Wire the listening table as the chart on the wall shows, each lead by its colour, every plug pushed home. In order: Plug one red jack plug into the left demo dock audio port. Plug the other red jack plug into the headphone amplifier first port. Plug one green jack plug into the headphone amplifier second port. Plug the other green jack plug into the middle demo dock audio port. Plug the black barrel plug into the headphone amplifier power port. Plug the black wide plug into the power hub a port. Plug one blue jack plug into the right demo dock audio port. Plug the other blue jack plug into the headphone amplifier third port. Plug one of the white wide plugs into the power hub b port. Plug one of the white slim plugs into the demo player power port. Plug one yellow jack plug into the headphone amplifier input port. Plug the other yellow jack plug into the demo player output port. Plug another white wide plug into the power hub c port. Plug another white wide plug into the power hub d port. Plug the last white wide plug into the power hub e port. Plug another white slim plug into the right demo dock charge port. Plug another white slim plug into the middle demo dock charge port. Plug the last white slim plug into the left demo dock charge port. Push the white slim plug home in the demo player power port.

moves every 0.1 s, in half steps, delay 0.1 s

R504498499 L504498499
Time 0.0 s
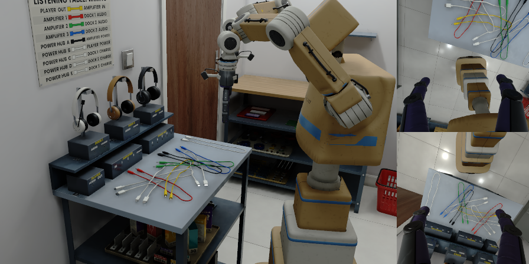C521 R531597627500600500489500401126t500426646i500574647e580524658 L523603562500600500511500599126t500575646i500426647e561528520

B501501504
B504504514
B507509527
R499498496 B511514540
B514518552
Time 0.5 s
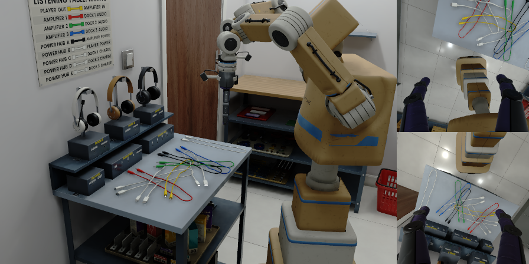C521 R527597620500600500495500400126t500426646i500574647e575524655 L522602555500600500505500600126t500575646i500426647e562528516

B517521562
B518524568
B520526575
B520526577
B520527577
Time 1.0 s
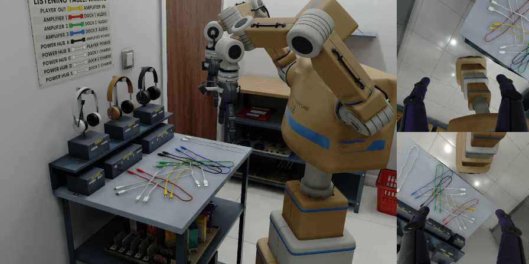C521 R511597583500600500519500402126t500426646i500574647e550524630 L522603519500600500481500598126t500575646i500426647e569528492

B519525572
B518524569
B516521560
B513517548
B510513538
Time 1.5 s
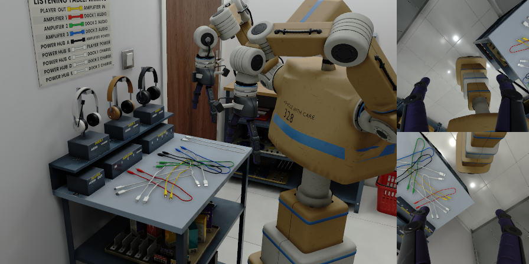C521 R504597543500600500543500410126t500426646i500574647e530524598 L531603484500600500457500590126t500575646i500426647e584527469

B506508524
B503503512
B504500511
B509499522
B515498537
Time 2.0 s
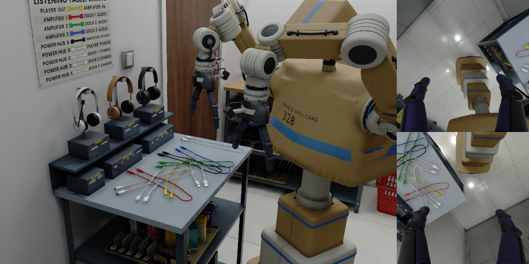C521 R504597530500600500551500414126t500426646i500574647e523524584 L535602474500600500449500586126t500575646i500426647e591528462

B520497551
B524498562
B528498570
B528498571
B527497568
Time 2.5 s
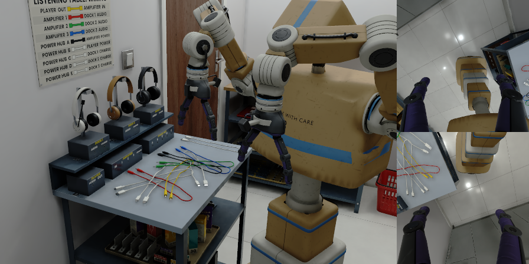C521 R499597504500600500567500426126t500426646i500574647e510524564 L541603456500600500433500574126t500575646i500426647e597528456

B524498561
B520498551
B514498537
B508499521
hold
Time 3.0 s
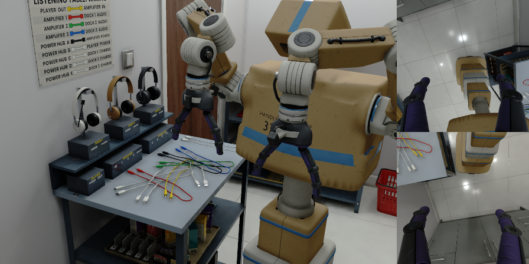C521 R500597481500600500580500440126t500426646i500574647e498524539 L551603441500600500420500560126t500575646i500426647e607527451

hold
hold
hold
hold
hold
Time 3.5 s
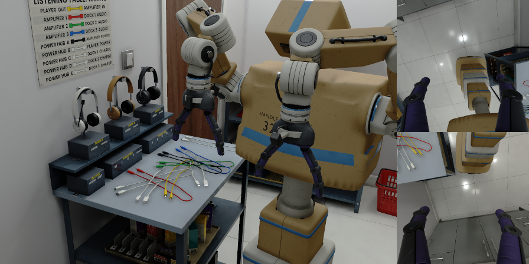C521 R500597480500600500580500440126t500426646i500574647e498524538 L551603441500600500420500560126t500575646i500426647e607528451

hold
hold
E492497
E470487
E438473
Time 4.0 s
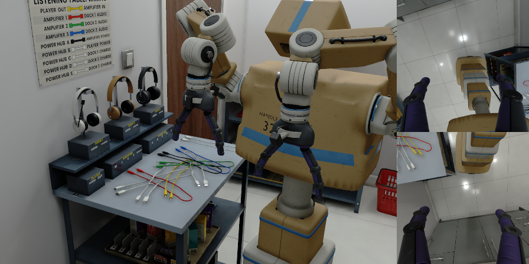C521 R500597481500600500580500440126t500426646i500574647e498524538 L551603441500600500420500560126t500575646i500426647e607528451

E405458
E380446
E367441
E369442
E386450
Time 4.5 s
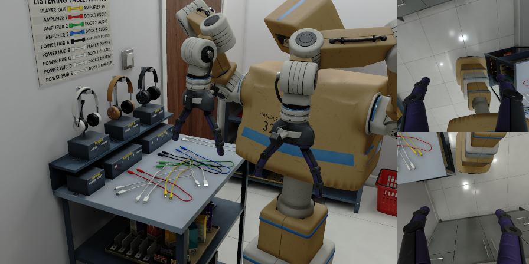C521 R500597481500600500580500440126t500426646i500574647e498524538 L551603441500600500420500560126t500575646i500426647e607528451

E417463
hold
hold
hold
hold
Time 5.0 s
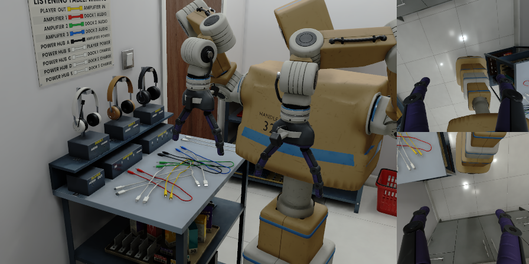C521 R500597481500600500580500440126t500426646i500574647e498524538 L551603441500600500420500560126t500575646i500426647e607528451

hold
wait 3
R504502502500500498500
R506508501501498494500
R510516501501498488500
R516524498502498484500
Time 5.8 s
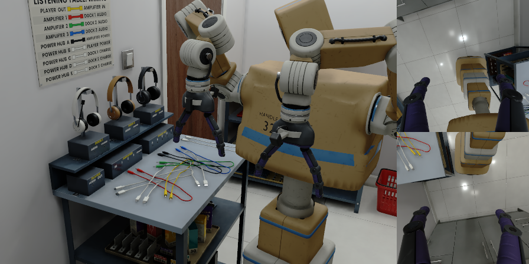C521 R501599480505600501580497441126t500426646i500574647e495526538 L551603441500600500420500560126t500575646i500426647e607528451

R520532500501496478500
R526538499501496472500
R530542501502496466500e449542494
R534544502502498462500e445550496
R539544506501498456500e437562499
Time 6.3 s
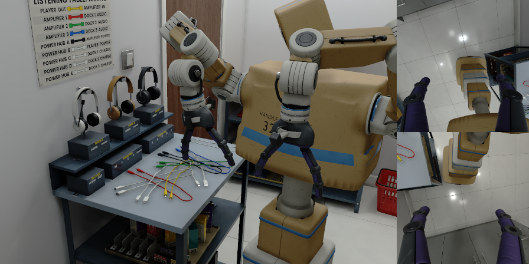C521 R507609480527596503579479443126t500426646i500574647e486533536 L551603441500600500420500560126t500575646i500426647e607528451

R539544508502500451500e434572502
R539542510502504447500e432582508
R540536512500506444500e432592518
R536532514499510442500e437602525
R530526517499512442500e440608535
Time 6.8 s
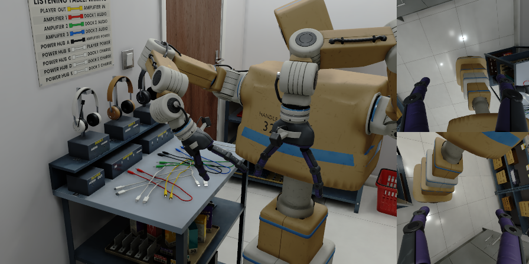C521 R520621482571570502557444440126t500426646i500574647e465557540 L551603441500600500420500560126t500575646i500426647e607528451

R522522520499516440500e447614546
R511518523501522437500e453616562
R497516527501528439500e463612579
R486516532502530443500e476608591
R474514539502534445500e485598600
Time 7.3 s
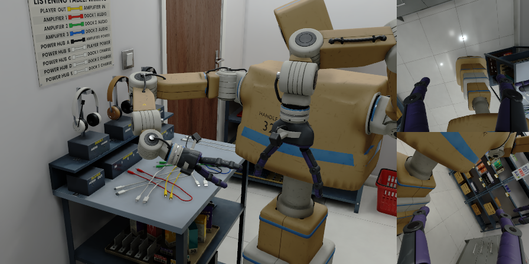C521 R522624486595529487514427434126t500426646i500574647e456580553 L551603441500600500420500560126t500575646i500426647e607527451

R461516547502538449500
R452518554503538455500
R445520565504540461500
R440520575506542467500
R439516586509540473500
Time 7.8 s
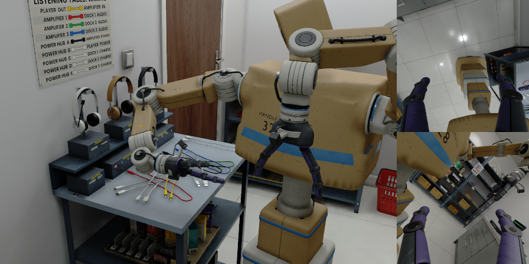C521 R510629500589493455462433436126t500426646i500574647e455600583 L551603441500600500420500560126t500575646i500426647e607527451

R442512591510538479500
R447506595510534485500
R453500598513530490500
R463494597514526496500
R482510609524522497500
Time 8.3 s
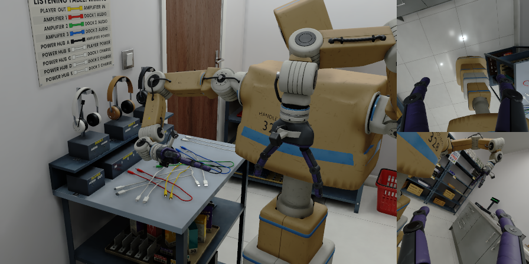C521 R494631523569488428435446446126t500426646i500574647e463593610 L551602441500600500420500560126t500575646i500426647e607528451

R505536632536518498500e522416536 Le496502502
R521542647544516499500e516408516
R527528646546514499500e510408497
R527510642546510501500e508412485
R532498641549508502500e504416469
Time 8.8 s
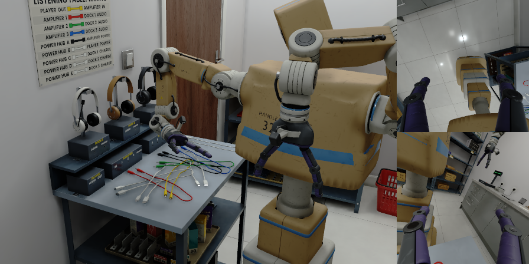C521 R496639559555516418425467443126t500426646i500574647e469569618 L551602441500600500420500560126t500575646i500426647e607528451

R537486647553506504500e501418456
R522484634554502518500e502422447
R494490622553494536500
R475492618552486546500
R468486610550478547500
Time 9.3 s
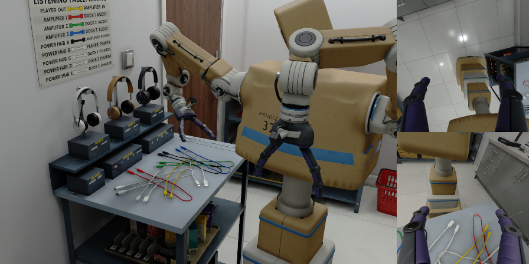C521 R499638594545561435428483433126t500426646i500574647e470547607 L551603441500600500420500560126t500575646i500426647e607528451

R471474600545476541500
R474468590540476534500
R477464579537476528500
R481462565533478522500e513470452
R486464552526482517500e514474460
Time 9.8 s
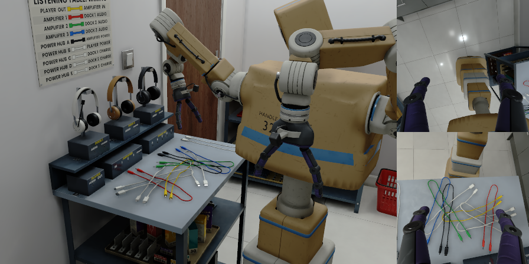C521 R490631621528593476451493413126t500426646i500574647e473533589 L551603441500600500420500560126t500575646i500426647e607528451

R488470540519486512500
R493478529515490508500
R498486514509494505500
R500494504
hold
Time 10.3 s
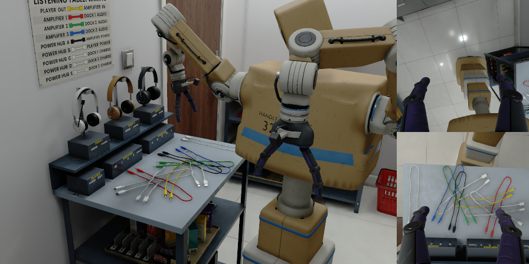C521 R488627628524597489458500409126t500426646i500574647e475530584 L551603441500600500420500560126t500575646i500426647e607528451

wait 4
R506494501
hold
hold
hold
R502502500e510494499 L504504500
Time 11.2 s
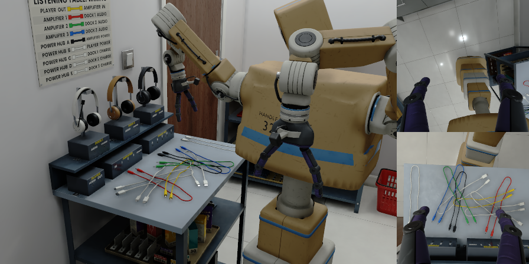C521 R488626628524597489458500409126t500426646i500574647e475530584 L551603441500600500420500560126t500575646i500426647e607528451

R502516500502500500500e516502502 L504518500e494522499
R504532500e510524501 L504532502e494538497
R504540500e500540500 L502542502e493548495
R502540500e498544500 L502542500e495548494
R502534502e500538498 L504534500e496542496
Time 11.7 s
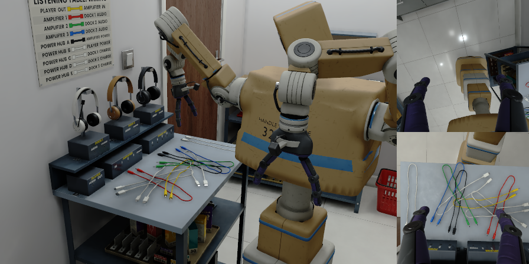C521 R488633627524597489458500409126t500426646i500574647e477534585 L551609441500600500420500560126t500575646i500426647e606534450

R504518502e502522500 L504516502e496526498
Re502508500
hold
hold
hold
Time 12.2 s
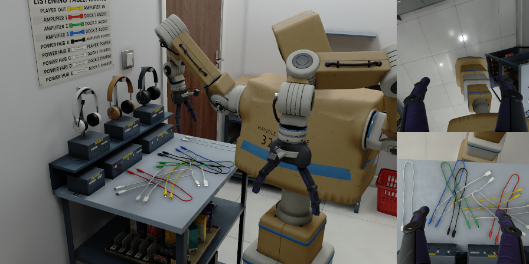C521 R488638628524597489458500409126t500426646i500574647e477539584 L551614441500600500420500560126t500575646i500426647e606540449

hold
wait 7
R483510494500502504500t500502500i500498500e483514496
R462524484501504508500t500512500i500488500e467530492
R443540476501508510500e465534492
R432550472502510514500t500511500i500489500e475526497
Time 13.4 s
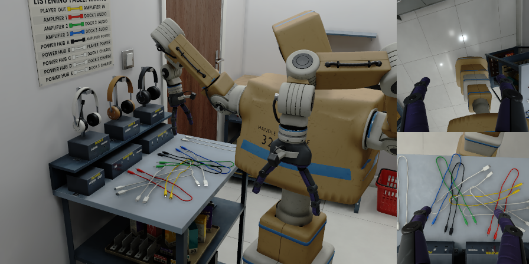C521 R483642626521597490456500410118t500432647i500567647e474542583 L551614441500600500420500560126t500575646i500426647e606540449

R426554468502512516500t500507499i500490499
R424554467502512516500t500506500i500489500
R424554469504512516500t500505500i500489500
R424554469504512516500t500506500i500488500
R424554469502510516500t500507500i500488496
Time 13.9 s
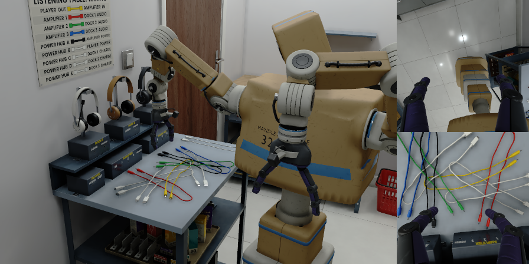C521 R459658616506599491446496416088t500445646i500549647e468549584 L551614441500600500420500560126t500575646i500426647e606540449

R424554469502510516500t500508500i500488492
R432546472504510514500t500508500i500487485
R445538476503508512500t500508497i500489487
R464528484501506510500t500508494i500490491
R481518494t500508491i500490497
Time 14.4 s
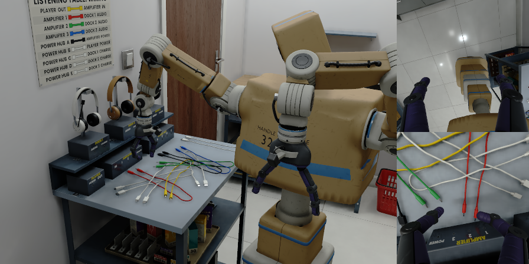C521 R443670610497600492441492420059t500456645i500531632e464555585 L550614441500600500420500560126t500575646i500426647e606540449

R496508498t500511488i500488499
Rt500511489i500489500
Rt500509493i500495500
Rt500506497i500496500
Rt500505499
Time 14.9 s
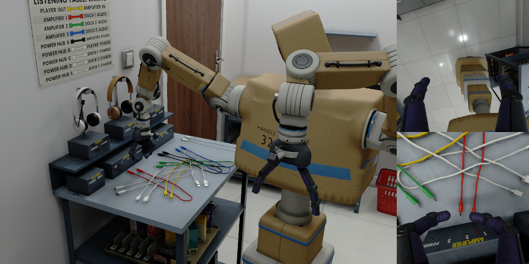C521 R441672609495600492440491420031t500471630i500519631e463557586 L551614441500600500420500560126t500575646i500426647e606540449

Rt500505500
Rt500508500
Rt500506500
Rt500505500
R502500500t500499500
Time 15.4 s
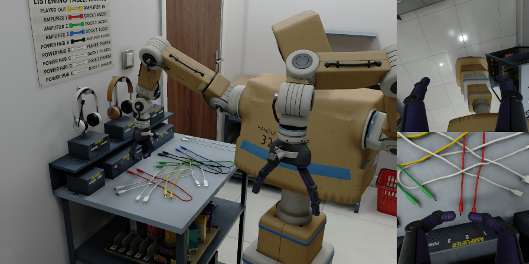C521 R441672609495600492440491420020t500480630i500517631e463557586 L550614441500600500420500560126t500575646i500426647e606540449

R502522502500502502500t500501499i500496498
R500544502498502504500t500502500i500501500
R500550502496502504500t500502499i500498499
R500544502t500502501i500502501
R502536500e489532513
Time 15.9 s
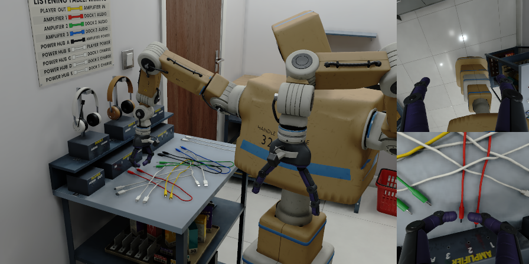C521 R441681610493599491439488421017t500482630i500516630e461562590 L550614441500600500420500560126t500575646i500426647e606540449

R502528500e491528507
R502514500e494516503
R502502500
Rt500499500
hold
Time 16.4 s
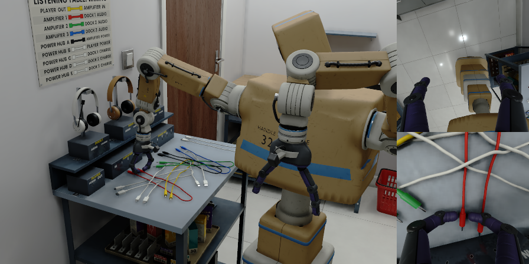C521 R441687610493599491439488421017t500483630i500517631e459567592 L551614441500600500420500560126t500575646i500426647e606540449

Rt500504500i500495500
hold
Rt500504501i500495500
Rt500503501i500495500
Ri500495500
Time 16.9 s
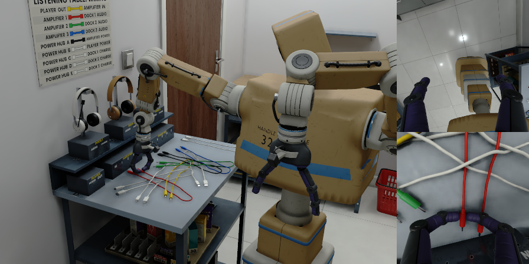C521 R441687610493599491439488421009t500487629i500512631e459568592 L550614441500600500420500560126t500575646i500426647e606540449

Rt500500499i500496497
Rt500505496i500488492
Rt500510492i500481486
Rt500512492i500481487
R504496502t500513492i500481487
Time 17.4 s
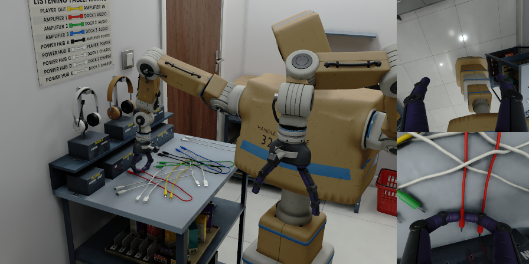C521 R441687610493599491439488421004t500488628i500509629e459568592 L550614441500600500420500560126t500575646i500426647e606540449

Ri500481488
hold
R502494500i500480487
R504478500
R506458497
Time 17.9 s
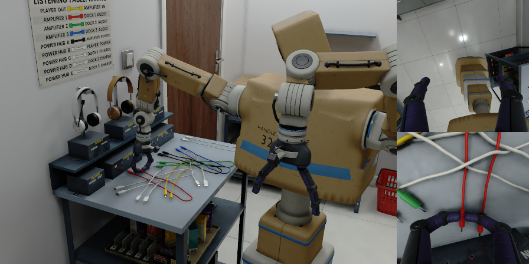C521 R441686610493599491439488421004t500489629i500509630e460566592 L550614441500600500420500560126t500575646i500426647e606540449

R506436495
R503424490e516452466
R486426469502496500500
R470432447506490497500
R458444430507486495500
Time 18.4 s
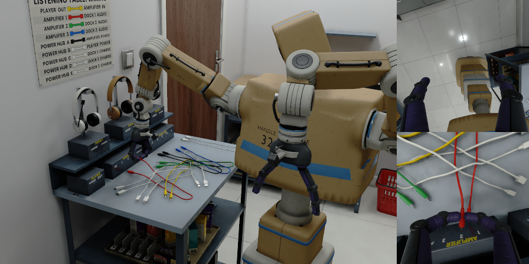C521 R439670605492599492441489420004t500489629i500509630e463556584 L551614441500600500420500560126t500575646i500426647e606540449

R453452423507484495500e517472452
R451456421506484495500e519474474
R451456423505484495500e516478486
R447456424508484497500e509488489
R446460434508486497500e499500492
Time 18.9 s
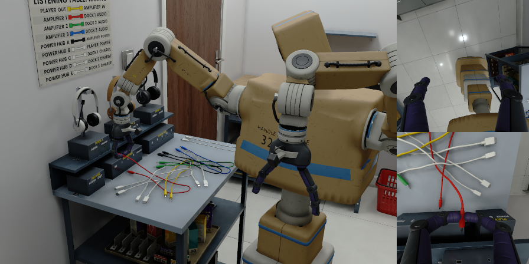C521 R424657583498600499454498411004t500489629i500509630e469547573 L551614441500600500420500560126t500575646i500426647e606540449

R446474466504490498500e487518510
R446490500e477530527
R458500517e479530525
R476498515
R491496507
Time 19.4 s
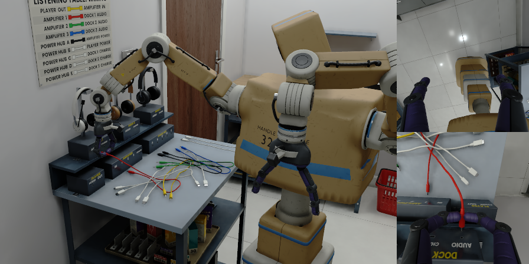C521 R412655581500600501458500409004t500489629i500509630e465551576 L550614441500600500420500560126t500575646i500426647e606540449

hold
hold
R504498502500502502500
hold
hold
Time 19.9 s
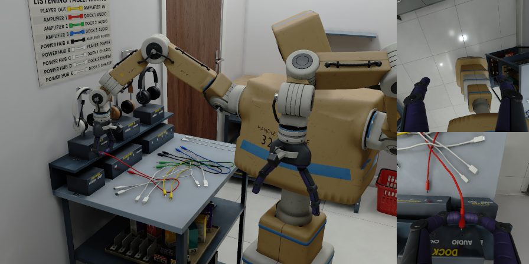C521 R411655581499600501457500409004t500489629i500509630e465552577 L550614441500600500420500560126t500575646i500426647e607540449

hold
R500496500
R496498500500500502500
R494500503500502502500
R494500503500502502500
R496498502
R496496502
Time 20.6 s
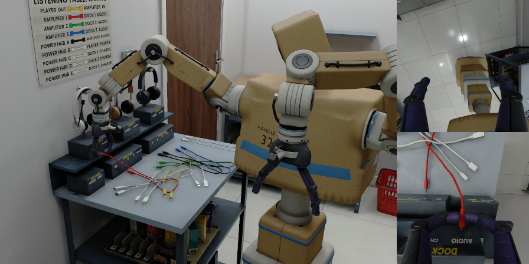C521 R410655581498600501457500410004t500489629i500509630e464553577 L550614441500600500420500560126t500575646i500426647e607540449

R496494504
R496496504
R496496504
R494496505
R493496505
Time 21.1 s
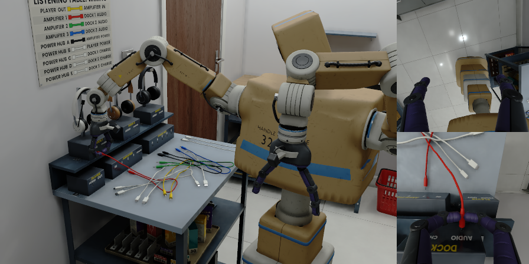C521 R408655582498600501457500410004t500489629i500509630e463554578 L551614441500600500420500560126t500575646i500426647e607540449

R491496507
R491496507
R489496507
R487496508
R485496510
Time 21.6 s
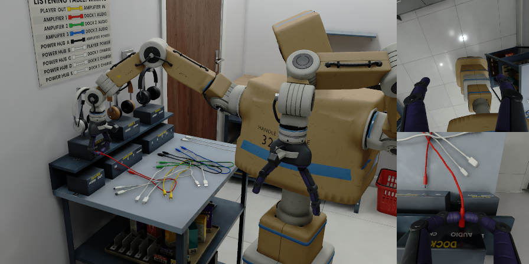C521 R407655583498600501457500410004t500489629i500509630e463556578 L551614441500600500420500560126t500575646i500426647e606540449

R483496510
R487498508
hold
hold
hold
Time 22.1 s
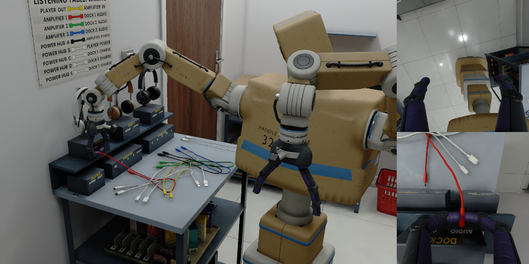C521 R405655583498600501457500410003t500489629i500509630e462557578 L551614441500600500420500560126t500575646i500426647e606540449

R496496502t500509495i500485491
R502496500t500503499i500495498
R502496500t500499500i500501500
Rt500497500i500503500
Rt500495500i500506500
R504494500t500494501i500508500
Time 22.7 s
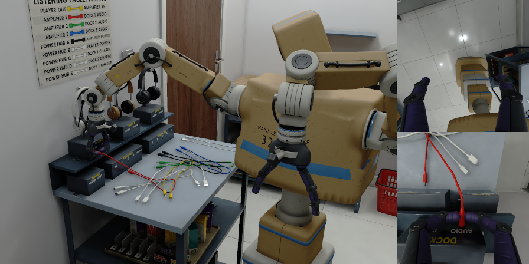C521 R405655583497600501457500410008t500486629i500511630e462556578 L550614441500600500420500560126t500575646i500426647e606540449

R510478497t500494501
R519462494t500499501i500503501
R542460483500498498500
R567470472500498496500
R583486468500498496500e536458514
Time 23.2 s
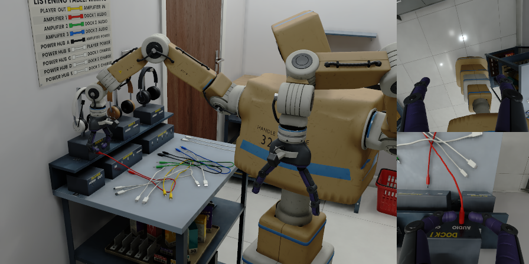C521 R409649581498600501457500410019t500482630i500517631e466550578 L550614441500600500420500560126t500575646i500426647e607540449

R588500478498500496500e533468539
R579506521500506496500e528482565
R558506566500512498500e522498584
R542520586500514498500e513518591
R532540583500514498500e500530570
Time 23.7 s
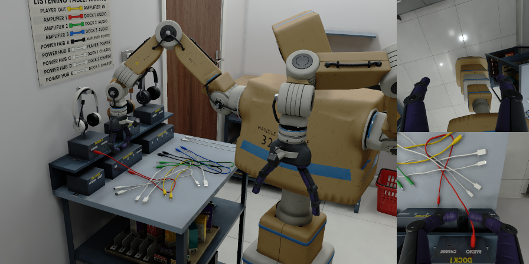C521 R428649583499600500454499411018t500482630i500517631e476542591 L551614441500600500420500560126t500575646i500426647e606540449

R520562572502512498500
R511572561502508500500
R506570552502506500500
R505558542502506502500
R505540528
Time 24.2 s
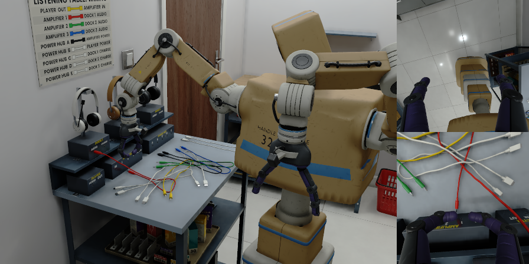C521 R433665601501600500446500416018t500482630i500517631e473553604 L550614441500600500420500560126t500575646i500426647e606540449

R504526514500502502500
R503510506
hold
hold
hold
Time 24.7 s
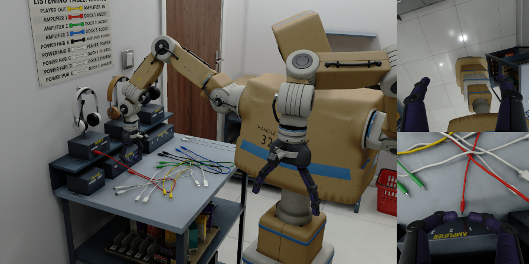C521 R433672605500600500444500417018t500482630i500517631e471557607 L551614441500600500420500560126t500575646i500426647e606540449

hold
R504516500500502500500
R504534500
R502544502500502500500
R504544502500502500500
R504538500
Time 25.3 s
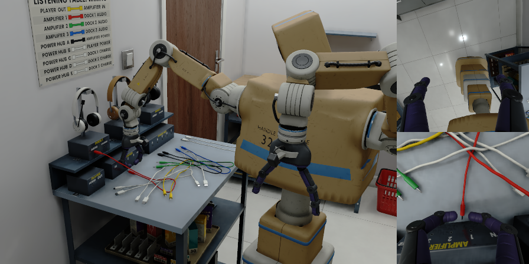C521 R433679605500600500443500418018t500482630i500517631e468562608 L550614441500600500420500560126t500575646i500426647e606540449

R504528500
R502522502
R502518500
R504510500
hold
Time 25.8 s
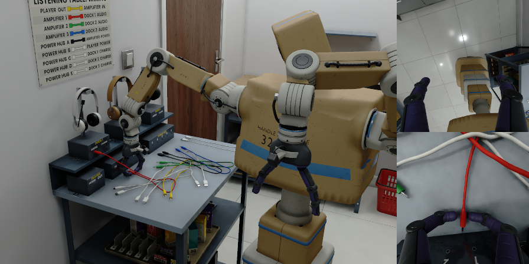C521 R433687605500600500443500418017t500483630i500517630e466570609 L551614441500600500420500560126t500575646i500426647e607540449

hold
R504498500t500505501i500496501
R502496500
R502494500i500495500
Rt500503500i500495500
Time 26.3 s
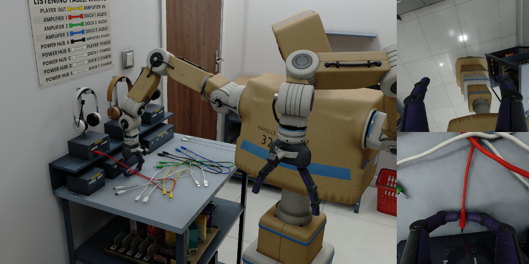C521 R433687605500600500443500418010t500487630i500514631e466570609 L550614441500600500420500560126t500575646i500426647e606540449

Rt500503500i500495500
R504494500t500503497i500493496
R506478497t500508493i500485490
R507462493500496500500t500513490i500479484e507468487
R508456485500480500500i500481486
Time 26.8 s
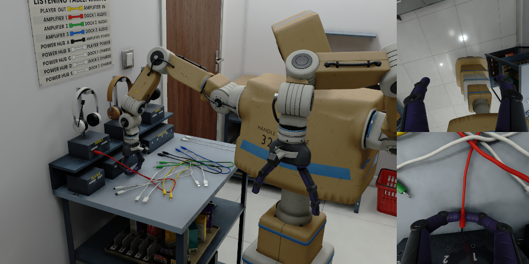C521 R433683604500600500443500418004t500489629i500510629e467566608 L550614441500600500420500560126t500575646i500426647e606540449

R508462481500466500500t500513492i500480487
R499480488500474500500
R492498499500490500500
R493504505
hold
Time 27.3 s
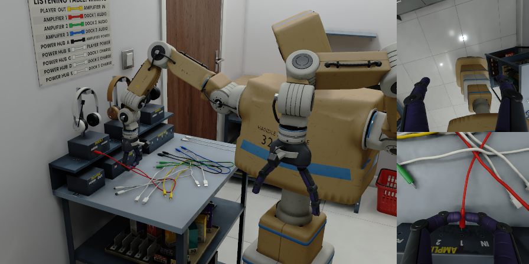C521 R432680602500600500458500409004t500490629i500510630e467563606 L550614441500600500420500560126t500575646i500426647e606540449

hold
hold
hold
R502496500
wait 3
R500498502
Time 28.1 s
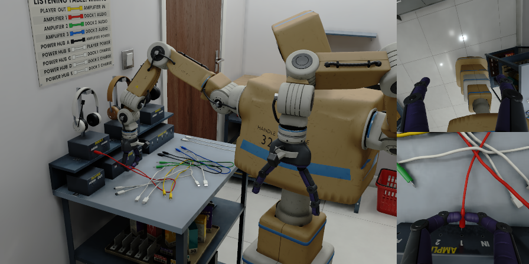C521 R432680602500600500458500409004t500490629i500510630e467563606 L550614441500600500420500560126t500575646i500426647e606540449

R494498505500498502500
R493498505500498504500
R494498503
R496496502
R498496502
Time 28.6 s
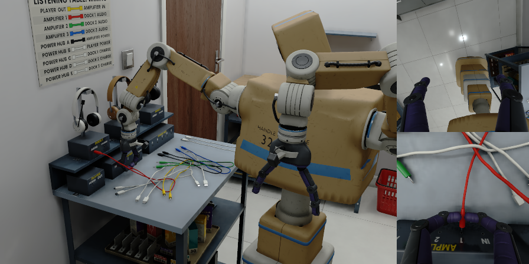C521 R430680603498600501459500409004t500490629i500510630e467563606 L550614441500600500420500560126t500575646i500426647e606540449

R496496504
R496496504
R494496505
R493498505
R491498505
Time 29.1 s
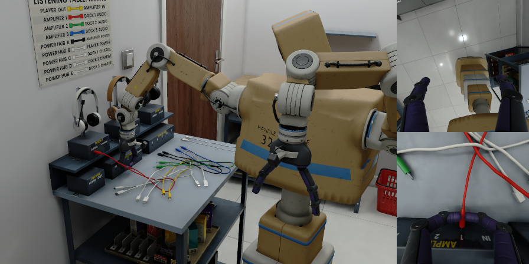C521 R429680604499600500459500409004t500490629i500510630e466564606 L551614441500600500420500560126t500575646i500426647e606540449

R491496505
R491496505
R489496507
R485496508
R483496510
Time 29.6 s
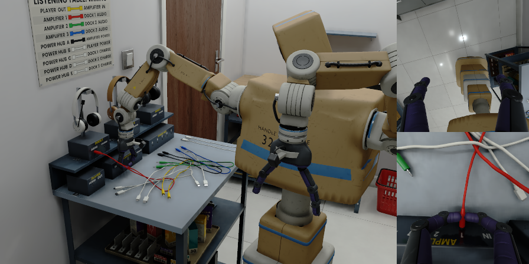C521 R428680604499600500459500409004t500490629i500510630e466566606 L551614441500600500420500560126t500575646i500426647e606540449

R483496510
hold
hold
R491496505
hold
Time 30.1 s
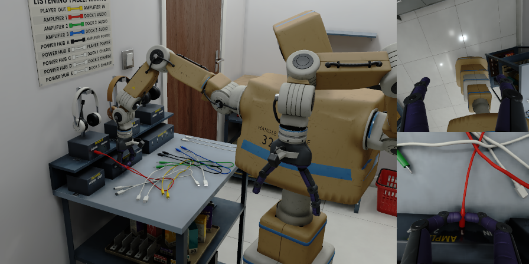C521 R427680605499600500459500409004t500490629i500510629e465566606 L551614441500600500420500560126t500575646i500426647e606540449

hold
hold
hold
R496496502t500508495i500486492
R502496502t500502499i500496499
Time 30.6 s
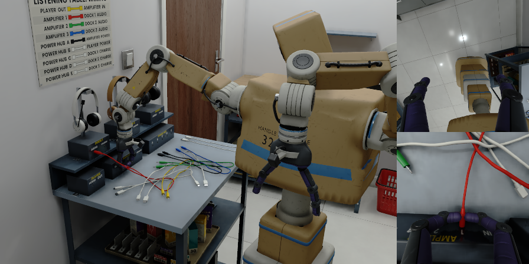C521 R427680605499600500459500409004t500490629i500510629e465566606 L551614441500600500420500560126t500575646i500426647e606540449

R502496502t500498500i500501500
Rt500497500i500503500
Rt500495501i500506500
R504494500t500494501i500506500
R508478497t500496501
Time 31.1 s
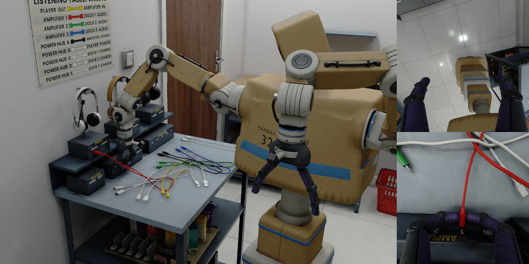C521 R426680605498600501459500409012t500485629i500514630e466565606 L550614441500600500420500560126t500575646i500426647e606540449

R514460498500498500500
R532448500500494498500
R551446506500486496500
R569466526502472496500e530452497
R583490543504458498500e526464499
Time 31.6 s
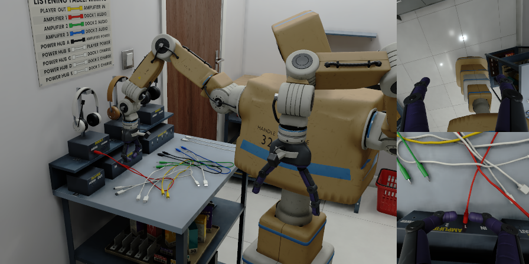C521 R436669607500600501470501405019t500482630i500517630e473553605 L551614441500600500420500560126t500575646i500426647e606540449

R590502550504452500500e525474505
R593504552504450500500
R584502547504454498500
R571502540504460498500
R549504527502474500500
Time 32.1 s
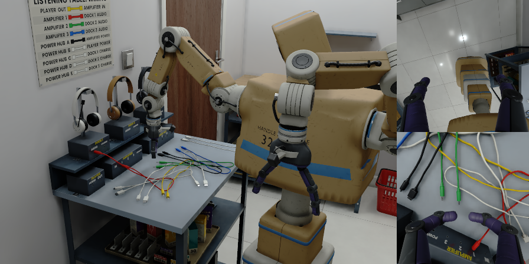C521 R458671619499600504511504401019t500482630i500517630e479548607 L551614441500600500420500560126t500575646i500426647e606540449

R528506515502486500500
R513504507
hold
R502498500500500500500
hold
hold
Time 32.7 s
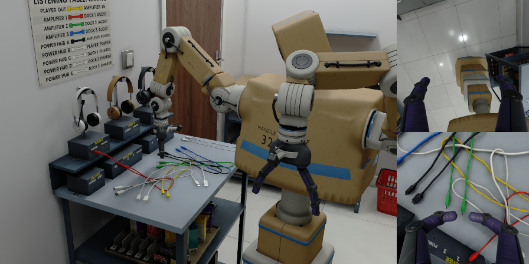C521 R461672621499600505517505402019t500482630i500517630e479548608 L551614441500600500420500560126t500575646i500426647e606540449

hold
R504520500496506498500
R504542500492512499500
R502546500492512501500
R502540500494508501500
R504532498
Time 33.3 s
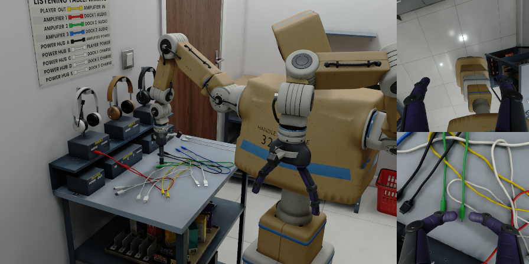C521 R461682621500600500510500400019t500482630i500517630e476557613 L550614441500600500420500560126t500575646i500426647e606540449

R504526500
R504514500
hold
hold
hold
Rt500506500i500496500
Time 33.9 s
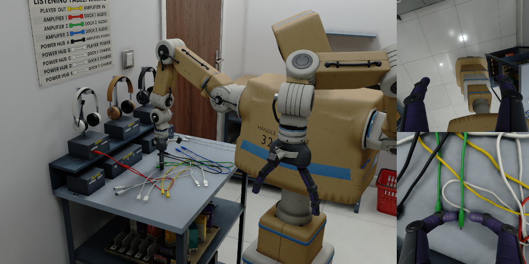C521 R462686620500600500509500400019t500482630i500517630e474560614 L551614441500600500420500560126t500575646i500426647e606540449

hold
Ri500496500
Rt500503500i500495500
Rt500503500
Rt500503500i500496500
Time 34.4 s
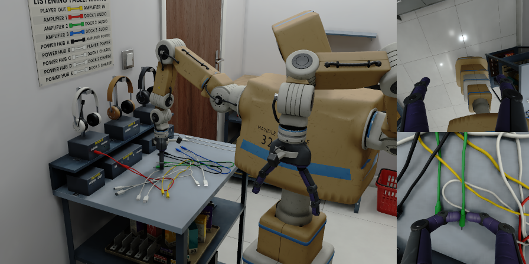C521 R462686620500600500509500400008t500488630i500512630e474560614 L551614441500600500420500560126t500575646i500426647e606540449

Rt500503500i500495500
Rt500500499i500498499
Rt500501498i500496498
Ri500496497
Rt500503498i500495497
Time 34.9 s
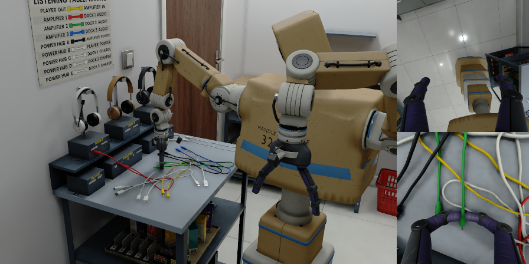C521 R462686620500600500509500400005t500489630i500511631e474560614 L551614441500600500420500560126t500575646i500426647e606540449

Ri500496498
hold
hold
hold
hold
R494494501
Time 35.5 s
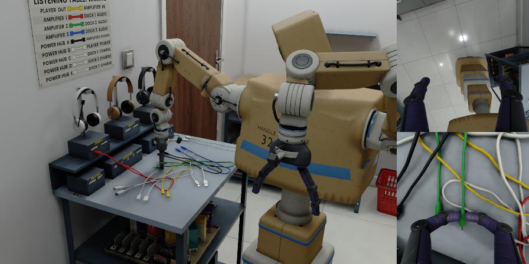C521 R462686620500600500509500400005t500489630i500511631e474560614 L551614441500600500420500560126t500575646i500426647e606540449

R480492498
R471492497502500500500
R470496497
R476504499
R488510499
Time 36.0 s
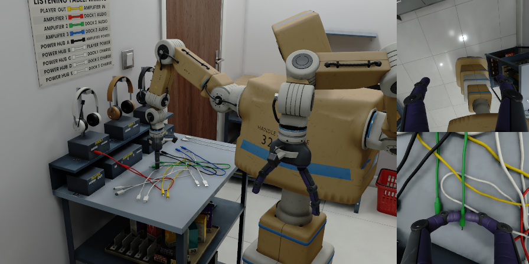C521 R456685620500600500509500400005t500489630i500511631e473560614 L550614441500600500420500560126t500575646i500426647e606540449

R496508500
R500504500
hold
hold
Rt500504499i500493497
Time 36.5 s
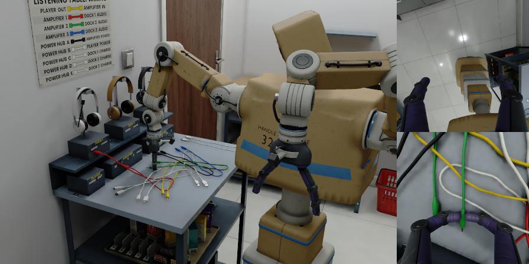C521 R454686620500600500509500400005t500489629i500511630e472562614 L551614441500600500420500560126t500575646i500426647e606540449

Rt500508496i500487493
Rt500513492i500480487
Rt500514491i500478485
hold
R502498500t500514491
R502480500
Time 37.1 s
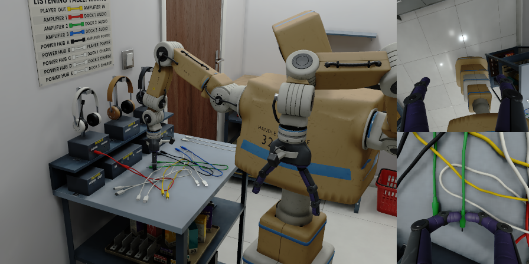C521 R454686620500600500509500400005t500490629i500511630e472562614 L551614441500600500420500560126t500575646i500426647e606540449

R504458500
R504432498
R499418494498504500500
R482438482496526500500
R462466470492550501500e503490494
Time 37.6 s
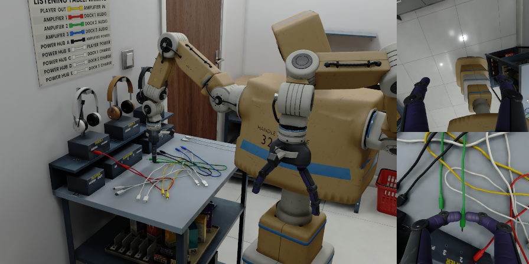C521 R453672619500600500506500400005t500490630i500511631e479550611 L551614441500600500420500560126t500575646i500426647e606540449

R447490462492564501500
R445502462492562501500
R455524473494544503500
R468542488496524502500
R480538500
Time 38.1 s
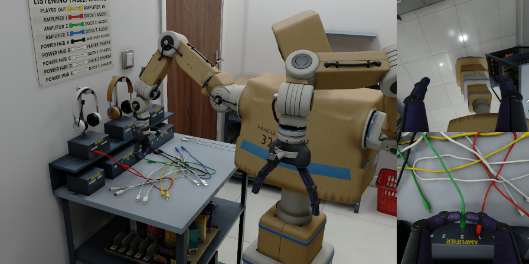C521 R441673611498600495462494408005t500490630i500511631e476555612 L550614441500600500420500560126t500575646i500426647e606540449

R485520506
R493508505
hold
hold
hold
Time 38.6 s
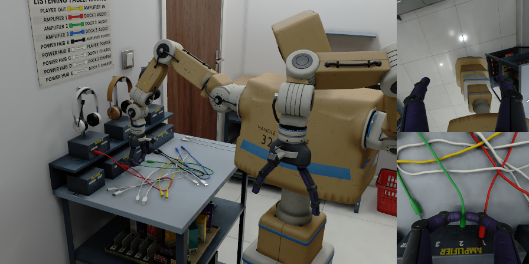C521 R437679611497600494458493409005t500490630i500511631e472561613 L551614441500600500420500560126t500575646i500426647e606540449

hold
hold
R500496502
R496494504
R495494507
R495496507500502502500
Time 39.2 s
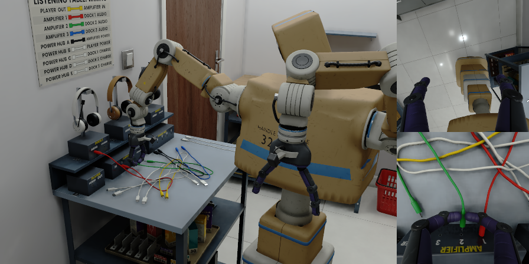C521 R437679612497600494459493409005t500490630i500511631e472561613 L551614441500600500420500560126t500575646i500426647e606540449

R495498507
R496496504
R496496502
R494496503
R494496505
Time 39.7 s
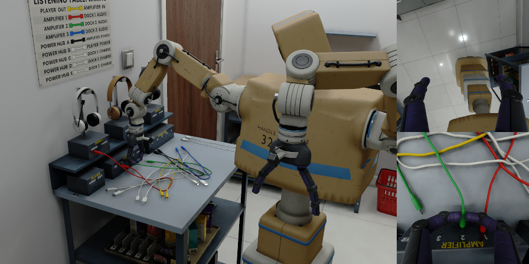C521 R435679613496600494458493410005t500490630i500511631e472562613 L551614441500600500420500560126t500575646i500426647e606540449

R494496505
R493496505
R491496505
R489496507
R489496507
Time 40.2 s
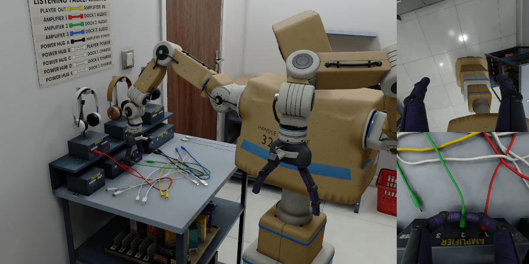C521 R433679613497600494458493410005t500490630i500511631e472563613 L551614441500600500420500560126t500575646i500426647e606540449

R487494508
R485494508500500502500
R483494510
R483494510
hold
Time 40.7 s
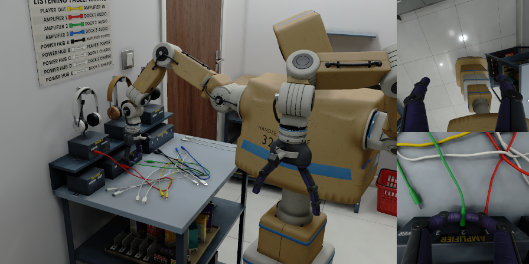C521 R431679614497600494458493409004t500490630i500511631e471564613 L551614441500600500420500560126t500575646i500426647e606540449

hold
hold
R498496502t500507496i500488493
R500496500t500500499i500499500
R502496500t500498500i500502500
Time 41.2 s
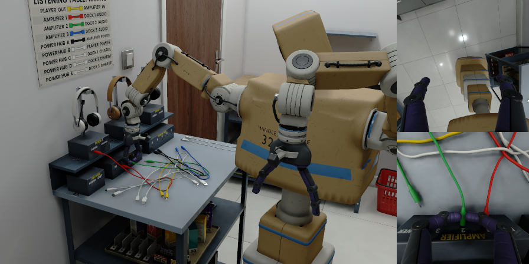C521 R431679614496600494458493409004t500490630i500511631e471564613 L551614441500600500420500560126t500575646i500426647e606540449

Rt500496500i500505500
R502496502t500493501i500507500
R504492502t500493501i500506500
R508476499t500496500i500503500
R516460498502500498500t500499500
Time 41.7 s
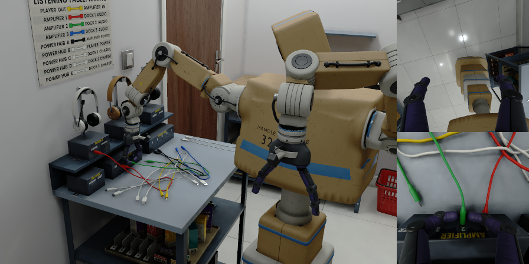C521 R431678615496600494458493409018t500482630i500517631e471564613 L550614441500600500420500560126t500575646i500426647e606540449

R531450508507502495500
R547454523511506493500t500501500
R558472550507510495500
R563490575502512498500
R564500587500514498500e525496523
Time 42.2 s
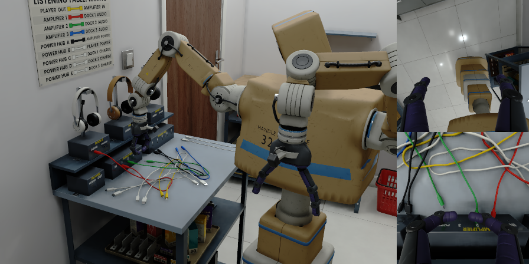C521 R441669622499600500453500412018t500483630i500517631e477554612 L551614441500600500420500560126t500575646i500426647e606540449

R565502589500516500500e523500524
R564502587500514500500
R564500583500514500500
R559500578500512500500
R550502569502510500500
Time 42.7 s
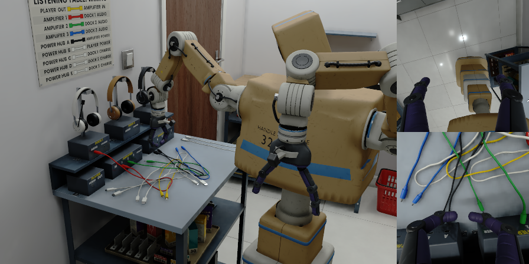C521 R459670647500600499441499419018t500483630i500517631e486554621 L551614441500600500420500560126t500575646i500426647e606540449

R534504546502508500500
R519506524
R511504511
hold
hold
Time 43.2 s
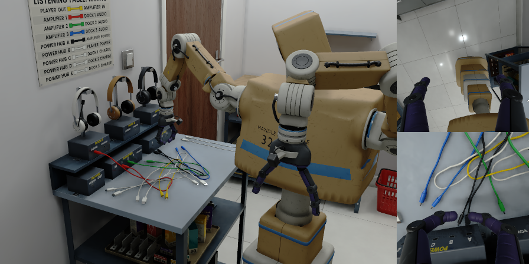C521 R464672654500600500438500421018t500483630i500517631e488556624 L551614441500600500420500560126t500575646i500426647e606540449

hold
hold
R503500488500514500500
R505504475500530500500
R506506469500540500500
R506512465500544500500
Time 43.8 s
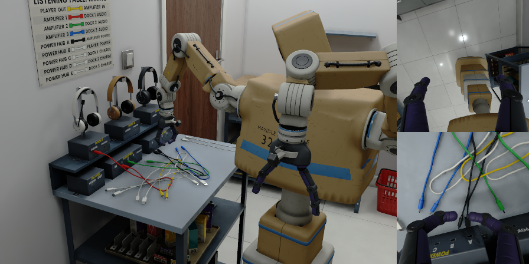C521 R465673650500600500428500431018t500483630i500517631e488556624 L551614441500600500420500560126t500575646i500426647e606540449

R505530475500530500500
R504548485500514500500
R504548496
R502538500
R502530500500500500500
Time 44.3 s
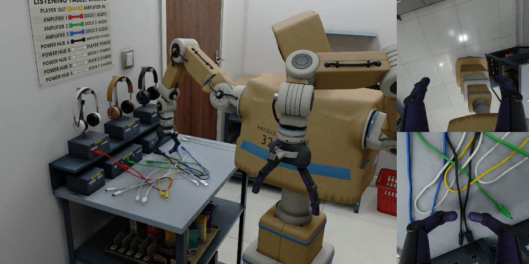C521 R465684646500600500416500445018t500483630i500517631e486563627 L550614441500600500420500560126t500575646i500426647e606540449

R504524500
R502512500
hold
hold
R500498504
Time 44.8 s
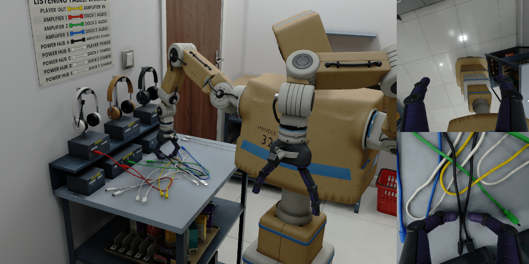C521 R465687646500600500416500445018t500483630i500517630e484566628 L551614441500600500420500560126t500575646i500426647e606540449

R501498506
R499500506t500499501
hold
R500500504
Ri500501501
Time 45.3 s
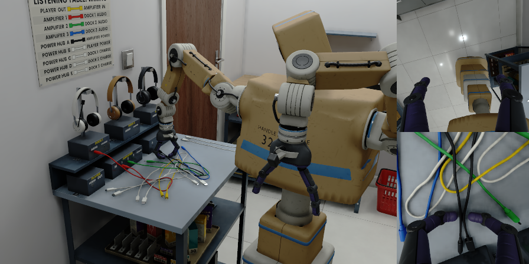C521 R464687646500600500416500445017t500483630i500516630e484566628 L551614441500600500420500560126t500575646i500426647e606540449

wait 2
R502498500t500504501i500496501
R502494500
Rt500504500i500496500
Rt500504500i500495500
Ri500495500
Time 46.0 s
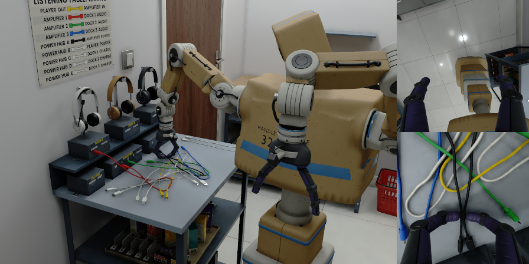C521 R464687646500600500416500445009t500487630i500512631e484566628 L550614441500600500420500560126t500575646i500426647e606540449

R502492500t500503500i500495500
R504476500t500504500i500495500
R504456498i500494499
R501430492t500505499i500494499
R494418485500494500500t500503498i500494497
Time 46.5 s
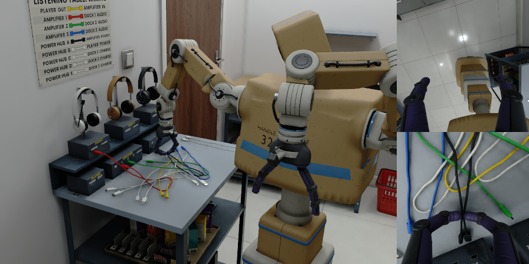C521 R464681646500600500416500445003t500490632i500509632e486562627 L550614441500600500420500560126t500575646i500426647e606540449

R474438465498470500500t500509494i500486491
R454470447498446500500t500514489i500478484
R440492436498436500500t500516488i500477482
R438504437500436500500
R451526455500454500500t500514490
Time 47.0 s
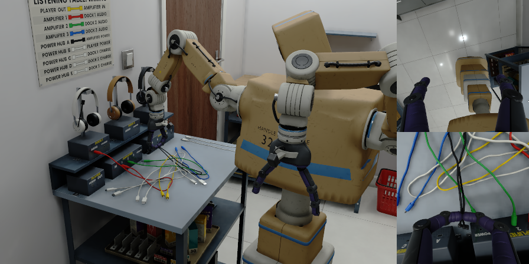C521 R452671632500600500448500414000t500492630i500506630e482553617 L550614441500600500420500560126t500575646i500426647e606540449

R467544480498478500500i500479485
R478540499498492502500
R483524506
R491508505
hold
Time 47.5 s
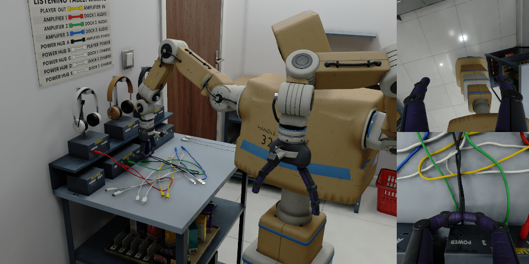C521 R445679630500600499457500410000t500492630i500506630e476561618 L550614441500600500420500560126t500575646i500426647e606540449

hold
hold
hold
hold
hold
R502496502
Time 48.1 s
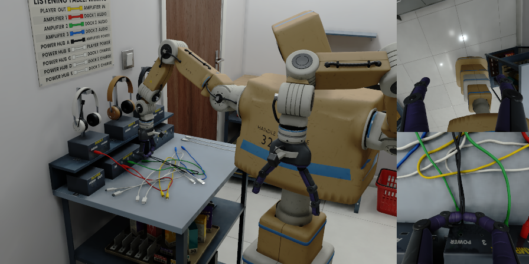C521 R445679630500600500457500410000t500492630i500506630e476561618 L551614441500600500420500560126t500575646i500426647e606540449

hold
hold
hold
hold
hold
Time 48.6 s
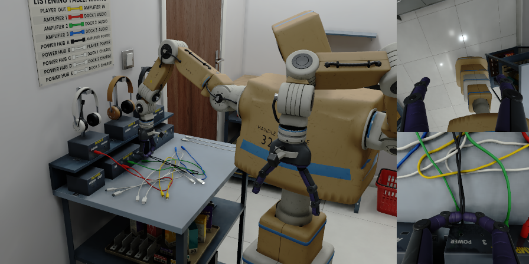C521 R445679631500600500457500410000t500492630i500506630e476561618 L551614441500600500420500560126t500575646i500426647e606540449

hold
hold
hold
hold
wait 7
R519490504
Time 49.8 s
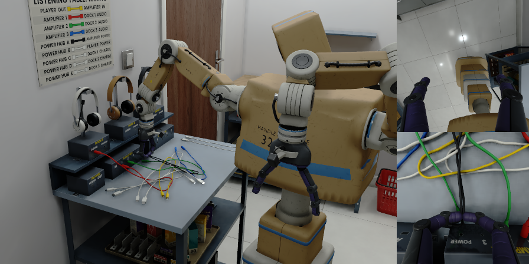C521 R445679631500600500457500410000t500492630i500506630e476561618 L551614441500600500420500560126t500575646i500426647e606540449

R537482510
R550480514e514476496
R552484516500504498500e514480498
R553492522502510498500
R556498528500516500500
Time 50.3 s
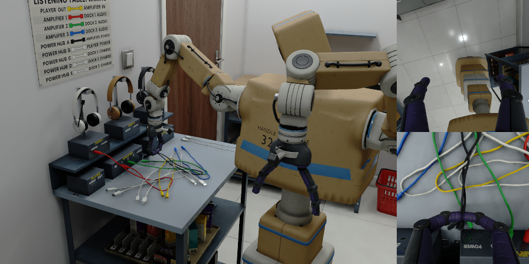C521 R455676634500600500455500410000t500492630i500506630e480557618 L551614441500600500420500560126t500575646i500426647e606540449

R556502530500520500500
R556506530500518500500
R549508525500512500500
R542510519
R538512516502502498500
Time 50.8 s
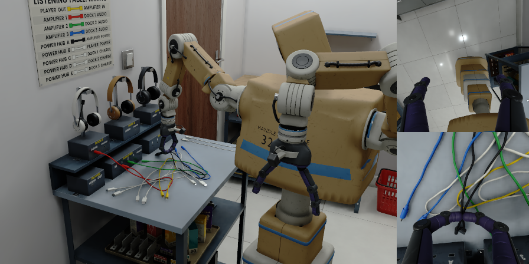C521 R469679641500600500444500417000t500492630i500506630e485556622 L551614441500600500420500560126t500575646i500426647e606540449

R532512512
R519506506500500500500
hold
hold
hold
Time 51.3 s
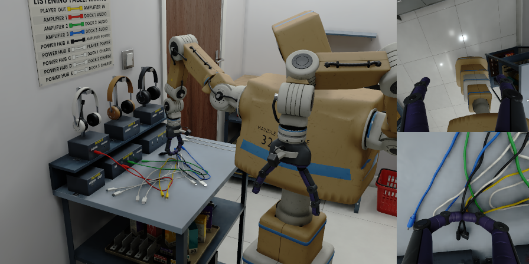C521 R473681643500600500443500418000t500492630i500506630e485558624 L551614441500600500420500560126t500575646i500426647e606540449

hold
hold
R506508499
R508518497
R510522497
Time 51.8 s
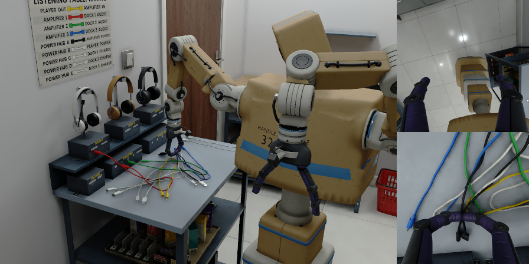C521 R474682643501600500443501418000t500492630i500506630e485558624 L551614441500600500420500560126t500575646i500426647e606540449

R508520497
R506510499
hold
hold
hold
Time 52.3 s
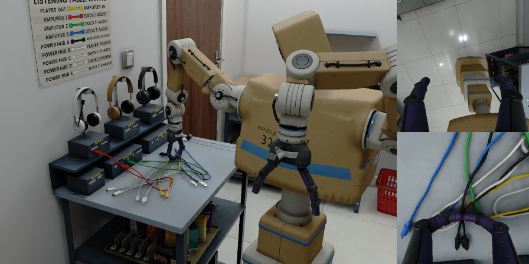C521 R475686642501600500443501418000t500492630i500506630e484562625 L551614441500600500420500560126t500575646i500426647e606540449

hold
Rt500513491i500480486
Rt500505495i500490492
Rt500493499i500505498
Rt500487501i500514501
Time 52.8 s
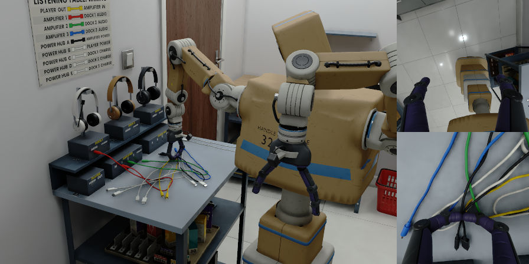C521 R475686642501600500443501418000t500491629i500506630e484562625 L551614441500600500420500560126t500575646i500426647e606540449

Rt500486501i500516501
Rt500489502i500516502
Rt500496501i500513502
Rt500501500
Ri500507502
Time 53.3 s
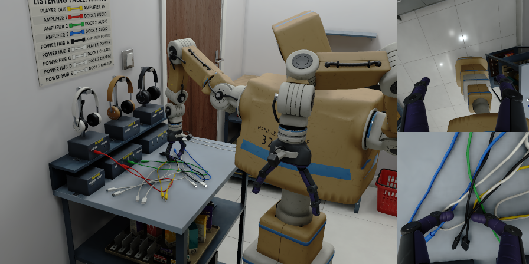C521 R475686642501600500443501418030t500477631i500523630e484562625 L551614441500600500420500560126t500575646i500426647e606540449

Ri500504502
hold
Ri500502502
Ri500501502
Ri500500502
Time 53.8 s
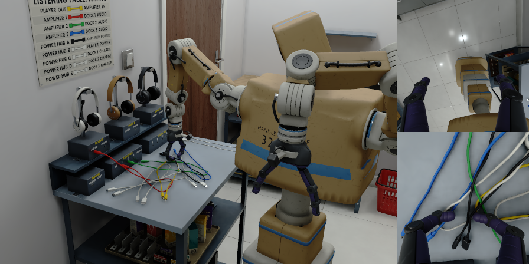C521 R475686642501600500443501418029t500479630i500524630e484562625 L551614441500600500420500560126t500575646i500426647e606540449

R502494500
R502480500i500500502
R500466502i500500502
R491456511i500498500
R480452518500498500500i500497499
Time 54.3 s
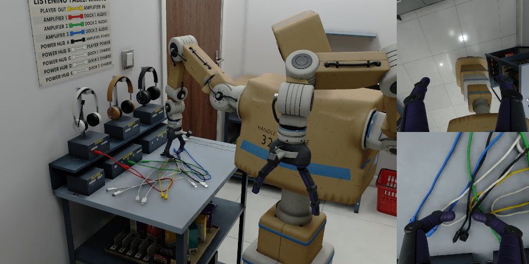C521 R474680643500600500443501418029t500479630i500524632e486557623 L551614441500600500420500560126t500575646i500426647e606540449

R469450528500496502500
R465456528i500498499
R472466523498498500500
R482476516
R493488507
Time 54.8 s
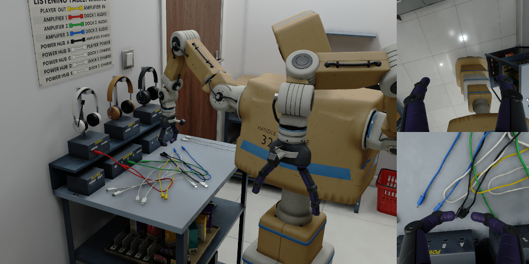C521 R466670649500600500445500416026t500479630i500521631e487553621 L550614441500600500420500560126t500575646i500426647e606540449

hold
hold
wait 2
R491498491500486500500i500499499
R475498479500472500500t500503498i500493497
R458498467500458502500t500504500i500496500
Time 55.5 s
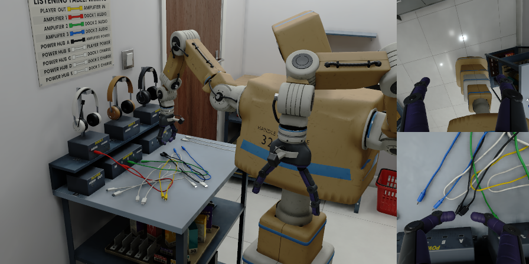C521 R465670648500600500449500414026t500479630i500521631e487553621 L551614441500600500420500560126t500575646i500426647e606540449

R447500460500448502500t500504498i500493497
R442500454500442500500t500501501i500500501
R444500454500442500500t500502499i500494498
R451498459500450502500t500498501i500502501
R462500468500460502500t500500501i500502502
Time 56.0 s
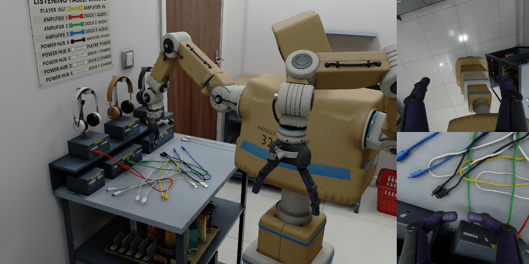C521 R451671638500600500493500400016t500483629i500515629e479554614 L550614441500600500420500560126t500575646i500426647e606540449

R476504481500474500500i500503502
R487506491500486500500
hold
R502500498
hold
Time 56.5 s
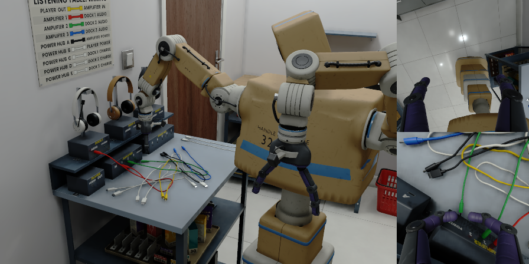C521 R444672633500600500515500401018t500483630i500517631e475556612 L550614441500600500420500560126t500575646i500426647e606540449

hold
hold
R502520502500506500500
R500544504500510500500
R498552504500510502500
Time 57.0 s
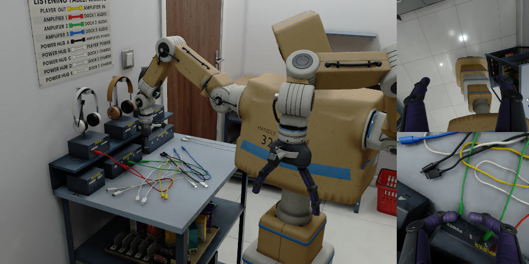C521 R444676633500600500512500401017t500483630i500517631e474557612 L551614441500600500420500560126t500575646i500426647e606540449

R500546502500508502500
R502536500
R504528500
R502514502
hold
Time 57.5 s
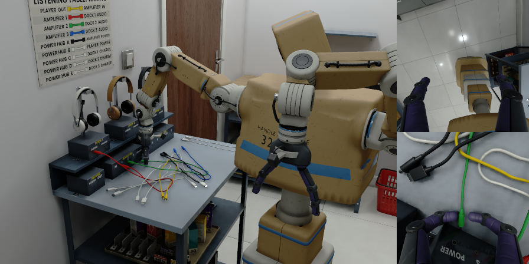C521 R444687633500600500507500400017t500483630i500517631e471567615 L551614441500600500420500560126t500575646i500426647e606540449

hold
hold
Rt500506500i500495500
hold
Ri500495500
Rt500503500i500495500
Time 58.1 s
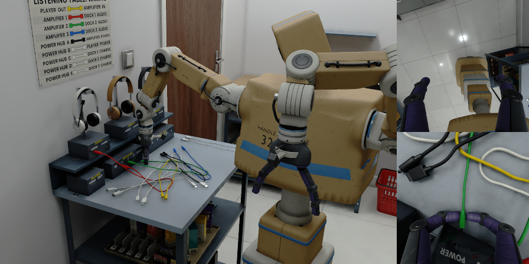C521 R444687633500600500507500400009t500488630i500513631e471568615 L551614441500600500420500560126t500575646i500426647e606540449

Rt500498500i500499500
Rt500504497i500491495
Rt500509493i500484489
Rt500514490i500480485
Ri500482487
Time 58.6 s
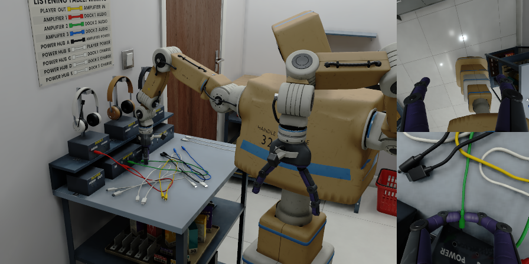C521 R444687633500600500507500400004t500489629i500509629e471568615 L550614441500600500420500560126t500575646i500426647e606540449

Rt500513492i500480487
hold
hold
R504486500
R508468499
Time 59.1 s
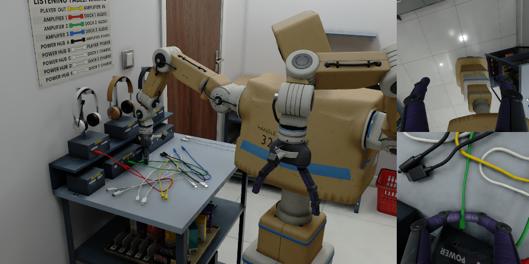C521 R444687633500600500507500400004t500490629i500509630e471568615 L550614441500600500420500560126t500575646i500426647e606540449

R516442496
R527422491e524434477
R524412485498514500500e529430474
R510410481498536498500
R493416477498554498500
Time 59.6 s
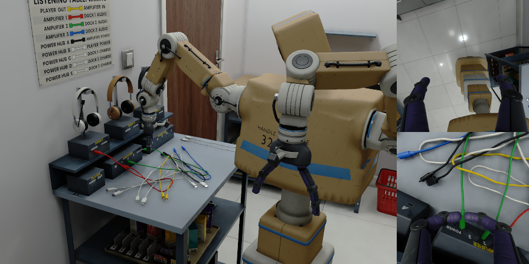C521 R448667630499600500495500400004t500490629i500509630e478550610 L551614441500600500420500560126t500575646i500426647e606540449

R483422476500564500500
R470436487500556500500
R454462505498534500500
R449486516498514500500
R464496516
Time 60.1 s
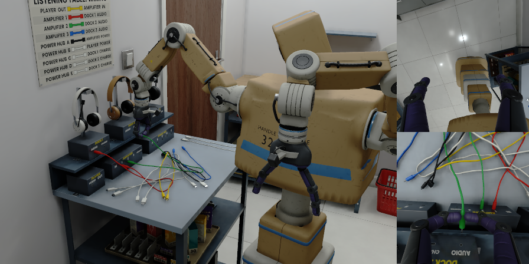C521 R439654628499600500459499409004t500490629i500509630e482545608 L551614441500600500420500560126t500575646i500426647e606540449

R479498510
hold
hold
hold
hold
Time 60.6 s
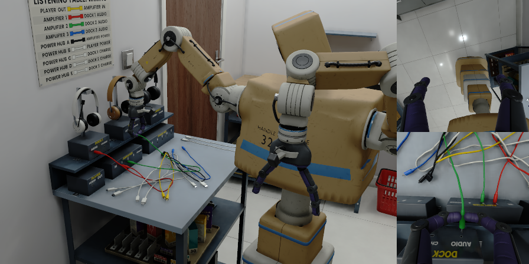C521 R435655630499600500458499409004t500490629i500509630e480548609 L551614441500600500420500560126t500575646i500426647e606540449

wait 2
R500496502
R496496504
R494496505502498500500
R494496505
R496496504
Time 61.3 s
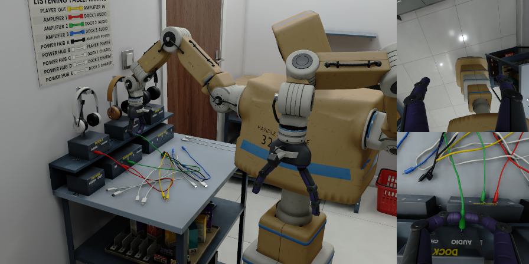C521 R434655631499600501459500409004t500490629i500509630e479549609 L551614441500600500420500560126t500575646i500426647e606540449

R496496502
R496496502
R496496502
R494498503
R493496505500500502500
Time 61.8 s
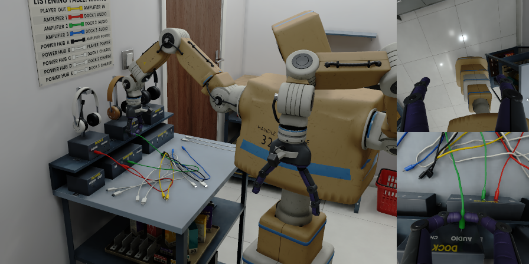C521 R432655632499600501459500409004t500489629i500509630e478550609 L551614441500600500420500560126t500575646i500426647e606540449

R493496505
R491496505
R489496505
R489496505
R487496508
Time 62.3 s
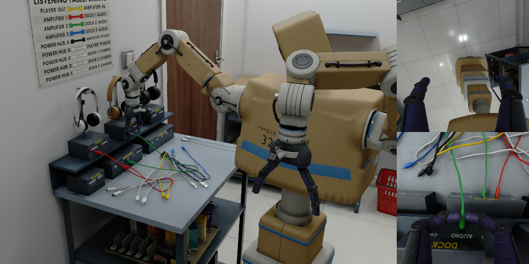C521 R431655632499600501459500409003t500489629i500509630e477552609 L551614441500600500420500560126t500575646i500426647e606540449

R485496508
R483496508
R489496507
hold
hold
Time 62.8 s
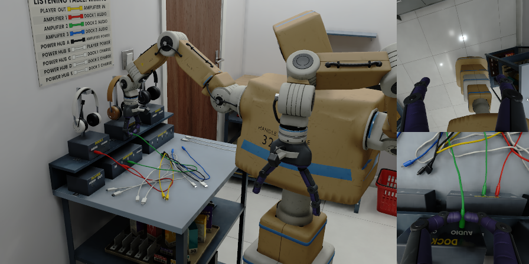C521 R429655633499600500459500409003t500489629i500509630e476553609 L551614441500600500420500560126t500575646i500426647e606540449

hold
R496496502t500508495i500487492
R500496502t500501499i500497499
R502498502t500498500i500501500
Rt500496500i500504500
Rt500494501i500507500
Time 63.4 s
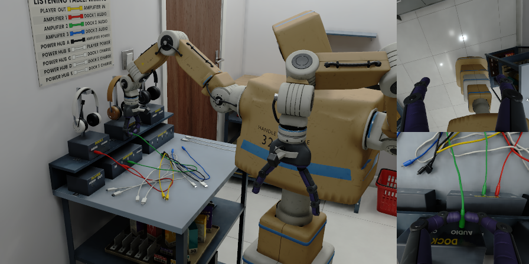C521 R429655633499600501459500409006t500488629i500510630e476552609 L550614441500600500420500560126t500575646i500426647e606540449

R504494500t500494501i500507500
R510478497t500497501
R519462492i500502500
R544460481500502498500
R569468470e538450481
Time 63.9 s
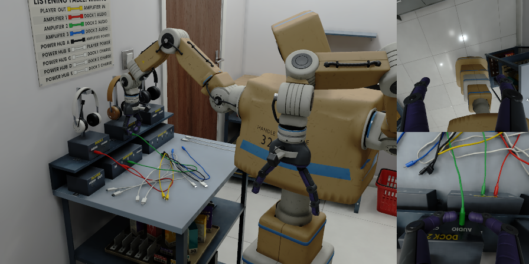C521 R430651632498600501459500409019t500482630i500518630e479549608 L550614441500600500420500560126t500575646i500426647e606540449

R583486470498504498500e541456487
R586500478498510498500
R569506504498532498500
R546502533500552498500
R532502551500562498500
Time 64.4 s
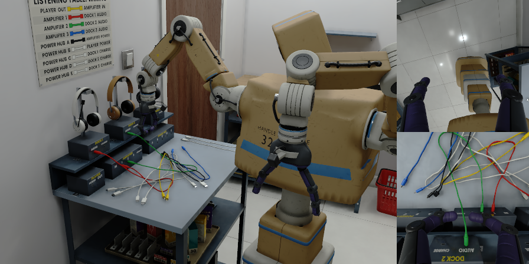C521 R449649627499600500449500414019t500482630i500518630e490539607 L551614441500600500420500560126t500575646i500426647e606540449

R529506555500564500500
R529516555500564500500
R531532557500564500500
R531554557500564500500
R532572555500562500500
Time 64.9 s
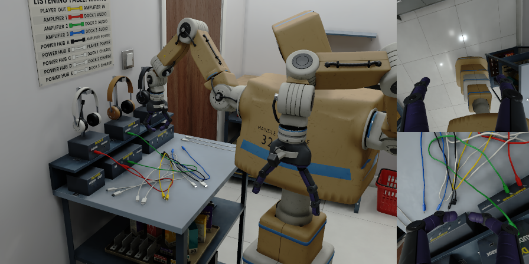C521 R457653641500600500410500457019t500482630i500518630e494543617 L551614441500600500420500560126t500575646i500426647e606540449

R530572547502554500500
R524560537502544500500
R517542524502530500500
R510526513502516502500e489522509
R505510506e490510501
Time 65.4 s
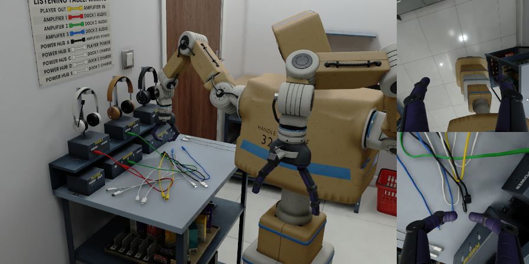C521 R463670652501600499400501501019t500482630i500518630e494556629 L551614441500600500420500560126t500575646i500426647e606540449

R502500502
R502498500500500500500
hold
hold
R498502504499486494500
R495510507501474490500
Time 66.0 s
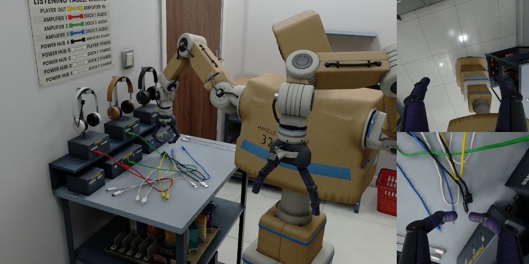C521 R463672653500600500400500503019t500482630i500518630e493557629 L551614441500600500420500560126t500575646i500426647e606540449

R495528507501474490500
R496544504499482494500
R498546502500490498500
R502538502
R504532500
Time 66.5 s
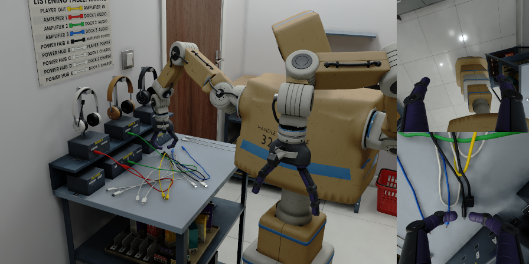C521 R462682655507600501401507485019t500482630i500518630e485567629 L550614441500600500420500560126t500575646i500426647e606540449

R502526500
R500514500
R502502500i500500501
hold
hold
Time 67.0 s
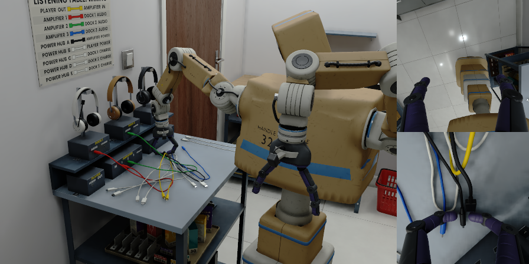C521 R462687655507600501401507486018t500482630i500517630e484570629 L550614441500600500420500560126t500575646i500426647e606540449

hold
hold
Rt500502500i500498500
Rt500505500i500495500
hold
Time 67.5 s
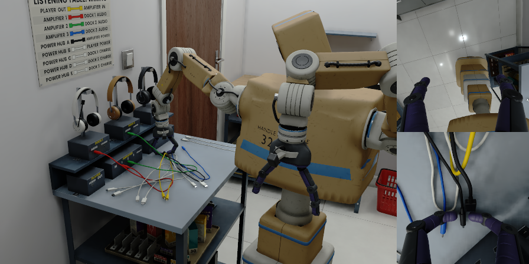C521 R462687655507600501401507486018t500483630i500517631e484570629 L551614441500600500420500560126t500575646i500426647e606540449

Rt500504500i500495500
Rt500503500i500495500
Rt500501500i500498500
Rt500503497i500493496
Rt500509494i500485491
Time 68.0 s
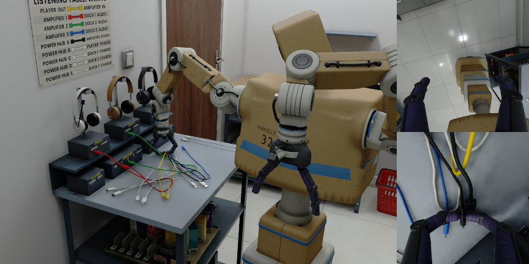C521 R462687655507600501401507486008t500487631i500512631e484570629 L551614441500600500420500560126t500575646i500426647e606540449

Rt500514490i500478484
hold
Ri500479486
Rt500513492i500480487
hold
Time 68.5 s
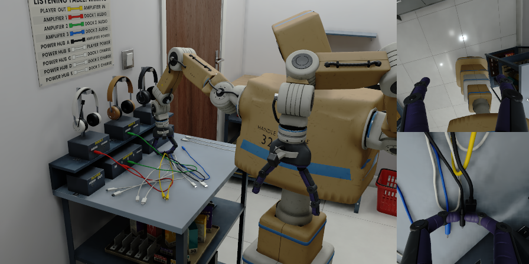C521 R462687655507600501401507486004t500489629i500509629e484570629 L551614441500600500420500560126t500575646i500426647e606540449

R504482498
R504462498
R501438494
R499418488
R494428485498482500500
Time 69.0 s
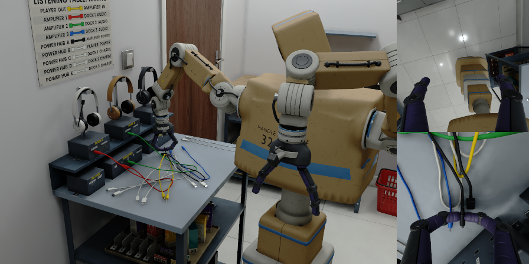C521 R462680654507600501401507486004t500489629i500509629e486565628 L551614441500600500420500560126t500575646i500426647e606540449

R490460483498454502500
R486482482496438502500
R484490480496434502500
R483492478496434504500
R483492476496434504500
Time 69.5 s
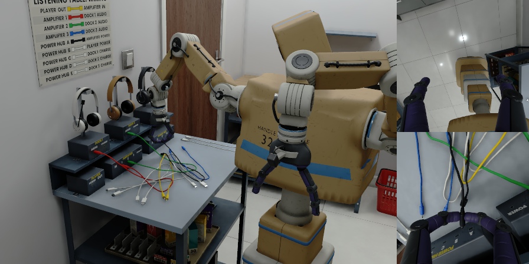C521 R458670649504600502415505448004t500489629i500509629e486556623 L550614441500600500420500560126t500575646i500426647e606540449

R485494474496434504500
R485496472496434504500
R474500453496452504500
R463506428498478502500e470502471
R464526430e463520478
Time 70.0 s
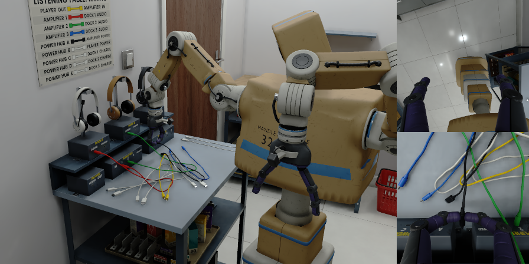C521 R452669641500600500456500410004t500489629i500509629e483554619 L551614441500600500420500560126t500575646i500426647e606540449

R471548459
R478548486
R484532502
R491512505
hold
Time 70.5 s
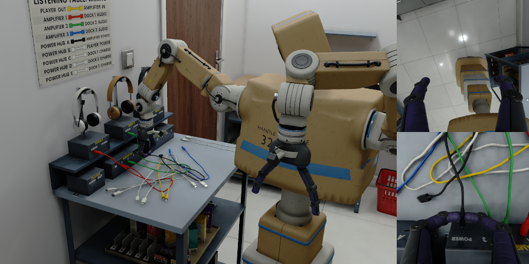C521 R444679631500600500458500409004t500489629i500509629e475562617 L550614441500600500420500560126t500575646i500426647e606540449

R502498500
R502498500
hold
hold
hold
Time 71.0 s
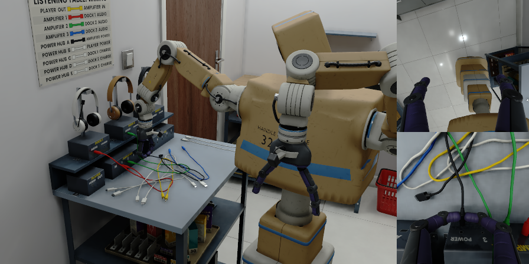C521 R444680631500600500458500409004t500489629i500509629e475562617 L551614441500600500420500560126t500575646i500426647e606540449

R502498502503502506500
R502500502508504513500
R500500502510504519500
R500500502512504521500
R498498502508504515500
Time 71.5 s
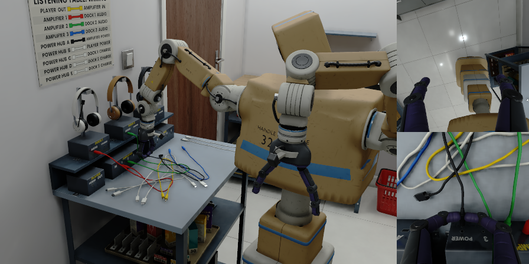C521 R443680632492600504456500410004t500489629i500509629e477561618 L551614441500600500420500560126t500575646i500426647e606540449

R498498502
R496498502
R498498502
R498498502
R498498502
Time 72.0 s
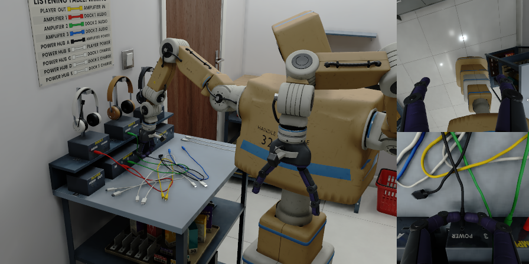C521 R442680632485599507454500411004t500489629i500509629e477560618 L550614441500600500420500560126t500575646i500426647e606540449

R498496502
R500496502
R500498502502500500500
R498498502
hold
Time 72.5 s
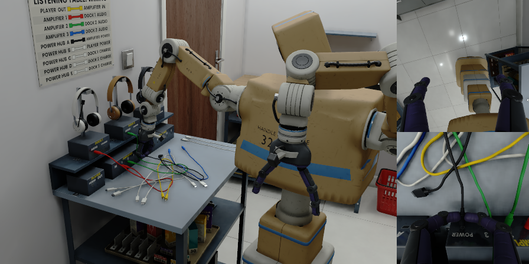C521 R441680633486599508454501411004t500489629i500509629e477561618 L551614441500600500420500560126t500575646i500426647e606540449

R498496502
hold
R502496500
R502498500
hold
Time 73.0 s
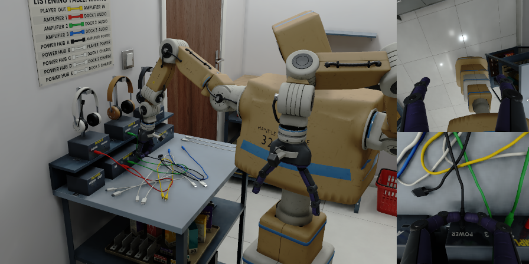C521 R441680633485599508454501411004t500489629i500509629e477561618 L551614441500600500420500560126t500575646i500426647e606540449

hold
hold
hold
hold
hold
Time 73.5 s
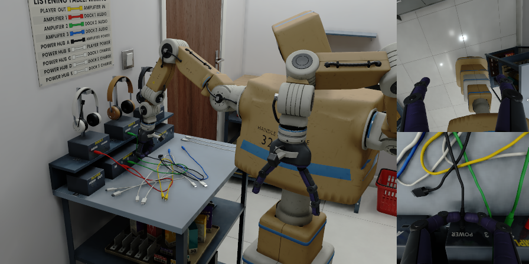C521 R441680633485599508454501411004t500489629i500509629e477561618 L551614441500600500420500560126t500575646i500426647e606540449

hold
R498496502
R496496504
R493496505
R489496507
R487496508500500502500
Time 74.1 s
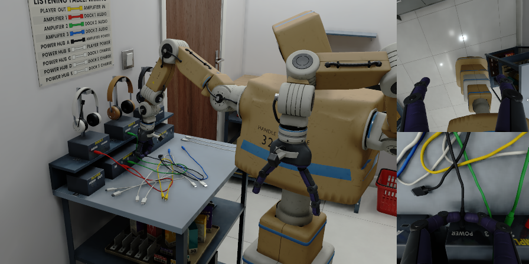C521 R440680633486599508454501411004t500489629i500509629e477561618 L551614441500600500420500560126t500575646i500426647e606540449

R485496508
R483496510
R483496510
hold
hold
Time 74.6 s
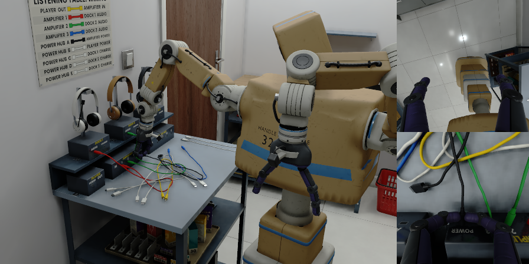C521 R439680634486599508454500411004t500489629i500509629e476562618 L551614441500600500420500560126t500575646i500426647e606540449

R496496502
R502496500t500508495i500487492
Rt500498500i500501499
R502496502t500492502i500509501
R502496502t500491502i500511501
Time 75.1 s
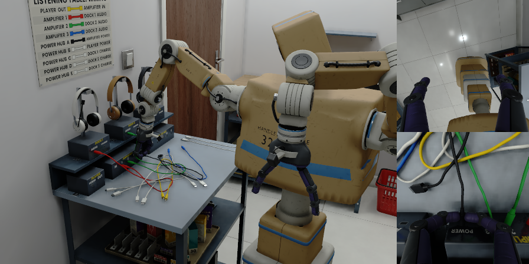C521 R439680634485599508454500411007t500487629i500510629e477561618 L550614441500600500420500560126t500575646i500426647e606540449

R504494500t500492502i500511502
R513482494t500497500i500509501
R523466491498498498500t500500499i500506501
R531460492492494483500
R536460494485496472500i500499500
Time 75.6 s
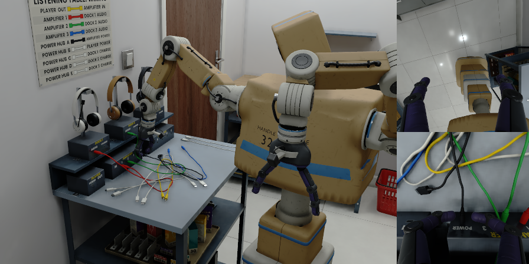C521 R442676632487599507455500411027t500479630i500523631e478558617 L550614441500600500420500560126t500575646i500426647e606540449

R530472501487520477500i500497500
R525482509493546489500i500496500
R522492518498560496500
R519496522500562500500
R519496524500564500500
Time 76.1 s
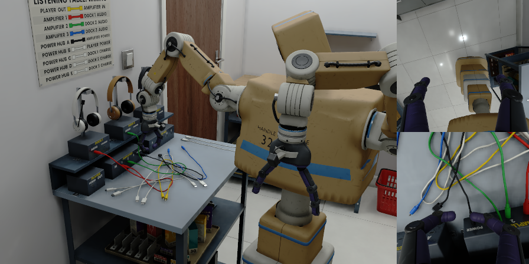C521 R449671635500600500425500433024t500480630i500520631e483555619 L551614441500600500420500560126t500575646i500426647e606540449

R519496524500564500500
R519496524500564500500
R519496524500564500500
R519496524500566500500
R519496524500564500500
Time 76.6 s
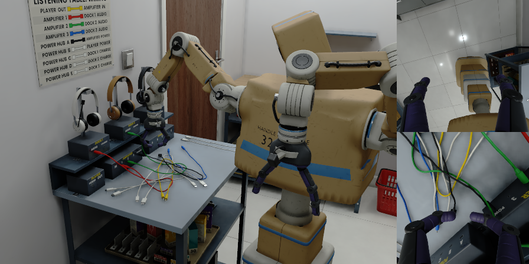C521 R453671640500600500402500480024t500480630i500520631e487556623 L551614441500600500420500560126t500575646i500426647e606540449

R517498522500558500500
R514498517500548500500
R509500511500532500500
R507504505500516500500
R504504504500506500500
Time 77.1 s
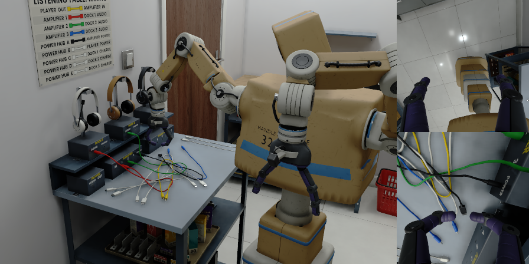C521 R456672645500600500403500523024t500480630i500520631e491557627 L551614441500600500420500560126t500575646i500426647e606540449

hold
hold
hold
hold
R504498502490490501500
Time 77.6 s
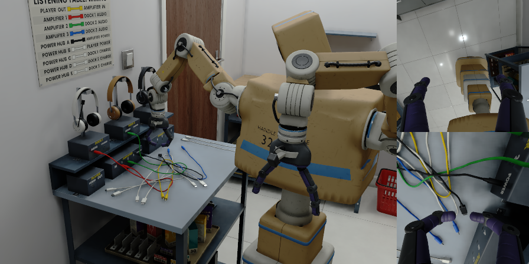C521 R456672645500600500403500524024t500480630i500520631e491558628 L551614441500600500420500560126t500575646i500426647e606540449

R504502504478476503500
R505504507470466503500
R505508507468464504500
R503520506474470503500
R502534504482480502500
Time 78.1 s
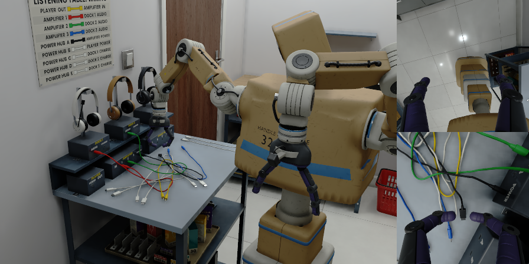C521 R457674646501598479400501500024t500480630i500520631e492563631 L551614441500600500420500560126t500575646i500426647e606540449

R504540502490490501500
R504540500
R502534500
R502526500
R502514502
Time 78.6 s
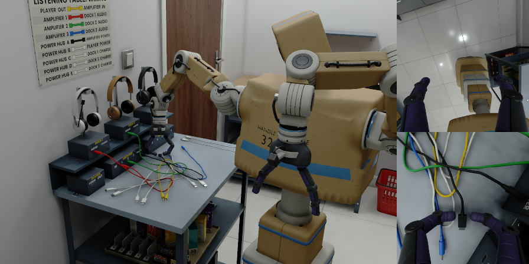C521 R457685646502596472400500493024t500480630i500520631e489576634 L551614441500600500420500560126t500575646i500426647e606540449

hold
hold
hold
Rt500503501i500495500
hold
Rt500503500i500495500
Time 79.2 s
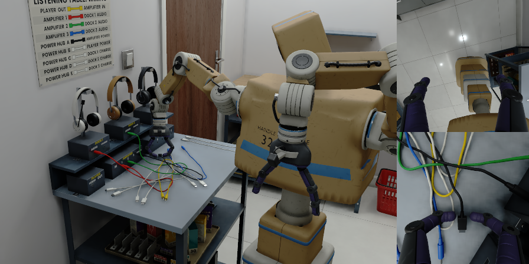C521 R457686646502596473400500493022t500480630i500519631e489576634 L551614441500600500420500560126t500575646i500426647e606540449

Rt500503500i500495500
Rt500503500i500495500
Rt500503500i500495500
Rt500502498i500494497
Rt500508495i500486491
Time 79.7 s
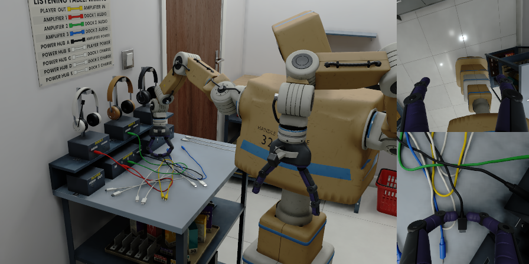C521 R457686646502596473400500493013t500484630i500513632e489576634 L551614441500600500420500560126t500575646i500426647e606540449

Rt500514492i500478485
Rt500515491i500478484
Rt500514492i500479486
R504496500t500509496i500486493
Ri500486493
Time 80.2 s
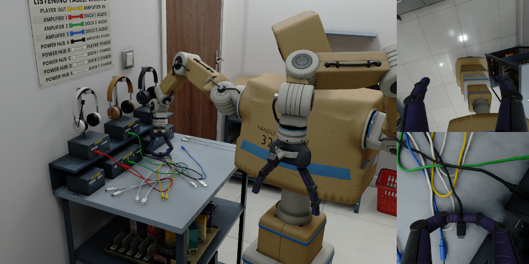C521 R457686646502596473400500493000t500489627i500506627e489576635 L551614441500600500420500560126t500575646i500426647e606540449

Ri500485492
R502494500t500511494i500484490
R502478498t500512493i500483489
R504458498i500482489
R504438498t500512493i500482488
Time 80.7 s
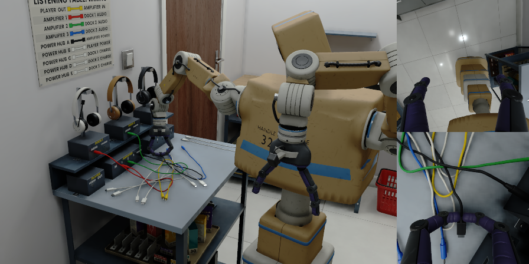C521 R457685646502596473400500493000t500489628i500506628e489575634 L550614441500600500420500560126t500575646i500426647e606540449

R504426500502496502500i500481488e508444483
R504442504504478504500t500513492i500481487e495454476
R507468509509458507500
R508486513513446509500
R506492515513442511500
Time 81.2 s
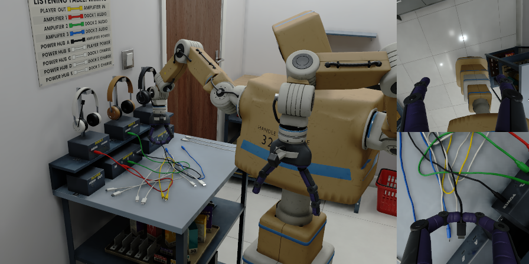C521 R458671647503598479404497473000t500490628i500506628e489561628 L551614441500600500420500560126t500575646i500426647e606540449

R508494515513440511500
R508496515515442510500
R508498515515442510500
R508500515515442510500
R508502515515442510500
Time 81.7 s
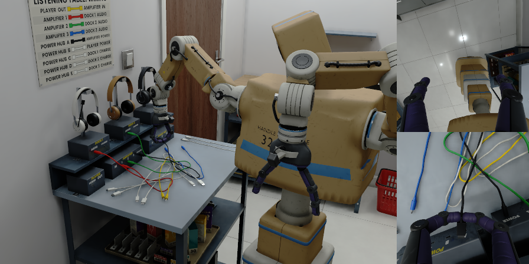C521 R459671651502600492428496430000t500490628i500506628e486558624 L551614441500600500420500560126t500575646i500426647e606540449

R508508513513448511500
R502530514509466507500
R493548513
R487540512
R487520508
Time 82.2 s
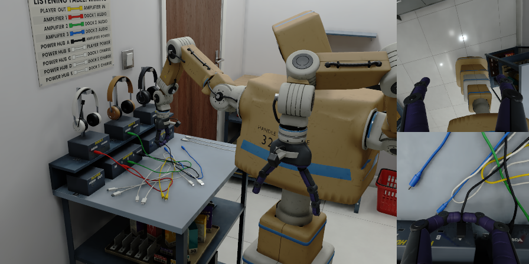C521 R459677655497600502458500409000t500490628i500506628e482561624 L551614441500600500420500560126t500575646i500426647e606540449

R494506505
hold
hold
hold
hold
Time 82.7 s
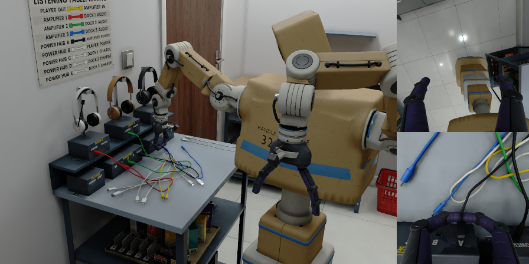C521 R457680656497600502458500409000t500490628i500506628e481565624 L551614441500600500420500560126t500575646i500426647e606540449

R506498499t500511494i500484490
R510498497t500509495i500486492
R510498497t500508496i500488493
R512500497t500507496i500489494
R512500497i500490495
R510498497t500507497
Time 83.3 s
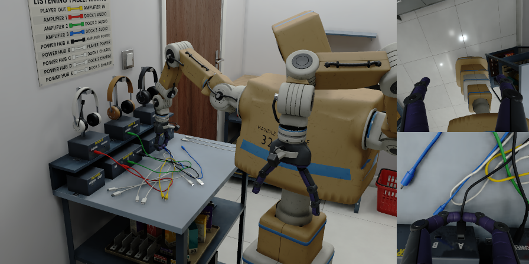C521 R459681655497600502458500409000t500489629i500506629e481564624 L551614441500600500420500560126t500575646i500426647e606540449

Ri500491495
hold
R504498500t500507496i500491495
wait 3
R502496500
R500494502500500498500
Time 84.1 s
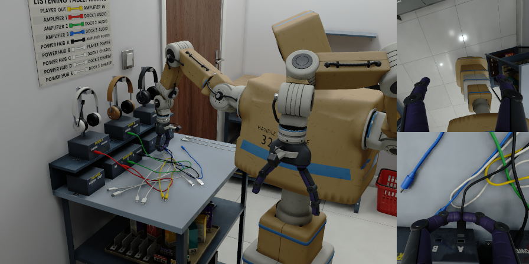C521 R459681655497600502458500409001t500489630i500506630e482564624 L551614441500600500420500560126t500575646i500426647e606540449

R498494502
R496494502
R496494502498498500500
R496496502t500506497
R498498502500500500500
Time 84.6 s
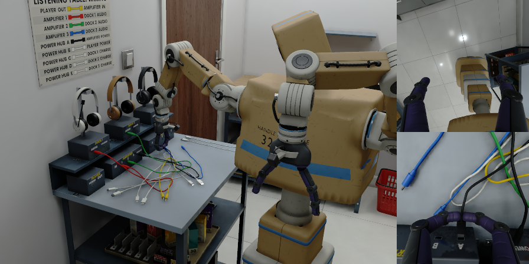C521 R458680655498600501458500409001t500489630i500506630e481565624 L551614441500600500420500560126t500575646i500426647e606540449

R496498502
R496496502
R496496502
R496496502
R494496503
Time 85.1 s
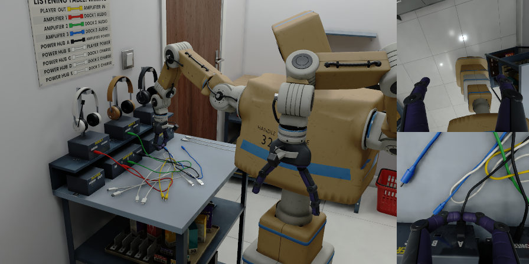C521 R457680656498600501458500409001t500489630i500506630e481565624 L551614441500600500420500560126t500575646i500426647e606540449

R494496505
R494496505
R491496507
R487496508
R502498500500500500500
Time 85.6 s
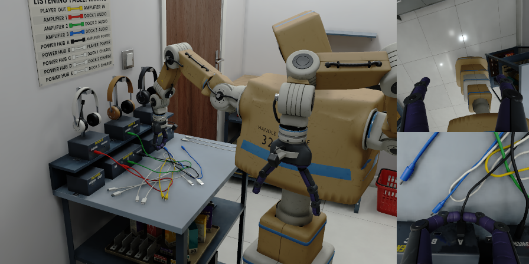C521 R456680656499600501458500409001t500489630i500506630e480566624 L551614441500600500420500560126t500575646i500426647e606540449

R502496500
hold
hold
hold
hold
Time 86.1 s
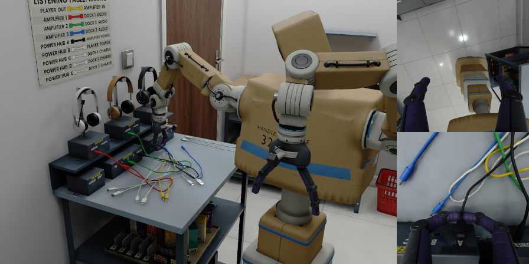C521 R456681656499600501458500409001t500489630i500506630e480566624 L550614441500600500420500560126t500575646i500426647e606540449

R500496502
R500496504500500502500
R498496504
R496494504
R494494505
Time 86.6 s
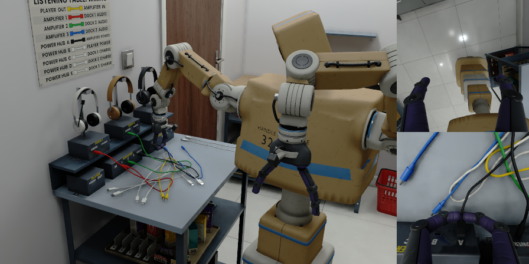C521 R456681656498600501458500409001t500489630i500506630e480566625 L551614441500600500420500560126t500575646i500426647e606540449

R493496507
R491496507
R489494507
R487494508
R485494510
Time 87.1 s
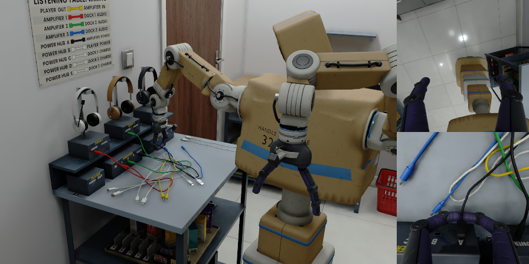C521 R456681656499600500458500409001t500489630i500506630e480567625 L551614441500600500420500560126t500575646i500426647e606540449

R483494510
R502496502
hold
hold
hold
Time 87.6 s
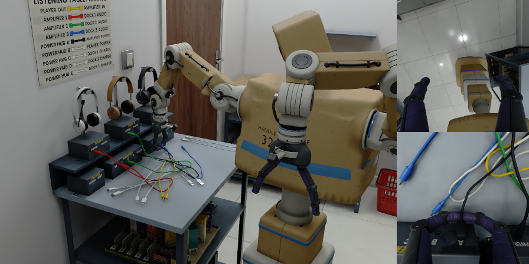C521 R456681656498600501458500409001t500489630i500506630e480566625 L550614441500600500420500560126t500575646i500426647e606540449

R500494502500500500500
hold
hold
R504494500
R508494499
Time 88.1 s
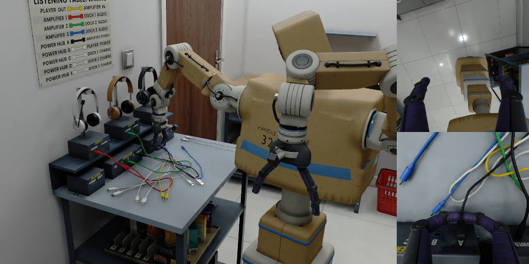C521 R456681656498600501458500409001t500489630i500506630e481566625 L550614441500600500420500560126t500575646i500426647e606540449

R510498499
R508500499i500492496
R506500497
hold
hold
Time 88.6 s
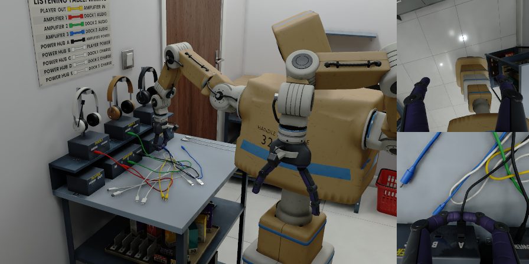C521 R457681656498600501458500409001t500489630i500506630e481565625 L551614441500600500420500560126t500575646i500426647e606540449

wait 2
R502498500
hold
R500498500
R498496502
R498496502
R498496502
R496496502
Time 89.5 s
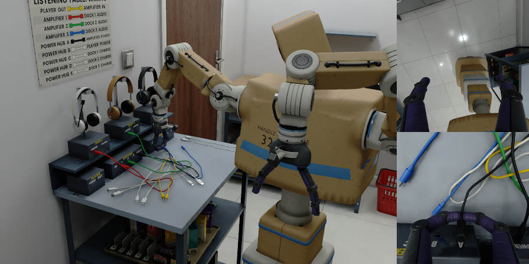C521 R456681656498600501458500409001t500489630i500506630e481566625 L551614441500600500420500560126t500575646i500426647e606540449

R496496502
R496496504
R494496505t500505497i500493496
R493496505t500506497i500492496
R493496505t500506496i500491495
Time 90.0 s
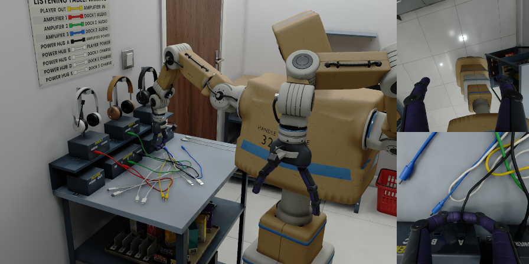C521 R455681656499600501458500409001t500489630i500507630e480567625 L551614441500600500420500560126t500575646i500426647e606540449

R491496505502498502500
R491496505
R489496507
R489494507
hold
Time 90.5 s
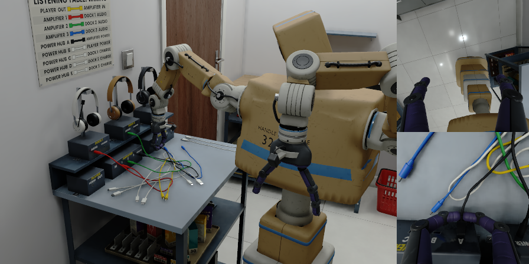C521 R455681657498600501458500409001t500489630i500507630e480567625 L551614441500600500420500560126t500575646i500426647e606540449

R494496505
hold
hold
hold
R498496502t500504499i500493498
R502496502t500490509i500509508
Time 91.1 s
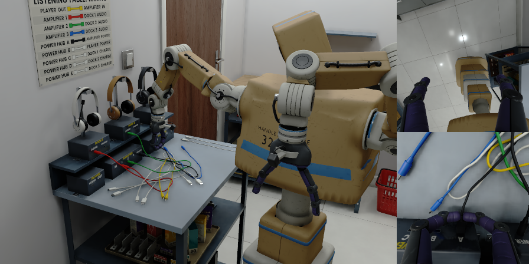C521 R454681657498600501458500409001t500489630i500506630e480567625 L551614441500600500420500560126t500575646i500426647e606540449

Rt500474513i500532515
R502496502t500465514i500542514
R506484499t500466508i500537508
R510466497t500480503i500524503
R512454499
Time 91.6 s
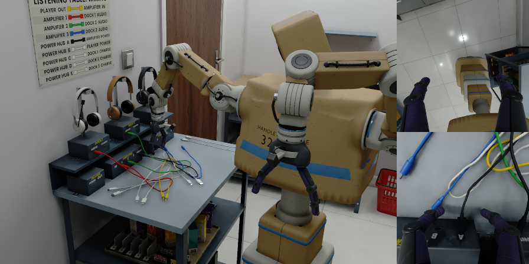C521 R454678657498600502458501409083t500449646i500548646e481564624 L550614441500600500420500560126t500575646i500426647e606540449

R512450503i500505501
R515456510498504500500t500499500i500501500
R518466518498506500500
R519478528498510500500
R520490532500512498500
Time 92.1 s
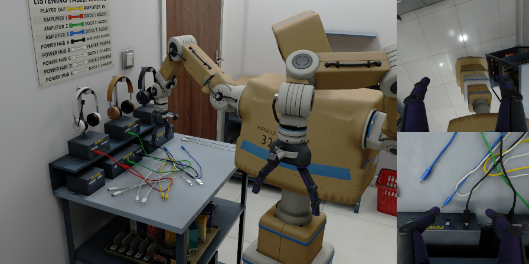C521 R457669660498600501456500410090t500447646i500553647e484558623 L551614441500600500420500560126t500575646i500426647e606540449

R520496534500514498500
R522498534500514498500
R522496534500514500500
R520496534500512500500
R520498534500512500500
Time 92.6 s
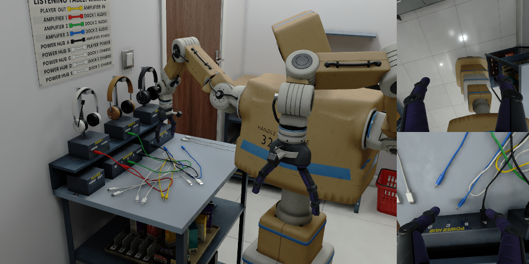C521 R462668668499600501445500417090t500446646i500553647e488560627 L551614441500600500420500560126t500575646i500426647e606540449

R520498532500512500500
R520498530500512498500
R517496526500512498500
R510496515
R505496506
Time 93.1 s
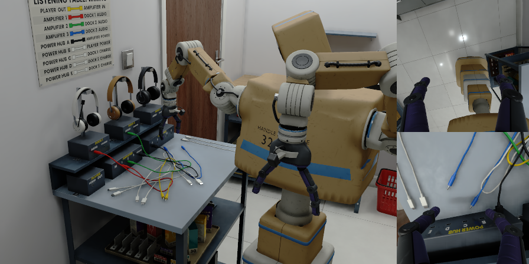C521 R467668676500600500436500423090t500446646i500553647e491564631 L551614441500600500420500560126t500575646i500426647e606540449

hold
hold
hold
R500514502
R498530502
R498538500
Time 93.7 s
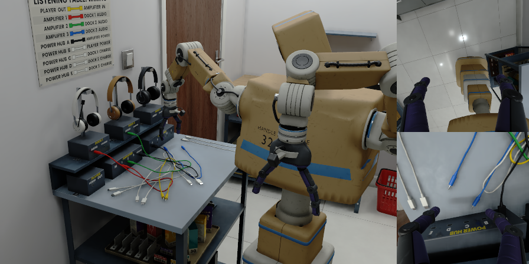C521 R467671676500600500436500423090t500446646i500553647e491565632 L551614441500600500420500560126t500575646i500426647e606540449

R502536500
R504534500
R504532500
R508524503500504502500
R515518504500506502500
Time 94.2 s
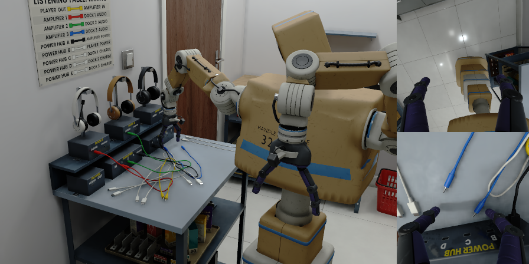C521 R466681676500600500436500423090t500446646i500553647e490573634 L551614441500600500420500560126t500575646i500426647e606540449

R521506506500508500500e515506510
R525500505500508500500e519500510
R527496507500508500500e519500510
R527498507500510500500e517500508
R525496507500510500500e517500508
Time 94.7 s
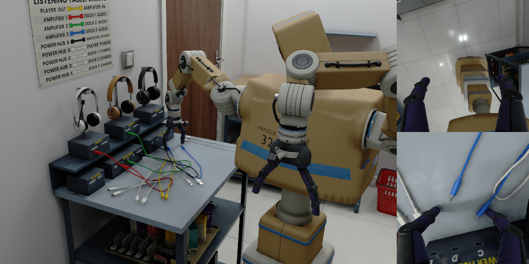C521 R472683678499600500430499429090t500446646i500553647e495574637 L551614441500600500420500560126t500575646i500426647e606540449

R525498505500508500500e517500508
Re511502505
hold
R502496500
hold
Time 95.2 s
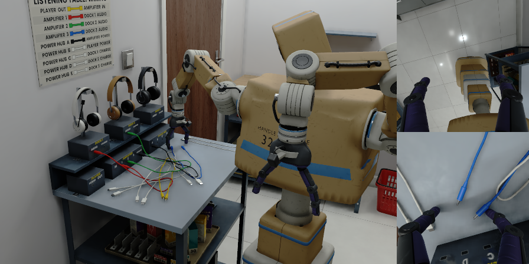C521 R475683679499600500427499431090t500446646i500553647e498574639 L551614441500600500420500560126t500575646i500426647e606540449

hold
hold
R500484500t500511497i500489497
R498472498t500513495e508484497
R497466494500502500500t500511495i500488494e508480497
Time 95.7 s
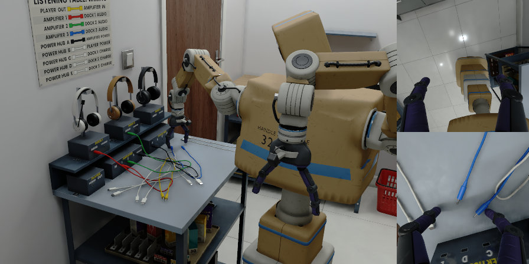C521 R475680679500600500427500431074t500455644i500545645e499572638 L550614441500600500420500560126t500575646i500426647e606540449

R497472492500504500500t500506495i500485486
R497480492500510500500t500509492i500487487
R497488494500514500500t500512489i500489490
R499492494500516500500i500491496
R497494492500516500500i500488499
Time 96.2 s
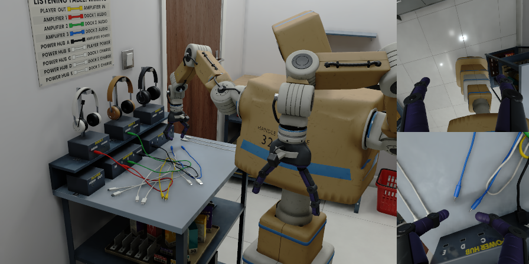C521 R474676677500600500422500437043t500469633i500529631e499568637 L551614441500600500420500560126t500575646i500426647e606540449

R499494492500516500500t500502499i500489500
R499494492500516500500t500504500i500495500
R497492492500516500500t500505500i500497500
R497494492500514500500t500507500
R497494492498514500500
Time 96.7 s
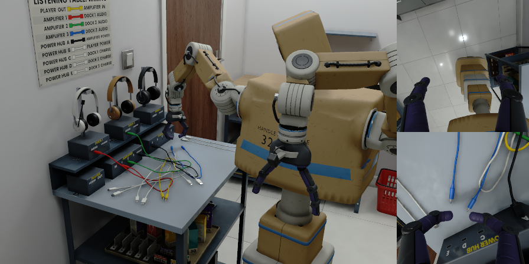C521 R472675675500600501414500449027t500475630i500518631e500567637 L551614441500600500420500560126t500575646i500426647e606540449

R499494492500516500500t500504500i500499500
R499494492500516500500t500504500
R499494492500516500500t500499499i500499499
R499494492500516500500t500501498i500495498
R497494492500514500500t500500499i500498499
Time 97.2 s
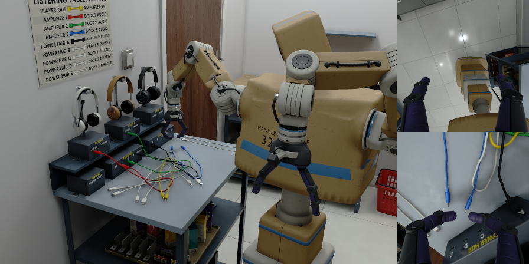C521 R471674673500600501407500464020t500480630i500516630e500566637 L551614441500600500420500560126t500575646i500426647e606540449

R497492492500514500500t500503499i500496499
R497492492500516502500t500502501i500502501
R499494492500516502500
R499494492500516500500
R497494492500516500500
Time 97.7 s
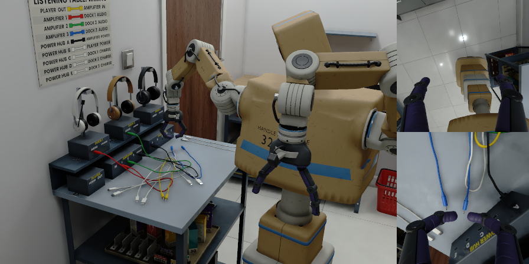C521 R470673671500600501403500476017t500482630i500516630e501565637 L551614441500600500420500560126t500575646i500426647e606540449

R497494492500516500500
R499494492498514500500e494498497
R499494494498512500500
R502496496500508500500
hold
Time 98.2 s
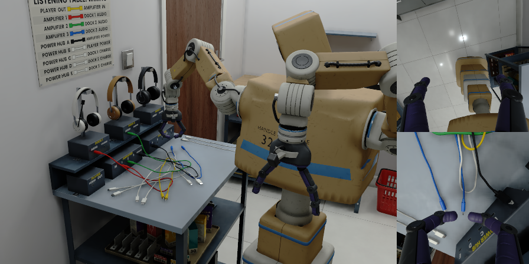C521 R469672669500600500401500489018t500482630i500516630e501564636 L551614441500600500420500560126t500575646i500426647e606540449

hold
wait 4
R502522500
R502546500498498500500
R500552500
R500544500
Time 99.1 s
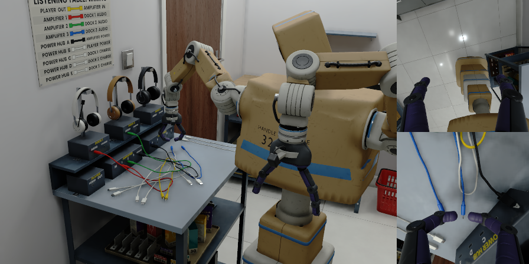C521 R469679669500600499401500489018t500482630i500516630e499570638 L551614441500600500420500560126t500575646i500426647e606540449

R502536500
R504528500
R504514500
R502504500
hold
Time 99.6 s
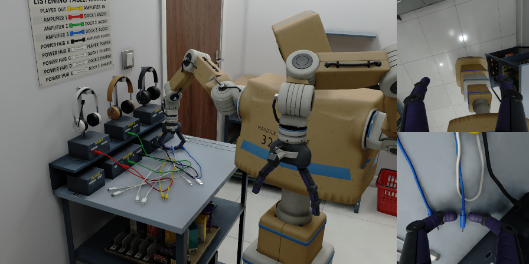C521 R469687669500600499401500489018t500482630i500516630e498575639 L551614441500600500420500560126t500575646i500426647e606540449

R502496502
Rt500505500i500496500
hold
Ri500495500
Rt500503500i500495500
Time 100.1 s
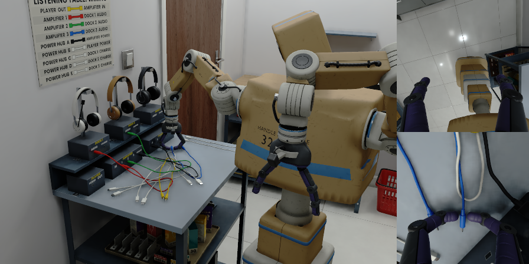C521 R469687669500600500401500489012t500486630i500514630e498575639 L551614441500600500420500560126t500575646i500426647e606540449

Rt500503500i500495500
Rt500498500i500499500
Rt500503497i500492495
Rt500509493i500485489
Rt500514491i500480486
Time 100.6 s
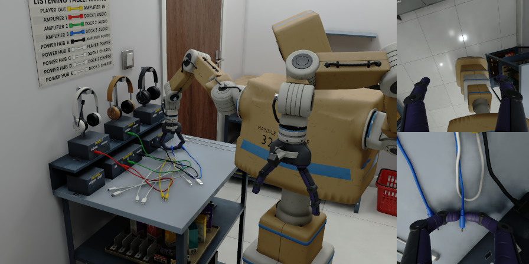C521 R469687669500600500401500489006t500487629i500510630e498575639 L551614441500600500420500560126t500575646i500426647e606540449

Ri500482488
Rt500513493i500480488
Ri500480487
R502494500
R504478498t500512492
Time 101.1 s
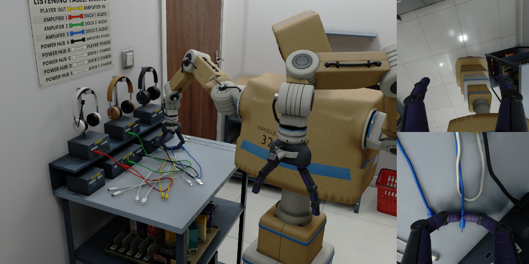C521 R469687669500600500401500489004t500489629i500509630e498575639 L551614441500600500420500560126t500575646i500426647e606540449

R504456496
R504428496
R502412500500494502500
R500420504500474500500
R499442510500452500500
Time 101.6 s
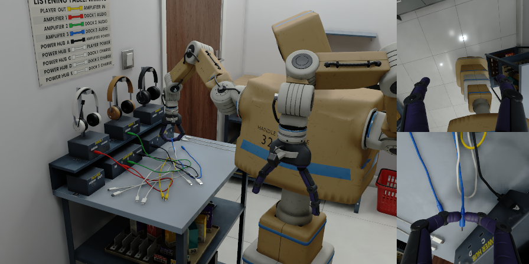C521 R469674668500600500401500487004t500489629i500509630e501565636 L551614441500600500420500560126t500575646i500426647e606540449

R498456516500438500500
R498460518498434500500
R498460520500432500500
R498460520500432502500
R496460521500432502500
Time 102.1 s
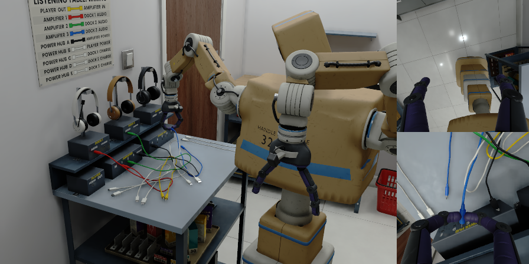C521 R468660673500600501426500433004t500489629i500509630e498556631 L550614441500600500420500560126t500575646i500426647e606540449

R492464519500438500500
R474476523500456500500
R459488527500478500500
R462496522
R474498515
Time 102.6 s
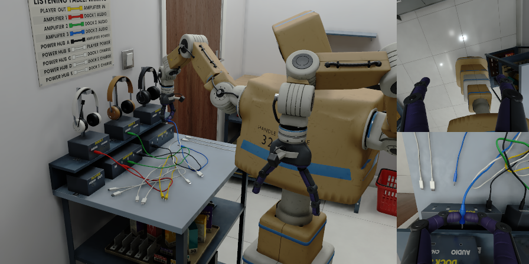C521 R462654678500600500458500409004t500489629i500509630e494559630 L551614441500600500420500560126t500575646i500426647e606540449

R489498505500500502500
R498496500
hold
hold
hold
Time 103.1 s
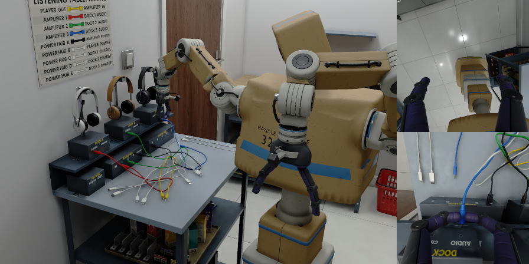C521 R458654680499600500458500409004t500489629i500509630e492562631 L551614441500600500420500560126t500575646i500426647e606540449

R500498502
R496498504500500502500
R494498505502500504500
R493498505
R493498505500500504500
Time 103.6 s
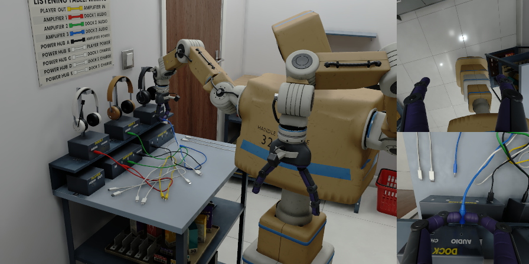C521 R457655681498600501458500409004t500489629i500509630e492562631 L551614441500600500420500560126t500575646i500426647e606540449

R493498505500500504500
R494498505i500479485
R494498503502500502500
R496498502
R496496502
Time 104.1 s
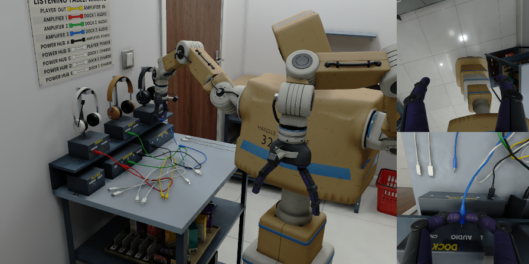C521 R454655682496600502458500409004t500489629i500509630e491564631 L551614441500600500420500560126t500575646i500426647e606540449

R496496504
R496496504
R496496502
R494494503
R493494505
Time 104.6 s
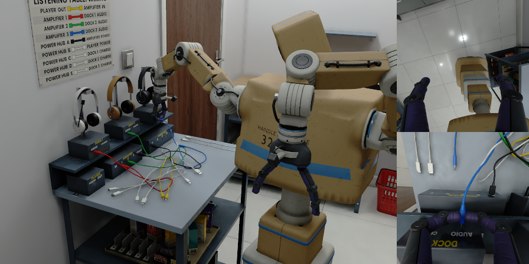C521 R453655683496600502458500409004t500489629i500509630e490566631 L551614441500600500420500560126t500575646i500426647e606540449

R491496505
R491496505
R489496505
R487496508
R485496508
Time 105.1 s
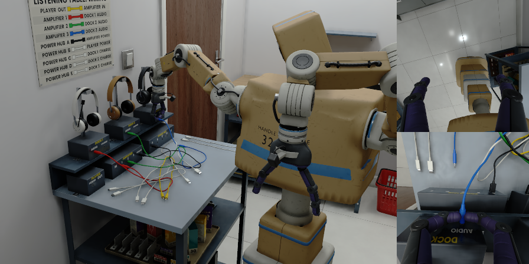C521 R451655683496600502458500409004t500489629i500509630e489568632 L551614441500600500420500560126t500575646i500426647e606540449

R485496508
R491496505
R491496505
hold
hold
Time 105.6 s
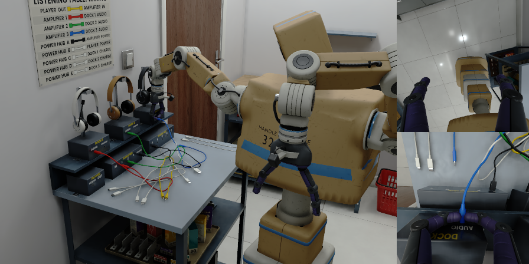C521 R450655684496600502458500409004t500489629i500509630e488570632 L551614441500600500420500560126t500575646i500426647e606540449

R496498502t500507496i500488493
R502498502t500501500i500498500
R502498500t500498500i500502500
Rt500496500i500504500
Rt500493500i500507500
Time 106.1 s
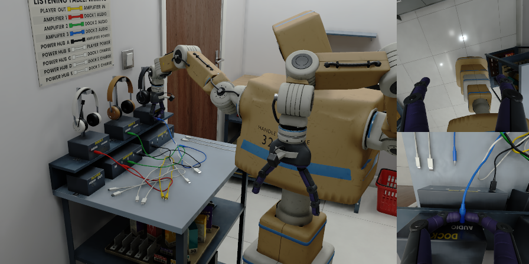C521 R450654684496600503458501409007t500488629i500511630e488568632 L550614441500600500420500560126t500575646i500426647e606540449

R504494500t500493501i500507500
R512478497t500496501i500505500
R523462491t500500501i500502500
R548460480498500496500t500501500
R573470467495500494500
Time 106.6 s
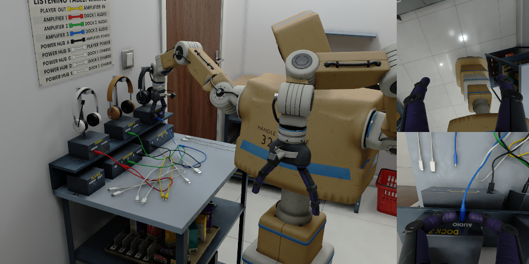C521 R454649682497600502458501409019t500482630i500518630e492561630 L551614441500600500420500560126t500575646i500426647e606540449

R592486463495500494500e536438482
R601500470497502494500e539450485
R599506505498504496500e539480504
R591510540498506498500
R577532554498506500500
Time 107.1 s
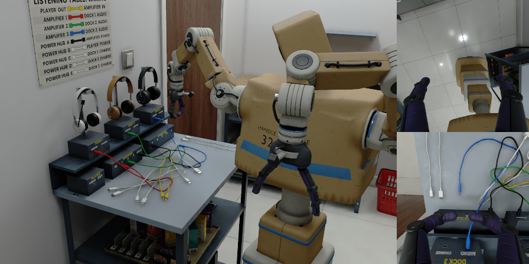C521 R477649679500600501456500410019t500482630i500518630e501551628 L551614441500600500420500560126t500575646i500426647e606540449

R560558547500506500500
R535582524
R514594498
R490570467
R477538444
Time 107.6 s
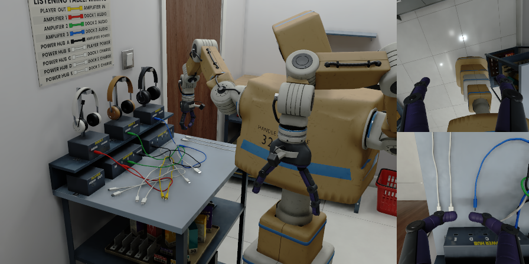C521 R486669684500600500454499411019t500482630i500518630e505564637 L551614441500600500420500560126t500575646i500426647e606540449

R482516450
R488510469
R495504489
hold
R502498500
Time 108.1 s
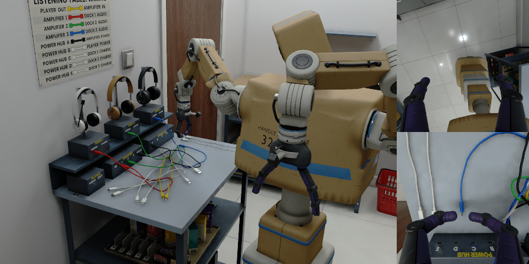C521 R483672676500600500453500411019t500482630i500518630e503562636 L551614441500600500420500560126t500575646i500426647e606540449

hold
hold
hold
R504522504500494500500
R505546506500488500500
R502552504498488500500
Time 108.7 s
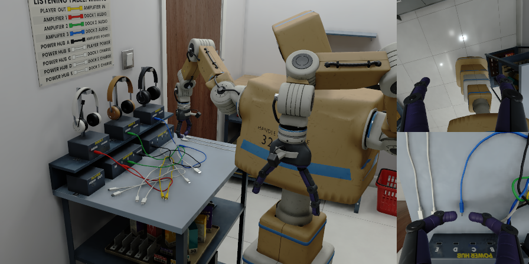C521 R483674677500600500455500411019t500482630i500518630e502564636 L551614441500600500420500560126t500575646i500426647e606540449

R502544502500490500500e502540516
R502534500e508534515
R502528500e510530513
R502516500
hold
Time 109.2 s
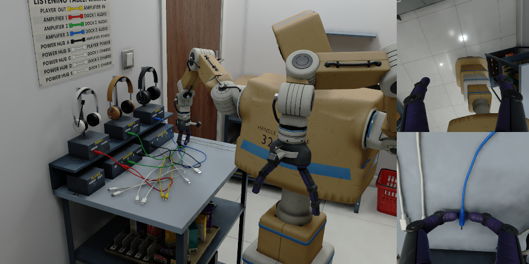C521 R483687677500600500461500408019t500482630i500518630e504574641 L551614441500600500420500560126t500575646i500426647e606540449

hold
hold
Rt500505500i500495500
hold
hold
Rt500503500i500495500
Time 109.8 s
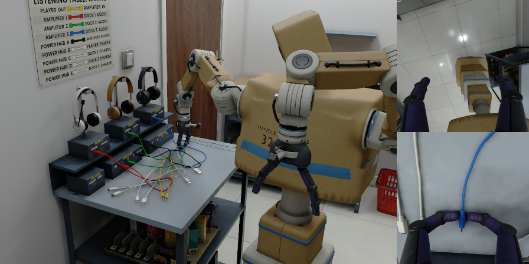C521 R483687677500600500461500408013t500486630i500515630e503574641 L551614441500600500420500560126t500575646i500426647e606540449

Rt500503500i500495500
Rt500503500i500495500
Rt500501499i500496498
Rt500506495i500489492
Rt500511491i500482486
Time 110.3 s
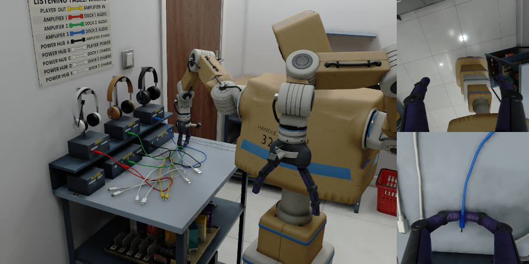C521 R483687677500600500461500408006t500488630i500511631e503574641 L551614441500600500420500560126t500575646i500426647e606540449

Rt500513491i500481486
Rt500513492i500480487
hold
hold
hold
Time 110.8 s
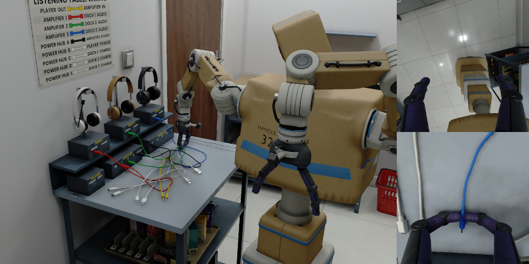C521 R483687677500600500461500408004t500490629i500510629e503574641 L551614441500600500420500560126t500575646i500426647e606540449

R504486500
R504468500
R506446499
R508424499
R508406499
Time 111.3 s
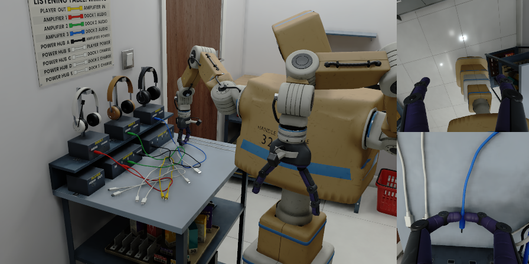C521 R483681677500600500461501408004t500490629i500509630e504569639 L551614441500600500420500560126t500575646i500426647e606540449

R506396499
R501396492
R494396483
R480418462
R460450434
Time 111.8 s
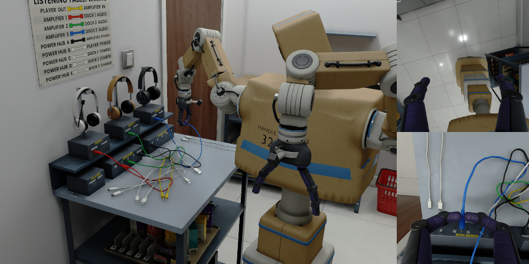C521 R483655675500600501461501408004t500490629i500509630e508551631 L551614441500600500420500560126t500575646i500426647e606540449

R448478415498502500500
R445492410
R447496409
R449496411e474486471
R447496411498502502500e472488471
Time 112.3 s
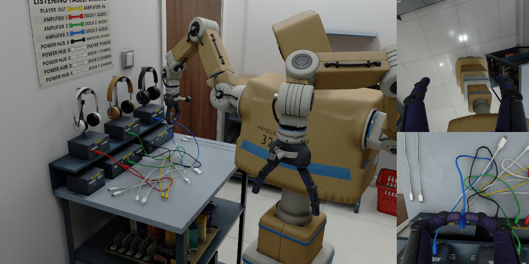C521 R470649654501600501460501408004t500490629i500509630e504542621 L550614441500600500420500560126t500575646i500426647e606540449

R445498408
R447498409
R445498410498502500500
R447496411
R447496409
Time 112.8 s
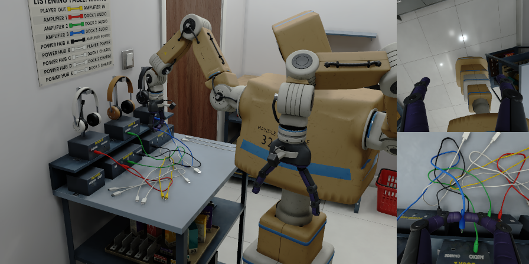C521 R453649627500600501459501409004t500490629i500509630e494539612 L550614441500600500420500560126t500575646i500426647e606540449

R450510415
R453532425498502500500
R464560446e439544491
R483584476e442556503
R504582514
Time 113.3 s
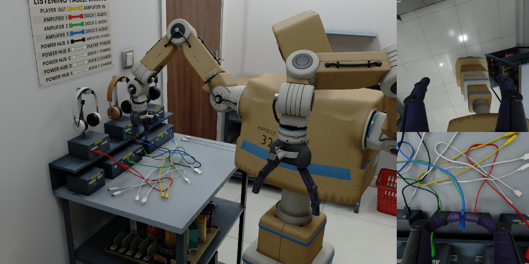C521 R441658609501600500458501409004t500490629i500509630e480548609 L550614441500600500420500560126t500575646i500426647e606540449

R524562554
R528548565
R513554547
R497550527
R490532515t500512493i500479485
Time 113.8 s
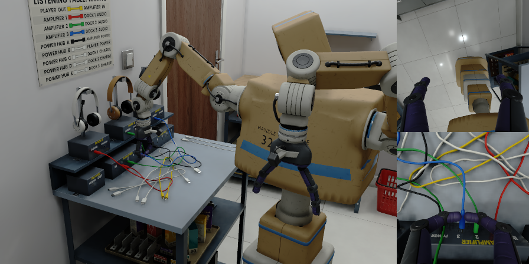C521 R444674619500600499458500409003t500490629i500509630e477557615 L551614441500600500420500560126t500575646i500426647e607540449

R491512507t500513492i500479486
R498500502500500502500
hold
R502496502
hold
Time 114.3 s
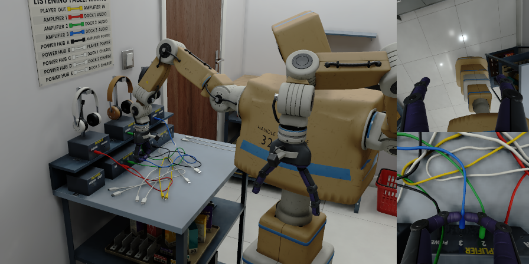C521 R442679621500600500458500409003t500490629i500509630e475561616 L551614441500600500420500560126t500575646i500426647e606540449

hold
hold
hold
R498498502
R495500507500498500500
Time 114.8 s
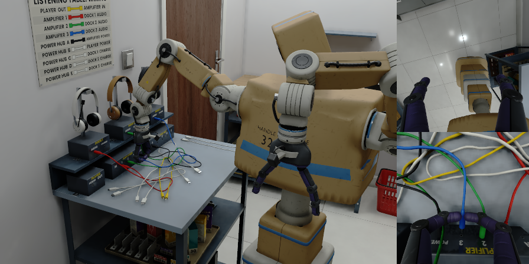C521 R441679621500600500458500409003t500490629i500509630e475561616 L551614441500600500420500560126t500575646i500426647e606540449

R495500507
R496498504
R498496502
R498496502
R496496502
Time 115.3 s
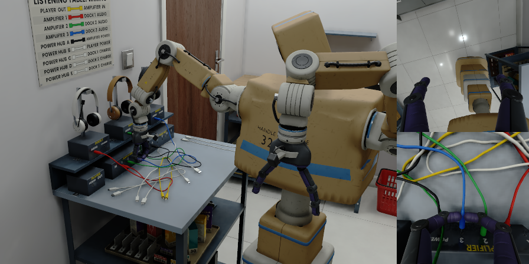C521 R440680622500600500459500409003t500490629i500509630e474562616 L551614441500600500420500560126t500575646i500426647e606540449

R494498505
R493498505
R493496505
R491494505
R489496507
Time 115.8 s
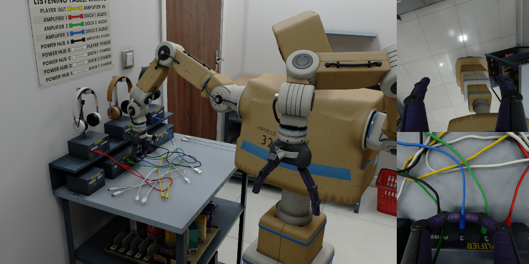C521 R438680623500600500459500409003t500490629i500509630e473564616 L551614441500600500420500560126t500575646i500426647e606540449

R489496507
R487496508
R483496508
R481496510
hold
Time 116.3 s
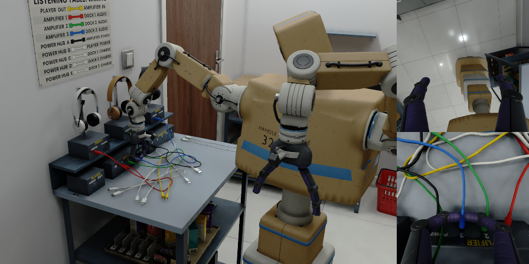C521 R437680623501600499459500409003t500490629i500509630e473565616 L551614441500600500420500560126t500575646i500426647e606540449

R485496508
hold
hold
R496496502i500480486
R500496500t500505496i500489492
R502496500t500495501i500503499
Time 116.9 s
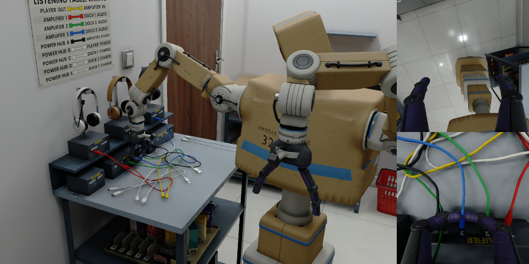C521 R436680624500600500459500409003t500490629i500509630e473565616 L551614441500600500420500560126t500575646i500426647e606540449

Rt500490503i500510501
Rt500490503i500512501
R502494500t500490502i500513502
R510482497t500491501i500512502
R519468490i500511503
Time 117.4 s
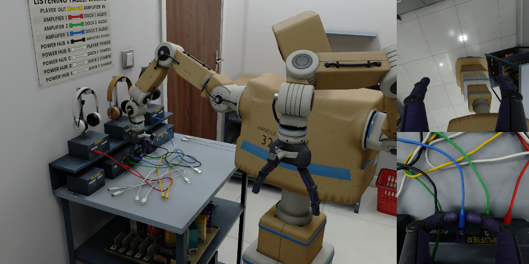C521 R436679623499600500458500409017t500482631i500515629e473564616 L551614441500600500420500560126t500575646i500426647e606540449

R525456475t500499499i500504501
R525452455t500503499i500498500
R510454432t500504499i500496499
R494458416502494500500e494472466
R486446417502482500500i500497500e493468455
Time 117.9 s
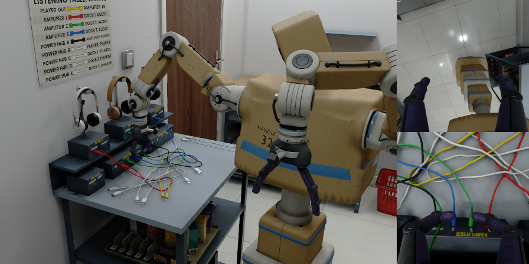C521 R440668612499600500459500409026t500479630i500522631e477553611 L551614441500600500420500560126t500575646i500426647e606540449

R483430423504470498500e500460450
R484424429504464498500i500499500e504460449
R481428426504458498500e503468453
R478446418504452500500e490490463
R473466408504444500500e476510469
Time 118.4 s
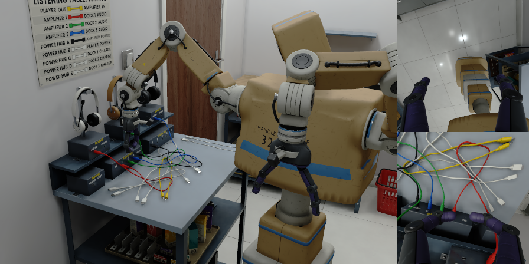C521 R435653593500600504484504401023t500480630i500519631e478544601 L551614441500600500420500560126t500575646i500426647e606540449

R473482402506442501500e465518458
R475494402506442501500e461518444
R475500402506442501500e460520436
R475508406504444502500e461528440
R481532422504454502500e460540446
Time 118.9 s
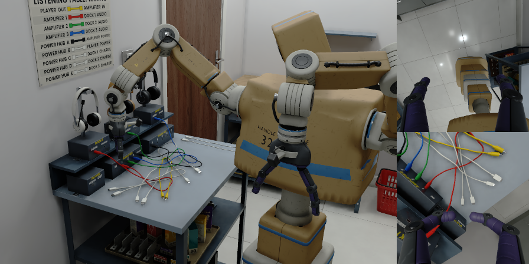C521 R427649568496600509536510407023t500480630i500519631e470547588 L550614441500600500420500560126t500575646i500426647e606540449

R485560443502466502500
R495582470500482502500
R504586498498492502500
R516564530
R526534551
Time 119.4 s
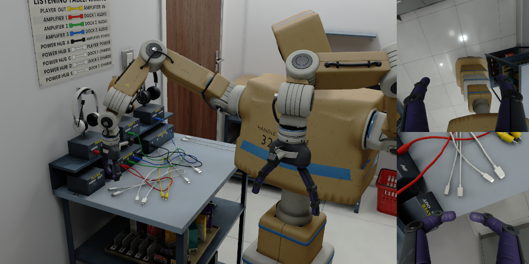C521 R424668556494599511560512421023t500480630i500519631e460561579 L550614441500600500420500560126t500575646i500426647e607540449

R523514544
R515508526
R507504509
R504500504
hold
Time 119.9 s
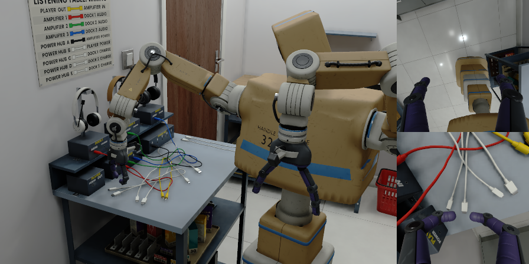C521 R427672564493599510560512421023t500480630i500519631e460562585 L551614441500600500420500560126t500575646i500426647e607540449

hold
hold
hold
hold
R502518502502500504500
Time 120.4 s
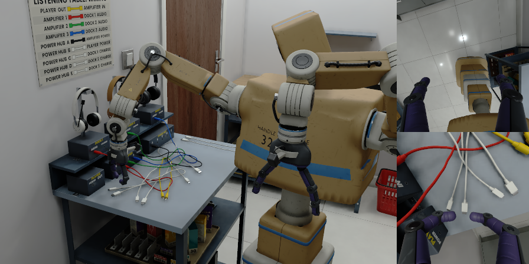C521 R427672564493599510559512420023t500480630i500519631e460562585 L550614441500600500420500560126t500575646i500426647e606540449

R502540502504498504500
R502548502504498504500
R502542500
R502534500
R504528498
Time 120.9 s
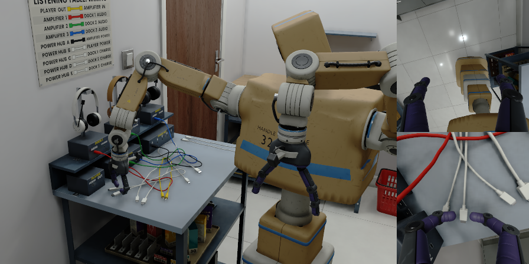C521 R427684564491599513560516421023t500480630i500519631e456569581 L550614441500600500420500560126t500575646i500426647e607540449

R513516488
R518504482
R522496477
R520496480
R513498486496500498500
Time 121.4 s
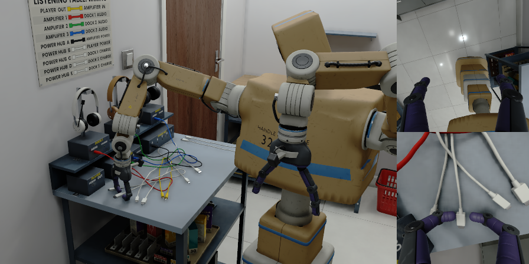C521 R431686560491599513560516421023t500480630i500519630e456571577 L551614441500600500420500560126t500575646i500426647e607540449

R506498497493500495500
R502498502491500493500
R502500502491500493500
R500500502491500495500
R500500502491500495500
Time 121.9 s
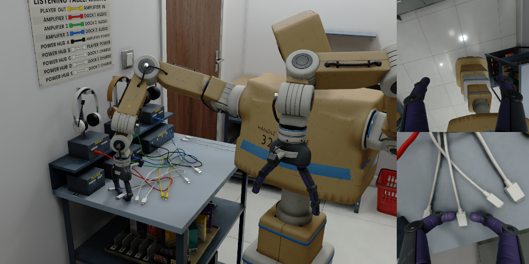C521 R431687559495600506560508421023t500480630i500519630e456572581 L550614441500600500420500560126t500575646i500426647e606540449

R500500502491500495500i500501501
R502500502491500495500
R502498502496500496500
R502498502
hold
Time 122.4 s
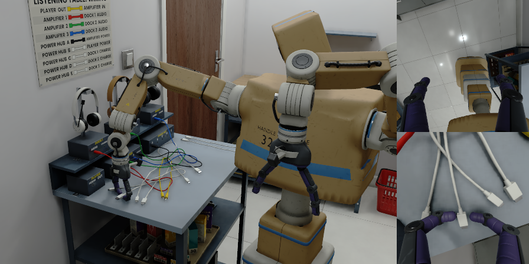C521 R431687559500600500561500420023t500480630i500519630e456573585 L550614441500600500420500560126t500575646i500426647e606540449

Ri500501502
Rt500504501i500496501
hold
R502496502t500504500i500495500
Rt500503500i500495500
Rt500503500i500498500
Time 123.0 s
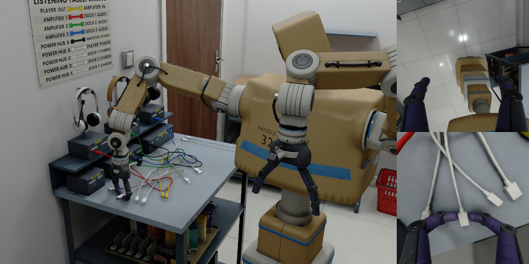C521 R431687559500600500561500420016t500484630i500516631e456573585 L551614441500600500420500560126t500575646i500426647e606540449

Rt500503497i500493496
R504494500t500508494i500485491
R504478502t500512491i500479485
R506456503i500480488
R506432503t500513493i500480488e518458514
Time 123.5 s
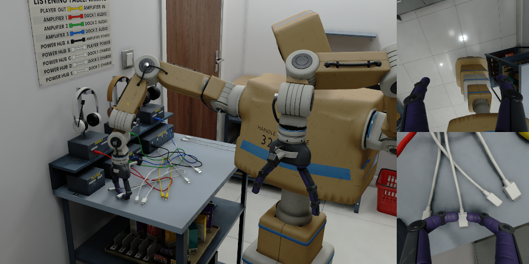C521 R431684559500600500561500420010t500486628i500512629e457570587 L550614441500600500420500560126t500575646i500426647e607540449

R506416503i500480489e524448513
R506400503e530442515
R507392505e536438514
R508392513e540438516
R511400529502504498500e543446523
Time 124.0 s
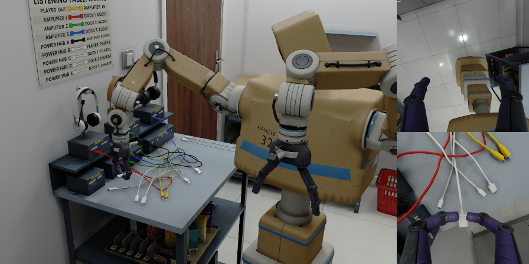C521 R432664560499600500561500420010t500486629i500512629e464558592 L551614441500600500420500560126t500575646i500426647e606540449

R519430558500518498500e543466543
R526460586500530498500
R530484599500534498500
R532494603500534498500
R534496605500534500500
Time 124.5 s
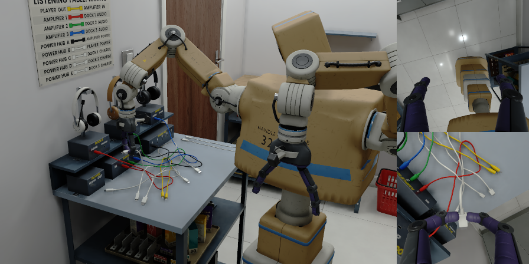C521 R438649579500600498543499410010t500486629i500512629e480550611 L550614441500600500420500560126t500575646i500426647e606540449

R534496603500532500500
R534496603500532500500
R532498601500532498500e546492531
R532496603500534498500
R532496603500532500500
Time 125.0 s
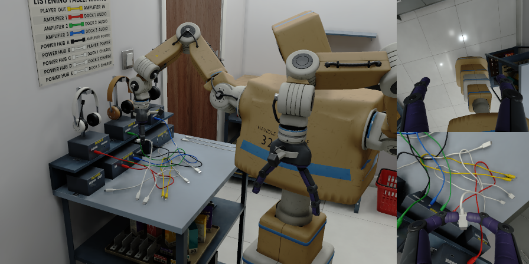C521 R445649604499600497517497401010t500486629i500512629e492548621 L551614441500600500420500560126t500575646i500426647e606540449

R532496603500532500500
R534498601500532500500
R532502601500532500500
R532510599500532498500
R529530593500530498500
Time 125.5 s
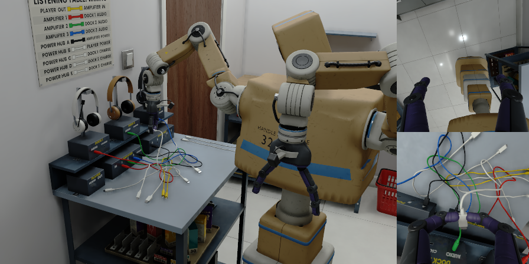C521 R454650634499600495484495401010t500486629i500512630e504550629 L551614441500600500420500560126t500575646i500426647e606540449

R526550586500526500500
R525564580500524502500
R525568574500522502500
R527562573502518500500
R529556575502512500500
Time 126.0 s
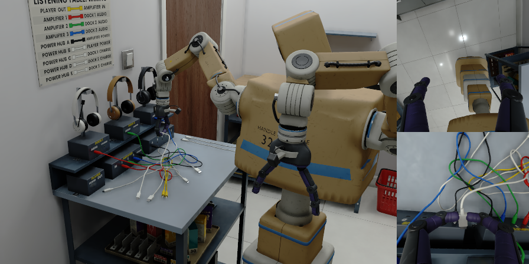C521 R461665655498600494462494408010t500486629i500513630e504563637 L551614441500600500420500560126t500575646i500426647e606540449

R516556554
R502560532t500513493i500478487
R490544515
R487520508
R493506505
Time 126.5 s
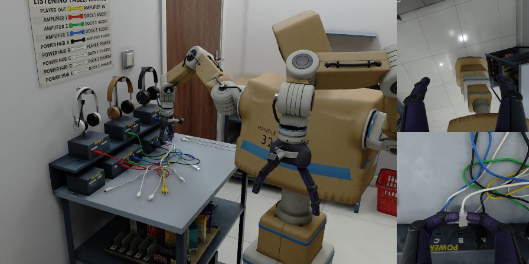C521 R462679666498600495458494409010t500486629i500512630e500574639 L550614441500600500420500560126t500575646i500426647e606540449

hold
hold
hold
hold
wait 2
R500500502501506508500
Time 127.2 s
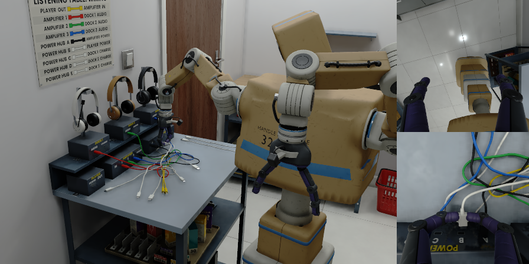C521 R461679666498600496458495409010t500486629i500512630e499575639 L551614441500600500420500560126t500575646i500426647e606540449

R498500504504510514500
R496500504504512514500
R496500504504510514500
R498500502503506510500
hold
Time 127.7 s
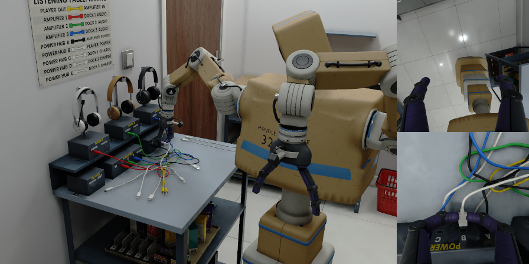C521 R459680667487599500452494413010t500486629i500512630e506575642 L551614441500600500420500560126t500575646i500426647e606540449

hold
hold
R502498502
R500498502
R498498502
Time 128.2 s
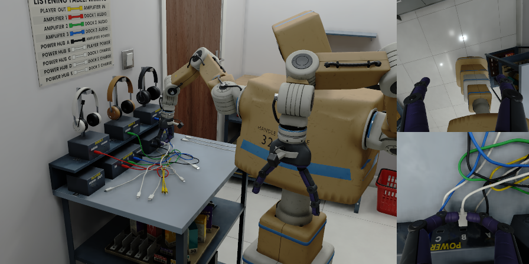C521 R459680667487599500451494413010t500486629i500512630e506575642 L551614441500600500420500560126t500575646i500426647e606540449

R498498502
R496498502
R494498503
R493498505
R492498503
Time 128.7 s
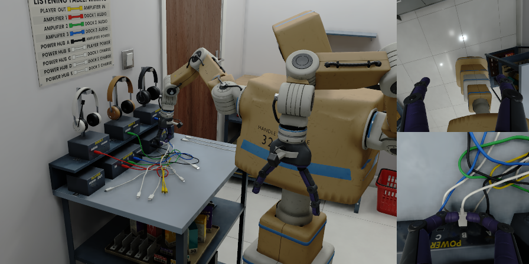C521 R458680668487599500451493413010t500486629i500512630e505575642 L551614441500600500420500560126t500575646i500426647e606540449

R494498503
R492498503
R491498505
R489498505
R502498500500500500500
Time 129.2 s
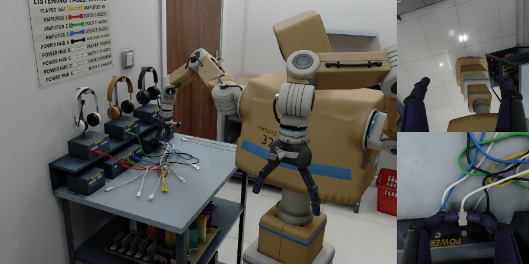C521 R457680669487599500451493413010t500486629i500512630e504576641 L551614441500600500420500560126t500575646i500426647e606540449

hold
Rt500514492i500478486
hold
hold
hold
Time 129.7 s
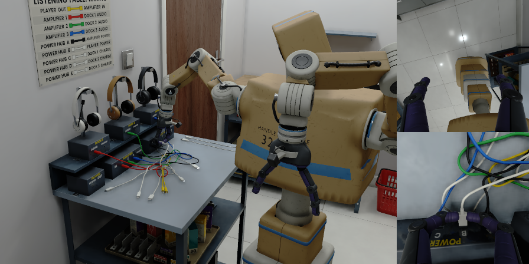C521 R457680668487599500451493413010t500486629i500512630e504576641 L551614441500600500420500560126t500575646i500426647e606540449

hold
R498498502500498502500
R496498502
R493498505
R491498505
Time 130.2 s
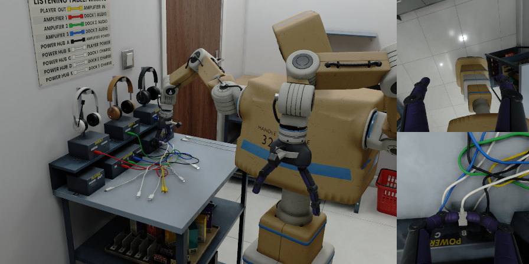C521 R457680669487599500452493413010t500486629i500512630e504576641 L551614441500600500420500560126t500575646i500426647e606540449

R487498506
R485498508
hold
hold
hold
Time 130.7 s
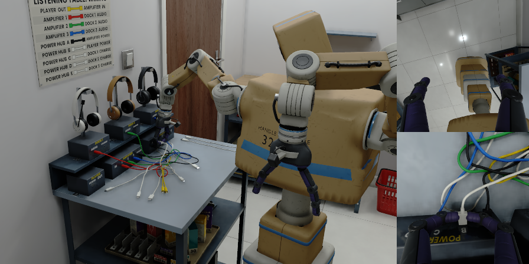C521 R456680669487599499452493413009t500487629i500512630e502577641 L551614441500600500420500560126t500575646i500426647e606540449

hold
hold
hold
R493498505
hold
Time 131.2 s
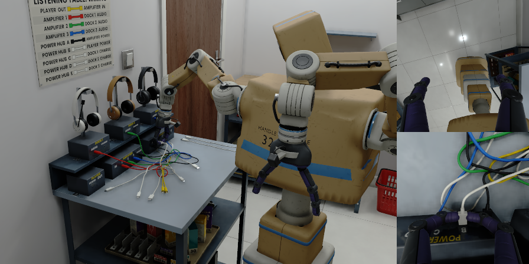C521 R455680669487599499452493413009t500487629i500512630e502577641 L551614441500600500420500560126t500575646i500426647e606540449

R491500505
R489500507
hold
R489498507
hold
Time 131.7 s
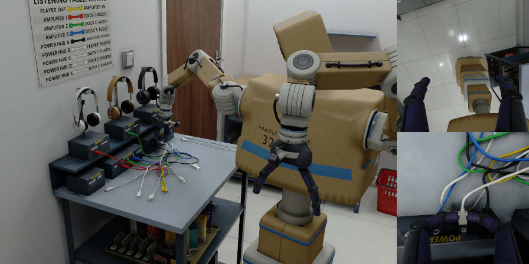C521 R455680669487599499452493413009t500487629i500512630e502577641 L551614441500600500420500560126t500575646i500426647e606540449

hold
R494498503i500478486
R500496500t500508495i500486491
R502496500t500500499i500498497
Rt500496501i500505500
Rt500496501i500505500
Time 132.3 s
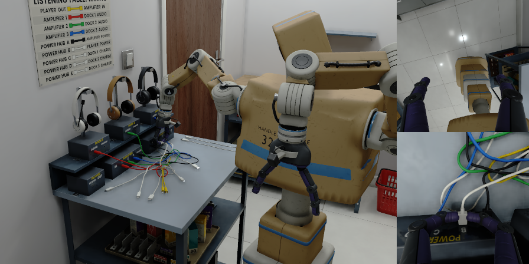C521 R455680669486599500452493413012t500485629i500513630e503576641 L550614441500600500420500560126t500575646i500426647e606540449

R502494500t500496501i500505501
R514480496
R525466491500498498500i500501500
R534456478500492486500
R534454464501484474500
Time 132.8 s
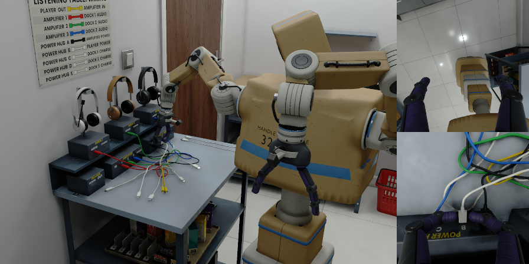C521 R458675668488599500453494412021t500481630i500518631e505570640 L551614441500600500420500560126t500575646i500426647e606540449

R519450439502486480500t500501500
R503442421499490492500
R491428421498490498500
R483418425498488498500
R475424422498484498500
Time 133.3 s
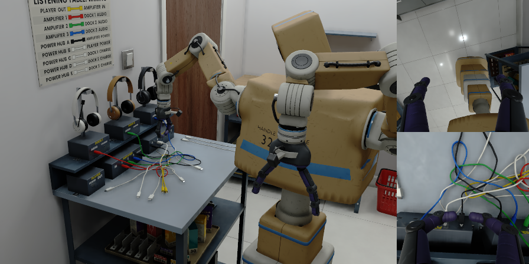C521 R460662653499600501462500408020t500482630i500518630e505558634 L551614441500600500420500560126t500575646i500426647e606540449

R468440415498482500500
R461462406498480500500
R458482402498478500500
R458492400498478498500
R458496400498478500500
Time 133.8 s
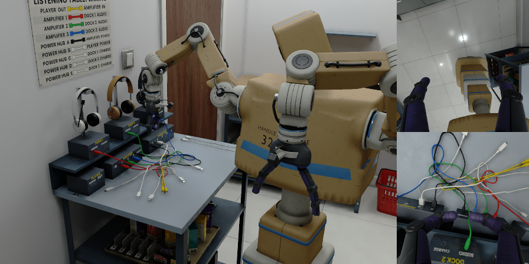C521 R450649627499600501480500402020t500482630i500518630e498549625 L550614441500600500420500560126t500575646i500426647e606540449

R458498398500478500500
R458496398500478500500
R458496398498478500500
R456496400498478502500
R456498400498478502500
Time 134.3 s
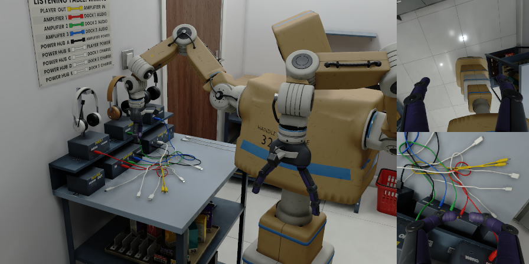C521 R439649602500600501498501400020t500482630i500518630e486551618 L550614441500600500420500560126t500575646i500426647e606540449

R458498400498478500500
R456496398498478500500
R456496398498478502500e446506418
R456498398498476502500
R456508402498478502500
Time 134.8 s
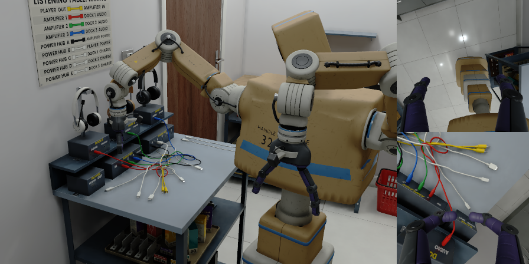C521 R425649573500600501520501402020t500482630i500518630e468554596 L550614441500600500420500560126t500575646i500426647e606540449

R461538426498484502500
R464570452498488502500
R475586491
R487586524498498502500
R504556556
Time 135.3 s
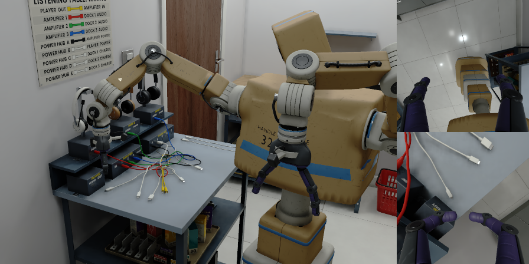C521 R416662559500600501531501405020t500482630i500518630e460562584 L550614441500600500420500560126t500575646i500426647e606540449

R518524572
R521508558
R514506533
R508504515
R505500507500500500500
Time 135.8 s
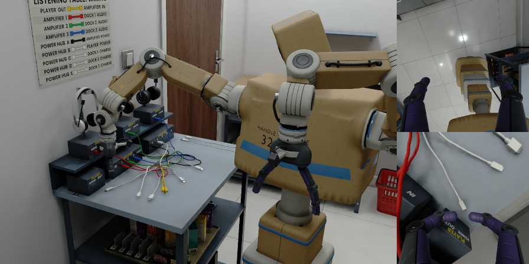C521 R418672572499600500532500405020t500482630i500518630e460567594 L551614441500600500420500560126t500575646i500426647e607540449

hold
hold
hold
hold
R502520498511496505500t500498500i500501500
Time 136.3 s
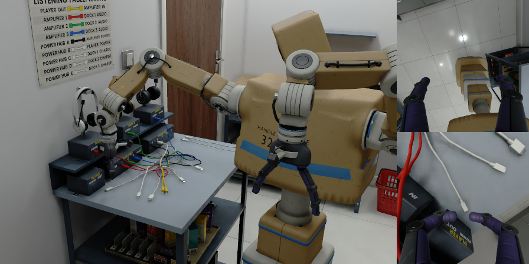C521 R418672573500600501532501405020t500482630i500518630e460567594 L550614441500600500420500560126t500575646i500426647e607540449

R499544494521492510500
R499550494521494508500
R501542494513496507500
R502534498
R504528500t500501500
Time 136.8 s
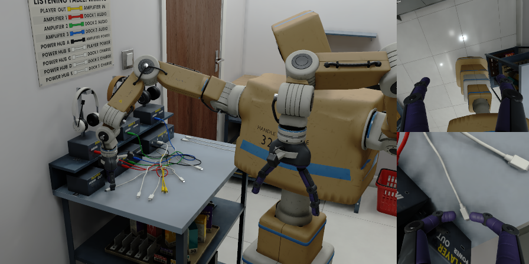C521 R418684572494599515536516408022t500480630i500519631e455573583 L550614441500600500420500560126t500575646i500426647e607540449

R502514500
R502502500500500500500
hold
hold
hold
hold
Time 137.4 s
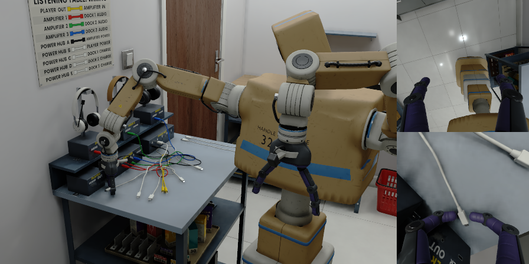C521 R418686572494599515536516408021t500481630i500519631e455575582 L550614441500600500420500560126t500575646i500426647e607540449

hold
R504494502
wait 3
Rt500505500i500495500
hold
Ri500495500
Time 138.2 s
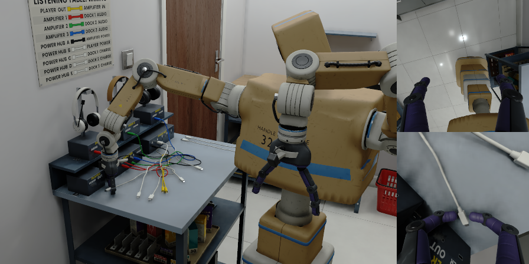C521 R418686572494599514536516408018t500483630i500517631e455575582 L550614441500600500420500560126t500575646i500426647e607540449

Rt500503500i500495500
Rt500503500i500495500
Rt500499499i500499499
Rt500500498i500496497
hold
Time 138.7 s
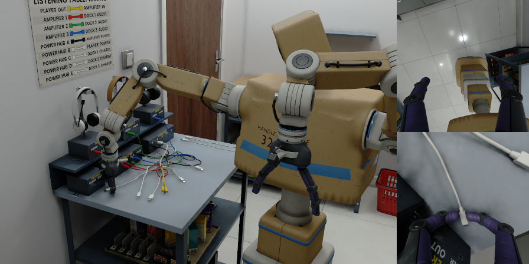C521 R418686572494599515536516408010t500486630i500512630e455575582 L550614441500600500420500560126t500575646i500426647e607540449

Rt500502499i500496498
hold
Ri500498500
Ri500498500
Rt500502499
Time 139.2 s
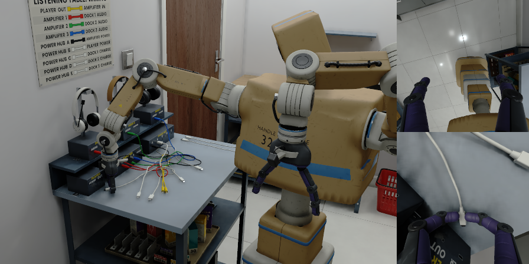C521 R418686572494599515536516408008t500486629i500511629e455575582 L551614441500600500420500560126t500575646i500426647e607540449

Rt500503499i500497499
R502496496498500498500
R502494484492500497500
R503494475485500496500
R505494471481500492500
R505498475483500494500
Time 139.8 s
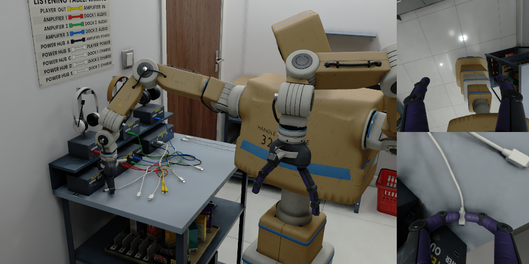C521 R418686569496600509536510407007t500487629i500510630e455575583 L550614441500600500420500560126t500575646i500426647e606540449

R504502481487500495500
R505504487
hold
hold
hold
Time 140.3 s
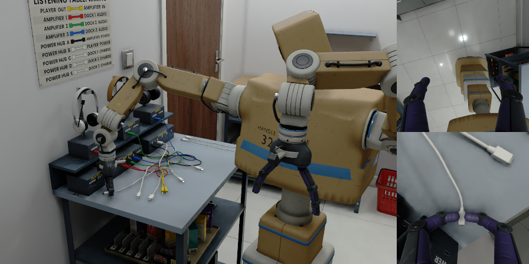C521 R418686565500600500536500407007t500486628i500510629e455576585 L551614441500600500420500560126t500575646i500426647e606540449

R506502501t500501500i500499500
R508504501t500500501i500499500
R508506501t500498500i500502500
R506508501t500497500i500503500
hold
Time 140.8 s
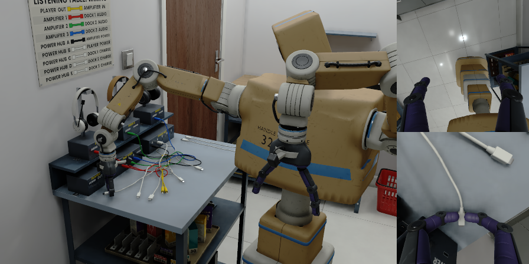C521 R419687564500600500536500407011t500484628i500511629e455577585 L550614441500600500420500560126t500575646i500426647e606540449

hold
hold
Ri500501501
Rt500500501
Rt500504502i500498502
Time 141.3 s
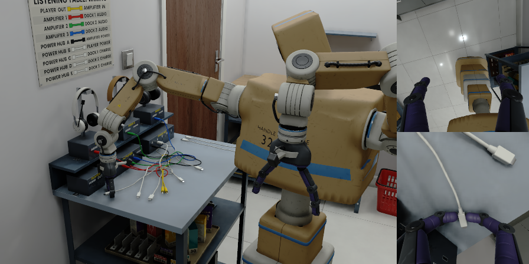C521 R419688564500600500536500407012t500483628i500512629e455577585 L550614441500600500420500560126t500575646i500426647e607540449

Rt500505502
Rt500500502i500497502
Rt500503498i500495497
Rt500508495i500487491
Rt500513491i500480485
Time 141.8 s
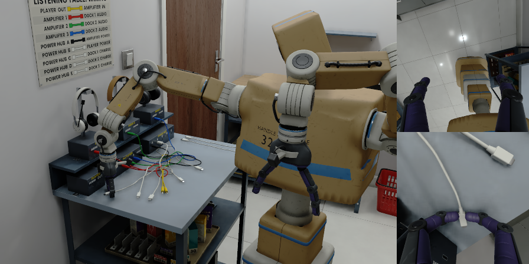C521 R419687564500600500536500407008t500486629i500511629e455577585 L550614441500600500420500560126t500575646i500426647e606540449

Ri500481487
Rt500513493i500480488
hold
hold
R502496500
R504482502
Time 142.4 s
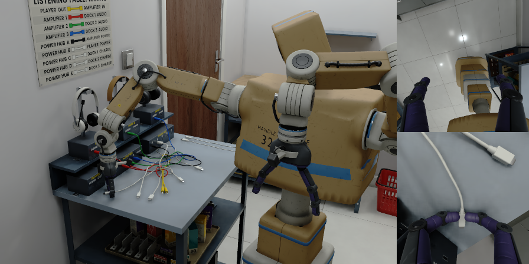C521 R419687565500600500536500407007t500487629i500510629e455577585 L551614441500600500420500560126t500575646i500426647e606540449

R506464503
R508442503
R508428501500502500500
R502434498500516500500
R497450492502532500500
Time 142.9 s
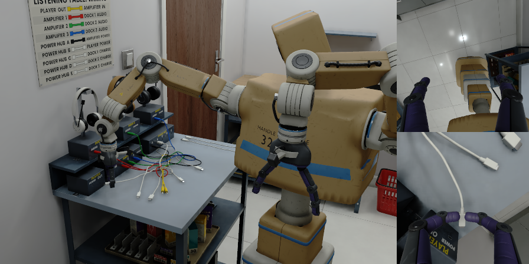C521 R420675565500600499535500406007t500487629i500510630e457571589 L551614441500600500420500560126t500575646i500426647e607540449

R493470489502546500500
R490484487500554500500
R491494489500560500500
R491498489500562500500
R491502489500558500500
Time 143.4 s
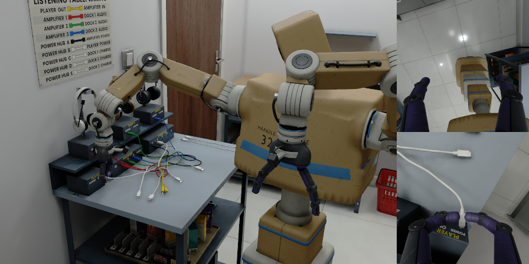C521 R417671562500600500489500401007t500487629i500510630e458569588 L550614441500600500420500560126t500575646i500426647e606540449

R491506489500554500500
R489524493500536500500
R486544500
R484538504
R487520508498500502500
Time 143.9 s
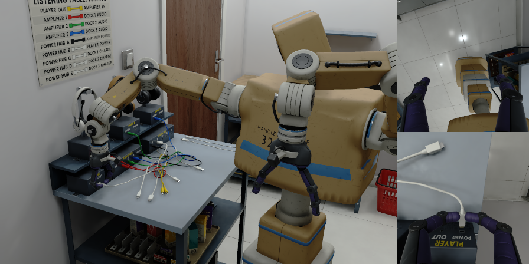C521 R412679560501600501458501409007t500487629i500510630e454577582 L550614441500600500420500560126t500575646i500426647e607540449

R493504505
hold
hold
hold
hold
R498498502501500506500
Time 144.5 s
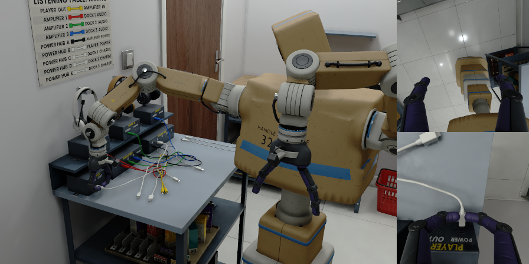C521 R411680561500600500458500409007t500487629i500510630e454578582 L550614441500600500420500560126t500575646i500426647e607540449

R494498505499500510500
R496496504499500508500
hold
hold
R504496500
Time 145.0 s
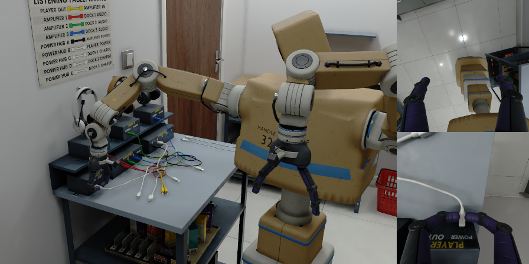C521 R410680561495600500458497409007t500487629i500510630e455577585 L551614441500600500420500560126t500575646i500426647e607540449

hold
R502496500
R500494502
R498494502500502502500i500480486
R498496502
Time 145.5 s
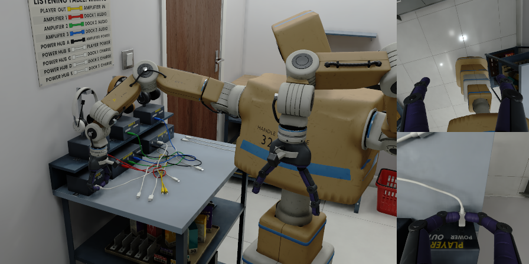C521 R409680561495600500458497409007t500487629i500510630e455577584 L550614441500600500420500560126t500575646i500426647e607540449

R498496502
R496496502
R496496504
R494494505
R493494505
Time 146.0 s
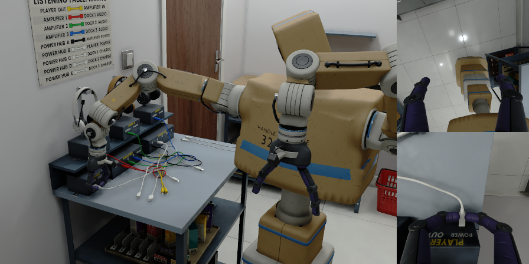C521 R408680562494600500457497410007t500487629i500510630e454578584 L551614441500600500420500560126t500575646i500426647e607540449

R491496505
R491496507
R502496502500500500500
hold
hold
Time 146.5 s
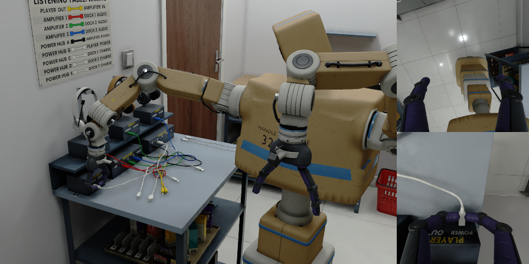C521 R408680562494600500458497410007t500487629i500510630e454578584 L550614441500600500420500560126t500575646i500426647e606540449

hold
hold
hold
hold
R500496502
R498496504
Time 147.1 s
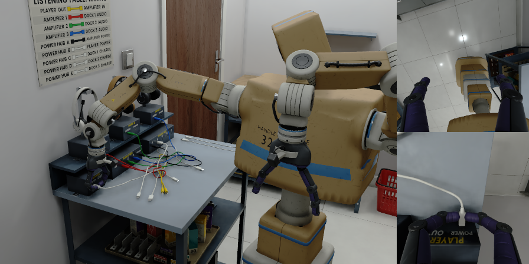C521 R408680562494600500458497410007t500487629i500510630e454578584 L550614441500600500420500560126t500575646i500426647e606540449

R494496505500498502500
R491496507
R489494507
R487494508
R487496508
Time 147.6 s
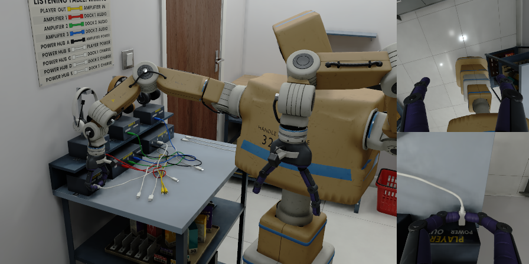C521 R407680563494600500459497409007t500487629i500510630e454578583 L551614441500600500420500560126t500575646i500426647e606540449

hold
hold
hold
R498496502t500509495i500485491
R504496502t500503499i500495498
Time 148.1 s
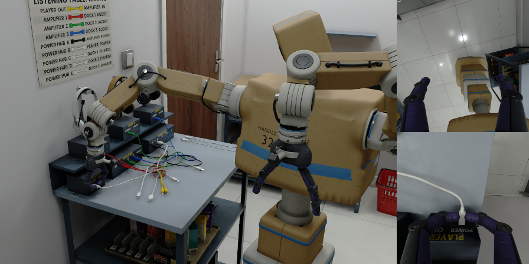C521 R406680563494600500459497409007t500487629i500510630e454578583 L551614441500600500420500560126t500575646i500426647e606540449

R504496502t500499500i500501500
Rt500496500i500503500
Rt500494500i500506500
R506492499t500482501i500520500
R514480496t500480507i500531513
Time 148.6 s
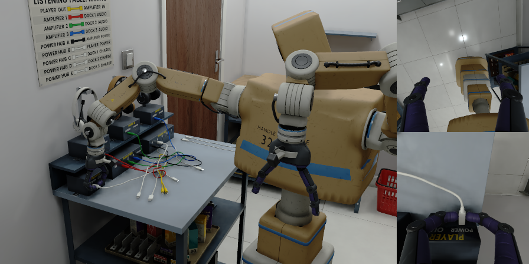C521 R406680563494600500458497409013t500483629i500513630e454578583 L550614441500600500420500560126t500575646i500426647e606540449

R523468493t500471515i500535516
R537456486500500496500t500477514
R546446481501500490500t500483509i500514506
R544430481501500490500t500493503
R537416486501500494500
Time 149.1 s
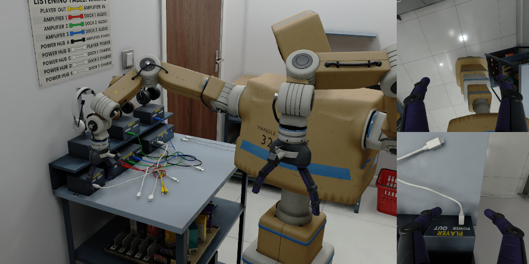C521 R414670559497600500458499409088t500448646i500552646e457570587 L551614441500600500420500560126t500575646i500426647e607540449

R527410491
R518416496
R512434497
R508454499
R506478499
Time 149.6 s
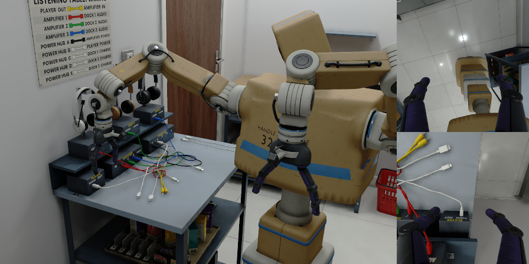C521 R419651557499600500458499409090t500447646i500553647e461561589 L551614441500600500420500560126t500575646i500426647e606540449

hold
R502496502
hold
R504496502 B499501500
B492506500
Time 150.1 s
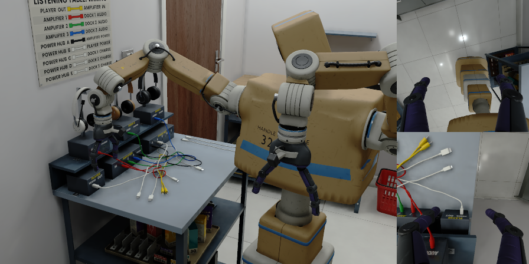C521 R419649557499600500458500409090t500447646i500553647e462560589 L550614441500600500420500560126t500575646i500426647e606540449

B480515500
B470523501
B464528501
B467525500
B476518500
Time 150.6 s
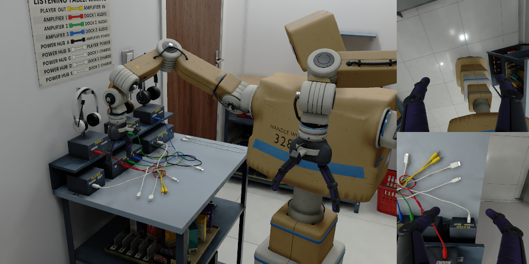C521 R433648561499600500459500409090t500447646i500553647e476560593 L565614445500600500420500560126t500575646i500426647e622540452

B489508500
hold
hold
hold
hold
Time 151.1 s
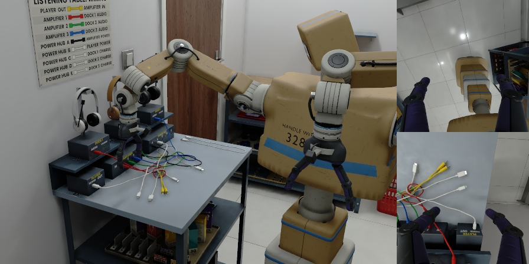C521 R439649563500600500458500409090t500447646i500553647e483560594 L571614447501600500420500560126t500575646i500426647e628540455

hold
hold
hold
hold
hold
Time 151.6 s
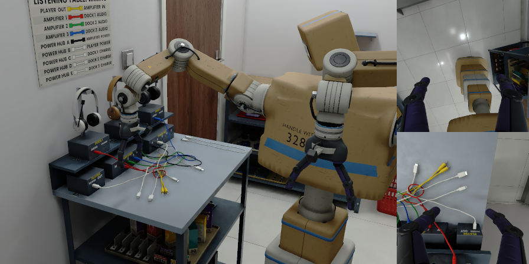C521 R440649563499600500459500409090t500447646i500553647e483560595 L572614447500600500420500560126t500575646i500426647e628540455

R506496501500498500500
R515502504500484500500
R525510507500466500500
R538514512500450500500
R546518513500438500500
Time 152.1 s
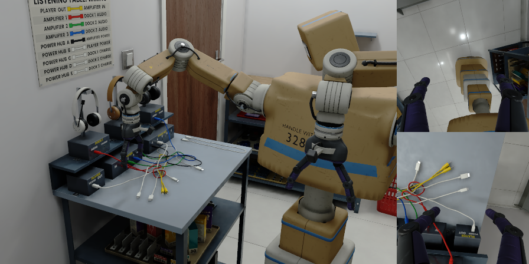C521 R443651564499600500474500403090t500447646i500553647e484560598 L572614447500600500420500560126t500575646i500426647e628540455

R548520515500434500500
R548520515500432500500
R548520515500434500500
R548520515500434500500
R548522515500432500500
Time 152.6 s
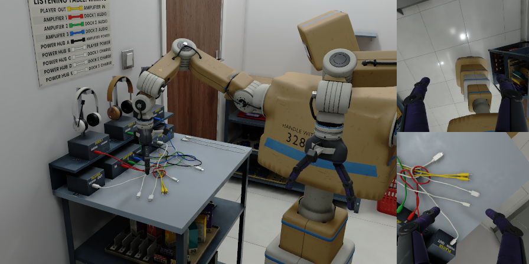C521 R454656567499600500528500404090t500447646i500553647e486562606 L572614447500600500420500560126t500575646i500426647e628540455

R546520515500434500500
R548520515502432500500
R548520515502432500500
R548520515500434500500
R548520515500434498500e505500507
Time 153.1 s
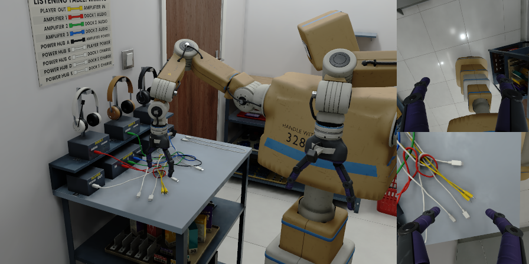C521 R466663571499600500579501439090t500447646i500553647e488563611 L572614447500600500420500560126t500575646i500426647e628540455

R548520515500434498500e504496504
R548522517502434500500e500504504
R542518513500440500500e501506506
R535516510500448500500
R525514509500464500500
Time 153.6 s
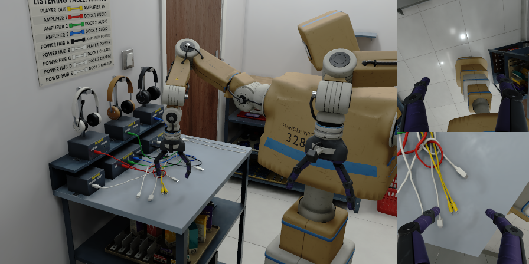C521 R478670574500600500600500499090t500447646i500553647e489563614 L572614447500600500420500560126t500575646i500426647e628540455

R517512506500480500500
hold
R504500502
hold
hold
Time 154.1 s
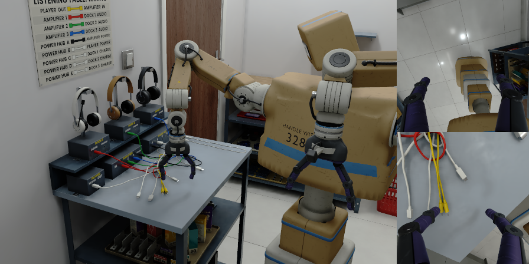C521 R481672575500600500599500512090t500447646i500553647e489564614 L572614447500600500420500560126t500575646i500426647e628540455

hold
R505512489500496500500
R510526479500494500500
R510530481500496500500
R505526491
R506520499500498502500
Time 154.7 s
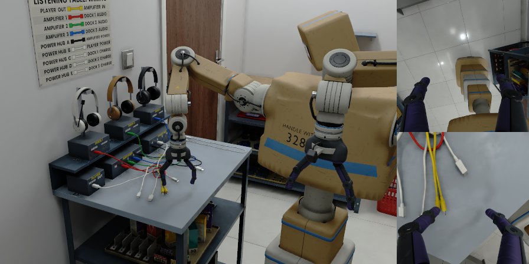C521 R482678572500600500599500515090t500447646i500553647e484573613 L572614447500600500420500560126t500575646i500426647e628540455

R508514501
R512508503
R517504504
R523502507
R529502509
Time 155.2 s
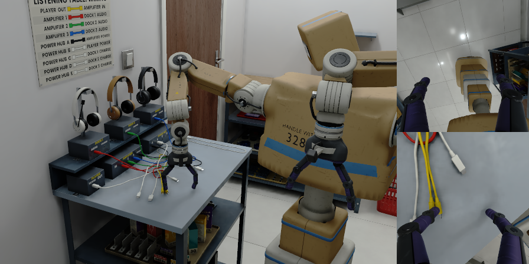C521 R484681572499600500599501516091t500446646i500553647e484575613 L572614447500600500420500560126t500575646i500426647e628540455

R529500509500500498500
R527502509t500504501
R521502506
Rt500506501
Rt500506501
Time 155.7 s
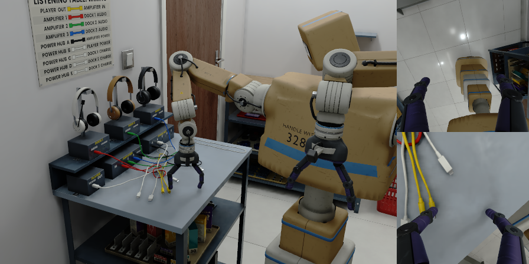C521 R489681573498600500599502516093t500444646i500553647e484574613 L572614447500600500420500560126t500575646i500426647e627540455

Rt500501500
Rt500499500
R502496502
hold
Rt500499500
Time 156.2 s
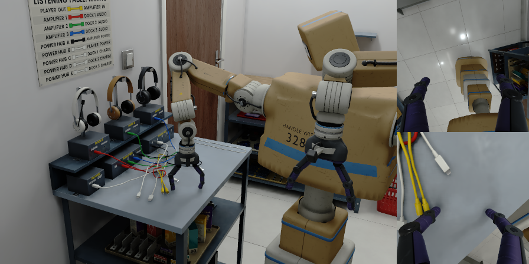C521 R490682574500600500599500516089t500447646i500553647e484575613 L572614447500600500420500560126t500575646i500426647e628540455

hold
R500488498
R497478492500500498500
R490480483
R479488472
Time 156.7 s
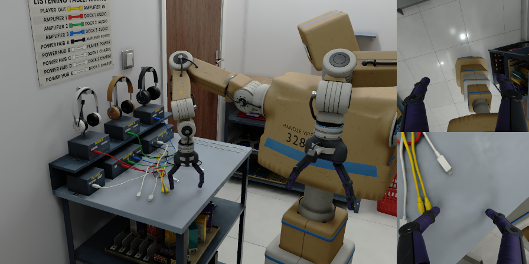C521 R489679572501600500599499516090t500447646i500553647e484573612 L572614447500600500420500560126t500575646i500426647e628540455

R477498472
R481504476
R490510485
R498514496
R506512503
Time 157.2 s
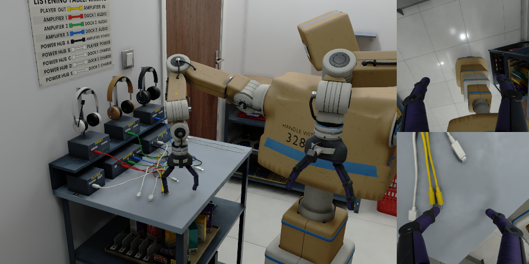C521 R484680567501600500599499516090t500447646i500553647e481577609 L572614447500600500420500560126t500575646i500426647e628540455

R511508505
R513502509
R512498515
R508498517
R502498520
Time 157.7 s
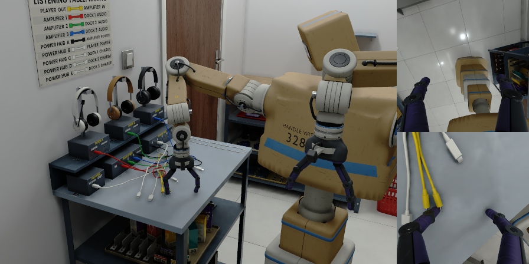C521 R486683569501600500599499516090t500446646i500553647e482579611 L572614447500600500420500560126t500575646i500426647e628540455

R504496522
R508496521
R512496521
R514496519500502500500
R512496513
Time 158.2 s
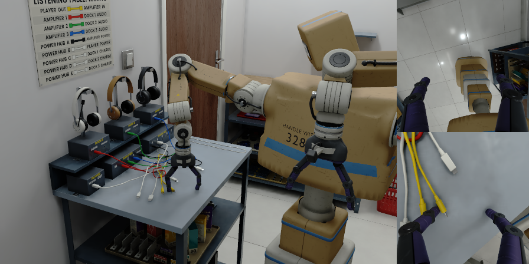C521 R487683574501600500599499516091t500446646i500553647e484575614 L572614447500600500420500560126t500575646i500426647e628540455

hold
hold
hold
hold
R502498502
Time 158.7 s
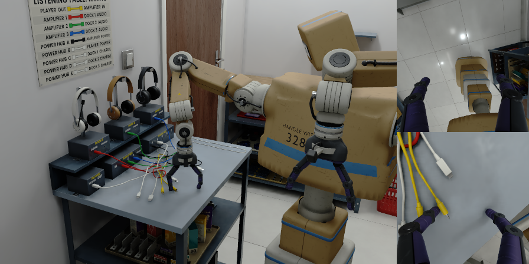C521 R488683575501600500599499515091t500446646i500553647e484575614 L572614447500600500420500560126t500575646i500426647e628540455

R502500500
hold
hold
hold
R500484500t500504500i500497500
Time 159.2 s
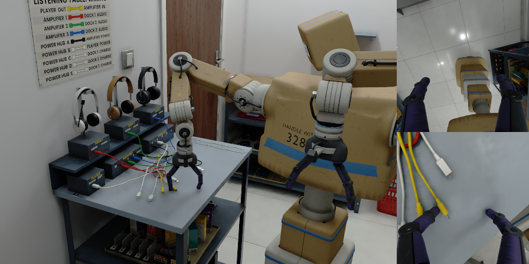C521 R488683575501600500599499515091t500446646i500553647e484575614 L572614447500600500420500560126t500575646i500426647e628540455

R496472498t500512496i500489497
R492466497i500489497
R490470497t500509495i500488492
R484478498t500505495i500486486
R480486498t500510490i500488487
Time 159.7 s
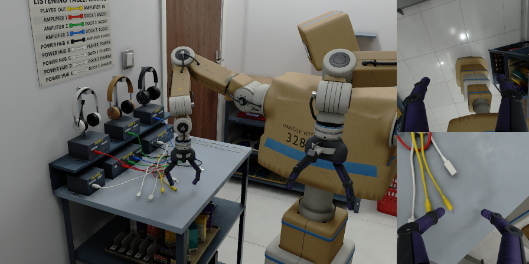C521 R486677574501600500599499515067t500458642i500542643e486569613 L572614447500600500420500560126t500575646i500426647e628540455

R478490499t500512489i500489491
R476492499i500490497
R477492497i500488499
R477492497500502500500t500502499i500490500
R478492499t500504500i500495500
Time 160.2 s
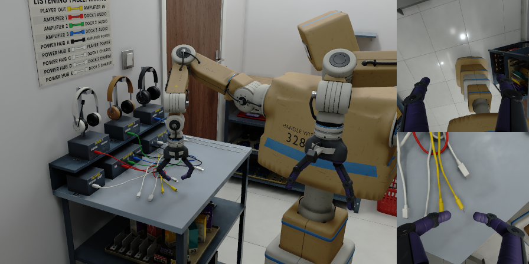C521 R479675573501600500599499515034t500472630i500522631e486568613 L572614447500600500420500560126t500575646i500426647e628540455

R478490499t500505500i500497500
R478490499t500507500
R477492497500502502500
R475492497t500504500
R478492499t500504500
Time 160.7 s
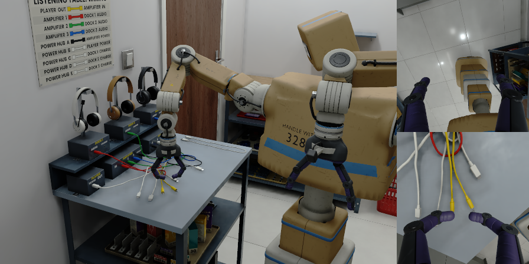C521 R473674572501600500599499514023t500478630i500518631e486568612 L572614447500600500420500560126t500575646i500426647e628540455

R478490499t500499500i500499500
R480492498t500504497i500491496
Rt500500499i500499500
R500496500t500505498i500495497
Rt500500502i500504502
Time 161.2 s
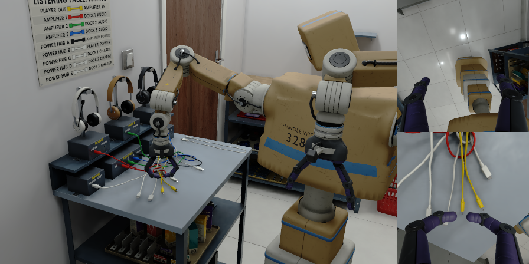C521 R467673572501600500599499514014t500482629i500513629e485569611 L572614447500600500420500560126t500575646i500426647e628540455

Rt500500501
R502496502
hold
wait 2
R502520502502500496500
R502542502501498494500
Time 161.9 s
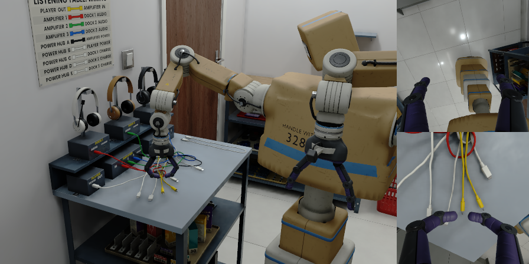C521 R467673572501600500599499514018t500482630i500516631e484570610 L572614447500600500420500560126t500575646i500426647e628540455

R502550504501498494500
R504542502
R504532500
R504526502
R502514502
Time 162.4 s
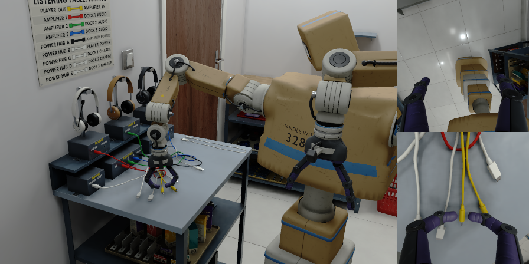C521 R467684572505600501599495514018t500482630i500516631e481577607 L572614447500600500420500560126t500575646i500426647e628540455

hold
hold
hold
R504496502
Rt500506500i500495500
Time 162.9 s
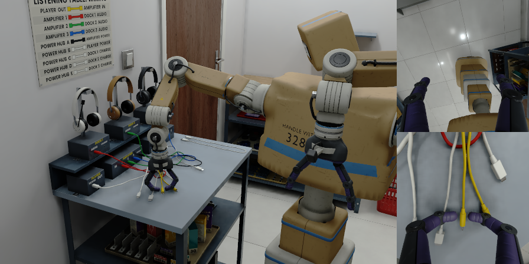C521 R467687572505600501599495514018t500482630i500516631e480578607 L572614447500600500420500560126t500575646i500426647e628540455

hold
Ri500495500
Rt500503500i500495500
Rt500500501i500495500
Rt500503497i500492495
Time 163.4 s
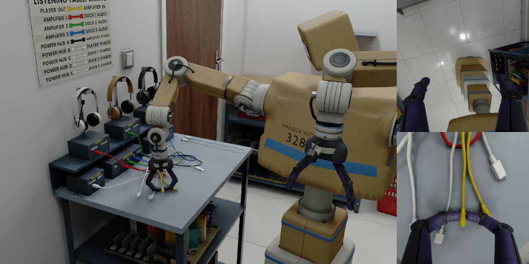C521 R467687572505600501599495514007t500488630i500512631e480578607 L572614447500600500420500560126t500575646i500426647e628540455

Rt500503498i500494497
Ri500494497
hold
Rt500504498i500494497
R502494502t500505498i500493496
R502478504
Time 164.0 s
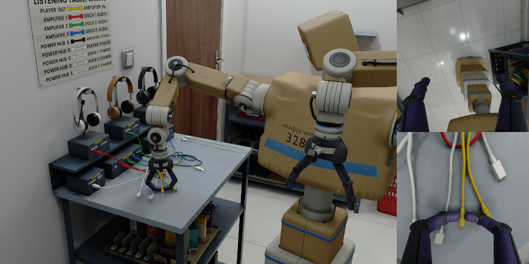C521 R467686572505600501599495514005t500488630i500509630e480578607 L572614447500600500420500560126t500575646i500426647e628540455

R503458506500504500500t500506497i500491495
R499446506500522500500
R495444511500542502500t500507496i500489494
R489450513502554502500
R485464514502560502500t500508496i500488493
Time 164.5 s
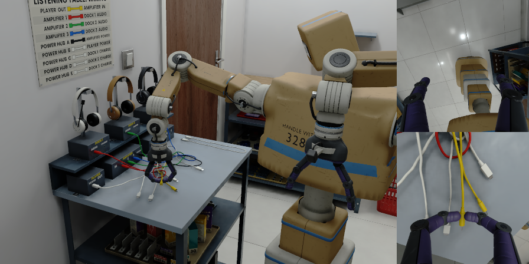C521 R466677573504600500600496499005t500488630i500510631e484573612 L572614447500600500420500560126t500575646i500426647e628540455

R485478512502562502500t500508495i500487492
R487486510504560502500
R487492510504558502500t500509495i500485491
R485494510504558502500
R485496510504560504500t500510494i500484490
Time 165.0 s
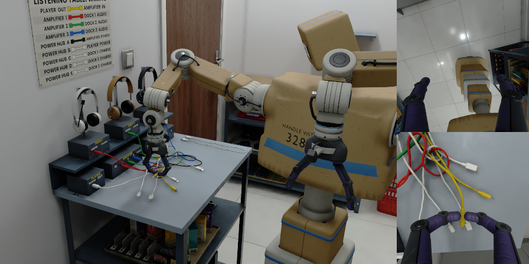C521 R461672576503600501581498442004t500489630i500510631e485573614 L572614447500600500420500560126t500575646i500426647e628540455

R485498512504560504500t500511493i500483489
R483498512504560502500i500482488
R483496510504560502500
R485496510504560504500t500512492i500480487
R485496510502558504500
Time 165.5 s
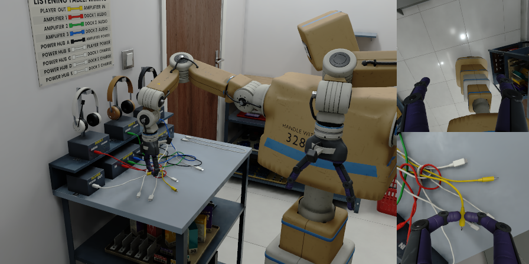C521 R456672578502600503543502410004t500489630i500510631e484576613 L572614447500600500420500560126t500575646i500426647e628540455

R485496510502558502500t500513491i500479485
R483498512504560502500
R483498512504560504500t500514490i500478483
R483498510504560504500
R485500510502554502500
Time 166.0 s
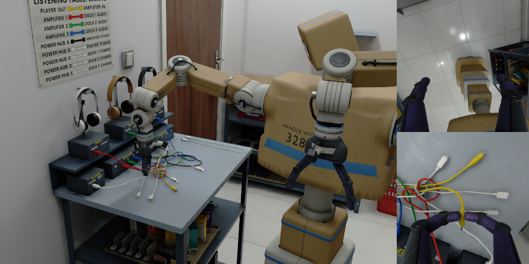C521 R451672581503600505490506401004t500489630i500509631e483578612 L572614447500600500420500560126t500575646i500426647e628540455

R481502512502544502500
R470508518502528502500
R458516523
R456516523
R460512523
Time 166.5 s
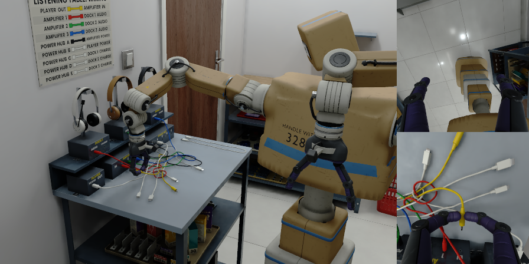C521 R442676586504600507458508410004t500489630i500509631e480579605 L572614447500600500420500560126t500575646i500426647e628540455

R466506520
R468502520
R470502518
R470504518
R476506515
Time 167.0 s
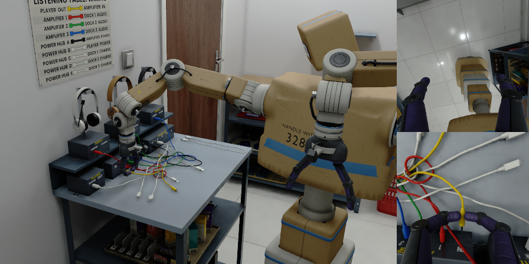C521 R433678590504600506458507410004t500489630i500509631e477580600 L572614447500600500420500560126t500575646i500426647e628540455

R483504510
R493500505
hold
hold
hold
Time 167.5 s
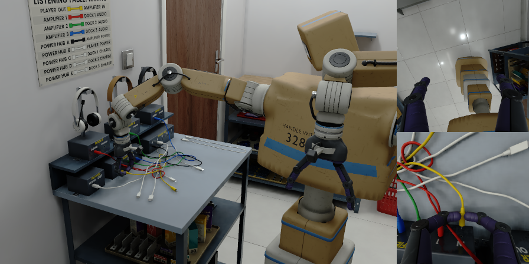C521 R428679592503600506458507409004t500489630i500509631e476582596 L572614447500600500420500560126t500575646i500426647e628540455

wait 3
R504494502
hold
hold
R504496502
hold
hold
R500496502
R494494505
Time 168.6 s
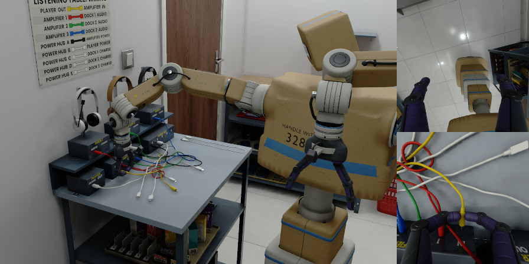C521 R429679593503600507458507409004t500489630i500509631e476582596 L572614447500600500420500560126t500575646i500426647e628540455

R493494505
R494494505
R496496502
R496496504498500502500
R498496502
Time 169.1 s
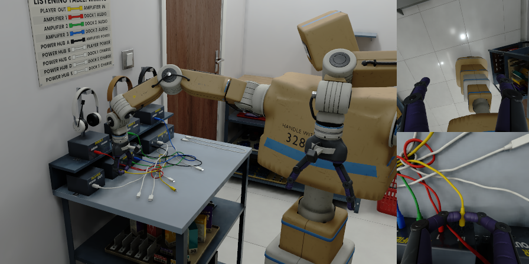C521 R426679594503600507458507409004t500489630i500509631e476583594 L572614447500600500420500560126t500575646i500426647e628540455

R498496504500500500500
R496496504
R494496505
R494496505
R493496505
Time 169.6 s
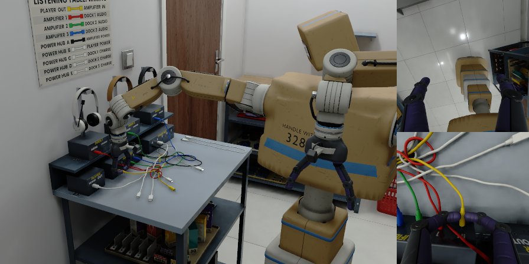C521 R425679594503600506458507409004t500489630i500509631e475584593 L572614447500600500420500560126t500575646i500426647e628540455

R491496507
R491496507
R491496507
R489496507
R485496510
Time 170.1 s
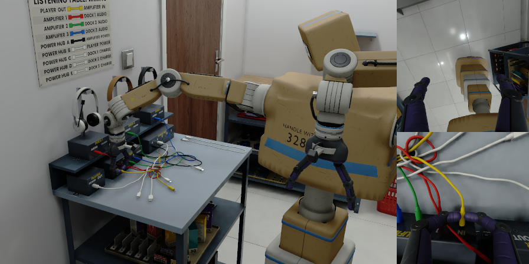C521 R423679595504600506458507409004t500489630i500509631e475586591 L572614447500600500420500560126t500575646i500426647e628540455

R485496510
hold
hold
hold
R498496504t500514491i500479485
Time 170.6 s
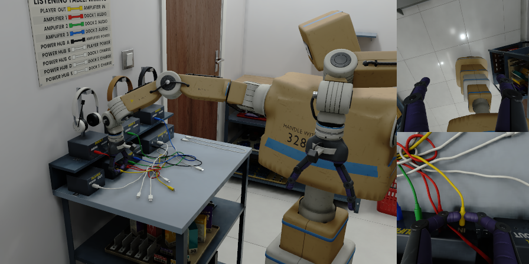C521 R422679595504600506458507409004t500489630i500509631e474587590 L572614447500600500420500560126t500575646i500426647e627540455

R502496502t500508495i500487491
R504496502t500498499i500501497
Rt500493501i500507500
Rt500493501i500509500
R506492499t500493501i500509501
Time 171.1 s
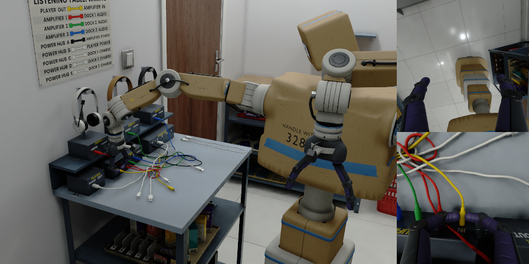C521 R422679595503600506458507409010t500486630i500512630e474585591 L572614447500600500420500560126t500575646i500426647e627540455

R516480496i500507500
R527464493498500500500t500497500i500504500e508462517
R543454487492502503500t500501500e520452554
R558452479489500505500i500498500e530472589
R560464479490478503500i500497500e527496579
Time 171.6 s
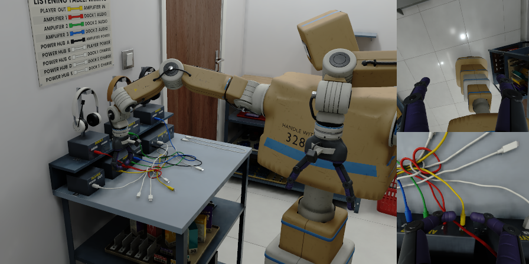C521 R429671592500600501458501409023t500481630i500520630e479577604 L572614447500600500420500560126t500575646i500426647e628540455

R548480482496450500500t500501500
R543492487500436500500
R543496489500436498500
R545496489500434498500
R545498489500434500500
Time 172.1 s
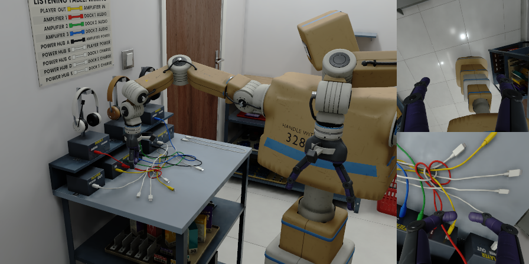C521 R439669588500600499503499400019t500482630i500517630e483577612 L572614447500600500420500560126t500575646i500426647e628540455

R545498489500434500500
R545498489500434500500
R543496489500436500500
R541496489500436500500e508476499
R543498489500434500500e506476495
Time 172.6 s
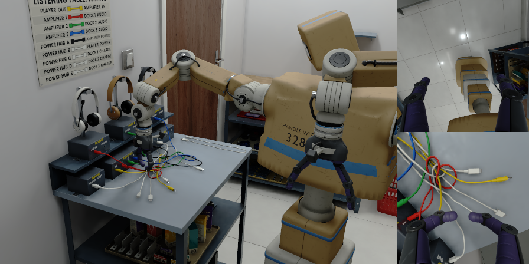C521 R451670584499600500565500424019t500482630i500517630e487572616 L572614447500600500420500560126t500575646i500426647e628540455

R543498489500436500500
R541498487500436500500
R541498487500436498500
R541498487500436498500
R541498489500434500500
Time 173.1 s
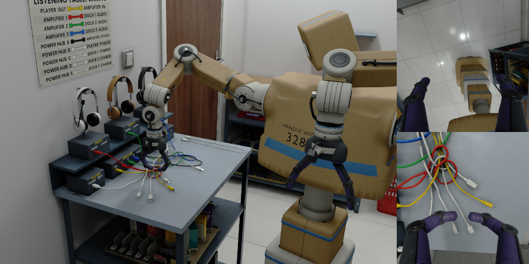C521 R460670581500600500595500469019t500482630i500517630e488568616 L572614447500600500420500560126t500575646i500426647e628540455

R541498489498436500500
R541498487498434500500
R541498487500434500500
R541498487500434500500
R539498488500440500500
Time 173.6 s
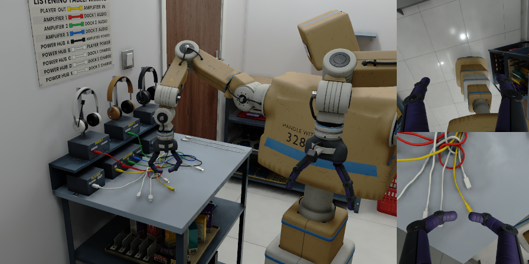C521 R470670578500600500596500529019t500482630i500517630e489565615 L572614447500600500420500560126t500575646i500426647e628540455

R533498490500448500500
R525502493500462500500
R516506496500478500500
R508504499
hold
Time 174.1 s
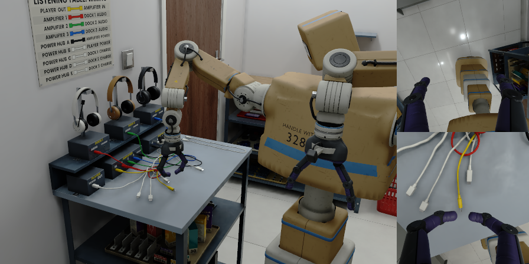C521 R477672575500600500580500560019t500482630i500517630e489565614 L572614447500600500420500560126t500575646i500426647e628540455

hold
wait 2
R498514500500492500500
R492532501500486500500
R488542501500482500500
R490542501498482500500
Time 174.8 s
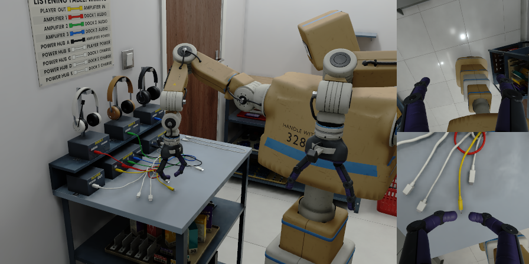C521 R476675575500600500577500564019t500482630i500517630e487568614 L572614447500600500420500560126t500575646i500426647e628540455

R494534501
R500528502
R502522502
R502518502e494524497
R502510502e496514496
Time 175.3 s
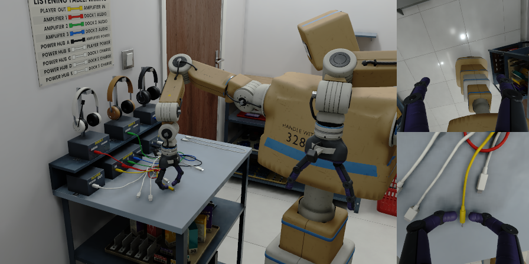C521 R473686575500600499571500570019t500482630i500517630e484579614 L572614447500600500420500560126t500575646i500426647e628540455

Re498506496
hold
hold
Rt500504500i500495500
R502496500
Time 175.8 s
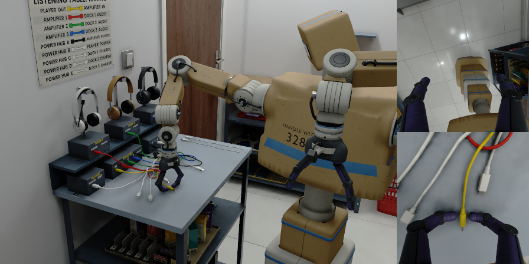C521 R474687576500600499571500570018t500483630i500517630e484579614 L572614447500600500420500560126t500575646i500426647e628540455

R502494500
Rt500503500i500495500
Rt500503500i500495500
Rt500503500i500495500
Rt500501498i500497498
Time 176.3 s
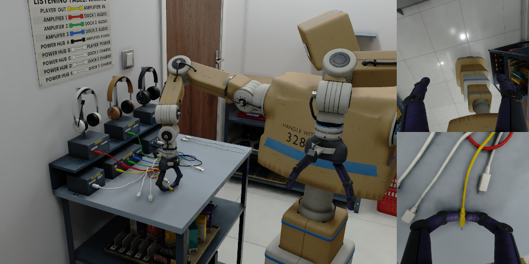C521 R473687575500600499571500570007t500487631i500511631e484579614 L572614447500600500420500560126t500575646i500426647e628540455

Rt500506495i500489493
Rt500512491i500482486
Rt500513491i500480486
Rt500514492i500480487
Rt500513493
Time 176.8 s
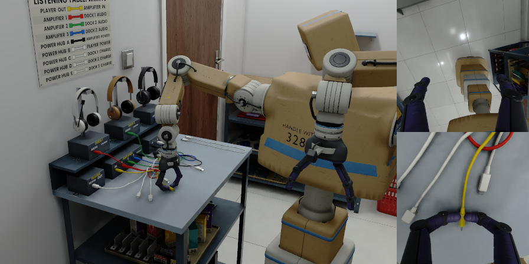C521 R473687575500600499571500570004t500489629i500509629e484579614 L572614447500600500420500560126t500575646i500426647e628540455

hold
Ri500479486
R502486502
R502468504
R502446504
R502428500
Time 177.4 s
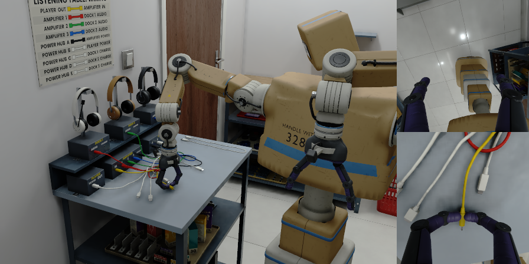C521 R473684576500600499571500570003t500489629i500509630e484575614 L572614447500600500420500560126t500575646i500426647e628540455

R504426500
R504442500
R502462500
hold
R502494502
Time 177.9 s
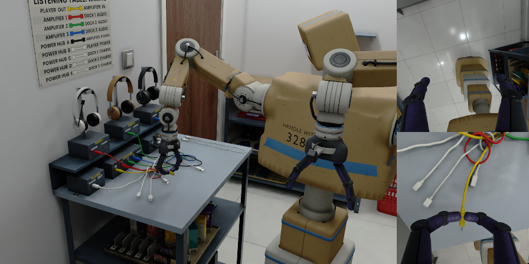C521 R474669575500600499571501570003t500489629i500509630e490562614 L572614447500600500420500560126t500575646i500426647e628540455

hold
hold
B501496500
B502484500
B504471500
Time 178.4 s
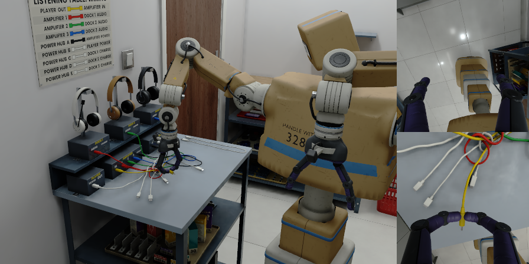C521 R473669576500600499571501570003t500489629i500509630e489562614 L572614447500600500420500560126t500575646i500426647e627540455

B505465500
B505470500
B503483500
hold
R513488494502498502500
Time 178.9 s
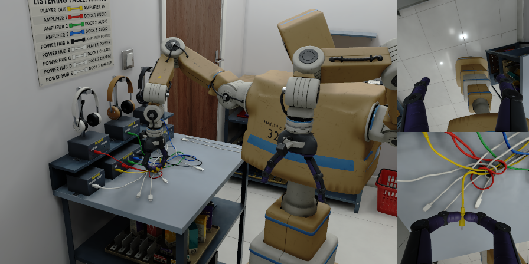C521 R460670583501600499571500570003t500489629i500509630e477562621 L557614454501600500420501560126t500575646i500426647e615540462

hold
hold
hold
Ri500479484
hold
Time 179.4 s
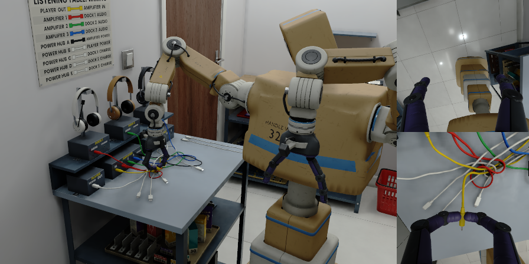C521 R460669582501600500571500571003t500489629i500509630e477562620 L559614454500600500420500560126t500575646i500426647e615540462

hold
hold
hold
R498498498500516500500
R493496493500532500500
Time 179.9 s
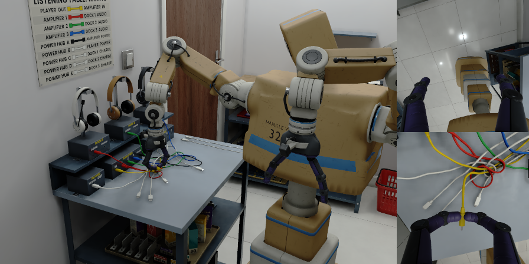C521 R461669582500600500572500570003t500489629i500509630e476562620 L559614454500600500420500560126t500575646i500426647e615540462

R489496489500546500500
R487498489500556498500
R485498490500560498500
R483498488500560498500
R484498488500560500500
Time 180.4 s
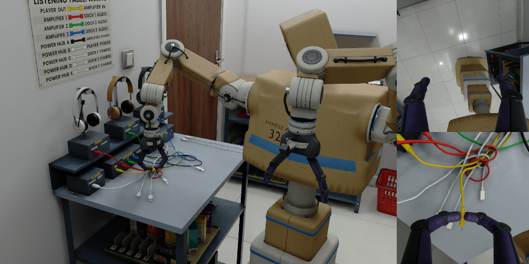C521 R457669580501600499594499535003t500489629i500509630e475565619 L559614454500600500420500560126t500575646i500426647e615540462

R484498488502562500500
R484498488500562500500
R484498488500560498500
R485498490500560498500
R484498488500560500500
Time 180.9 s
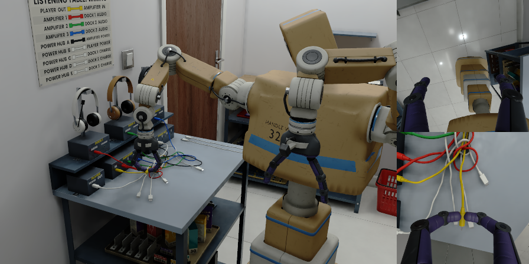C521 R452669576502600499598497480003t500489629i500509630e472569618 L559614454500600500420500560126t500575646i500426647e615540462

R484496488500560500500
R484496488500560500500
R485498490498558500500
R485498490498560500500
R485498490498560500500
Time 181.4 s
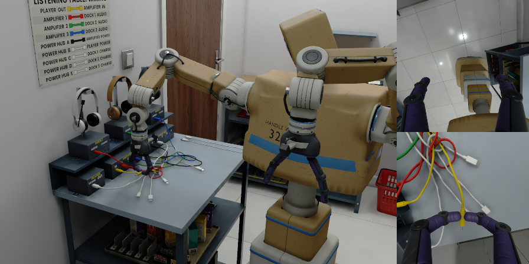C521 R447670573502600497573496431003t500489629i500509630e470572615 L559614454500600500420500560126t500575646i500426647e615540462

R484498488498560500500
R484496488498560500500
R487496489498560500500
R485496490498560500500
R483498490498560500500
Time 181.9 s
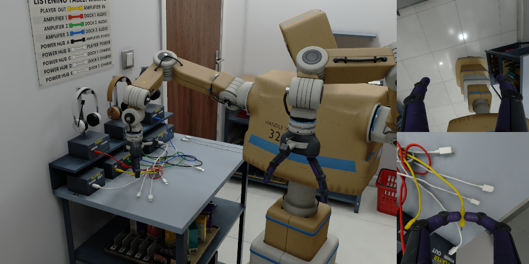C521 R442670570500600495526495403003t500489629i500509630e468574613 L559614454500600500420500560126t500575646i500426647e615540462

R483498490498560500500
R483498492498560500500
R481496492498558500500
R471496495498550500500
R442498501498532500500
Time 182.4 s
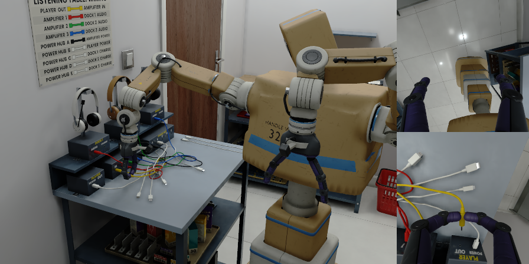C521 R437670567498600494471494404003t500489629i500509630e467575610 L559614454500600500420500560126t500575646i500426647e615540462

R416504508
R429526510
R455546511
R475538511
R485520510
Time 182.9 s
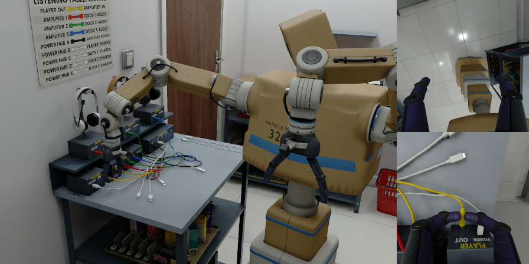C521 R420676569498600494458494409003t500489629i500509630e463577599 L559614453500600500420500560126t500575646i500426647e615540462

R493506505
hold
hold
hold
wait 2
R500496502
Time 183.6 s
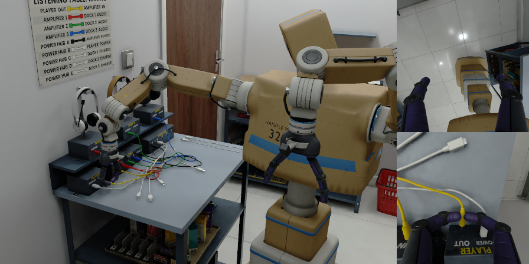C521 R418680570497600494458493409003t500489629i500509630e463579598 L559614454500600500420500560126t500575646i500426647e615540462

R496496502t500512493i500479483
R494496505500502500500
R493496505
R494494505
R496496504
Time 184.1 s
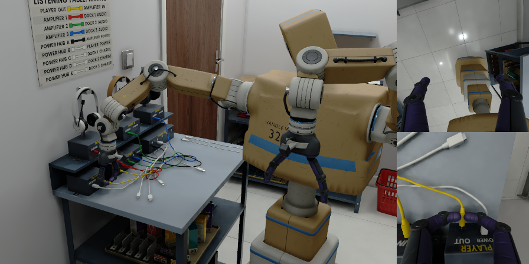C521 R416680571497600494458493410003t500489629i500509630e462580596 L559614454500600500420500560126t500575646i500426647e615540462

R496496504
R496496504
R496496502
R496496502
R494496505
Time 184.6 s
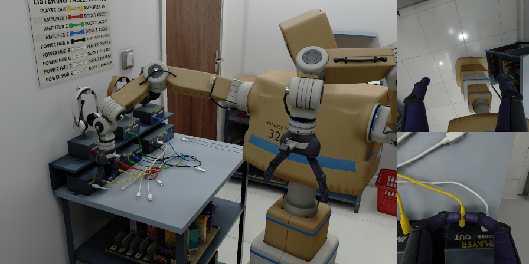C521 R414680572497600494458493410003t500489629i500509630e462581595 L559614454500600500420500560126t500575646i500426647e615540462

R493496505
R491496507
R491496507
R489496507
R487496508
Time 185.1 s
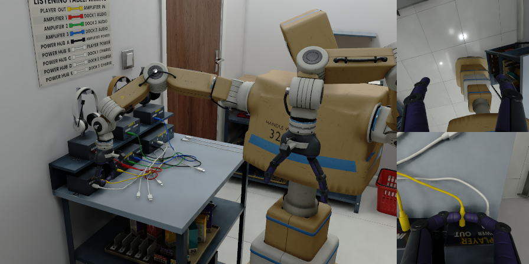C521 R413680572497600493458493410003t500489629i500509630e462581595 L559614454500600500420500560126t500575646i500426647e615540462

R485496508
R483496510t500513491i500480485
hold
hold
hold
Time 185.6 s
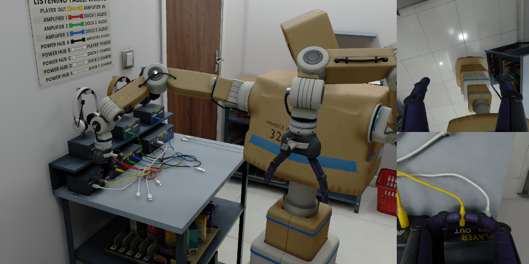C521 R411680573496600493457492410003t500489629i500509630e462582594 L559614453500600500420500560126t500575646i500426647e615540462

hold
hold
R496496504t500507496i500488493
R500498502t500501500i500498500
R502498502t500498500i500502500
Rt500496500i500504500
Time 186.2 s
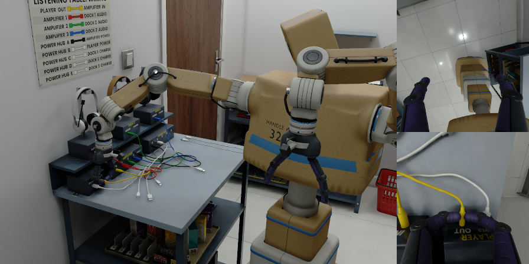C521 R411680573496600493457492410004t500489629i500509630e462582594 L559614454500600500420500560126t500575646i500426647e615540462

Rt500492500i500509500
R502494502t500491501i500510501
R510482497t500495501i500511501
R519468492t500499500i500510501
R535458488504500498500t500501500i500504501
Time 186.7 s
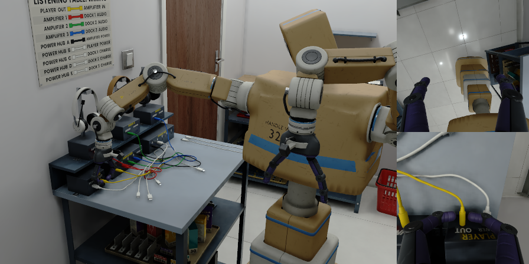C521 R412678573496600493457492410024t500479630i500520630e462579596 L559614454500600500420500560126t500575646i500426647e615540462

R547452487506498497500i500499500
R553452484507498495500i500497500
R554454482509500493500
R543464485507500495500
R531474490506500495500i500499500
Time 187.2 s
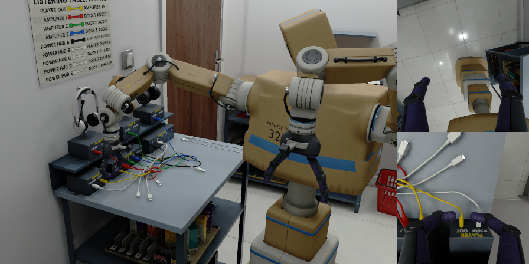C521 R422668568498600498458497409024t500480630i500520630e464572599 L559614454500600500420500560126t500575646i500426647e615540462

R518484496
hold
hold
hold
Re501492490
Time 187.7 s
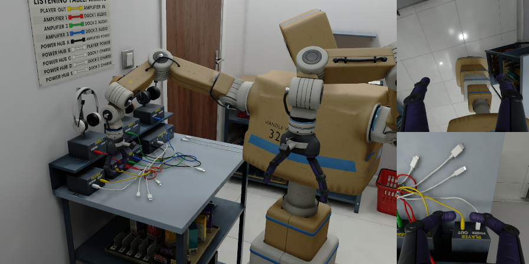C521 R426665567500600500458500409023t500480630i500519630e465570598 L559614454500600500420500560126t500575646i500426647e615540462

Re506476479
Re509466469
Re512464462
Re511466458
Re511472456
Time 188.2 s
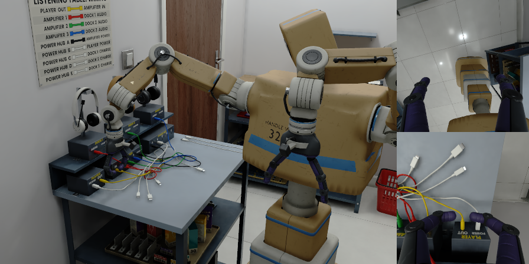C521 R426665567500600501458501409023t500480630i500519630e467563593 L559614454500600500420500560126t500575646i500426647e615540462

Re511476454
Re511482452
Re510486450
R504498502e510492449
Re506498467
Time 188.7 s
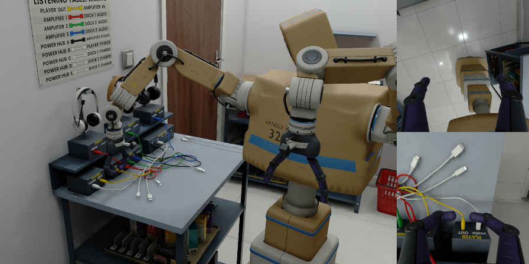C521 R426665567500600501458501409023t500480630i500519630e471556578 L559614454500600500420500560126t500575646i500426647e615540462

hold
hold
hold
R525488509498494500500e506486515
R551480520498490500500e516468536
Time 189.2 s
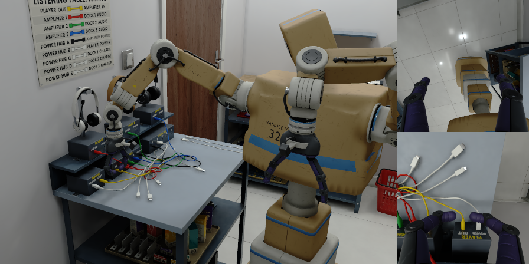C521 R427665568500600500459500409023t500480630i500519630e472554578 L559614454500600500420500560126t500575646i500426647e615540462

R574474532500486502500e525458558
R585472541500484502500e529460575
R583472553500482500500e530468589
R568476563502482498500e527484594
R553482574502484498500e527498598
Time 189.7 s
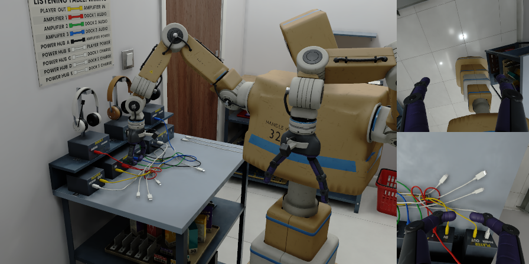C521 R447659580499600499473499404023t500480630i500519630e480544600 L559614454500600500420500560126t500575646i500426647e615540462

R541488580502484498500e529508595
R538490582502484498500e534508583
R534488583502486500500
R534488583502486500500
R533488579502488500500
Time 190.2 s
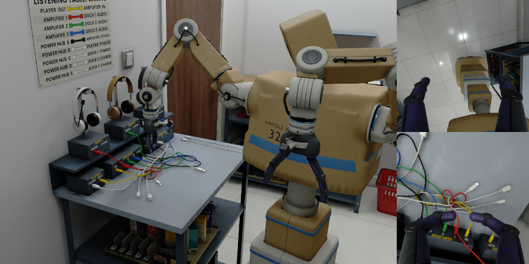C521 R456656601499600499486499401023t500480630i500519630e491544620 L559614454500600500420500560126t500575646i500426647e615540462

R525490564502490500500e530494531
R519492546502492500500e522504530
R511496523
hold
hold
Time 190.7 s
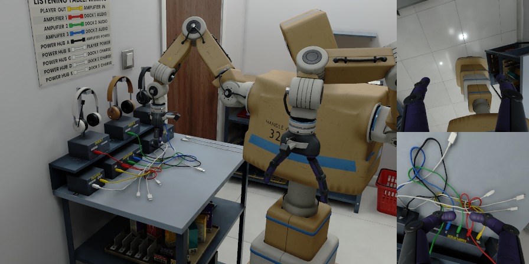C521 R460655611499600499492499400023t500480630i500519630e497543626 L559614454500600500420500560126t500575646i500426647e615540462

hold
hold
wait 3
R500498500
hold
hold
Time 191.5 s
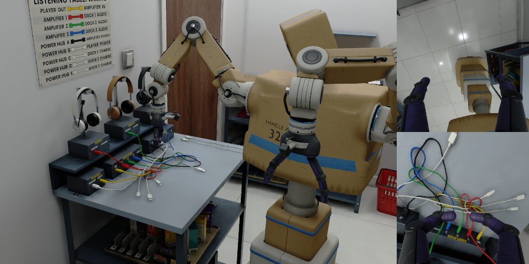C521 R460655610500600500492500400023t500480630i500519630e496543625 L559614454500600500420500560126t500575646i500426647e615540462

hold
R503500488500486500500
R501504474500470502500
R501510460502456504500
R500512450502444504500
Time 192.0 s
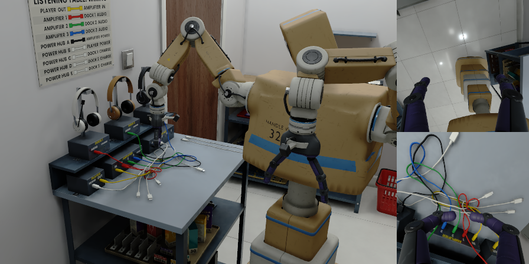C521 R459656608499600500502500400023t500480630i500519630e495544624 L559614454500600500420500560126t500575646i500426647e615540462

R500514444502440504500
R498514446502440504500
R500514444502438504500
R500512446502438504500
R500512446503438506500
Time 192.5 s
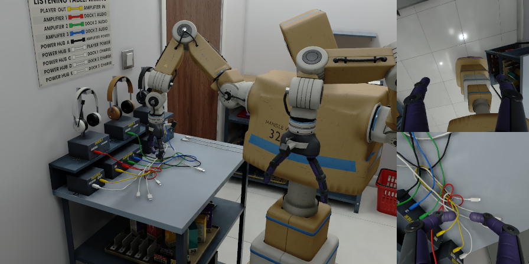C521 R458661592496600502558504419023t500480630i500519630e484548616 L559614454500600500420500560126t500575646i500426647e615540462

R500514446503440506500e467512461
R500514444502440504500e469514457
R500514444502440504500e471514459
R500514444500438504500e473514459
R500512446500438504500
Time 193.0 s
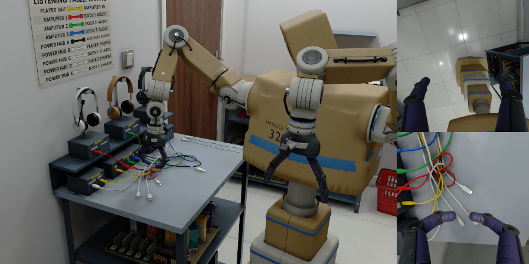C521 R457665578492600501590508458023t500480630i500519630e478550608 L559614454500600500420500560126t500575646i500426647e615540462

R498512446502438504500
R498514446502440504500
R501512452500448504500
R502510462500456504500
R501508476500472502500
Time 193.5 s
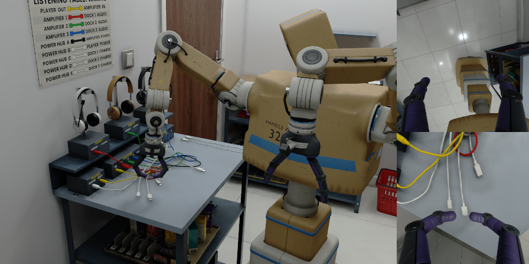C521 R456670563489599498598511515023t500480630i500519630e472554594 L559614453500600500420500560126t500575646i500426647e615540462

R501508488500486502500
R502504496
R502500500498498500500
hold
hold
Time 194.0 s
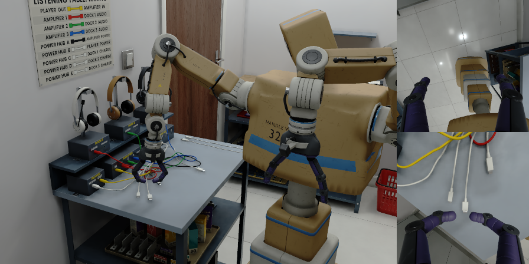C521 R456672560488599497596512525023t500480630i500519630e471555593 L559614454500600500420500560126t500575646i500426647e615540462

hold
R504516500
R504538498
R502546498502498502500
R502542500
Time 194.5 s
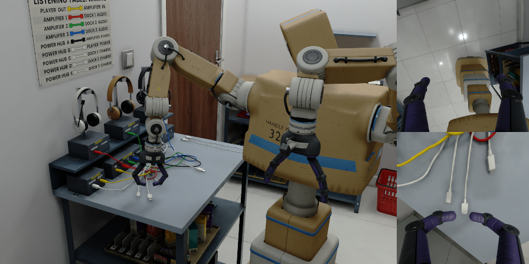C521 R456678560489599497596512525023t500480630i500519630e468561589 L559614454500600500420500560126t500575646i500426647e615540462

R504534500
R504528500498500500500
R513518505
R521508506
R525500505500500498500e501500492
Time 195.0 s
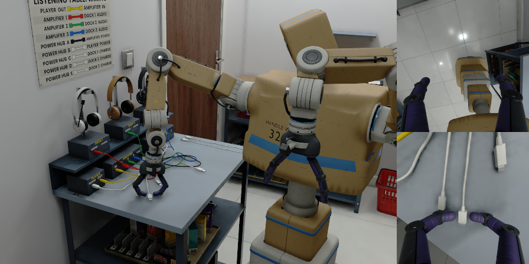C521 R456686560488599497596512526023t500480630i500519630e465566587 L559614454500600500420500560126t500575646i500426647e615540462

R521498506
R512500503501500494500
R504500502503500492500
R500500500503500490500
R500500500503500492500
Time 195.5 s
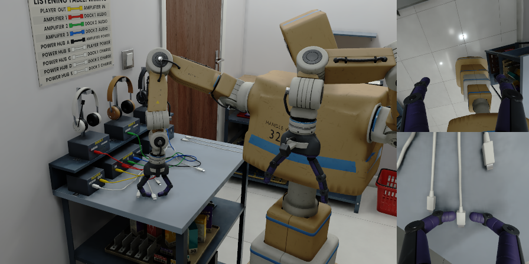C521 R460687561492600498596508526022t500480630i500519630e466566586 L559614454500600500420500560126t500575646i500426647e615540462

R500500500503500492500
R500500502503500492500i500501501
hold
hold
R502498502i500501501
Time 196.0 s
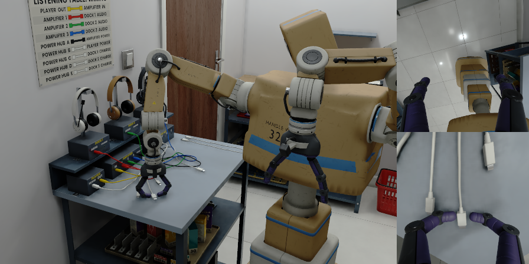C521 R460687561500600500596500526022t500481630i500519630e465567586 L559614454500600500420500560126t500575646i500426647e615540462

Rt500499501
Rt500504501i500496501
R502496500
Rt500504500i500495500
R504496502t500504500i500495500
R504496502i500495500
Rt500501498i500495497
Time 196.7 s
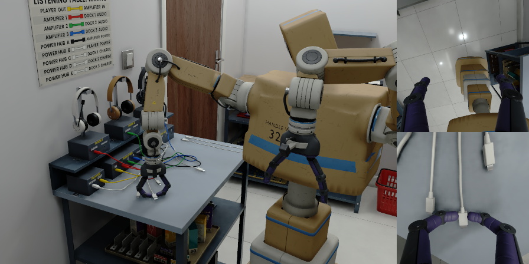C521 R460687561500600500596500526014t500485630i500515631e465566586 L559614454500600500420500560126t500575646i500426647e615540462

R502494500t500506495i500487492
R502480504t500511491i500480486
R501460508500504500500t500513492i500480487
R498440518500520500500t500514492i500479487
R498428532500538500500
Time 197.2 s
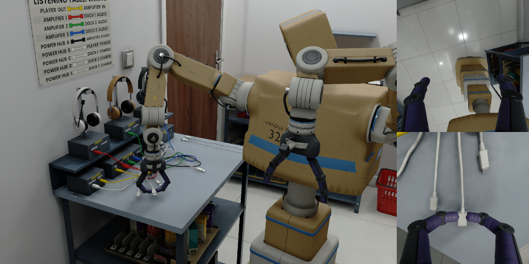C521 R460682562500600500597500524011t500485629i500513630e467563588 L559614454500600500420500560126t500575646i500426647e615540462

R499422542500548500500
R498422553500554500500e541450562
R497432565502558500500
R496440573502558500500
R497448579502558500500
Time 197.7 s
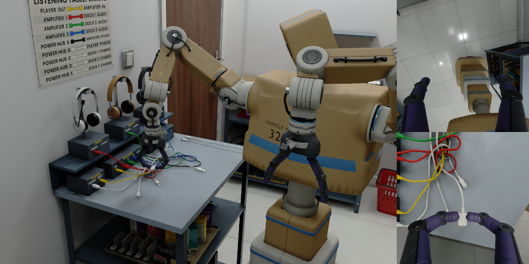C521 R458662578500600500596500472011t500486629i500513630e479549609 L559614454500600500420500560126t500575646i500426647e615540462

R497450583502558500500
R499456583502558500500
R502460584500558500500e551490555
R511472581500556500500e546500553
R521486578502552500500
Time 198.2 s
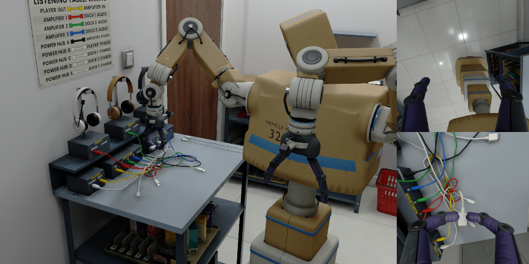C521 R458652597499600499572500431011t500486629i500513630e492545622 L559614454500600500420500560126t500575646i500426647e615540462

R527498579502552500500
R531506579502552500500
R533510581502552500500
R533510581502552500500
R533508579500552500500
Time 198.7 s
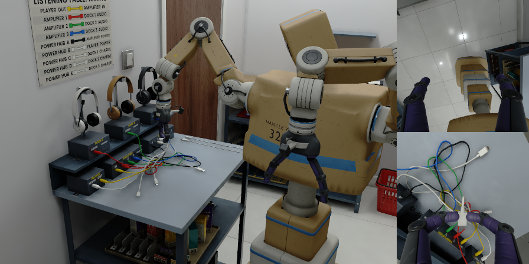C521 R465653618499600500531500405011t500486629i500513630e504545633 L559614454500600500420500560126t500575646i500426647e615540462

R535508581500552500500
R535510579502552500500
R532510573502548500500
R525506558502538500500
R519502542500526500500
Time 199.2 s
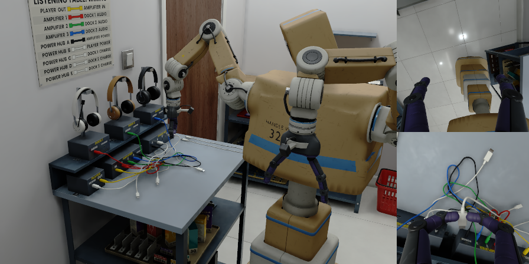C521 R474657639499600500483500401011t500486629i500513630e515547640 L559614454500600500420500560126t500575646i500426647e615540462

R510500521500514500500
R505498507
hold
hold
hold
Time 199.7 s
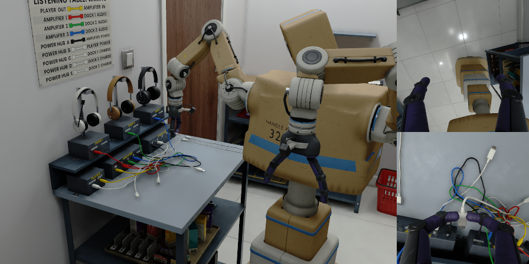C521 R475657642500600500477500403011t500486629i500513630e516548641 L559614454500600500420500560126t500575646i500426647e615540462

hold
R511502523500504500500
R515506547500510500500
R519510564500514500500
R520512568502516500500
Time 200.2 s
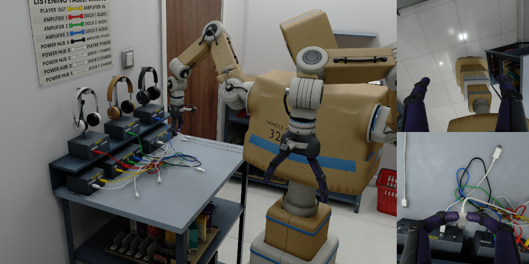C521 R477659650500600500471500404011t500486629i500513630e518549643 L559614454500600500420500560126t500575646i500426647e615540462

R520512568502516500500
R520510570502516500500
R518510568500514500500
R513512565500508500500
R509512565502504500500
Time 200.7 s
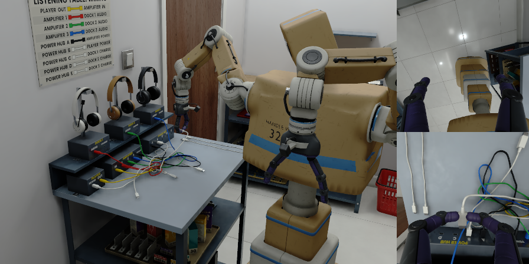C521 R481663667500600500459500409011t500486629i500513630e520553646 L559614454500600500420500560126t500575646i500426647e615540462

R505512564
R499512563
R490512557
R477510545
R465510526
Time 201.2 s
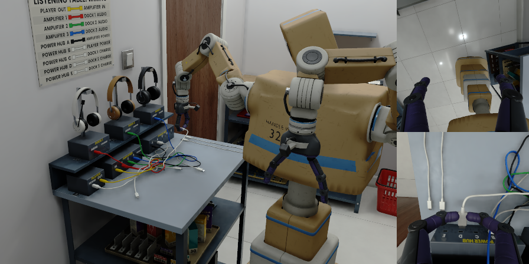C521 R479667684501600500459500409011t500486629i500513630e513563650 L559614454500600500420500560126t500575646i500426647e615540462

R464510500
R467510474
R473512461
R477518458498500502500
R482534470494500503500
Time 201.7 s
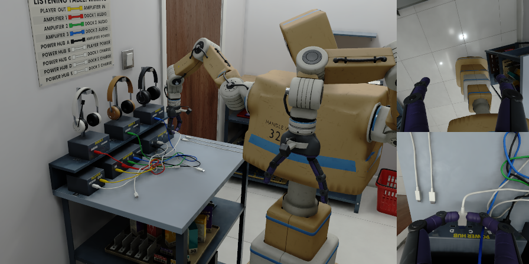C521 R470671678500600500458500409011t500486629i500513630e508566649 L559614453500600500420500560126t500575646i500426647e615540462

R482546482491500505500t500514492i500478486
R481538496
R484522504
R492506503
hold
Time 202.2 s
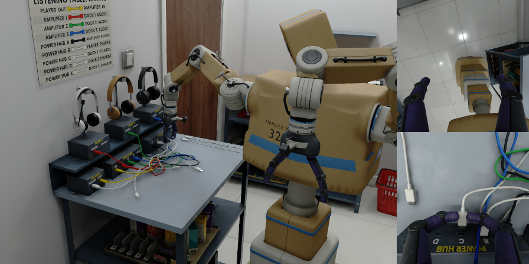C521 R466680676498600496459495409011t500486630i500513630e504573650 L559614454500600500420500560126t500575646i500426647e615540462

R502498500
R502498502500500500500
hold
hold
hold
hold
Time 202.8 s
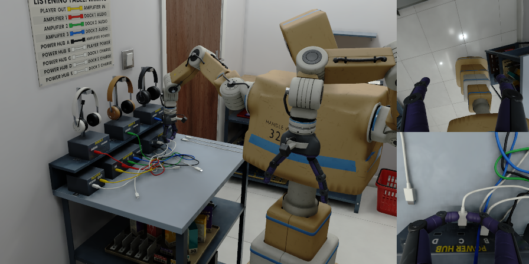C521 R466680676498600496459495409011t500486630i500513630e504574650 L559614454500600500420500560126t500575646i500426647e615540462

hold
R500498502500500502500
R496500504500500504500
R493500507
R493498507500500504500
R494498505
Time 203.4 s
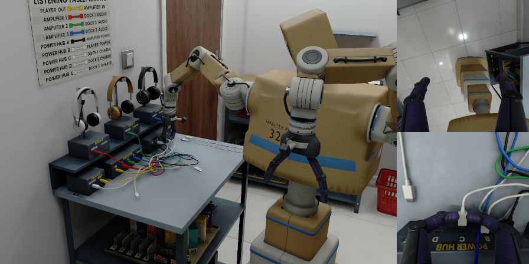C521 R464680677496600496459495409011t500486630i500513630e504575651 L559614454500600500420500560126t500575646i500426647e615540462

R496498502
R496498502
R494498503
R492498503
R490498503
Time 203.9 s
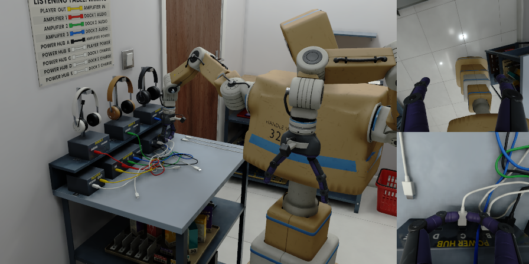C521 R463680678495600496459494409010t500486630i500513630e503576650 L559614454500600500420500560126t500575646i500426647e614540462

R490500503
R490500503
R487498506
R485498506
R483498508
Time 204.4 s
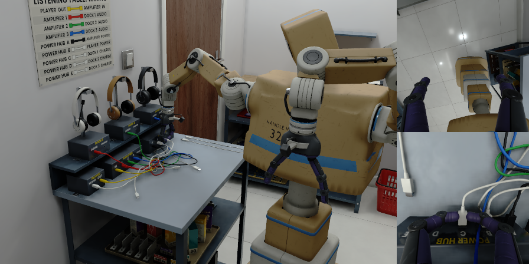C521 R462680679496600495459494409010t500486630i500513630e502577650 L559614454500600500420500560126t500575646i500426647e614540462

R481498508
hold
R489500505
hold
hold
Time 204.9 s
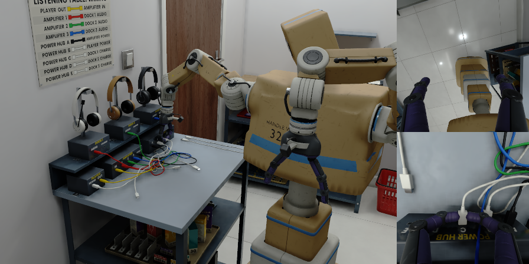C521 R460680679495600496459494409010t500487629i500513630e501578650 L559614453500600500420500560126t500575646i500426647e614540462

R496498502i500477485
R502498500t500510494i500482489
Rt500502498i500494496
R502498500t500495501i500504500
Rt500493501i500507500
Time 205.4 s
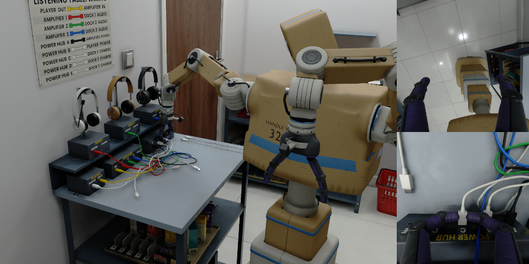C521 R460680679494600496459494409011t500486629i500513630e502577650 L559614454500600500420500560126t500575646i500426647e614540462

R502494500t500494501i500508500
R510482497i500507501
R521468492502500498500t500499500i500506501
R538456494505502493500i500502501
R553454502507502489500t500501500i500499500
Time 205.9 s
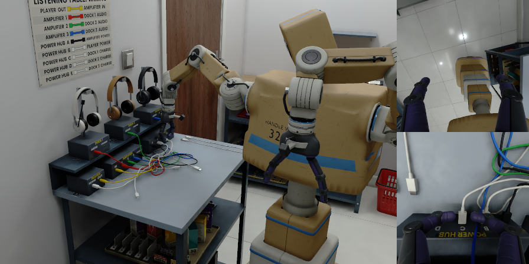C521 R463676678495600498459496409026t500479630i500522631e504573650 L559614454500600500420500560126t500575646i500426647e615540462

R558466532
R559474560i500498500
R553460562
R546436549
R531420523
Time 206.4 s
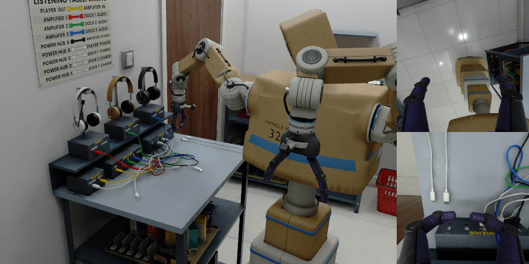C521 R477666689499600500458500409023t500480630i500520631e511566650 L559614454500600500420500560126t500575646i500426647e615540462

R517416504
R510434497
R508456497
R506476499
hold
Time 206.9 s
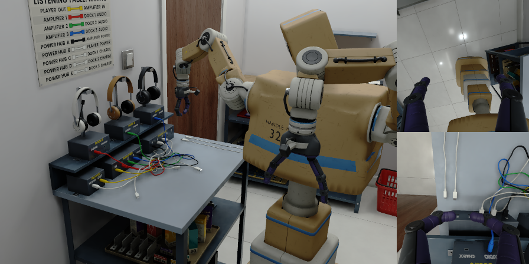C521 R481649690500600500458500409023t500480630i500520631e514556646 L559614454500600500420500560126t500575646i500426647e615540462

hold
R502498500
B499500500
B491502500
B477506500
B463509500
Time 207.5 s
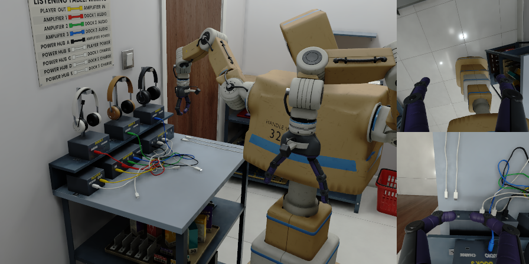C521 R482649692500600500458500409023t500480630i500520631e516555647 L560614455501600500420500560126t500575646i500426647e616540463

B453511499
B449513499
B449513499
B456510499
B469507500
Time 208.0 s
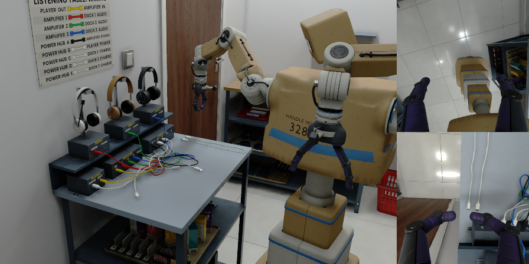C521 R505649710499600500458499409023t500480630i500520631e538555665 L583614473500600500420500560126t500575646i500426647e638540481

B485504500
hold
hold
hold
hold
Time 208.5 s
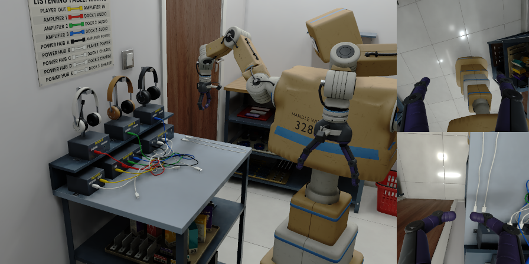C521 R507649712500600500458500409023t500480630i500520631e541555668 L585614475500600500420500560126t500575646i500426647e640540483

hold
hold
hold
R500500484500484500500
R500506466500468500500
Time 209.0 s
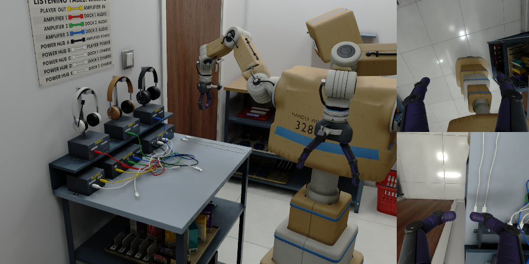C521 R507649711500600500461500408023t500480630i500520631e541555667 L585614475500600500420500560126t500575646i500426647e641540483

R498510448500452500500
R497512438500442500500
R494512430500438500500
R494512430498438500500
R494514432498436500500
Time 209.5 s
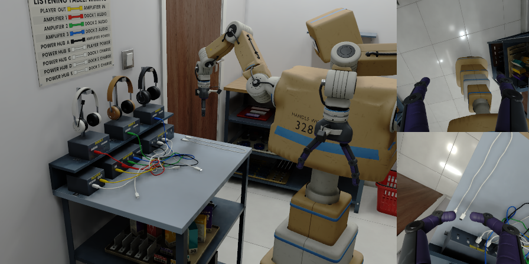C521 R505653697500600501506501400023t500480630i500520631e542549664 L585614475500600500420500560126t500575646i500426647e641540483

R494514432498436502500
R494514430500436502500
R496512432500438500500
R494512434498438500500
R494514432498436500500
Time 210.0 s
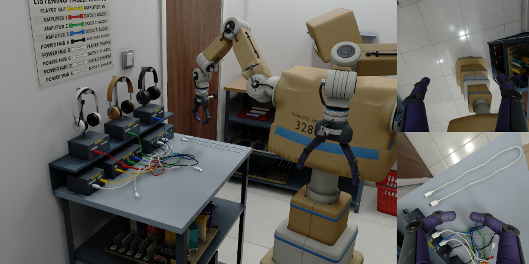C521 R503658676500600500566500424023t500480630i500520631e537544657 L585614475500600500420500560126t500575646i500426647e641540483

R494514432500438500500
R496514432500438500500
R496514430498436500500
R494514432498436500500
R494512432500438500500
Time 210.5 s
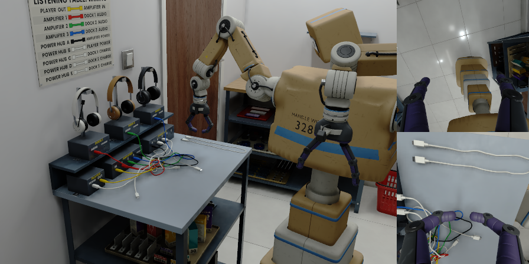C521 R501662658500600500596500473023t500480630i500520631e530543653 L585614475500600500420500560126t500575646i500426647e641540483

R494514432500438500500
R494514432498438502500
R494514432498436502500
R494512432500438500500
R494512432500438500500
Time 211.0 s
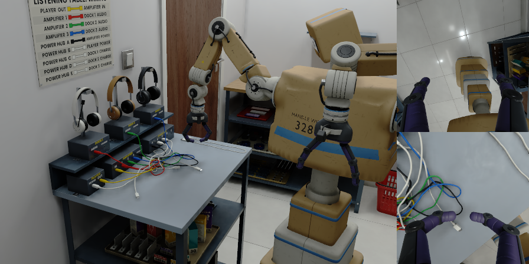C521 R498666642500600500597500526023t500480630i500520631e523544649 L585614475500600500420500560126t500575646i500426647e641540483

R494512432498436500500
R494512434498438500500
R497512440500446502500
R498510450500454502500
R498510468498468500500
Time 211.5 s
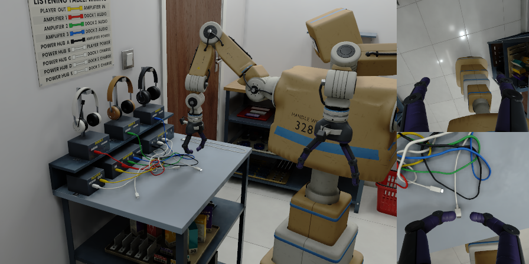C521 R496670624500600501569499572023t500480630i500520631e514549643 L585614475500600500420500560126t500575646i500426647e641540483

R500510484498482500500
R501506494
hold
hold
hold
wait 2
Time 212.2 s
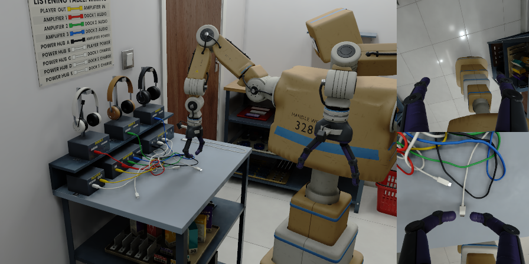C521 R496672621500600500560500580023t500480630i500520631e510552642 L585614475500600500420500560126t500575646i500426647e641540483

R506514497
R509532495500498500500
R513542492
R511542493500498500500
R509536495
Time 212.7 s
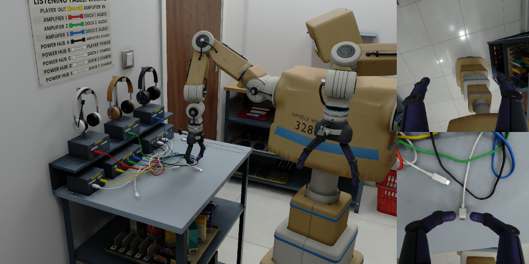C521 R497680620500600500559500581023t500480630i500520631e506558643 L585614475500600500420500560126t500575646i500426647e641540483

R506530499
R504524500
R502518500
R502510502
hold
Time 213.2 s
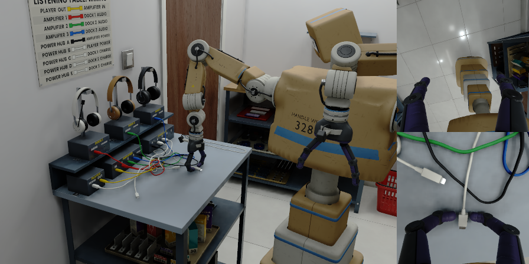C521 R498687619500600500559500581023t500480630i500519630e502567644 L585614475500600500420500560126t500575646i500426647e641540483

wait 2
R502498502t500504500i500496500
R502496502
Ri500496500
Rt500503500i500496500
Ri500496500
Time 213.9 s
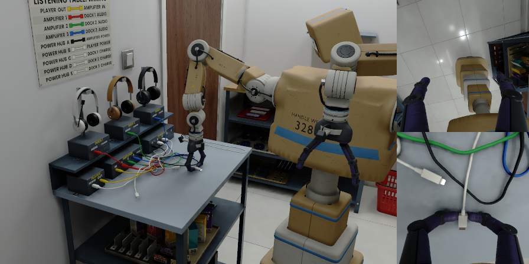C521 R498687619500600500559500581015t500484630i500516630e502567644 L585614475500600500420500560126t500575646i500426647e641540483

R502492502t500498500i500500501
R500478504t500503498i500493496
R499460506500504500500t500509494i500485490
R496448517500522500500t500514492i500479486
R493444527500542500500i500482488
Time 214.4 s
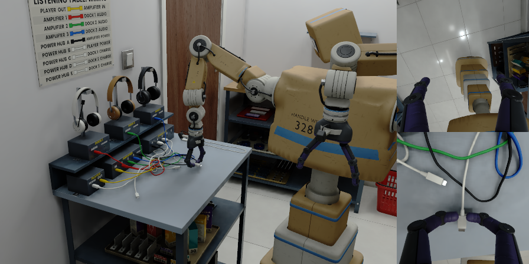C521 R497682620500600500561500579011t500485629i500513629e504562644 L585614475500600500420500560126t500575646i500426647e641540483

R492442535500554500500t500513493i500480488
R491444539500560500500
R493456539500560500500
R492468537500560500500
R494478533502560500500e516484500
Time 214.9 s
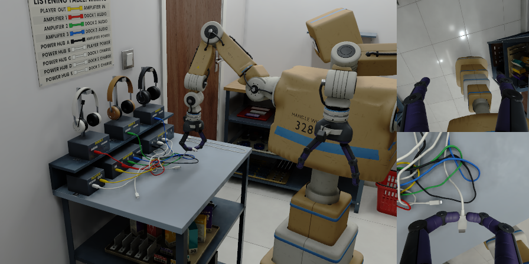C521 R495669630500600500592500539010t500487628i500513629e515549645 L585614475500600500420500560126t500575646i500426647e641540483

R496484531502560500500
R498488530500560500500
R498490530500560500500
R498490530500558500500
R498490532502560500500
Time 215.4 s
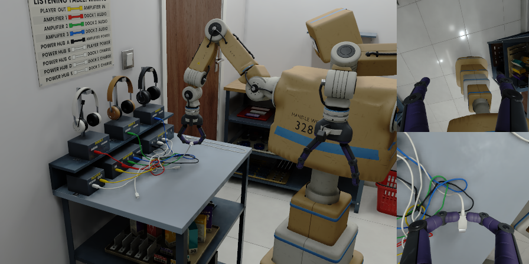C521 R493666639500600500598500479010t500487628i500513630e520546648 L585614475500600500420500560126t500575646i500426647e641540483

R498492530502560500500
R496492533500560500500
R498492532500560500500
R498494532500560502500
R498496534500558502500
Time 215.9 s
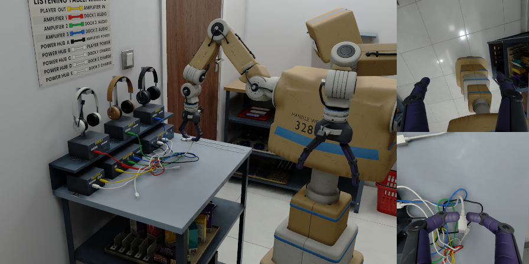C521 R492664646500600500576500435010t500487628i500513630e523546650 L585614475500600500420500560126t500575646i500426647e641540483

R496498539500556500500i500479486
R497500543502554500500
R497502545502554500500
R495502545500554500500
R497502545500554500500
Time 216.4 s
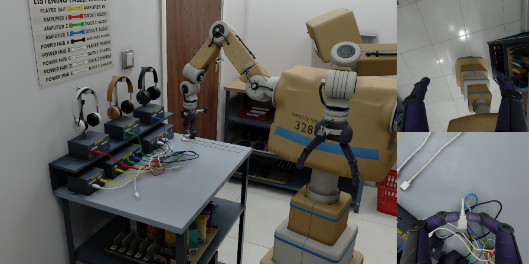C521 R490665657500600500533500406010t500487628i500513630e525549654 L585614475500600500420500560126t500575646i500426647e641540483

R497504545500554500500
R497504543500554502500
R493504543502554502500
R491504543502552500500
R487504544500538500500
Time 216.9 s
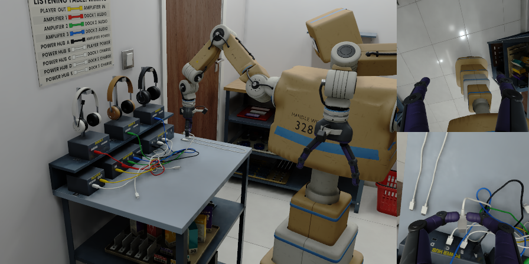C521 R488667669500600500483500401010t500487628i500513630e526553659 L585614475500600500420500560126t500575646i500426647e641540483

R481506546500526502500
R474508549500520502500
R468508550502516500500
R463514545500512500500
R462522539498510502500
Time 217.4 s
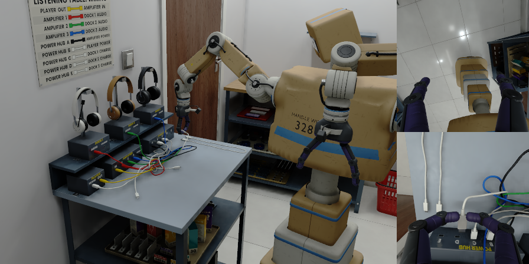C521 R481670681500600500462500408010t500487628i500513630e522560661 L585614475500600500420500560126t500575646i500426647e641540483

R463534527495506505500
R465540512495502505500
R473530507496500504500
R483516506
R490506503
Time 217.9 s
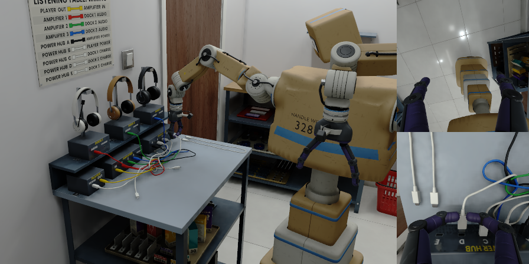C521 R471679686498600495458495409010t500487628i500513630e514575662 L585614475500600500420500560126t500575646i500426647e641540483

hold
hold
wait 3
R504496502
hold
R504496502
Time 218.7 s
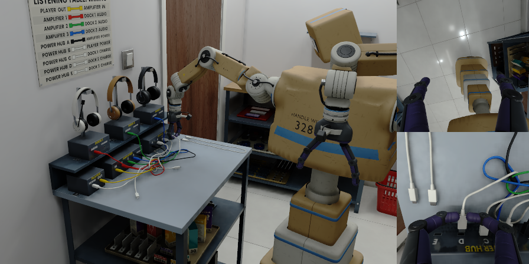C521 R471680687498600496458495409010t500487628i500513630e514575662 L585614475500600500420500560126t500575646i500426647e641540483

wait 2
Rt500512494i500478485
R502498502498502498500
R498500504491502493500
R496502504487504489500
R496502502491502491500
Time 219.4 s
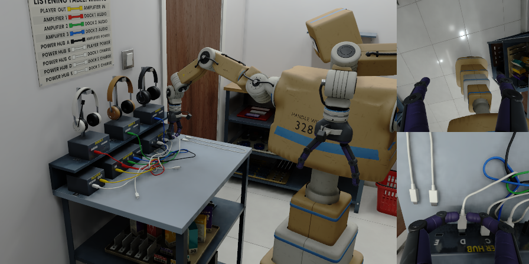C521 R471680687500600493457494410010t500486629i500513630e513577662 L585614475500600500420500560126t500575646i500426647e641540483

hold
hold
hold
hold
hold
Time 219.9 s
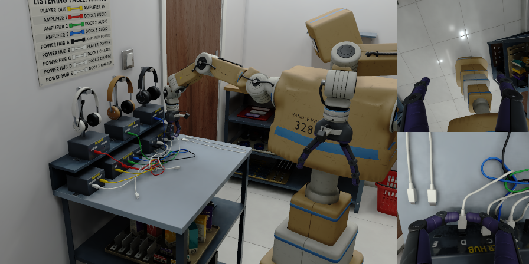C521 R470680687504599489456492410010t500486629i500513630e511581661 L585614475500600500420500560126t500575646i500426647e641540483

R502496500
R500494500
hold
R498496502
R496498502
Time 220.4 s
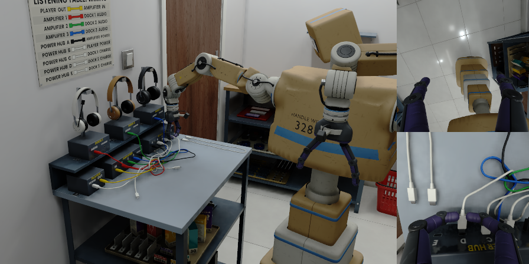C521 R470680687504599489456492410010t500486629i500513630e510581660 L585614475500600500420500560126t500575646i500426647e641540483

R496498502
R496496502
R493496505
R491498505
R489498505
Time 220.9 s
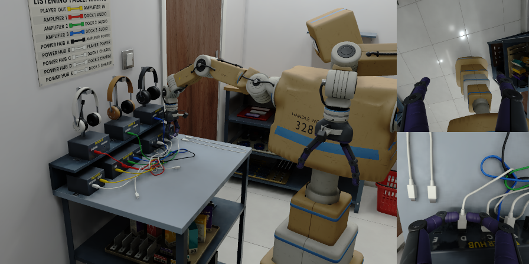C521 R468680688504599489456492410010t500486629i500512630e509584660 L585614475500600500420500560126t500575646i500426647e641540483

R502498500
Rt500513492i500479487
hold
hold
hold
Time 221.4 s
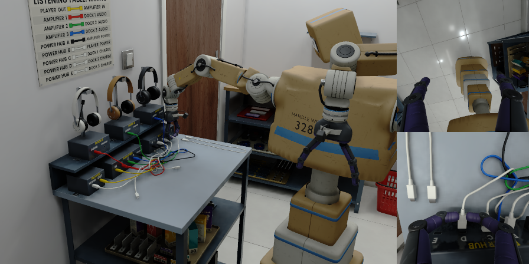C521 R468680688504599489456492410010t500486629i500513630e509583660 L585614475500600500420500560126t500575646i500426647e641540483

hold
R504496500500498504500
R508496499503498506500
R508496497505498505500
R506496497505498505500
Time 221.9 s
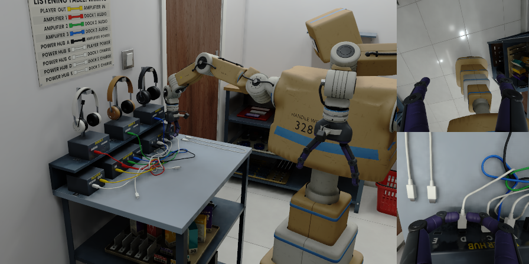C521 R469680688501600491458492410010t500486629i500513630e511580661 L585614475500600500420500560126t500575646i500426647e641540483

R506494497503498508500
R506496497503498506500
R506496499500498504500
hold
hold
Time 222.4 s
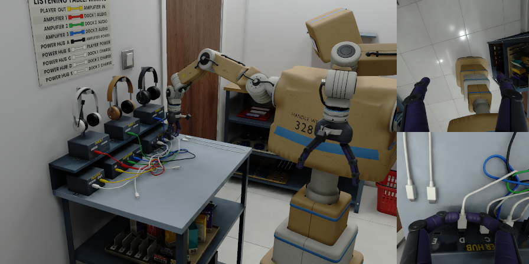C521 R469680687497600493459492409010t500486629i500513630e514578662 L585614475500600500420500560126t500575646i500426647e641540483

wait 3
R502496502502500500500
R500496502
R498498502
R496498502
R496496502
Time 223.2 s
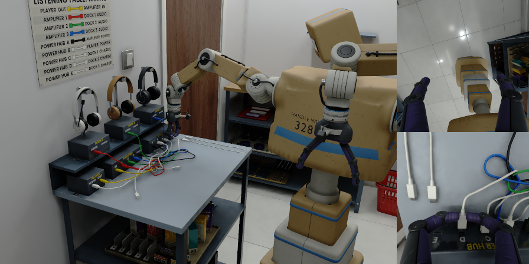C521 R469680688497600493459493409010t500486629i500513630e513578662 L585614475500600500420500560126t500575646i500426647e641540483

R496496502
R495496505
R493496505
R491498505
R489498507
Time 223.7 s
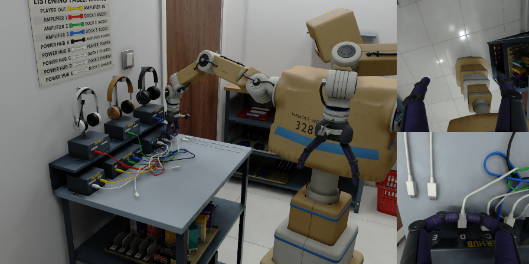C521 R468680688497600493460492409010t500486629i500513630e512580662 L585614475500600500420500560126t500575646i500426647e641540483

R502498500500500500500
hold
hold
hold
Rt500512493i500479485
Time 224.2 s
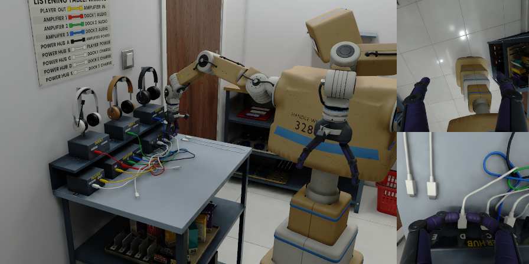C521 R467680688497600493460492409010t500486629i500513630e512580662 L585614475500600500420500560126t500575646i500426647e641540483

hold
hold
R500496502500500502500
R496496502
R493496505
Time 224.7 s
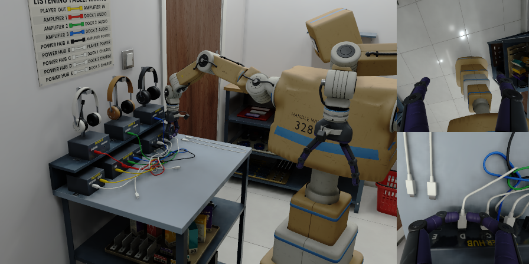C521 R467680688497600493460492409010t500486629i500513630e512580662 L585614475500600500420500560126t500575646i500426647e641540483

R491496507
R489498507
R487498508
R485496510
R487498508t500514492i500478486
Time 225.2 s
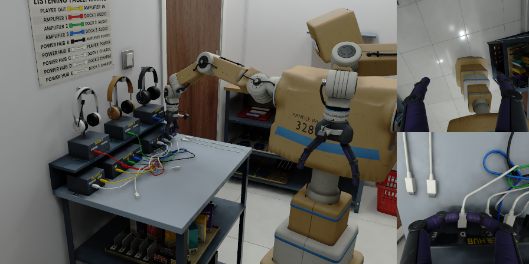C521 R466680689497600492460492409010t500486629i500513630e511582661 L585614475500600500420500560126t500575646i500426647e640540484

hold
hold
hold
R496496504t500513492i500478486
R502496502t500509495i500484491
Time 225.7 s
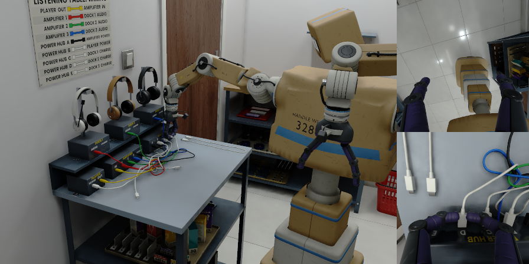C521 R466680689497600493460492409010t500487629i500513630e511582661 L585614475500600500420500560126t500575646i500426647e640540484

R502496502t500500499i500497497
R502496502t500494501i500506500
Rt500493501i500507500
R504494502t500494502i500507501
R512482497t500497501i500506501
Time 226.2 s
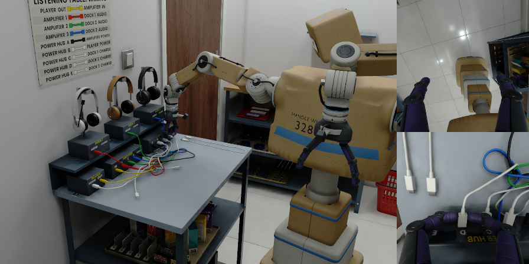C521 R466680689496600493460492409018t500482630i500516630e512581661 L585614475500600500420500560126t500575646i500426647e641540483

R519468492502502500500t500499500i500502501
R531458488508502497500t500501499
R541454491513502492500i500499500
R554462514513504492500t500501500
R563476537511504495500
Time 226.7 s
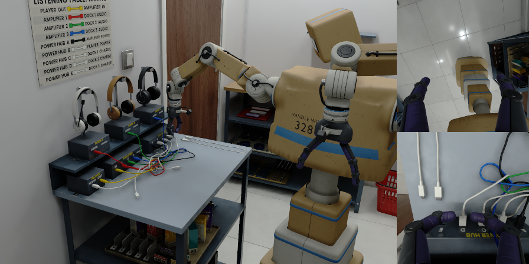C521 R472672688498600499458498409025t500480630i500521631e515570661 L585614475500600500420500560126t500575646i500426647e641540483

R559490541513504492500i500499500
R550502534519504490500
R535508520517504490500
R519510510511502495500
R509506505
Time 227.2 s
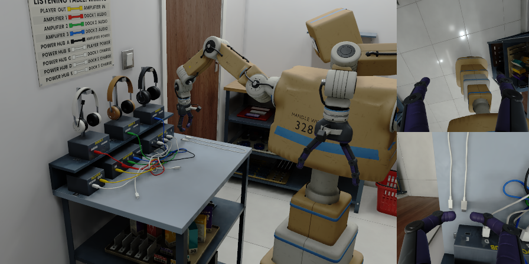C521 R485671696506599512455514412023t500480630i500520631e519564661 L585614475500600500420500560126t500575646i500426647e641540483

hold
hold
hold
hold
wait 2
R502496498
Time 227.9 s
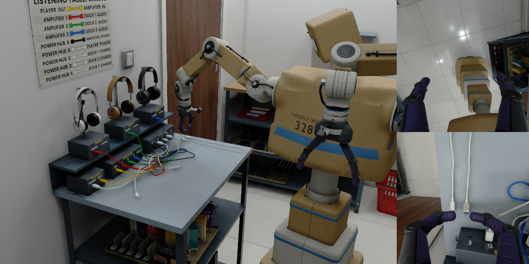C521 R486672697507599515455516412023t500480630i500520631e518565661 L585614475500600500420500560126t500575646i500426647e641540483

hold
hold
hold
R502522500
R502544500
R500548500498500498500
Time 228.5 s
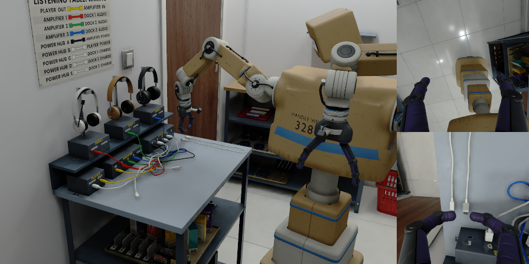C521 R486675696507599514455516412023t500480630i500520631e517569662 L585614475500600500420500560126t500575646i500426647e641540483

R502542498
R502536498
R502530498
R497516488
R491504479
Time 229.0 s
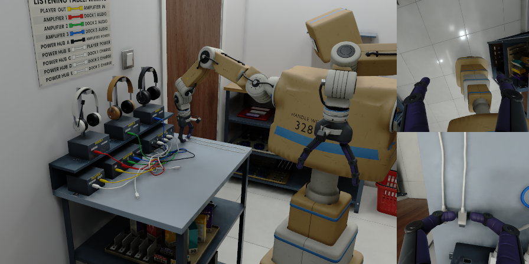C521 R485686696508599513455515412023t500480630i500520631e514575662 L585614475500600500420500560126t500575646i500426647e641540483

R491498473
R491498475
R494500485496500502500
R499500494493500505500
R502500500491500505500i500502501
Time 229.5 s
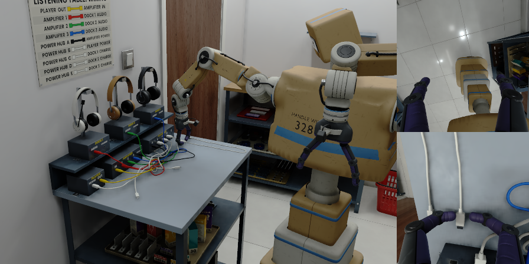C521 R483687691507599513455515412022t500480630i500518630e513575661 L585614475500600500420500560126t500575646i500426647e641540483

R504500502491500505500
R504500502491500505500i500503501
R504500502491500505500
R502502502491500505500i500503502
R502502502491500505500
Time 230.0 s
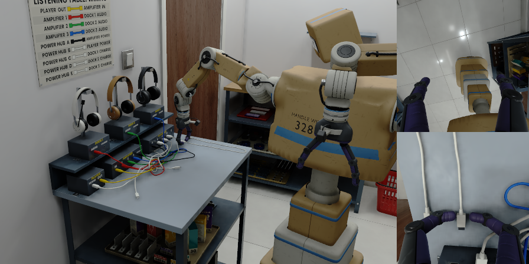C521 R483687690503600504455505411022t500480630i500519630e515576663 L585614475500600500420500560126t500575646i500426647e641540483

hold
hold
R502500500
Rt500499501
Rt500504501i500497502
Ri500496501
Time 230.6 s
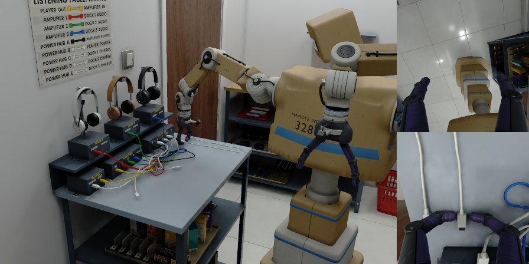C521 R483687691500600500455500411022t500480630i500519630e517576665 L585614475500600500420500560126t500575646i500426647e641540483

R504498500t500504500
R504498502t500503500i500495500
Rt500503500i500495500
Rt500498500i500499500
R502496500t500503497i500492496
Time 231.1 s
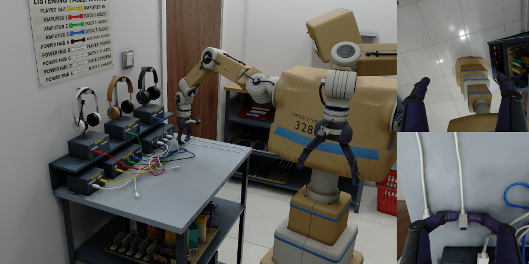C521 R483687691500600500455500411013t500485630i500515631e517576665 L585614475500600500420500560126t500575646i500426647e641540483

R500480502t500508494i500485490
R495462509498500502500t500513491i500480486
R482454522494496503500t500512493i500482488
R470460534490494503500t500514493i500480488
R471482528492496503500
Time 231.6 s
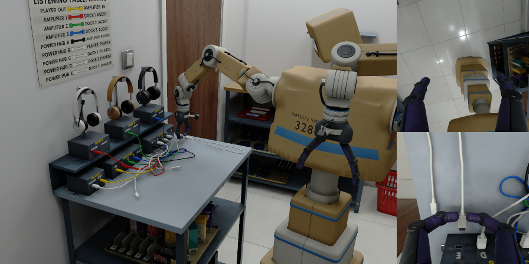C521 R479679695499600496457496410011t500486629i500513629e517575665 L585614475500600500420500560126t500575646i500426647e641540483

R480500516
R491504507i500479487
hold
R502496500
hold
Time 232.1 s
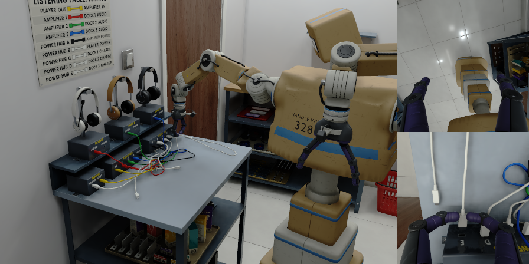C521 R476680697498600495457495410011t500486629i500513630e516578664 L585614475500600500420500560126t500575646i500426647e641540483

hold
R498496502505502509500
R496496502508502517500
R498494502506502513500
hold
hold
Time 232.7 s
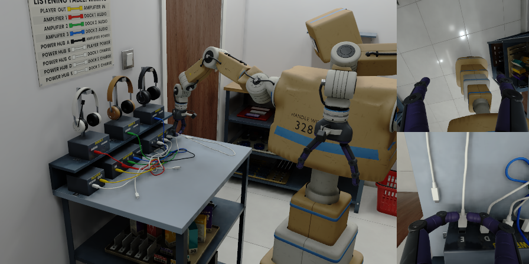C521 R474680698490599499457495410011t500486629i500513630e519575666 L585614475500600500420500560126t500575646i500426647e641540483

hold
R502498500
R500498502
hold
R498498502
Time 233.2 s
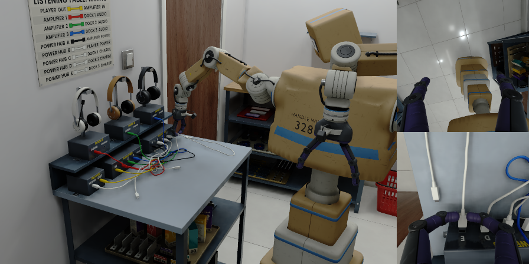C521 R474680698490600499457495410011t500486629i500513630e519576666 L585614475500600500420500560126t500575646i500426647e641540483

R496496502
R496496502
R496496502
R494496503
R493496505
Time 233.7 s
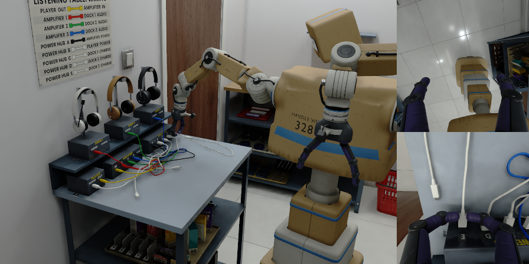C521 R473680698490600499457495410011t500486629i500513630e518577666 L585614475500600500420500560126t500575646i500426647e641540483

R489498505
R489498505
R502498500500500500500
hold
hold
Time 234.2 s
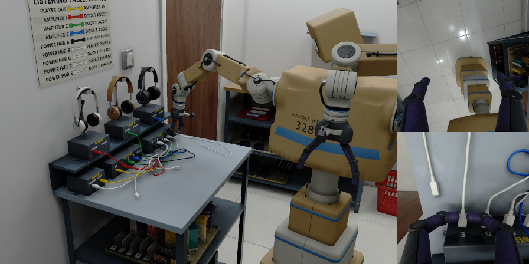C521 R472680699490600499457494410011t500486629i500513630e517578665 L585614475500600500420500560126t500575646i500426647e641540483

hold
hold
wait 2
R500496502
R496494504502502502500
R493494507502502502500
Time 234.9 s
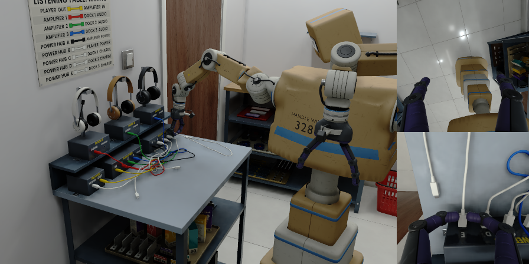C521 R472680699491600498457494410011t500486629i500513630e517578665 L585614475500600500420500560126t500575646i500426647e641540483

R489496507
R485496508
R483496510
hold
hold
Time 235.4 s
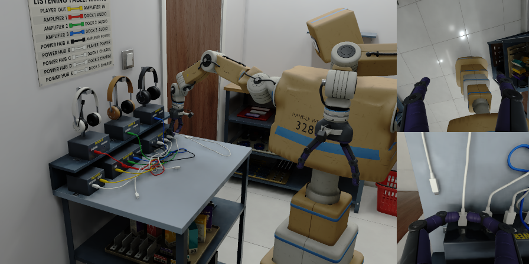C521 R470679699491600499456495410011t500486629i500513630e516580665 L585614475500600500420500560126t500575646i500426647e640540484

hold
R498496502t500510494i500482489
R502496500t500504498i500492497
R504496500t500499500i500501500
Rt500497500i500503500
Rt500497500i500504500
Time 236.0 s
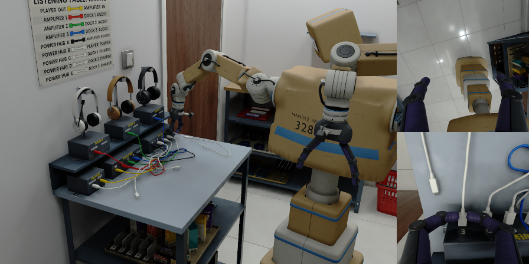C521 R471679699490599499456495410012t500486630i500513631e517579665 L585614475500600500420500560126t500575646i500426647e640540484

R502492502
R508476499500500498500
R516460498500500496500
R538450502501498490500
R559454507502496484500
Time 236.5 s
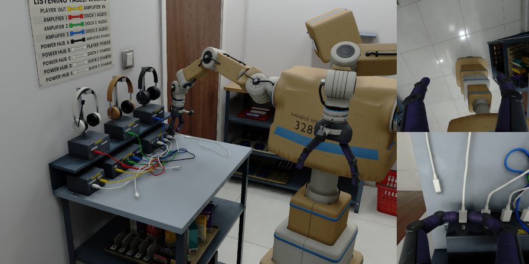C521 R472675699491600499456496410018t500483629i500517631e518575665 L585614475500600500420500560126t500575646i500426647e641540483

R573474520500496486500
R576498527499498494500
R559508525
R534508516
R515506506
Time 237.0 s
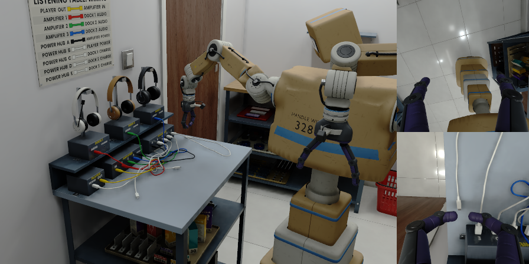C521 R488671704499600500458500409018t500483629i500517631e524568666 L585614475500600500420500560126t500575646i500426647e641540483

hold
hold
hold
hold
R502514502500494500500
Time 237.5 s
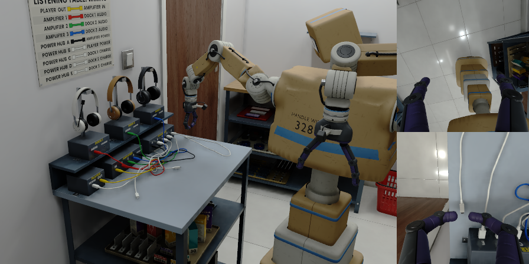C521 R490672705500600500458500409018t500483629i500517631e524569667 L585614475500600500420500560126t500575646i500426647e641540483

R502532502500488500500
R502544500500484500500
R502542502500486500500
R502536502
R502530502
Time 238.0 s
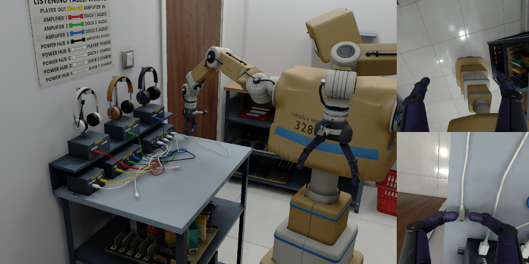C521 R490682705500600500468500405018t500483629i500517631e522575668 L585614475500600500420500560126t500575646i500426647e641540483

R502524500
R502518500
R502510500502498500500
hold
R504498500500500500500t500499501
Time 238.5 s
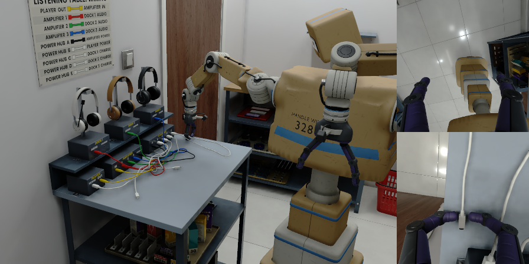C521 R490687705500600500469500405018t500483629i500517630e521580668 L585614475500600500420500560126t500575646i500426647e641540483

hold
Ri500501501
R502498500t500505501i500496501
R502496500
Ri500495500
R504496500t500503500i500495500
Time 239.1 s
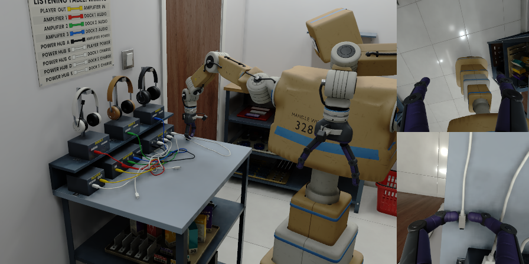C521 R490687705500600500468500405013t500486630i500515631e521580668 L585614475500600500420500560126t500575646i500426647e641540483

Rt500498500i500499500
Rt500504497i500491495
R504494502t500510493i500483489
R504478500t500515491i500478485
R506458497
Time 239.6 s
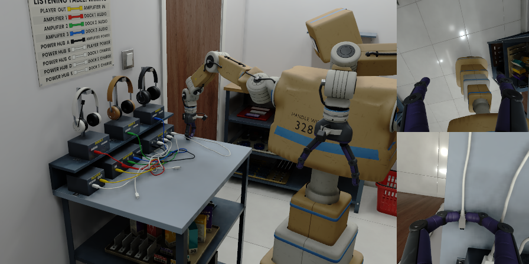C521 R490687705500600500468500405007t500487629i500511630e521580668 L585614475500600500420500560126t500575646i500426647e641540483

R506436497
R503422494
R486416480500504500500
R466422464500508500500
R450430453498510500500
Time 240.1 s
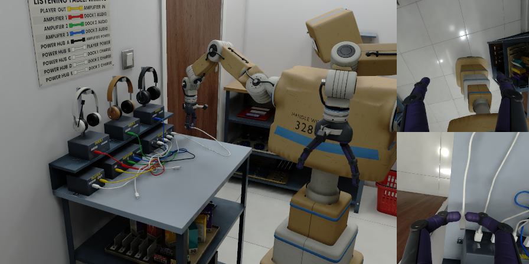C521 R489671703500600501467501405007t500488629i500511630e523567666 L585614475500600500420500560126t500575646i500426647e641540483

R442440448498510502500
R436444453498510502500
R436452465498508500500
R436472489498506500500
R441492511
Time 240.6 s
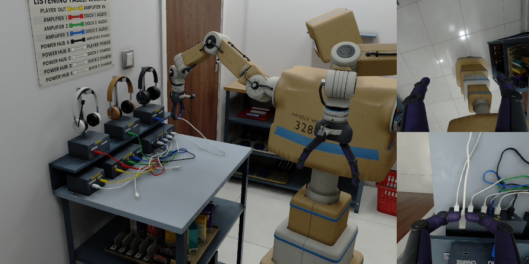C521 R473655692500600501459500409007t500488629i500511630e518559658 L585614475500600500420500560126t500575646i500426647e641540483

R458500517
R477500513
R493498505
R500496502
hold
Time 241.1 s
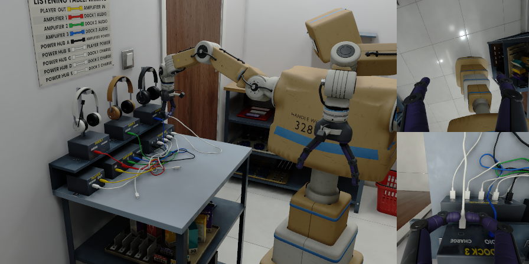C521 R463655694500600500458500409007t500488629i500511630e510568656 L585614475500600500420500560126t500575646i500426647e641540483

hold
hold
R500498502503500506500
R498496504505500509500
R500496504
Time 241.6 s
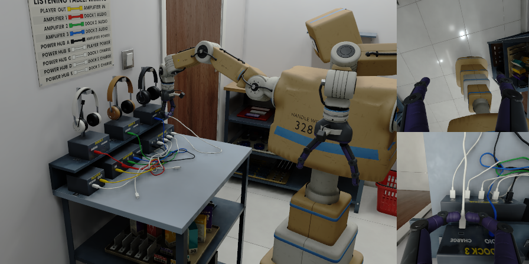C521 R462655695497600501458500409007t500488629i500511630e512567656 L585614475500600500420500560126t500575646i500426647e641540483

hold
hold
hold
R502496500500500502500
R502496502
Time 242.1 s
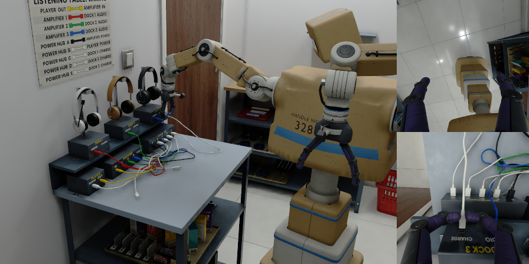C521 R462655695495600502458500409007t500488629i500511630e512566656 L585614475500600500420500560126t500575646i500426647e641540483

R500496502
R498498502
R498498502
R498496502
R496496502
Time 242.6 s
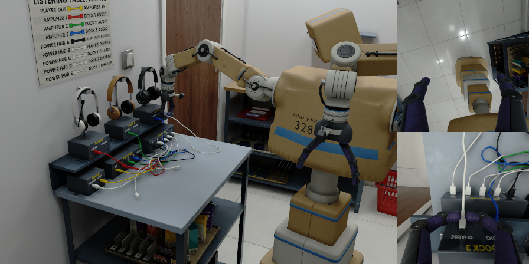C521 R461655696495600502458500409007t500488629i500511630e512567656 L585614475500600500420500560126t500575646i500426647e641540483

R494496503
R495496505
R493496505
R491494505
R491496505
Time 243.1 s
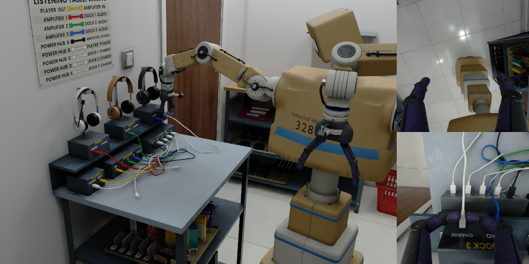C521 R460655696495600502458500409007t500488630i500511630e510569656 L585614475500600500420500560126t500575646i500426647e641540483

R502498500
R504496500
hold
hold
hold
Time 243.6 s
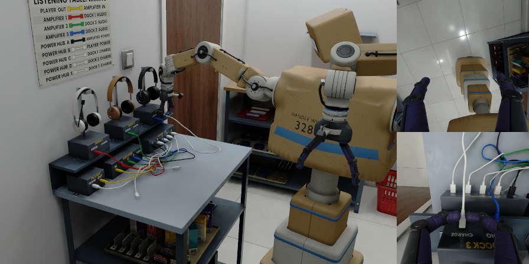C521 R460655696495600503458500409007t500488630i500511630e511569656 L585614475500600500420500560126t500575646i500426647e641540483

hold
hold
R498496502
R496494504
R493494507500500500500
R491496507
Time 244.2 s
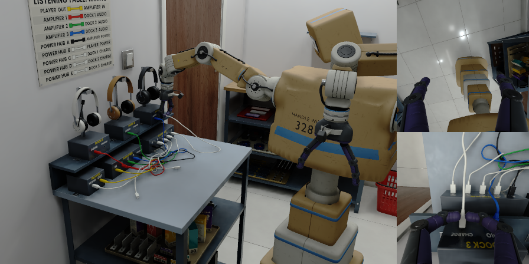C521 R460654696495600502458500409007t500488630i500511630e510570656 L585614475500600500420500560126t500575646i500426647e641540483

R489496507
R491498505
hold
R493496505
hold
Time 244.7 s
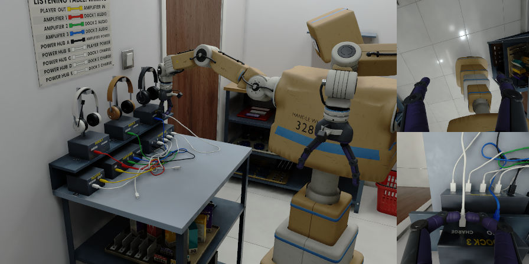C521 R459655697495600502458500409007t500488630i500511630e509572656 L585614475500600500420500560126t500575646i500426647e640540484

hold
R498496502t500508495i500486492
R504496502t500501499i500497499
R506496501t500498500i500501500
Rt500496500i500504500
Rt500495500i500505500
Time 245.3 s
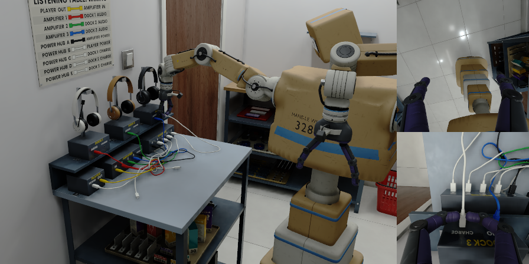C521 R459655697495600502458500409010t500487630i500513630e510570656 L585614475500600500420500560126t500575646i500426647e640540484

R504492500
R510478497
R517464492
R540462483498500496500
R563470472495502493500
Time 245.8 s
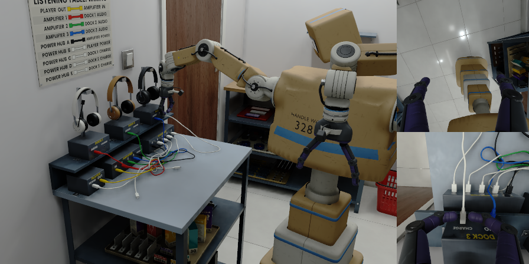C521 R461650696495600503458500409018t500482630i500517630e511566656 L585614475500600500420500560126t500575646i500426647e641540483

R577482467495516493500
R579494467497532494500
R579504469498548496500
R577512469498558498500
R573514469498562498500
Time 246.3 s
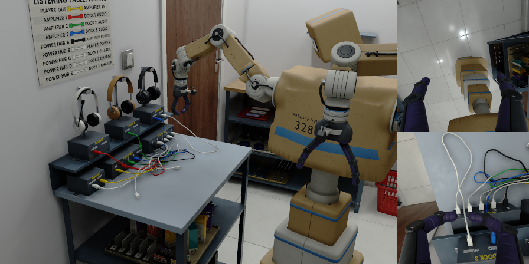C521 R482649687499600500431500427018t500482630i500517630e529552660 L585614475500600500420500560126t500575646i500426647e641540483

R571516471500560498500e553488520
R569514472500558498500e550492516
R561512475498552500500e546496515
R548508480498540500500e536500512
R535504488500526498500
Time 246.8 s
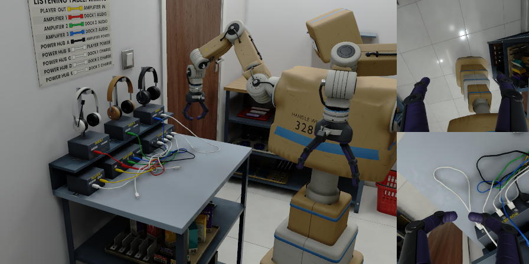C521 R498653679499600500405499469018t500482630i500517630e543549664 L585614475500600500420500560126t500575646i500426647e641540483

R518502496500512498500
hold
R502498500
hold
hold
B503500500
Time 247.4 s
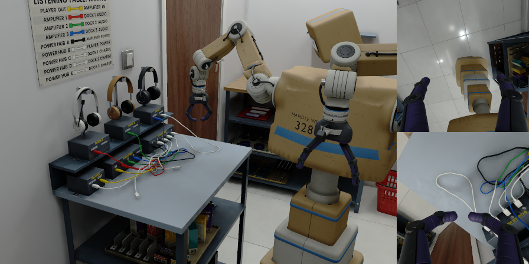C521 R500654679500600500404500474018t500482630i500517630e544549664 L585614475500600500420500560126t500575646i500426647e641540483

B510501500
B517501500
B523501500
B529502501
B536502501
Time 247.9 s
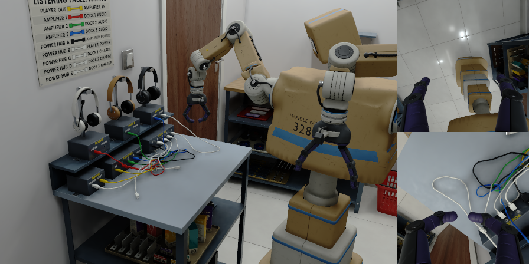C521 R497654674500600500404500474018t500482630i500517630e540549659 L582614470500600500420500560126t500575646i500426647e637540478

B540502500
B545502500
B548503501
B552503501
B553503501
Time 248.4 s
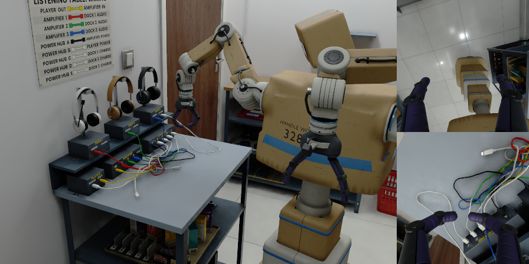C521 R484654655500600500404500473018t500482630i500517630e528549641 L570614452500600500420500560126t500575646i500426647e625540460

B554503501
B552503501
B551503500
B548503500
B546502501
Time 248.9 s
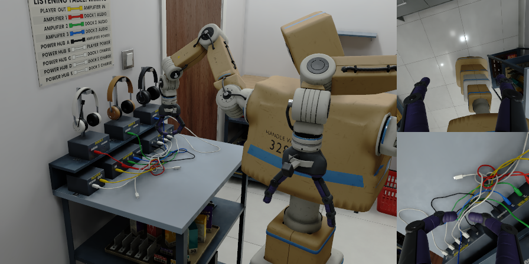C521 R467654629500600500404500473018t500482630i500517630e510549613 L553614426500600500420500560126t500575646i500426647e607540432

B541502501
B537502500
B531502500
B525502501
B518501501
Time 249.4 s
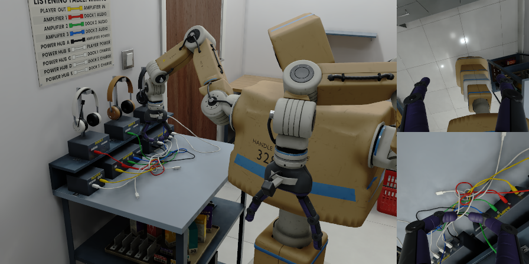C521 R456654614500600500404500473018t500482630i500517630e501549600 L543614411500600500420500560126t500575646i500426647e599540419

B511500500
hold
hold
hold
hold
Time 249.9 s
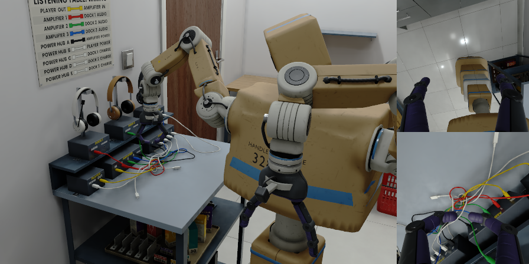C521 R453654610500600500404500473018t500482630i500517630e498549595 L540614407500600500420500560126t500575646i500426647e596540415

hold
hold
hold
R504498502500502500500
R512504503500516500500
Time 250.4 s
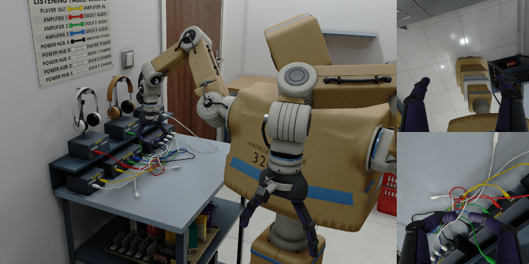C521 R453654609500600500404500473018t500482630i500517630e497549595 L540614406500600500420500560126t500575646i500426647e596540415

R521512508500530500500
R531518511500546500500
R540524514500558500500e511504505
R542526516500562502500e499492494
R542526516500564502500e497492494
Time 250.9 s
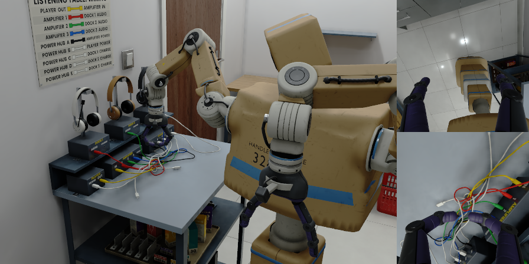C521 R459658611501600500400501504018t500482630i500517630e500551598 L540614407500600500420500560126t500575646i500426647e596540415

R542524516500564500500e500500500
R542526516500564500500e502506504
R542526516500564500500e507508507
R542526514500562500500e509512511
R536522512500554502500e509512511
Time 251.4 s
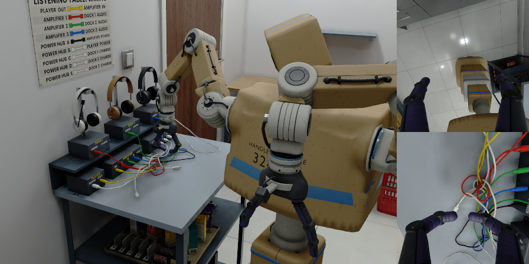C521 R471667616500600500423500564018t500482630i500517630e502552598 L540614407500600500420500560126t500575646i500426647e596540415

R531520511500546500500e507510509
R523516508500532500500e503512508
R512512503500516500500
R506506501
hold
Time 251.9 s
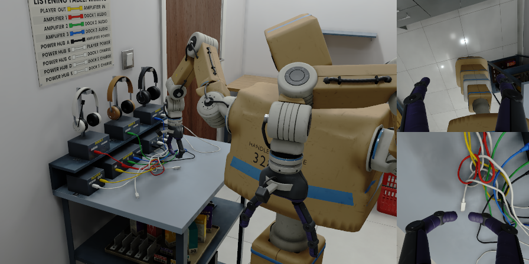C521 R476672618500600500446500584018t500482630i500517630e503554600 L540614407500600500420500560126t500575646i500426647e595540415

hold
hold
hold
R502516502
R504534502500502500500
R504544502
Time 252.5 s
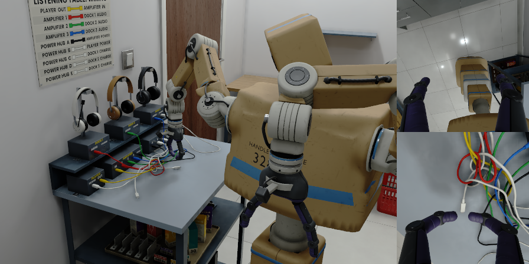C521 R476675618500600500446500584018t500482630i500517630e503556601 L540614406500600500420500560126t500575646i500426647e595540415

R504544502502502502500
R504538500
R504528500
R502522500
R502518500
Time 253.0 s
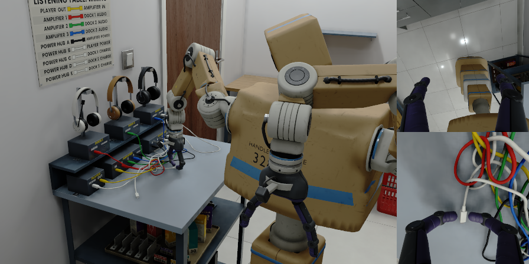C521 R477685618500600500447499585018t500482630i500517630e501564605 L540614407500600500420500560126t500575646i500426647e596540415

R502510500
hold
Ri500501501
Rt500499501
Rt500505501i500496501
hold
R502498500i500495500
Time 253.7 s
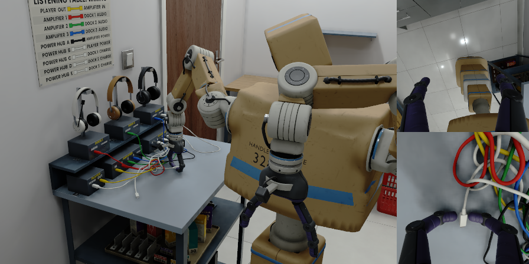C521 R477687618500600501447499585017t500483630i500517630e500566606 L540614406500600500420500560126t500575646i500426647e595540415

Rt500503500i500495500
Rt500500499i500496498
R502498502t500506495i500489493
R500494502t500511492i500482487
R498478500500498500500t500513492i500481488
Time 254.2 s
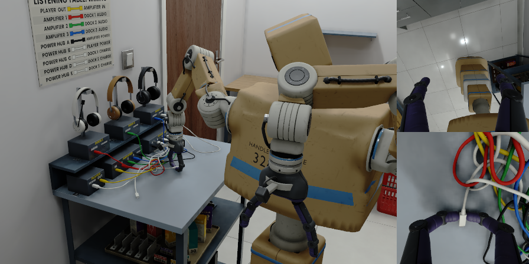C521 R477687618500600501447499585009t500487629i500512630e500566606 L540614407500600500420500560126t500575646i500426647e595540415

R496462500500496500500t500513493
R494460503500484500500i500482491
R491464507500468500500
R487470509500462500500i500482490
R485470510500460500500
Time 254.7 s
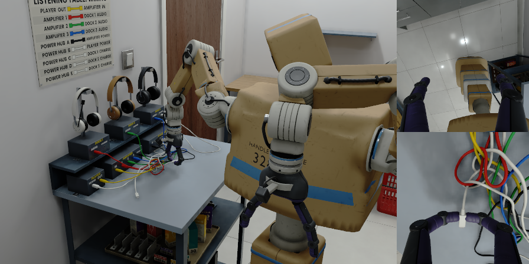C521 R475680619500600501437499578006t500488629i500510629e500561603 L540614406500600500420500560126t500575646i500426647e596540415

R485472510498460500500
R487472511498460500500
R487476511500464500500
R489478511500466500500
R489482511500466500500
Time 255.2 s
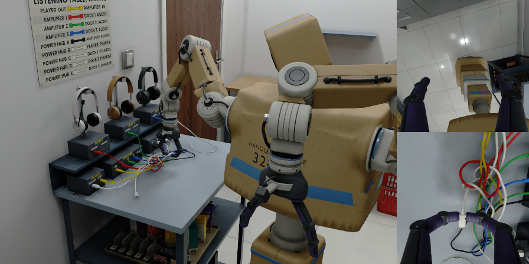C521 R470673622500600500412500548006t500488629i500510629e496555599 L540614407500600500420500560126t500575646i500426647e596540415

R491482511500466500500
R491484509500466502500
R491484509500466502500
R491484511500466500500
R491484511500466500500t500513491
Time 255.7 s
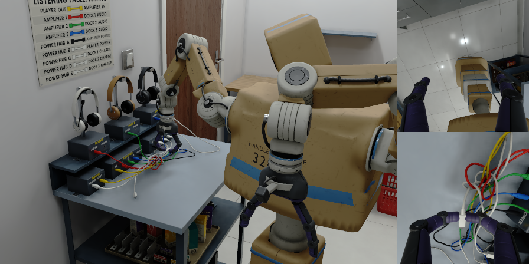C521 R467669624500600501402500521006t500488629i500510629e494554597 L540614407500600500420500560126t500575646i500426647e596540415

R491486513500466500500
R491484513500466500500
R491484511500466500500
R491484511500466500500
R491484511500468500500
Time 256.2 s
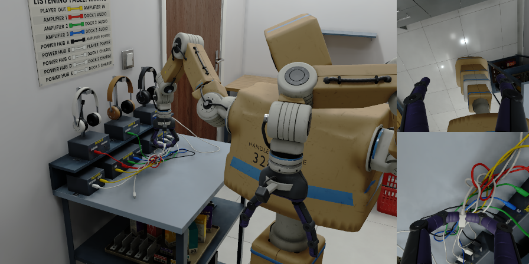C521 R464666627500600501401500490006t500488629i500510629e490553595 L540614407500600500420500560126t500575646i500426647e596540415

R491484511500468500500
R491484511500466502500
R491486511498466502500
R493486511500472500500
R493488509500476500500
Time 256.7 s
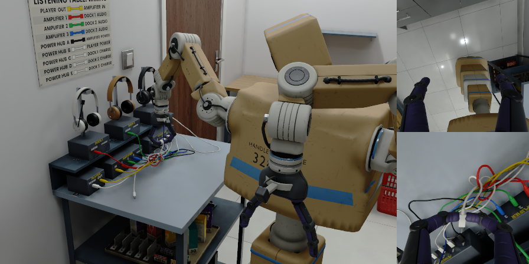C521 R461663630500600500408500460006t500488629i500510629e488552594 L540614406500600500420500560126t500575646i500426647e596540415

R496492504500486500500
hold
R502496502
hold
hold
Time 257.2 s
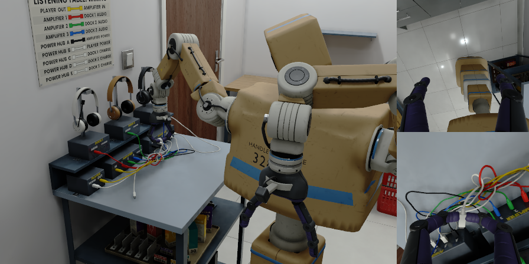C521 R460661631500600501413500450006t500488629i500510629e486552593 L540614407500600500420500560126t500575646i500426647e596540415

hold
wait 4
R496492504500488500500
R489488509500480500500
R485488514500476500500
R487488513498474500500
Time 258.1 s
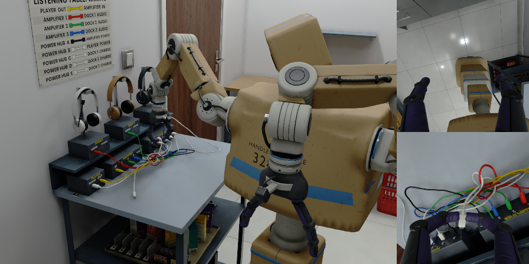C521 R458660632500600501418500443006t500488629i500510629e485553593 L540614406500600500420500560126t500575646i500426647e596540415

R487488513498474500500
R485486514500474502500
R486486516500474502500
R486486516500474500500
R485488514500474500500
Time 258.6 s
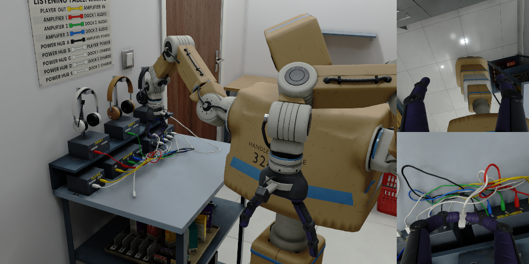C521 R453658636500600500434500424006t500488629i500510629e482555593 L540614406500600500420500560126t500575646i500426647e596540415

R485488514500474500500
R489488513500478500500
R489488511500480502500
R495492507500488502500
hold
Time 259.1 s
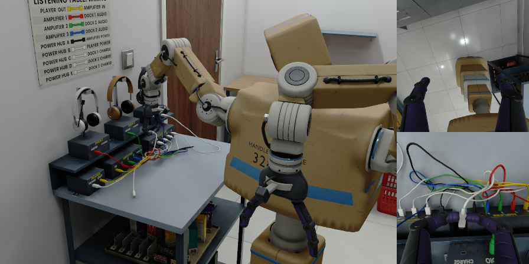C521 R450656639500600500450500413006t500488629i500510629e480557593 L540614407500600500420500560126t500575646i500426647e596540415

hold
hold
hold
R500496502t500513490i500482490
R492494505500496500500
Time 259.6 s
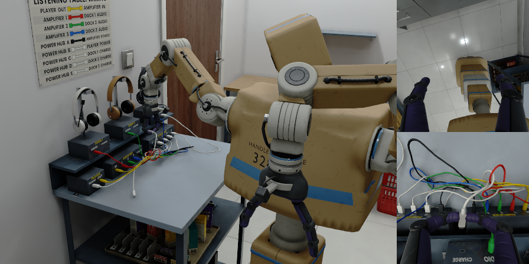C521 R449655639500600500452500412006t500488629i500510629e480557593 L540614406500600500420500560126t500575646i500426647e596540415

R483494510500494500500
R477494515500492500500
R475494515500492500500
R477494515500494502500
R479496512500496502500
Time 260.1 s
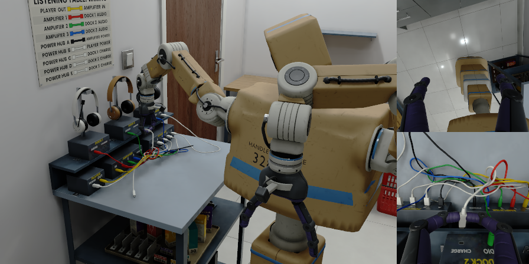C521 R444655642500600500457500410006t500489628i500511630e477561594 L540614407500600500420500560126t500575646i500426647e596540415

R481498510
R485498508
R492496505
hold
hold
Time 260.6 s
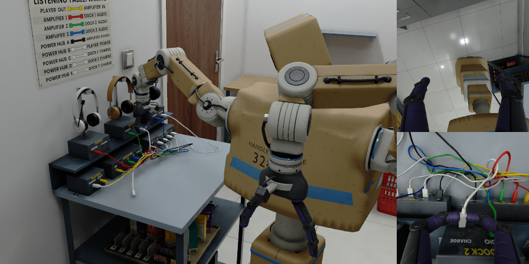C521 R439655645499600500458500409006t500489628i500511630e475565595 L540614407500600500420500560126t500575646i500426647e596540415

hold
hold
hold
hold
hold
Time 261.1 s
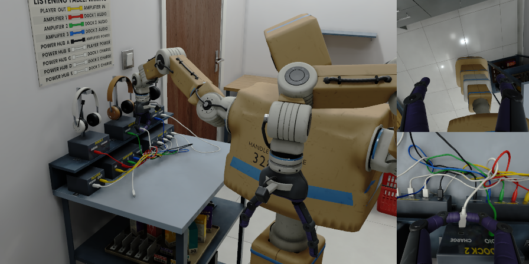C521 R439655645499600500458500409006t500489628i500511630e475565595 L540614407500600500420500560126t500575646i500426647e596540415

hold
hold
hold
Rt500512492i500481488
hold
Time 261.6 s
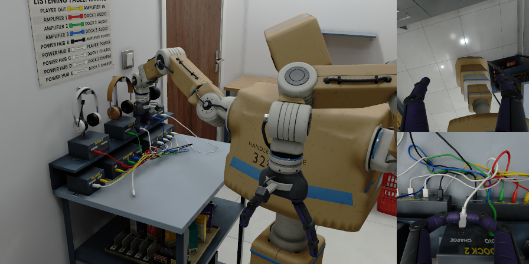C521 R439655645499600500458500409006t500489628i500511630e475565595 L540614407500600500420500560126t500575646i500426647e596540415

hold
hold
hold
hold
hold
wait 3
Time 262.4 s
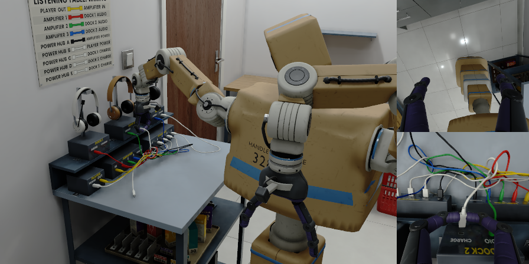C521 R439655645499600500458500409006t500489628i500511630e475565595 L540614407500600500420500560126t500575646i500426647e596540415

hold
hold
hold
hold
hold
hold
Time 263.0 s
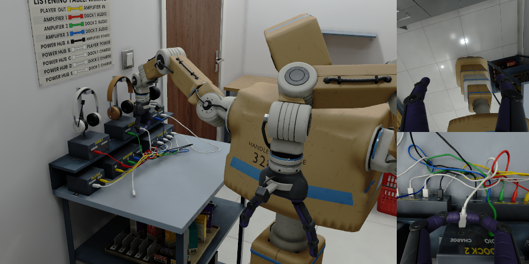C521 R439655645499600500458500409006t500489628i500511630e475565595 L540614407500600500420500560126t500575646i500426647e596540415

hold
R500498502496500502500
R498498504493498507500
R498500504493496509500
R500498502493496509500
R498498502493498509500
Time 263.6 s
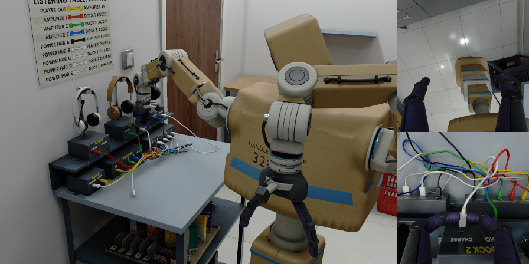C521 R439655645495600496460494409006t500489628i500511630e477567597 L540614407500600500420500560126t500575646i500426647e596540415

R498498504493498509500t500512493i500480487
R498498504491498509500
R500498502491498509500
R502498502
hold
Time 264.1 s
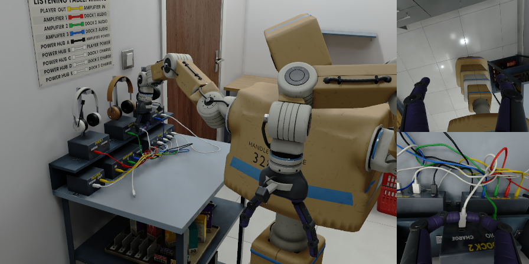C521 R437656646487598488462484409006t500489629i500511630e481571601 L540614407500600500420500560126t500575646i500426647e596540415

hold
hold
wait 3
R502496500500498500500
R500496500502498500500
R498496502
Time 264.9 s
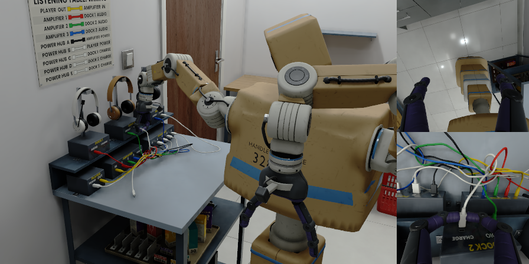C521 R437655646487599488462484409006t500489629i500511630e481572601 L540614407500600500420500560126t500575646i500426647e596540415

R498496502
R498498502
R496498502
R496496502
R496494502
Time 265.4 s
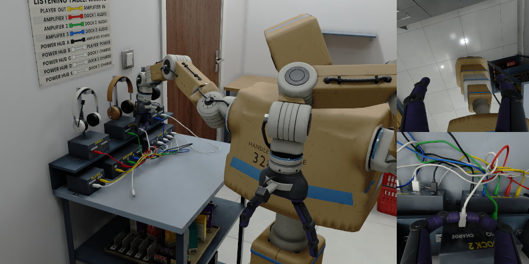C521 R436656646488599489463485408006t500489629i500511630e480573601 L540614407500600500420500560126t500575646i500426647e596540415

R494494505
R492496505
R490496505
R502496500500500500500
hold
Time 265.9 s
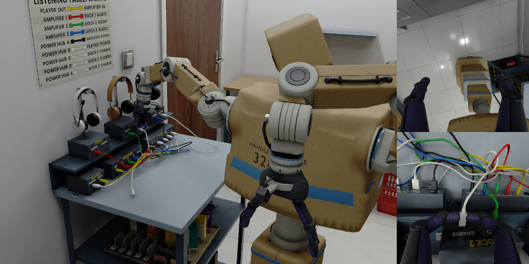C521 R435656647488599489463485408006t500489629i500511630e479575601 L540614406500600500420500560126t500575646i500426647e595540415

R504496500
hold
hold
hold
hold
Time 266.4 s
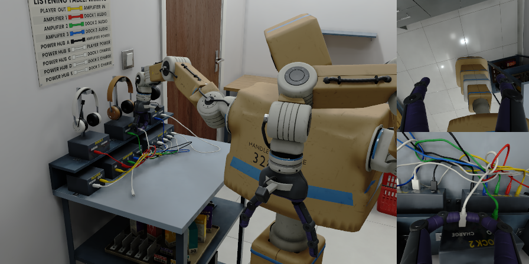C521 R435656647488599489463485408006t500489629i500511630e480574601 L540614407500600500420500560126t500575646i500426647e596540415

hold
R498494500
R496494502
R492494503500500502500
R490494505
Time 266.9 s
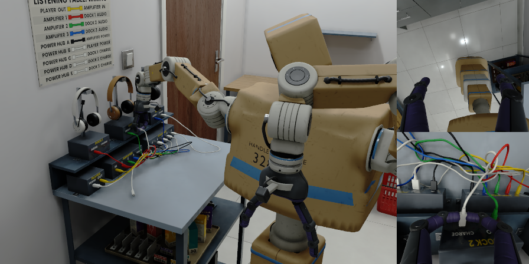C521 R435655647488599489462485409006t500489629i500511630e479575601 L540614406500600500420500560126t500575646i500426647e596540415

R489496505
R487496506
hold
hold
hold
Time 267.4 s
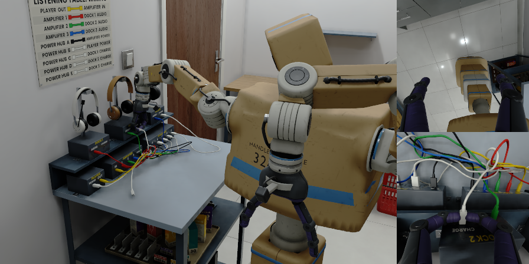C521 R433655647487599489462485409006t500489629i500511630e478577601 L540614407500600500420500560126t500575646i500426647e595540415

hold
hold
R496496502
R496496502500498502500
hold
R494496503502500502500
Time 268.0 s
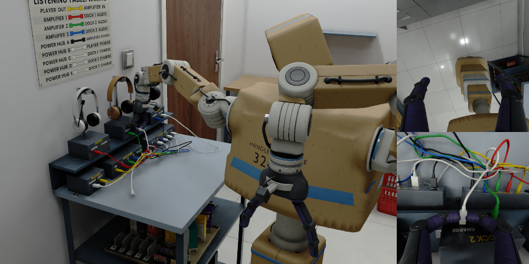C521 R433655647487599489463485408006t500489628i500511630e478577601 L540614406500600500420500560126t500575646i500426647e595540415

hold
hold
hold
R498496500t500508495i500485490
R502496498t500502499i500495498
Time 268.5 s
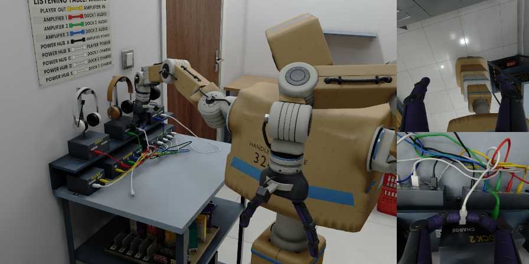C521 R433655647487599490463486408006t500489628i500511630e479576601 L540614406500600500420500560126t500575646i500426647e595540415

R504496498t500499500i500501500
R502496500t500497500i500503500
Rt500495500i500505500
R504494498t500494501i500505500
R511478495t500496501i500504500
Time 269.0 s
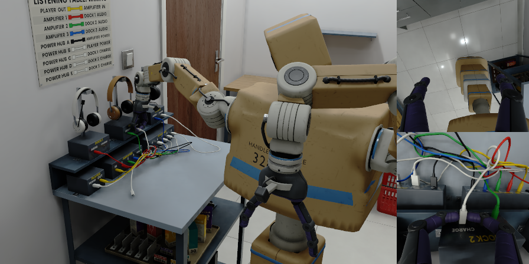C521 R433655647486599490463486408012t500485629i500514631e479575601 L540614407500600500420500560126t500575646i500426647e595540415

R521462492500500498500i500502500
R546460479507504489500
R568466460514504480500
R570474440516486482500
R554486426511466487500
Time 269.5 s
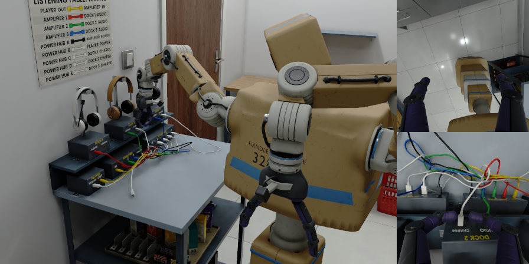C521 R444648641495600498461496408020t500481630i500518631e481554591 L540614407500600500420500560126t500575646i500426647e596540415

R535498416503448494500
R522504411500438498500
R518506409498434498500
R514506408498432498500e475472438
R509508415498432500500e474480443
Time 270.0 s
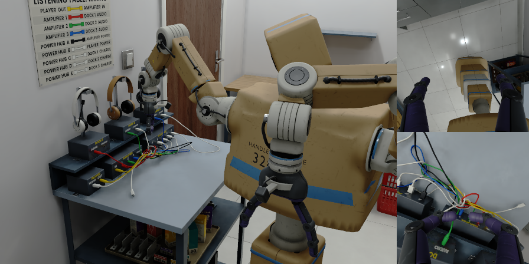C521 R451648621500600501505501400020t500481630i500518631e478543579 L540614407500600500420500560126t500575646i500426647e596540415

R503510421498432500500
R499512432498434500500
R495514436498434500500
R493514436498434500500
R493514436500434500500
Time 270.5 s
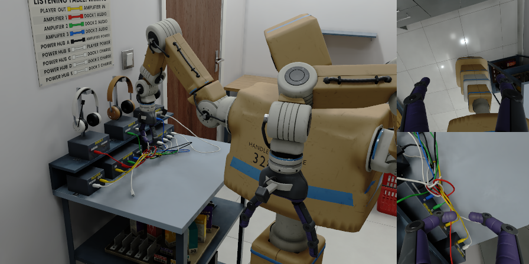C521 R450652599500600500568500426020t500481630i500518631e471539563 L540614407500600500420500560126t500575646i500426647e596540415

R493512436500436500500
R493514436500434500500
R491516441498434500500
R487522441498434500500e474512465
R481534438500434500500
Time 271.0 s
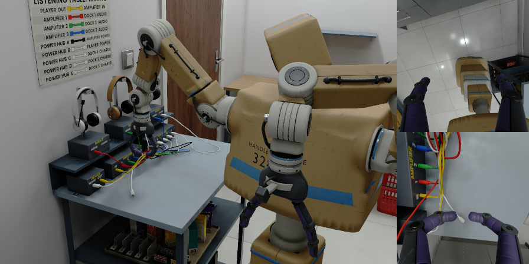C521 R447657584500600500596500473020t500481630i500518631e467540555 L540614406500600500420500560126t500575646i500426647e596540415

R475546438500436500500
R474552443498440500500
R475548452498448502500
R485534471500466502500
R492522485500482502500
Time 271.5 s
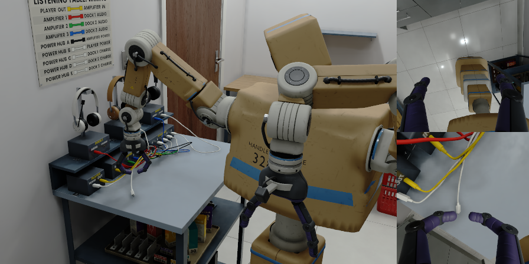C521 R440670568500600500595500531020t500481630i500518631e456549548 L540614407500600500420500560126t500575646i500426647e596540415

R499510494
hold
hold
hold
hold
R506516497500510500500t500506500i500495500
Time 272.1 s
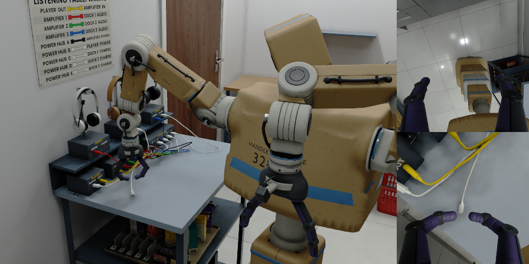C521 R439672566500600500593500536020t500481630i500518631e455550548 L540614406500600500420500560126t500575646i500426647e596540415

R507534493500516500500e480530504
R507540493500514500500i500495500e476538503
R506534495498508500500t500503500i500495500
R504526498t500503500i500495500
R502520500i500495500
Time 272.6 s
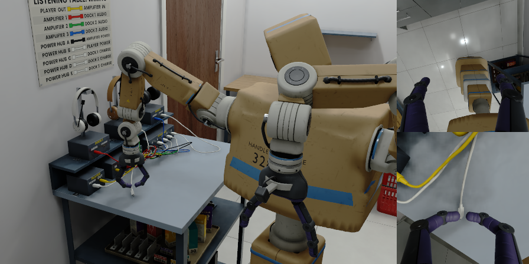C521 R440680565500600500596500527009t500487630i500512631e451556550 L540614406500600500420500560126t500575646i500426647e596540415

R498510500t500503500i500495500
R496504498t500504500i500495500
R494502497t500504500i500496500
R492502497t500504500
R492504497t500501499i500497499
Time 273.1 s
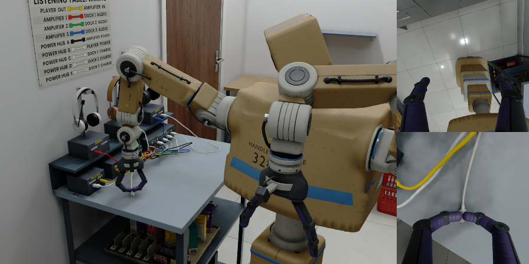C521 R439684564500600500596500527000t500491630i500507631e450560551 L540614406500600500420500560126t500575646i500426647e596540415

R494506499t500502497i500495497
Rt500503497i500493496
Rt500504498i500493497
hold
R502498500
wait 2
Rt500503498i500496498
R504498502t500500499i500501499
R504500502t500496500i500507501
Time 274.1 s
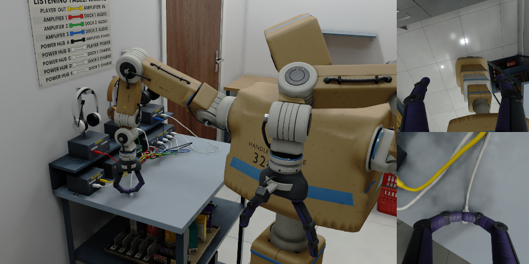C521 R437685564500600500596500527000t500492630i500504630e449561551 L540614406500600500420500560126t500575646i500426647e596540415

R504502502t500494500i500509501
R506502501i500509502
R510500501i500509503
R514500502t500500501
R512500503t500501500i500507504
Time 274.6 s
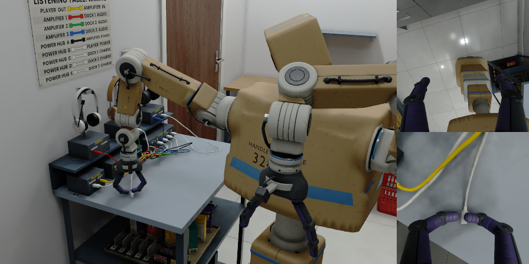C521 R438686564500600500596500527008t500486630i500511628e449561552 L540614406500600500420500560126t500575646i500426647e596540415

R513502505i500506505
R510502503
R508502503i500503502
R506502501t500501500i500498499
Ri500497498
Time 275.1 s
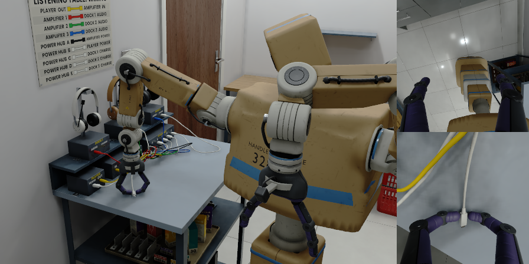C521 R440687565500600499596500527013t500487630i500516632e449562552 L540614407500600500420500560126t500575646i500426647e596540415

R502500500t500502500
R502500500
hold
hold
Rt500504498i500494497
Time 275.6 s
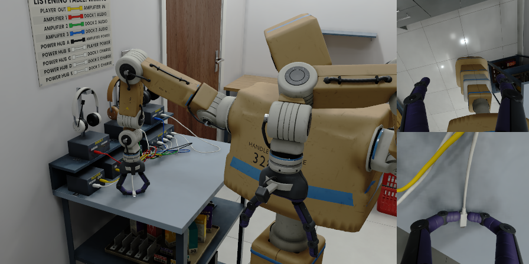C521 R440687565500600499596500527010t500488630i500515630e449562553 L540614406500600500420500560126t500575646i500426647e596540415

R502496502t500507496i500489494
Rt500507496i500488494
Rt500507496
R502496500t500508495i500489495
R502492500t500509495i500488495
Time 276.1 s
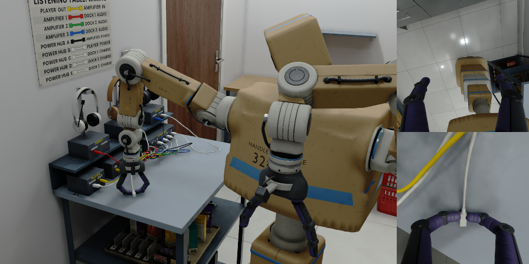C521 R440687565500600499596500527007t500489630i500512629e449562553 L540614407500600500420500560126t500575646i500426647e596540415

R502478504t500509494i500488494
R501462508500504500500t500510494i500486493
R499456510500520500500
R499460512500534500500t500511493i500485492
R500464514500542500500i500484491e514476496
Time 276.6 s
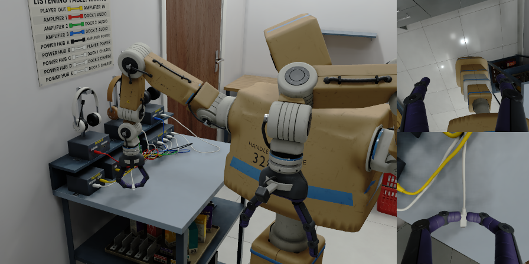C521 R440679567500600499599500514006t500490629i500513630e453555552 L540614406500600500420500560126t500575646i500426647e596540415

R498464516500544500500
R498464516500544500500t500512492i500482490
R496464517500544500500
R496466519500544498500
R496468519500542498500t500513491i500480489
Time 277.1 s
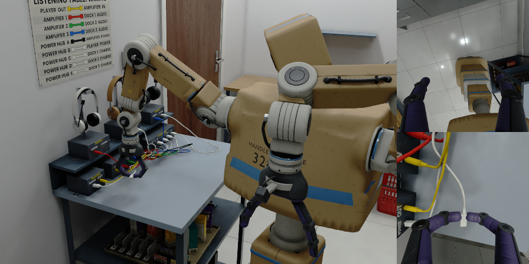C521 R438670571500600499596500473006t500490629i500513630e457549553 L540614406500600500420500560126t500575646i500426647e596540415

R496474517502538500500
R495478513502536500500
R497482510500532500500
R497482512500532500500
R497482512500532500500e504496502
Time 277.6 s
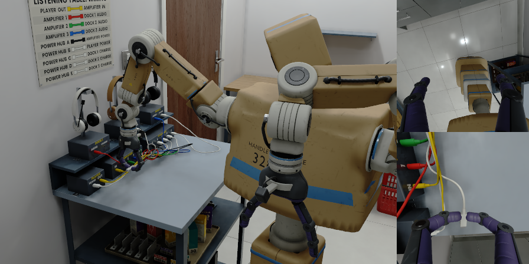C521 R437666574500600500584500446006t500490629i500512630e460546555 L540614406500600500420500560126t500575646i500426647e596540415

R497482512500532500500
R495484511500532500500
R495484511500534500500
R497484512500534500500
R497482512500532500500
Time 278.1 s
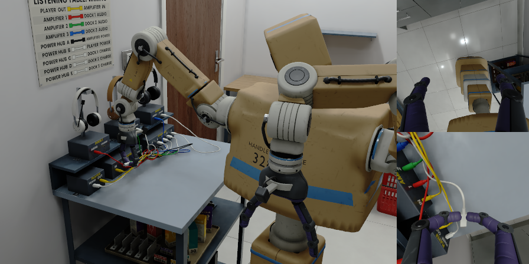C521 R435662578500600500561500421006t500490629i500512630e463544557 L540614407500600500420500560126t500575646i500426647e596540415

R495482513500532500500
R495484513500532500500
R495484513500534500500
R495484513500534500500
R497484512500532500500
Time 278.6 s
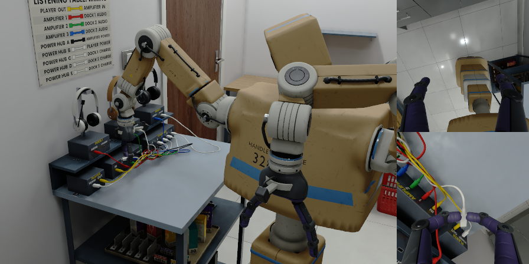C521 R433658581500600500534499406006t500490629i500512630e465543560 L540614406500600500420500560126t500575646i500426647e596540415

R497484512500532500500
R495482513500532500500e502498502
R495482513502532500500
R497484510502528500500t500514490i500480488
R499488508500524500500
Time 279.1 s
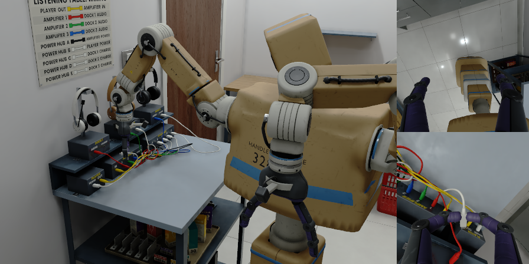C521 R432655584500600500509500400006t500490629i500512630e466542561 L540614406500600500420500560126t500575646i500426647e596540415

R501492506
R502496502500504500500
R502496500
hold
hold
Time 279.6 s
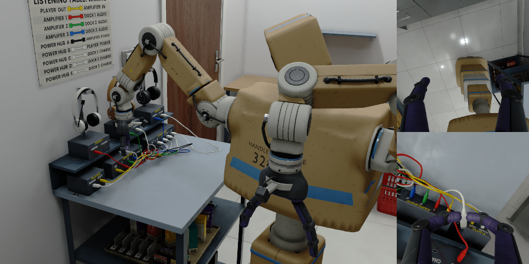C521 R431654585500600500500500400006t500490629i500512630e467542562 L540614406500600500420500560126t500575646i500426647e596540415

hold
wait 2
R497496506500512502500
R487494513500524502500
R484494518500530500500
R484496518500532500500
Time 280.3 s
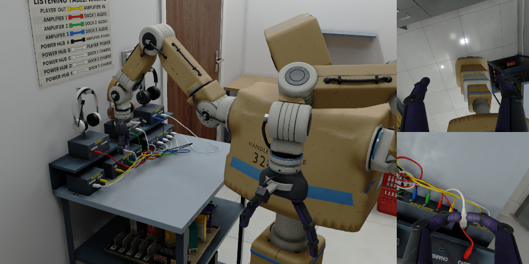C521 R429653587500600500489500401006t500490629i500512630e467542563 L540614406500600500420500560126t500575646i500426647e596540415

R484496518500534500500
R482496516498532502500
R476498519497526506500
R474500523497518508500
R472502523497514508500
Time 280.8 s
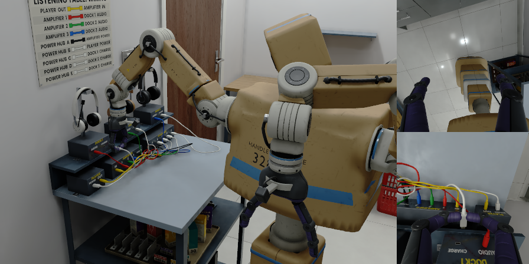C521 R423654591497600498463498407006t500490629i500512630e467546569 L540614406500600500420500560126t500575646i500426647e596540415

R472504519497512506500
R475502515
R481500510
R490498505500500502500
hold
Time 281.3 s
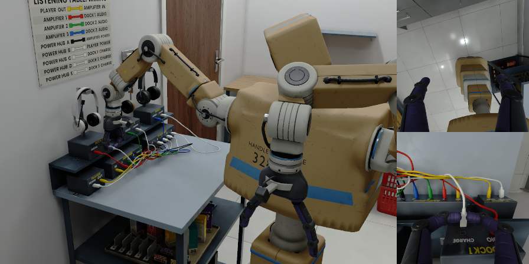C521 R416655595494600497457495410006t500490629i500512630e465551573 L540614406500600500420500560126t500575646i500426647e596540415

R504496502
hold
hold
hold
R500496502498500502500
R498496502499500506500
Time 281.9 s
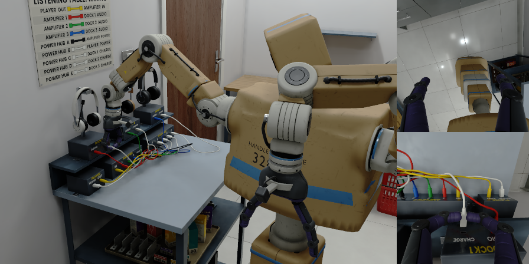C521 R416655596493600497457494410006t500490629i500512630e465551573 L540614406500600500420500560126t500575646i500426647e596540415

R496498502499500508500
R496498502499500506500
hold
hold
hold
hold
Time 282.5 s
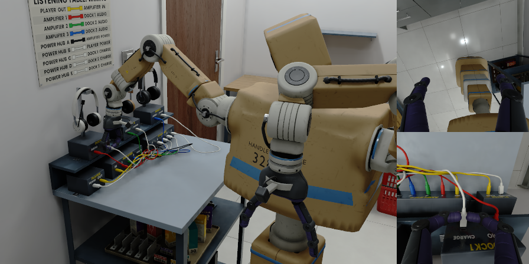C521 R415655596489599496457491410006t500490629i500512630e466551575 L540614406500600500420500560126t500575646i500426647e596540415

R502496502500500502500
hold
R500496504500498502500
R498496504
R496496502
R496496502
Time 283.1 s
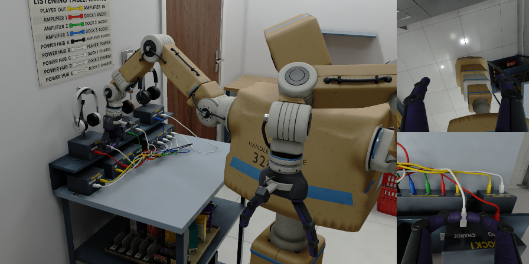C521 R413655597488599496458491410006t500490629i500512630e466551575 L540614407500600500420500560126t500575646i500426647e596540415

R496496504
R494496505
R492496505
R490496505t500514489i500481489
R489496507
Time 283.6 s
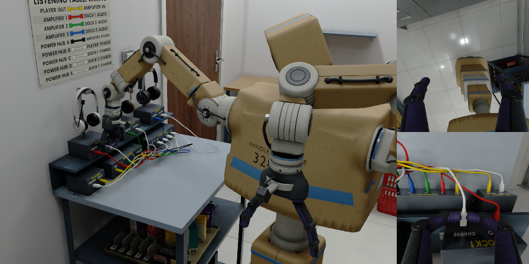C521 R413655597488599495458491410006t500490629i500512630e465552576 L540614406500600500420500560126t500575646i500426647e596540415

R502496502
R506496499
hold
hold
hold
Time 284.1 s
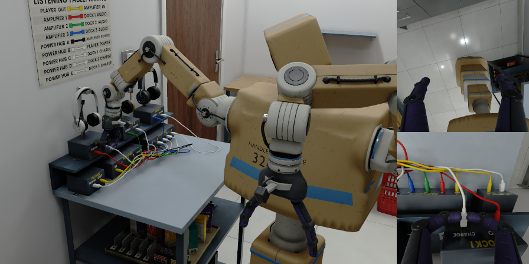C521 R413655597488599496458491410006t500491629i500513630e466552576 L540614407500600500420500560126t500575646i500426647e596540415

hold
R500496502
R496494504500502498500
R494494505
R491496507
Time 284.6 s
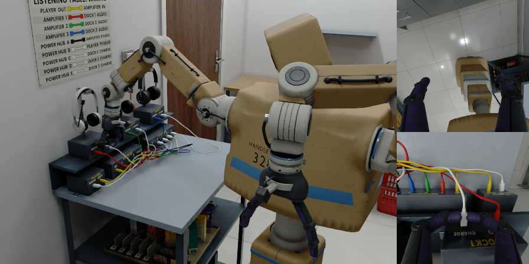C521 R413655597489599496457491410006t500491629i500513630e465552576 L540614406500600500420500560126t500575646i500426647e596540415

R487496507
R483494510
hold
R489496507
Rt500512492i500479486
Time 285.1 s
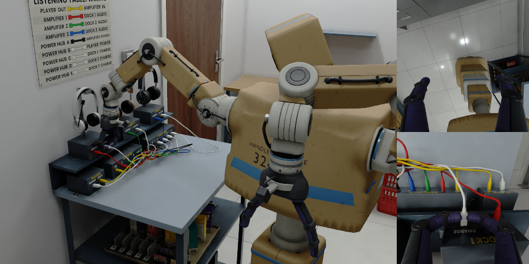C521 R411655598489599496457491410006t500491628i500513630e464554576 L540614406500600500420500560126t500575646i500426647e595540415

R491496507
hold
R494496505t500506496i500488494
R500496502t500501500i500499501
R502496502t500498500i500502501
R502496502t500496500i500504500
Rt500488500i500509499
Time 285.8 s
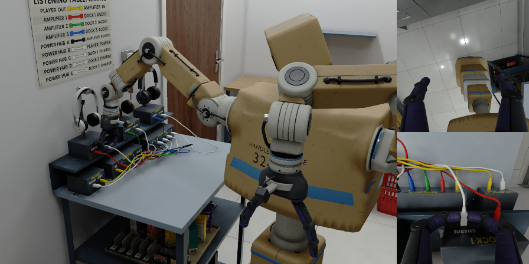C521 R411655598489599496457491410010t500489629i500515631e465553576 L540614407500600500420500560126t500575646i500426647e595540415

Rt500481501i500516499
R508484497t500485501i500513500
R513468494500500498500t500492501i500507500
R533460486501500494500i500501500
R562462475506498485500
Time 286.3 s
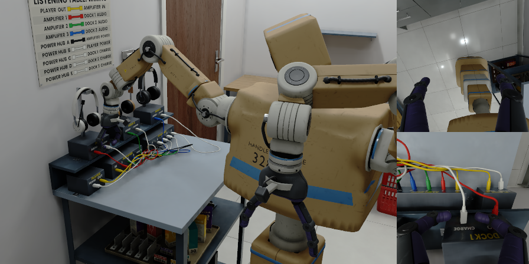C521 R412652597489599496457492410041t500471630i500529630e466551575 L540614407500600500420500560126t500575646i500426647e596540415

R586470476506498483500
R600476493505498487500
R596482510501500492500e534464484
R574490516
R560494518
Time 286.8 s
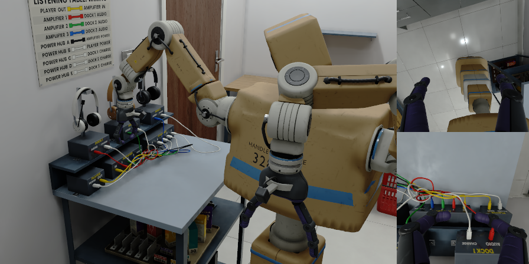C521 R433646594499600500457500410041t500471630i500528630e475539568 L540614406500600500420500560126t500575646i500426647e596540415

R554496518500498498500e497490476
R562494519e468496445
R579490524e466502447
R583488525e479504470
R565490521e487506489
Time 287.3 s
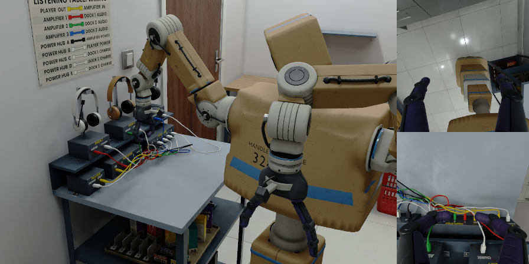C521 R452644600500600500458501409041t500471630i500528630e472536559 L540614406500600500420500560126t500575646i500426647e596540415

R542494515e487506495
hold
R506498501
hold
hold
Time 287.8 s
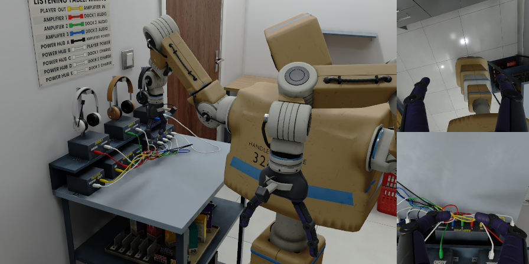C521 R459644602500600500458500409041t500471630i500528630e471537558 L540614407500600500420500560126t500575646i500426647e596540415

hold
R479500488t500512500i500489500e480512482
R455506473t500504499i500497499e469518471
R431510457500502500500t500508497i500490496e470516469
R418512447t500501500i500495500e477512472
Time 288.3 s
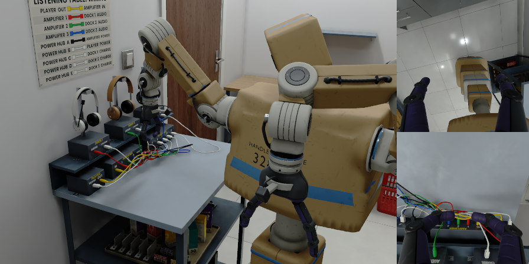C521 R450645597501600500458500409028t500477629i500522629e466540554 L540614406500600500420500560126t500575646i500426647e596540415

R417514439500500502500t500501500i500496501e479512470
R422516432502500502500t500500501i500498502e478514466
R431516423t500503500i500498501e479514460
R440520414504500500500e491504477
R448526413506500499500t500503499i500494498e495504490
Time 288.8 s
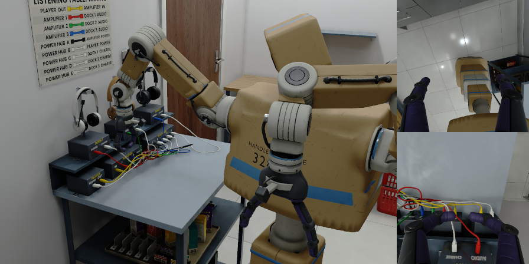C521 R429651578502600502457503410020t500481630i500517631e461542546 L540614406500600500420500560126t500575646i500426647e596540415

R449532417506500499500t500507496i500487493e485514496
R453548435508498497500t500501500i500497499e468536504
R454562451510498497500i500504502e457554509
R464558468508500497500e460556506
R474546481506500499500
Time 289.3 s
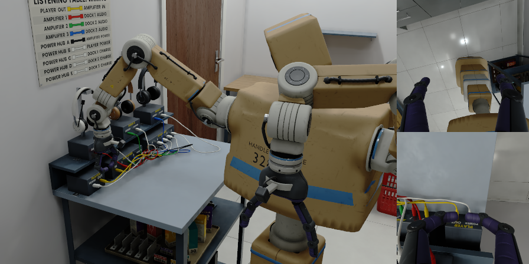C521 R416665562505599510458511410015t500483629i500514630e454552546 L540614407500600500420500560126t500575646i500426647e596540415

R485530494t500500501
R492516501
R496508502
hold
hold
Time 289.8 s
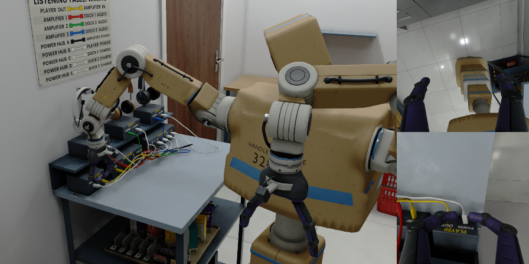C521 R413670562505599511458512410017t500483630i500517630e451557546 L540614406500600500420500560126t500575646i500426647e596540415

hold
hold
R499512506506494497500
R495528509510488495500
R495532509508488497500
R497526506
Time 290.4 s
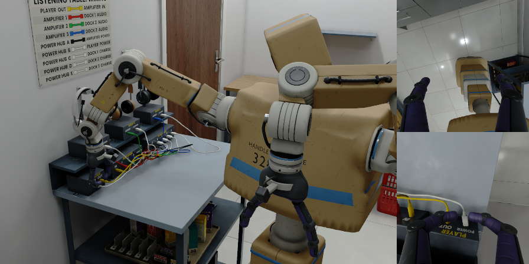C521 R412674563507599515463517409017t500483630i500517630e449560544 L540614406500600500420500560126t500575646i500426647e596540415

R500520504
R504518500500500500500
R504510500
hold
hold
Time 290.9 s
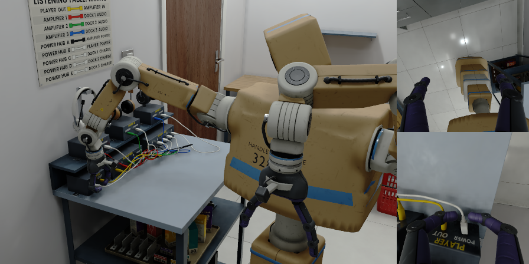C521 R412680563507598516465518408017t500483630i500517630e446566544 L540614406500600500420500560126t500575646i500426647e596540415

hold
Rt500505500i500495500
hold
R502496500t500505500i500495500
Rt500504500i500495500
Rt500503500i500495500
Rt500503500i500495500
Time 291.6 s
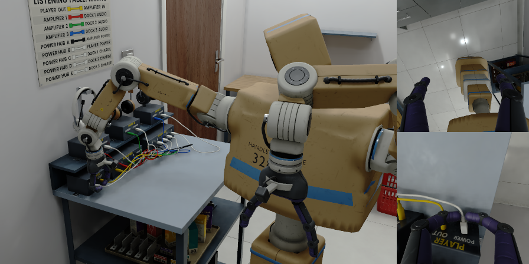C521 R412679563507598516465518408006t500489630i500511631e446565544 L540614406500600500420500560126t500575646i500426647e596540415

Rt500504500i500495500
Rt500500499i500499499
Rt500503497i500494496
Rt500506495i500489493
Rt500509495i500486492
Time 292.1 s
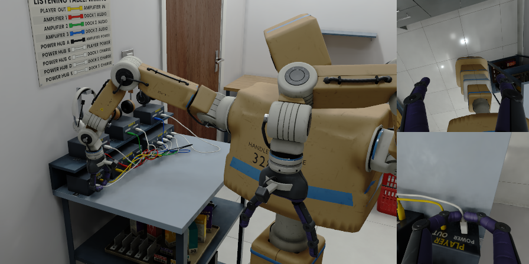C521 R412679563507598516465518408002t500490630i500509631e446565544 L540614406500600500420500560126t500575646i500426647e596540415

Rt500509495
hold
Ri500486492
hold
Rt500509494i500486491
R500496498
R498496496500502502500
R495496492500504502500
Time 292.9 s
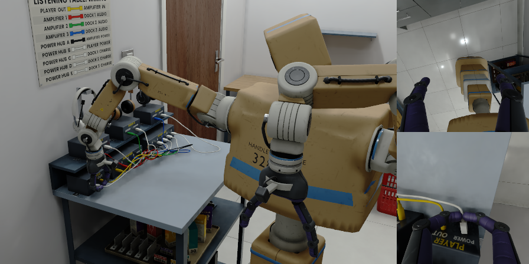C521 R412679563507598516464518408000t500491630i500507631e446566544 L540614406500600500420500560126t500575646i500426647e596540415

R495496490500508502500
R495496492500510500500
R495496492500510500500
R502496502500500500500
hold
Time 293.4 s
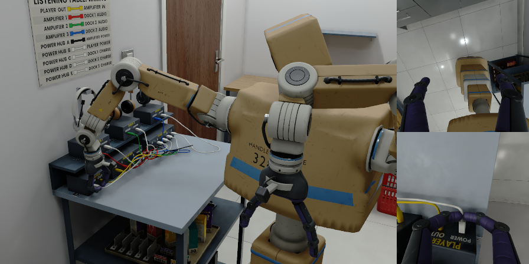C521 R411679561507598516458518411000t500491630i500507630e446566543 L540614406500600500420500560126t500575646i500426647e596540415

hold
hold
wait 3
R502496498
R500496496
R499498494
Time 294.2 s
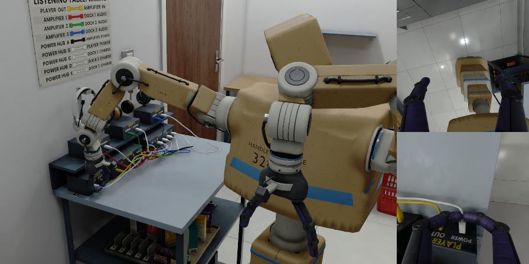C521 R411679561507598516460518410000t500491630i500507630e446566544 L540614406500600500420500560126t500575646i500426647e596540415

R499496494
R500496496
R499496494i500486491
Rt500508495i500489493
Rt500507496
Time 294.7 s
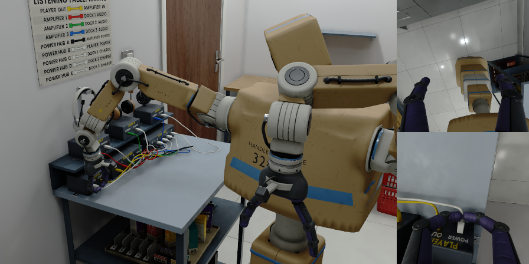C521 R411680560507598516460518410000t500491630i500507630e446566543 L540614407500600500420500560126t500575646i500426647e596540415

Rt500505497i500493496
Rt500504498i500495497
Ri500494497
hold
Rt500506496i500492495
hold
Rt500507496i500491494
R502496502i500490494
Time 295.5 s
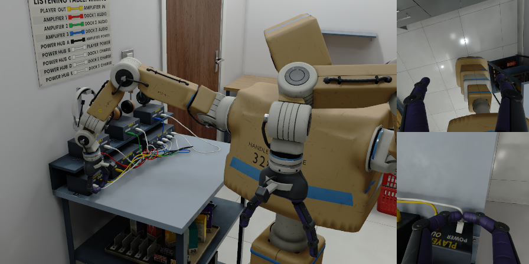C521 R411680560507598516460518410000t500491630i500507631e446566543 L540614406500600500420500560126t500575646i500426647e596540415

R503496506t500508495i500489493
R503496508i500488493
R503496510i500489493
R501496508t500505497i500493496
R499496506t500504498i500495497
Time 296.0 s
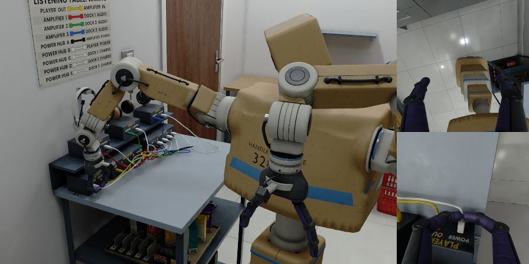C521 R411679561507598516460517410000t500491630i500507631e446566544 L540614406500600500420500560126t500575646i500426647e596540415

R495496507
R493496507i500494497
hold
hold
Rt500505496i500492495
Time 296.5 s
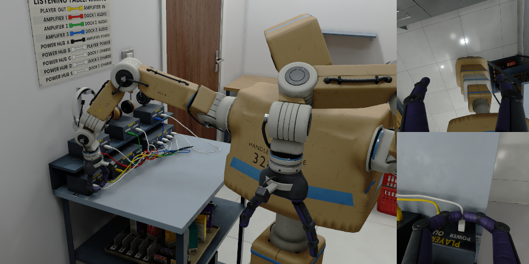C521 R410679562507598516460518410000t500491631i500508631e446567544 L540614406500600500420500560126t500575646i500426647e596540415

hold
Rt500506496i500490494
hold
Rt500507495i500489493
hold
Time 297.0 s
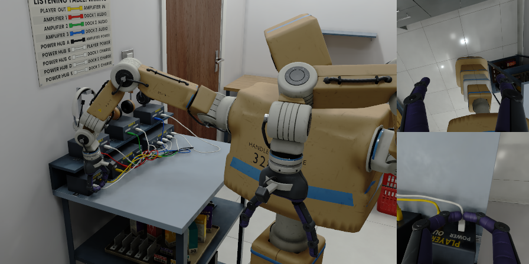C521 R410679562507598516460518410000t500491631i500508631e446567544 L540614406500600500420500560126t500575646i500426647e596540415

Rt500508495i500488492
R500496502t500505497i500493496
R504496500t500501500i500499500
R506496499t500498500i500502500
R506498499t500496500i500504500
Rt500491500i500511500
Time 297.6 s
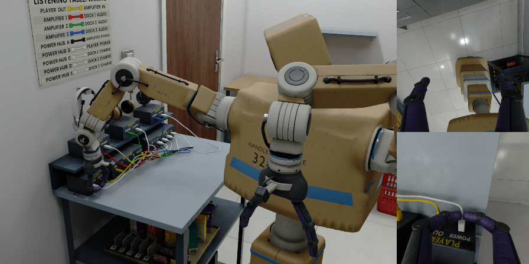C521 R410680561507598516460517410003t500489631i500509631e446566544 L540614407500600500420500560126t500575646i500426647e596540415

Rt500487499i500512499
R506488499t500489499
R508472497t500496499
R511458495494500503500t500501500i500502500
R519448494485500508500
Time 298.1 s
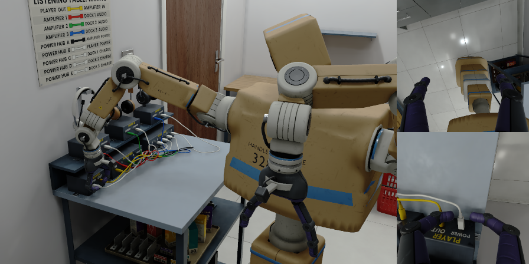C521 R411676561507599516460517410027t500477630i500520630e447564544 L540614406500600500420500560126t500575646i500426647e596540415

R525448493479502510500t500502500
R524458495479502508500e530460537
R516474496485502506500
R508486497
R504494500
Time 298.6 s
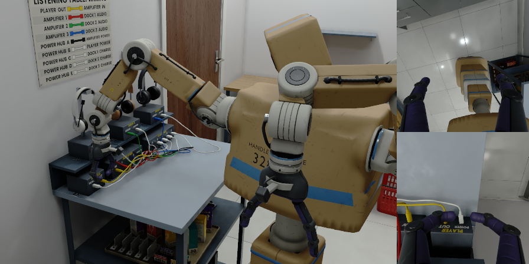C521 R415667559499600500458500409024t500480630i500520630e455552553 L540614407500600500420500560126t500575646i500426647e596540415

hold
hold
hold
hold
R511486491t500495500i500505500
R522474479t500489500i500510500
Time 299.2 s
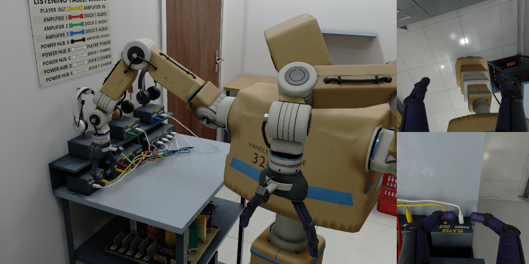C521 R416666558500600500458500409026t500479630i500521630e456551552 L540614407500600500420500560126t500575646i500426647e596540415

R533462468e524468499
R540458459e530466513
R538458460498500498500t500498500e530470521
R536460464e528478521
R527468473e520486516
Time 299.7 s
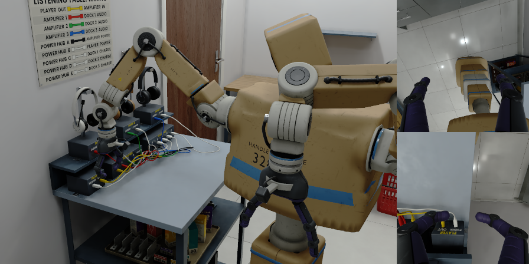C521 R424657549500600499458499409045t500469630i500530630e462543554 L540614406500600500420500560126t500575646i500426647e596540415

R520478482e511492509
R511488491e502498502
R506494497e498502498
Re498504498
hold
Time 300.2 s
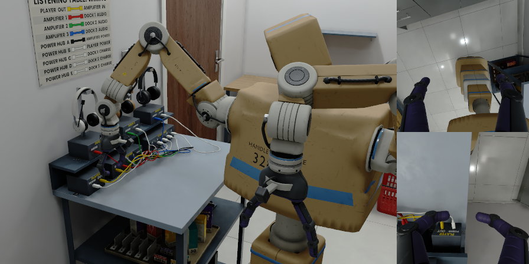C521 R427654546500600499458500409045t500469630i500530630e466541557 L540614406500600500420500560126t500575646i500426647e596540415

hold
hold
hold
hold
hold
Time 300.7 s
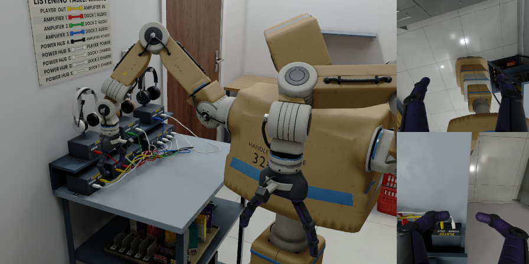C521 R427654546500600499458499409045t500469630i500530630e466541557 L540614406500600500420500560126t500575646i500426647e596540415

hold
hold
hold
hold
hold
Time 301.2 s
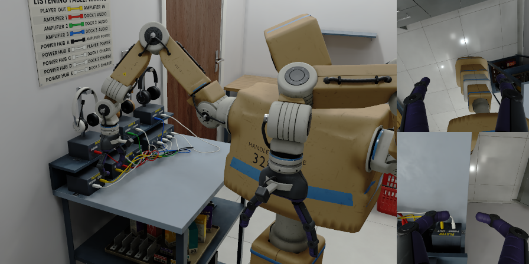C521 R427654546500600499458500409045t500469630i500530630e466541557 L540614406500600500420500560126t500575646i500426647e596540415

done
